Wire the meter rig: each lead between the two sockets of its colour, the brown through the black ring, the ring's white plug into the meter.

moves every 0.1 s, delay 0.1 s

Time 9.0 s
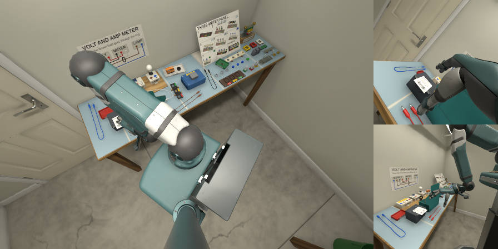C564 R410693337458588523428452550096t515488623i521606624m504606625e430577330 E444565

hold
R500498500
R500492500e500492500
R500483500e500484500
R500477500e500477500
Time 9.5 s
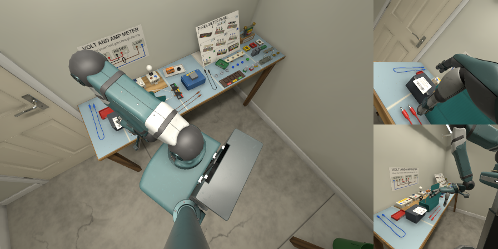C564 R410692337458588523428452550096t515488623i521606624m504606625e430578330 E444565

R500473500e502472499
R500474500e502473499
R501477500e501477500
R500479500e500479500
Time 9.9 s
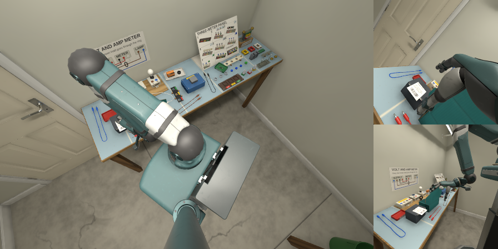C564 R410691337458588523428452550096t515488623i521606624m504606625e431576330 E444565

R500480500e500480500
R500481500e500481500
R500482500e499482500
R500486500e497487502
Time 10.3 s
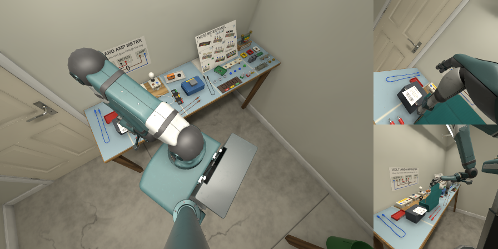C564 R410691337458588523428452550096t515488623i521606624m504606625e431576329 E444565

R500493500e497494503
hold
hold
R500499500
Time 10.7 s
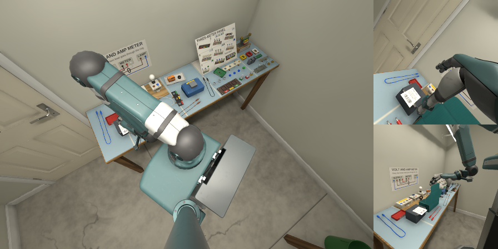C564 R410693337458588523428452550096t515488623i521606624m504606625e430577330 E444565

hold
hold
B500500496
B500500490
B501500481
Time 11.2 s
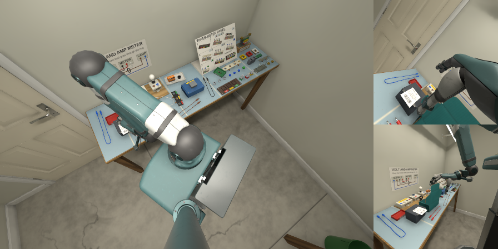C564 R410693337458588523428452550096t515488623i521606624m504606625e430577330 E444565

B501500472
R500500501 B502500464
B502500457
B502500451
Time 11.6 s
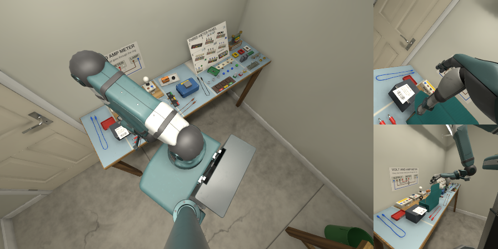C564 R410693337458588524428452550096t515488623i521606624m504606625e430577330 E444565

B502500444
B502500438
R500500501 B503500433
B503500428
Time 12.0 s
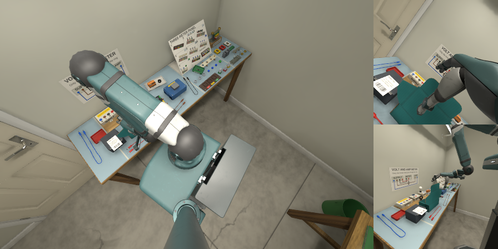C564 R410693338458588524428452550096t515488623i521606624m504606625e430577330 E444565

R501500501 B503500424
B503500421
B503500418
R500499500500500500500 B503500417
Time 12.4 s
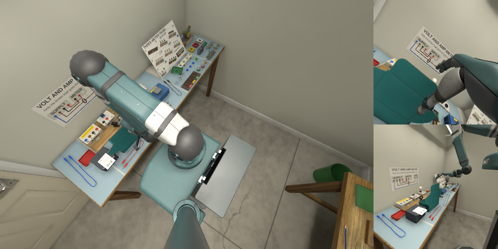C564 R411693338458588524428452550096t515488623i521606624m504606625e430577330 E444565

B504500416
B504500416
B504500417
B503500418
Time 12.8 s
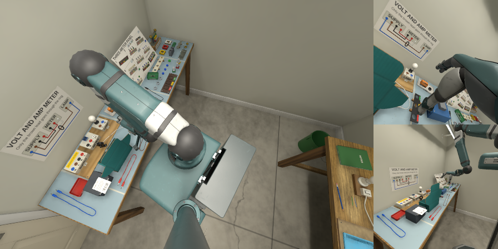C564 R410693338458588524428452550096t515488623i521606624m504606625e430577330 E444565

B503500421
B503500424
B503500428
B503500433
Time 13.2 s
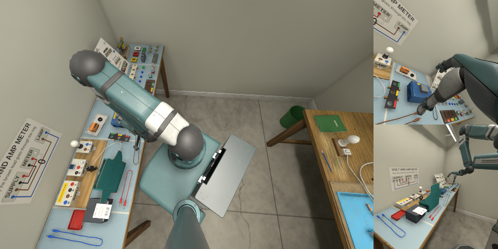C564 R410693338458588524428452550096t515488623i521606624m504606625e430577330 E444565

B503500438
B502500445
B502500451
B502500458
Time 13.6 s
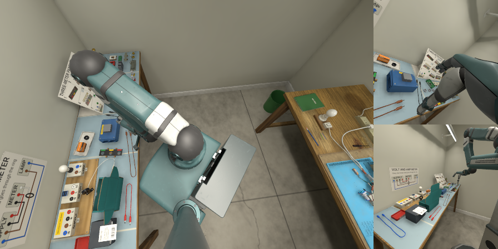C564 R410693338458588524428452550096t515488623i521606624m504606625e430577330 E444565

R500500500 B502500466
B501500474
R500500499 B501500482
B500500490
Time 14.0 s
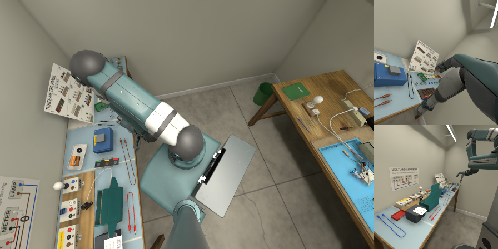C564 R410693338458588524428452550096t515488623i521606624m504606625e430577330 E444565

R500500499500500500500
hold
hold
hold
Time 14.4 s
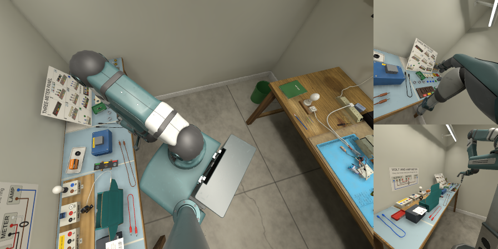C564 R410693337458588523428452550096t515488623i521606624m504606625e430577330 E444565

E501500
E512500
E534499
E563499
E594498
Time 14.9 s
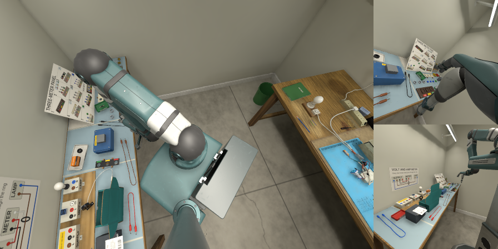C564 R415693341459588525430452553096t515488623i521606624m504606625e434577333 E446565

E621497
E643497
E658497
E665497
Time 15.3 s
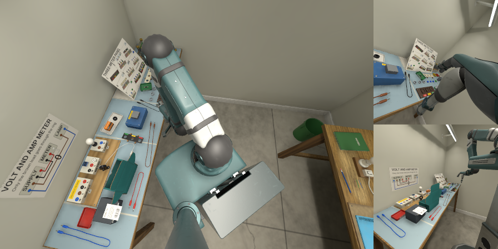C564 R471693366475588541461452579096t515488623i521606624m504606625e484577350 E473564

E663496
E653496
E635497
E611498
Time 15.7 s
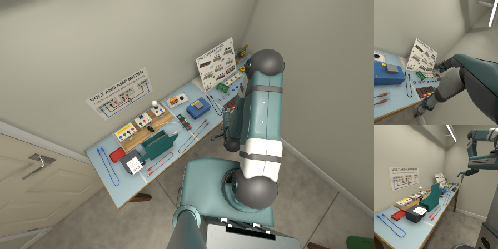C563 R561693352507588547521452585096t515488623i521606624m504606625e561577331 E513563

E581498
E548499
hold
hold
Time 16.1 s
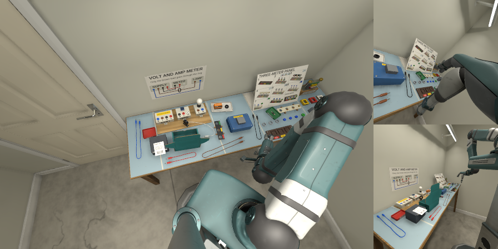C562 R601693317525588541553452570096t515488623i521606624m504606625e593577297 E536563

hold
hold
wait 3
R500504500e500504500
R500512500e500512500
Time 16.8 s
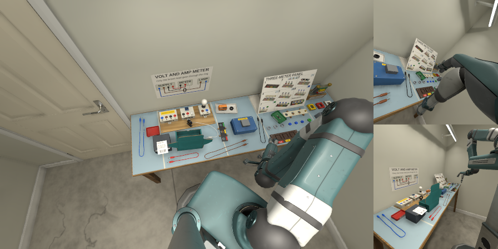C562 R603693313526588540555452569096t515488623i521606624m504606625e595577295 E538563

R500520500e500520500
R500525500e501525501
R500527500e501528502
R500525500e501525501
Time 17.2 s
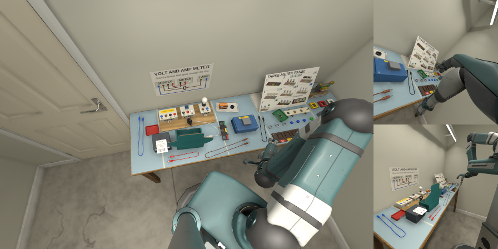C562 R603694313526588540555452569096t515488623i521606624m504606625e595578295 E538563

R500523500e500523500
R500521500e500521500
R500521500e500521500
R500518500e499518499
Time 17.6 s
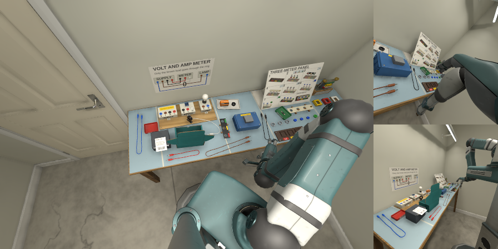C562 R603695313526588540555452569096t515488623i521606624m504606625e595579295 E538563

R500512500e498511497
hold
hold
hold
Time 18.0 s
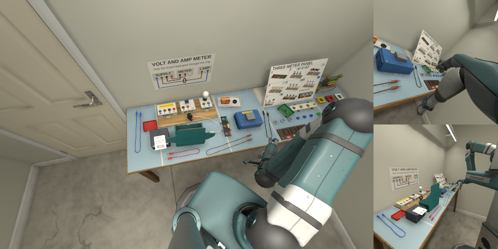C562 R603693313526588540555452569096t515488623i521606624m504606625e595577294 E538563

hold
hold
B501500497
B506500487
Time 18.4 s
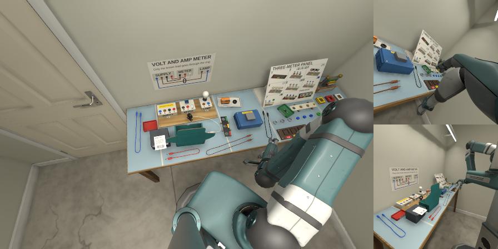C562 R603693313526588540555452569096t515488623i521606624m504606625e595577295 E538563

B514500471
R502501501 B522499454
B528499441
R502501500 B531498435
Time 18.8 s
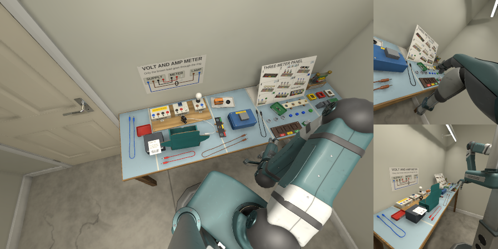C562 R604693313527588540555452568096t515488623i521606624m504606625e595577295 E538563

B531498434
B529498438
B526499448
B519499462
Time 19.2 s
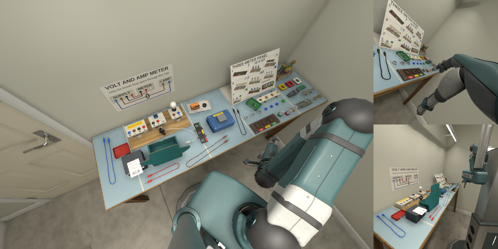C562 R604693313527588540555452568096t515488623i521606624m504606625e595578294 E538563

B510499478
R498499499 B503500496
B501500513
B501500528
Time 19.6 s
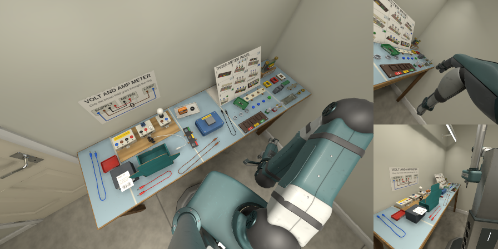C562 R603693313526588540555452569096t515488623i521606624m504606625e594578294 E538563

R500501501 B503500541
B504500552
R499500500 B505500562
B505500569
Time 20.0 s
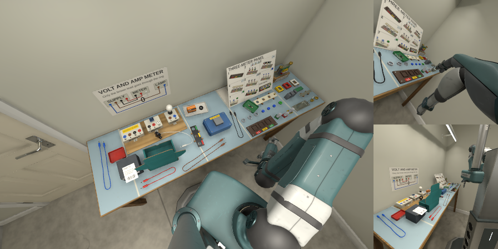C562 R603693313526588540555452569096t515488623i521606624m504606625e595578295 E538563

R499500501500500500500 B505500574
B505500575
B505500575
B505500572
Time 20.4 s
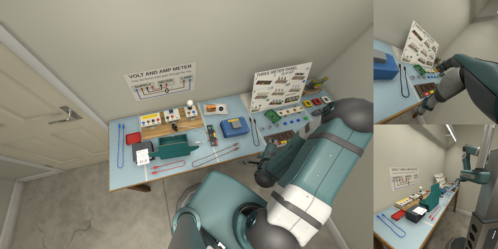C562 R603693314526588540555452569096t515488623i521606624m504606625e594578295 E538563

B505500567
B505500558
B504500548
B503500536
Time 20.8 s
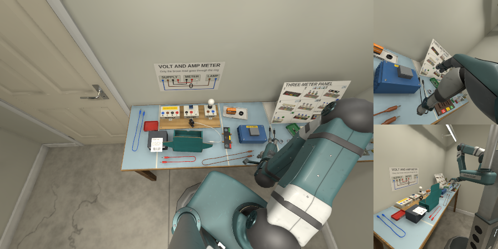C562 R603693314526588540555452569096t515488623i521606624m504606625e595578295 E538563

R500499499 B501500523
R501499499 B500500510
R501500499
hold
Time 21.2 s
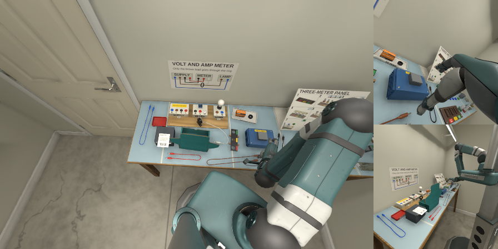C562 R603693313526588540555452569096t515488623i521606624m504606625e595577295 E538563

hold
hold
hold
Rm500499500
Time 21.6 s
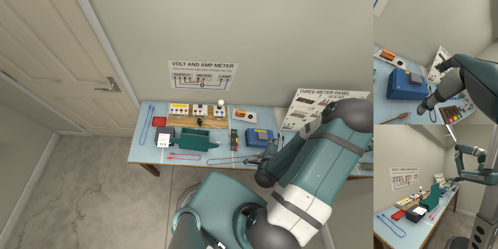C562 R603693313526588540555452569096t515488623i521606624m504606625e595578295 E538563

Ri498500500m500485500
Ri496500500m500453485
Ri495500500m501445465
Rm502458453
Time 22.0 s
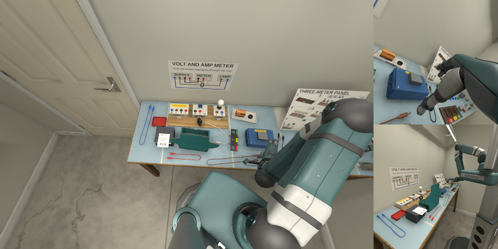C562 R603693313526588540555452569086t515488623i518605624m504573619e595578295 E538563

Ri498500500m502482464
hold
Rm501498494
Rm500499498
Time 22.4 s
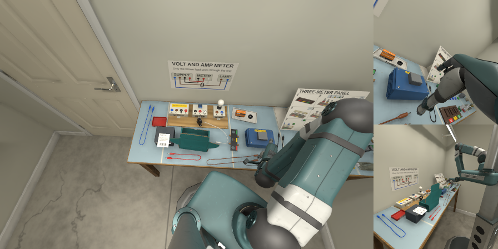C562 R603693313526588540555452569072t515488623i516605624m506544576e595578295 E538563

R500501500500501503500t500511501i499489501
R501503500500504508500
R501505500500507514500t500513501i500487500
R501507500500510520500t500510497i500487490
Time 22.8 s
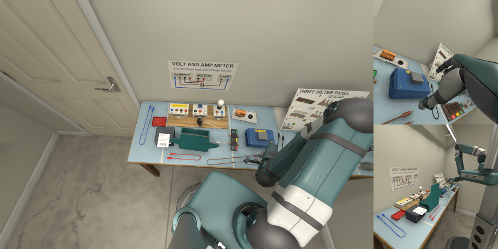C562 R603694313521590539561457566056t515498624i515595625m506543575e595576294 E538563

R501509500500513524500t500511490i500486485
R501510500500515525500t501513483i501489484
R501511500499517525500t500509485i501491491
R501511499498518525500t501511491i502490497
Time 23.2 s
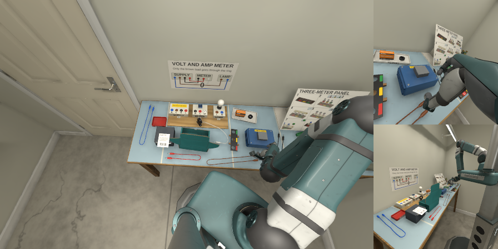C562 R603699314496592538584482551032t516513612i516578609m506543575e594571291 E538563

R501511499498519524500t501511496i502490499
R500511499498520523500t501510499i501489500
R500511499497520522500t501509500i501495500
R500511499496521521500i500495500
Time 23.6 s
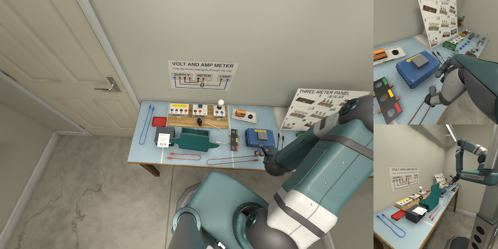C562 R602703314475588541596516525014t517525606i518565608m506543574e593567289 E538563

R500512499495522521500t500505500
R500512499494522520500t499497499i500496499
R500512499493523518500t500505496i502489495m500500497
R499512498492523517500t500502500i500499500m500501500
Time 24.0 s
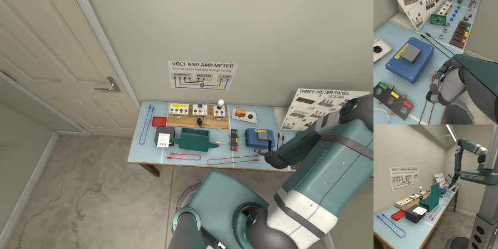C562 R601708314463581545589545492008t517529606i518561607m506543574e593566288 E538563

R499511498491524516500i500502501m500500501
R499511499490525515500
R499512500489525514500
R498512500488525512500
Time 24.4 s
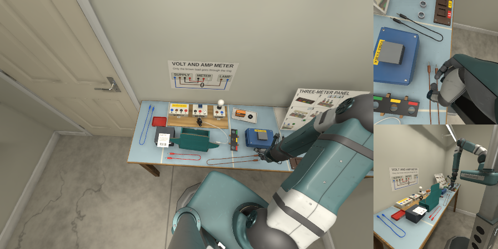C562 R600713314461578548566560456005t517532607i518561607m506543574e592567290 E538563

R497511500487525511500
R497511500485525510500
R497511501484524508500
R497512501483524507500
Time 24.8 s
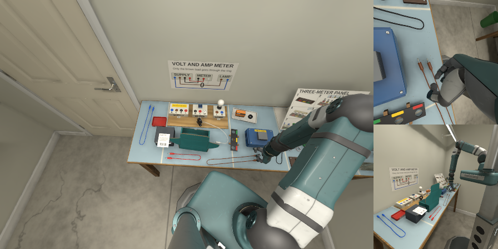C562 R599718314466582546534556425005t517532607i518561608m506543575e592572293 E538563

R496512501482524505500
R496511502481523503500
R496511502480523501500
R496511503479522499500
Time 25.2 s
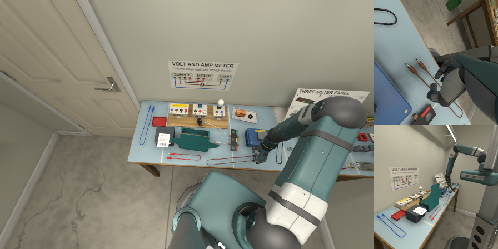C562 R598724314475591533501534406005t517532607i518561608m506543575e592580298 E538563

R497511503479521498500
R497511502480518497500
R500512500484514497500
R503515499491509498500
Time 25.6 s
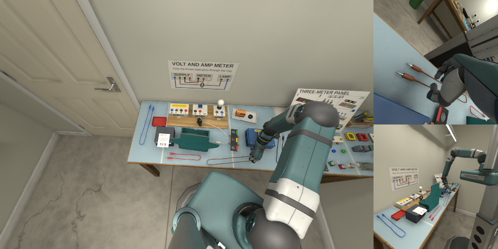C562 R597729314484598510473505404005t517532607i518561608m506543575e590593304 E538563

R504513499496505499500
R503507499
hold
hold
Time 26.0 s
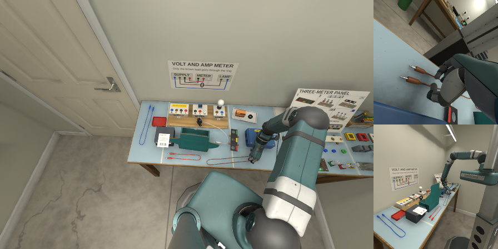C562 R598733313486599504467500406005t517532607i518561608m506543575e591602305 E538563

hold
R499505501501498501500
R498509503501497501500
R498507502
hold
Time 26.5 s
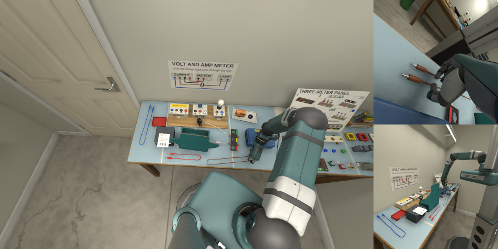C562 R597735314485599505469500405005t517532607i518561608m506543575e591603306 E538563

hold
hold
R500500500
R500501500
R500502500
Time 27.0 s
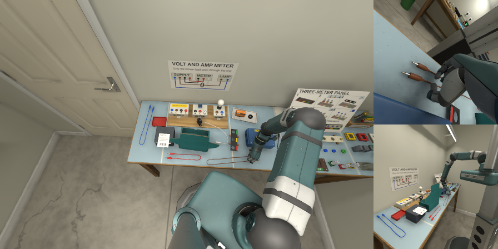C562 R597736314485599505469500405005t517532607i518561608m506543575e591604306 E538563

R500503500
R500503500
R500503500
R500502500
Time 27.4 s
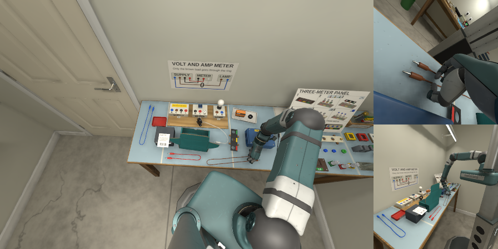C562 R597737314485599505469500405005t517532607i518561608m506543575e591605306 E538563

R500502500
R500502500
R500503500
R500503500
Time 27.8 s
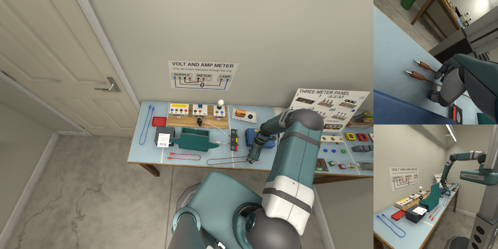C562 R597738314485599505469500405005t517532607i518561608m506543575e591606306 E538563

R500502500
R500502500
R500503500
R500503500
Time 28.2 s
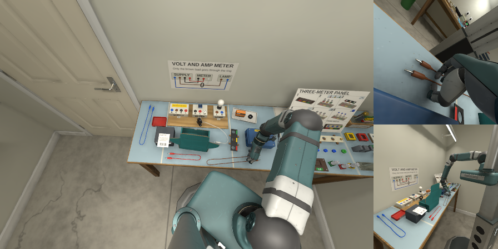C562 R597739314485599505469500405005t517532607i518561608m506543575e591607306 E538563

R500500500i499501501
Rt501500500
hold
hold
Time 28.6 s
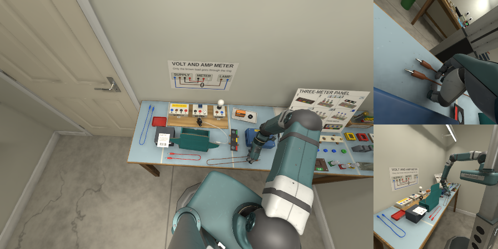C562 R597739314485599505469500405005t518532607i518561608m506543575e591607306 E538563

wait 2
Rt500502500i500499501
Rt500505500i501496501
Ri501495500
Ri501495500
Ri500494500
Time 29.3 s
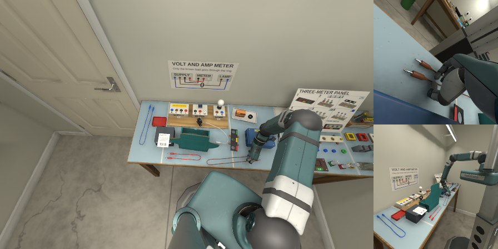C562 R597739314485599505469500405001t518536607i519559608m506543575e591607306 E538563

Rt499501500i500495500
Rt499496500i500495500
Ri501495499
Rt500497500i501495499
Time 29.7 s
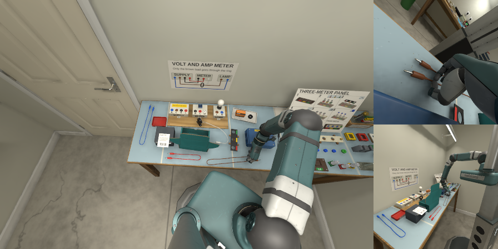C562 R597739314485599505469500405000t518536607i519554608m506543574e591607306 E538563

Ri501495499
Ri500498500
Rt500504499i500498499m500500499
Rt501507497i501496497m500500497
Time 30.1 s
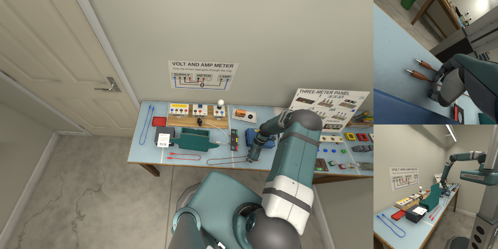C562 R597739314485599505469500405000t517533607i520550607m506543574e591607306 E538563

Rt501509496i501494496
Rm500500497
Ri500493496m500500497
Rm500500497
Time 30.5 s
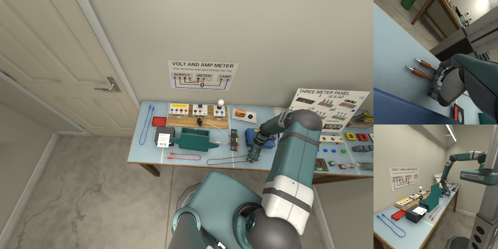C562 R597739314485599505469500405000t518536606i522549607m506543571e591607306 E538563

Rm500500497
Rt500508497m500500497
Rm500500497
Rt500508496m500500497
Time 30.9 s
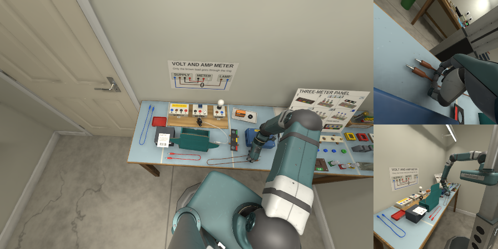C562 R597739314485599505469500405000t518536606i521549607m506543568e591607306 E538563

Rm500500497
R500494500t501514492i501488491m500501498
R500485499t503522486i503482485
R500478499t503525483i504479481
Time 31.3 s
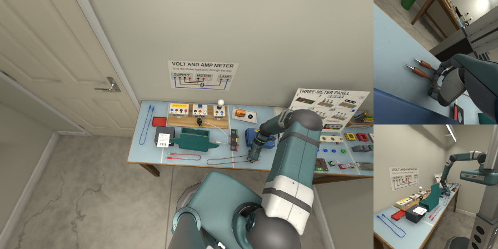C562 R597738314485599505469500405000t518536606i521549607m506544564e591606306 E538563

R500477499t503521486i504481484m500501499
R500483500t502517489i503484488m500501498
R500492500t502513492i503487491
Rt501512493i502488492
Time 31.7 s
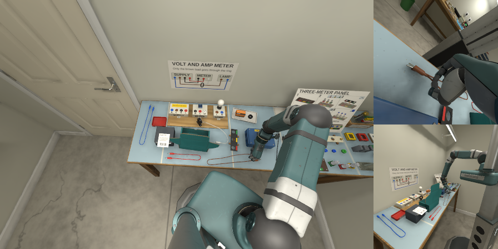C562 R597729314485599505469501405000t518537606i520549608m506545563e590598305 E538563

hold
hold
Rm500500501
hold
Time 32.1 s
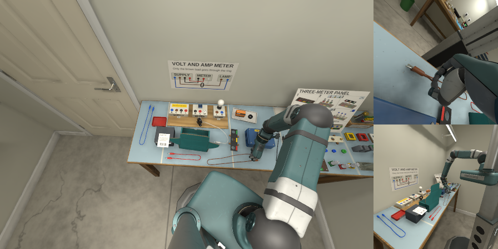C562 R597729314485599505469500405000t518537607i520549608m506545562e590597305 E538563

R501499500501499501500
R501494500504495502500
R501488499508491504500
R500483498511487505500
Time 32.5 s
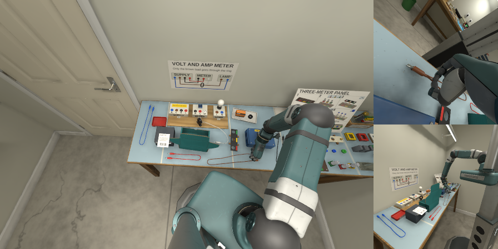C562 R597728314484598507472503404000t518537607i520549608m506545563e590596304 E538563

R500481499513485506500t502514492i503487491
R500483501514482505500
R498487504515481504500
R497492506515479503500t502513492i503488491
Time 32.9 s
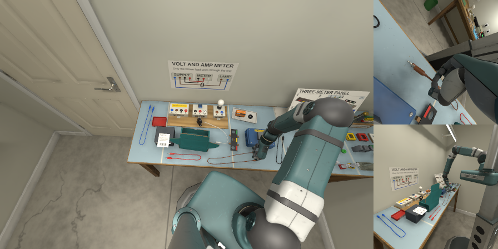C562 R597721315473594521493519402000t517537607i519549608m506545563e590584301 E538563

R496495508516478502500
R495497508516477501500
R495497508515477500500
R496497509514477499500
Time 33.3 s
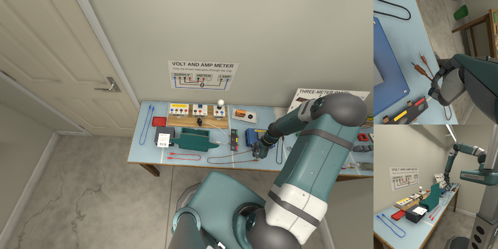C562 R595718318461587531523541412000t518537607i519549608m506545563e588577298 E538563

R496497509514477498500
R496497510514476497500
R495497509513476496500
R495497509512476496500
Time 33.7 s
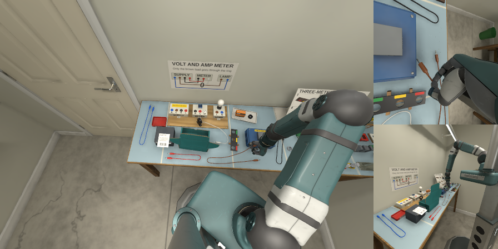C562 R592716322452581533552557436000t518537607i519549608m506545563e586573297 E538563

R495497509511475495500
R495497510511475494500
R495497510511476493500
R495496509510476492500
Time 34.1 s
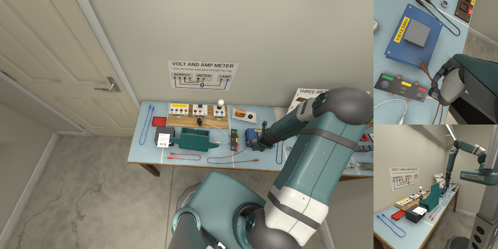C562 R590715326447580528574560469000t518537607i519549608m506545563e584571297 E538563

R494496509510476491500
R494496510509476490500
R494497510509476490500
R493497510508476489500
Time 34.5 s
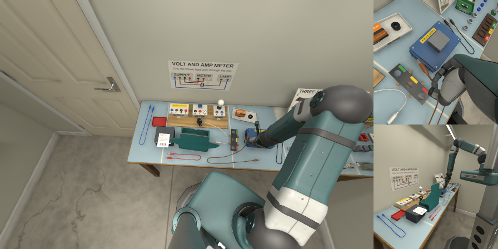C562 R588713330449583521586551507000t518537607i519549608m506545563e582569298 E538563

R493496510508476488500
R492496510508477488500
R490497511507477487500
R488498515505476487500
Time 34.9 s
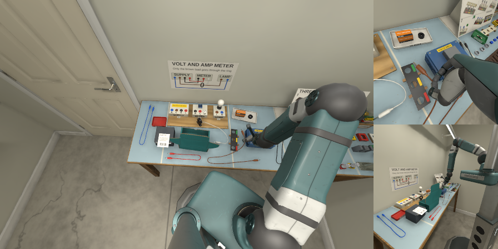C562 R586712334458590514584533543000t518537607i519549608m506545563e579570299 E538563

R484499520504475487500
R480500526502474488500
R476501530500473488500
R472503534499472489500
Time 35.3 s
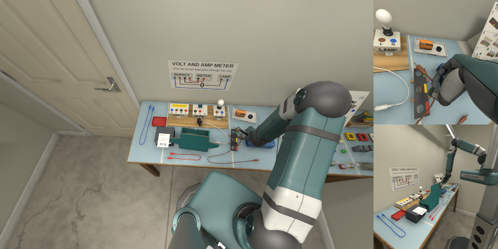C562 R580712342472596506566515573000t518537607i519549608m506545563e574571302 E538563

R469504537498472489500
R468503538497472489500t502515491i503486489
R467503538498472489500t502518489i504484487
R467504539499472488500t503520487i505482485
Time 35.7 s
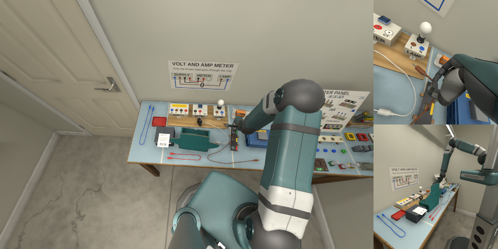C562 R569714357489599494533510594000t518537607i519549608m506545563e564575307 E538563

R466504540499471488500t503522485i505480483
R465504540499472488500t504524483i506479481
R465504538499473488500t504525482i506478480
R466504533500476490500
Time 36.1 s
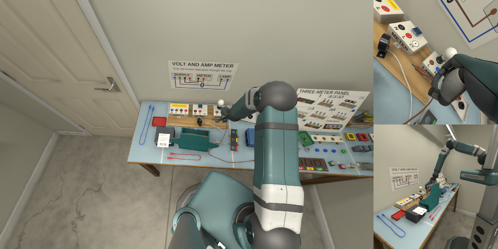C562 R556715374510599491492510599000t518537607i519549608m506545563e554581311 E538563

R467504526500480492500
R472504515501487496500
R479503505501493499500t503522485i505481483m500500499
R488501501t502518488i504484486m500501498
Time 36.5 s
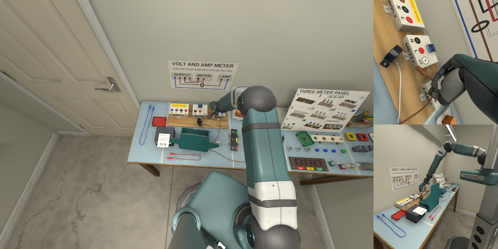C562 R543717385524597495465513593000t518538607i519549608m506545563e546588314 E538563

Rt502514492i503487490
Rt502513492i503488491
Rm500499501
hold
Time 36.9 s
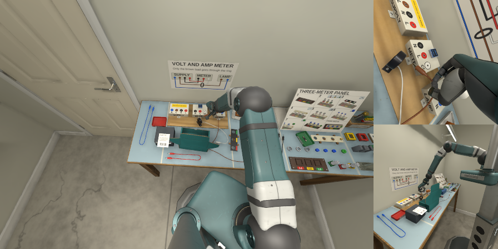C562 R540718386524597496463513592000t518537607i519549608m506546561e544589314 E538563

R500499499499500500500
R499499500496499499500
R499499500493498499500
R498498500491497498500
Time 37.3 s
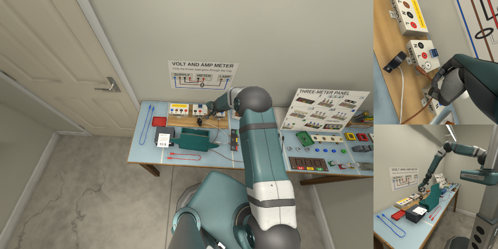C562 R540717385525597494463515592000t518537607i519549608m506545562e544589314 E538563

R498498500490497498500m500500501
R498498501490497499500
R498498501490498499500
R498498500490498499500
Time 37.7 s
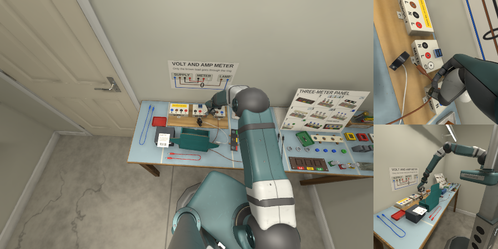C562 R539717385528594482460529587000t518537607i519549608m506545562e543591314 E538563

R499499500490497499500
R499498501491497499500
R498499500491497499500
R498499501491497499500
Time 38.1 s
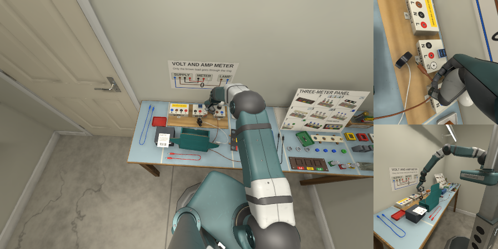C562 R539716385530590469457542580000t518537607i519549608m506545563e543596315 E538563

R499499500492498499500
hold
hold
R500500499
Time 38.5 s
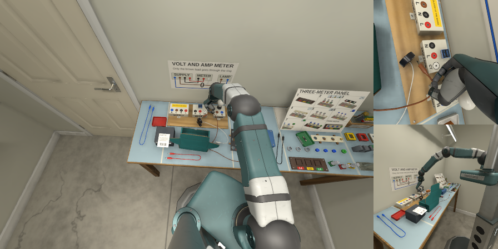C562 R538715384532586461455550574000t518537607i519549608m506545563e542601316 E538563

R500501494
R499503489500499500500
R497504489
R494506492500499500500
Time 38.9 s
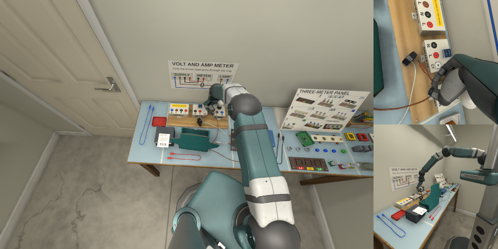C562 R538716382533586461455550574000t518537607i519549608m506545563e542599316 E538563

R492506495500498500500
R491507496
R491507497500498500500
R491507497500498500500
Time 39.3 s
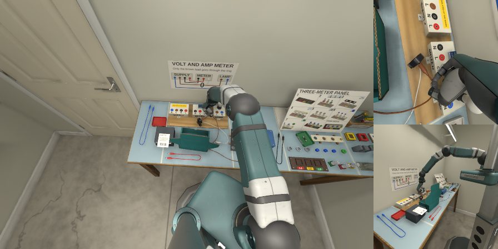C562 R535719380533586462453550573000t518537607i519549608m506545563e540599316 E538563

R490507497500498500500
R490507497500498500500
R490507496
R490507496500498500500
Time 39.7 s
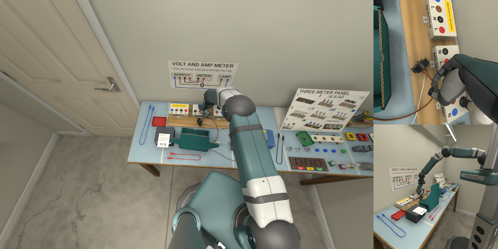C562 R531722378535586463451550571000t518537607i519549608m506545563e538601316 E538563

R490507496500498500500
R490507496500498500500
R491507496500498500500
R492506497
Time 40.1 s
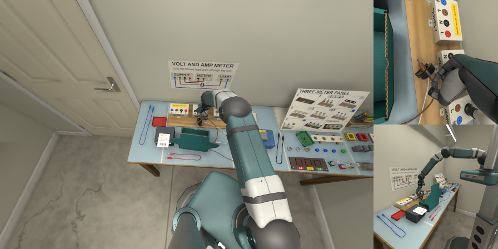C562 R527725377536586464449550570000t518537607i519549608m506545563e535603316 E538563

R495503498500499500500
R498501499
hold
hold
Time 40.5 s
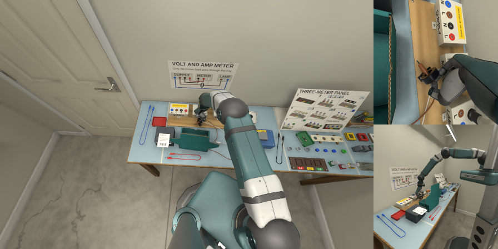C562 R525727376536586464448550569000t518537607i519549608m506545563e534604316 E538563

hold
Rt501512493i502490492m500500501
Rt501505496i501499496m500500502
Rt500496500i499510499m500499506
Rt500493501i498513500m500499510
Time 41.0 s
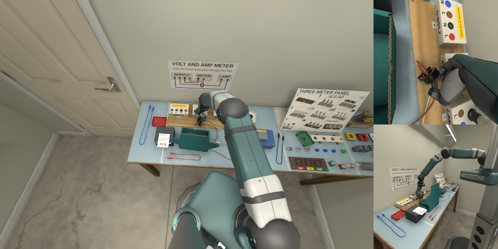C562 R525727376536586464448550569000t518537606i520551607m506545564e534604316 E538563

Rt500492501i498513501
Rt500496500m500499504
Rm500500502
hold
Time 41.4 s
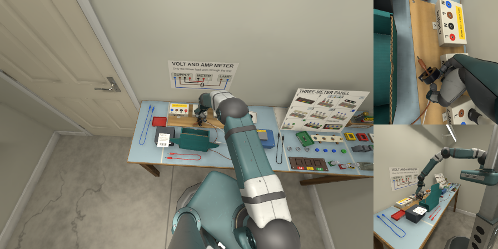C562 R524727376536586465448550569007t518531607i518563607m506543573e534604316 E538563

R500497503
R499490504
R496483502502499500500t500497500i499503500
R492476498507498501500i500501500
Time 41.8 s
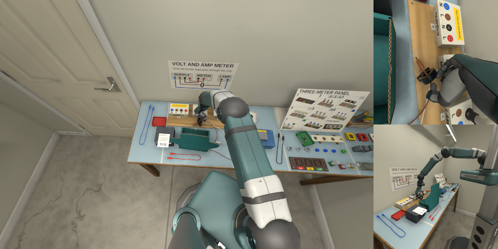C562 R524724376536586465448550569008t518531607i518565608m506544574e534603315 E538563

R485478492513496502500t500496500i500502500
R477486485519494504500i500501500
R476503481521493504500
R480523483519494504500
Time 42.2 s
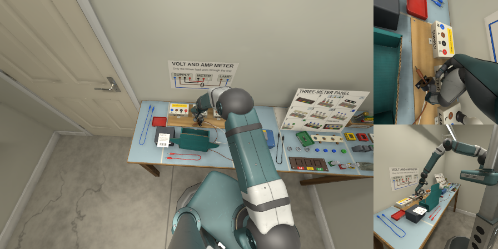C562 R516717373534593487441532574013t518527607i517567608m506544574e531588312 E538563

R488531490513496503500
R498526499t499500500
R503516503501500500500
R503506502500501500500
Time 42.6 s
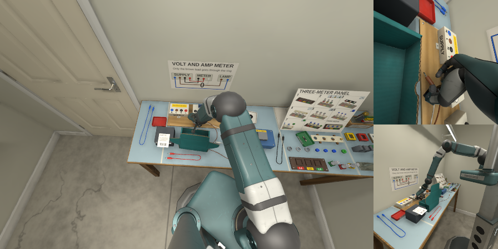C562 R513728371532595503437519575013t517527607i517567608m506544574e527592312 E538563

hold
R500500499
hold
R500500500502501501500
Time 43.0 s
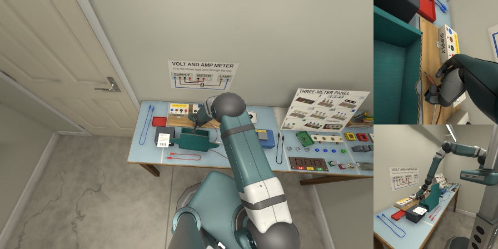C562 R513729371532595503437518576013t517527606i517567608m506544574e528594312 E538563

R501501500505502503500
R501503500507503504500
R501506500507503504500
R501508501504503503500
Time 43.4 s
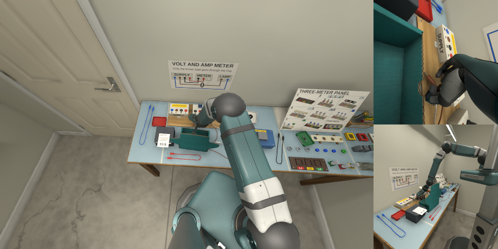C562 R513730372528596509439510579013t517527606i517567608m506544574e528594313 E538563

R500509501
R500508500
hold
hold
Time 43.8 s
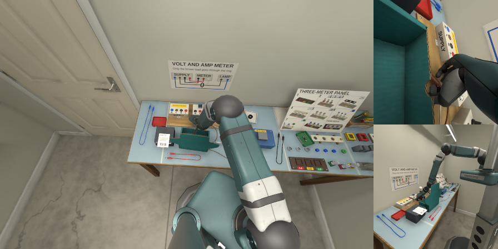C562 R513733372526596511441507580013t517527606i517567608m506544574e528598313 E538563

hold
R500500500t501505500i501495500
hold
Ri500495500
Rt500502500i500495500
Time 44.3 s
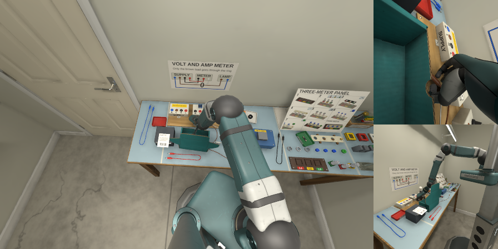C562 R513733372526596511441507580008t518530607i518564608m506544574e528598313 E538563

Ri500495500
Rt500498500i501495500
Rt500496500i501495500
Ri501495500
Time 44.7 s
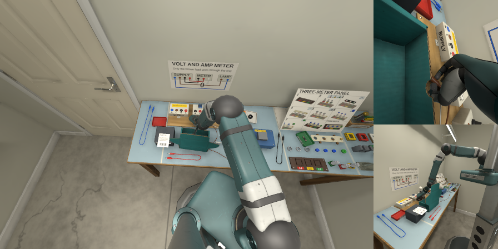C562 R513733372526596511441507580004t518532607i518558608m506544574e528598313 E538563

Ri501495500
Rt500501499i500499499
Rt500505499i500498498m500500499
Rt500505500i500498500m500500501
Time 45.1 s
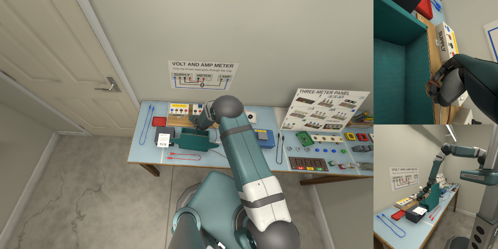C562 R513733372526596511441507580004t518529606i519553608m506544574e528598313 E538563

Ri500500501
Rt500501499i500498499m499500500
Rt500503497i501495496m500500497
Rt500505497i501492495
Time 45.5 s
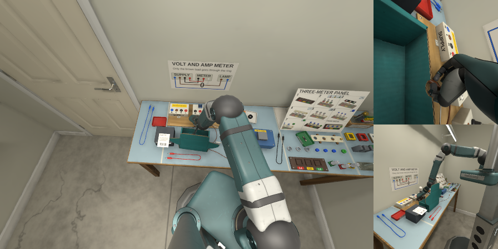C562 R513733372526596511441507580001t518532607i519554609m506543574e528598314 E538563

Rm500500497
Rm500500497
Rt500502498i501494497m500500497
Rt500501499i501495498m500500497
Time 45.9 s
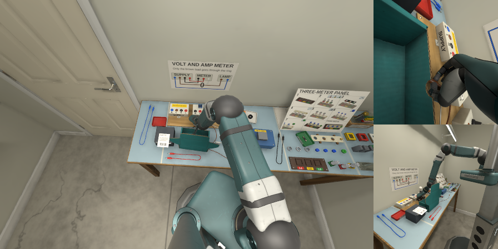C562 R513733372526596511441507580000t518534606i519554608m506544571e528598313 E538563

Ri501494497m500500497
Rm500500497
R499499500t500502498
R492494502499499500500t500506496i502490494
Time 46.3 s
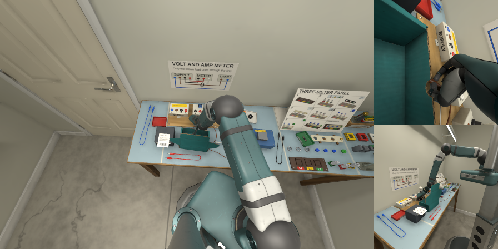C562 R513733372526596511441507580001t518533607i519554609m506544567e528598313 E538563

R484488506500497500500t501510494i503487491m500501499
R476484511504492498500m500501498
R471482516507488496500
R467481524512483494500t500510494m500500498
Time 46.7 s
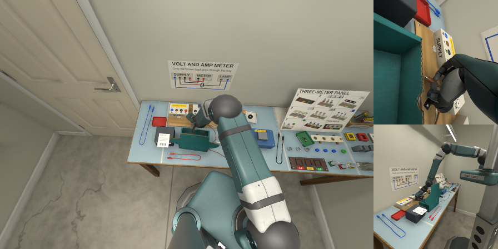C562 R507729374527595514436507577001t519533607i519553609m506545565e525596312 E538563

R464482528517479492500
R463482531521478490500t500511493i503486490
R463482531522479489500t500514491i504484488
R464484530521481489500t500516490i504482486
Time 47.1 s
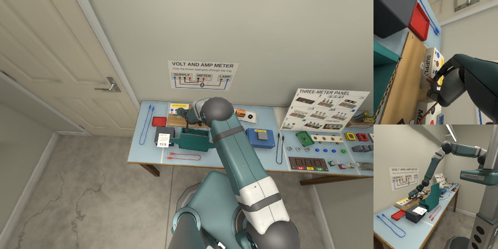C562 R493721387530585543418500557000t519534607i519553609m506545563e519597310 E538563

R468488527519484490500t501518488i505480484
R479498521513490494500t501518489i505481485m500501499
R491508514507496497500t501514492i504484488m500501498
R498509507t500509494i503487491m500501499
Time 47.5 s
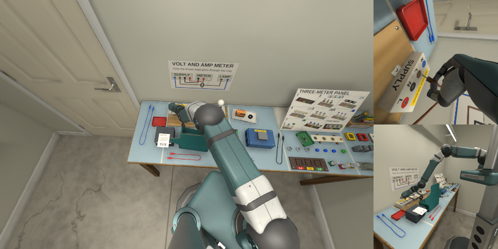C562 R481716400527567569407500536000t518534607i519553609m506545563e514605310 E538563

hold
hold
Rt500512493i504485489
R500499500t500514491i504483487m500500501
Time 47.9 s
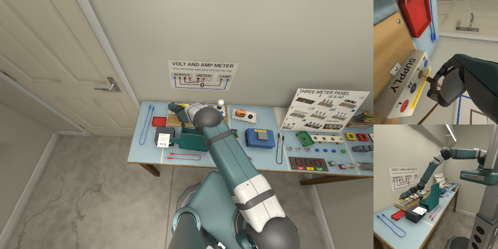C562 R480718402527565571407500536001t518534607i519553609m506546562e514609310 E538563

Rt501517490i505481485
Rt501519488i505480483
Rt501521486i505478481
R500500500t502522485i506477480
Ri506477479
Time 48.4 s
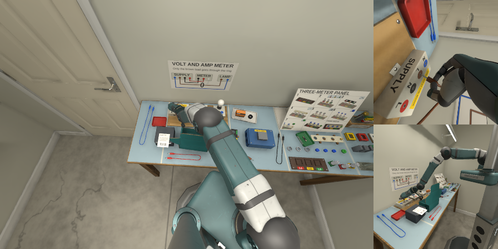C562 R480718402527565571407500536001t518534607i519553609m506546563e514609310 E538563

hold
hold
hold
hold
R500501500
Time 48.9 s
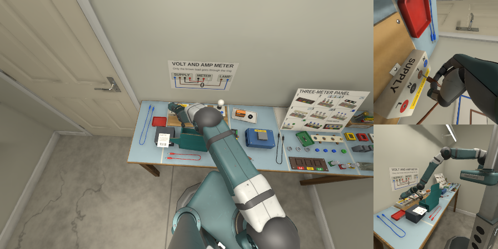C562 R480718402527565571407500536000t518534607i519553609m506546563e514609310 E538563

R500503500501500500500
R500504500
R499504499
R499504499
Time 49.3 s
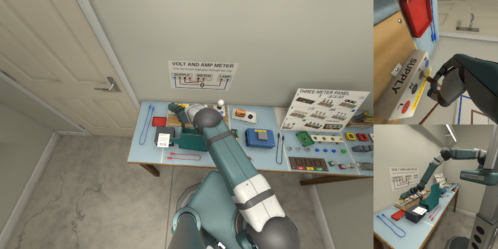C562 R480719402527564572406500535000t518534607i519553609m506546563e514610310 E538563

hold
hold
R500502499
R500501499
R500499500500500499500
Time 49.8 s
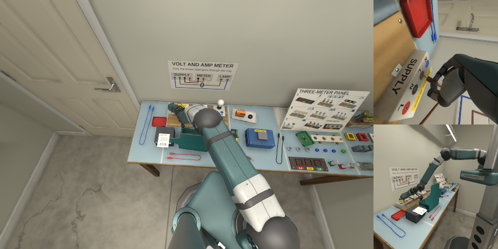C562 R479719402527564572406500535000t518534607i519553609m506546563e514611310 E538563

R500497501
R501496503
R501499502
R500502501
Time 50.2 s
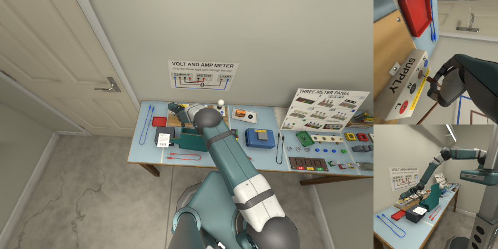C562 R480718403527564572406500535000t518534607i519553609m506546563e514610310 E538563

R499503500
R499503499
hold
R500502499499500500500
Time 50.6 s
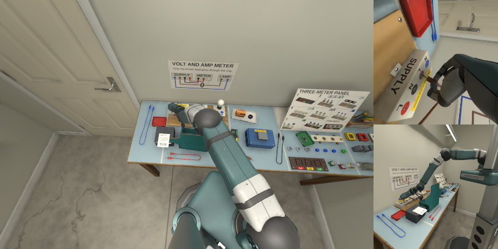C562 R479719403527564572406500535000t518534607i519553609m506546563e514611310 E538563

hold
R500500500500500500500
hold
R499501498
R497501495t501521485
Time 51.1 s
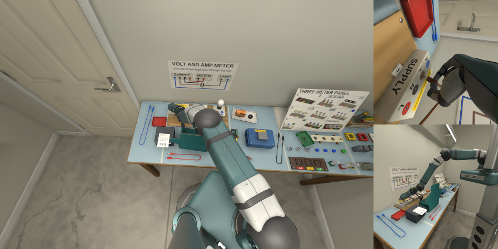C562 R479720403527564571406501535000t518534607i519553609m506546563e514611310 E538563

R496502492501499500500
R496502491
hold
R499502496499500500500
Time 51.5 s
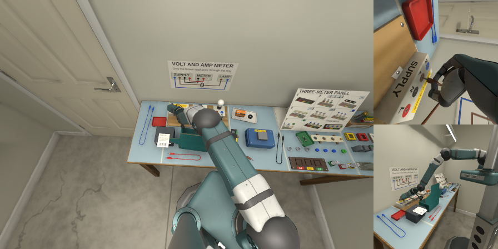C562 R478719401526564573406500534000t516535607i519554609m506546563e513610310 E538563

hold
R500502497
hold
hold
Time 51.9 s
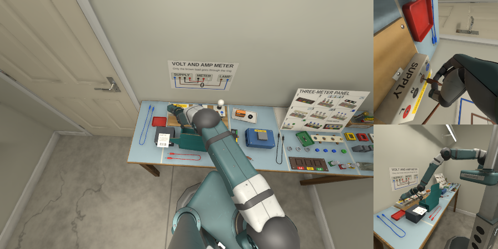C562 R478720400526564573406500534000t516535607i519554609m506546563e513610309 E538563

R500502495
R500502494
R500503494
R500505495
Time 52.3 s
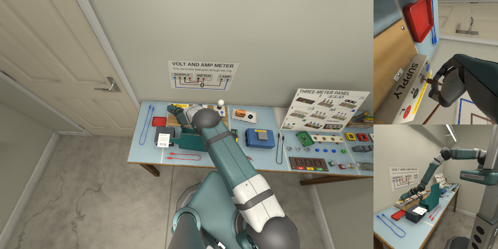C562 R478720400526564573406499534000t515535607i519554609m506546563e513610309 E538563

R500506496
R500507496
Rt505521486i506476477
hold
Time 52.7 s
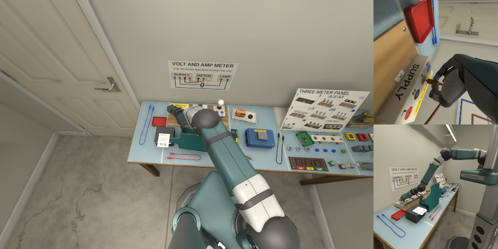C562 R478721399526564573406499534000t514535607i519554610m506546563e513611309 E538563

hold
hold
hold
hold
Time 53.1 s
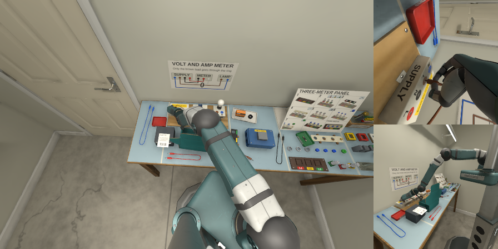C562 R478721399526564572406500534001t515534608i519554610m506546563e513611309 E538563

R501502499
hold
hold
hold
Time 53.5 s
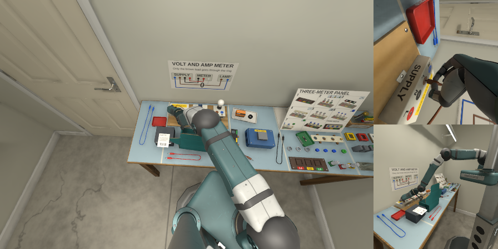C562 R478721399526564572406500534001t515534608i519554609m506546563e513611309 E538563

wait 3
R501503499
R501504499
R501505499
R501507499
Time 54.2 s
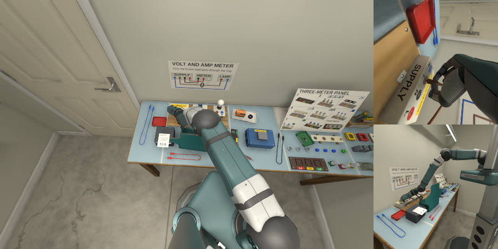C562 R478721399526564573406499534001t515534607i519554609m506546563e513612310 E538563

R501508498
R501509498
R501510498
R501511498
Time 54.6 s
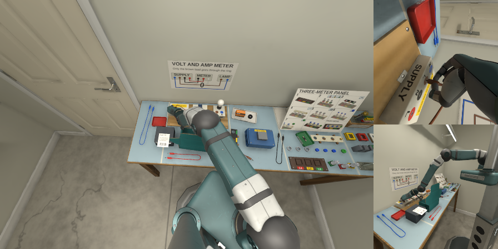C562 R478722400526564573406499534001t514534607i519554609m506546563e513613310 E538563

R502511499t506521485i506476477
R502511499
Rt507522484i506477480
hold
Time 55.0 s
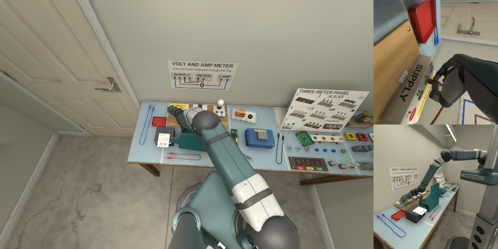C562 R478723400526563573406499534001t514534607i519554609m506546563e513613310 E538563

hold
R501510498
R501510497
R502510497
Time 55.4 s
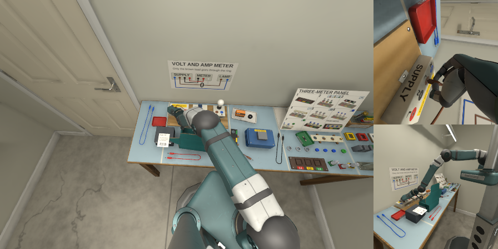C562 R478723400526564573406499534000t514535607i519554609m506546563e513613310 E538563

hold
R503511498
R504511500
R503511501
hold
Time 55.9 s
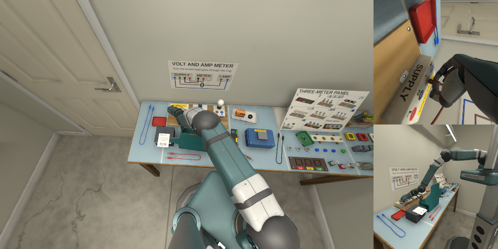C562 R478723400526563573406499534000t514535606i519555609m506546563e513613310 E538563

R501511502
R500511501
R500511500
R500511499
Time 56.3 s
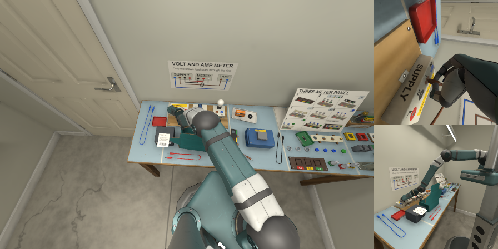C562 R478723401526564573406499534000t514535606i519555609m506546563e513614311 E538563

hold
R501512499
R502512499
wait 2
R502512498
R501512496
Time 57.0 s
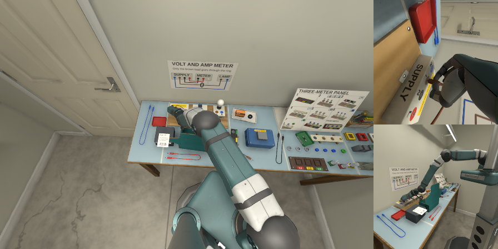C562 R478723400526563573406499534000t514535606i519555609m506546563e513614310 E538563

R502512495
R503512496
R504509498
R505509500
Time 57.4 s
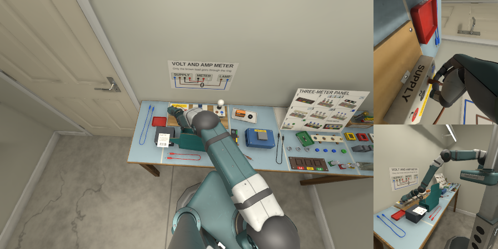C562 R478723399526563573406499534000t514535606i518555609m506546563e513614310 E538563

R504509501
R503509503499500499500
R502509503
R501509503
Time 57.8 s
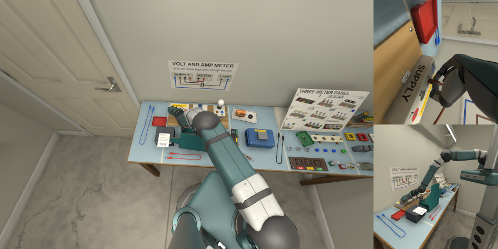C562 R478724400526563573406499534000t514535606i518555609m506546563e513615311 E538563

R500509502
R500509500
R500510499
R501510499
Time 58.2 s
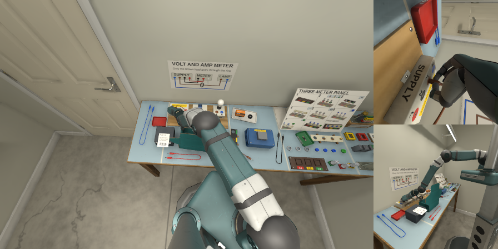C562 R478724400526563573406499534000t514535606i519555609m506546563e513615310 E538563

R502510500
R503510500
hold
hold
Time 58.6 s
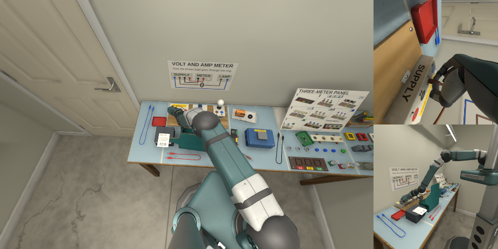C562 R478724400526563573406499534000t514535606i519555609m506546563e513615310 E538563

R501505500
R500500500t505517489i504481486
Rt502506497i502493496
R500500500t500499500i500501500
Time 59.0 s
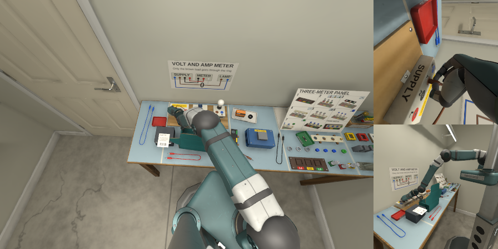C562 R478723399526564572406500534000t514535607i519555609m506546563e513613309 E538563

Rt499497500i499503500
R500501501t499494501i499505499
Rt501492501i498509498m500499505
Rt503493501i499507499m500499506
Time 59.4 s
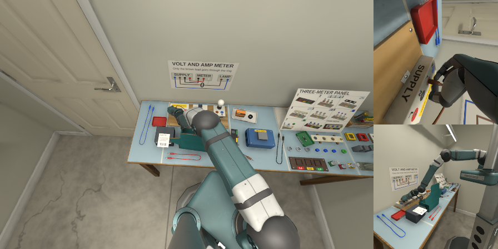C562 R478723399526564572406500534006t514531607i518559609m506546563e513613309 E538563

R500500500500500500500t503500499i499503499m500500506
R500499499499500500500t502504499m500500506
R497495492496499498500t501504499i500499500m500499505
R492491485493498497500i500499500m500499504
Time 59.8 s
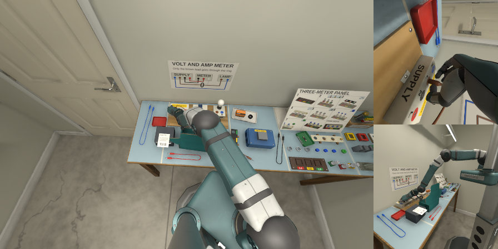C562 R478723399526565572406501534010t517529607i518564608m507545571e513613309 E538563

R483490480489496495500t501501500
R477490479485497494500
R477484486484503500500m500500501
R482477494485511508500
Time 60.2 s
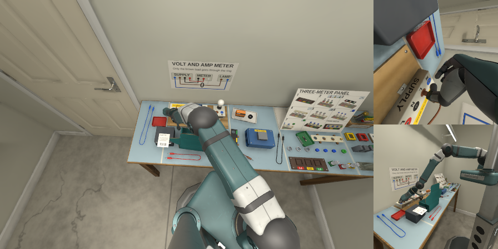C562 R471719391528575560405512529007t518531606i518563608m507544574e509604307 E538563

R492473499486517512500
R505471501489519513500
R528474499493516509500
R548478496497513504500t500499500i500501500
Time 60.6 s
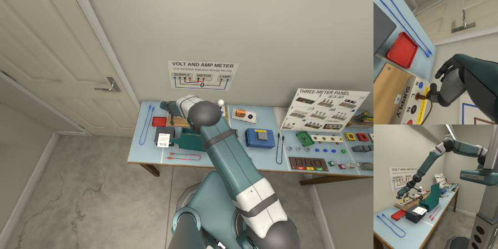C562 R470708389526588539413503549007t518531606i518563608m507544574e510595306 E538563

R558480494499511502500
R560481494499510500500
R560481494499509500500
R561482494499510500500
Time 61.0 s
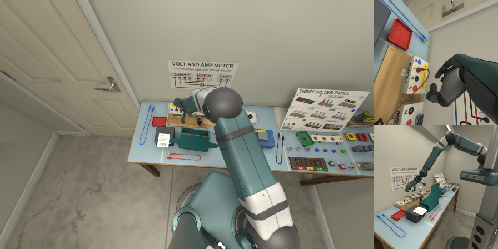C562 R493699386529590533422502562008t518530606i518564608m507544574e520580305 E538563

R562483492499510500500
R562484490499511500500
R561485488500511500500
R561487485500512500500t500499500
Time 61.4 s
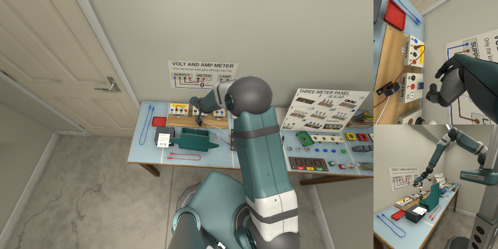C562 R518692382533590527433502574009t518530606i518564608m507544574e532569303 E538563

R561490482499512501500
R561492479499513501500
R560494476499513501500
R558497473499513501500
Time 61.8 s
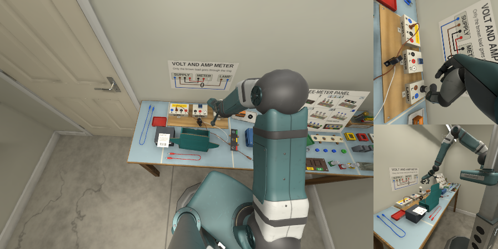C562 R543688373535591521447501585009t518529606i518564608m507544574e544561299 E538563

R557499470499514501500
R556501468499514502500
R554503466499515502500
R553507464499515502500
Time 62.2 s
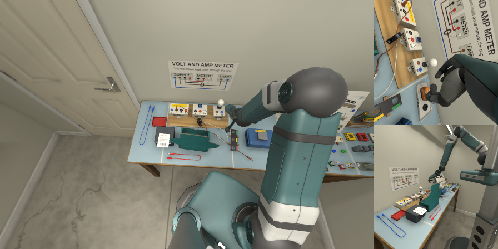C562 R566688360536592512466501594009t518529606i518564608m507544574e555556295 E538563

R548513462499515502500
R543520460499515502500
R537529459499514503500
R532536458500514503500
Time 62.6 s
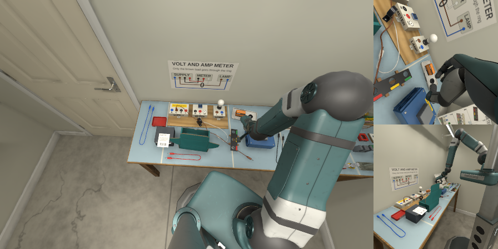C562 R584695343534594503487501599009t518529606i518564608m507544574e567557294 E538563

R528539459500514503500
R527541460500514502500
R527542461500514502500
R526543462500514502500
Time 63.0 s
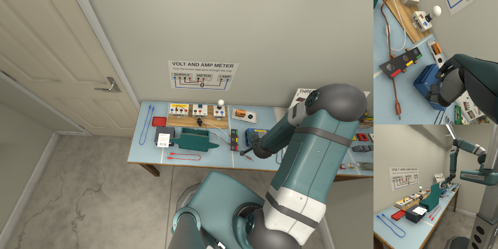C562 R596712325530595497508501600009t518529606i518564608m507544574e580570299 E538563

R523541466500513502500
R518538471500511502500
R509531482
R502522492500502500500
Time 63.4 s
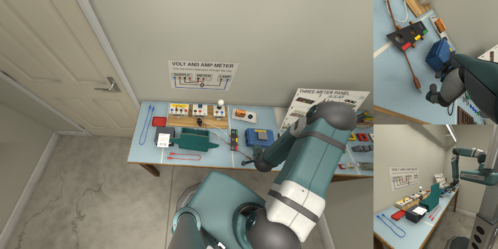C562 R603729312525596492525501597009t518529606i518564608m507544574e594588300 E538563

R499512498
hold
hold
hold
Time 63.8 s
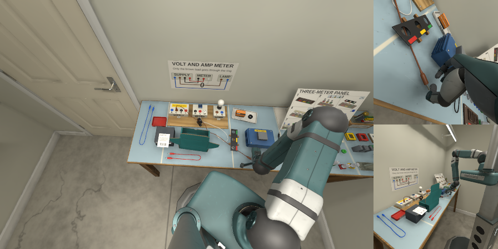C562 R603733311525596492526501597009t518529606i518564608m507544574e596595301 E538563

hold
hold
R501499499
hold
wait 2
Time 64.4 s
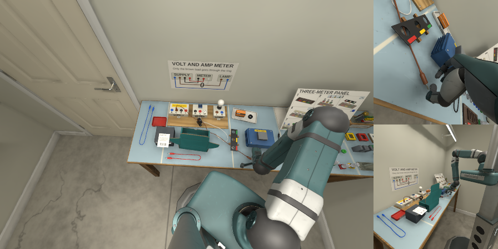C562 R604733311525596492526501597009t518529606i518564608m507544574e596594300 E538563

R492505502500497499500
R485509503501495499500
R488512503501496499500
R494513502
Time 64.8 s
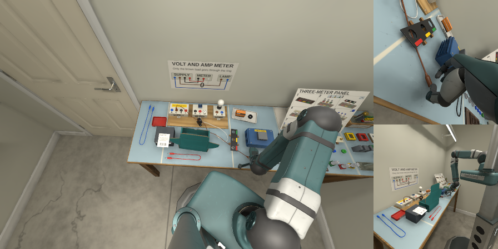C562 R600736312527596494522500598009t518529606i518564608m507544574e594597302 E538563

R498509500500499500500
hold
Ri500501500
hold
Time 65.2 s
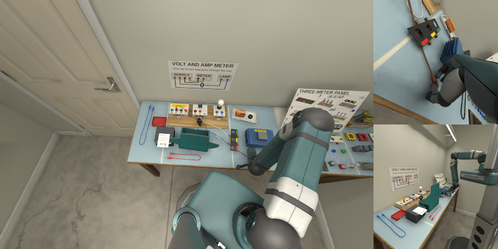C562 R599739312527596494520500598009t518529606i518564608m507544574e593601304 E538563

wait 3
R500501501
hold
R500500500i499501501
hold
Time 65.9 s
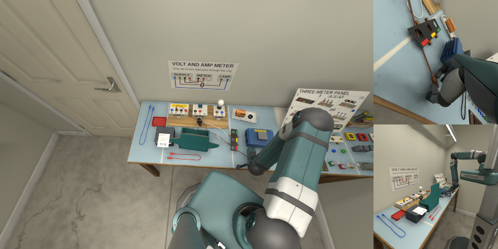C562 R599739312527596494520500598009t518529606i518564607m507544574e593601304 E538563

hold
R500501500
R500502500
R500503500
R500504500
R500500500
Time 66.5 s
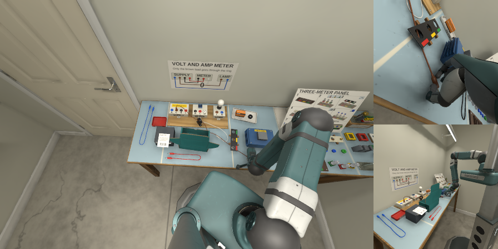C562 R599739312527596495520500598009t518529606i518564607m507544574e593601304 E538563

hold
Ri499502501
hold
hold
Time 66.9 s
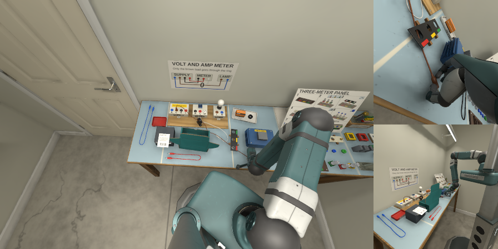C562 R599739312527596494520500598010t518529606i518565608m507544574e593601304 E538563

hold
Rt500505500i500496501
Ri501495500
hold
Rt500502500i501495500
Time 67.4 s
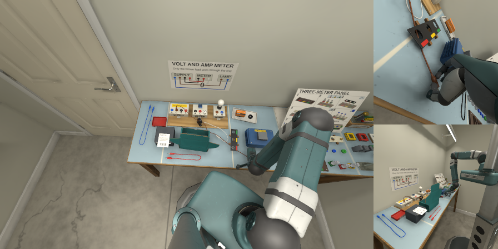C562 R599739312527596494520500598004t518533606i518562608m507544574e593601304 E538563

Ri500495500
Rt500501500i500495500
Rt500499499i500499499
Rt501502498i501498498m500500498
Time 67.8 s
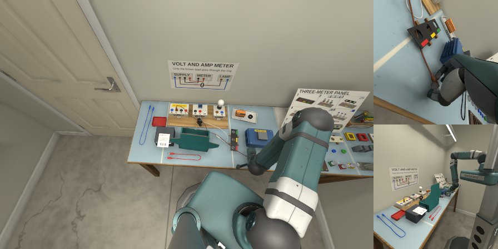C562 R599739312527596494520500598002t518534607i518558608m507544574e593601304 E538563

R500500499t501505497i501495497m500500497
R500500499m500500497
Ri500496499m500500497
R500501500t500503499i500498500m500500497
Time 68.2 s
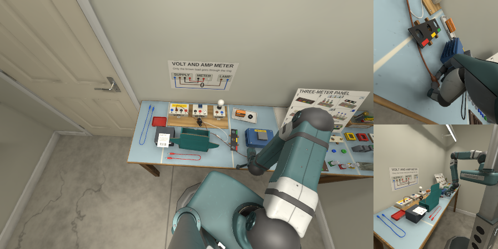C562 R599739312527596494520500598001t518534606i519557607m507544571e593601304 E538563

Rt500502499m500500497
Rm500500497
Rt500503498m500500497
Rt500504498i500497499m500500497
Rt500505498i500496499m500500497
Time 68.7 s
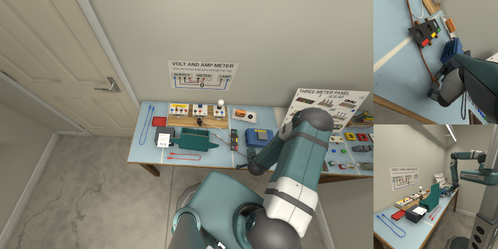C562 R599739312527596494520500598001t518534606i519557607m507544567e593601304 E538563

Ri501495498
Rt501506497m500501498
R499500498t501510495i502491496m500501499
R494498492498502503500t502518490i503485491m500501500
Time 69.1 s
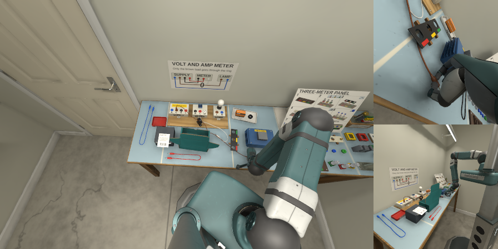C562 R599739312527596494520500598001t518534606i519557607m507544564e593601304 E538563

R490496487497504506500t503522485i504481486
R487495484497506507500t503518489i503484489m500500499
R485496483496507509500t502514493i502486492m500501497
R484497483496508509500t502510496i502489495
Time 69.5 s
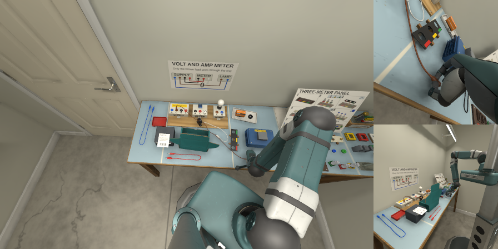C562 R595737307520597490525505597000t517537605i519556607m507545564e593599304 E538563

R483497484496508509500m500500499
R481498485495507510500i501489494
R479498486494507510500
R479498487493506509500
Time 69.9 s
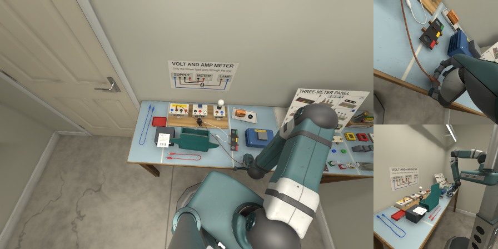C562 R587736300505598482535515593000t517536606i522556608m507545561e591596304 E538563

R479498488493504508500
R480498490494504507500
R485499493495503505500
R492499496497501503500
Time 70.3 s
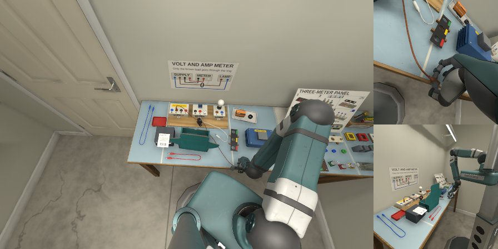C562 R577735294491596473539528588000t517537606i523556608m507545562e587593306 E538563

hold
hold
R500489504501501500500
R501477509502502500500t504510495i498489493m500500501
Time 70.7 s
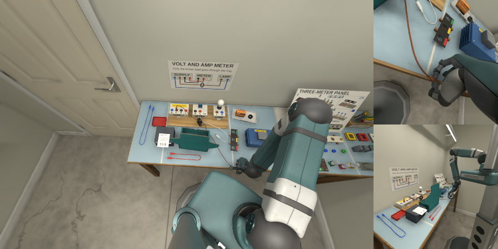C562 R575735293488595471539531587000t517537606i523556608m507545562e585592306 E538563

R503465513503503500500
R504456516504504500500
R504451521506504500500i502490494
R503450524507505500500t503514493i503488492
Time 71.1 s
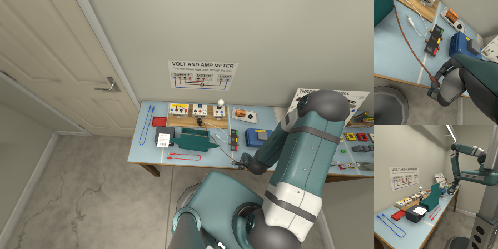C562 R576721299487596476543527586000t519536606i519556608m507545562e582577302 E538563

R502451529508506501500t502516491i503486491
R501453534509506501500t503518489i504484489
R499455539511507502500
R499457542512508503500t502513493i503487492m500500499
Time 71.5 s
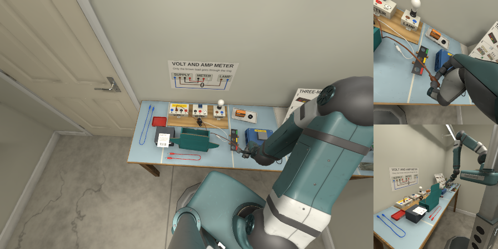C562 R578700312485598489550517585000t520536606i519556608m507545562e574556290 E538563

R499460544513509504500t501510495i502490494
R499463546515509505500
R500472549516511507500t500512494i502489493m500500501
R502484551517514509500t501515492i503487491
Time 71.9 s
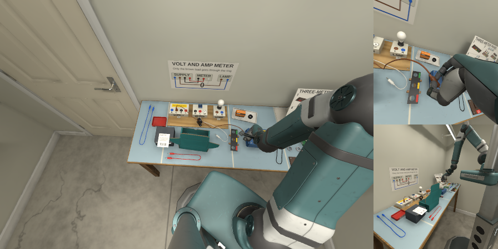C562 R577683331480597510560504580000t520536606i519556608m507545562e566545281 E538563

R505502551518515511500t501517490i502484489
R506518548518515512500t503519488i500482486
R506530544518515514500t503521486i503480485
R503536542518514514500t503523484i504479483
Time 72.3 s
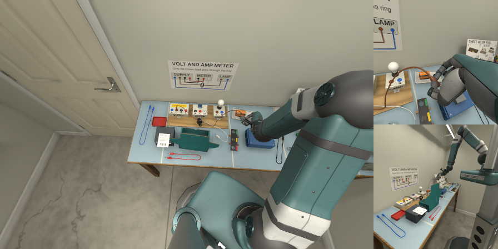C562 R579681354471588539576496565000t519536606i519556608m507545563e567553290 E538563

R493537540519510514500
R481536538519507514500
R469533535519502513500
R460531532519499512500
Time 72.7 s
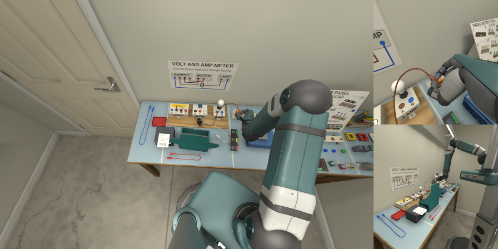C562 R575695372462566564585498552000t519537606i519556608m507545563e568577307 E538563

R456530531518497512500
R457531531517496512500
R464531529514497511500
R473531524511497509500
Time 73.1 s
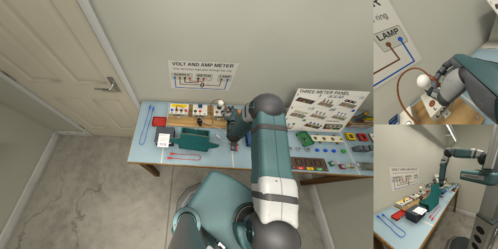C562 R557707387450540577584500554000t519537606i519556608m507545563e558602316 E538563

R484527515506498504500
R493522507502499501500
R499513502
Rt502519488i504481486m500500499
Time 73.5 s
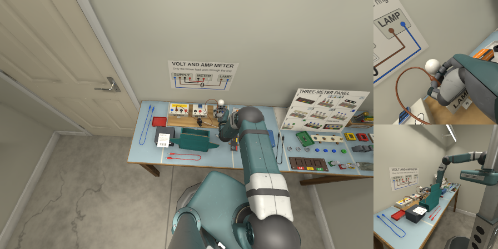C562 R549717395445528579582501557000t519537606i519556608m507545563e553620317 E538563

Rt501515491i503484489m500501498
R500501499t501511494i502488492
R500501499501500500500t501510495i502489493
R501500500503501501500m500499501
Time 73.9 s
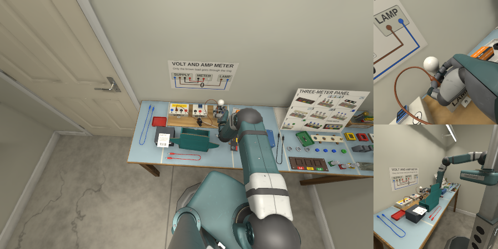C562 R549719395445528579582501557000t519536606i519556608m507546561e553621317 E538563

R503500500505501503500
R503500501506501504500
R503500501506501504500
R504502501505501503500
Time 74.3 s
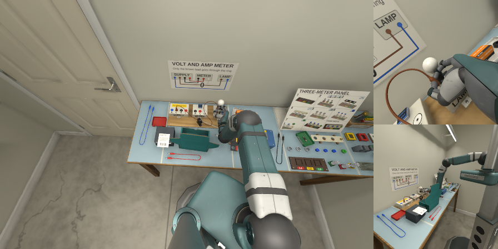C562 R550719395445521581583500556000t519536606i522556608m507545562e554625316 E538563

R504504501504501502500
hold
R501501500
hold
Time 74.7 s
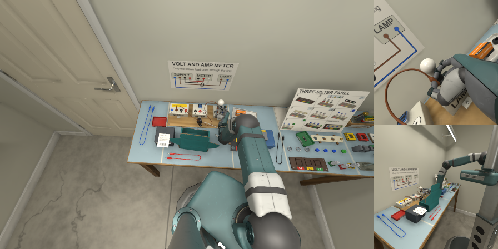C562 R551719396445514583583500555000t519536606i522556608m507545562e554629315 E538563

hold
hold
R499501498
R497501496
R497502496500500501500
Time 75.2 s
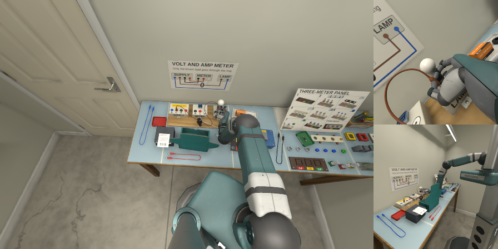C562 R551720395445514583583500555000t519536606i522556608m507545562e554629315 E538563

R498503498t503510495i499488492
R499504498
R500504499500500500500
R500505499t503512494m500500501
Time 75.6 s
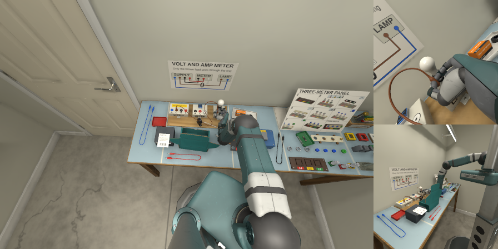C562 R550720395445514582583500555000t519536606i518556608m507545562e554630315 E538563

Rt502515492i503485489
R500504498t502517490i504483487
Rt502519488i505481485
R501502498t502521487i505479483
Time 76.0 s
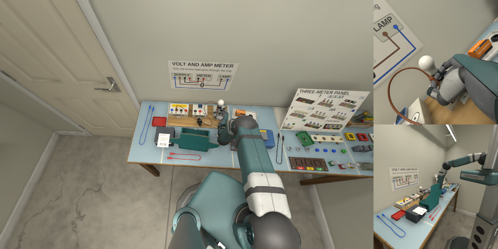C562 R550721395445514582583500556000t520536606i519557609m507545563e554631315 E538563

Rt502522486i505478481
Ri506478481
hold
hold
R501503498498500500500
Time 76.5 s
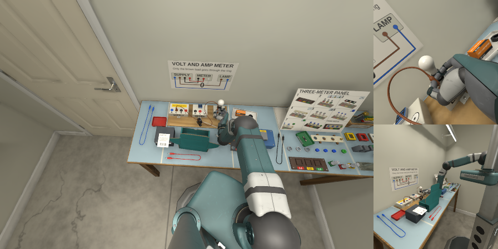C562 R550721395445513582583500555000t520537606i518557609m507545563e554632315 E538563

R502505499496500499500
R502505498494500496500
R501504497491499494500
R501503497490499494500
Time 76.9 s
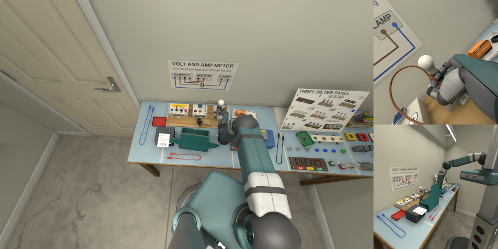C562 R550722395445518582583500556000t521537606i518557609m507545563e554630316 E538563

R500503497490499494500
R500503497490498493500
R500502497489498493500
R500503497489498493500
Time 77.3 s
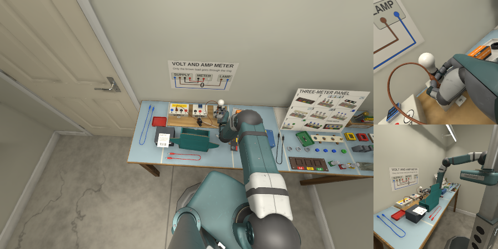C562 R551723395446534577582499557000t521537606i518557609m507545563e554622317 E538563

R500503497490498494500
R500503497490498494500
R500503497491498495500
hold
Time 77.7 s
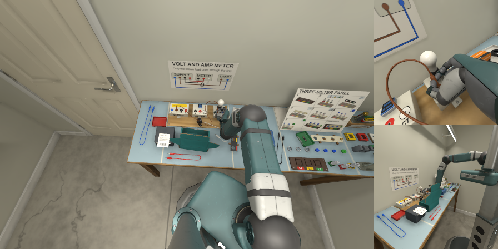C562 R551723395448549570580500560000t522537606i518557609m507545563e555615317 E538563

hold
Rt499522485i506477480
hold
hold
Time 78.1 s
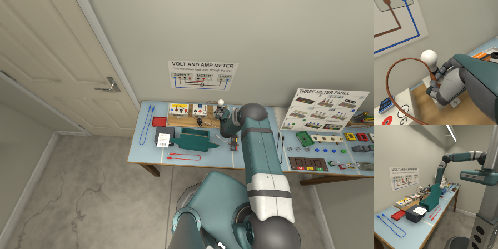C562 R551723395448553567579500561000t522537607i518557608m507545563e555614317 E538563

hold
hold
hold
R500502496
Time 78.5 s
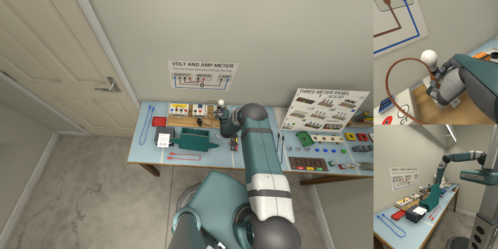C562 R551723395448553567579500561000t521537607i518557608m507545563e555614317 E538563

R500503495
R500504495
R500506495
R500507496498500500500
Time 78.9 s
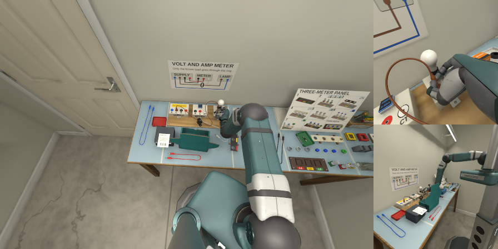C562 R551723394448552568579500561000t521537607i519557609m507545563e555614317 E538563

R500507496
R500506496t499521486i506477479
hold
hold
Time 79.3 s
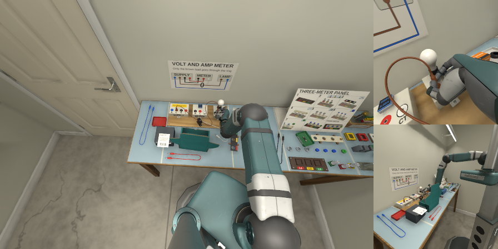C562 R551724395448553567579500561000t521536607i519557608m507545563e555614317 E538563

R499505496499500500500
hold
hold
hold
hold
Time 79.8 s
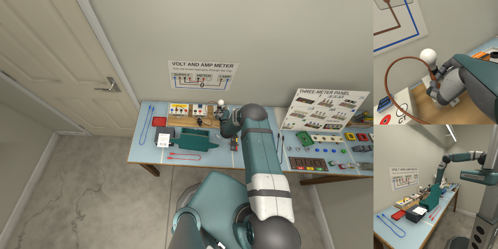C562 R551724394448553567579500561000t521536607i519557608m507545563e555614317 E538563

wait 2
R499505496t498522486
hold
R499507495
R499508496
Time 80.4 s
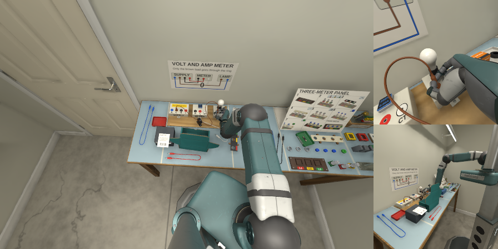C562 R551724394448553567579500561000t520536607i519557608m507545563e555614317 E538563

R499510496
R499511495
R500511496
R500510495
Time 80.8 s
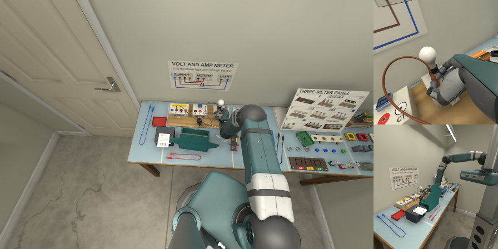C562 R551726394448553568579500561000t520536607i519557608m507545563e555616317 E538563

R499512495t501523483i505478483
R499513495
hold
hold
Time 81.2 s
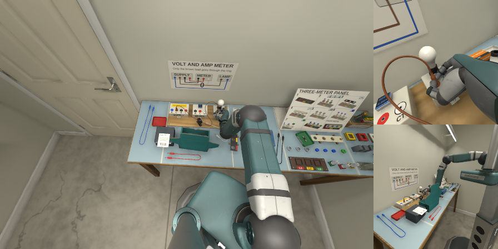C562 R551726395448552568579499561000t522536606i519557608m507545563e555617318 E538563

R500506497
R500501500t499518489i503482488
R500500500t500506497i501493497
Rt500499500i500501500
Rt500497500i499503500
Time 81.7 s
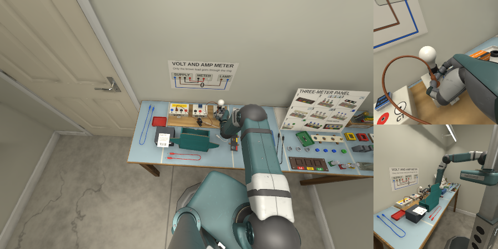C562 R551726394448554567579500561000t521536606i519557608m507545563e555615317 E538563

Rt500495500i499505500
Ri500504500
hold
Rt500501500
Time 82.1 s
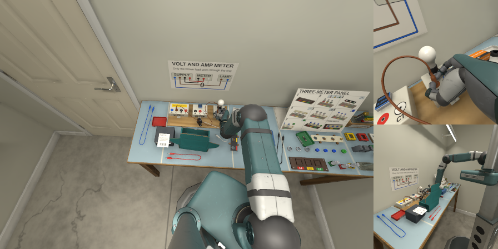C562 R551726394448554567579501561006t522532606i518561608m507545563e555615317 E538563

R501500499t500501500
R505496494500501500500
R511492488500502500500
R521491485500504500500t499500500i499501500m500499502
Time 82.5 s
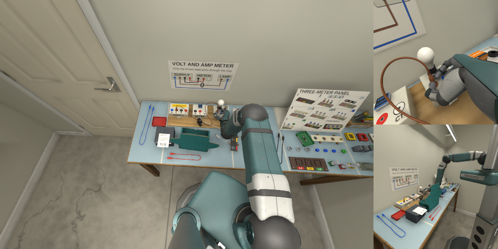C562 R552725392449554567580501560006t522532606i519562608m507545563e555614317 E538563

R528491486499505499500t498499500m500499506
R526486492496501492500t497499500i499501499
R520480499492496485500m500500506
R512477503489491482500m499500506
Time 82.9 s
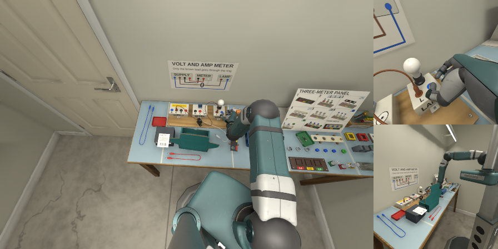C562 R563720388455560566581497558007t519531606i518563608m507544568e561607316 E538563

R506479501488489482500t499499500
R497491484487489486500
R490503466488491490500
R487512454489494495500m500500501
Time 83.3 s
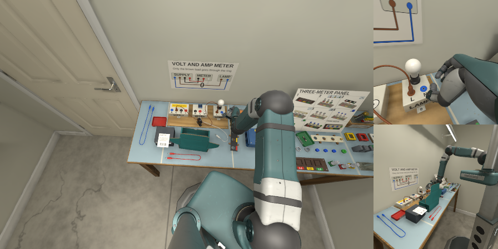C562 R564715383463580547570490570008t518531606i518564608m506544573e562593314 E538563

R487517448490497499500
R488520446490498501500
R489521447489499501500
R491522452490499501500
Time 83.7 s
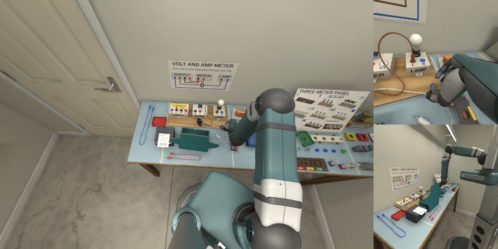C562 R559722360463587533567500574008t518530606i518564608m506543574e561590313 E538563

R492524460491499501500
R493523476493499501500
R495519492
R497511499
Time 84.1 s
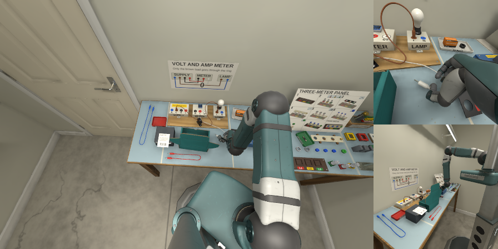C562 R556732346462589523566509575008t518530606i518564608m506543574e560595315 E538563

hold
hold
hold
hold
R495502504502498499500
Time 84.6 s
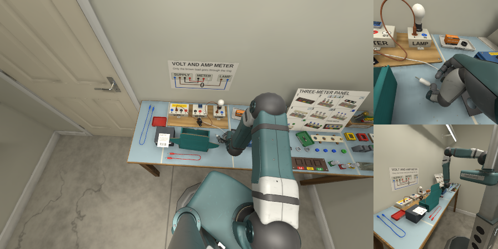C562 R555734346461589523566509575008t518530606i518564608m506543574e560597315 E538563

R490504507505496498500
R489507507506496498500
R490509506506496498500
R494510504
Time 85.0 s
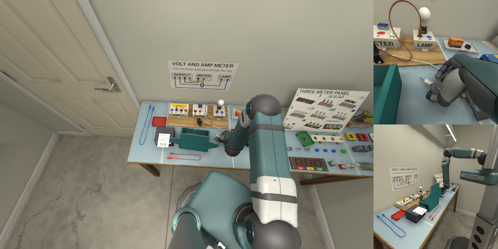C562 R553735348462589526562504578008t518530606i518564608m506543574e558601316 E538563

R498510502
R500506500501500500500
hold
hold
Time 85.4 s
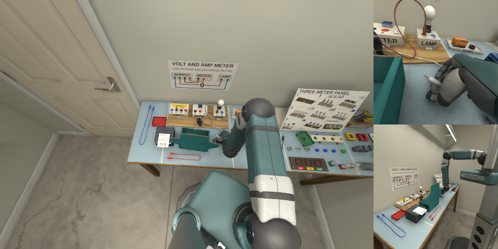C562 R551739349462588528560500580008t518530606i518564607m506543574e556606317 E538563

R500500500
hold
R500501500
R500502500
R500503500i500500501
R500504500t499500500
R500500500
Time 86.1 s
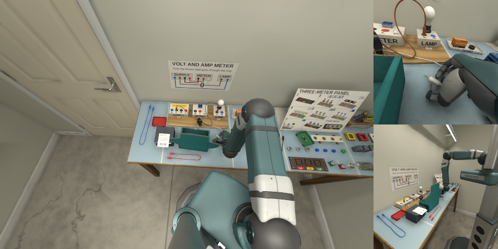C562 R551739350463588529560500580008t518530606i518563607m506544574e556606317 E538563

hold
hold
hold
hold
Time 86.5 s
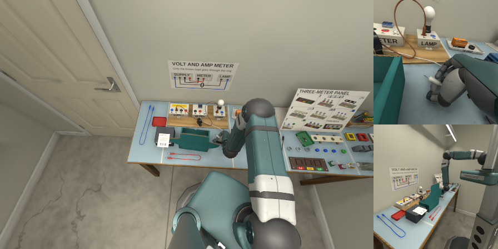C562 R551739349463588528560500580008t517530606i518563608m506544574e556606317 E538563

hold
Rt500505500i500495500
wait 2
Ri500495500
Rt500497500i501495500
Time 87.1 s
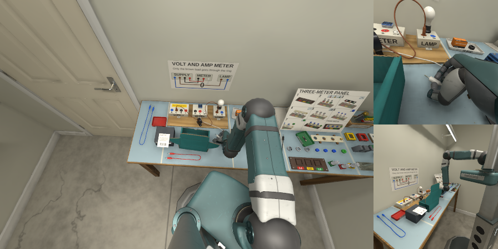C562 R551739350463588528560500580002t517534606i518560608m506544574e556606317 E538563

Rt500497500i500499499
Rt501501499i501498498m500500499
Rt501506497i501496497m500500497
Ri501494497
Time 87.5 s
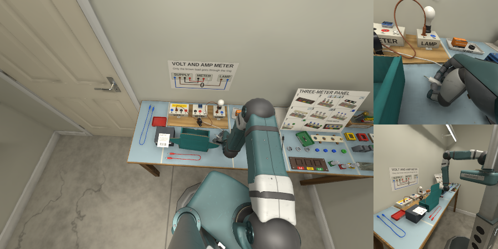C562 R551739349463588528560500580002t518533606i519558607m506544574e556606317 E538563

Rt500504498i500496498m500500497
Rt500502500i500497499m500500497
Rt500501500m500500497
Rm500500497
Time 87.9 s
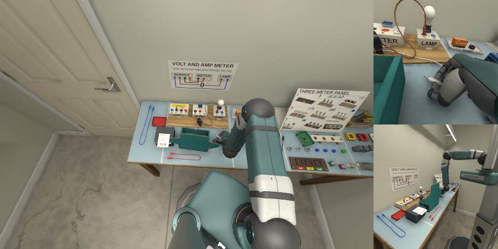C562 R551739349462588528560500580000t518535605i519556607m506544570e556606317 E538563

R500495501t500504498i501495498m500500497
R501485503t501508496i502492496
R501476506500498498500t501510495i502490494m500500497
R499471509499493494500
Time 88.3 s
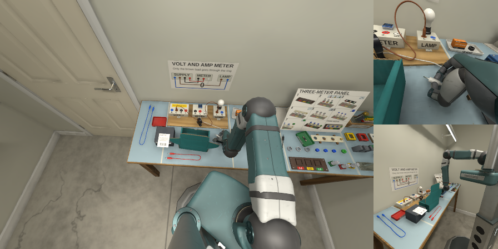C562 R551736350463588528561500580000t518535605i519556607m506544566e556603316 E538563

R495471513499487489500t501511495i501489494m500501498
R491475516499482485500m500501498
R489480517499479482500
R488481517499477481500
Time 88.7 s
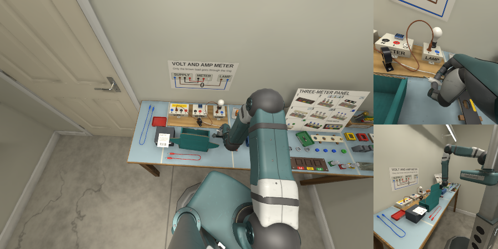C562 R550725355472594522545493589000t518535606i519556608m506545564e554591314 E538563

R488481516499477482500
R488481516499478482500
R488482516500478482500
R487483516501477482500
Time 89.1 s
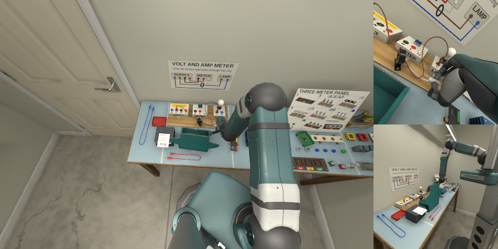C562 R546717362493599514511487599000t518535606i519556608m506545563e550582312 E538563

R486485517502477481500
R484488520503477481500
R481492523505477481500t501512494i502488493
R479497526507477481500t502515492i503486491
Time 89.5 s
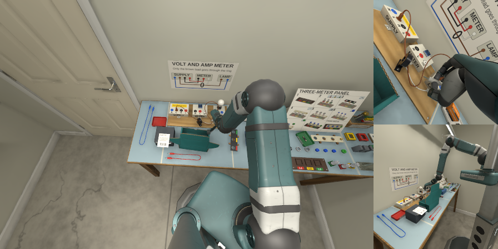C562 R541711370516597518473487595000t518535606i519556608m506545563e545578310 E538563

R479501528509478481500t502517490i502484489
R479503530510478481500t503519489i502482487
R479504530511479480500t503521487i503480485
R477505528512479480500t504523485i505478483
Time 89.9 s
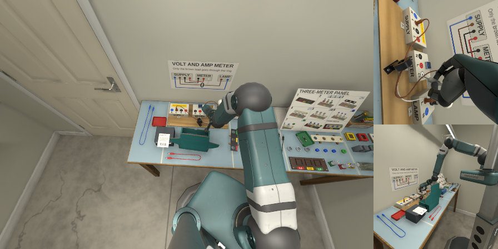C562 R533710382534586538440489579000t517535606i519556608m506545563e539583311 E538563

R479507524512482481500
R483512520510485484500i505479483
R492515514507491489500t503523484
R505514509503497495500t503521486i505481485
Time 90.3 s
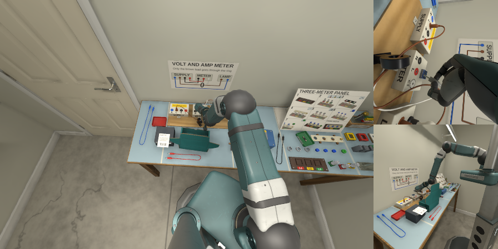C562 R525713394542568560419498559000t518536606i519555608m506545563e534594314 E538563

R514510506501502499500
R517506504500503501500t502517490i504484489m500501499
R514503503500503500500t501513493i503487492m500501498
R507501502500501500500t501510494i502490493
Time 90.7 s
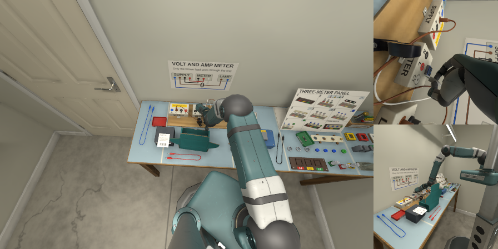C562 R530717398545564562419500559000t518536606i519556608m506545563e536600315 E538563

Rm501500500
hold
hold
hold
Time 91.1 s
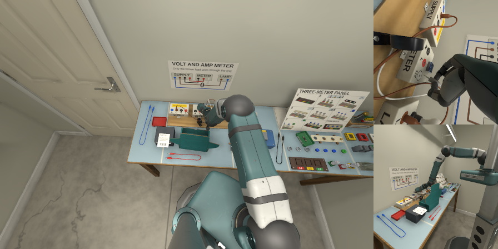C562 R531718398546564562420500560000t518535606i519556607m507546562e537600316 E538563

hold
R501501499
R503503499
R504504500500501500500
R502504500
R501505499500500500500
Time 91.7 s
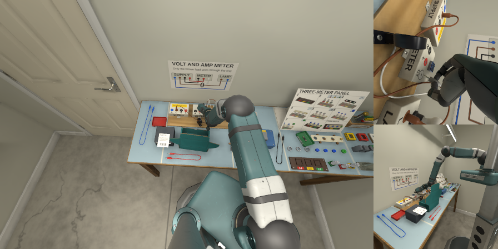C562 R532719398546564562420500560000t518535606i519556607m507546562e537601316 E538563

R500505499
R499504499
R499502499
Rt501512494i502488493m499500501
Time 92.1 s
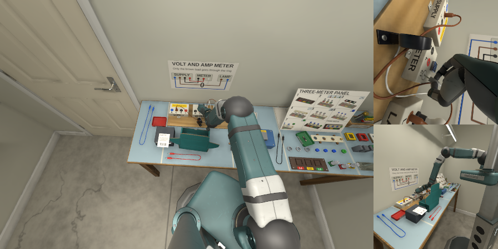C562 R532720398546564562420500560000t518535606i519556607m507546562e537603316 E538563

Rt502514492i503486491
Rt502517490i503484489
Rt502519488i502482486
Rt503521487i504480485
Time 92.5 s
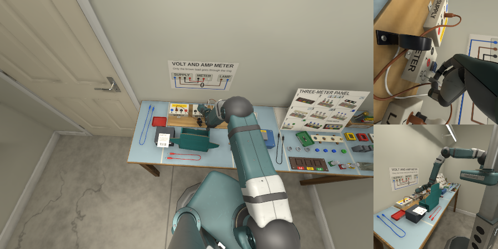C562 R532720398546564562420500560000t517536606i519556608m506546563e537603316 E538563

Rt504522485i505479483
Rt504523485i505478483
hold
R500500499
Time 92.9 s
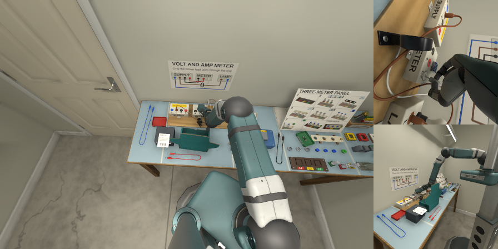C562 R532721398546564562420500560000t517536606i519556608m506546563e537603316 E538563

R498500498
R496500496500499500500
R495500495
R495500496499499499500
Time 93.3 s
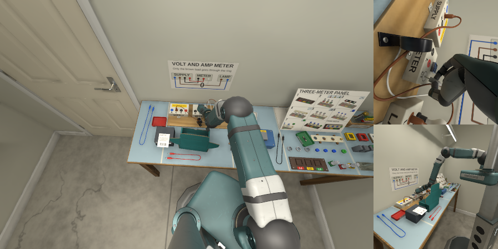C562 R532721397546564562420500560000t517537606i518556609m506546563e537603316 E538563

hold
R498500497
hold
hold
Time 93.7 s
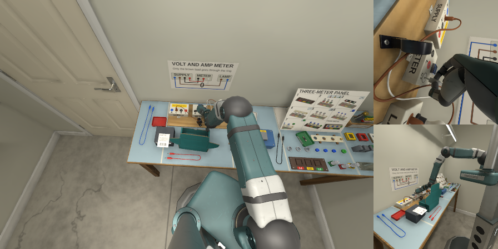C562 R531721397546564562419501559000t516537606i518556609m506546563e536602316 E538563

hold
hold
Rt505522484i506477481
hold
R497501496
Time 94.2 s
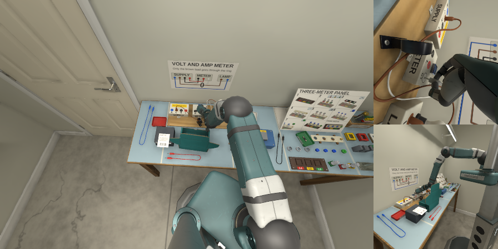C562 R531721397546564562419501559000t516537606i518556609m506546563e536602316 E538563

R497501496500500501500
R497503496
R498505496
R498506497
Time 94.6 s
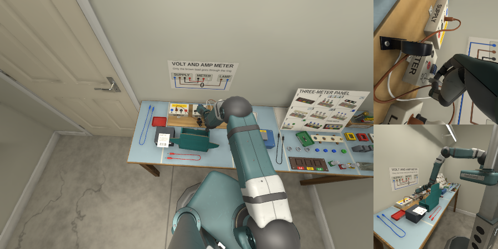C562 R530721396545564563419500559000t516537606i518556609m506546563e536603316 E538563

R498504498
hold
hold
hold
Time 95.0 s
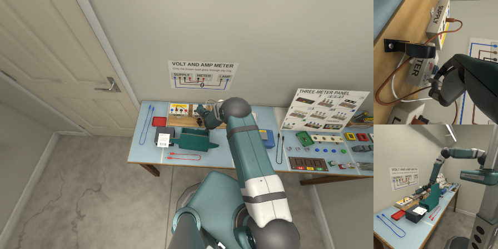C562 R530722396545564563419500559000t516536607i518556609m506546563e536604316 E538563

hold
hold
hold
R500502499
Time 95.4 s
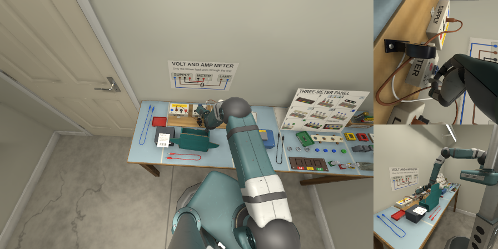C562 R530722396545564562419500559000t516536607i518556609m506546563e536604316 E538563

hold
R500503498
R500505498
R500507498
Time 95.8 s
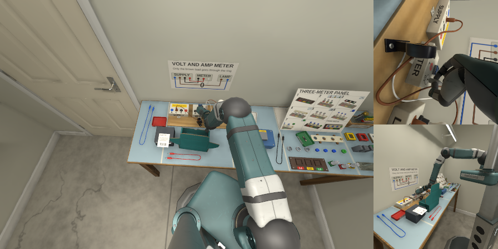C562 R530722396545564563419499559000t516536607i518557609m506546563e536604316 E538563

R500508498
R500508499
R500509499
R500509499
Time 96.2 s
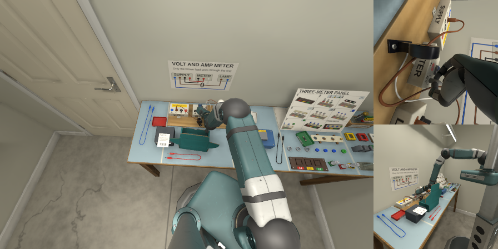C562 R530724396545564563419499559000t516536606i518556609m506546563e536605316 E538563

R500510499
R500510499
hold
hold
R501504499
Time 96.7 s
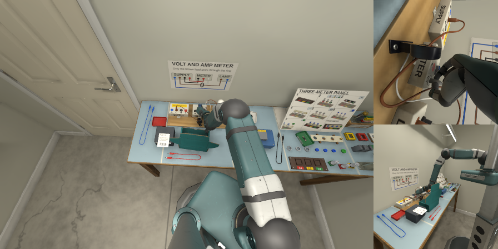C562 R530724397545563563419499559000t516536606i518556609m506546563e536606317 E538563

R501500499t504518489i504482487
R501499499t501506497i501493497
Rt500499500i500501500
Rt500496500i500503500
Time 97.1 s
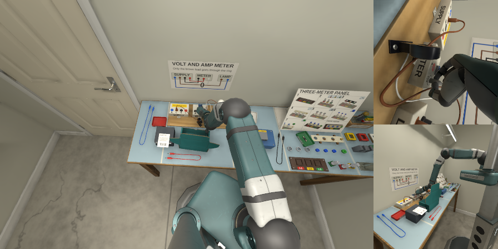C562 R531724396545564562419500559000t516536606i518556609m506546563e536605316 E538563

Rt499494500i499505499
Rt500493501i499507499m500499505
Rt501498500m500499506
Rt502500500i500502499m500500506
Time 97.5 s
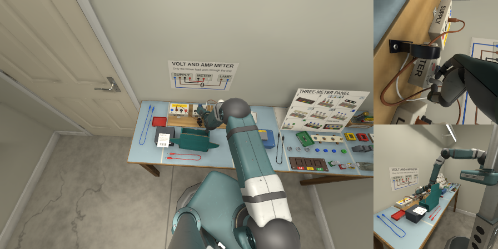C562 R531724396545564562419500559009t516530607i518563608m506545565e536605316 E538563

R499499499499500500500m500500506
R495493495495499499500i500499500m500499505
R490486491491498498500m500500502
R479485488487496498500m500500502
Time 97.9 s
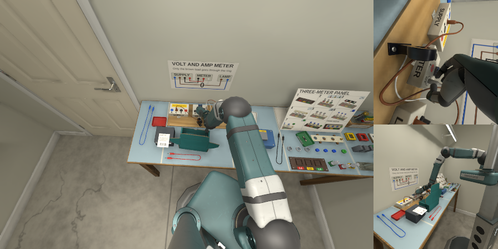C562 R529722394545567559419504558008t517531606i518564608m506544572e536603316 E538563

R470486489484497500500m500500502
R473481495485504506500
R482474501488512513500
R487468498491517516500
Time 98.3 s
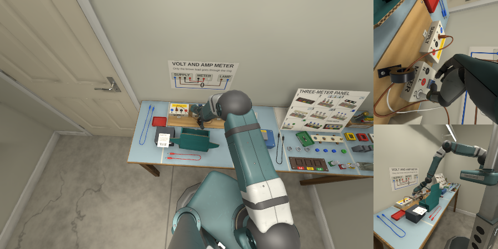C562 R519715390542580544419511558008t517531606i518564608m506544574e531591313 E538563

R487463491493516516500
R483459479496511512500
R480457467497504508500
R479456460498501506500
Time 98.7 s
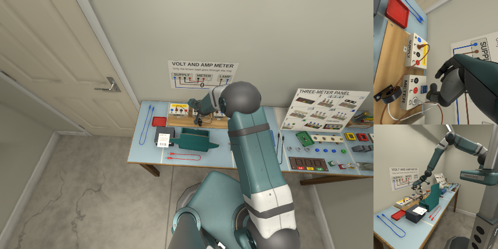C562 R512699384531590529430501572008t517531606i518564608m506544574e530577307 E538563

R479456459498500505500
R478456459498499505500
R478457458498499505500
R477460456498499506500
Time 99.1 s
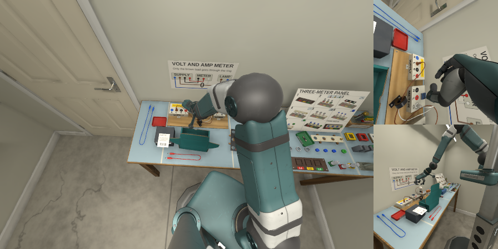C562 R502680366524593527430497572008t517531606i518564608m506544574e528557293 E538563

R476465453498500507500
R476473449497500508500
R475483446496501510500
R476499445495503512500
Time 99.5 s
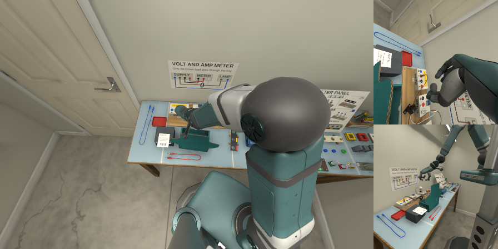C562 R492667346513596524431491572008t517531606i518564608m506544574e528543277 E538563

R478515445494504513500
R480530449493505514500
R483540455493507514500
R486548461491509515500
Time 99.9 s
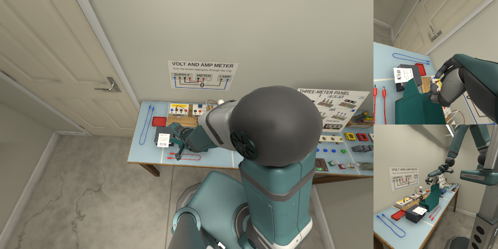C562 R483675324496599516439485578008t517531606i518564608m506544574e522542272 E538563

R488553467490511515500
R490557475489513515500
R492560481488515515500
R494562488487517515500
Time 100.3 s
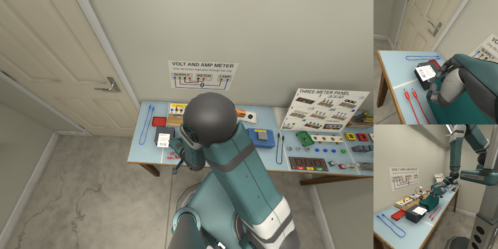C562 R478698311476597503457486589008t517531606i518564608m506544574e507560285 E538563

R496562494487518515500
R497559497488517513500
R497553500490514510500
R497539504495508506500
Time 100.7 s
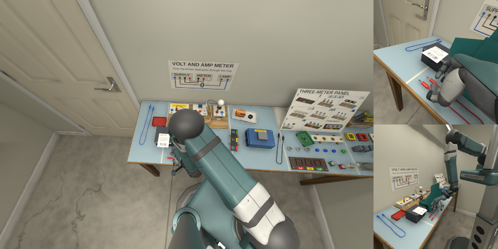C562 R475724307456590494482497598008t517531606i518564608m506544574e496589295 E538563

R497525507498504502500
R499511506
hold
R501500501501500500500
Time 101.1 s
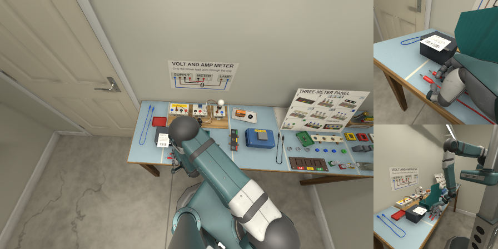C562 R474733310453588494488500599008t517531606i518564608m506544574e495601297 E538563

hold
hold
hold
hold
R492503502500498499500
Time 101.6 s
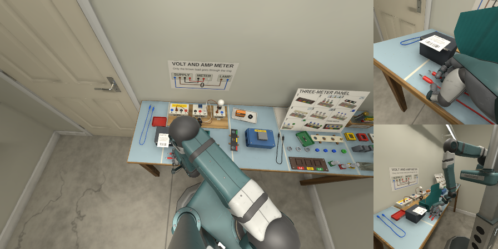C562 R474733310452588494488500599008t517531606i518564608m506544574e495602297 E538563

R484507504500496498500
R486511503500496498500
R493512501
R498508497
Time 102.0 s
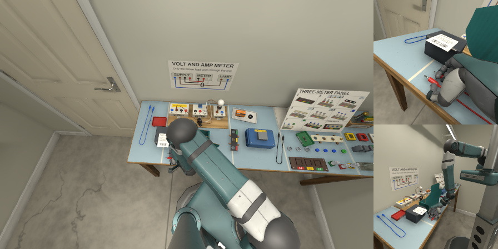C562 R469736311455589492483500599008t517531606i518564608m506544574e493603296 E538563

R501505493
R501506492499500500500
R501506491498500500500
hold
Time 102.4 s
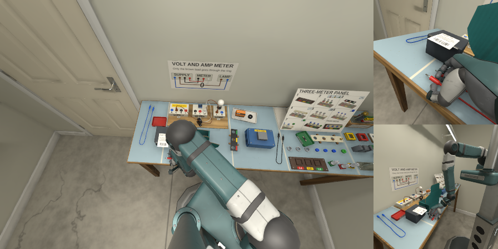C562 R469737310454588493483499598008t517531606i518564607m506544574e492606296 E538563

hold
R499504498
Ri499502501
R499502499i499503501
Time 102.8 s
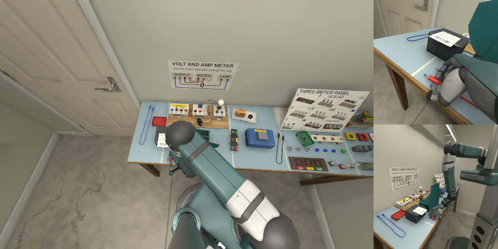C562 R469738309454588492482499598007t517531606i518561607m506544574e492606296 E538563

hold
Ri498504502
hold
hold
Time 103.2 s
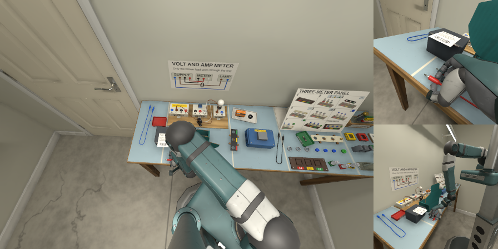C562 R469738309454589492482499598007t517531606i518562607m506544574e492606296 E538563

R499503499i499503501m500499500
R499504499i500501500
R499505499i500500499
R500500500500500500500
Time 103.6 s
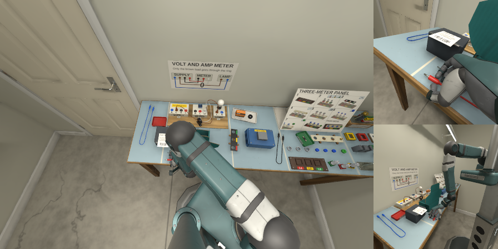C562 R469739309454589492482499598007t517531606i518564608m506543574e492607296 E538563

R499499499m500501501
Rm500501501
Rm500501501
R499500499499501500500i500499500
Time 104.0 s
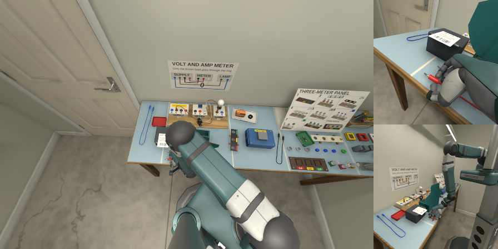C562 R469738308454589492482499598008t517531606i518565608m506543574e492607296 E538563

hold
hold
R499500499500500500500
hold
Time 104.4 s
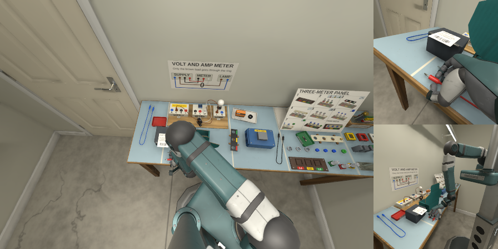C562 R469738308454588492483500598008t517531606i518564608m506543575e492606296 E538563

hold
hold
R503495499500501500500
R507490500500502500500
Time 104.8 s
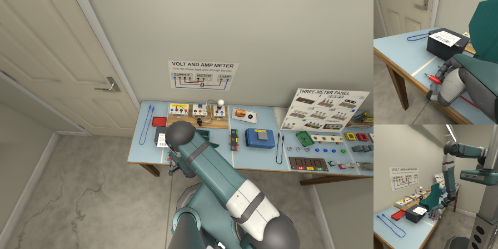C562 R469738308454588492483500598008t517531606i518564608m506543575e492606295 E538563

R511490502500503500500
R513494502500503500500
R508497501500502500500
hold
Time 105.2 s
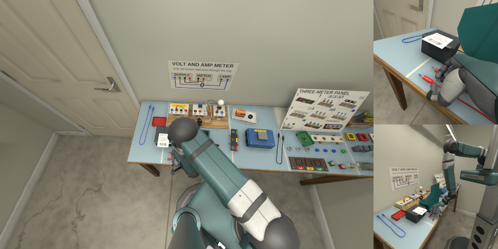C562 R474735309453588494486500599008t517531606i518564608m506543575e494603297 E538563

hold
hold
R495501501500497498500
R490502501501494496500
R487503501501492495500
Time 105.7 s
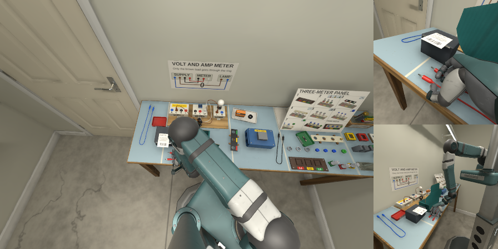C562 R473735309455589493485500599008t517531606i518564608m506543575e494603297 E538563

R487505501501493495500
R492508500501495496500
R498510500
R500507500
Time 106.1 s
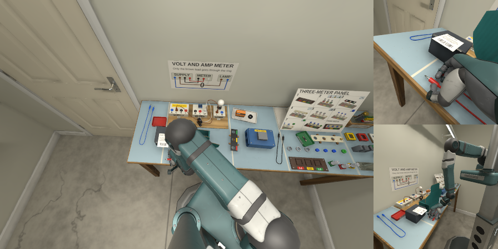C562 R469737309462592490476500597008t517531606i518564608m506543575e492603295 E538563

hold
hold
hold
hold
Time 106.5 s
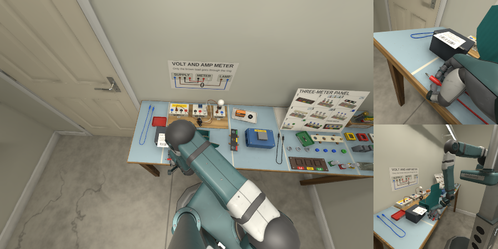C562 R469739310462592490475500597008t517531606i518564608m506543575e492604295 E538563

Rm500500499
R499501499
R499502499
R499503499m500501500
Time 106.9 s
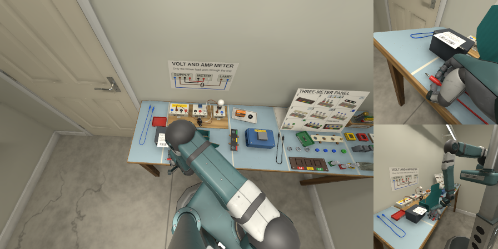C562 R469739310462592491475500597007t517531606i518564608m506543574e492604295 E538563

R500504499t500499500
R500500500m500501501
Rt500499501
hold
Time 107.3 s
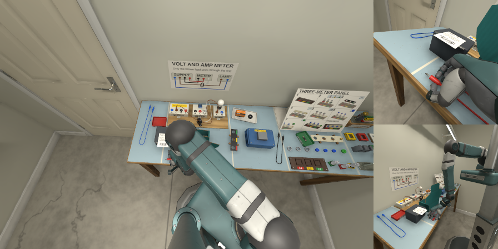C562 R469739310462592491475500597008t518530606i518564608m506544573e492604296 E538563

Rm500500501
hold
hold
hold
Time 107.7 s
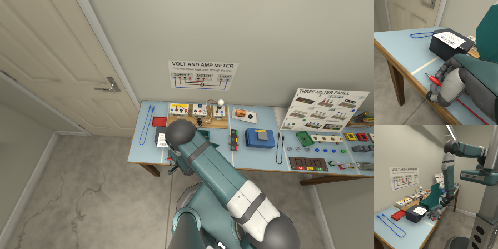C562 R469739310462592491475500597008t518530607i518564608m506544574e492604295 E538563

R499500499t500505500i501495500
hold
Ri501495500
Ri500495500
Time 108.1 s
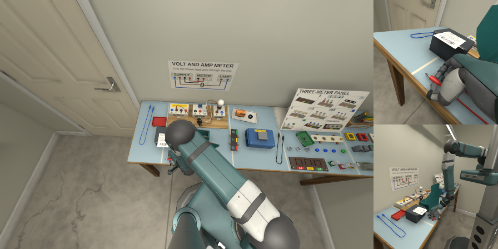C562 R469739309462592490475500597004t518533607i518560608m506544574e492604295 E538563

Ri499500500
Rt500499499i500498499m500500499
Rt501502497i501496497m500500497
Rt501501498i501496498
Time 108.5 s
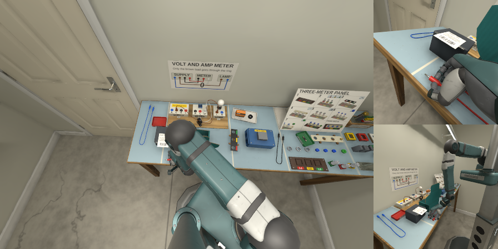C562 R469739309462592490475500597002t517534607i518559608m506544574e492604295 E538563

R500501500500500500500t500502499m500500497
Rt500502500m500500497
Rm500500497
Ri500497499m500500497
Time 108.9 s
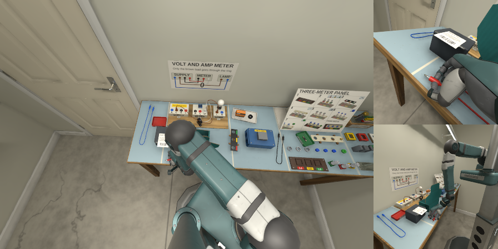C562 R469739309462592490475500597001t518534606i519557607m506544570e492605295 E538563

Rm500500497
Rm500500497
hold
hold
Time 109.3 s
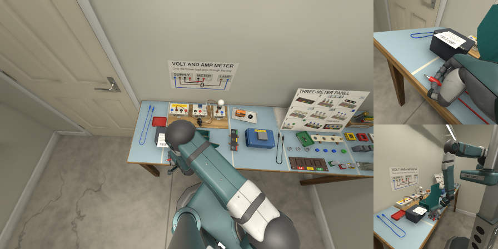C562 R469739309462592490475500597001t518534606i519557607m506544566e492604295 E538563

R503493499500500499500t500504499i501496499
R505484497499500498500t500507497i501493497
R506477497499499498500t501511494i502490494m500501499
R507473497500499498500i502490494m500501498
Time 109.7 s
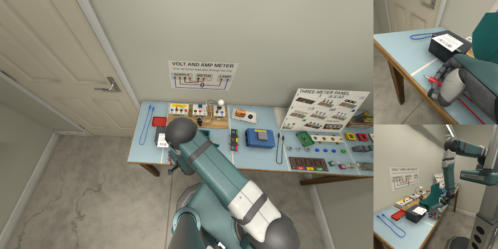C562 R470735309464593489475501597000t517535606i519556608m506544566e493601295 E538563

R506467497500499498500t502511495i502489494
R504461498499499497500
R502455499499498497500t502512494i502488493m500500499
R501451499500498498500t502512494
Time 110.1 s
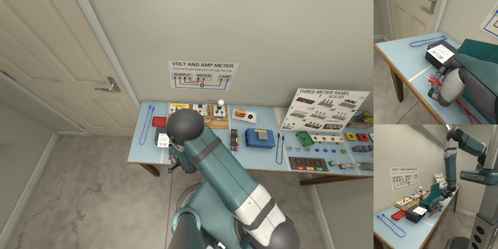C562 R472720308467594488474503596000t517536606i519556608m506545564e496586293 E538563

R501446499500498498500t502513493i502487492
R501441499500498498500t503516492i501485490
R501438499500498498500t503518490i502483488
R502438499500498498500t503520488i504481486
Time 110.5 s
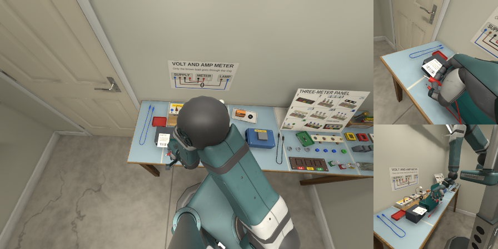C562 R473696308470595488471503596000t517536606i519556608m506545563e504561284 E538563

R502438499500498497500t504522485i505479483
R501438499500498497500t504523485i505478482
R502438499500498497500
R504438499500498497500
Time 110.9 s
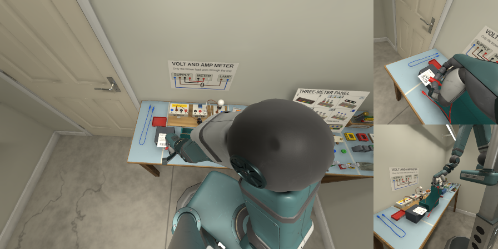C562 R474669307474596487468504595000t517536606i519556608m506545563e520539265 E538563

R509440499499498496500
R516442500499499495500
R526447500499501495500
R534454500498502494500
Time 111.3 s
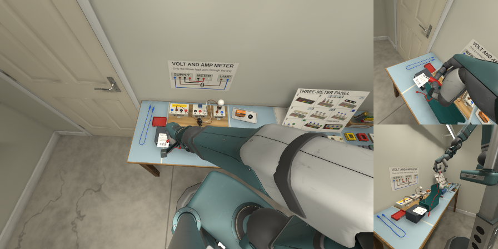C562 R480644307480597486467507594000t517536606i519556608m506545563e539529243 E538563

R543465500497503493500
R549475500496505492500
R554486501495507492500
R556493502495508493500
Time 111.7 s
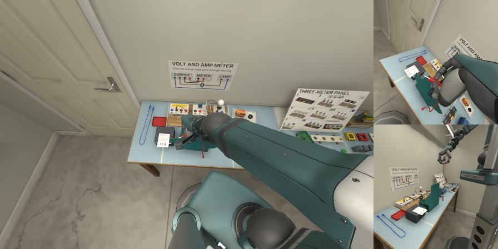C562 R499630306488598483474514595000t517536606i519556608m506545563e553528225 E538563

R558498502495510493500
R558501503495510494500
R558502506495511494500
R557502509496511495500
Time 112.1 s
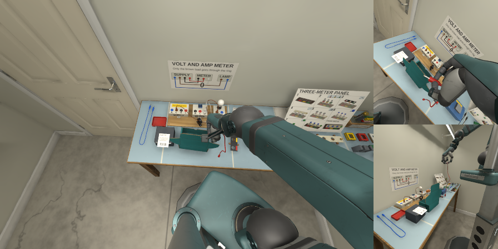C562 R521629305494597477489522597000t517536606i519556608m506545563e554529216 E538563

R553501513498510496500
R548501518500508496500
R539501522503506497500
R531501525505504497500
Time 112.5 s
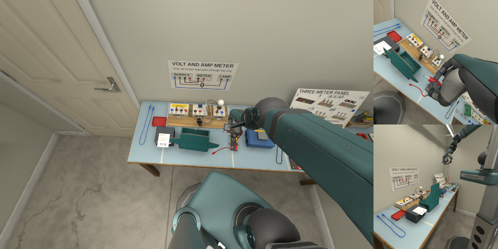C562 R541629311495597475503525597000t517536606i519556608m506545563e549529218 E538563

R523501524505502497500
R518501521505501498500
R514500516504500498500t504521487i505479483
R510500511503500498500t504517490i504482486m500501498
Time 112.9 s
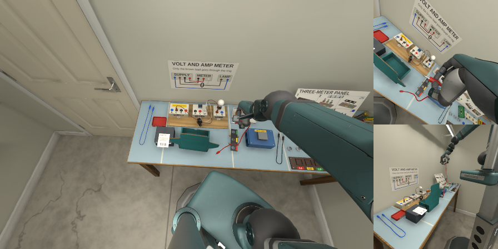C562 R549630320498598482507518598000t517536606i519556608m506545563e548528224 E538563

R506500506t503513493i503485489
Rt503510495i503488492
R501500500501500500500
Rm500500501
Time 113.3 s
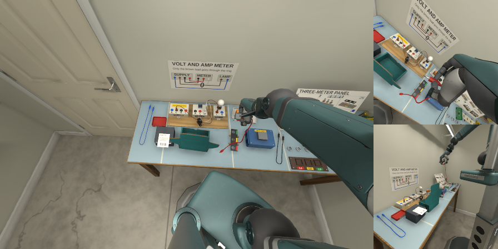C562 R551630322499599484507516598000t518536606i518556608m506546561e548527227 E538563

hold
hold
hold
hold
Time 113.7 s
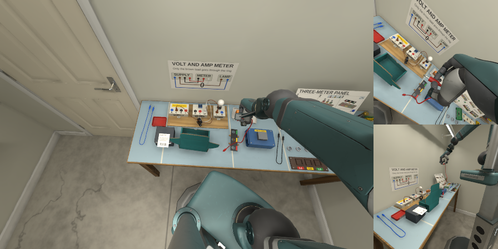C562 R551630322499599485507515599000t518536606i518556608m506546562e548527226 E538563

hold
hold
hold
hold
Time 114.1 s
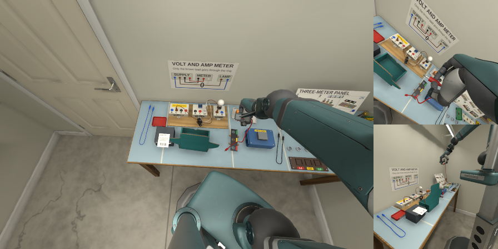C562 R551630322499599485507515599000t518536606i518556608m506546562e548527226 E538563

hold
hold
hold
hold
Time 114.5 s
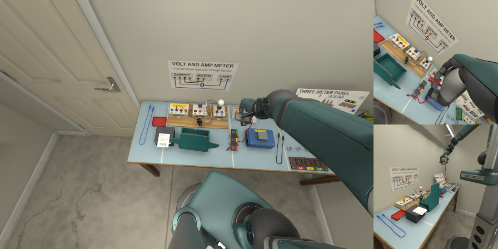C562 R551630322499599485507515599000t518536606i518556608m506546562e548527226 E538563

hold
hold
hold
hold
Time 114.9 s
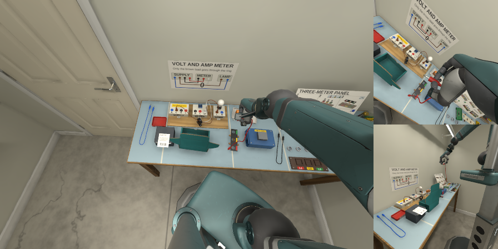C562 R551630322499599485507515599000t518536606i519556608m506546562e548527226 E538563

hold
hold
hold
hold
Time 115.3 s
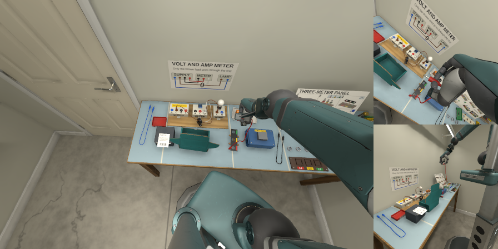C562 R551630322499599485507515599000t518536606i519556608m506546562e548527226 E538563

hold
hold
Rt501510495i503488491
hold
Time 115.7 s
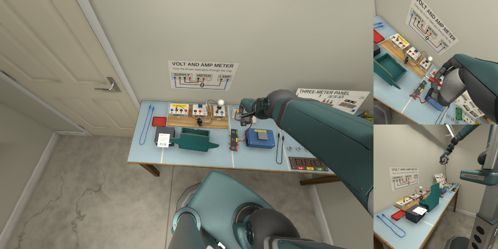C562 R551630322499599485507515599000t518536606i519556608m506546562e548527226 E538563

hold
hold
hold
hold
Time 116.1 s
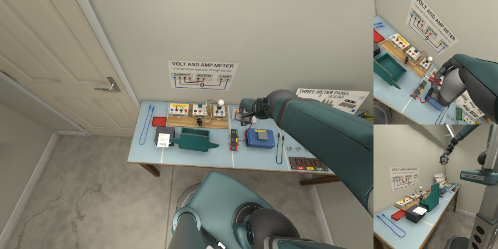C562 R551630322499599485507515599000t518536606i519556608m506546562e548527226 E538563

hold
hold
hold
hold
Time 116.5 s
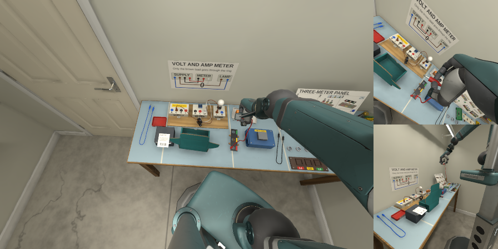C562 R551630322499599485507515599000t518536606i519556608m506546562e548527226 E538563

hold
hold
hold
R499511500500499500500
R498523500500498499500
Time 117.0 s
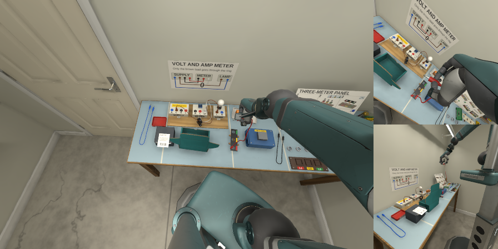C562 R551630322499599485507515599000t518536606i519556608m506546562e548527226 E538563

R497530500500497499500
R496532501501497499500
R493533505502495499500
R489533509503493498500t501511495i503487490
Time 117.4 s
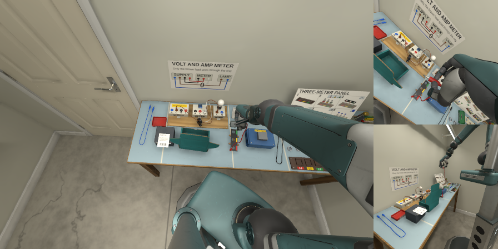C562 R550641323501599485503515599000t518536606i519556608m506546562e549527235 E538563

R483531516504490497500
R479530523504488497500t502513494i504485489
R478529528505486496500t502516492i504483487
R479529532507484494500t502518490i504481485
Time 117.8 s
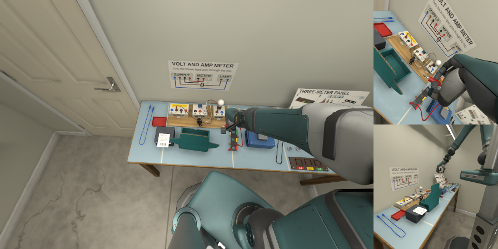C562 R544655330506599490490511599000t518536606i519556608m506546562e548530253 E538563

R481529535508483493500t503521488i505480483
R483530538509483492500t503523486i506478481
R484530540510483491500
R484531540511482490500t503522486
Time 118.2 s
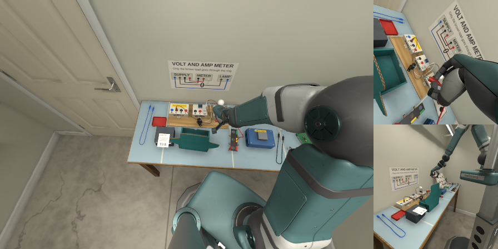C562 R537668345518598503467503594000t518536606i519556608m506546562e545538273 E538563

R485532539511482489500
R485532539511483488500
R486532539512483488500
R486533539513483487500
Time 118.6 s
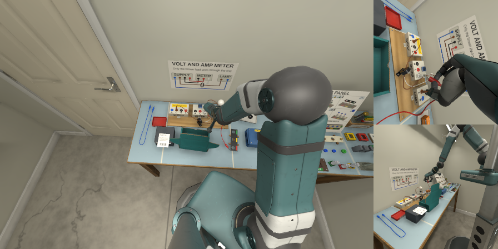C562 R531681362530593523444498583000t518536606i519556608m506546562e540552291 E538563

R486534540514484486500
R487535541514484486500
R488537543515485485500
R489538543516487486500
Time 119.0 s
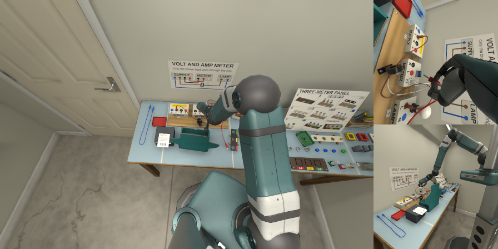C562 R526696380539579547425497566000t518536606i519556608m506546562e535571305 E538563

R492539537514490488500
R496537529510493491500
R499530517506497495500
R501522508
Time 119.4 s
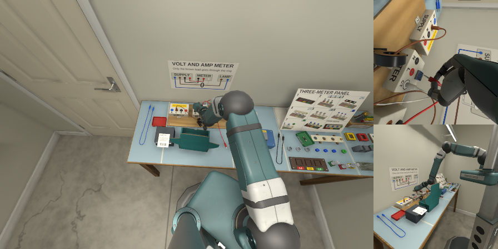C562 R524712397543561566416500554000t518536606i519556608m506546562e533595314 E538563

R501511503
Rt502519489i505480483
Rt502515493i504483487m500500499
Rt501511495i503486490m500500498
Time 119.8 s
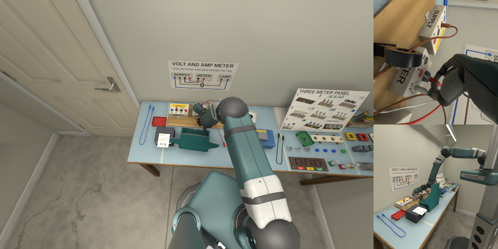C562 R524718399544559568416500554000t518536606i519556608m506546562e533603315 E538563

Rt501509496i503488491m500500499
hold
hold
R499499500m500500501
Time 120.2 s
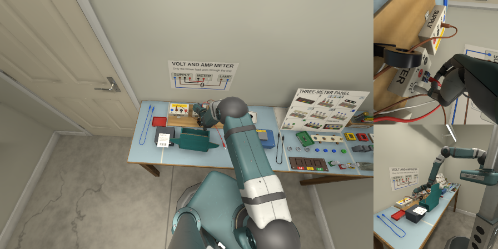C562 R524718399543559568416500554000t518536606i519556608m506546561e533602315 E538563

hold
hold
hold
hold
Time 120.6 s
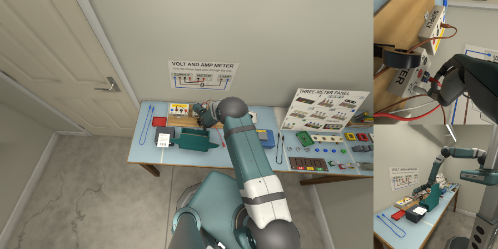C562 R524717399543559568416500554000t518536606i519556608m506546562e533602315 E538563

hold
hold
hold
R500501500
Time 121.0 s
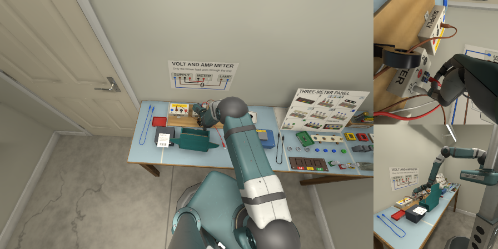C562 R524717399543559568416500554000t518536606i519556608m506546562e533602315 E538563

R500504499
R500505499
R500505499
R500504499
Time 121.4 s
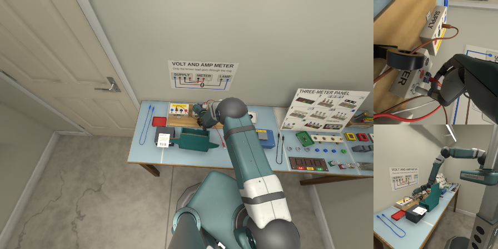C562 R524719399543559568416500554000t518536606i519556608m506546562e533604315 E538563

R499504498
R499503498
hold
R500501500500500500500
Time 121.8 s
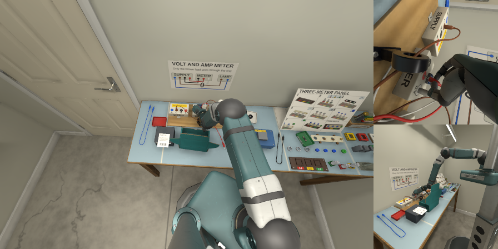C562 R523720398543559568415500553000t518536606i519556608m506546562e533605315 E538563

Rt501512495i503486489m500499501
Rt502514493i504484487
Rt502518491i504481485
R500501498t503520488i505479482
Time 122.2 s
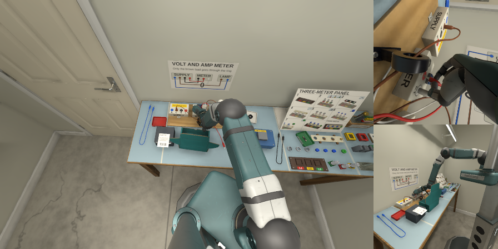C562 R523720399543559568415500553000t518536606i519556608m506545562e533605316 E538563

R497502495500499500500t503522486i505478480
R495503493t503520488i505479482
Rt504521488i506478481
Rt505522487i506477480
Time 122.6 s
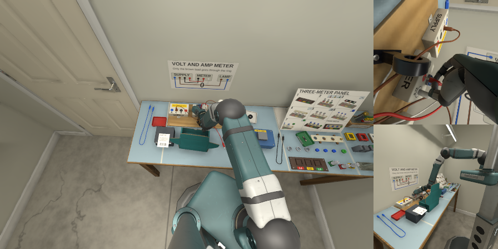C562 R522721398542559569415499553000t516536606i519556608m506545563e532605315 E538563

Rt505522486
hold
hold
hold
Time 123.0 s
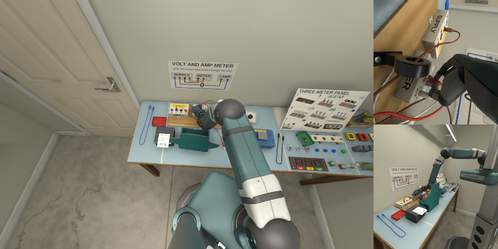C562 R522721397542559569415500553000t516536607i519556608m506545563e532605315 E538563

hold
hold
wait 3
R499501497
R499502496
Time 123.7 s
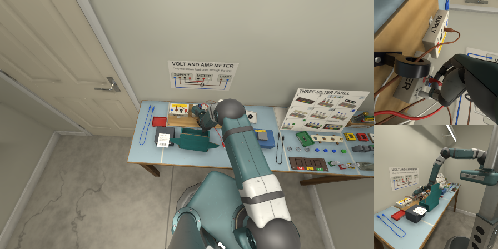C562 R522721397542559569415500553000t516536607i519556608m506545563e532605315 E538563

R499503496
R499504496
R500505497
R500504497
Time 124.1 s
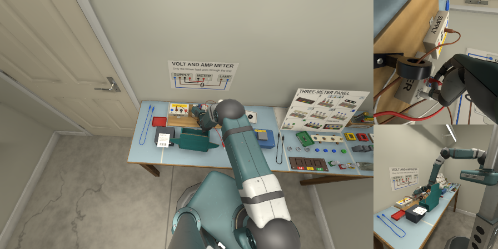C562 R522722397542559569415500552000t516536607i519556608m506545563e532606315 E538563

hold
hold
R500504497
R500504496
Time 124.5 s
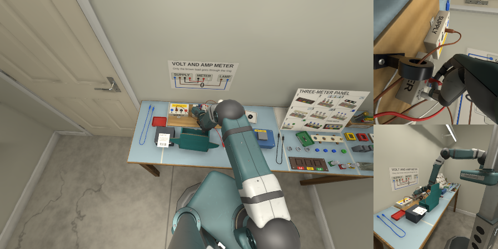C562 R522722397542558569415499552000t516536607i519556608m506545563e532606315 E538563

R500505495
R500507495
R500508495
R500509496
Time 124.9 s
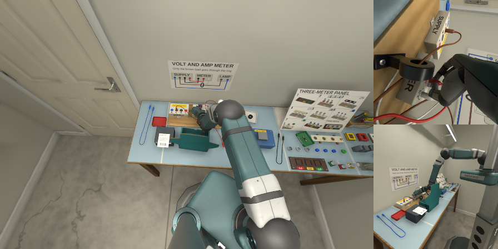C562 R522722397542558570415499552000t516536607i519556608m506545563e532607315 E538563

R500510496
R500509497
R500508496
R500510496
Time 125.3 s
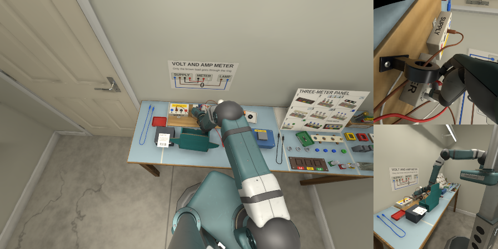C562 R521724397542558570415499552000t515536607i519556608m506545563e532608316 E538563

R500511495t506523483i506478482
hold
hold
hold
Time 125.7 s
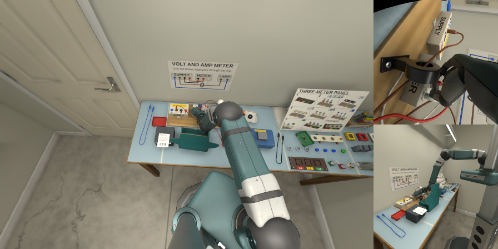C562 R521724397542558570415498552000t514536606i518556608m506545563e531609316 E538563

R501505498
R501501500t505518489i504482488
R501500500t502507497i502493497
Rt500499500i500501500
Rt499496500i499503499
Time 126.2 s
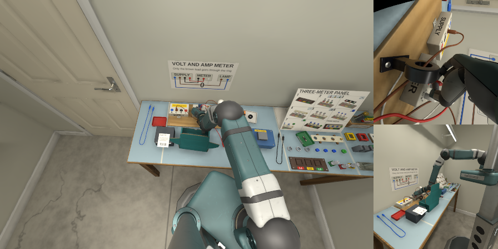C562 R522724396542559569415499553000t514536606i519556609m506545563e532608315 E538563

Rt499494500i499505499
Rt501493501i499507499m500499505
Rt503497500m500498507
Rt503500500i500502500m500498508
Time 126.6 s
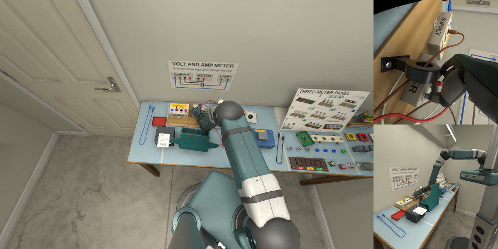C562 R522724396542559569415500553007t514530607i518561608m506544564e532608315 E538563

R500498500m500500506
R499490500497500499500m500501504
R498482499494499498500m500501503
R492478496491498498500
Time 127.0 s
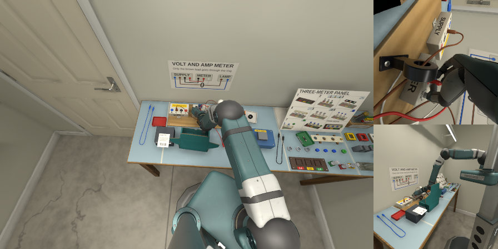C562 R522722396542560568415501552008t517530607i518563608m506543572e532606315 E538563

R485477495488498499500
R479478495485501502500
R476480495484505507500
R482478498486511512500
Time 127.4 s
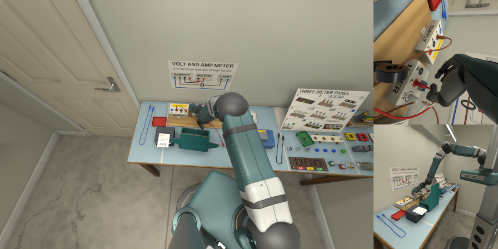C562 R516713394542570558414510550008t517530607i518563608m506543574e529593313 E538563

R493476503490516515500
R514475505493518514500
R534476504495519512500t501499500i500501500
R549479502497517508500
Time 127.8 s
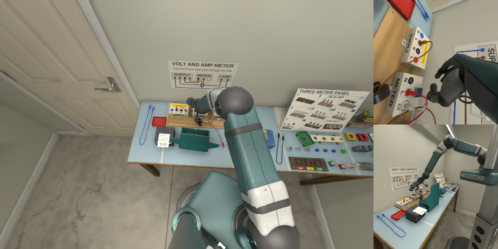C562 R514704394536585537425503566008t517530607i518563608m506543574e530583310 E538563

R558482501499515505500
R561484501499514503500t500499500
R562484501499514503500i499501500
R563485499500515504500
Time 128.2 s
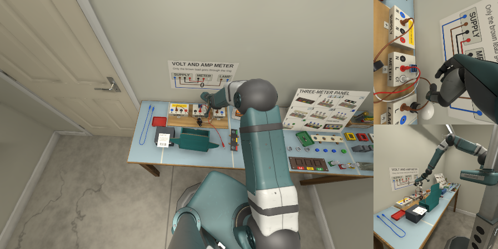C562 R536696394535590526442499582009t518530606i518564608m506544574e541575308 E538563

R564486497500516504500t500499500i500501500
R564488494500517505500
R564490491500518506500
R564492489501519507500
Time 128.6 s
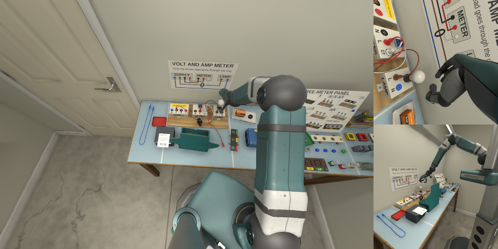C562 R562690393534592518463496593010t518529606i518565608m506544574e554570306 E538563

R564494487501520508500t500499500i500501500
R563497483501521508500
R562498480502522509500
R562502478503523510500
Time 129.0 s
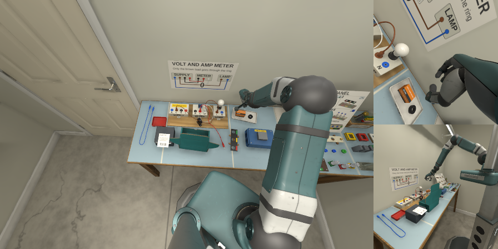C562 R588688386527596510493492599011t518528606i518566608m506544574e567568302 E538563

R561506476504524510500
R559512473504524510500
R557516471505524511500
R554522470506525511500
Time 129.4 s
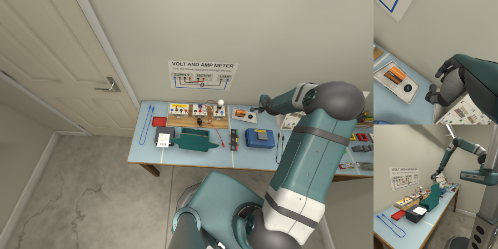C562 R612690376515599508529488595012t518528606i518566608m506544574e579569299 E538563

R552526468506525511500
R549530467507525511500
R546532466508525511500
R544535465508525511500
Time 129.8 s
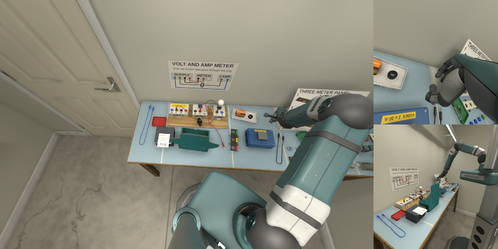C562 R633701364501599514564488576012t518528606i518566608m506544574e592577296 E538563

R542537465509525510500
R540538465509524510500
R539538465509524510500
R537536467509522508500
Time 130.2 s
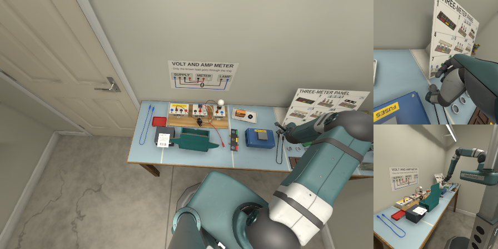C562 R650717350493596528588493546012t518528606i518566608m506544574e605590292 E538563

R532533471508519507500
R521527482505513505500
R510521493503506502500
R504512499
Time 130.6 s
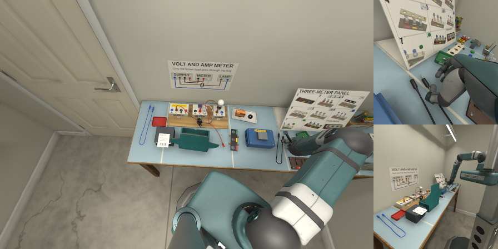C562 R663731340492591541598500520012t518528606i518566608m506544574e613603287 E538563

hold
hold
hold
hold
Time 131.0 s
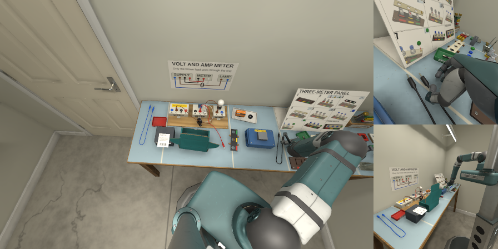C562 R664734339492591542598500519012t518528606i518566608m506544574e614607287 E538563

hold
R500503509500499500500
R501507517500498500500
R501511515
R500512508
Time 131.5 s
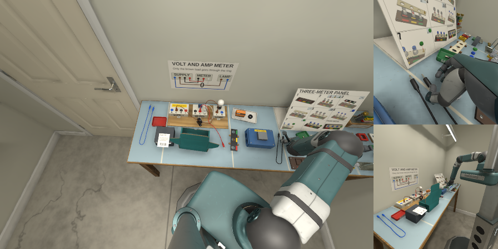C562 R664735343492591542598500520012t518528606i518566608m506544574e613609288 E538563

R500509502500500500500
R500503500
Rt499500500
hold
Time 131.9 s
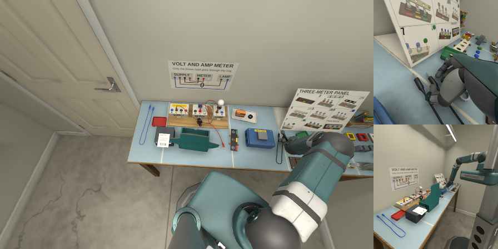C562 R664739345491591542598500521012t518528606i518566608m506544574e613613289 E538563

hold
R500500500
R500501500
R500502500
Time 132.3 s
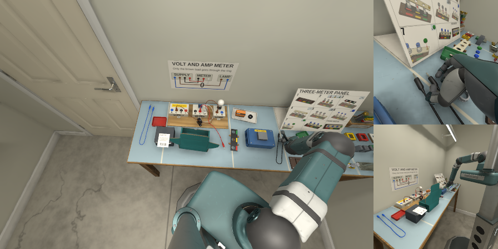C562 R664739345491590542598500521012t517528606i518566608m506544574e613613288 E538563

R500502500
R500503500
R500504500i499500500
R500500500
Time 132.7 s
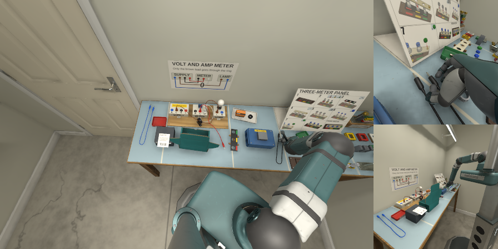C562 R664739345491590542598500521012t517528606i518566608m506544574e613614289 E538563

Ri499500500
hold
hold
hold
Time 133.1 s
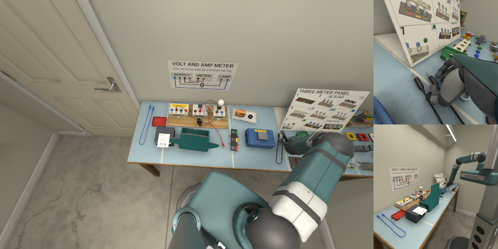C562 R664739345491591542598500521012t517528606i517566608m506544574e613613288 E538563

hold
Rt500505500i501495500
hold
Ri500495500
R500501501i500495500
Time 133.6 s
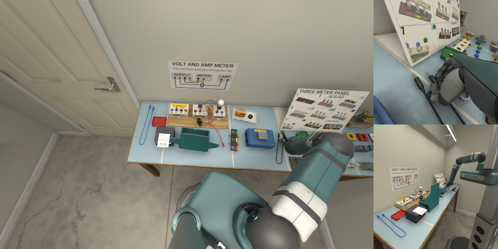C562 R664739345491591542598500521007t517531606i518562608m506544574e613613288 E538563

Rt500502500i500495500
Rt500498500i501495500
Rt500501499i500497499
Rt501505498i501495497m500500497
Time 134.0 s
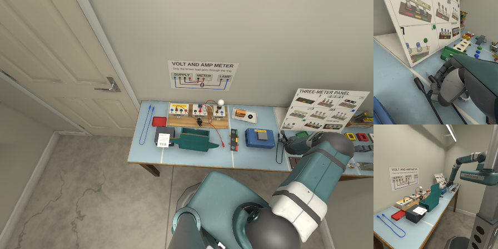C562 R664739345491590542598500521004t517531606i518558608m506544574e613614289 E538563

Rt501508497i501493496
R500501500t501506498i501494497m500500497
Rt500503499i500497499m500500497
Rt500502500m500500497
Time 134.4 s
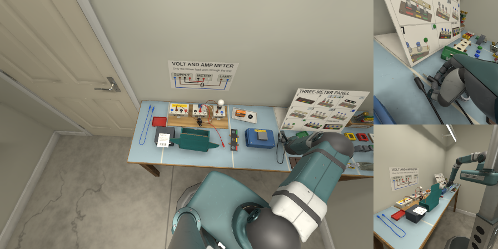C562 R664739345491590542598500521001t518534605i519556607m507544571e613614289 E538563

Rt500503499m500500497
Ri501496498m500500497
Rt501504498m500500497
Ri501495497m500500497
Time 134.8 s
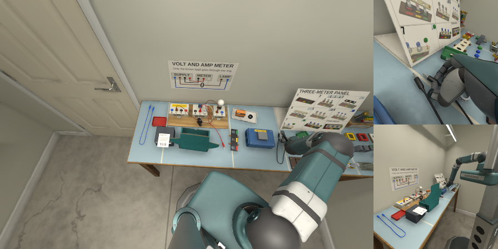C562 R664739345491590542598500521001t518534606i519556607m507544567e613614289 E538563

Rt501505498i501494497m500500497
R500499500t500507497i501492496m500501498
R500493500t501514492i503486491m500501500
R500485500t502519489i504482487m500501500
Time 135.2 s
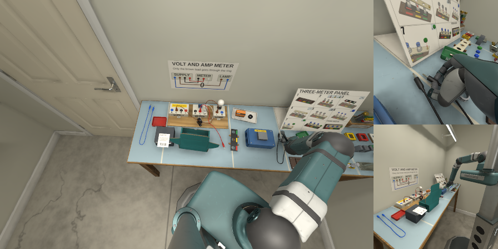C562 R664739345491591542598500521000t517535605i519556608m507544564e613613288 E538563

R499476500499498499500t502515492i503485490m500501499
R498469499498496497500t502513494i503487493m500501498
R497463498497494495500t502511495i502489494
R496458497496493494500
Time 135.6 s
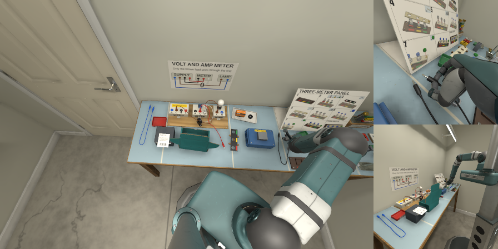C562 R664728344493592539597497524000t517535606i519555608m507545563e612604288 E538563

R495452496496492493500t503514493i503487492
R494446496495491492500t503516491i504485490
R494442497495491492500t503518489i504483488
R494440498495491492500t503520487i504481486
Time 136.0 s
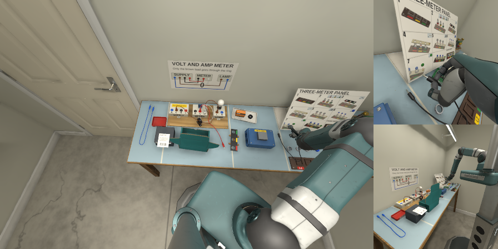C562 R662706342499594533592489537000t517535606i519555608m507546562e609585285 E538563

R494440498495491493500t504523485i505479484
R494440499495492493500t504524484i505479483
R494439501496493493500
R494439501497493494500
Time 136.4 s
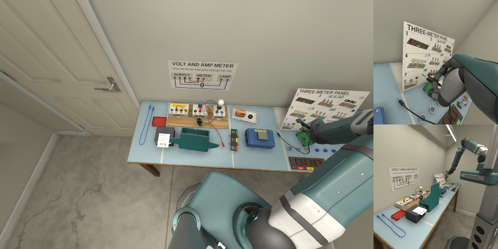C562 R660680341506596527585481549000t517535606i519555608m507546562e600564279 E538563

R494440502497493494500
R494440502497494494500
R494439502497494494500t504522485i505479484
R494440502497494494500t503520487i504481486
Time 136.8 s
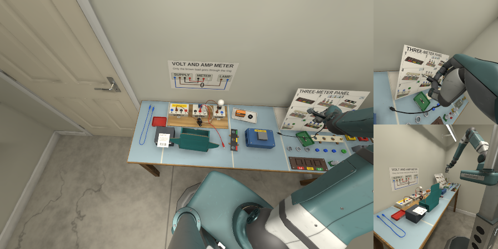C562 R658654341513596524578476557000t517536606i519555608m507546562e589548270 E538563

R491441503497494495500t503518489i504483488
R485443504497493495500t502514492i503486491m500500499
R473452506498492495500t502511494i502489493
R460463508499490496500
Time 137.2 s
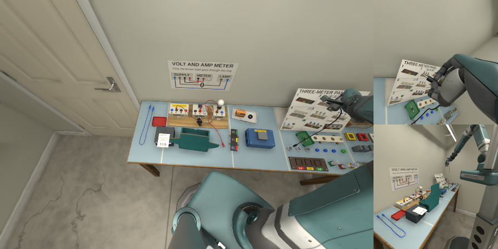C562 R653629342518596521570472566000t517535606i519555608m507546562e576537260 E538563

R452477510499490498500t502512493i502488492m500500501
R447488512499490500500t502515492i501486490
R445495513500490500500t503517490i502484488
R445499512500489500500t503519488i503482486
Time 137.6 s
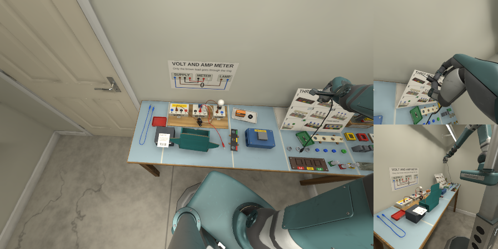C562 R632620346518596523558471576000t517535606i519555608m507546562e565531252 E538563

R445500512500489500500t504521486i505480485
R445501512500489501500t504524484i506479483
R446503512500489501500i505479483
R447504512500489501500
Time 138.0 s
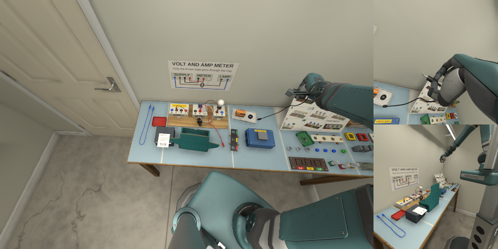C562 R610620351515596526545471584000t518535606i519555608m507546562e558529248 E538563

R448505511500489501500
R449505511500489501500
R450507510500490501500
R451508510500490501500
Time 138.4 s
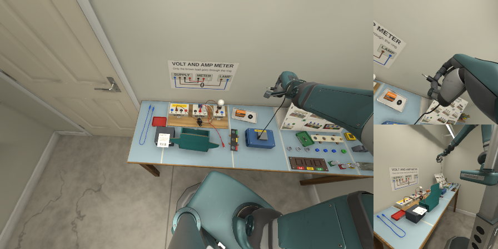C562 R588622355510596527531471590000t518536606i519555608m507546562e554529247 E538563

R452508510500490501500
R453508510500490501500
R456508509500490500500
R460507508500491500500
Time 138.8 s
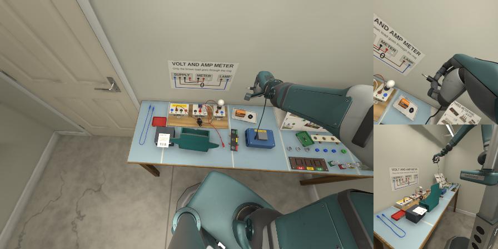C562 R569626359506596528518471594000t518536606i519555608m507546562e552529248 E538563

R466506507501493501500
R471505505501494501500
R478504503500495500500t503522485
R484502503500496500500t502519488i504482487m500500499
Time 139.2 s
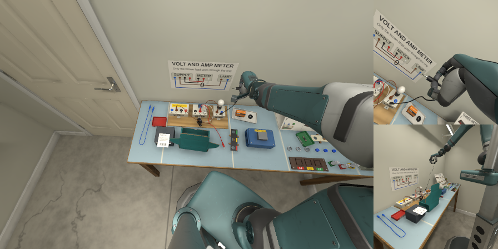C562 R556628362503596529508471595000t518536606i519555608m507546562e550530251 E538563

R490501502t502515491i503486490m500500498
Rt501511494i502489493
Rm499500500
Rm500500501
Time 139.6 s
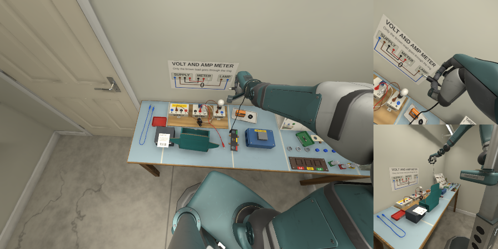C562 R552629363502596529505471595000t518535606i520555608m507546561e550530252 E538563

hold
hold
hold
hold
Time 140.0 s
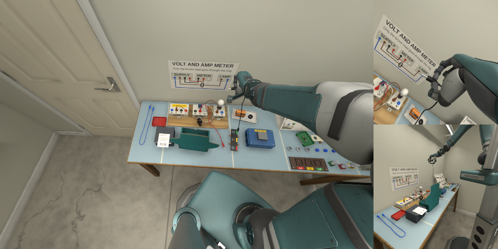C562 R552629363502596529506471595000t517535606i522555608m507546562e550530252 E538563

hold
hold
hold
Rt503511494m500499501
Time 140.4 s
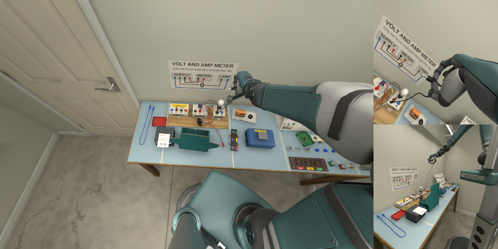C562 R552629363502596529506471595000t517535606i522555608m507546562e550530252 E538563

hold
hold
hold
hold
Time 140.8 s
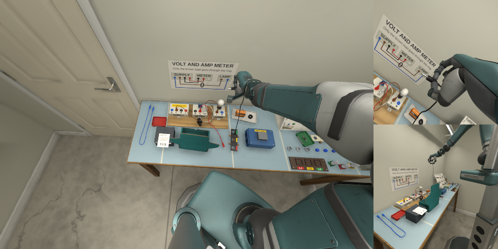C562 R552629363502596529506471595000t518535606i522555608m507545563e550530253 E538563

hold
hold
hold
hold
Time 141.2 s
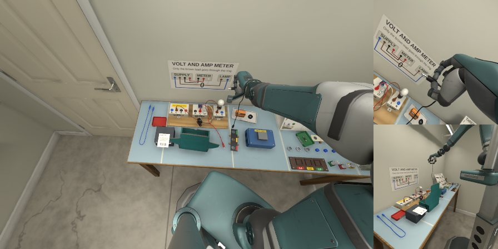C562 R552629363502596529506471595000t518535606i522555608m507545563e550530252 E538563

hold
hold
Rt503511494
hold
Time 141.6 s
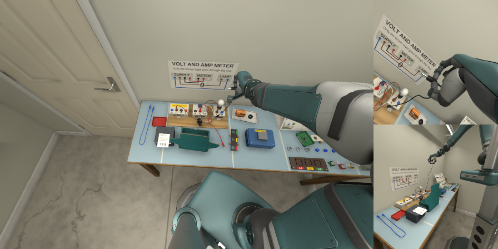C562 R552629363502596529506471595000t518535606i522555608m507545563e550530253 E538563

hold
hold
hold
hold
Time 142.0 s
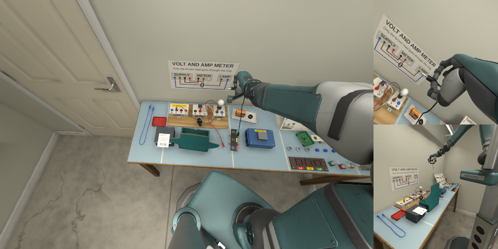C562 R552629363502596529506471595000t518535606i522555608m507545563e550530253 E538563

hold
hold
hold
hold
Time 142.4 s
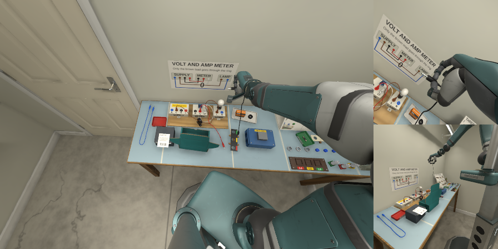C562 R552629363502596529506471595000t518535606i522555608m507545563e550530252 E538563

hold
Rt504511494i500489492
hold
hold
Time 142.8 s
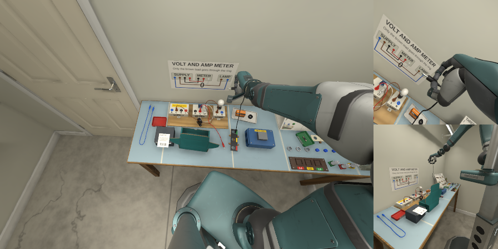C562 R552629363502596529506471595000t519535606i519555608m507545563e550530253 E538563

Ri502490494
hold
hold
hold
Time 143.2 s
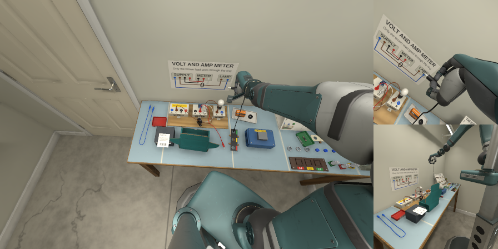C562 R552629363502596529506471595000t521535607i519555608m507545563e550530253 E538563

hold
hold
hold
hold
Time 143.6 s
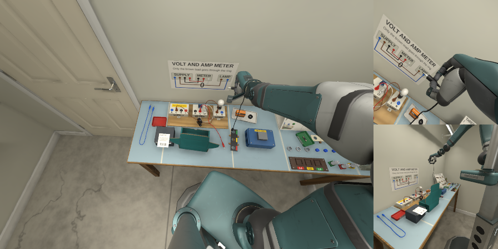C562 R552629363502596529506471595000t521535606i519555608m507545563e550530253 E538563

Rt501512494
hold
hold
hold
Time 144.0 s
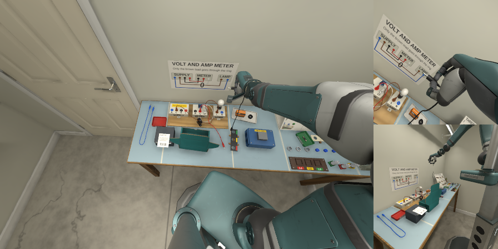C562 R552629363502596529506471595000t521535607i519555608m507545563e550530253 E538563

hold
hold
hold
hold
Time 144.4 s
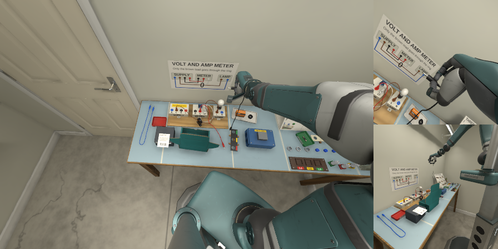C562 R552629363502596529506471595000t521535607i519555608m507545563e550530253 E538563

hold
Rt500512494
hold
hold
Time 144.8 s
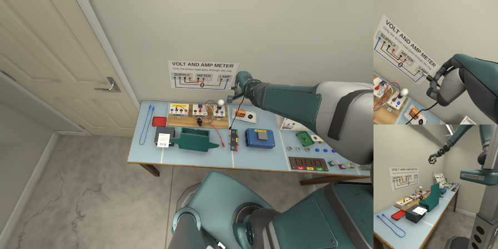C562 R552629363502596529506471595000t520535607i519555608m507545563e550530253 E538563

hold
hold
hold
hold
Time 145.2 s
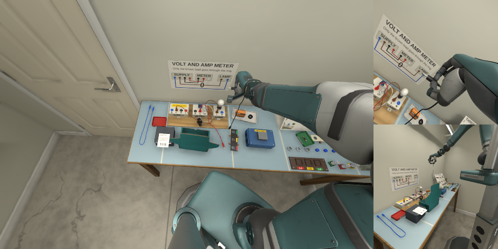C562 R552629363502596529506471595000t520535607i519555608m507545563e550530253 E538563

hold
hold
hold
hold
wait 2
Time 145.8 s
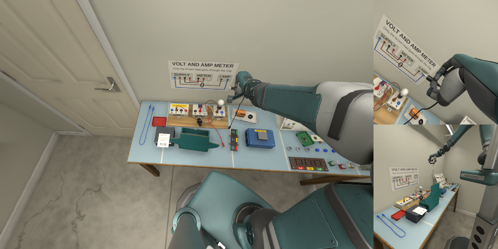C562 R552629363502596529506471595000t520535607i519555608m507545563e550530253 E538563

hold
R497510498499498499500
R493521496499496498500
R489529497499495496500
R486533498498493495500
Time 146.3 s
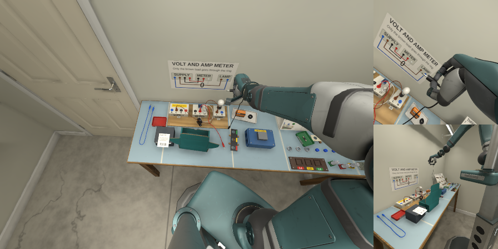C562 R551633362503596529503471596000t520535607i519555608m507545563e550530255 E538563

R482535501497491494500
R479534504497489492500t500511493
R475533508497487491500
R474534511497486490500t500513493i502488493
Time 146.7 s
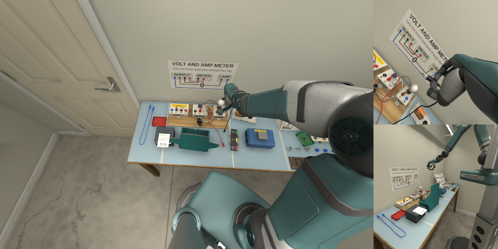C562 R544648362508596526487475596000t520535607i519555608m507545563e548535267 E538563

R473535513499484489500
R473537515500484488500t501515491i503486490
R474539519502483487500t502517489i503484488
R475542522505482486500t502520487i503482486
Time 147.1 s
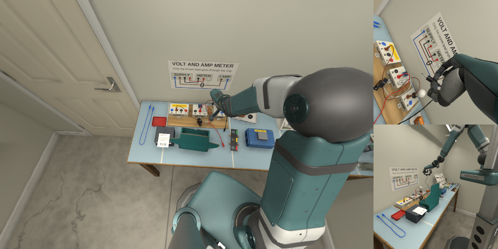C562 R534663368518595526463482591000t518535606i519555608m507545563e543543281 E538563

R477544526508481484500t503522486i505480485
R479546529510481483500t503524484i505479483
R479548531511482483500t503524483
R480548531512482482500
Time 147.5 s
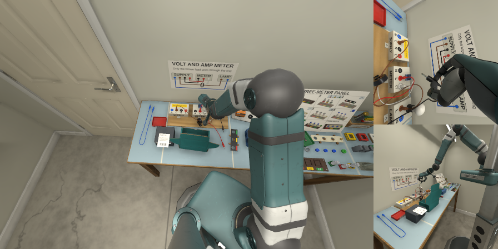C562 R525681380531586542436486576000t519535606i519555608m507545563e537560298 E538563

R481548531513483481500
R482548530512484482500
R486545525510488486500
R491540519507493491500
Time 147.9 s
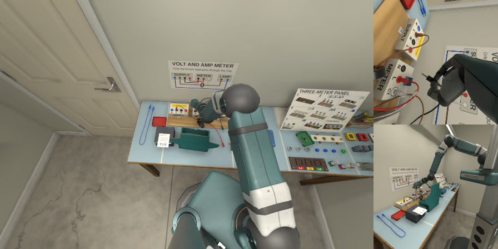C562 R518702394539567563417496556000t519536606i519555608m507545563e531585311 E538563

R496531512504497495500
R500522506
R501511502501500500500
Rt502522486i505479485m500501499
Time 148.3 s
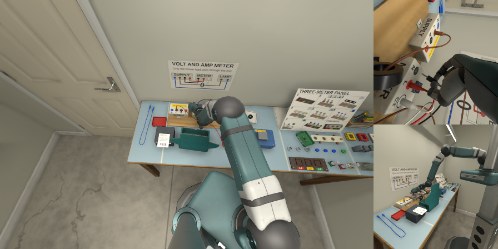C562 R516716400540559570413501550000t519536606i519555608m507545563e529601314 E538563

Rt502518489i504482488m500501498
Rt501514492i503485491
Rt501513493i503487492
R499502500m500500501
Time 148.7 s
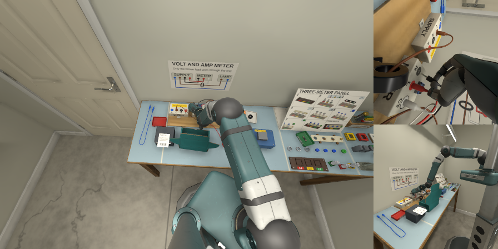C562 R516716400540559570413500550000t518536607i519555609m507546561e529602314 E538563

R498504500
R498505500
R498504499
R498504499
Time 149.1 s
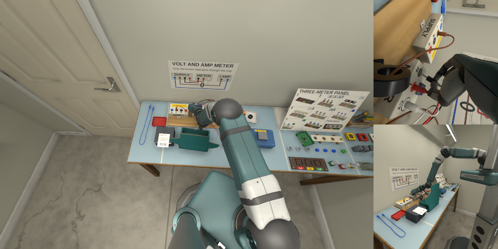C562 R515718400540559570413500550000t518535607i519555609m507546562e529604315 E538563

R499504499
R499503499500500500500
hold
hold
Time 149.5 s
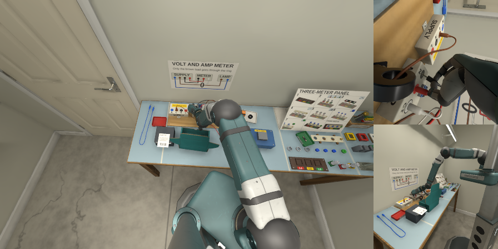C562 R515719400540559570413500549000t518535607i519555609m507546562e529605315 E538563

hold
hold
hold
Rt501514492i503486491
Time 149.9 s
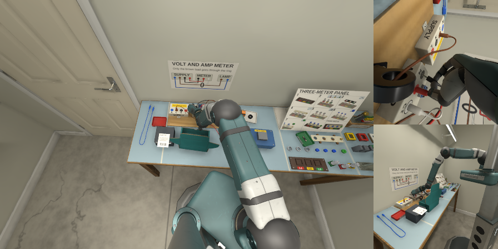C562 R515719400540559570413500549000t518535607i519555609m507546562e529605315 E538563

Rt501515492
hold
Rt501514492
R500501499t501513493
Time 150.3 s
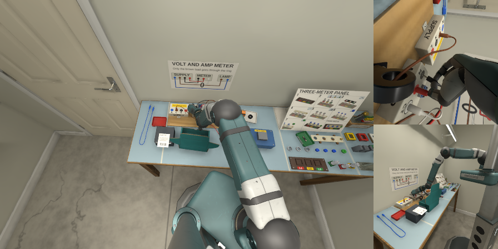C562 R515719400540559570413500549000t518536607i519555609m507546562e529605315 E538563

R498501497501499500500i503487492
R496501494t502515492i503486491
R496500493500499500500t503517490i504483489
R496500494t503519488i504481486
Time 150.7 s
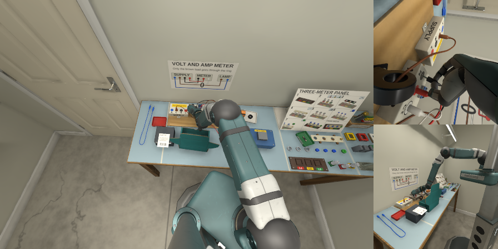C562 R514719399539558571413499549000t517536607i518555609m507546562e528605315 E538563

Rt504522486i505479484
R499501497t504524484i505477482
Rt505526481i506476479
hold
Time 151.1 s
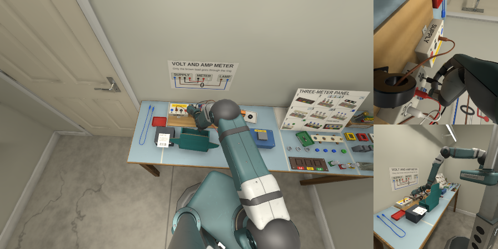C562 R513719398539558571412499548000t517536607i518555610m507546562e528604314 E538563

hold
R499502496t505525482
R499503496
R499505496
R499506497
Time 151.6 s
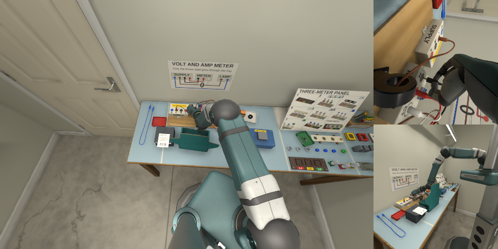C562 R513719397539558572412499548000t516536607i518555610m507546562e528604314 E538563

R499506498
R499504498
R499506497499500500500
R499508498
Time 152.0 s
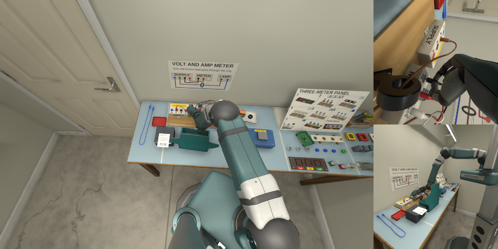C562 R513720398539558572412499548000t516536607i518555610m507546562e527606315 E538563

R500509498
R500509498
R500510498
R500511498
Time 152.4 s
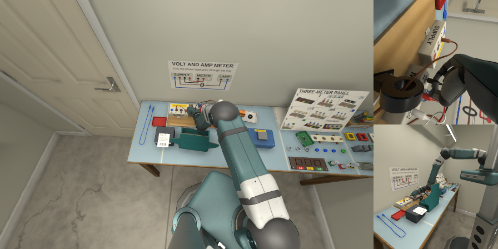C562 R513721398539558572412499548000t515536607i518555610m507546562e527607315 E538563

R500512498
R500513497
hold
hold
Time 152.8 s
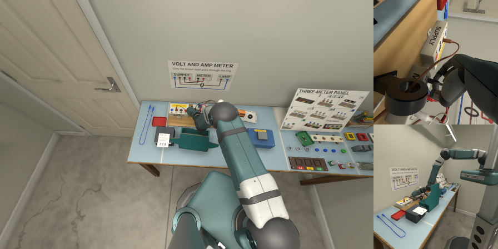C562 R512723398538558572412499548000t514536607i518555610m507546562e527608315 E538563

hold
R500504499
R500500501t506520487i505480485
Rt502507496i502492496
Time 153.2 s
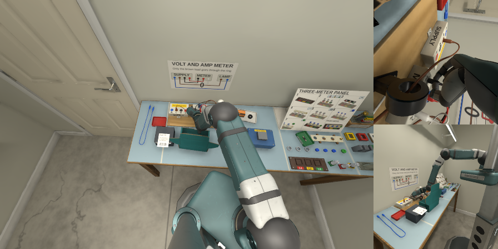C562 R512723397538558572412499548000t514536607i518555610m507546562e527608315 E538563

R500500501t500499500i500501500
Rt499497500i499504500
Rt499495500i499506499
Rt501493501i498510499m500499505
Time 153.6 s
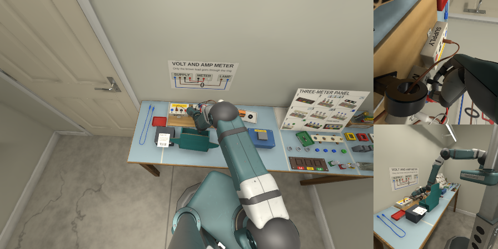C562 R513723397539559571412499548003t514533607i518557610m507546562e527608315 E538563

Rt503493501i499506499m500499506
Rt504498499i500502499m500498508
R500498500t502503499m500499507
R500490499497500499500t501504499
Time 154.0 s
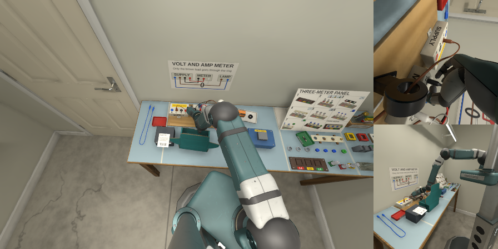C562 R513723397539559571412500548012t517527607i518564608m507544569e527608315 E538563

R498481498494499498500m500500504
R492477496490498497500
R486477494487498498500
R479478494485501502500
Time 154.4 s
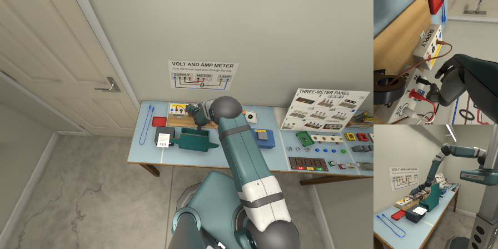C562 R510715396539565565412507546008t517530606i518563608m507543574e527599313 E538563

R476480494484505506500
R482478498486511511500
R493477500489516515500
R511483495492520517500
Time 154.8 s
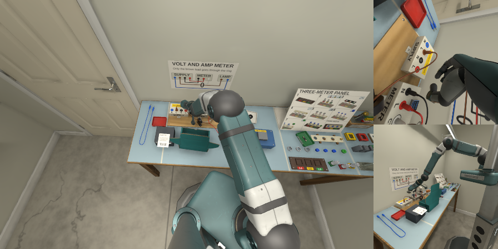C562 R502707394536581546416507554007t517531606i518563608m507543574e524588310 E538563

R528491486493522516500
R542499478494522514500
R551505473496521512500
R555508471497522511500
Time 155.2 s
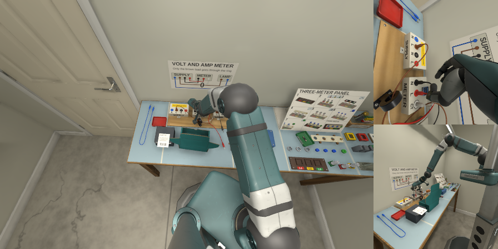C562 R515704386528592527437496577007t517531606i518563608m507543574e530580308 E538563

R557509470497523512500t500499500i500501500
R557508470498523512500
R558508470498523511500
R558509470499524511500
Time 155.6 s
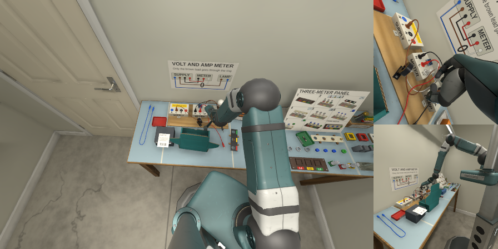C562 R538708372518597516467490594009t517530606i518564608m507543574e541576309 E538563

R557509471499525511500
R554508472500524511500
R548507474500521509500
R537506480500516507500
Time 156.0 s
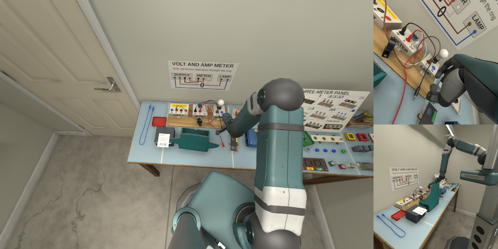C562 R560711360506599511504488599009t517530606i518564608m507543574e555576309 E538563

R526504486500511504500
R515502493500506502500
hold
hold
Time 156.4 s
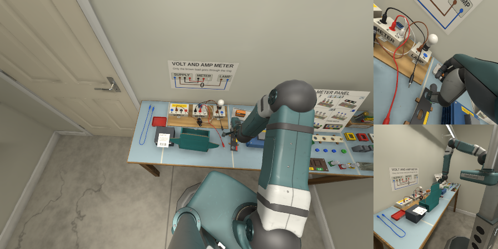C562 R568713355502599511519489598009t517530606i518564608m507543574e563577308 E538563

hold
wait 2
R499503502501504504500t500498500i499502500
R498507504503509508500
R497512507505514513500t500498500
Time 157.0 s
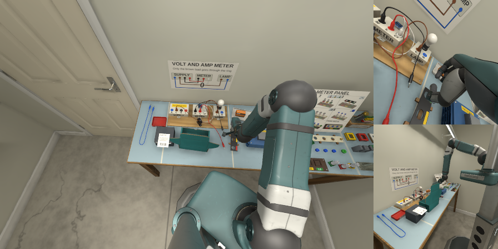C562 R568713355500599511521489597009t517529606i518565608m507543574e563577308 E538563

R495516509505518518500
R493518510506521521500
R493518510506521521500
R493518509506519520500
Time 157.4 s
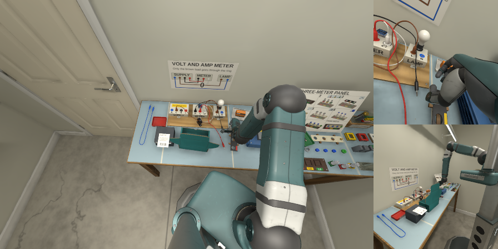C562 R565719359480596521548490587012t517528606i517566608m507543574e563585311 E538563

R494518508506517518500
R495520506504511512500
R496519505502505506500
R498512503
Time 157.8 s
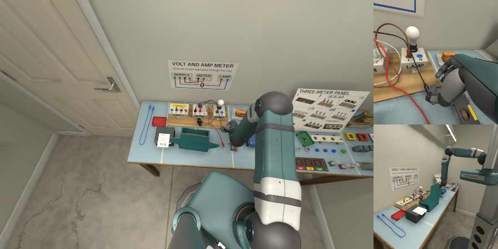C562 R562727363464587535568499573012t517528606i517566608m507543574e563596314 E538563

hold
hold
hold
hold
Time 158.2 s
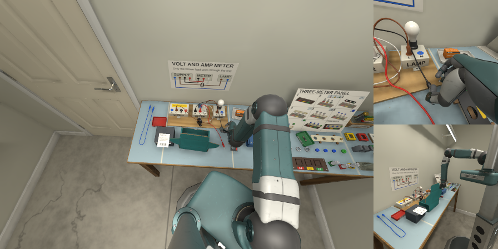C562 R562730364463586536569500572012t517528606i517566608m507543574e562599315 E538563

R496505502499498499500
R493509504498497499500
R494511504
R496510502500499500500
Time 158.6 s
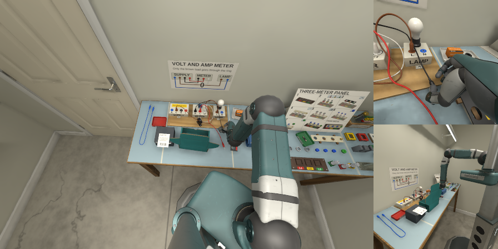C562 R560733365463587533567500574012t517528606i517566608m507543574e561601316 E538563

R498509501500499500500
R500508500
hold
hold
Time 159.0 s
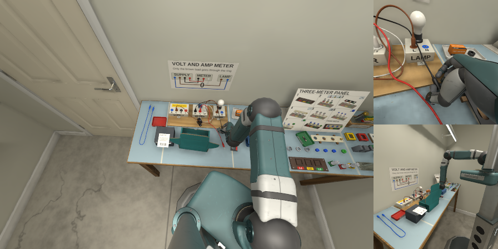C562 R559737366463587533567500575012t517528606i517566608m507543574e561605316 E538563

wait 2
Rt501505500i501495500
hold
Rt500504500i501495500
Rt500502500i501495500
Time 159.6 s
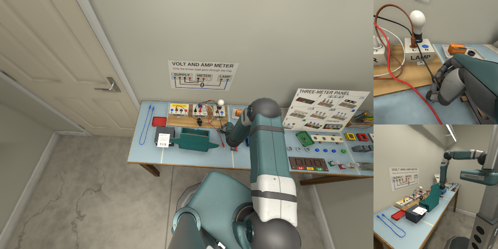C562 R559737365463587533567500575006t518531606i518562608m507543574e561605316 E538563

Ri500495500
Rt500498500i500499500
Rt500500498i500498498m500500499
Rt500504497i501496497m500500497
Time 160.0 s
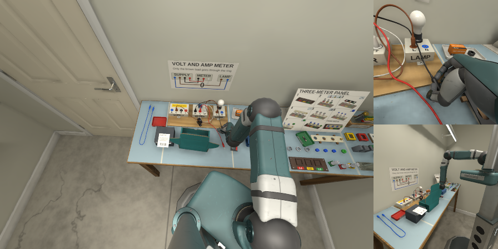C562 R559737365463587533567500575005t518531607i518559608m507543574e561605316 E538563

Rt500506497i501494496
R500500500t500503499i500498499m500500497
Rt500501500i500498500m500500497
Rm500500497
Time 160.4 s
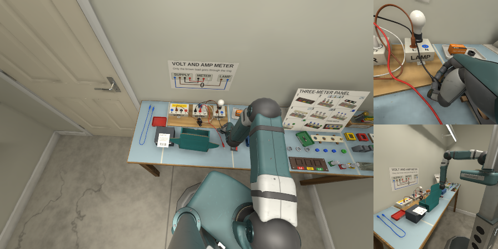C562 R559737365463587533567500575001t518534605i519557606m507544571e561605316 E538563

R500500500m500500497
R500500500500499499500t500501500i500497499m500500497
R501500501497496496500
R501499502495492493500
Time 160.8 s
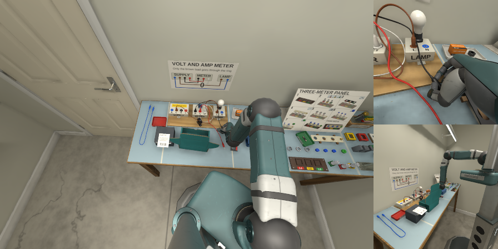C562 R559737365463587532566500575001t518534606i518557607m507544567e561605316 E538563

R501499503493490491500t501502499i501497499m500501499
R502500503492488490500
R502500504493486489500t500502499m500501499
R502500504494486489500t500503499i501495498m500500499
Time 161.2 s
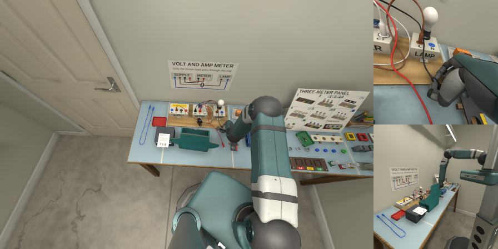C562 R560737366472594517553500585002t518534606i519557608m507544566e561602316 E538563

R502500504494486489500m500500498
R502500504495485489500t500504498i501494497
R502500504496485489500i500495498m500501498
R501500503497485489500t500502499i500497499
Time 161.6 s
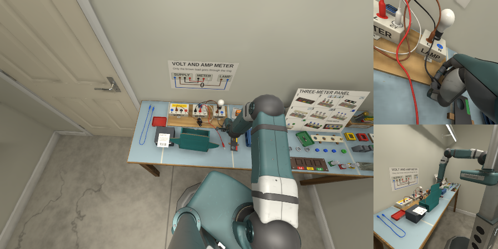C562 R562737367486599505533500594001t518534606i519556608m507545564e560600316 E538563

R501499503497485489500m500500501
R502499503498485489500
R502500503499485489500
R501500502499485489500
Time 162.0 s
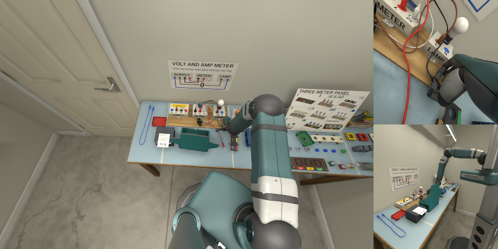C562 R563737368502600500511500599001t518534606i519557608m507545564e560599316 E538563

R500500502500485489500
R500500501500485489500
R500500500501485489500
R500500500502485489500
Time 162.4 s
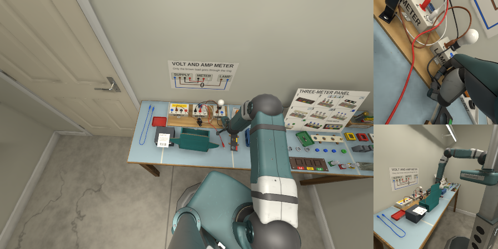C562 R564737369518598502488500599001t518534606i519557608m507545564e559600316 E538563

R499500500503485488500
R499500500503485488500m500500501
R499500499504486488500
R500501499505487488500
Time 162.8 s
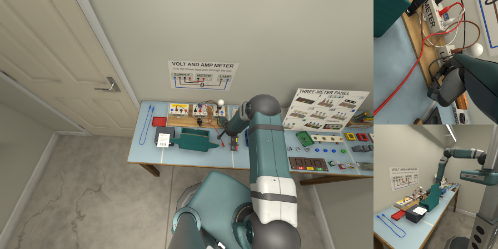C562 R564736370534593512467500594001t518534606i519557608m507545565e557600316 E538563

R500501500505487488500i500496498
R500501500506487488500t500503499m500500499
R500501499507488487500t499502499
R500500499508489488500i501496498m500500498
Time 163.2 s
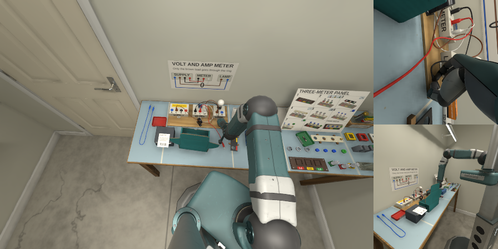C562 R564736370546584527449500586001t518534606i518557608m507545565e556602316 E538563

R500501499507491489500t500503498i501495497
R500501499506493492500t500506497i501494497
R500500499504496495500i501493497
R500500500t500507497
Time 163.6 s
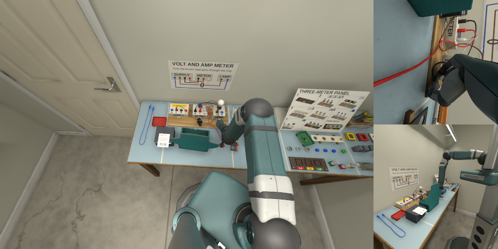C562 R565736370554574541439500580001t518534606i519556607m507545563e555606317 E538563

R500501500500500500500t500506498
Rt500504499i501496499m500500499
Rt500503499m499500500
R500500500t500504498i501495498m500500501
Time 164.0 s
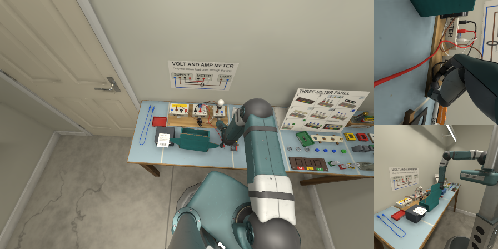C562 R565736371554573541439500579001t518534606i519556608m507545563e555607317 E538563

R501494500499501501500t501509495i502491495m500500502
R501485501498503503500t502516491i503485491
R502474503498506507500t502517491
R504467505497510511500t501512494i501489494m500500498
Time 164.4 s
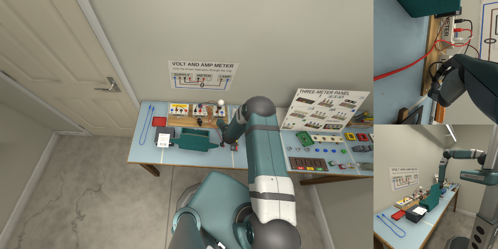C562 R565731371552576538441500581000t517535606i519555607m507545565e555603316 E538563

R506463508497513514500
R507461510498515516500
R506458512499516517500
R505454514500516517500
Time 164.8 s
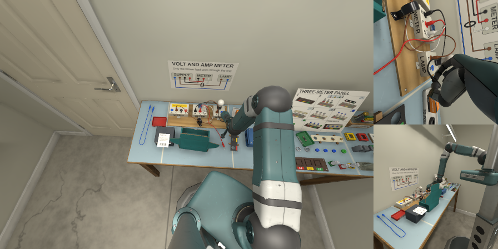C562 R566716374541587526459491591000t516535606i520555608m507545563e557587313 E538563

R503452517502515516500
R501451518504514516500
R497451519505513515500
R494451519505511514500
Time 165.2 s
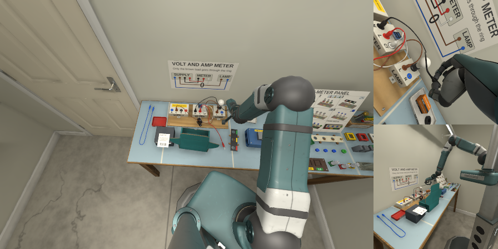C562 R566695381524594523484481597000t516535606i520555608m507545563e558572306 E538563

R490453518505509513500
R485455516506508513500
R478458514506506513500
R472461512505504512500
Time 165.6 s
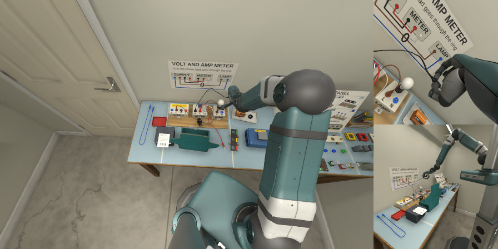C562 R561675388508596528502471596000t516535606i520555608m507545563e555560299 E538563

R467465509504502511500t504511495
R464468507503501510500
R466473505503501509500t504512494
R469477504502500508500t503511494
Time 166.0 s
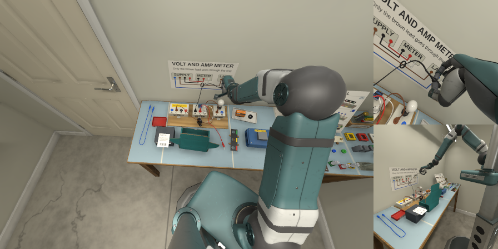C562 R546661392494594534510467594000t517535606i520555608m507545563e550553293 E538563

R475482503502500507500t503512494i501488493
R482486503502500505500t503511494i501489493
R489493502
R496497501500500501500i502489494
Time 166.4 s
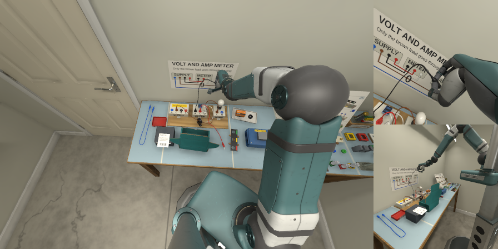C562 R537654394486592536513466593000t517535606i519555608m507545563e547550290 E538563

hold
hold
hold
hold
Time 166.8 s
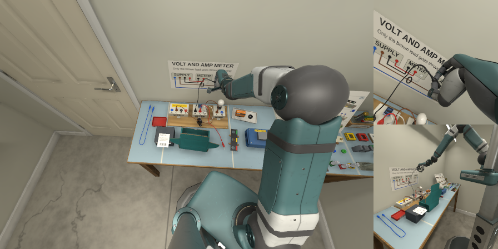C562 R536653394486592536513466593000t517535606i519555608m507545563e546550289 E538563

R491505497499501504500
R481511493498503509500
R470517489497504514500
R463522487496506518500
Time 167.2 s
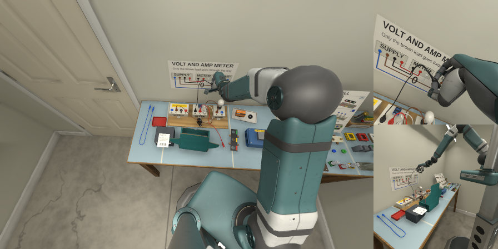C562 R531656392479591535518469593000t517535606i519555608m507545563e545550290 E538563

R459526487495506520500t502513494i502488493
R458529489495506519500
R458533494496505518500t503515492i503486491
R460538500497505517500t503513494i503488493
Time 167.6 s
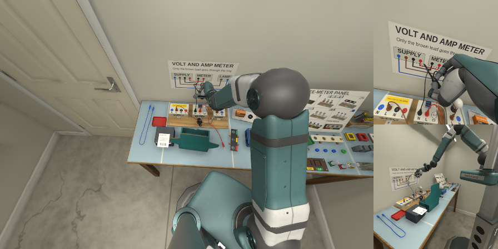C562 R513668387457584531533483593000t517535606i519555608m507545563e538555295 E538563

R463543506498504515500
R466546511498504513500t503515492i503486491
R470548515499503512500t503518490i504484489
R472549518501503511500t503520488i504482487
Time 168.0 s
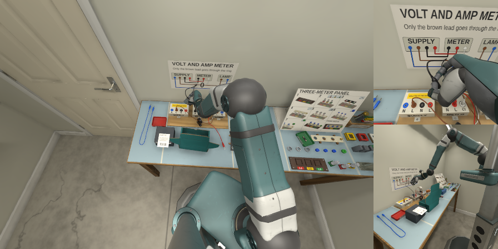C562 R496686391442575532542494591000t517535606i519555608m507545563e530571304 E538563

R474550519501503510500t504522486i505480485
R477549518501502509500t504523484i505479483
R484544513501501506500
R490538508501500503500t504523485
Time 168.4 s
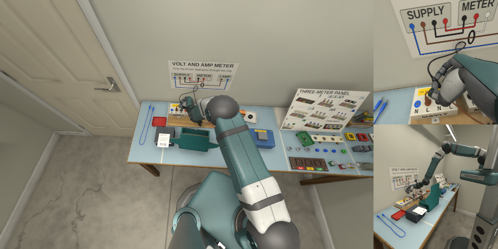C562 R485707398433566534545500589000t517536605i519555608m507545563e523596311 E538563

R495529505
R498522503
R500512501t504522486i505479485
Rt503518489i504482488
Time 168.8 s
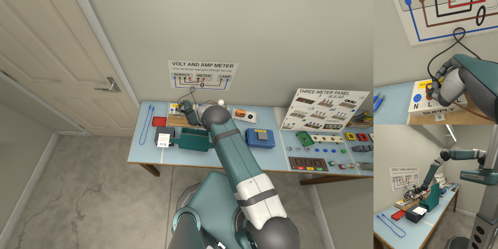C562 R483719400432564535545500589000t517536605i519555608m507545563e521611313 E538563

Rt503520487i504480486
Rt504522485i505478484
Rt504523484i505478483
R500502501
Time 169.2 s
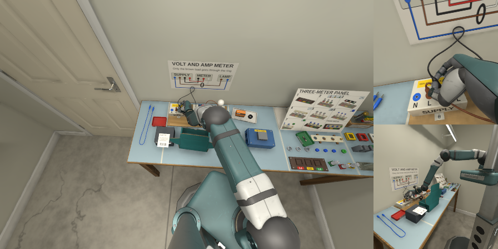C562 R483719400432564535545500589000t517536605i519555608m507545563e522612313 E538563

R499505501
R499506500t504523485
R500506500
R501505500
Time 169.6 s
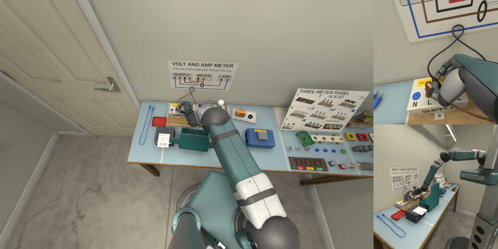C562 R482721400432564535545500589000t517536605i519555608m507545563e521613313 E538563

R501504499
R502504499t503521486i504479485
Rt504523484i505477483
R501502500499500500500t503521486i504479485
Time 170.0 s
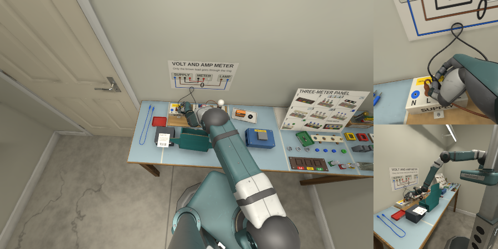C562 R483722400432564535545500589000t518536605i519555608m507545563e522615313 E538563

Rt503523484i505477483
hold
hold
hold
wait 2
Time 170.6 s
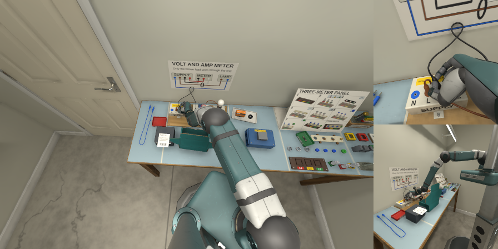C562 R483722400432565535545500589000t518536605i519555608m507545563e522615313 E538563

R503502497500500500500
R506502496
R508502495500501500500
R508502494
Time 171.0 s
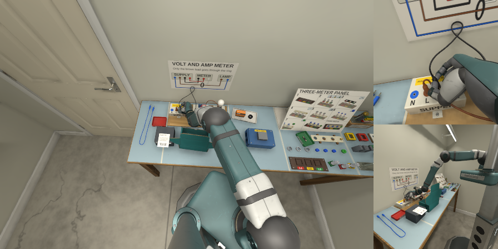C562 R484721400432564535546500589000t518536606i519555608m507545563e522614313 E538563

R507502494
hold
hold
hold
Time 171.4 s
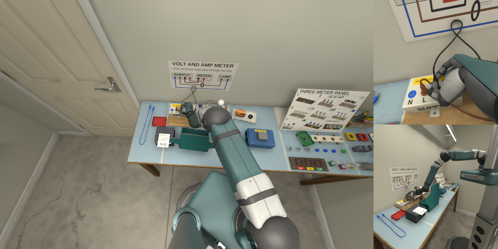C562 R485721399432564536546500589000t518536606i519555608m507545563e523613313 E538563

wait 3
R503502497
R503503496
R503504496
R503505497
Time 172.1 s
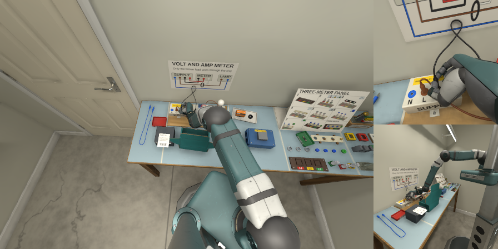C562 R486721398432564536546500589000t518536606i519555609m507545563e523613313 E538563

R503506497
R503507497
hold
hold
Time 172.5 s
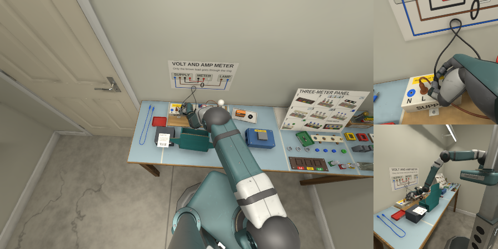C562 R486723398432564536546500589000t518536606i519555609m507545563e523614313 E538563

hold
R502503497
hold
R501505497
R501507497
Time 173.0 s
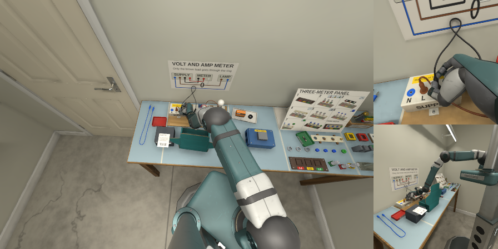C562 R486723398432564536546500589000t518536606i519555609m507545563e523614313 E538563

R502508497
R502509497
R502510497
R502511497
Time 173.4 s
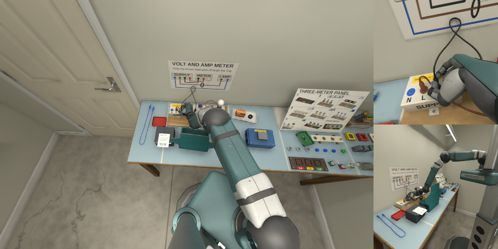C562 R485723399432564536546499589000t519536605i519555609m507545563e523615314 E538563

R502513497
R502514497
R502515496
R502515496
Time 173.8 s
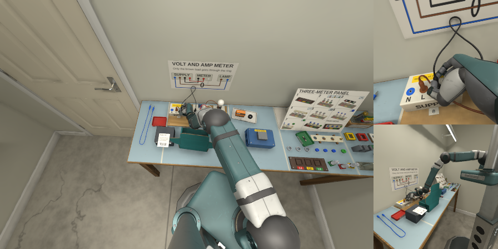C562 R485724399432564536546499589000t520537604i519555608m507545563e523617314 E538563

R502515496
Rt500523486i505476482
hold
hold
hold
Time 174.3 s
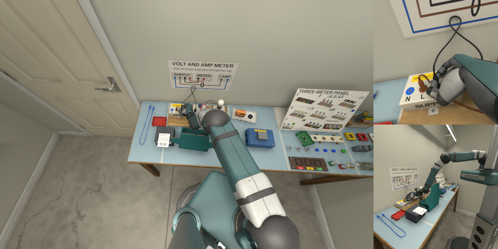C562 R486725399432564537546498589000t522537604i519555608m507545563e523617314 E538563

R502514494
hold
hold
R502514496
R501514496
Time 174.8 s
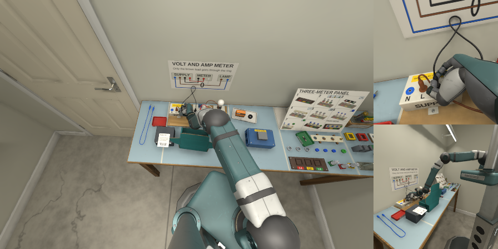C562 R486725399432564537546498589000t522537604i519555608m507545563e523617314 E538563

R500514497
R499514496
R498514495
R499514495
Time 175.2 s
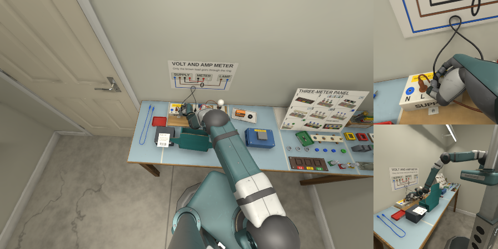C562 R485725399432564536546499589000t522537604i519555608m507545563e522617314 E538563

R500514494
R501514493
R502514493
R502514495
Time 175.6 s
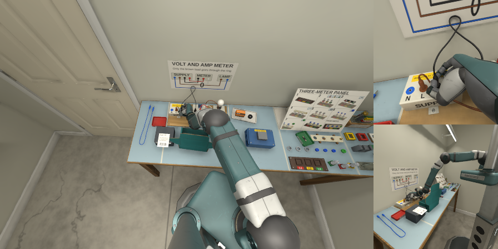C562 R485725399432563536546498589000t522537604i519556608m507545563e522617314 E538563

R501514496
hold
hold
R501506498
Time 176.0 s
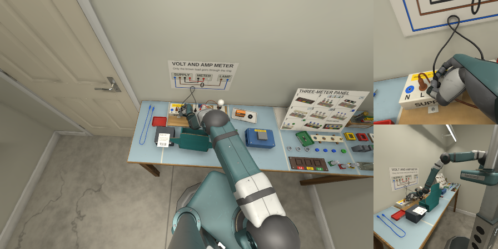C562 R485726399432564536546499589000t521537604i519556609m507545563e522618314 E538563

R501501500t501522486i505476481
R500501500t499517491i503482487m500500503
R500501500t498504499i501496495m500499506
Rt497495502i499506499m500501508
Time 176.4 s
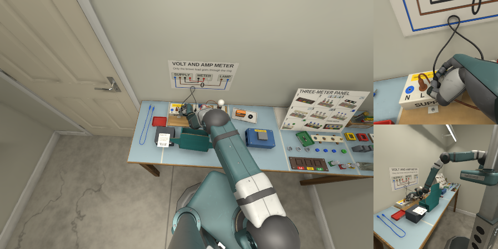C562 R486725398432564536546500589000t521537605i519556609m507544564e523617313 E538563

Rt497494502i499508499m500500506
Rt496494501i498508499m500500506
Rt497495501i499504500
Ri499500500
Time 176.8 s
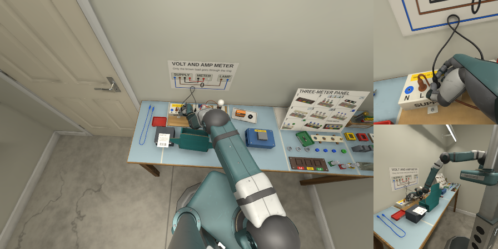C562 R485725398432564535546500589007t518531606i518564607m507544573e522617313 E538563

R501499499i500499500
R504493498
R510485496500501500500
R518481497500503500500t499500500
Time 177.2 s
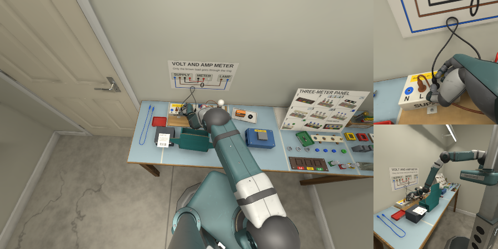C562 R487723397433565536547500588010t517529607i518564608m507544574e523615313 E538563

R524479500500503499500t501502500
R525478504500500494500
R522475507499496487500
R514474507498491482500
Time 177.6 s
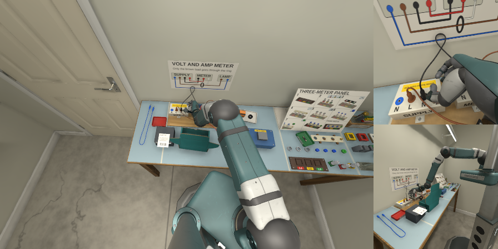C562 R496714398437569537548497588008t517530607i518564608m507544574e527604314 E538563

R509474503497488480500t500499499
R514477486495490483500
R523481467494494487500t500498500i500501500
R531487455495498492500
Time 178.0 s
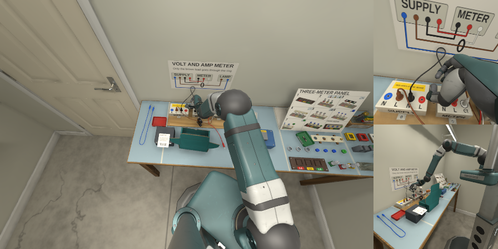C562 R504705394453585525534491594009t517530606i518564608m507544574e530590312 E538563

R535493452495502496500i500502500
R540499455495506499500
R545503459496509501500
R549506463496512503500
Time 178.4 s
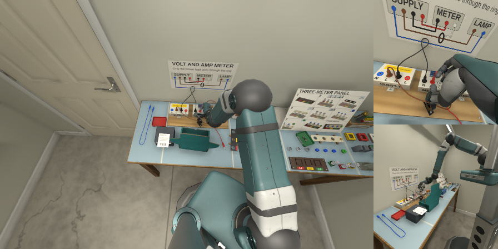C562 R520702375459589521538496593011t517529607i518566608m507544574e537576308 E538563

R551508465497515505500
R551512465498516505500
R549517464499516505500
R544522461501516505500
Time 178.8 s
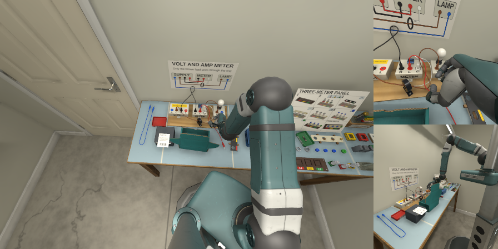C562 R540706360458587527556502583011t517529607i518566608m507544574e547574308 E538563

R539526459503515505500
R534530456505514504500
R528533456506513504500
R522535460506512504500
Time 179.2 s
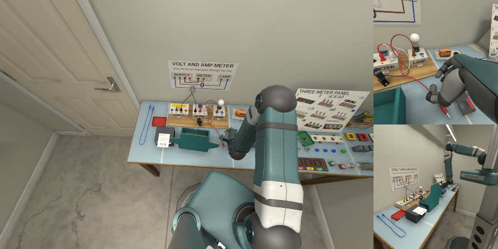C562 R556717342459582540573503569011t517529607i518566608m507544574e559586312 E538563

R517534467505510503500
R509529482503505501500
R501522497501501500500
R499512502
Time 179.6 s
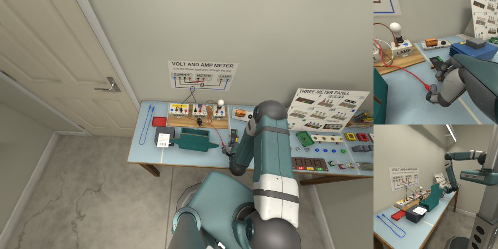C562 R561731332461577550580502561011t517529607i518566608m507544574e566607315 E538563

hold
hold
hold
R495505506501498499500i500499500
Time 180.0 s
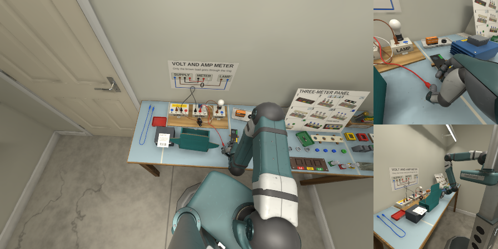C562 R561732332460577550579502561011t517529607i518566608m507544574e566610315 E538563

R490511512501496499500
R491514510
R496514504500499500500
R499509501
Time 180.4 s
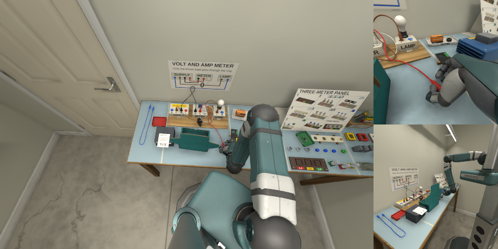C562 R558737336459577549577500564011t517528607i518565608m507544574e564613316 E538563

Rm500500501
hold
hold
Rm500501502
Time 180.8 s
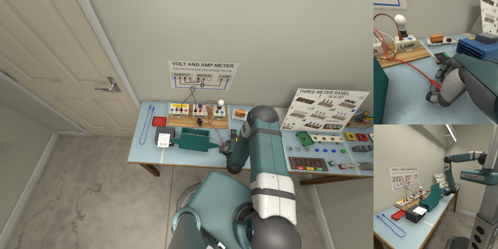C562 R559737336460578549577499564010t517528607i518565608m506543573e564615316 E538563

hold
hold
hold
Rm501501502
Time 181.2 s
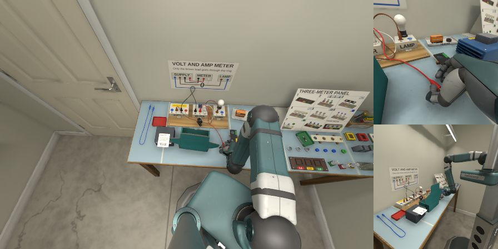C562 R559737336460578549577499564010t517528607i518565608m506543574e565615316 E538563

R496505501
R496506501
R495508501m501502502
R495509500499500502500
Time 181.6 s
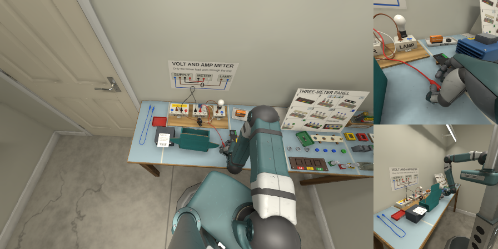C562 R559737336461578549577498564010t517528607i518565608m506543574e565615316 E538563

R500500501500500500500
hold
Rm500501502
R496501500
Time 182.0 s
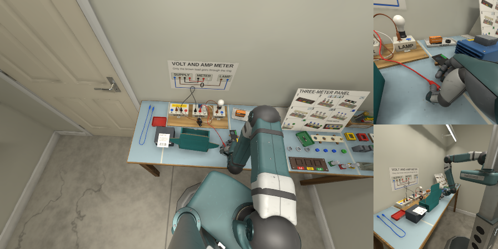C562 R560737336462578549577497564011t517528607i518565608m507545575e565615315 E538563

hold
hold
Rm500500499
hold
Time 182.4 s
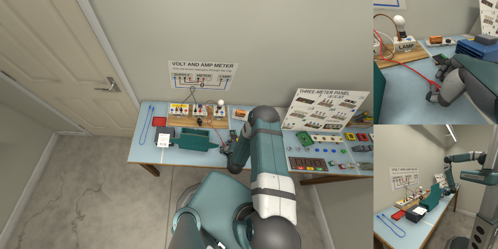C562 R560737336461578550577497564011t517528607i518565608m507545577e565615316 E538563

Rm500499499
Rm499499499
Rm499499499
Rm500499498
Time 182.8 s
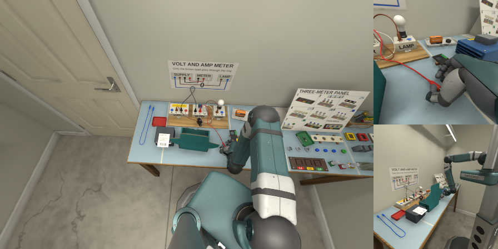C562 R560737336461578550577498564011t517528607i518565608m506544575e565615316 E538563

Rm500499498
hold
Rm500499499
hold
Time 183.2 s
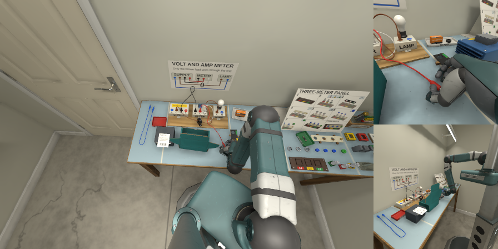C562 R559737336461578549577498564010t517528607i518565608m506544574e565615316 E538563

hold
hold
R496498499499499501500t500498500i500503500
R492496499t499492500i499508500m501500500
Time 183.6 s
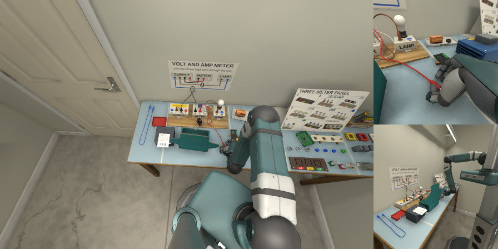C562 R559737336461578549577498564010t517528607i518565608m506543574e565615316 E538563

R489497499499498501500m500500501
R489500498499498501500
R492504499
R496507499
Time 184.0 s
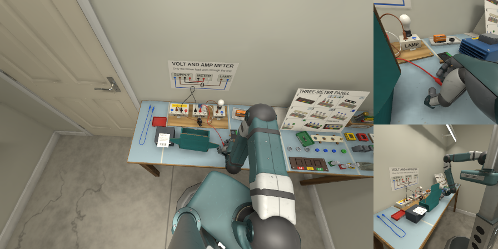C562 R555737335458578547575500566022t516521607i517573608m506543574e562614316 E538563

R499505500500500500500
Rm500501501
Rm500501502
hold
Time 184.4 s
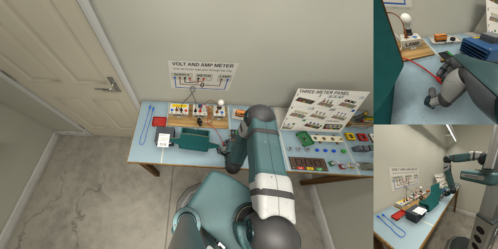C562 R555738336458578547575500567022t516521607i517573608m506543572e561615316 E538563

hold
Rm500500503
R498503500m500500504
R498503500500500501500
hold
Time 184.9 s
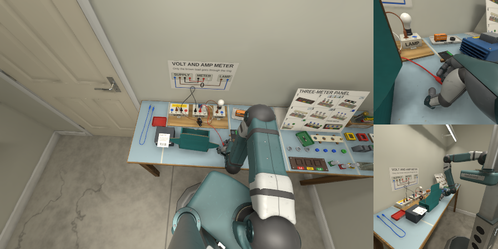C562 R555738335458578546575500567022t516521607i517573608m506543573e561615317 E538563

Rm500501504
R499503500499499500500
R499502500498498498500
R499502500497496496500m500501504
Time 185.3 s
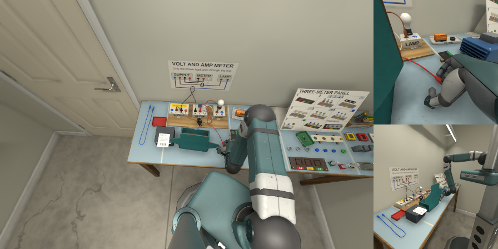C562 R555738335458579546574500567022t516521607i517573608m506543573e561614317 E538563

R499501500496496496500
R499500499496496496500
R499500499496496496500
R499500500496496496500
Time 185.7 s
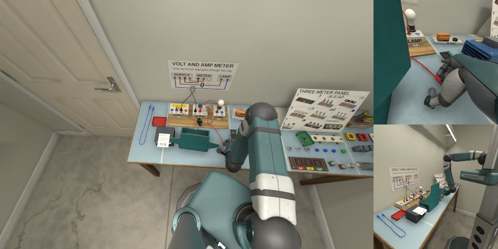C562 R555738334461583539570500571022t516521607i517573608m506544576e561611316 E538563

R500500500496496496500
R500500499496495496500m501500500
R500500499496495496500m500500499
R500501499497495496500m500499498
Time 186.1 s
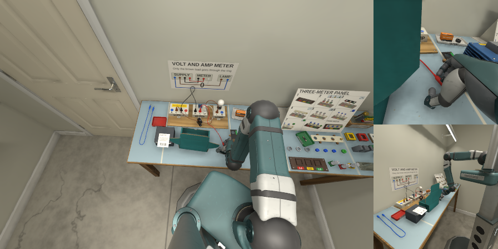C562 R555738334464588531565500576023t516521607i517573608m506544577e561608316 E538563

R500501499497495496500m500499498
R500502500497496497500
R500503499497497497500m500500499
R500503499498498498500
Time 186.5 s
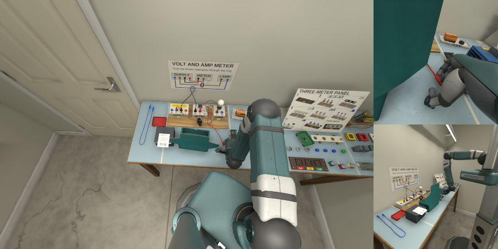C562 R555738333467591525560500580022t516521607i517573608m507543575e561606316 E538563

R500502500499499499500
hold
hold
hold
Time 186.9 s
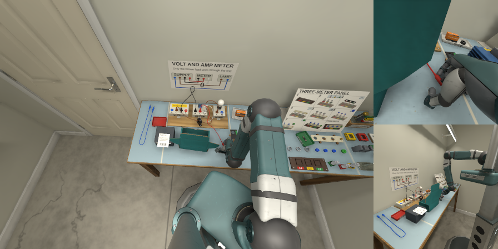C562 R556739333468592522558500581022t517520606i517573607m506543574e561606316 E538563

R500502500
R500503500m499500500
R500504500
R500505500t499501500
R500500500i499500501
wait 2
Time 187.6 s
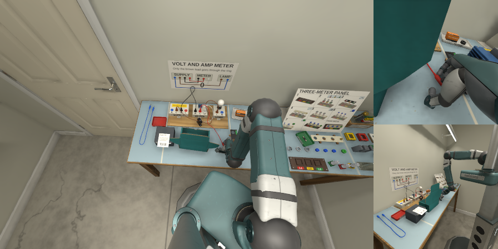C562 R556739333468592522558501581022t516521606i517573608m505543574e561606316 E538563

Rm501500500
hold
Rt500499500
Rt501505500i500495500
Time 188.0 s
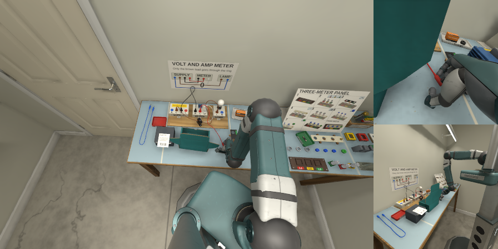C562 R556739333468592522558500581021t516521606i517573608m506543574e561606316 E538563

hold
Ri501495500
Ri500496500
hold
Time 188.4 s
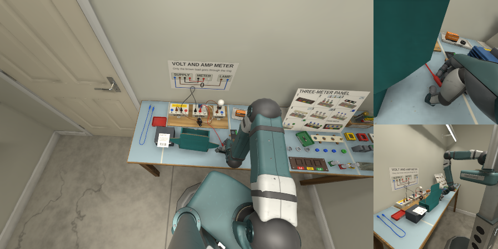C562 R556739333468592522559501581015t517525606i517568608m506543574e561606316 E538563

Rt500502500i500498500
Rt500503500
R500501500t500500499i501498499
Rt500501499i501496499m500500497
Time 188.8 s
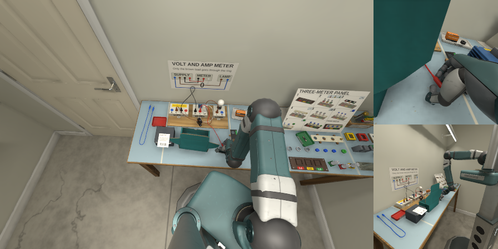C562 R555739333468592522559501581011t517528606i517566608m506543574e561606316 E538563

Rt500502499
Rm500500497
Rt500501501i499502501m500500503
Rt500504501i500496501m500500503
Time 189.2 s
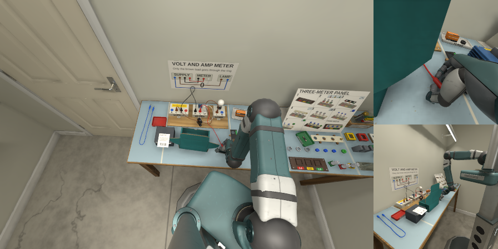C562 R555739333468592522559501581008t517529605i518562607m507543571e561606316 E538563

hold
Rt500504500
R500501500t500504500i500495500
Ri500499500
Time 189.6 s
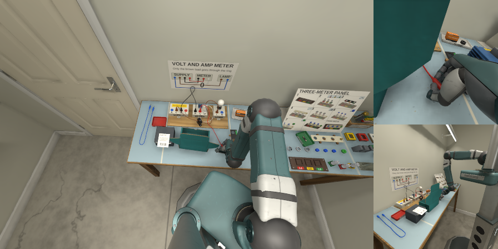C562 R555739333468592522559500581004t518532606i518560608m507543574e561606316 E538563

Rt500500499i500498499
R500502500t501502498i501495497m500500497
Rt501505497i502493496
Ri501494497m500500497
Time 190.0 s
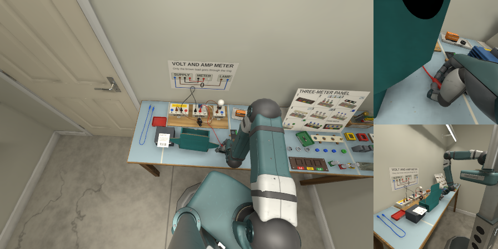C562 R556739333468592522559500581002t518533606i518558607m507543572e561606316 E538563

Rt500506498i501494498m500500497
R500500500t500504499i500496499m500500497
Ri501495499m500500497
Rt501505498i501495498m500500497
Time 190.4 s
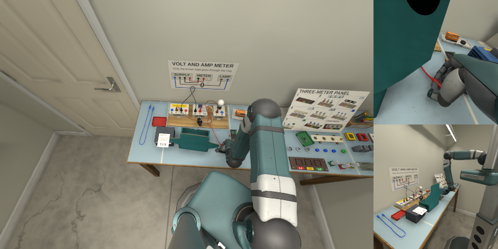C562 R556739333468592522559500581001t518534606i519557607m507544569e561606316 E538563

R501497499t501506497i501494497m500500497
R505490496500501500500t501507497i501493497m500500497
R511484495499502499500t500505498i500495498m500500497
R520482497498503498500t500502500i500497499m500501498
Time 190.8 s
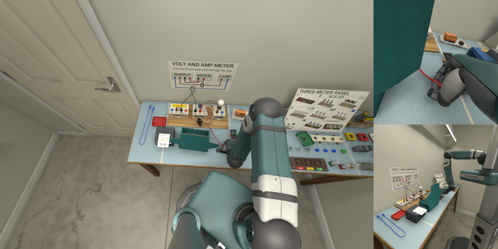C562 R557736332469592523560500580000t518535605i519556608m507544565e562604316 E538563

R525483506498503497500
R522488523498500496500m500501501
R515493538497496496500
R506498546497494496500
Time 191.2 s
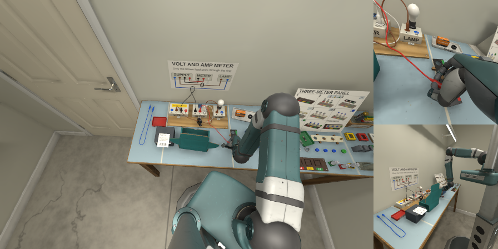C562 R566730338473594520561500580001t518535606i519556608m507545564e568595313 E538563

R499502547498492496500t501504498
R495505545498492496500i501496498m500500499
R493508542498492496500t501505497i501495497
R492510538498491496500t500506498i501494497
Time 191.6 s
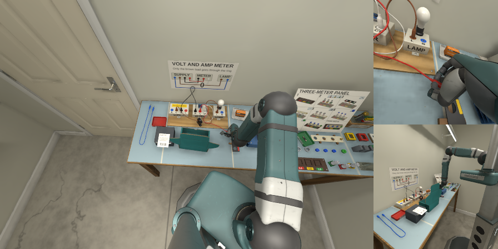C562 R566732358477596513551500586000t518535606i519556608m507545564e565594314 E538563

R492511532498491495500t501506497m500500499
R494510522497489493500i501494496
R497507513497486491500t501507497i501493496
R499504506497485490500t501505498i501494497
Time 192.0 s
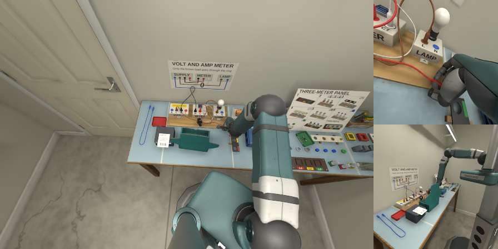C562 R563736369484598506537500593000t518535606i519556608m507545563e561600315 E538563

R499501502497485490500t501504499i501496498
R500501501498485490500t501505499i501495498
R500501500498485489500t501506498i501494497
R500501500499485489500
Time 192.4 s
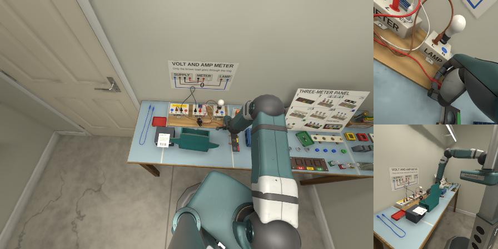C562 R564737370499600500515500599000t518535606i519556608m507545563e560600316 E538563

R499501499499485489500t500508497i501493497
R499501499500485489500
R499501499501485489500
R500501499501485489500t501507497
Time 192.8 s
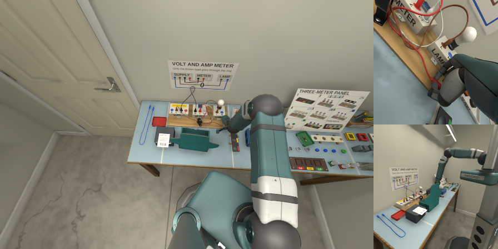C562 R564736371515599501493500600000t518535606i519556608m507545563e559600316 E538563

R500502498502486489500
R500502498503486489500
R500501498503486488500
R500501499504486488500
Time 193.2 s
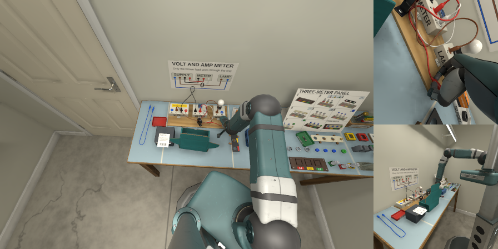C562 R564736371530595509472500596000t518535606i519556608m507545563e558600316 E538563

R499501499505487488500
R499501498505487488500
R500502498506487487500
R500502498507488487500
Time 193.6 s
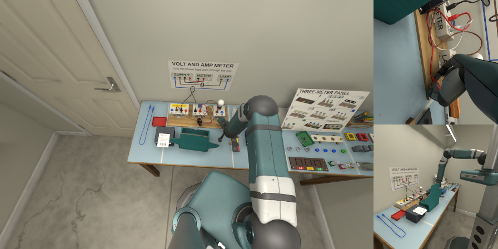C562 R564736371543587523454500589000t518535607i519556608m507545563e557602316 E538563

R500502498508489488500
R500502498509490487500
R500502498509491488500
R501502498508493490500
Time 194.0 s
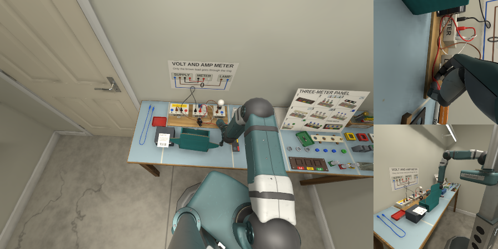C562 R565735372553574540440500580001t518535607i519556608m507545563e555606317 E538563

R501502498506495493500
R501502498503497496500
hold
hold
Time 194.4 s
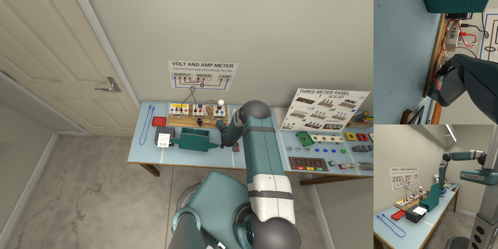C562 R565735372557566548435500576001t518535606i518556608m507545563e555609317 E538563

R500501499
hold
hold
hold
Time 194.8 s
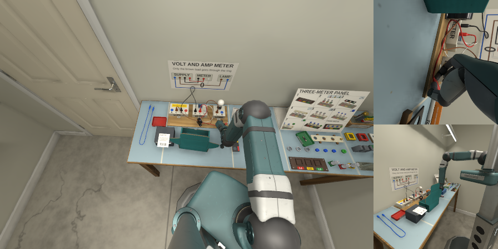C562 R565735372557566548435500576001t518535607i518556608m507545563e555609317 E538563

hold
R501492500498502503500t500510495i502490494
R501482500496504506500t502518490i504483489m500500501
R503474501496507510500t502521486i504481485
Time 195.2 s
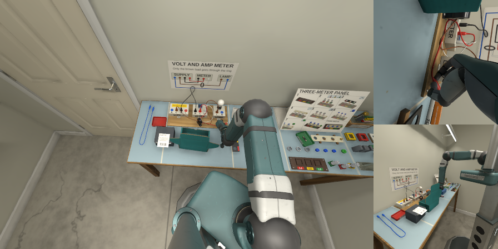C562 R565733372556569546436500577000t518535607i519556608m507545563e555608317 E538563

R505470501496511513500t502518489i504484489m500500499
R507468502496513515500t501513492i503487492m500501498
R509467503496515516500t501513493i502488492
R508465503497516517500t501515491i503486490
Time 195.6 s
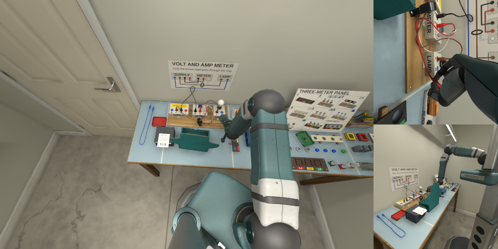C562 R566721372547581533450494587000t518535606i519555608m507545562e557593315 E538563

R507461504499517518500t502518489i504483488m500500501
R505457506500517518500t503520488i503481486
R503452507502516517500t503519488i504482486
R500449508504514516500t502515491i503485490m500500499
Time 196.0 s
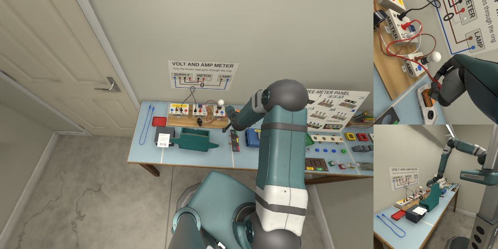C562 R568704374531592523476485596000t518536606i519556608m507546563e559577309 E538563

R497449509505513515500t502511494i503489493
R493450509506511515500t501511494
R487452509506510514500
R480456509506507514500
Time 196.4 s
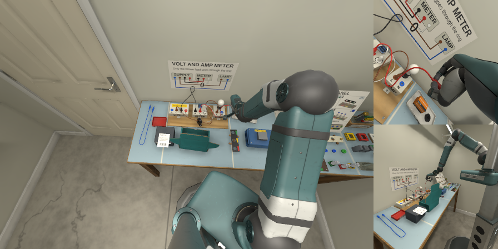C562 R565682378514596526499474597000t518536606i518555608m507546562e558561299 E538563

R474460508505505513500
R469465507504503512500
R466469506504502511500
R467474505504501510500t502513493i503488492m500500501
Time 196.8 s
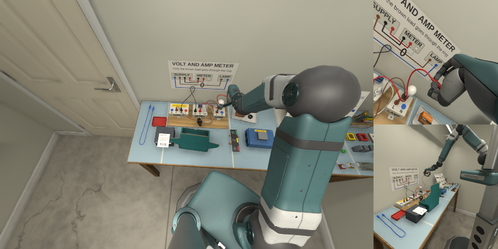C562 R553665381498595532511468594000t518536606i519555608m507545562e553551291 E538563

R471479504503500508500
R478485504501500506500
R484489503501500504500t501511494
R491494501
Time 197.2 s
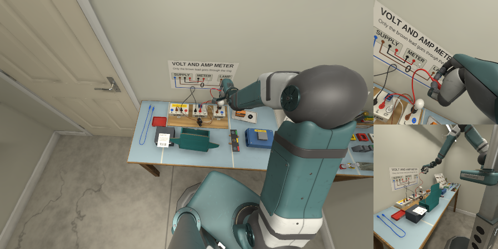C562 R542657383488593536515466593000t518536606i519555608m507545562e549547287 E538563

R497498500500500501500
hold
hold
R490506499499502506500
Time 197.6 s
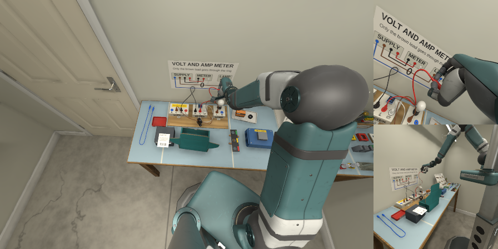C562 R541656383487592536516466593000t518535606i519555608m507545562e548546286 E538563

R478513497498504512500
R466520497497506517500
R459525497496507521500
R455531499495508523500t501513493
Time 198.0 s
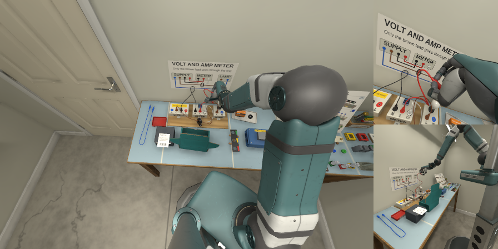C562 R529662382471589534528474592000t518535607i519555608m507545562e545549289 E538563

R455535504496508522500t501515491i503485490
R458541510498507520500t502517489i504483488
R462545515500506518500t502520488i504481486
R465549519501505517500t503522486i505480484
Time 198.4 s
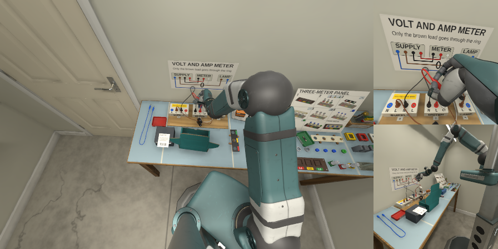C562 R510678385448578534543490590000t518536606i519555608m507546562e537561299 E538563

R469550523502504515500t503524484i505478482
R471550524503504514500
R474550523503503513500
R480547518502502509500
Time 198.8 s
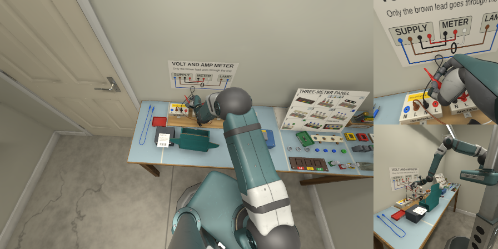C562 R496699395434564540550498586000t518536606i519556608m507546562e529586310 E538563

R488542512501501505500
R494533507
R498524503501500501500t503524483i505477482
R500513502t503523484i505478483
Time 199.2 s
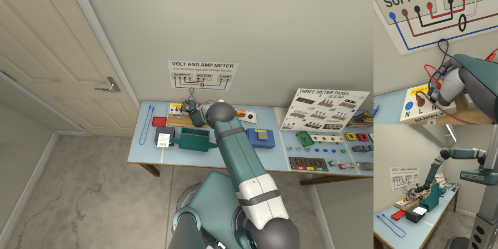C562 R490715400431559541551500586000t518536606i519556608m507546562e525607314 E538563

R501504501t502519488i504481487m500500499
Rt501516491i503484490m500500498
Rt501512493i503487492
Rm499500500
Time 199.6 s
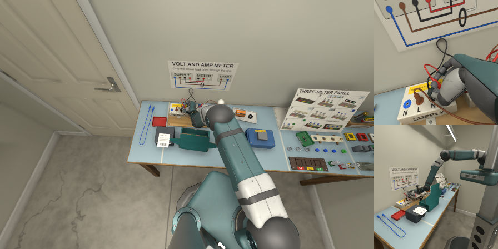C562 R490718400431559542551500586000t518536607i519556609m507546561e525611314 E538563

Ri503487492m500500501
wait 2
R500500500
R499502500
R499505500
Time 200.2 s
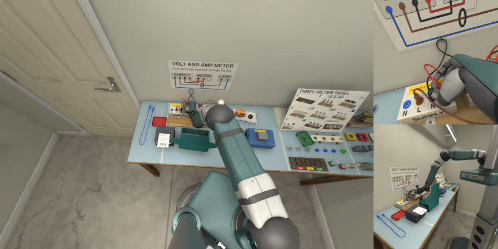C562 R491718400431559542551500586000t518536607i518556609m507546562e525611314 E538563

R499505500
R500505500
R500505500
R501504499
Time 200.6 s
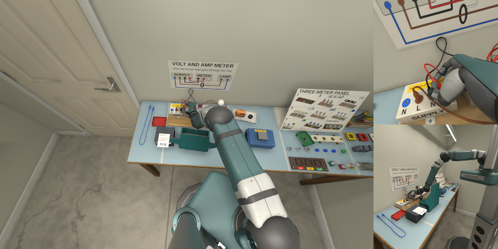C562 R490720400431559542551500586000t518536607i518556609m507546562e525613314 E538563

R501503499
Rt501514492i503486491m500500501
Rt501516490i503484489
Rt502518489i504482488
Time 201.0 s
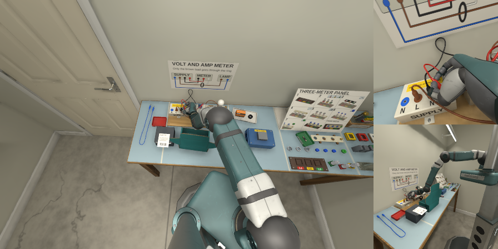C562 R490721400431559542551500586000t518536606i519555609m507546562e525614314 E538563

Rt502521487i504480486
Rt502523485i504478483
R501501499499500500500t503525483i506477481
R503501497
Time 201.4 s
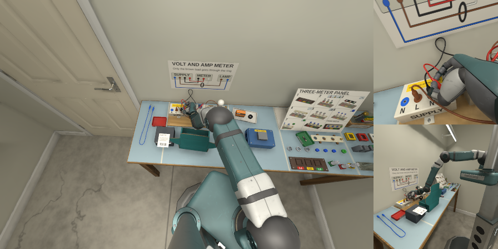C562 R490721400431559542551500586000t519536606i519555609m507546563e525614314 E538563

R506501496
R507501495500501500500
R507501495
R507502495500501500500
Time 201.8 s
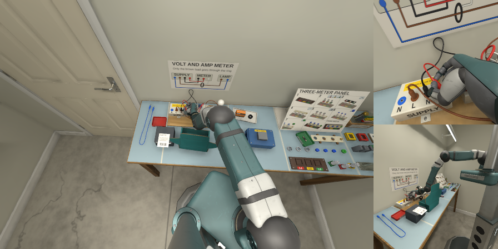C562 R493721399431559542552500585000t519537606i519555609m507546563e526613314 E538563

R505502496
R503501497
hold
hold
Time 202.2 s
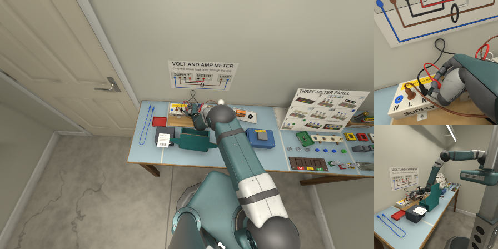C562 R495721397432560542553500585000t518537606i518555609m507546563e526612314 E538563

R499496501501500501500
R497493503502501503500
R494494507503501505500
R491497509503501506500t502521486i505479484m500500499
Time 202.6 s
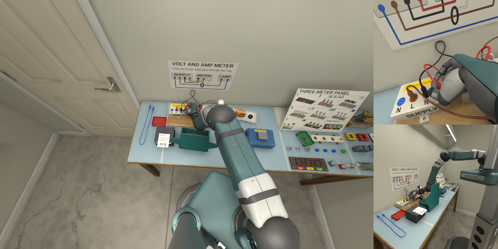C562 R494719398430557544553500585000t518537606i518555609m507546563e526612314 E538563

R491500508503501505500t501518489i504482488m500500498
R493501507503501504500t501514492i503485491
R497501504t501512493i503487492
R499501501501500501500m500500501
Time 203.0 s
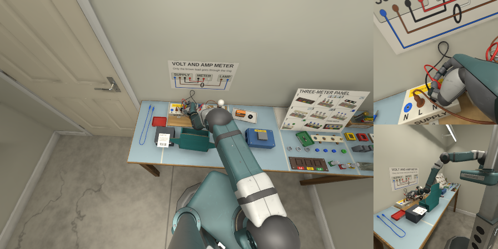C562 R490719402427550547554500584000t518536607i519555609m507546561e525616314 E538563

hold
hold
hold
hold
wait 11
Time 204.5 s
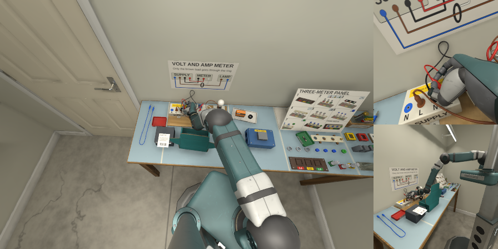C562 R490719402427550547554500584000t518536607i518555609m507546562e525617314 E538563

hold
hold
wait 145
R501501501
R501502502
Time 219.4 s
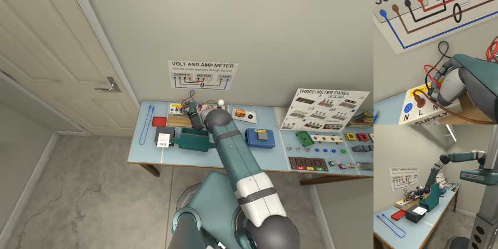C562 R490719402427550547554500584000t518536607i518555609m507546562e525617314 E538563

R501503502
hold
R501503499t501514492i503486491
R501504499t501516490i503484489
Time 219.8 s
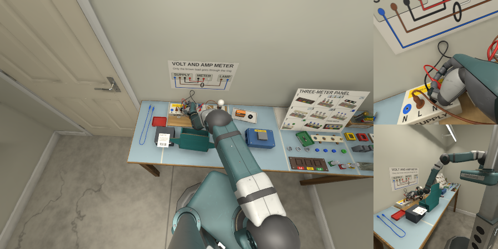C562 R490720403427550547555500584000t518536607i518555609m507546562e525619314 E538563

Rt501519488i504482487
R500500500500500500500t502521486i505480485
R500500500t502523484i505478483
Rt503525482i506476481
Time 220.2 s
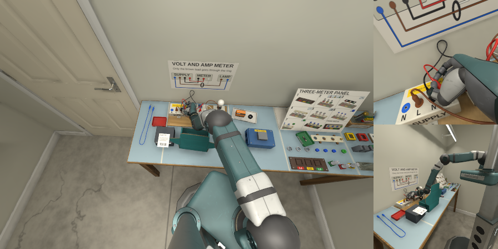C562 R491721402427550547555500584000t519536607i519555609m507546562e525619314 E538563

hold
hold
hold
hold
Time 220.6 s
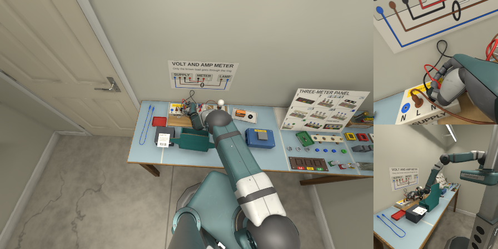C562 R491721402428550547555500584000t519536607i519555609m507546562e525619314 E538563

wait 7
Rt502522486i505479484
Rt501518489i504482487m500500499
Rt500514492i503486491
Rt500513493i503487492
Rt500514492i503485491m500500501
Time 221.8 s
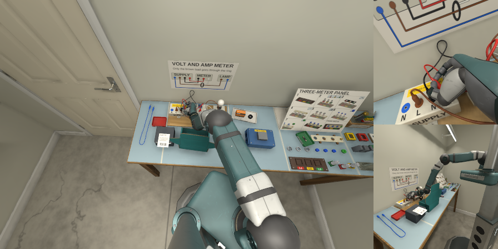C562 R491721402427550547555500584000t519536607i519555609m507546561e525619314 E538563

R501499498499500499500t500515491i503485490
R502498495498499498500t500514492i503486491
R504498494498499497500t500513493i502487492
R504498494498499497500t500510494i502489493
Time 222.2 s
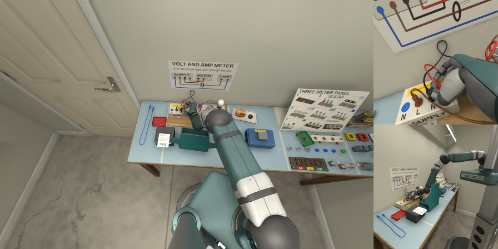C562 R491720401428552546554501584000t519536607i519555609m507546562e525617314 E538563

R503499496t500512494i502488493
R501501498t500513493i501488492
hold
Rt501514492i503487492m500499501
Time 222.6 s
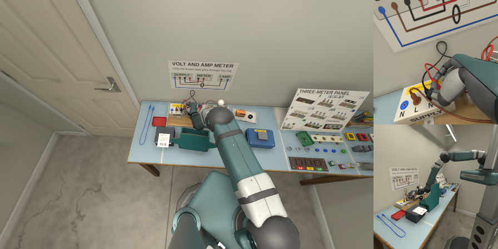C562 R492720400429554545554500584000t518535608i518555609m507546562e526615314 E538563

Ri502486491
Rt501515491
Rt501516491
hold
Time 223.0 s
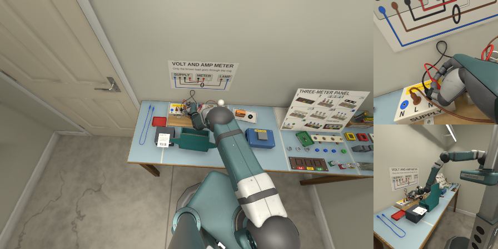C562 R492720400429555545554500584000t519535607i519555609m507545563e526614314 E538563

hold
hold
hold
hold
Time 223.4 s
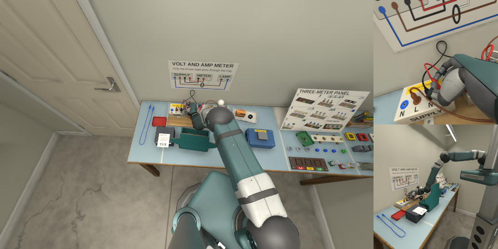C562 R492720400429555545554500584000t519535607i519555609m507545563e526614314 E538563

hold
hold
hold
hold
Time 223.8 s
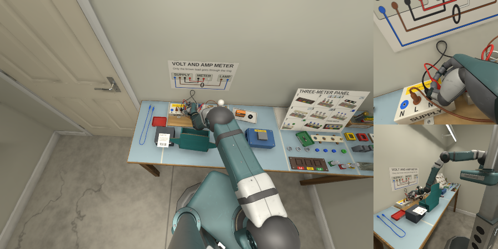C562 R492720400429555545554500584000t519535607i519555609m507545563e526614314 E538563

hold
hold
hold
hold
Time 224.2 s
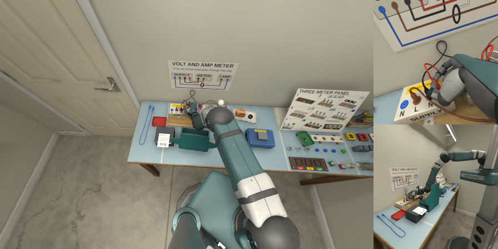C562 R492720400429555545554500584000t519535607i519555609m507545563e526614314 E538563

R502501499499500498500
R504501498498499497500
R505501497498499497500
R505502496498499497500
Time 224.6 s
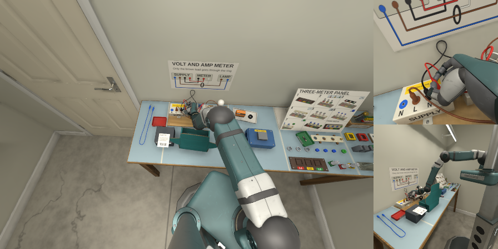C562 R493720400430557544553500585000t519535608i519555609m507545563e526613314 E538563

R505503495498499497500
R505504495498499497500
hold
R502504498499500499500
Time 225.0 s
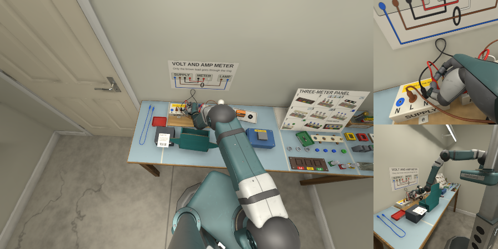C562 R494720399432561542552500585000t519535608i519555609m507545563e527611315 E538563

hold
hold
hold
R501501499t500519488i503483488
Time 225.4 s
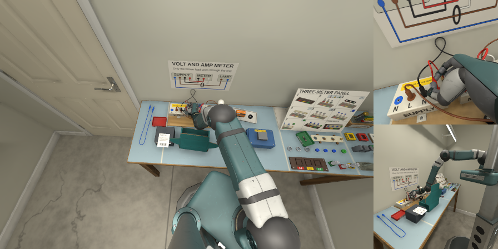C562 R495720398433561541552500585000t519535608i519555609m507545563e527611314 E538563

Rt502526482i505477482
R502502498t502527480i505476480
R502503498
R501505498
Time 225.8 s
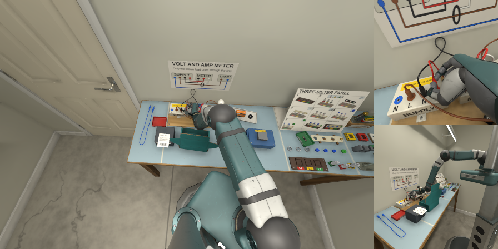C562 R495721398433561541552500585000t519535608i519555609m507545563e527611314 E538563

R501506498
R501508498499500500500
R501509498
R501510498
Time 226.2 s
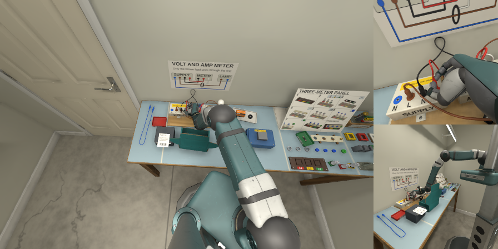C562 R495721398433561541552499585000t520535608i519555609m507545563e527612315 E538563

R500511498
R500513498
R500514497
R501514497
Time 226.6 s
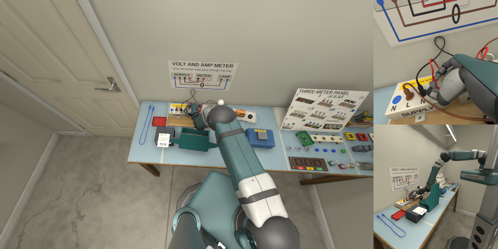C562 R495722399433561542552499585000t522535607i519555608m507545563e527613315 E538563

hold
R500512497
hold
hold
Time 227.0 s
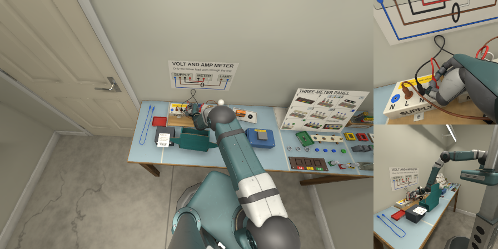C562 R496723399433562542552498586000t523535607i519555608m507545563e527614315 E538563

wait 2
R498512497
R497513497
R497514497
R498515497
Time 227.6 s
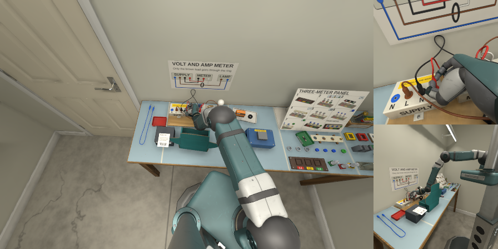C562 R495723399433562542552498586000t523535607i519555608m507545563e527614316 E538563

hold
R498515497
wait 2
R497515496
R497515495
hold
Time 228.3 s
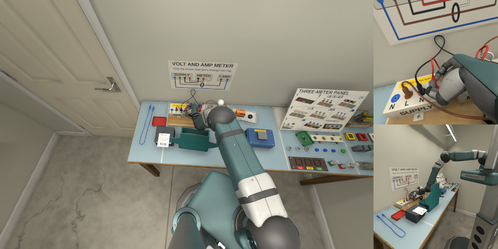C562 R495723399433561542552498586000t524535607i519555608m507545563e527614316 E538563

R497515496
R496514497
R495514498
R494514498
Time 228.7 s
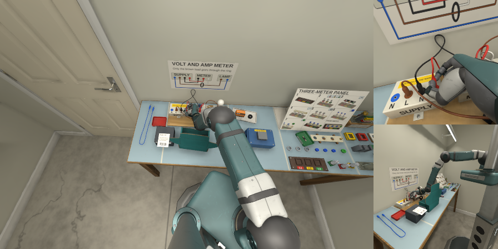C562 R495723399433562542552498586000t524535607i519555609m507545563e527614316 E538563

R493514498498500502500
R493514497
R494514496
R494514495
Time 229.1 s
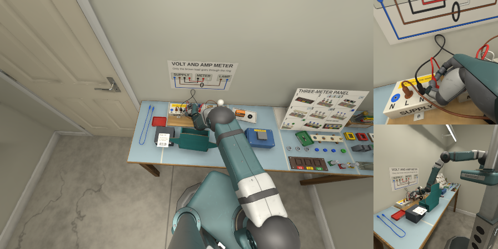C562 R495723399433561542552498586000t524535607i519555608m507545563e526615315 E538563

R496514494
R495514495
R495514496
R496514497
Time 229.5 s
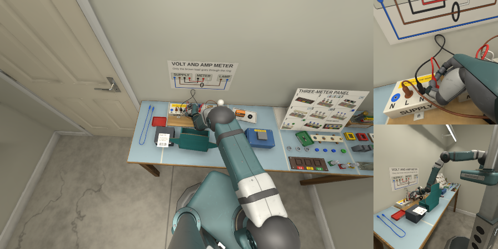C562 R495723398433561542552498586000t524536606i519556609m507545563e526614315 E538563

R496514497498500501500
hold
hold
R495514496
R495515496
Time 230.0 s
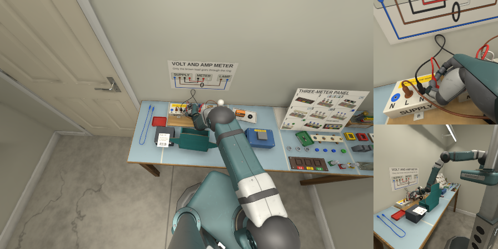C562 R495723398433561542551498586000t524536606i519556608m507545563e526615315 E538563

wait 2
R494516496
hold
R495516496
hold
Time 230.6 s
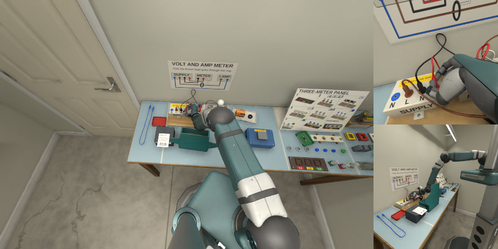C562 R494724398433562541551498586000t523536606i519556609m507545563e526615315 E538563

hold
hold
hold
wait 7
R497507498
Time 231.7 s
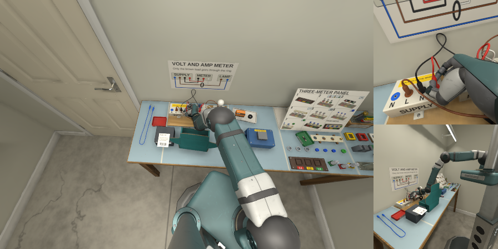C562 R495724399433562542551498586000t523536606i519556609m507545563e526615315 E538563

R499501500t500525483
R499500500498501502500t499519488i504482486m500500502
R499500500t496507496i501495494m500499507
Rt495497501i499505498m500499509
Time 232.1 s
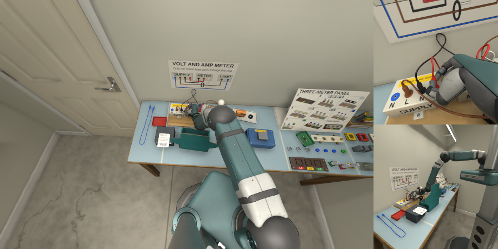C562 R496723398434563541552499586000t523536607i519555610m507545564e527613315 E538563

Rt494496501i499507498m499499508
Rt495496500i499508499m499500507
Rt497498499i500504501
Rt498499498m500501503
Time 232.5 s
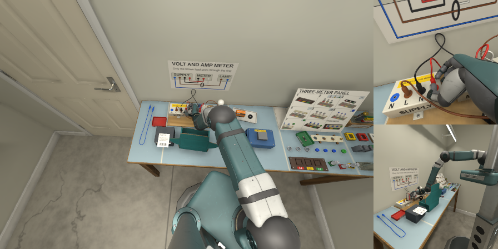C562 R495723398433563540552500585006t517531607i518563607m506543575e527613315 E538563

R497500500t500501499i500499501
R497494500501501504500t501501500
R497489500501503506500
R498492499m500500499
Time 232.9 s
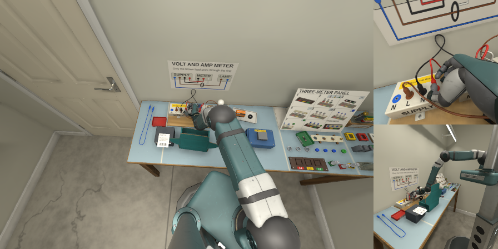C562 R495722397432560542553501585006t517531606i518562608m506544576e527613314 E538563

R499496499500501502500m500500498
hold
hold
hold
hold
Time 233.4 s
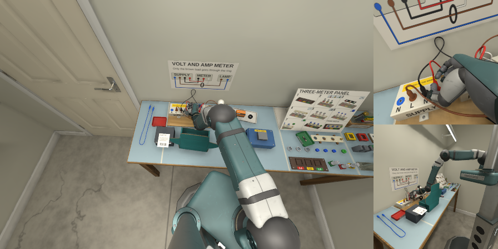C562 R494720397431558542554503584006t517532607i518562608m506544575e526611314 E538563

R501500500
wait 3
R500501500
Rt500505500i500495500
R500501501
Ri501494500
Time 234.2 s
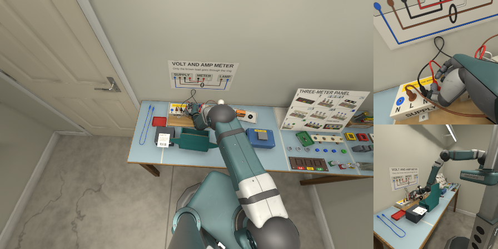C562 R495720397431558543554503584005t517532607i518561608m506544575e526611314 E538563

R501500500t501498500i501494500
Ri501494499
Rt501503497i501495497m500500499
Rt501514492i502489491m500500497
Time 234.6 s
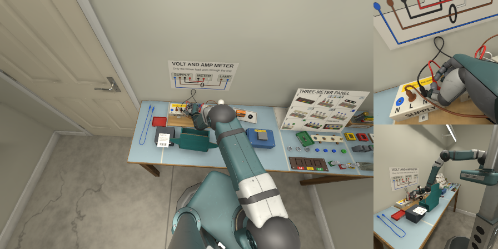C562 R495720398431558543554503584001t518533607i519555609m506544574e527611314 E538563

Rt503525485i505480484
Rt503526483i505478482m500500497
Ri504477482m500500497
Rm500500497
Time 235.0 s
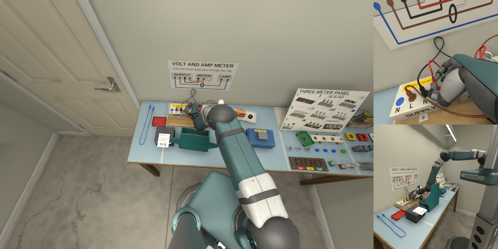C562 R495720398431558543554503584001t518534607i519555609m506544571e527611314 E538563

Rt503526482m500500497
Rt503526481m500500497
hold
R500501500m500500497
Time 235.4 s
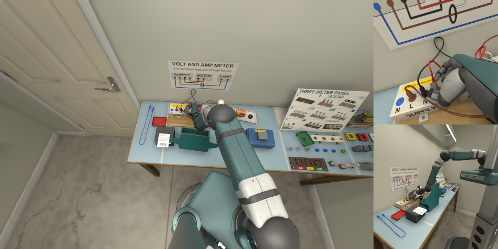C562 R495720398431558543554503584001t518534608i519555609m506544567e527611314 E538563

R500502500
R500504500m500500497
R500505500
R500507500500500500500
R500509499
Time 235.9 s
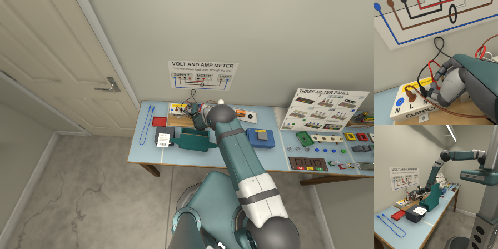C562 R495720398431558543554502584001t518534608i519555609m506544564e526612315 E538563

R500510499
R500509499t502527481i506476481m500501499
R500510499
R499510499
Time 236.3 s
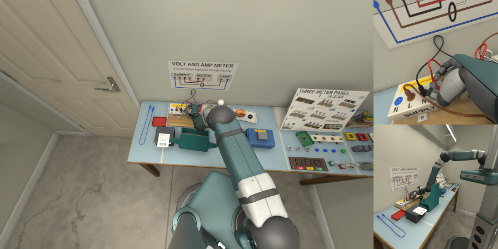C562 R495722398431558543554502584000t520534608i519555609m506544563e527614315 E538563

R499511499
R499512499
R499514499
R498515499
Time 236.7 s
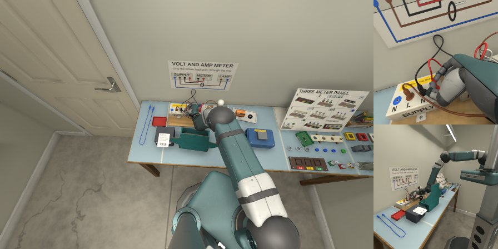C562 R495722399431558543554501584001t521534608i519554608m506545562e527615316 E538563

R497516499
R497517499
R497517500
hold
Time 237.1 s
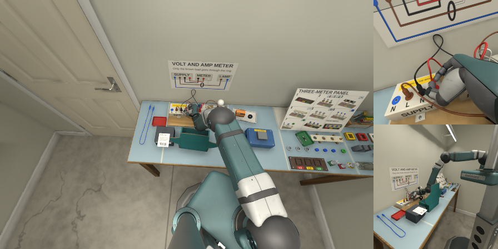C562 R495723399431558544554501584001t523533608i519553608m506545562e527616316 E538563

R500503503500500500500
hold
Rt498529479
hold
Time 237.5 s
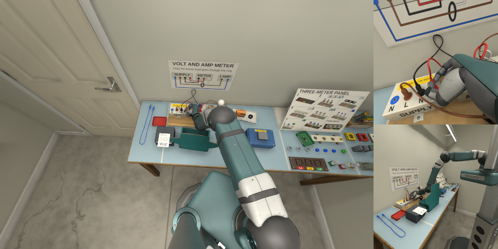C562 R497723398432559543554500584001t524532609i519552608m506545562e528614315 E538563

hold
hold
R497502501
R496501500t500530479
Rt499523486i504485487m500500502
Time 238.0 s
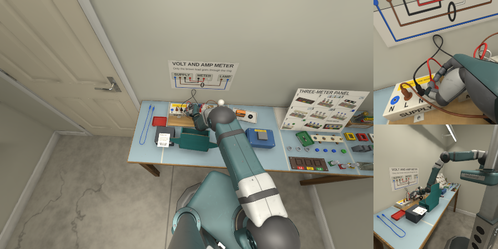C562 R496723398432559543554500584001t524533609i519552609m506545562e528614315 E538563

R497501500t497510493i501499495m500499505
Rt495499498i499509498m500499510
R497502501t495497499i499511499m500499507
Rt494497500i498511502m500500505
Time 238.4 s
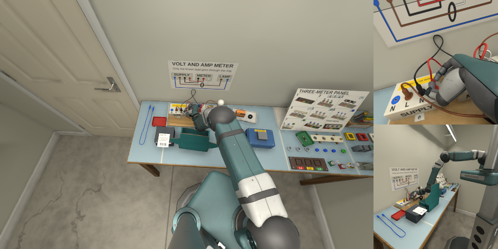C562 R496722398432559543554500584001t522533608i519554606m506544567e527614315 E538563

Rt495498498i499504501m500500505
Rm500501505
R497500499t499500499i500499500m499501506
R498493498t501501500
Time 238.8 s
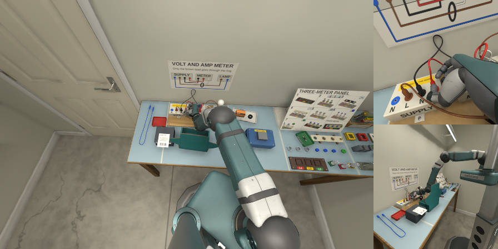C562 R496723398432559543554500584009t516530606i518564608m507543574e527614315 E538563

R500485499t502501501
R506479499500501501500
R513477499499502500500m500500498
R522478498498502496500
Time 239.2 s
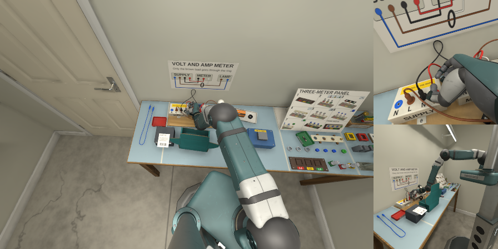C562 R497717398432558544554500584008t517530606i518564608m506544578e528608314 E538563

R527477497496500492500
R521471494493496486500m500500498
R513464489492491482500
R511458484494488480500
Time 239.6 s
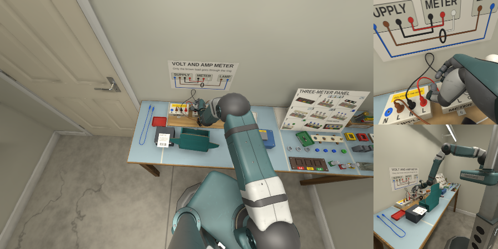C562 R507707396439568540554499584008t518531607i518563608m506544575e532593313 E538563

R512453480497486479500
R513450477501485479500
R514449473504485479500
R515451470506485480500
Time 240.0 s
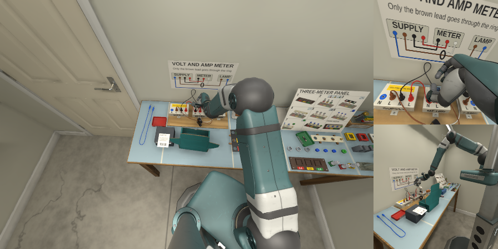C562 R513688387456586527535489593007t518531607i518563608m506544574e536570305 E538563

R516453466507486480500
R518458461508487481500
R519463458508488482500
R517470458507490484500
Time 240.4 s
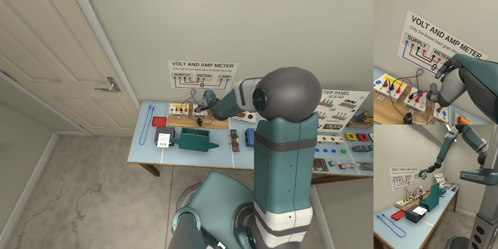C562 R521668373477593529510472596007t518531607i518563608m506544574e540550290 E538563

R516477460507492486500
R512484469505495490500
R508490480503497494500
R504495490502498497500
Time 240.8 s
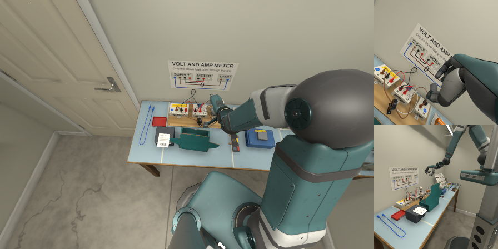C562 R528658357492593537493463592007t518531607i518563608m506544574e543540276 E538563

hold
hold
hold
R501500500500500500500
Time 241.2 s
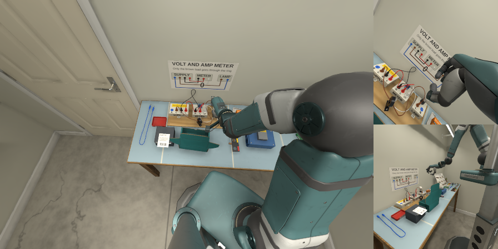C562 R529657354494592538490461592007t518531607i518563608m506544574e543538274 E538563

hold
R500500500 B497500504
B489500514
B478499528
B467499543
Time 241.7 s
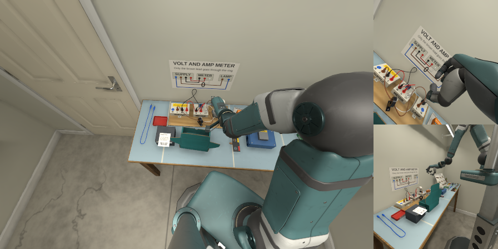C563 R529657354494592538490461592007t518531607i518563608m506544574e543538273 E538563

R497498497 B458498554
B450497564
R500500499 B445496571
B443496572
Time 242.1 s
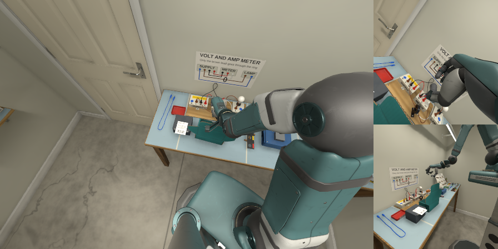C563 R529657354494592538490461592007t518531607i518563608m506544574e543538273 E538563

R499499499 B443496572
B445496569
R501500500500500500500 B450497563
R501500500 B457498553
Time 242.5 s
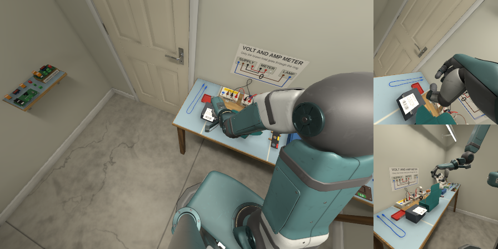C562 R529656355494592538490461592007t518531607i518563608m506544574e544538274 E538563

B467498542
R502500501 B478499530
R502501501 B489499514
R503501502 B501499507
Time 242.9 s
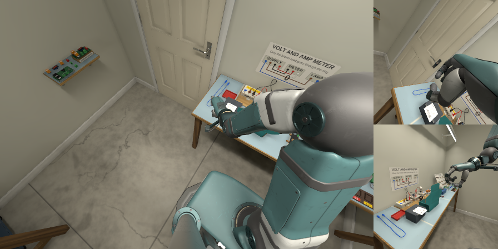C562 R530656355494592539490461592007t518531607i518563608m506544574e544538274 E538563

B515500514
B528500528
R500501502 B540501542
B550502552
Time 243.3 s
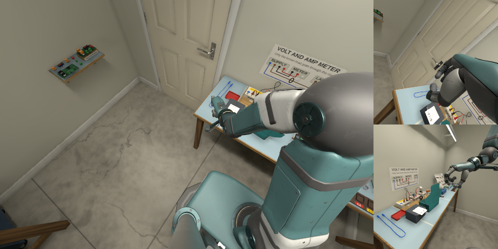C562 R530656355494592539490461592007t518531607i518563608m506544574e544538274 E538563

B557503560
R500501501 B561504563
B564504564
R499500500 B564504562
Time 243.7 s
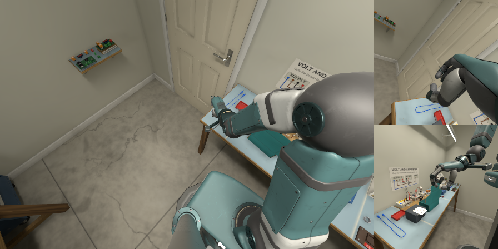C562 R529657355494592538490461592007t518531607i518563608m506544574e543538274 E538563

B559503558
B552503552
B543502542
B532502530
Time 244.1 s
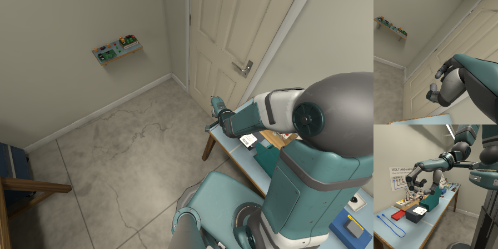C563 R529657354494592538490461592007t518531607i518563608m506544574e543538273 E538563

R500499499 B519501518
hold
R500499498
hold
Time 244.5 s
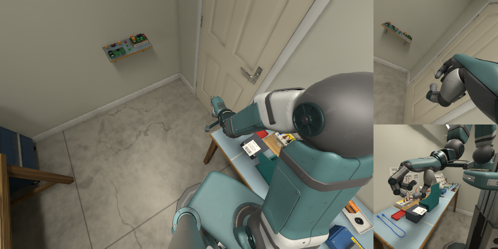C563 R529657354494592538490461592007t518531607i518563608m506544574e543538273 E538563

hold
hold
hold
hold
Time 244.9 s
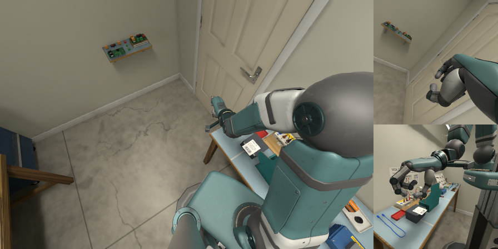C562 R530657354494592538490461592007t518531607i518563608m506544574e543538273 E538563

E496500
E479498
E450494
E416490
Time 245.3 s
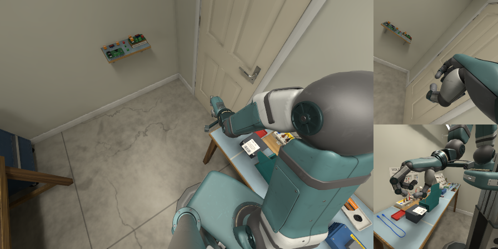C562 R527657355493592538488461591007t518531607i518563608m506544574e543538275 E537563

E386486
E365484
E356483
E360484
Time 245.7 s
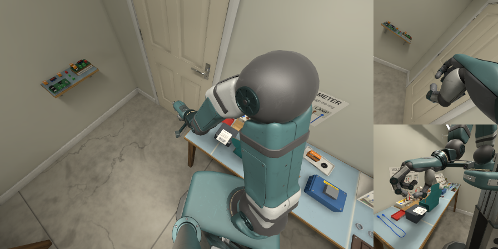C559 R475657357478592532452461579007t518531607i518563608m506544574e522539289 E512560

E377485
E406489
E442493
hold
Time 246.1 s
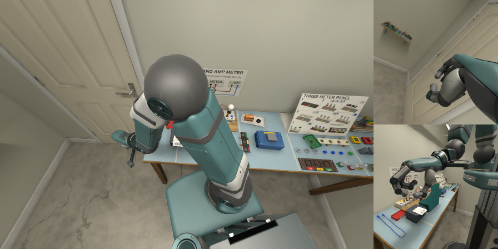C556 R414658326465592516418461542007t518531607i518563608m506544574e490540294 E481556

hold
hold
hold
hold
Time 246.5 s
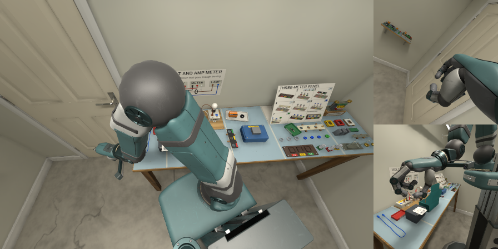C555 R405659318463592512414461533007t518531607i518563608m506544574e484540293 E475555

hold
R502506511502501499500t500499500i500501500
R503513523504502498500
R504521536506504497500
R506527546507505496500
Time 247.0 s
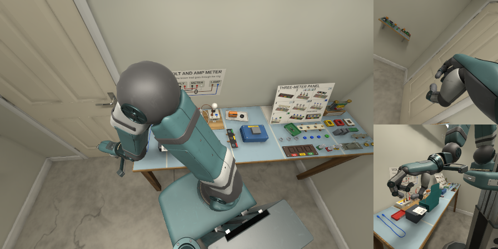C555 R406662324465592517414462534008t518530606i518564608m506544574e481542295 E475555

R507531552508505495500
R508532554509505495500
R508532556509504494500
R508532557508504494500
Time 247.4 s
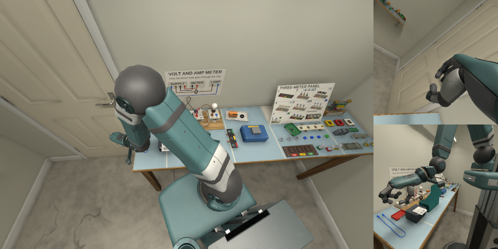C555 R409676346474592530414464536009t518530606i518564608m506544574e473552308 E475555

R508532557508504493500
R509532556508503493500
R509532556508503493500
R508532556507503493500
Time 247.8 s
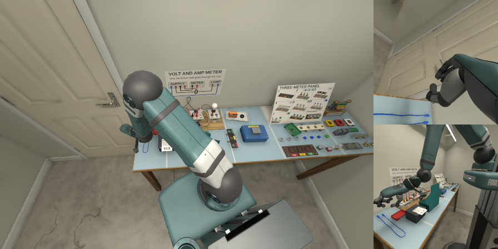C555 R413690370485590541412469536009t518530606i518564608m506544574e469565322 E475555

R508532556507502493500
R508532556507501493500
R508532556507501492500
R508532556506501492500
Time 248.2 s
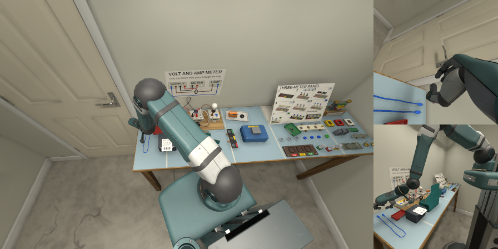C555 R416703394496587550410475536009t518530606i518564608m506544574e469580334 E475555

R508532556506500492500
R508533556506500492500
R507533556506500492500
R507532555506499492500
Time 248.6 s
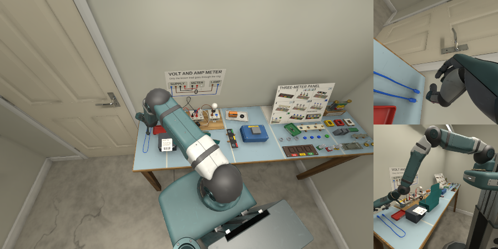C555 R420718418507582557408484535009t518530606i518564608m506544574e471599344 E475555

R506530551505499492500
R505527545505499493500
R502524528504499496500
R500520510502499498500
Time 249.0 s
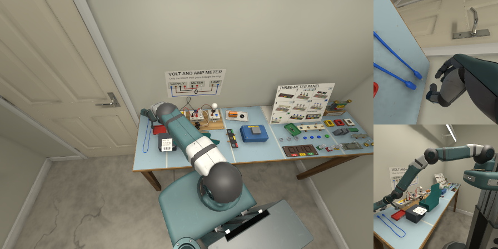C555 R423730439514577562406491532009t518530606i518564608m506544574e476622349 E475555

R499511501
hold
R499500500
hold
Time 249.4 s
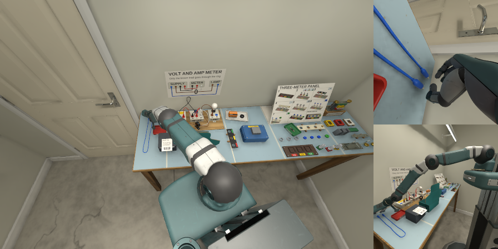C555 R423734440515576563405492532009t518530606i518564608m506544574e477631348 E475555

R499500499
R499500497496502501500
R498500495492504503500
R497500493490506504500
R497501492489506503500
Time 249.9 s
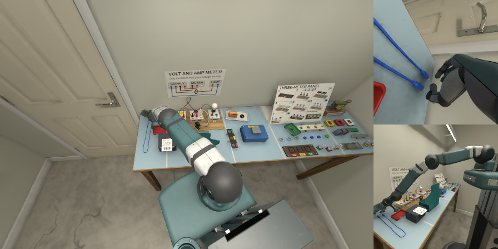C555 R422735439515580558407492535009t518530606i518564608m506544574e477631348 E475555

R497501492489507503500
R498501492489507503500
R498501492489507503500
R497502492489508503500
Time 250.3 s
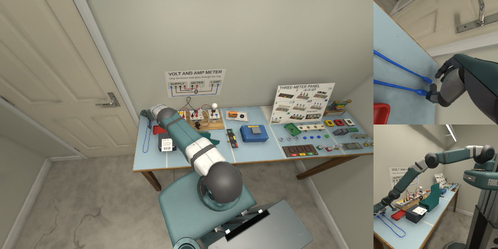C555 R421735435516589543411494545009t518530606i518564608m506544574e476629348 E475555

R497502492489508503500
R498503492490507502500
R498507495493505501500
R498512497
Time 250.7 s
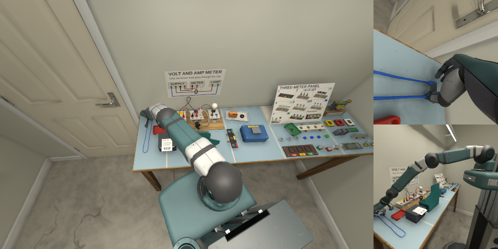C555 R420737431516595527417498555009t518530606i518564608m506544574e476629348 E475555

R495510499500498499500
R491504501502496499500
R489501501503495498500
R490500501504494498500
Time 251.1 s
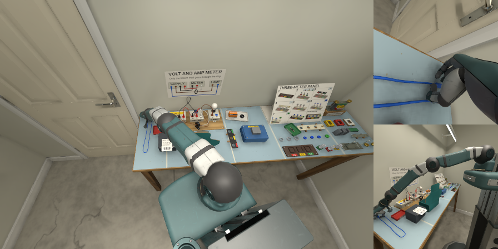C555 R418740430517595525416500555009t518530606i518564608m506544574e476636346 E475555

R493500502504494498500
R495500502505495498500
R498500502505495498500
R500500502505495498500
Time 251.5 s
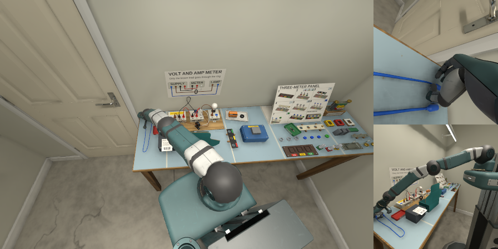C555 R415740431517593532412500548009t518530606i518564608m506544574e475640344 E475555

R500500503505495498500
R500500503505495498500
R501500502505495498500
R501500502505496498500
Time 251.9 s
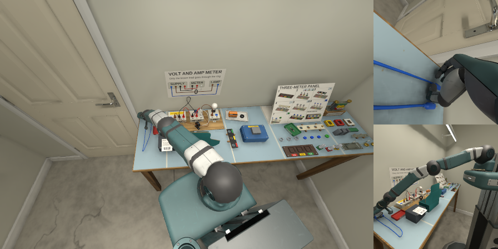C555 R414740432517590540409499541009t518530606i518564608m506544574e475640344 E475555

R501500502504496498500
R501500502504496498500
R501500503505496498500
R501500503505496498500
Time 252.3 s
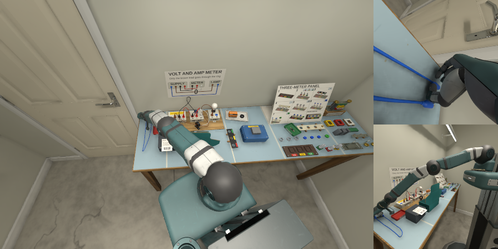C555 R415740433517586547406500535009t518530606i518564608m506544574e475640344 E475555

R501500502504497498500
R501500502504497499500
hold
R501500501501499500500
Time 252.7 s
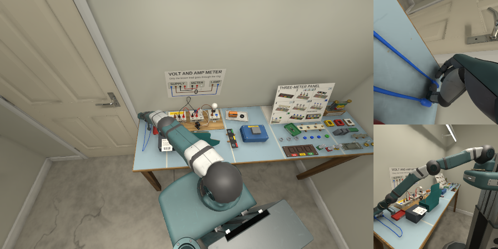C555 R415740435517583554405500530009t518530606i518564608m506544574e475640344 E475555

hold
R500500500
R500500499500500500500
hold
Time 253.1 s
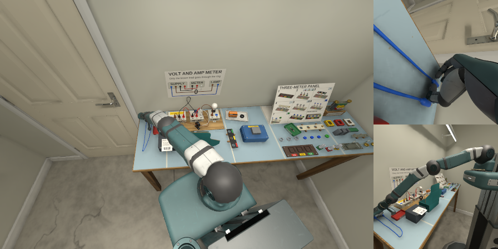C555 R415740435517582555404500529009t518530606i518564608m506544574e475640345 E475555

hold
hold
R500500501
R501500502
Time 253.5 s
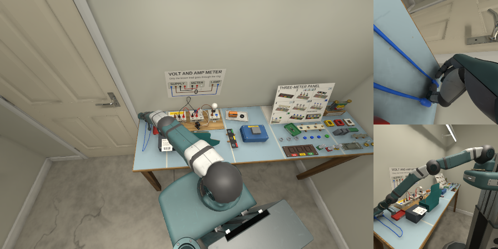C555 R415740435517582555404500529009t518530606i518564608m506544574e475640345 E475555

R502500503
R501500503
R500501502t500501500
R500502501500500500500
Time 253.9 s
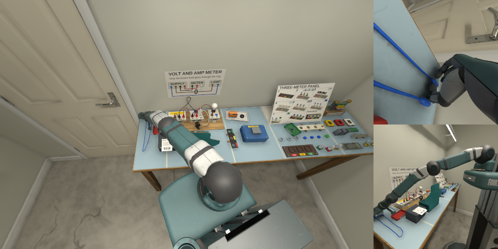C555 R416740436517582555405500530009t518530606i518564608m506544574e476641345 E475555

hold
R500503500
R500504500
R500500500
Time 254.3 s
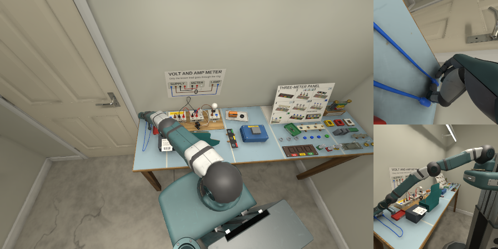C555 R416740436517582555405500530008t517530606i518564607m506544574e476643344 E475555

hold
Rt500499500
hold
Ri499500501
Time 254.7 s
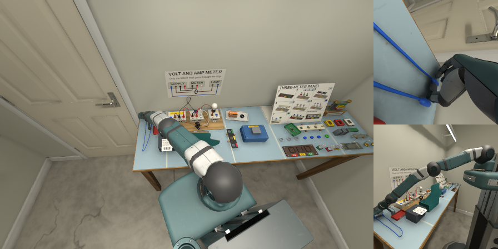C555 R416740436517582555405500530008t517530606i518564607m506544574e476642344 E475555

hold
Rt500505500i500495501
hold
Ri501495500
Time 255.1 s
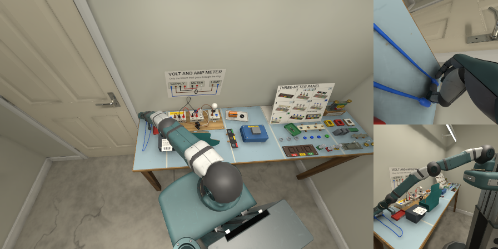C555 R416740436517582555405500530008t517530606i518563608m506544574e476642344 E475555

Ri501494499
Ri501494499
Rt500498500i500498499
Rt501501498i501497497m500500498
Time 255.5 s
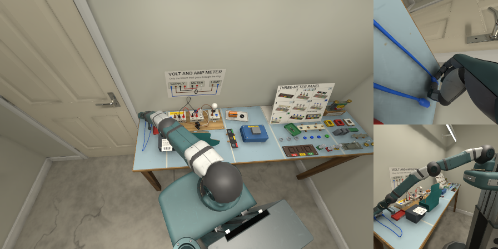C555 R415740436517582555405500530001t517534606i518559609m506544574e476642344 E475555

Rt501504497i501495496m500500497
Rt501506497
Rt500504499i500496499m501500497
Rt500502500i500498500m501500497
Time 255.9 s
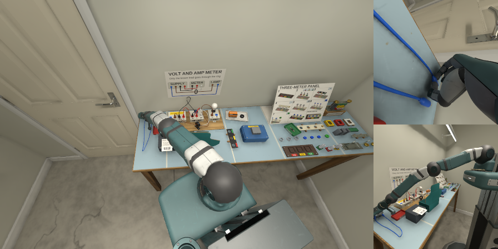C555 R416740436517582555405500530001t518535605i519557607m506544572e476642344 E475555

Rm500500497
Rm500500497
R500499500t501503499i501497499m500500497
R500495500t501508496i501493496
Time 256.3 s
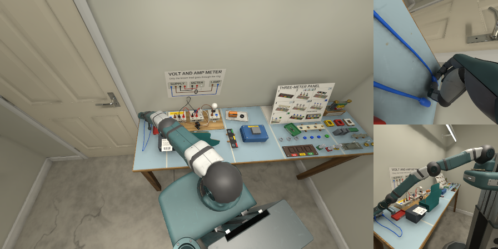C555 R416740436517582555405500530001t518535606i518557607m506544567e476642344 E475555

R500489500t501511494i502489494m500501498
R501481499500501501500t501510495i502490495m500501498
R502474497499502502500t501511495i502489495m500501498
R503465493498504504500i502489494m500500498
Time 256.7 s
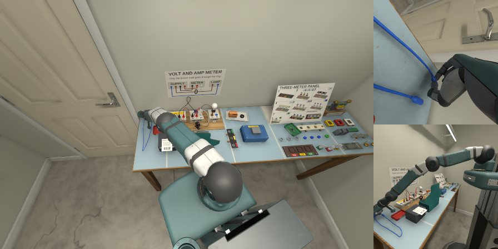C555 R416734436517582555405499530001t518535606i519557608m507545565e475634346 E475555

R504457490498505506500t501513493i502488493
R505449488497506507500m500500499
R506445488496507508500t502515491i503486491
R508442488496508509500t502517490i501484489
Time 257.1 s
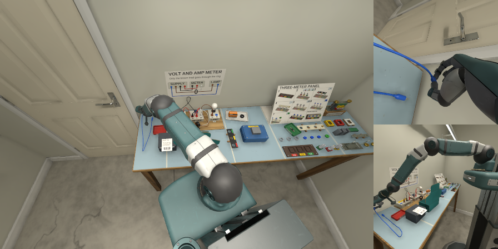C555 R417715431513585551408491538000t518536606i522556608m507545563e473610348 E475555

R511441488496509510500t503519489i502482487
R514440488495510511500t503521486i504479484
R516440489495511512500t504523483i506478482
R520441489495512513500
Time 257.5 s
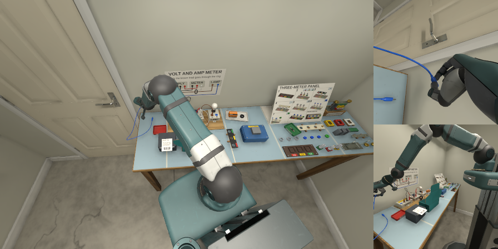C555 R422690425505589545416480551000t518535606i519557609m507545563e477584343 E475555

R525443490494513514500i505478482
R535448491494515514500
R545457492494516514500
R553469493495517513500
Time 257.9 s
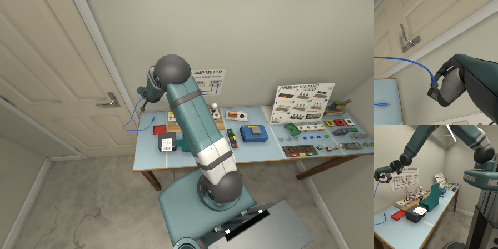C555 R433667420495592538434469568000t518536606i519557609m507545563e487562335 E475555

R559479495496517511500
R562489497496517510500
R563496498497517509500
R564500499497517508500
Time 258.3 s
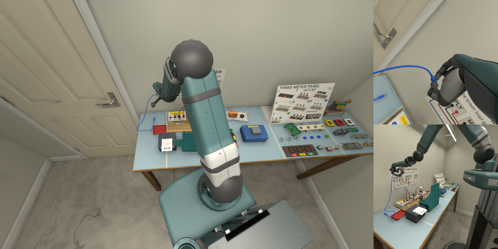C555 R457659417488593535458464583000t518536606i519557609m507545563e499550329 E475555

R563501500498517507500
R562503500498516507500
R561504500499516506500
R560505501499515505500
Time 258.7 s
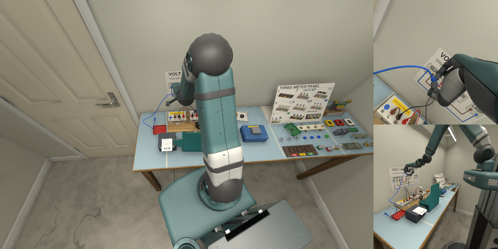C555 R483660416486593535484463591000t518536606i519557609m507545563e509547328 E475555

R559505501499515505500
R557505501499515505500
R556506502500514504500
R555507502500514504500
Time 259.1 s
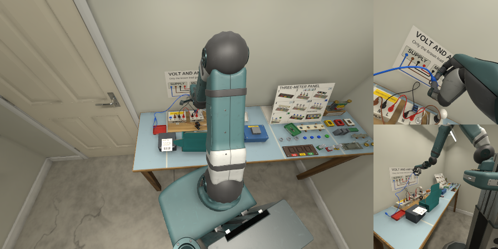C555 R506662416486592537507463593000t518536606i519557609m507545563e518546329 E475555

R554508502500513504500
R553508502500513503500
R552508502500512503500
R551507502500512503500
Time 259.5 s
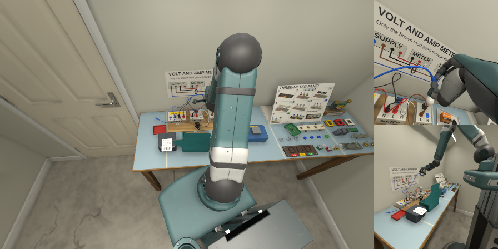C555 R528665417488591540527464589000t518536606i519557609m507545563e526548332 E475555

R551507502501512503500
R546507501501511502500
R540506501500509502500
R530504501500507501500t502522485i505479484
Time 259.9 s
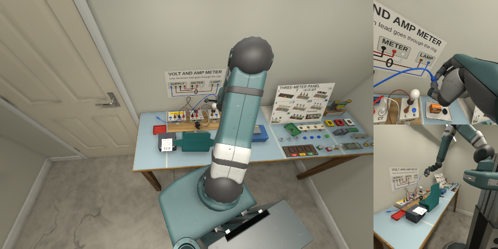C555 R548668418491590542543465583000t518536606i519557609m507545563e534551334 E475555

R521503500500505501500t502520487i504481486m500500499
R512502499t501516490i503484489m500501498
Rt501512492i503488492
Rt501511493
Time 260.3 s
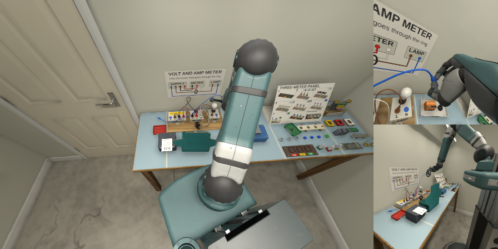C555 R555669418493590543548466581001t518536607i519557609m507545562e539553335 E475555

Rm500500501
hold
hold
Ri502489493
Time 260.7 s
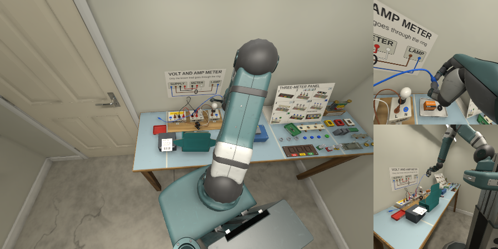C555 R556669418493590543548466581001t518535606i518557609m507546562e539553335 E475555

hold
R500502500501501501500
R501509500502503505500
R502519499504506509500
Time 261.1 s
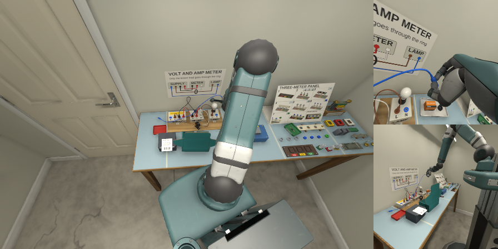C555 R556670418492590543549466580001t518535606i518557609m507546562e539553335 E475555

R503529499506509513500
R503536498507511516500
R503540497507512518500
R504541498508513519500
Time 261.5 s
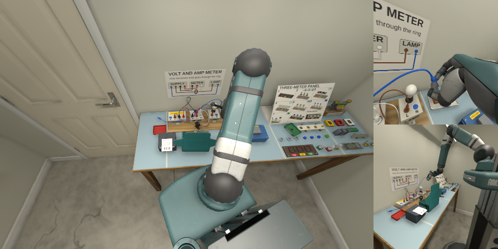C555 R556683418481583553566471569001t518535606i518557609m507546562e542563343 E475555

R504542503508512520500
R503542510509512520500
R502543521511511521500
R501543529512510520500t501514492i503487491
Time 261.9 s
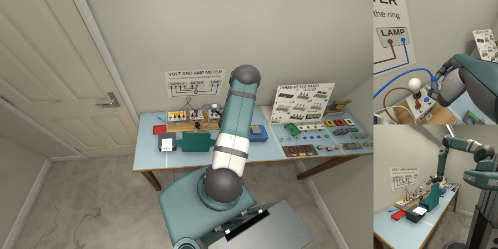C555 R557700421469567567584486553001t518535606i518557609m507546562e546582354 E475555

R500541529510507517500t501516490i503485489
R500536524507505512500t502518488i504483487
R499527515504502506500t503521487i505481486
R499519507t503522485i504479484
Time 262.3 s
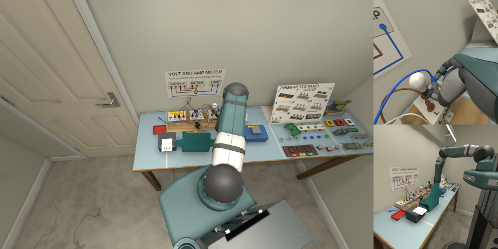C555 R556717433463550578590500543001t517535606i519557609m507546562e546605360 E475555

R500510503t503523484i505478483
Rt503520487i505481486
Rt502516490i503484489m500500498
Rt501512493i502488492
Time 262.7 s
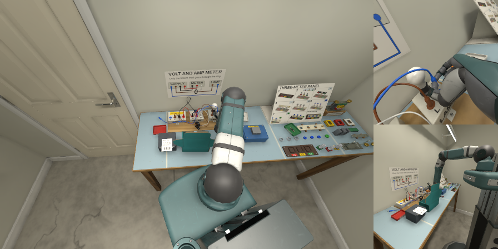C555 R556720434462549578590500544001t517535606i518557609m507546562e545611361 E475555

Rt501511494i502489493m500500499
Rm500500501
hold
hold
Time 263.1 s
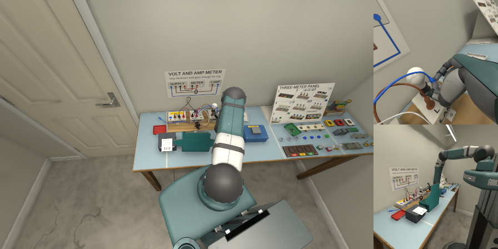C555 R556720434462550578590500543001t516535606i518557608m507546561e545611361 E475555

hold
hold
hold
R499500499503501502500
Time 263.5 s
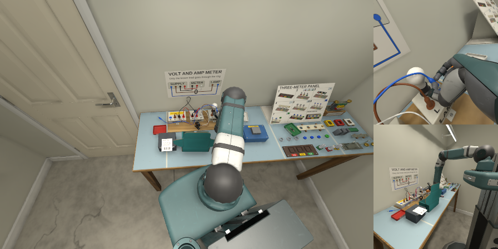C555 R556720434462550578590499544001t516535606i518556608m507546562e545611361 E475555

R499500499506502503500
R499500500507502504500
R498500500508502504500
R498502500507501503500
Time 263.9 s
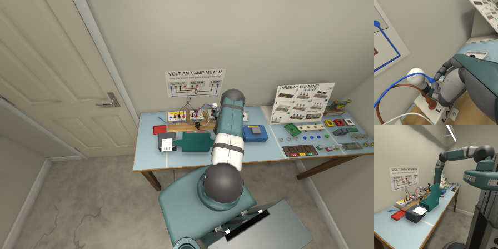C555 R555720434462541583591500541001t516535606i518556608m507546562e545614361 E475555

R498504499505501503500
hold
R500501500
R500500500
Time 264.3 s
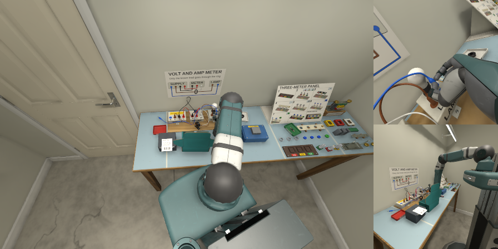C555 R555721434462535586591501541001t517535606i519556609m507546562e545618361 E475555

Rt503512493m500499501
R500500500
R500502500501500500500
R500505500501500499500
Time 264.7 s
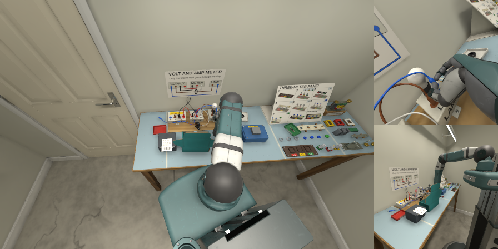C555 R555721434462535586591501541001t517535606i519557609m507545563e545619361 E475555

R501506500
R501506499
R501504499
hold
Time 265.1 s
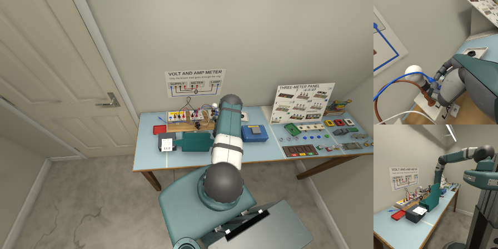C555 R555723434462534586591499541001t518535606i519557608m507545563e545621361 E475555

Rt502514492i503487492
Rt502516490i503485490
Rt503519488i504483488
R501502498t503522485i505480485
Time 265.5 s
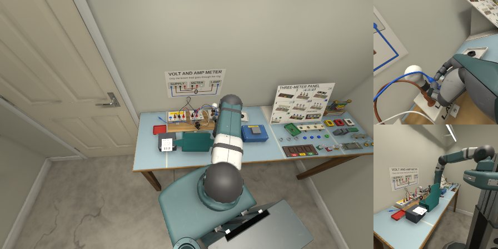C555 R555723434462534586591499540001t518535606i518556608m507545563e545622361 E475555

R503504496500501501500t503524483i505478483
R503505496498501500500
R502504497494499498500
R500503499491498497500
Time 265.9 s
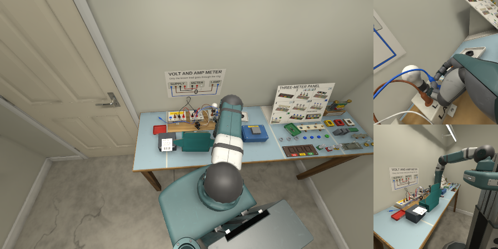C555 R556724433463536586592500540000t519535607i519556608m507545563e545622360 E475555

R500502500491498496500
R500501500493498497500t502522485i504482487m500501499
Rt501518487i503486490
Rt500516489i502488492
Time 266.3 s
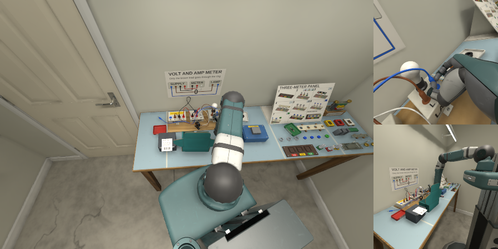C555 R556725433463547580591501542001t520535608i519555608m507545562e546617361 E475555

Rt500514490i502490494
Rt500516489i502488492
Rt501518487i502485490
Rt500514491i502489493
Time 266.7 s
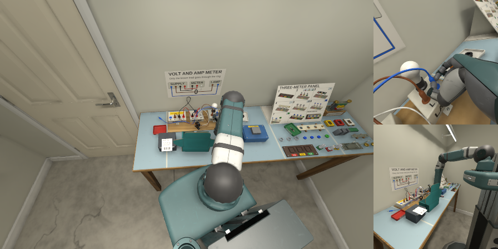C555 R556725433463547580591501542001t519535607i519556608m507546562e546617361 E475555

Rt500512492i501491494
R500501499
R501502499m500499501
R501503500500500500500t500513492i502490494
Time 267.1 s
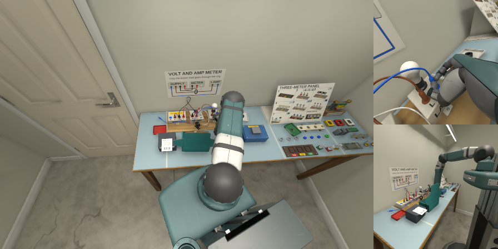C555 R556725433463547580591500542001t519535606i519556608m507546562e546617361 E475555

R500505500t501515491i503487493
R500506500t501518489i503485490
R500506501t502517490i504483489
R499505501t502514492i504484489
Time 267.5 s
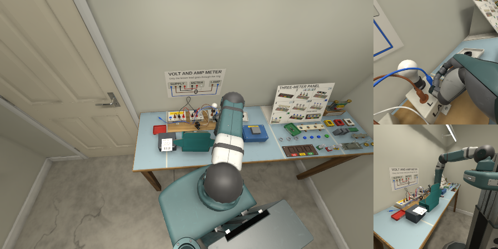C555 R556727433463547580591500542000t519542602i519552606m507545563e546618361 E475555

R499504501t502518489i504482487
R499504501t499500504i500499503m500499512
R499505502t499500503
R499505502i500500501
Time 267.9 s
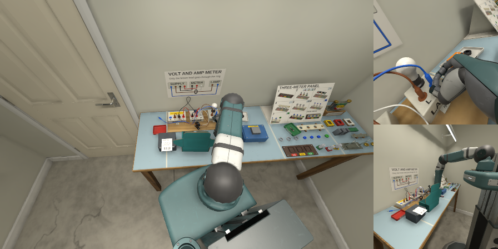C555 R556728433463547580591500542000t518542604i519552607m507543568e546620361 E475555

R499507502t500502499i500497498m499501503
Rt500501499i500497498m499501501
Rt501501499m500501501
Rm500501501
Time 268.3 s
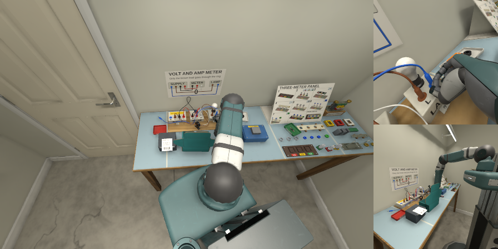C555 R557728433463548580591500542000t517542605i519553607m506543570e546620361 E475555

hold
hold
R498503501
R499501500
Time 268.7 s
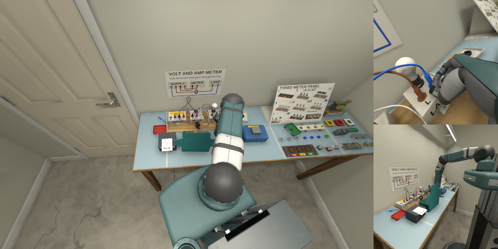C555 R557728433463548580591499542000t518541604i519552607m506543569e546620361 E475555

R499500500t500499501i500501500
R499500501501500501500t500494502i499506500m500500502
Rt500490503i499509500m500500502
R499501501t500490503m500500503
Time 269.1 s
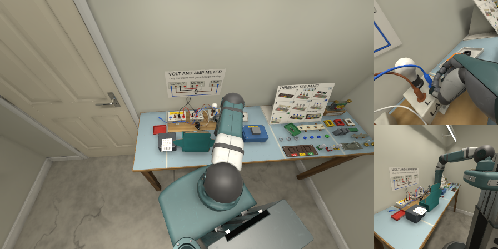C555 R557728432463548580591500542000t518539605i519556607m506543571e546619360 E475555

Rt500492502m500500503
R499501501t500496500m500500504
Rt500500499m499501504
R499500501500500500500m499501504
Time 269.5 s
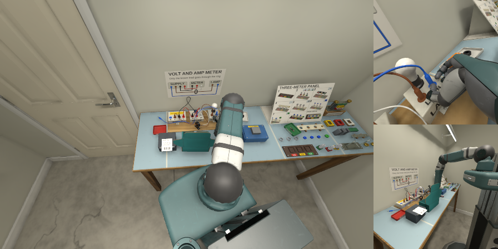C555 R557728432463547580591500542007t518530607i518562607m507543573e546619360 E475555

R499496502498499499500
R498491503495498498500
R497488504494498498500m500501500
R497488503495498498500m500500499
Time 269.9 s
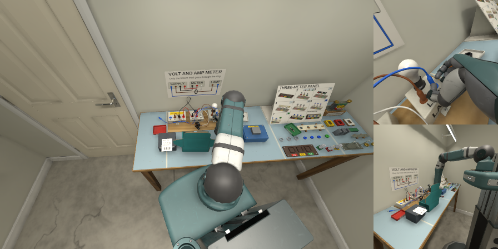C555 R557726433463552577590500543006t518531607i518562608m506544576e546616360 E475555

R497488502495498498500m500500498
R498490503495498498500
R499494502
R499498500499499499500
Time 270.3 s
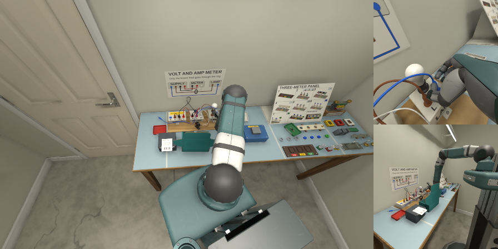C555 R556721434462558572589501546006t518531606i518562608m506544574e545608360 E475555

hold
hold
Rt500505500i500495500
hold
hold
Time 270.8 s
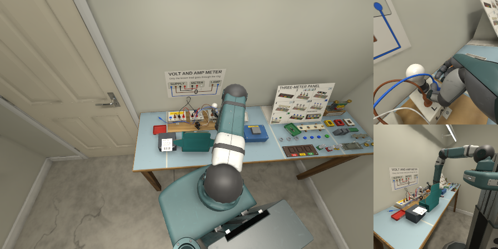C555 R556721434462559572589501546005t518532607i518561608m506544574e545607360 E475555

Rt500502500i501495500
Ri501495500
Rt500501498i500496498
Rt501510493i502490493m500500497
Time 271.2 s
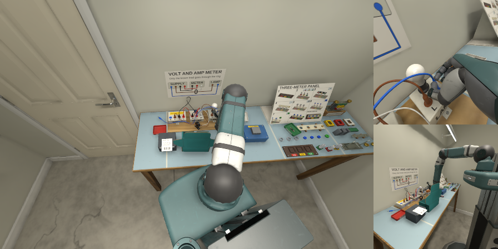C555 R556721434462559572589501546000t518535607i519556609m506544574e545607360 E475555

Rt502518487i503484487
Rt503521486i504483487m500500497
Rt503521486i504482486m501500497
Rm501500497
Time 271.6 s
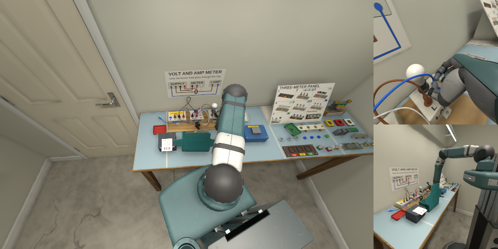C555 R556721434462559572589501546000t518536605i520554606m506544571e545607360 E475555

Rt503523484i504480485m500500497
Rm500500497
R501501501m500500497
hold
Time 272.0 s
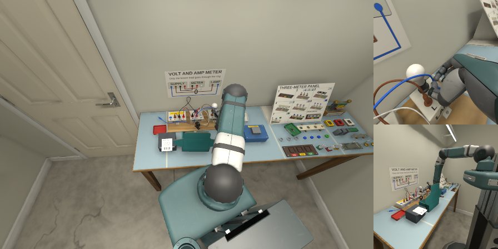C555 R556721434462559572589501546000t518536606i519554607m506544567e545607361 E475555

R502502500500500500500m500500497
R502504500
R502506501
R501507501m500501499
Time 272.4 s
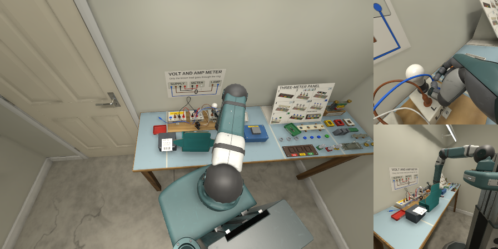C555 R556721434462559572589501546000t519536606i519553607m507544564e546607361 E475555

R501508501
R501510501
R501511501
R500508503t502519488i504483489
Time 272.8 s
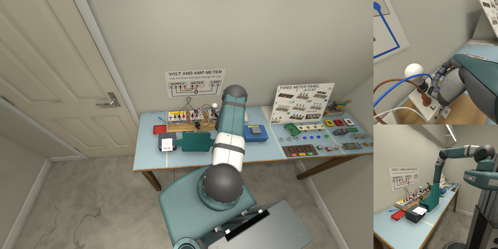C555 R556723433462559572589501546000t519540604i520550605m507545563e546609361 E475555

R499508503t502520488
R500509504t502520487i504482488
R500508505
R500506506t502520486
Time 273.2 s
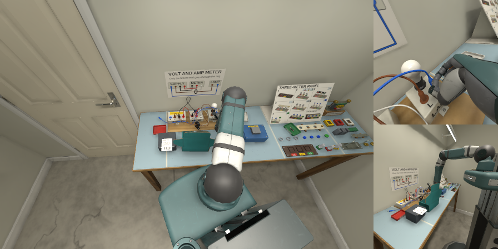C555 R556724433463558572589501546000t519541604i520551605m507545563e546611361 E475555

hold
hold
hold
hold
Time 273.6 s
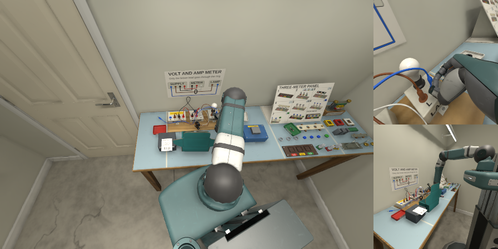C555 R556726433463558572589501546000t519541604i520551605m507545563e545612361 E475555

R499501502500500500500 B500500500
hold
Ri504482487
hold
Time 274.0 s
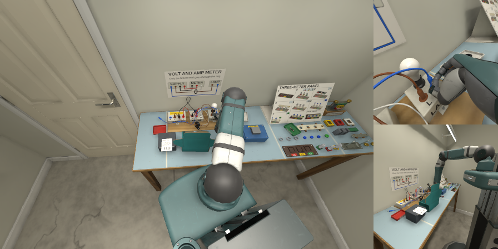C555 R556725432462558572589501545000t519541604i520551605m507545563e546612361 E475555

hold
R499500501500500500500t502516488i504485489m500501498
Rt501512491i503488492m500501497
Rt500508494i502492495
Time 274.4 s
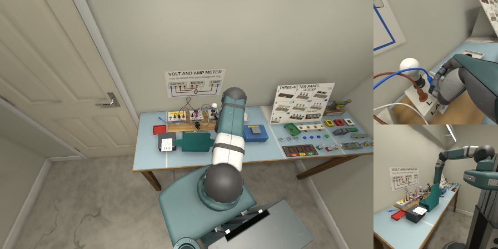C555 R556725432462558572589501545000t519541604i520551605m507545562e546611361 E475555

Rt500504497i501496498m500501498
R500500500t499499499i500500501m500501498
Rt499496501i500504502m500501500
Rt499496501m500499504
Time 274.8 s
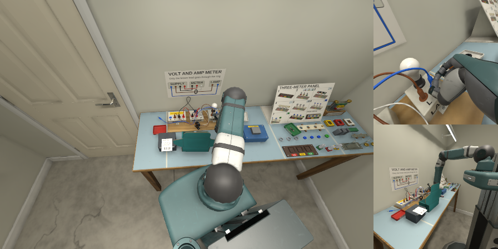C555 R556725432463558572589501545000t518539604i520551605m507546559e546611360 E475555

Ri500503502m500498506
R500500500t500500501i500501501m500498506
Rt500501500i500500501m500499504
Rt500502500i500499501m500499503
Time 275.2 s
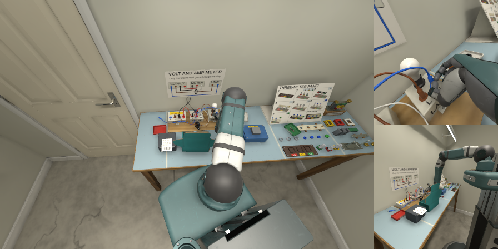C555 R556725431463558572589501545000t518537605i520553606m507544565e546611360 E475555

hold
Rt500502500i500499501m500500501
Rt500500501i500501501m500500501
Rt500497501i499505501m500500504
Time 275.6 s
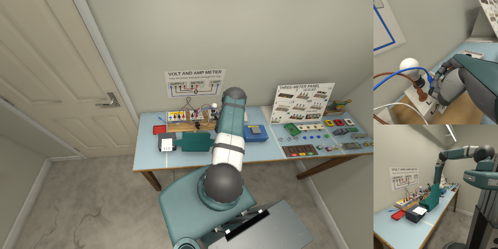C555 R556725431463558572589501545000t518538605i520552607m507544568e546611360 E475555

Rt500494501i499510501m500500506
Rt500494501i499510502m500500506
Ri498508501
Ri499502500
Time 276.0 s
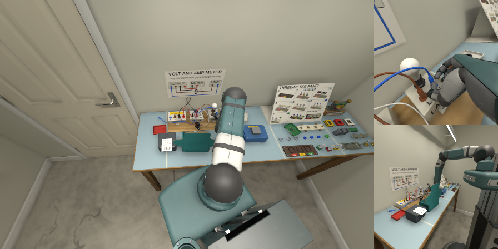C555 R556725431463558572589501545004t518533606i519561608m507543574e546611360 E475555

R500498503
R499494507499499499500
R499492508499498498500
R499491506
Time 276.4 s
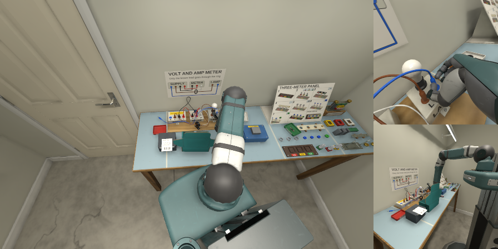C555 R556724433462559572589501546006t518532607i518562608m507543575e546610360 E475555

R499494503
hold
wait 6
R499499499
R499498498t500505500i501495500
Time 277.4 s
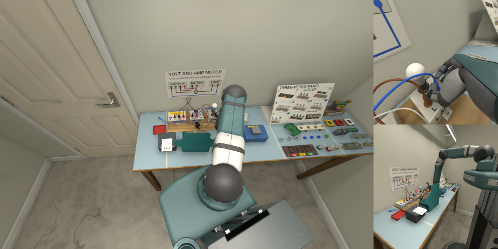C555 R556722434462559571588500547006t518532607i518562608m507543575e545608360 E475555

hold
Ri500495500
R500500500t500499500i500495500
Rt500497499i500498500
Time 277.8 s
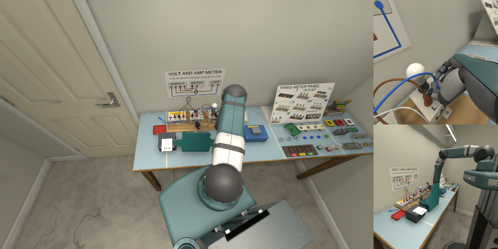C555 R555721434462559571588500547000t518536607i519558608m507543575e545608360 E475555

Rt501506495i502492495m500500498
Rt502517489i503486489m500500497
Rt503524485i505480484m500500497
Rt503523485m500500497
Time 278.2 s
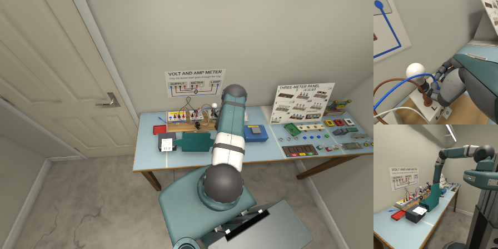C555 R555722434462559571588500547000t518534606i519556607m507544573e545608360 E475555

Rt502520487i503482488m500500497
Rm500500497
Rm500500497
Rt502520487i504482488m500500497
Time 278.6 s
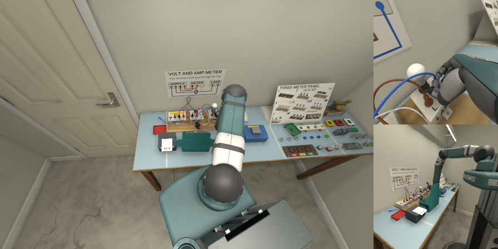C555 R555721434462559571588500547000t519539604i520552605m507544569e545607360 E475555

Rt502521486i504481487m500500497
Rt501519488i503484489m500500497
hold
R500505499t502520487i504483488m500501498
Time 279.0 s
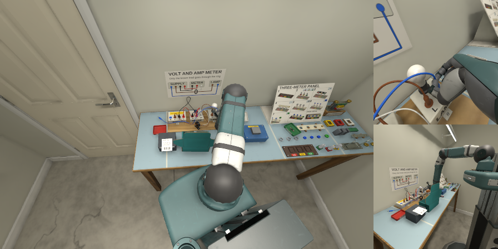C555 R556720434462559571588500547000t520541604i520550605m507544566e545607361 E475555

R500506499
R500508499t502521486i504482487
R499509499499500500500
R499511498
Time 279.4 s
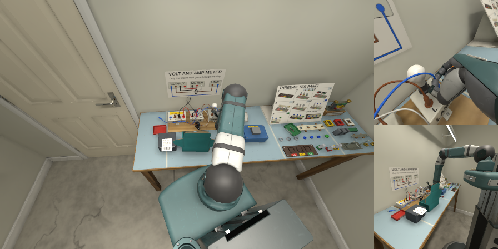C555 R556720435462559572588499547000t520541604i520550605m507545564e545607361 E475555

R499512498
R499513498
R499514498
R499516498
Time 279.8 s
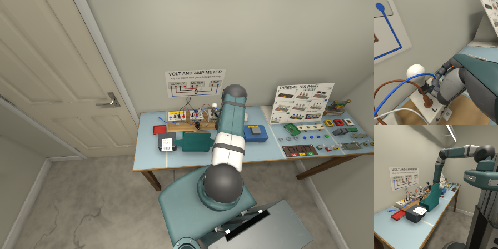C555 R556721435463559572588499547000t520541604i520550605m507545564e546608361 E475555

R499517498
R499518497
R499516498
hold
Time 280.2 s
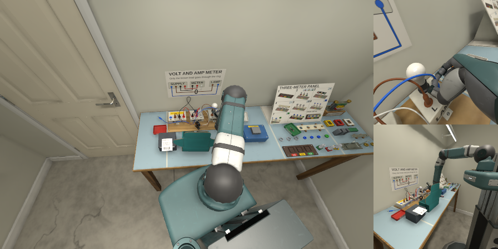C555 R556722435463559572588499547000t521540604i520549605m507545564e546609361 E475555

hold
R499509498
R499504499m500500499
R499503499t500515491i503489492m500500502
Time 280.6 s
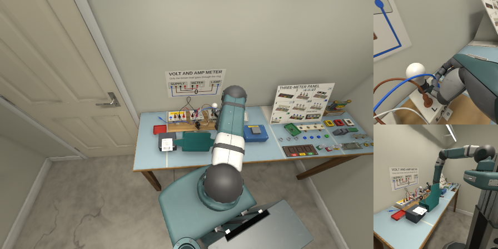C555 R556722435463559571588499547000t521540604i520549605m507545564e546609361 E475555

Rt498502498i500503499m500499505
Rt497492503i498513502m499500507
Rt497490504i498515503m500499505
R500502500t497489503i498513502m500500502
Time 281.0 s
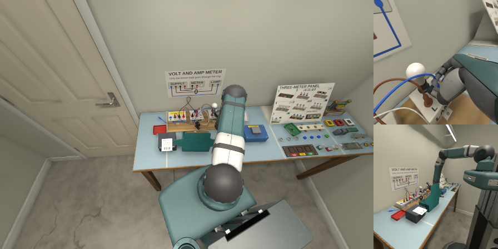C555 R556722435462560571588500547000t520538605i519553606m507544568e546608361 E475555

Rt498494500i499505501m500500502
R498500500t500499499i500501500m500500504
R499500498t500502499i500498500
R504499491500501500500
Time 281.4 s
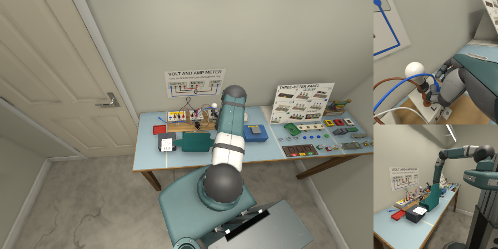C555 R556723434462560571588500547010t517529607i518565608m506544572e545609360 E475555

R511498484500503500500
R520496480500504500500
R528494480499505498500
R525485487494500492500
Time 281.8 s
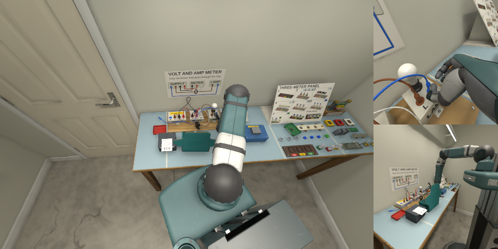C555 R560722429465560572590500544007t517531607i518563608m507544574e548607359 E475555

R517475495488493486500t500499500
R506467500485488483500
R495465502485486484500t500498500i500502500
R475466501489486489500
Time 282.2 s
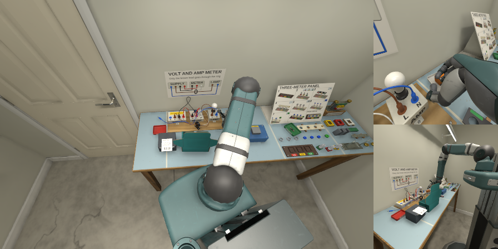C555 R568713425472575560586491551008t517530607i518563608m507544574e552593356 E475555

R456470499494487495500t500498500i500502500
R443479497497488499500
R437488497497488500500
R435494497497488501500
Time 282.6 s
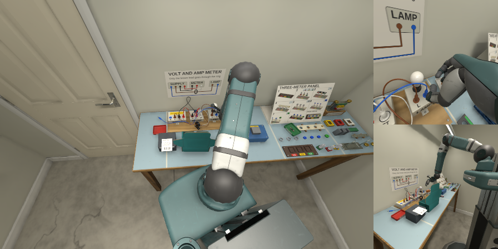C555 R552700424470584546573489567011t517528607i518565608m507544574e542577353 E475555

R434496497497488501500
R433497497497487501500
R433498497497487501500
R434500497498487501500
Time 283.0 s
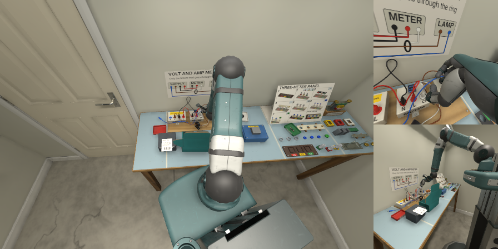C555 R525698422462585536559493580011t517528607i518565608m507544574e528573353 E475555

R434501498498487500500
R434503498497487500500
R434506499497487500500
R434511501498488500500
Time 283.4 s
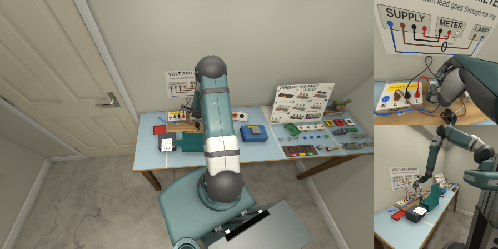C555 R497699421456587525543496590011t517528607i518565608m507544574e514573352 E475555

R436517503498488500500
R440524506498490500500
R445532509498491500500
R453541512498493500500
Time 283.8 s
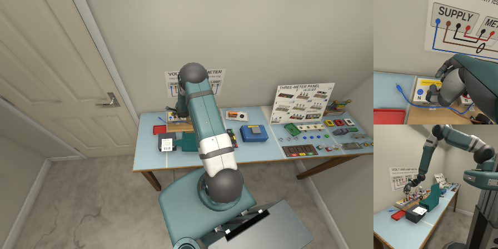C555 R471706422454587514527499596011t517528607i518565608m507544574e500581353 E475555

R461548515499494500500
R468549516500496500500
R473545514500497500500
R482534510500498500500
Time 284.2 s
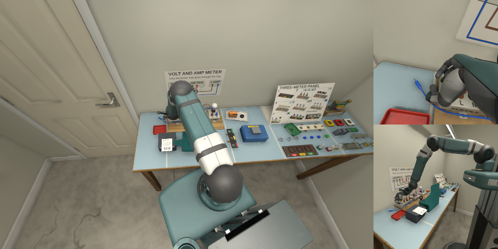C555 R453725427453588507518501598011t517528607i518565608m507544574e491602356 E475555

R490524505500499500500
R496513502
R499504501501500500500
hold
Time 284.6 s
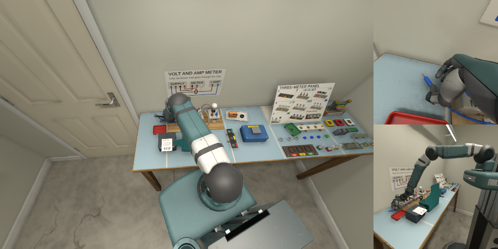C555 R447736430453588505515502599011t517528607i518565608m507544574e488616356 E475555

hold
R495504502501500501500
R490508504502500502500
R491511503
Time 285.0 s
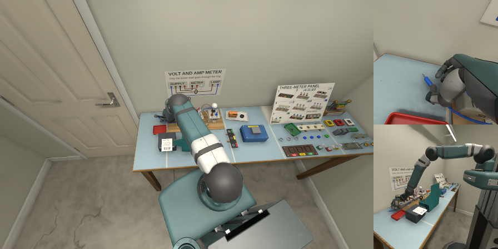C555 R446737431453588506515501599011t517528607i518565608m507544574e488617356 E475555

R496510501
R500507499
hold
hold
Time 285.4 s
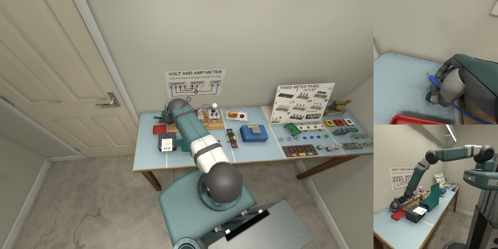C555 R443741431451587507515500599011t517528607i518565608m507544574e487622356 E475555

R500500500500500500500
R500501500
R500502500
R500503500
R500504500i500501500
R500500500
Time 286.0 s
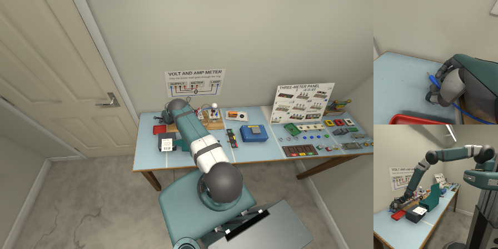C555 R443741431451587507515500599011t518528606i518565608m507544574e487623356 E475555

Ri499501500
hold
hold
hold
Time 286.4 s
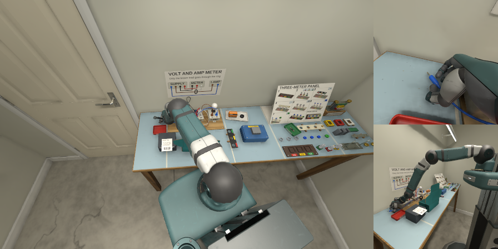C555 R443741431451587507515500599012t518528606i517566608m507544574e488622356 E475555

hold
Rt500503500i501497500
Rt500505500i501495500
R500501500
Ri500495500
Ri500495500
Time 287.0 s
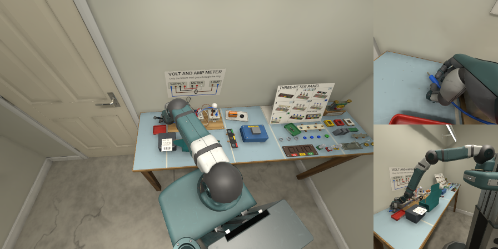C555 R443741431451587507515500599006t518531606i518562608m507544574e487623356 E475555

Ri500495500
Rt500499499i500499499
Rt500502498i501497498m500500498
Rt500505497i501496497m500500497
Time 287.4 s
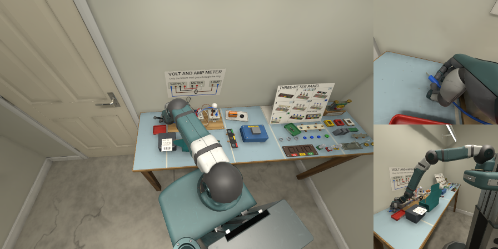C555 R443741431451587507515500599004t518532607i518559608m507544574e487623356 E475555

Rt500502499i500498499m500500497
Rt500502500i500498500m500500497
Rm500500497
Rt500502500m500500497
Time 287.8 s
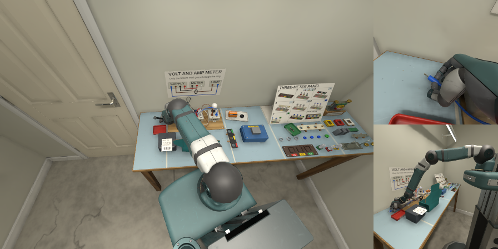C555 R443741431451587507515500599002t518534605i518558607m507544571e488623356 E475555

R500499500t500503499i500497499m500500497
R500492500t501506498i501493497m500500497
R500483500501498499500t501510495i502490494
R503479500504493494500t501510495i502490494m500501498
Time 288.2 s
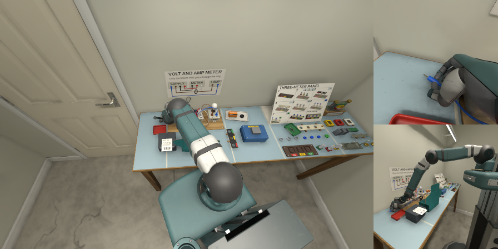C555 R444740431451587507515500599001t518535606i519557607m507544567e488621356 E475555

R507480499508487488500t501511495i502490494m500501498
R509482499510483484500m500501498
R509482498512481482500m500500498
R509482497513481481500
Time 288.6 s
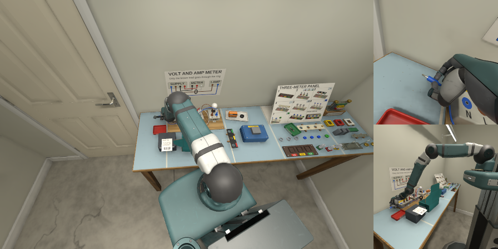C555 R447732431464593510498489599000t518536606i519556607m507545564e488612356 E475555

R510483497512481481500
R510483497512481480500
R510483497513481480500
R510484497513481480500
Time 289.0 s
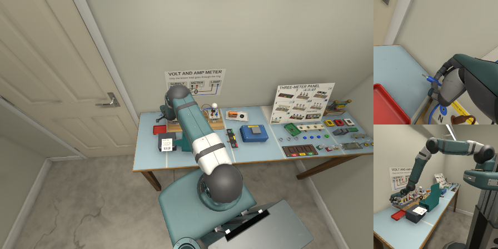C555 R452724430487597521465476591000t517536606i519556607m507545563e489603356 E475555

R510485497513482480500
R511485497513482479500
R511485496513483479500
R511485496513483479500
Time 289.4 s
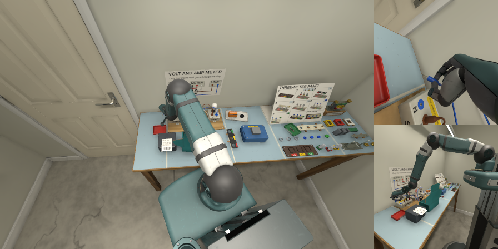C555 R457717430509592539435475572000t517536606i519556607m507545563e490596355 E475555

R512485496513483479500
R512486497513484478500
R512488498513485479500
R510503500510488483500
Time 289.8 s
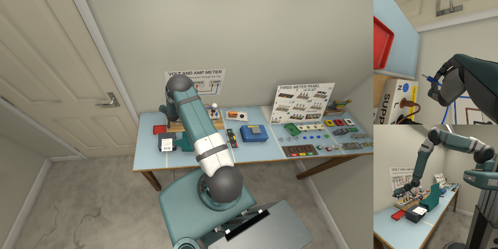C555 R462710429523577560414488549000t517536606i519556607m507545563e491590353 E475555

R508520502507493489500
R506527504504497494500
R503524504
R501515502
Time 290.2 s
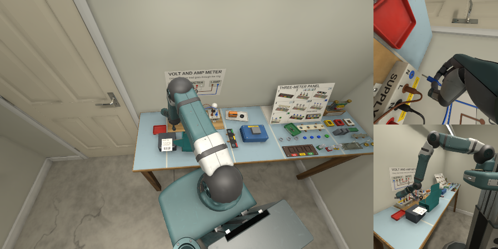C555 R466715429528565571407500538000t517536606i519556607m507545563e491596355 E475555

hold
hold
hold
hold
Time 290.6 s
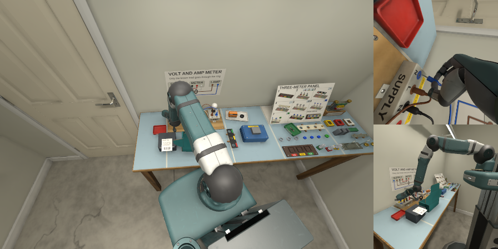C555 R466719430529564571407500538000t517536606i519556607m507545563e491600356 E475555

R501501500
R502503501
R502504501t502510495
R501504500
R500504499
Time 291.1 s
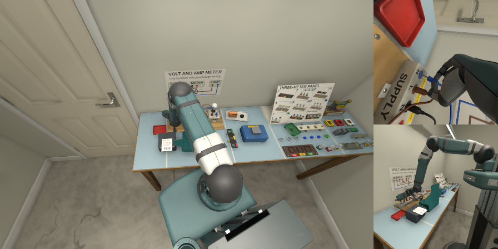C555 R467720430529564571407500538000t518536606i519556607m507545563e491601356 E475555

R500504499499500500500
hold
R500502499
Rt502513493i503487492
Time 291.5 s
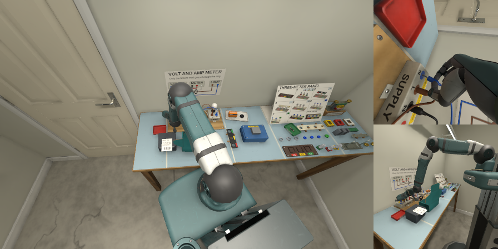C555 R467721430529565571407500538000t517536606i519556607m507545563e491602356 E475555

Ri503487493m500501499
Rt502514493i503486492
Rt503516491i504484490
R500501498t503519488i504481487
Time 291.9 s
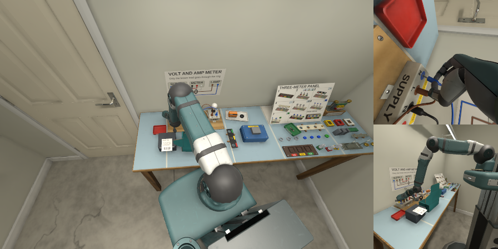C555 R467722430529565571407500538000t517536606i519556608m507545562e491602356 E475555

R499502497501499500500t503521486i505480485m500500501
R497502495t504523484i506478482
R497503493
R497502494
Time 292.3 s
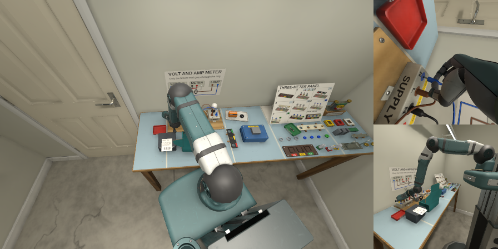C555 R466722429528564572407500537000t516536606i518556609m507546563e490602356 E475555

hold
hold
R500501498499500500500
hold
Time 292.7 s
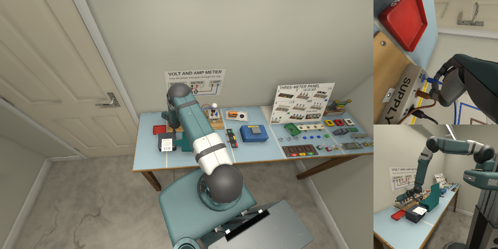C555 R465722428528564572407500537000t516536606i518556609m507546563e490602356 E475555

hold
hold
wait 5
R500503497
R500504497
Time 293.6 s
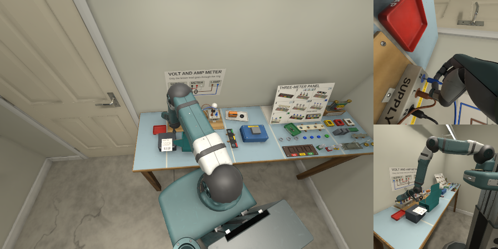C555 R465722428528564572407500537000t516536606i518556609m507546563e490602356 E475555

R500504498
R501505498
hold
hold
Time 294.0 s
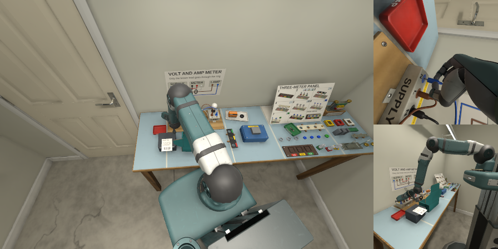C555 R465723428528564572407499537000t515536606i518556609m507546563e490603356 E475555

hold
R500502498
hold
R500501499
R500500500t505516490i504484489
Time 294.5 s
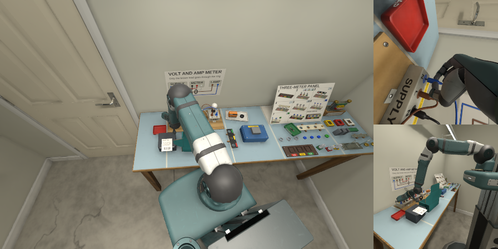C555 R465723428528564572407499537000t515536606i518556609m507546563e490603356 E475555

Rt501504498i501496498
Rt500498500i500501500
Rt500496500i500504500
Rt500494500i499507499m500500501
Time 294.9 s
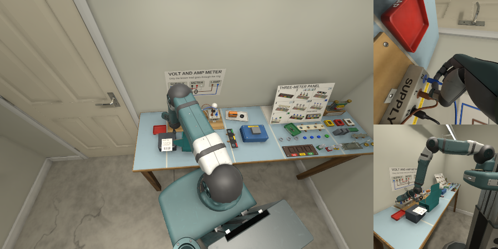C555 R466723428528564571407500537000t516536606i518557609m507546563e490603356 E475555

Rt501495500m500499505
Rt502498500i500503499m500498507
R500499500t502501500m500498508
R500498500501500500500i500499500m500500506
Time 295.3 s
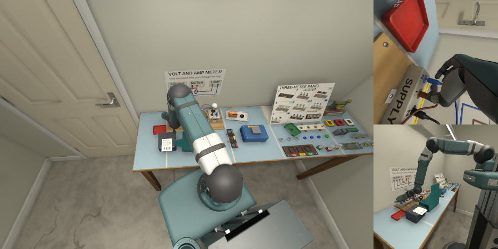C555 R466723428528564571407500537008t516530606i518563608m507544567e490603356 E475555

R500493499502499499500m500500504
R499489499503498498500
R499492499
hold
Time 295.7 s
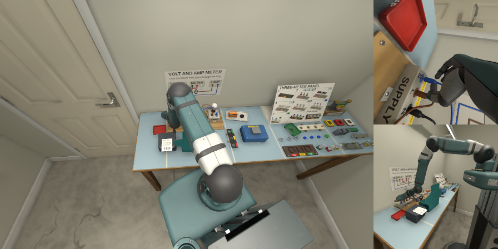C555 R465720428528562573406500535006t517531606i518562608m507543573e490601356 E475555

hold
R501501501
R502501500t500504500i501495500
hold
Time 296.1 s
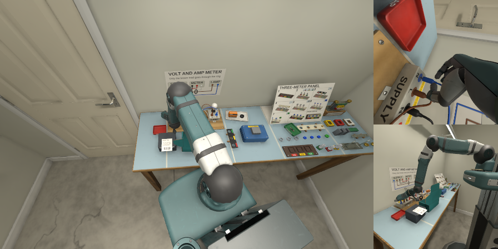C555 R465720428528562574406500535006t517531606i518562608m507543574e490601356 E475555

Rt500504500i500495500
Ri500495500
Rt500502500i500495500
Rt500502500i500497500
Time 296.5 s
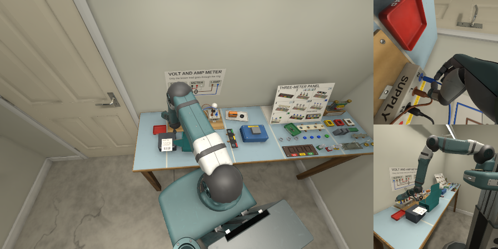C555 R466720428528562574406500535000t518536606i518557608m507543574e490601356 E475555

Rt501506496i502492495m499500499
Rt502515489i504484488m500500497
Rt503522484i505479482
Rt503519487i504483487m500500497
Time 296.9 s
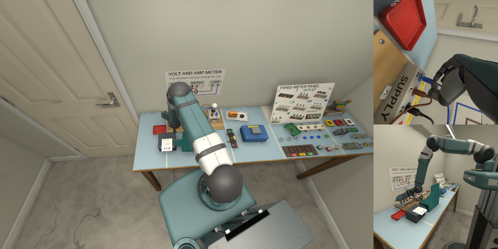C555 R466720428528562574406500535000t518537605i519554607m506543572e490600356 E475555

R500500501t502515492i503487492m500500497
Rt502511495i502490495m500500497
Rt500499501i500501502m500500504
Rt500501500i500501501m500501503
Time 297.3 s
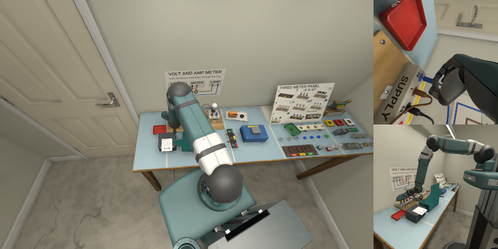C555 R466720428528562574406500535000t518540604i520550606m507544569e490601356 E475555

Rt500499500i499503501m500501503
Rt500496501i499508501m500500502
Rt500493502i498511502
Rt500494501i499510502
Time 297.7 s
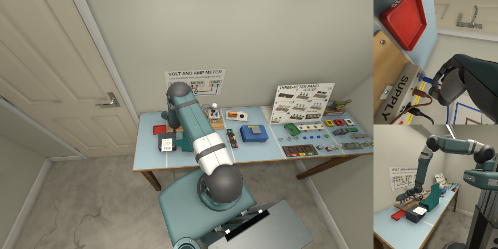C555 R466720428528562574406500535000t518538605i519553606m507544572e490601356 E475555

Ri499506501m500500501
Ri500502500
R500500501501500500500
R500500503
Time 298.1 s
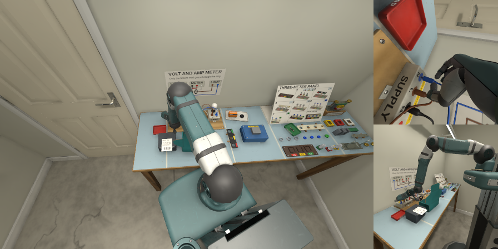C555 R466720428528562574406500535006t518532606i518563608m507544574e490601356 E475555

hold
hold
hold
R500500499
R501500498t500505500i500495500
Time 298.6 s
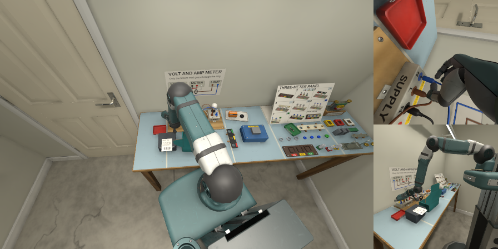C555 R466720429528561574406500535006t518532606i518563608m507544574e490601356 E475555

hold
Ri500495500
Ri501495500
Ri501495500
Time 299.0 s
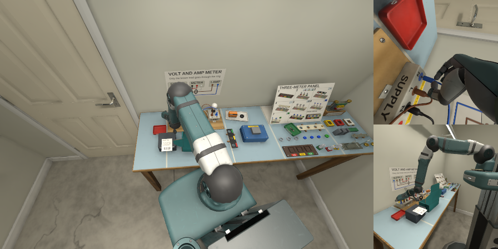C555 R466720428528561574406500535000t518536606i518558608m507544574e490601356 E475555

Rt500496500i500499500
Rt501506495i502492494m500500499
Rt502516490i503485488m500500497
Rt503521487i504481486
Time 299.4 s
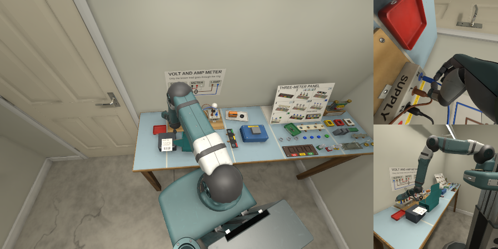C555 R466720428528561574406500535000t518535606i519555608m507544574e490601356 E475555

Rt502517490i503484489m500500497
Rt502513493i502487493m500500497
Rt502511494i502489494m500500497
Rm500500497
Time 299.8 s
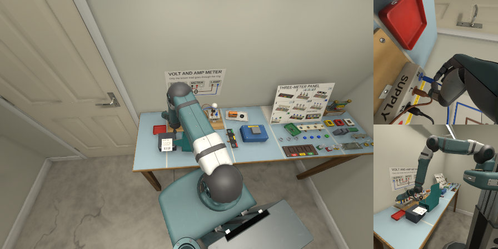C555 R466720428528561574406500535000t517535606i519555608m507544570e490601356 E475555

Rm500500497
Rt502515492i501486491m500500497
Rt502519489i501483488m500500497
R500501500t503521487i502481486m500500497
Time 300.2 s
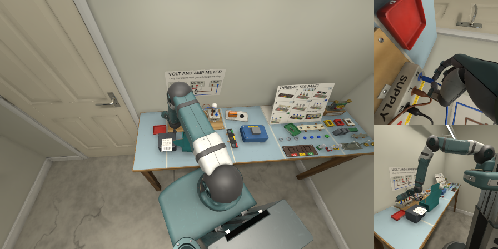C555 R466720428528561574406500535000t517535606i521555609m507544566e490601356 E475555

R499502499t503518489i504483488
R500505499t503518488i505480485m500501498
R500506499t503519488i505479484
R500508499t504521486i506477482
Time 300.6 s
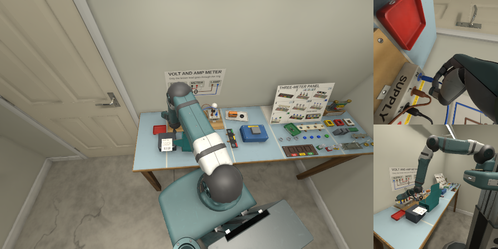C555 R465719429528561574406500535000t517539605i519554608m507544563e490601356 E475555

R500510499t504521485
R501511499
R501513499
R501515499
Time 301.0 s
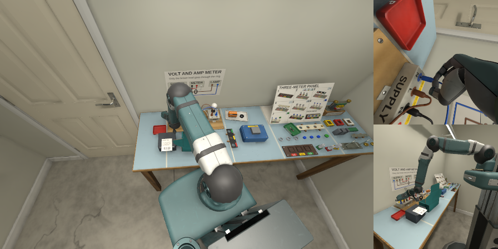C555 R465720429527561575406499535000t517539605i519554608m507545563e489602357 E475555

R501516499
R500517499
R499502502500500500500
hold
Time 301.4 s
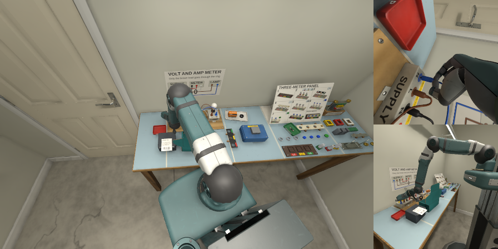C555 R464720430527560575406499535000t517539605i519554608m507545563e489602357 E475555

hold
Rt504524484i506478480
hold
hold
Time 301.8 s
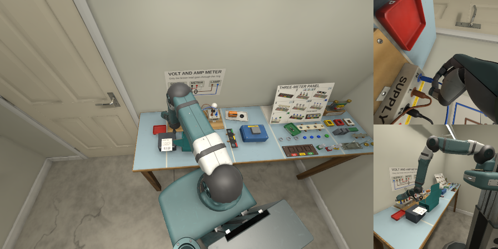C555 R465720429527560575406499535000t517539605i519553609m507545562e489602356 E475555

hold
R500503502
R501503502
R502504502
R502504502
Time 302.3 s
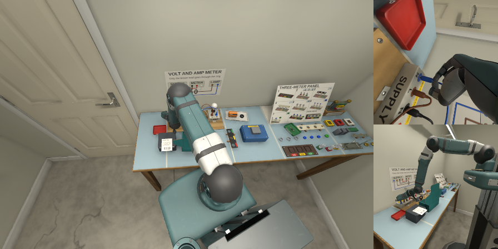C555 R465720429527560575406499535000t517539605i519553609m507545562e490602356 E475555

R502504503
R502504504
R501505505
R501505505499500500500
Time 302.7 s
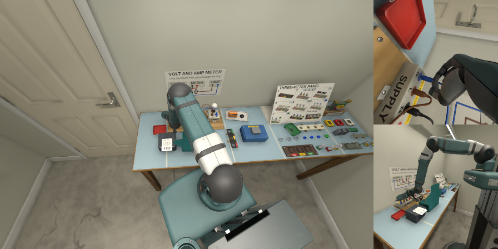C555 R466720430528560575406499535000t517539605i519553609m507545562e490602357 E475555

R500505505
R499505504500500500500
R499506503
R498506501
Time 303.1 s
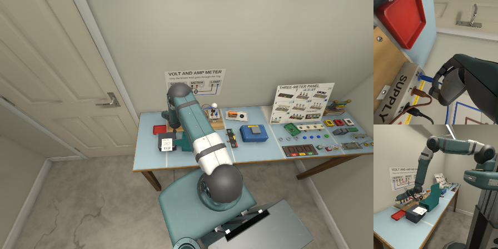C555 R465720430528560575407499535000t517539605i519553608m507545562e490602357 E475555

R499506502
hold
R501507502
hold
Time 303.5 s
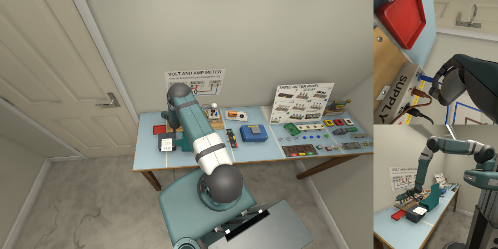C555 R465720430527560575406499535000t517539605i519553608m507545562e490602357 E475555

hold
R500507501
R500507499
R501507498
R503508499
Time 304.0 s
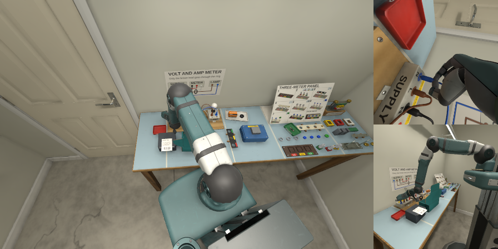C555 R465720429527560575406498535000t517539605i519553608m507545562e489602356 E475555

R504508500
R503508502
R502508504
R501509505499500499500
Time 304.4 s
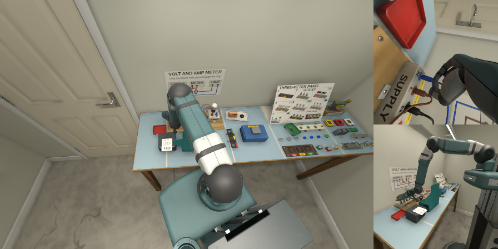C555 R466720430528560575407498536000t517539605i519553608m507545562e490602357 E475555

R500509505
R499509504
R499509503
R498510501
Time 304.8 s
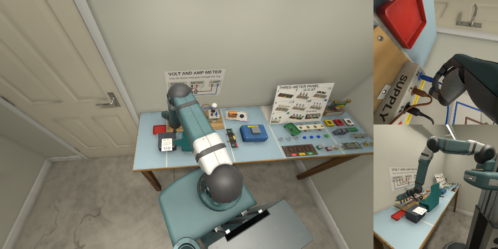C555 R465720430528560575406499535000t517539604i519553608m507545562e490602357 E475555

R499510500
R501510501
R502510502
hold
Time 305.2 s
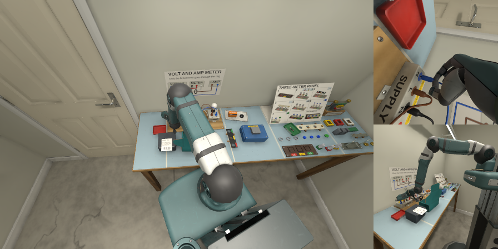C555 R465720430527560575406499535000t517539605i519553608m507545562e489602357 E475555

hold
R501511501
R502512501
R502513501
R502514501
R501515501
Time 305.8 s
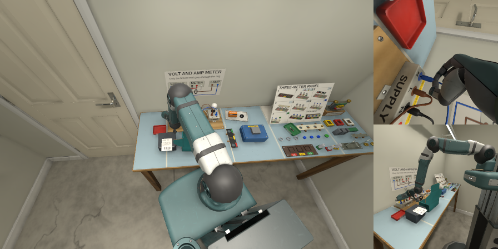C555 R465720430527560575406498535000t517539604i519553608m507545562e490602357 E475555

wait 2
R502515501
R502516501
R502517501
R502518501
R502519501
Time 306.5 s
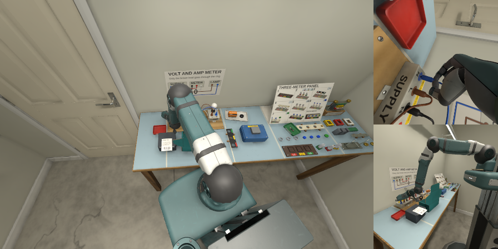C555 R465720431527560575406498535000t517539604i519553608m507545562e489603358 E475555

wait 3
R503520500
R503521500
hold
R502518502
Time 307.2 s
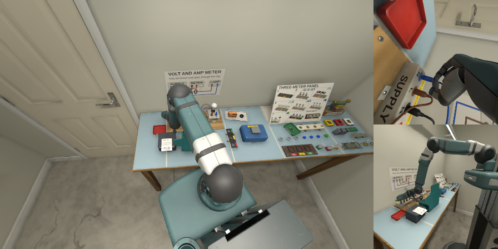C555 R465721430527560575407498535000t517539604i519553608m507545562e489603358 E475555

Ri505478483
hold
R501513501
R500506502
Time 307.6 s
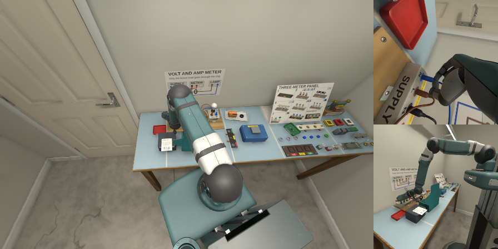C555 R465721430527560575407498535000t517539605i519553607m507545562e489604358 E475555

R500503502t504521487i505480485m500500501
Rt502510495i502491493m500500504
Rt501497501i499505499m499499509
Rt501492503i499510500m500499506
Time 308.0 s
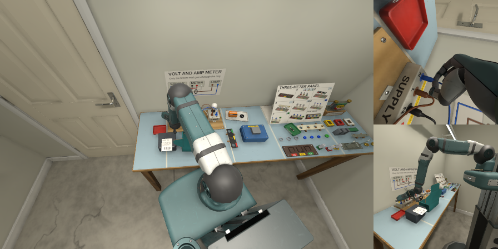C555 R466721429528561575406499535000t517539605i519553608m507545564e490602356 E475555

Rt501490504i498511501m500499504
Rt501490503i499509501m500500502
Rt500496499i499503500m500500502
Rt500500498m500500504
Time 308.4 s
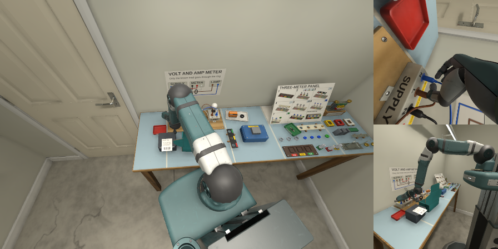C555 R466722429528561575406499535008t518530608i518564608m507543570e490603356 E475555

R498496497499500500500t500502499i500499500
R496490491497499499500
R489487485495497498500i500499500
R479488481493495497500
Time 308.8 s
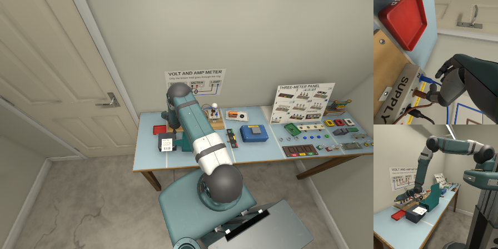C555 R465720427528562574406500535008t518530607i518564608m507543574e490600355 E475555

R475485482490498501500
R479478487486505508500
R486472492485511513500
R492468494485515515500
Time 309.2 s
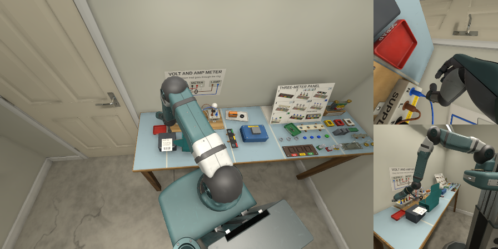C555 R456713420525572564406502534007t518531607i518564608m507543574e486589351 E475555

R498461492486516515500
R506452487489516514500
R517448483492516514500
R527450483494516513500
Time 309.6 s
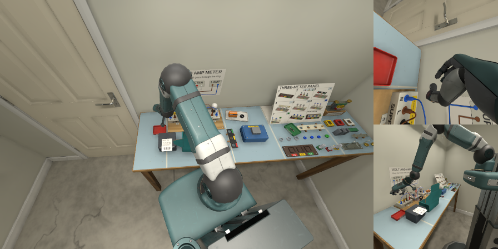C555 R455697415519588544417491555007t518531607i518563608m507543574e489572344 E475555

R538459486495516511500
R550470491497517509500
R558481496498518508500
R562490499499518506500
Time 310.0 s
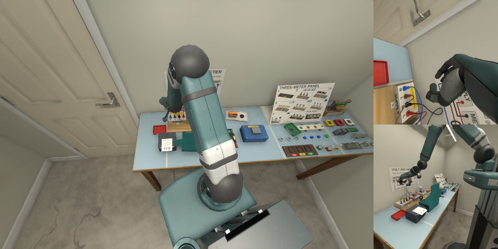C555 R470679409513593533435482574007t518531607i518563608m507543574e500555335 E475555

R564495501500517505500
R565498501501517504500
R565499501502517504500t500499500i500501500
R565500501502517504500
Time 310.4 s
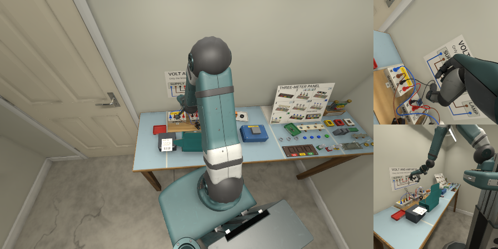C555 R495675408512595530458478588007t518531607i518563608m507543574e512551333 E475555

R565502500502517503500t500497500i500502500
R565504500503517503500
R565507500503516502500t499495500i499504500
R565510499503516502500
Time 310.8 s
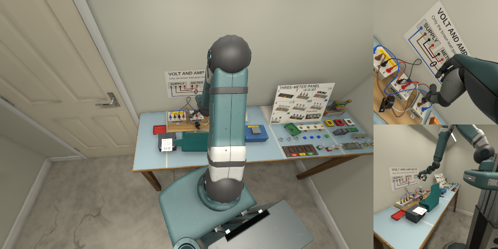C555 R521676408513595530482473595011t518528607i518565608m507543574e523551335 E475555

R564512499504515501500t499493500i499507500
R563515498504514500500t499495500
R560516498504513499500t498493500i499507500
R556515498504512499500t499496500
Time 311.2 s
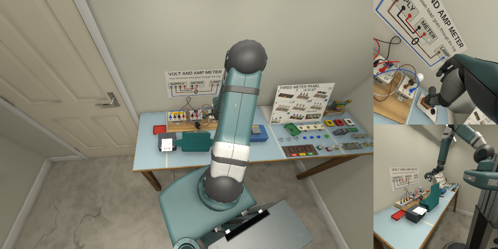C555 R547681407518593531505468595020t517522607i517572608m507543574e535556339 E475555

R547513498503510499500t500496500i500504500
R534509498502507499500
R520506498501504499500i500502500
R509502499
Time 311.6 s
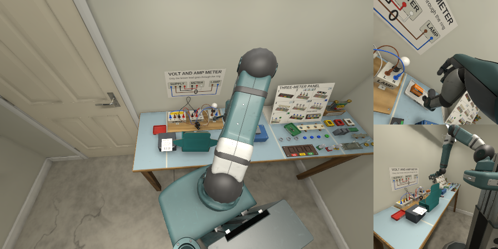C555 R566686406522592532518464591028t516517607i516577608m507543574e545562341 E475555

hold
R501500500
hold
hold
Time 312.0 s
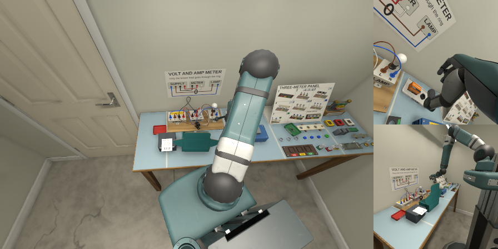C555 R569686406523592532519463591029t516517607i516578608m507543574e547563342 E475555

hold
hold
hold
hold
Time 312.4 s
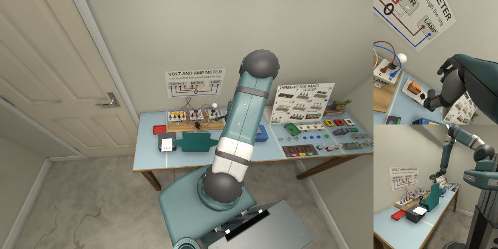C555 R569686406524592532519463591029t516517607i516578608m507543574e547563342 E475555

hold
hold
hold
hold
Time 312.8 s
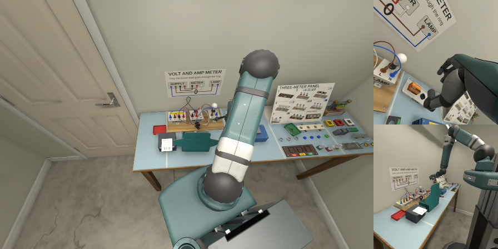C555 R569686406524592532519463591029t516517607i516578608m507543574e547563342 E475555

done
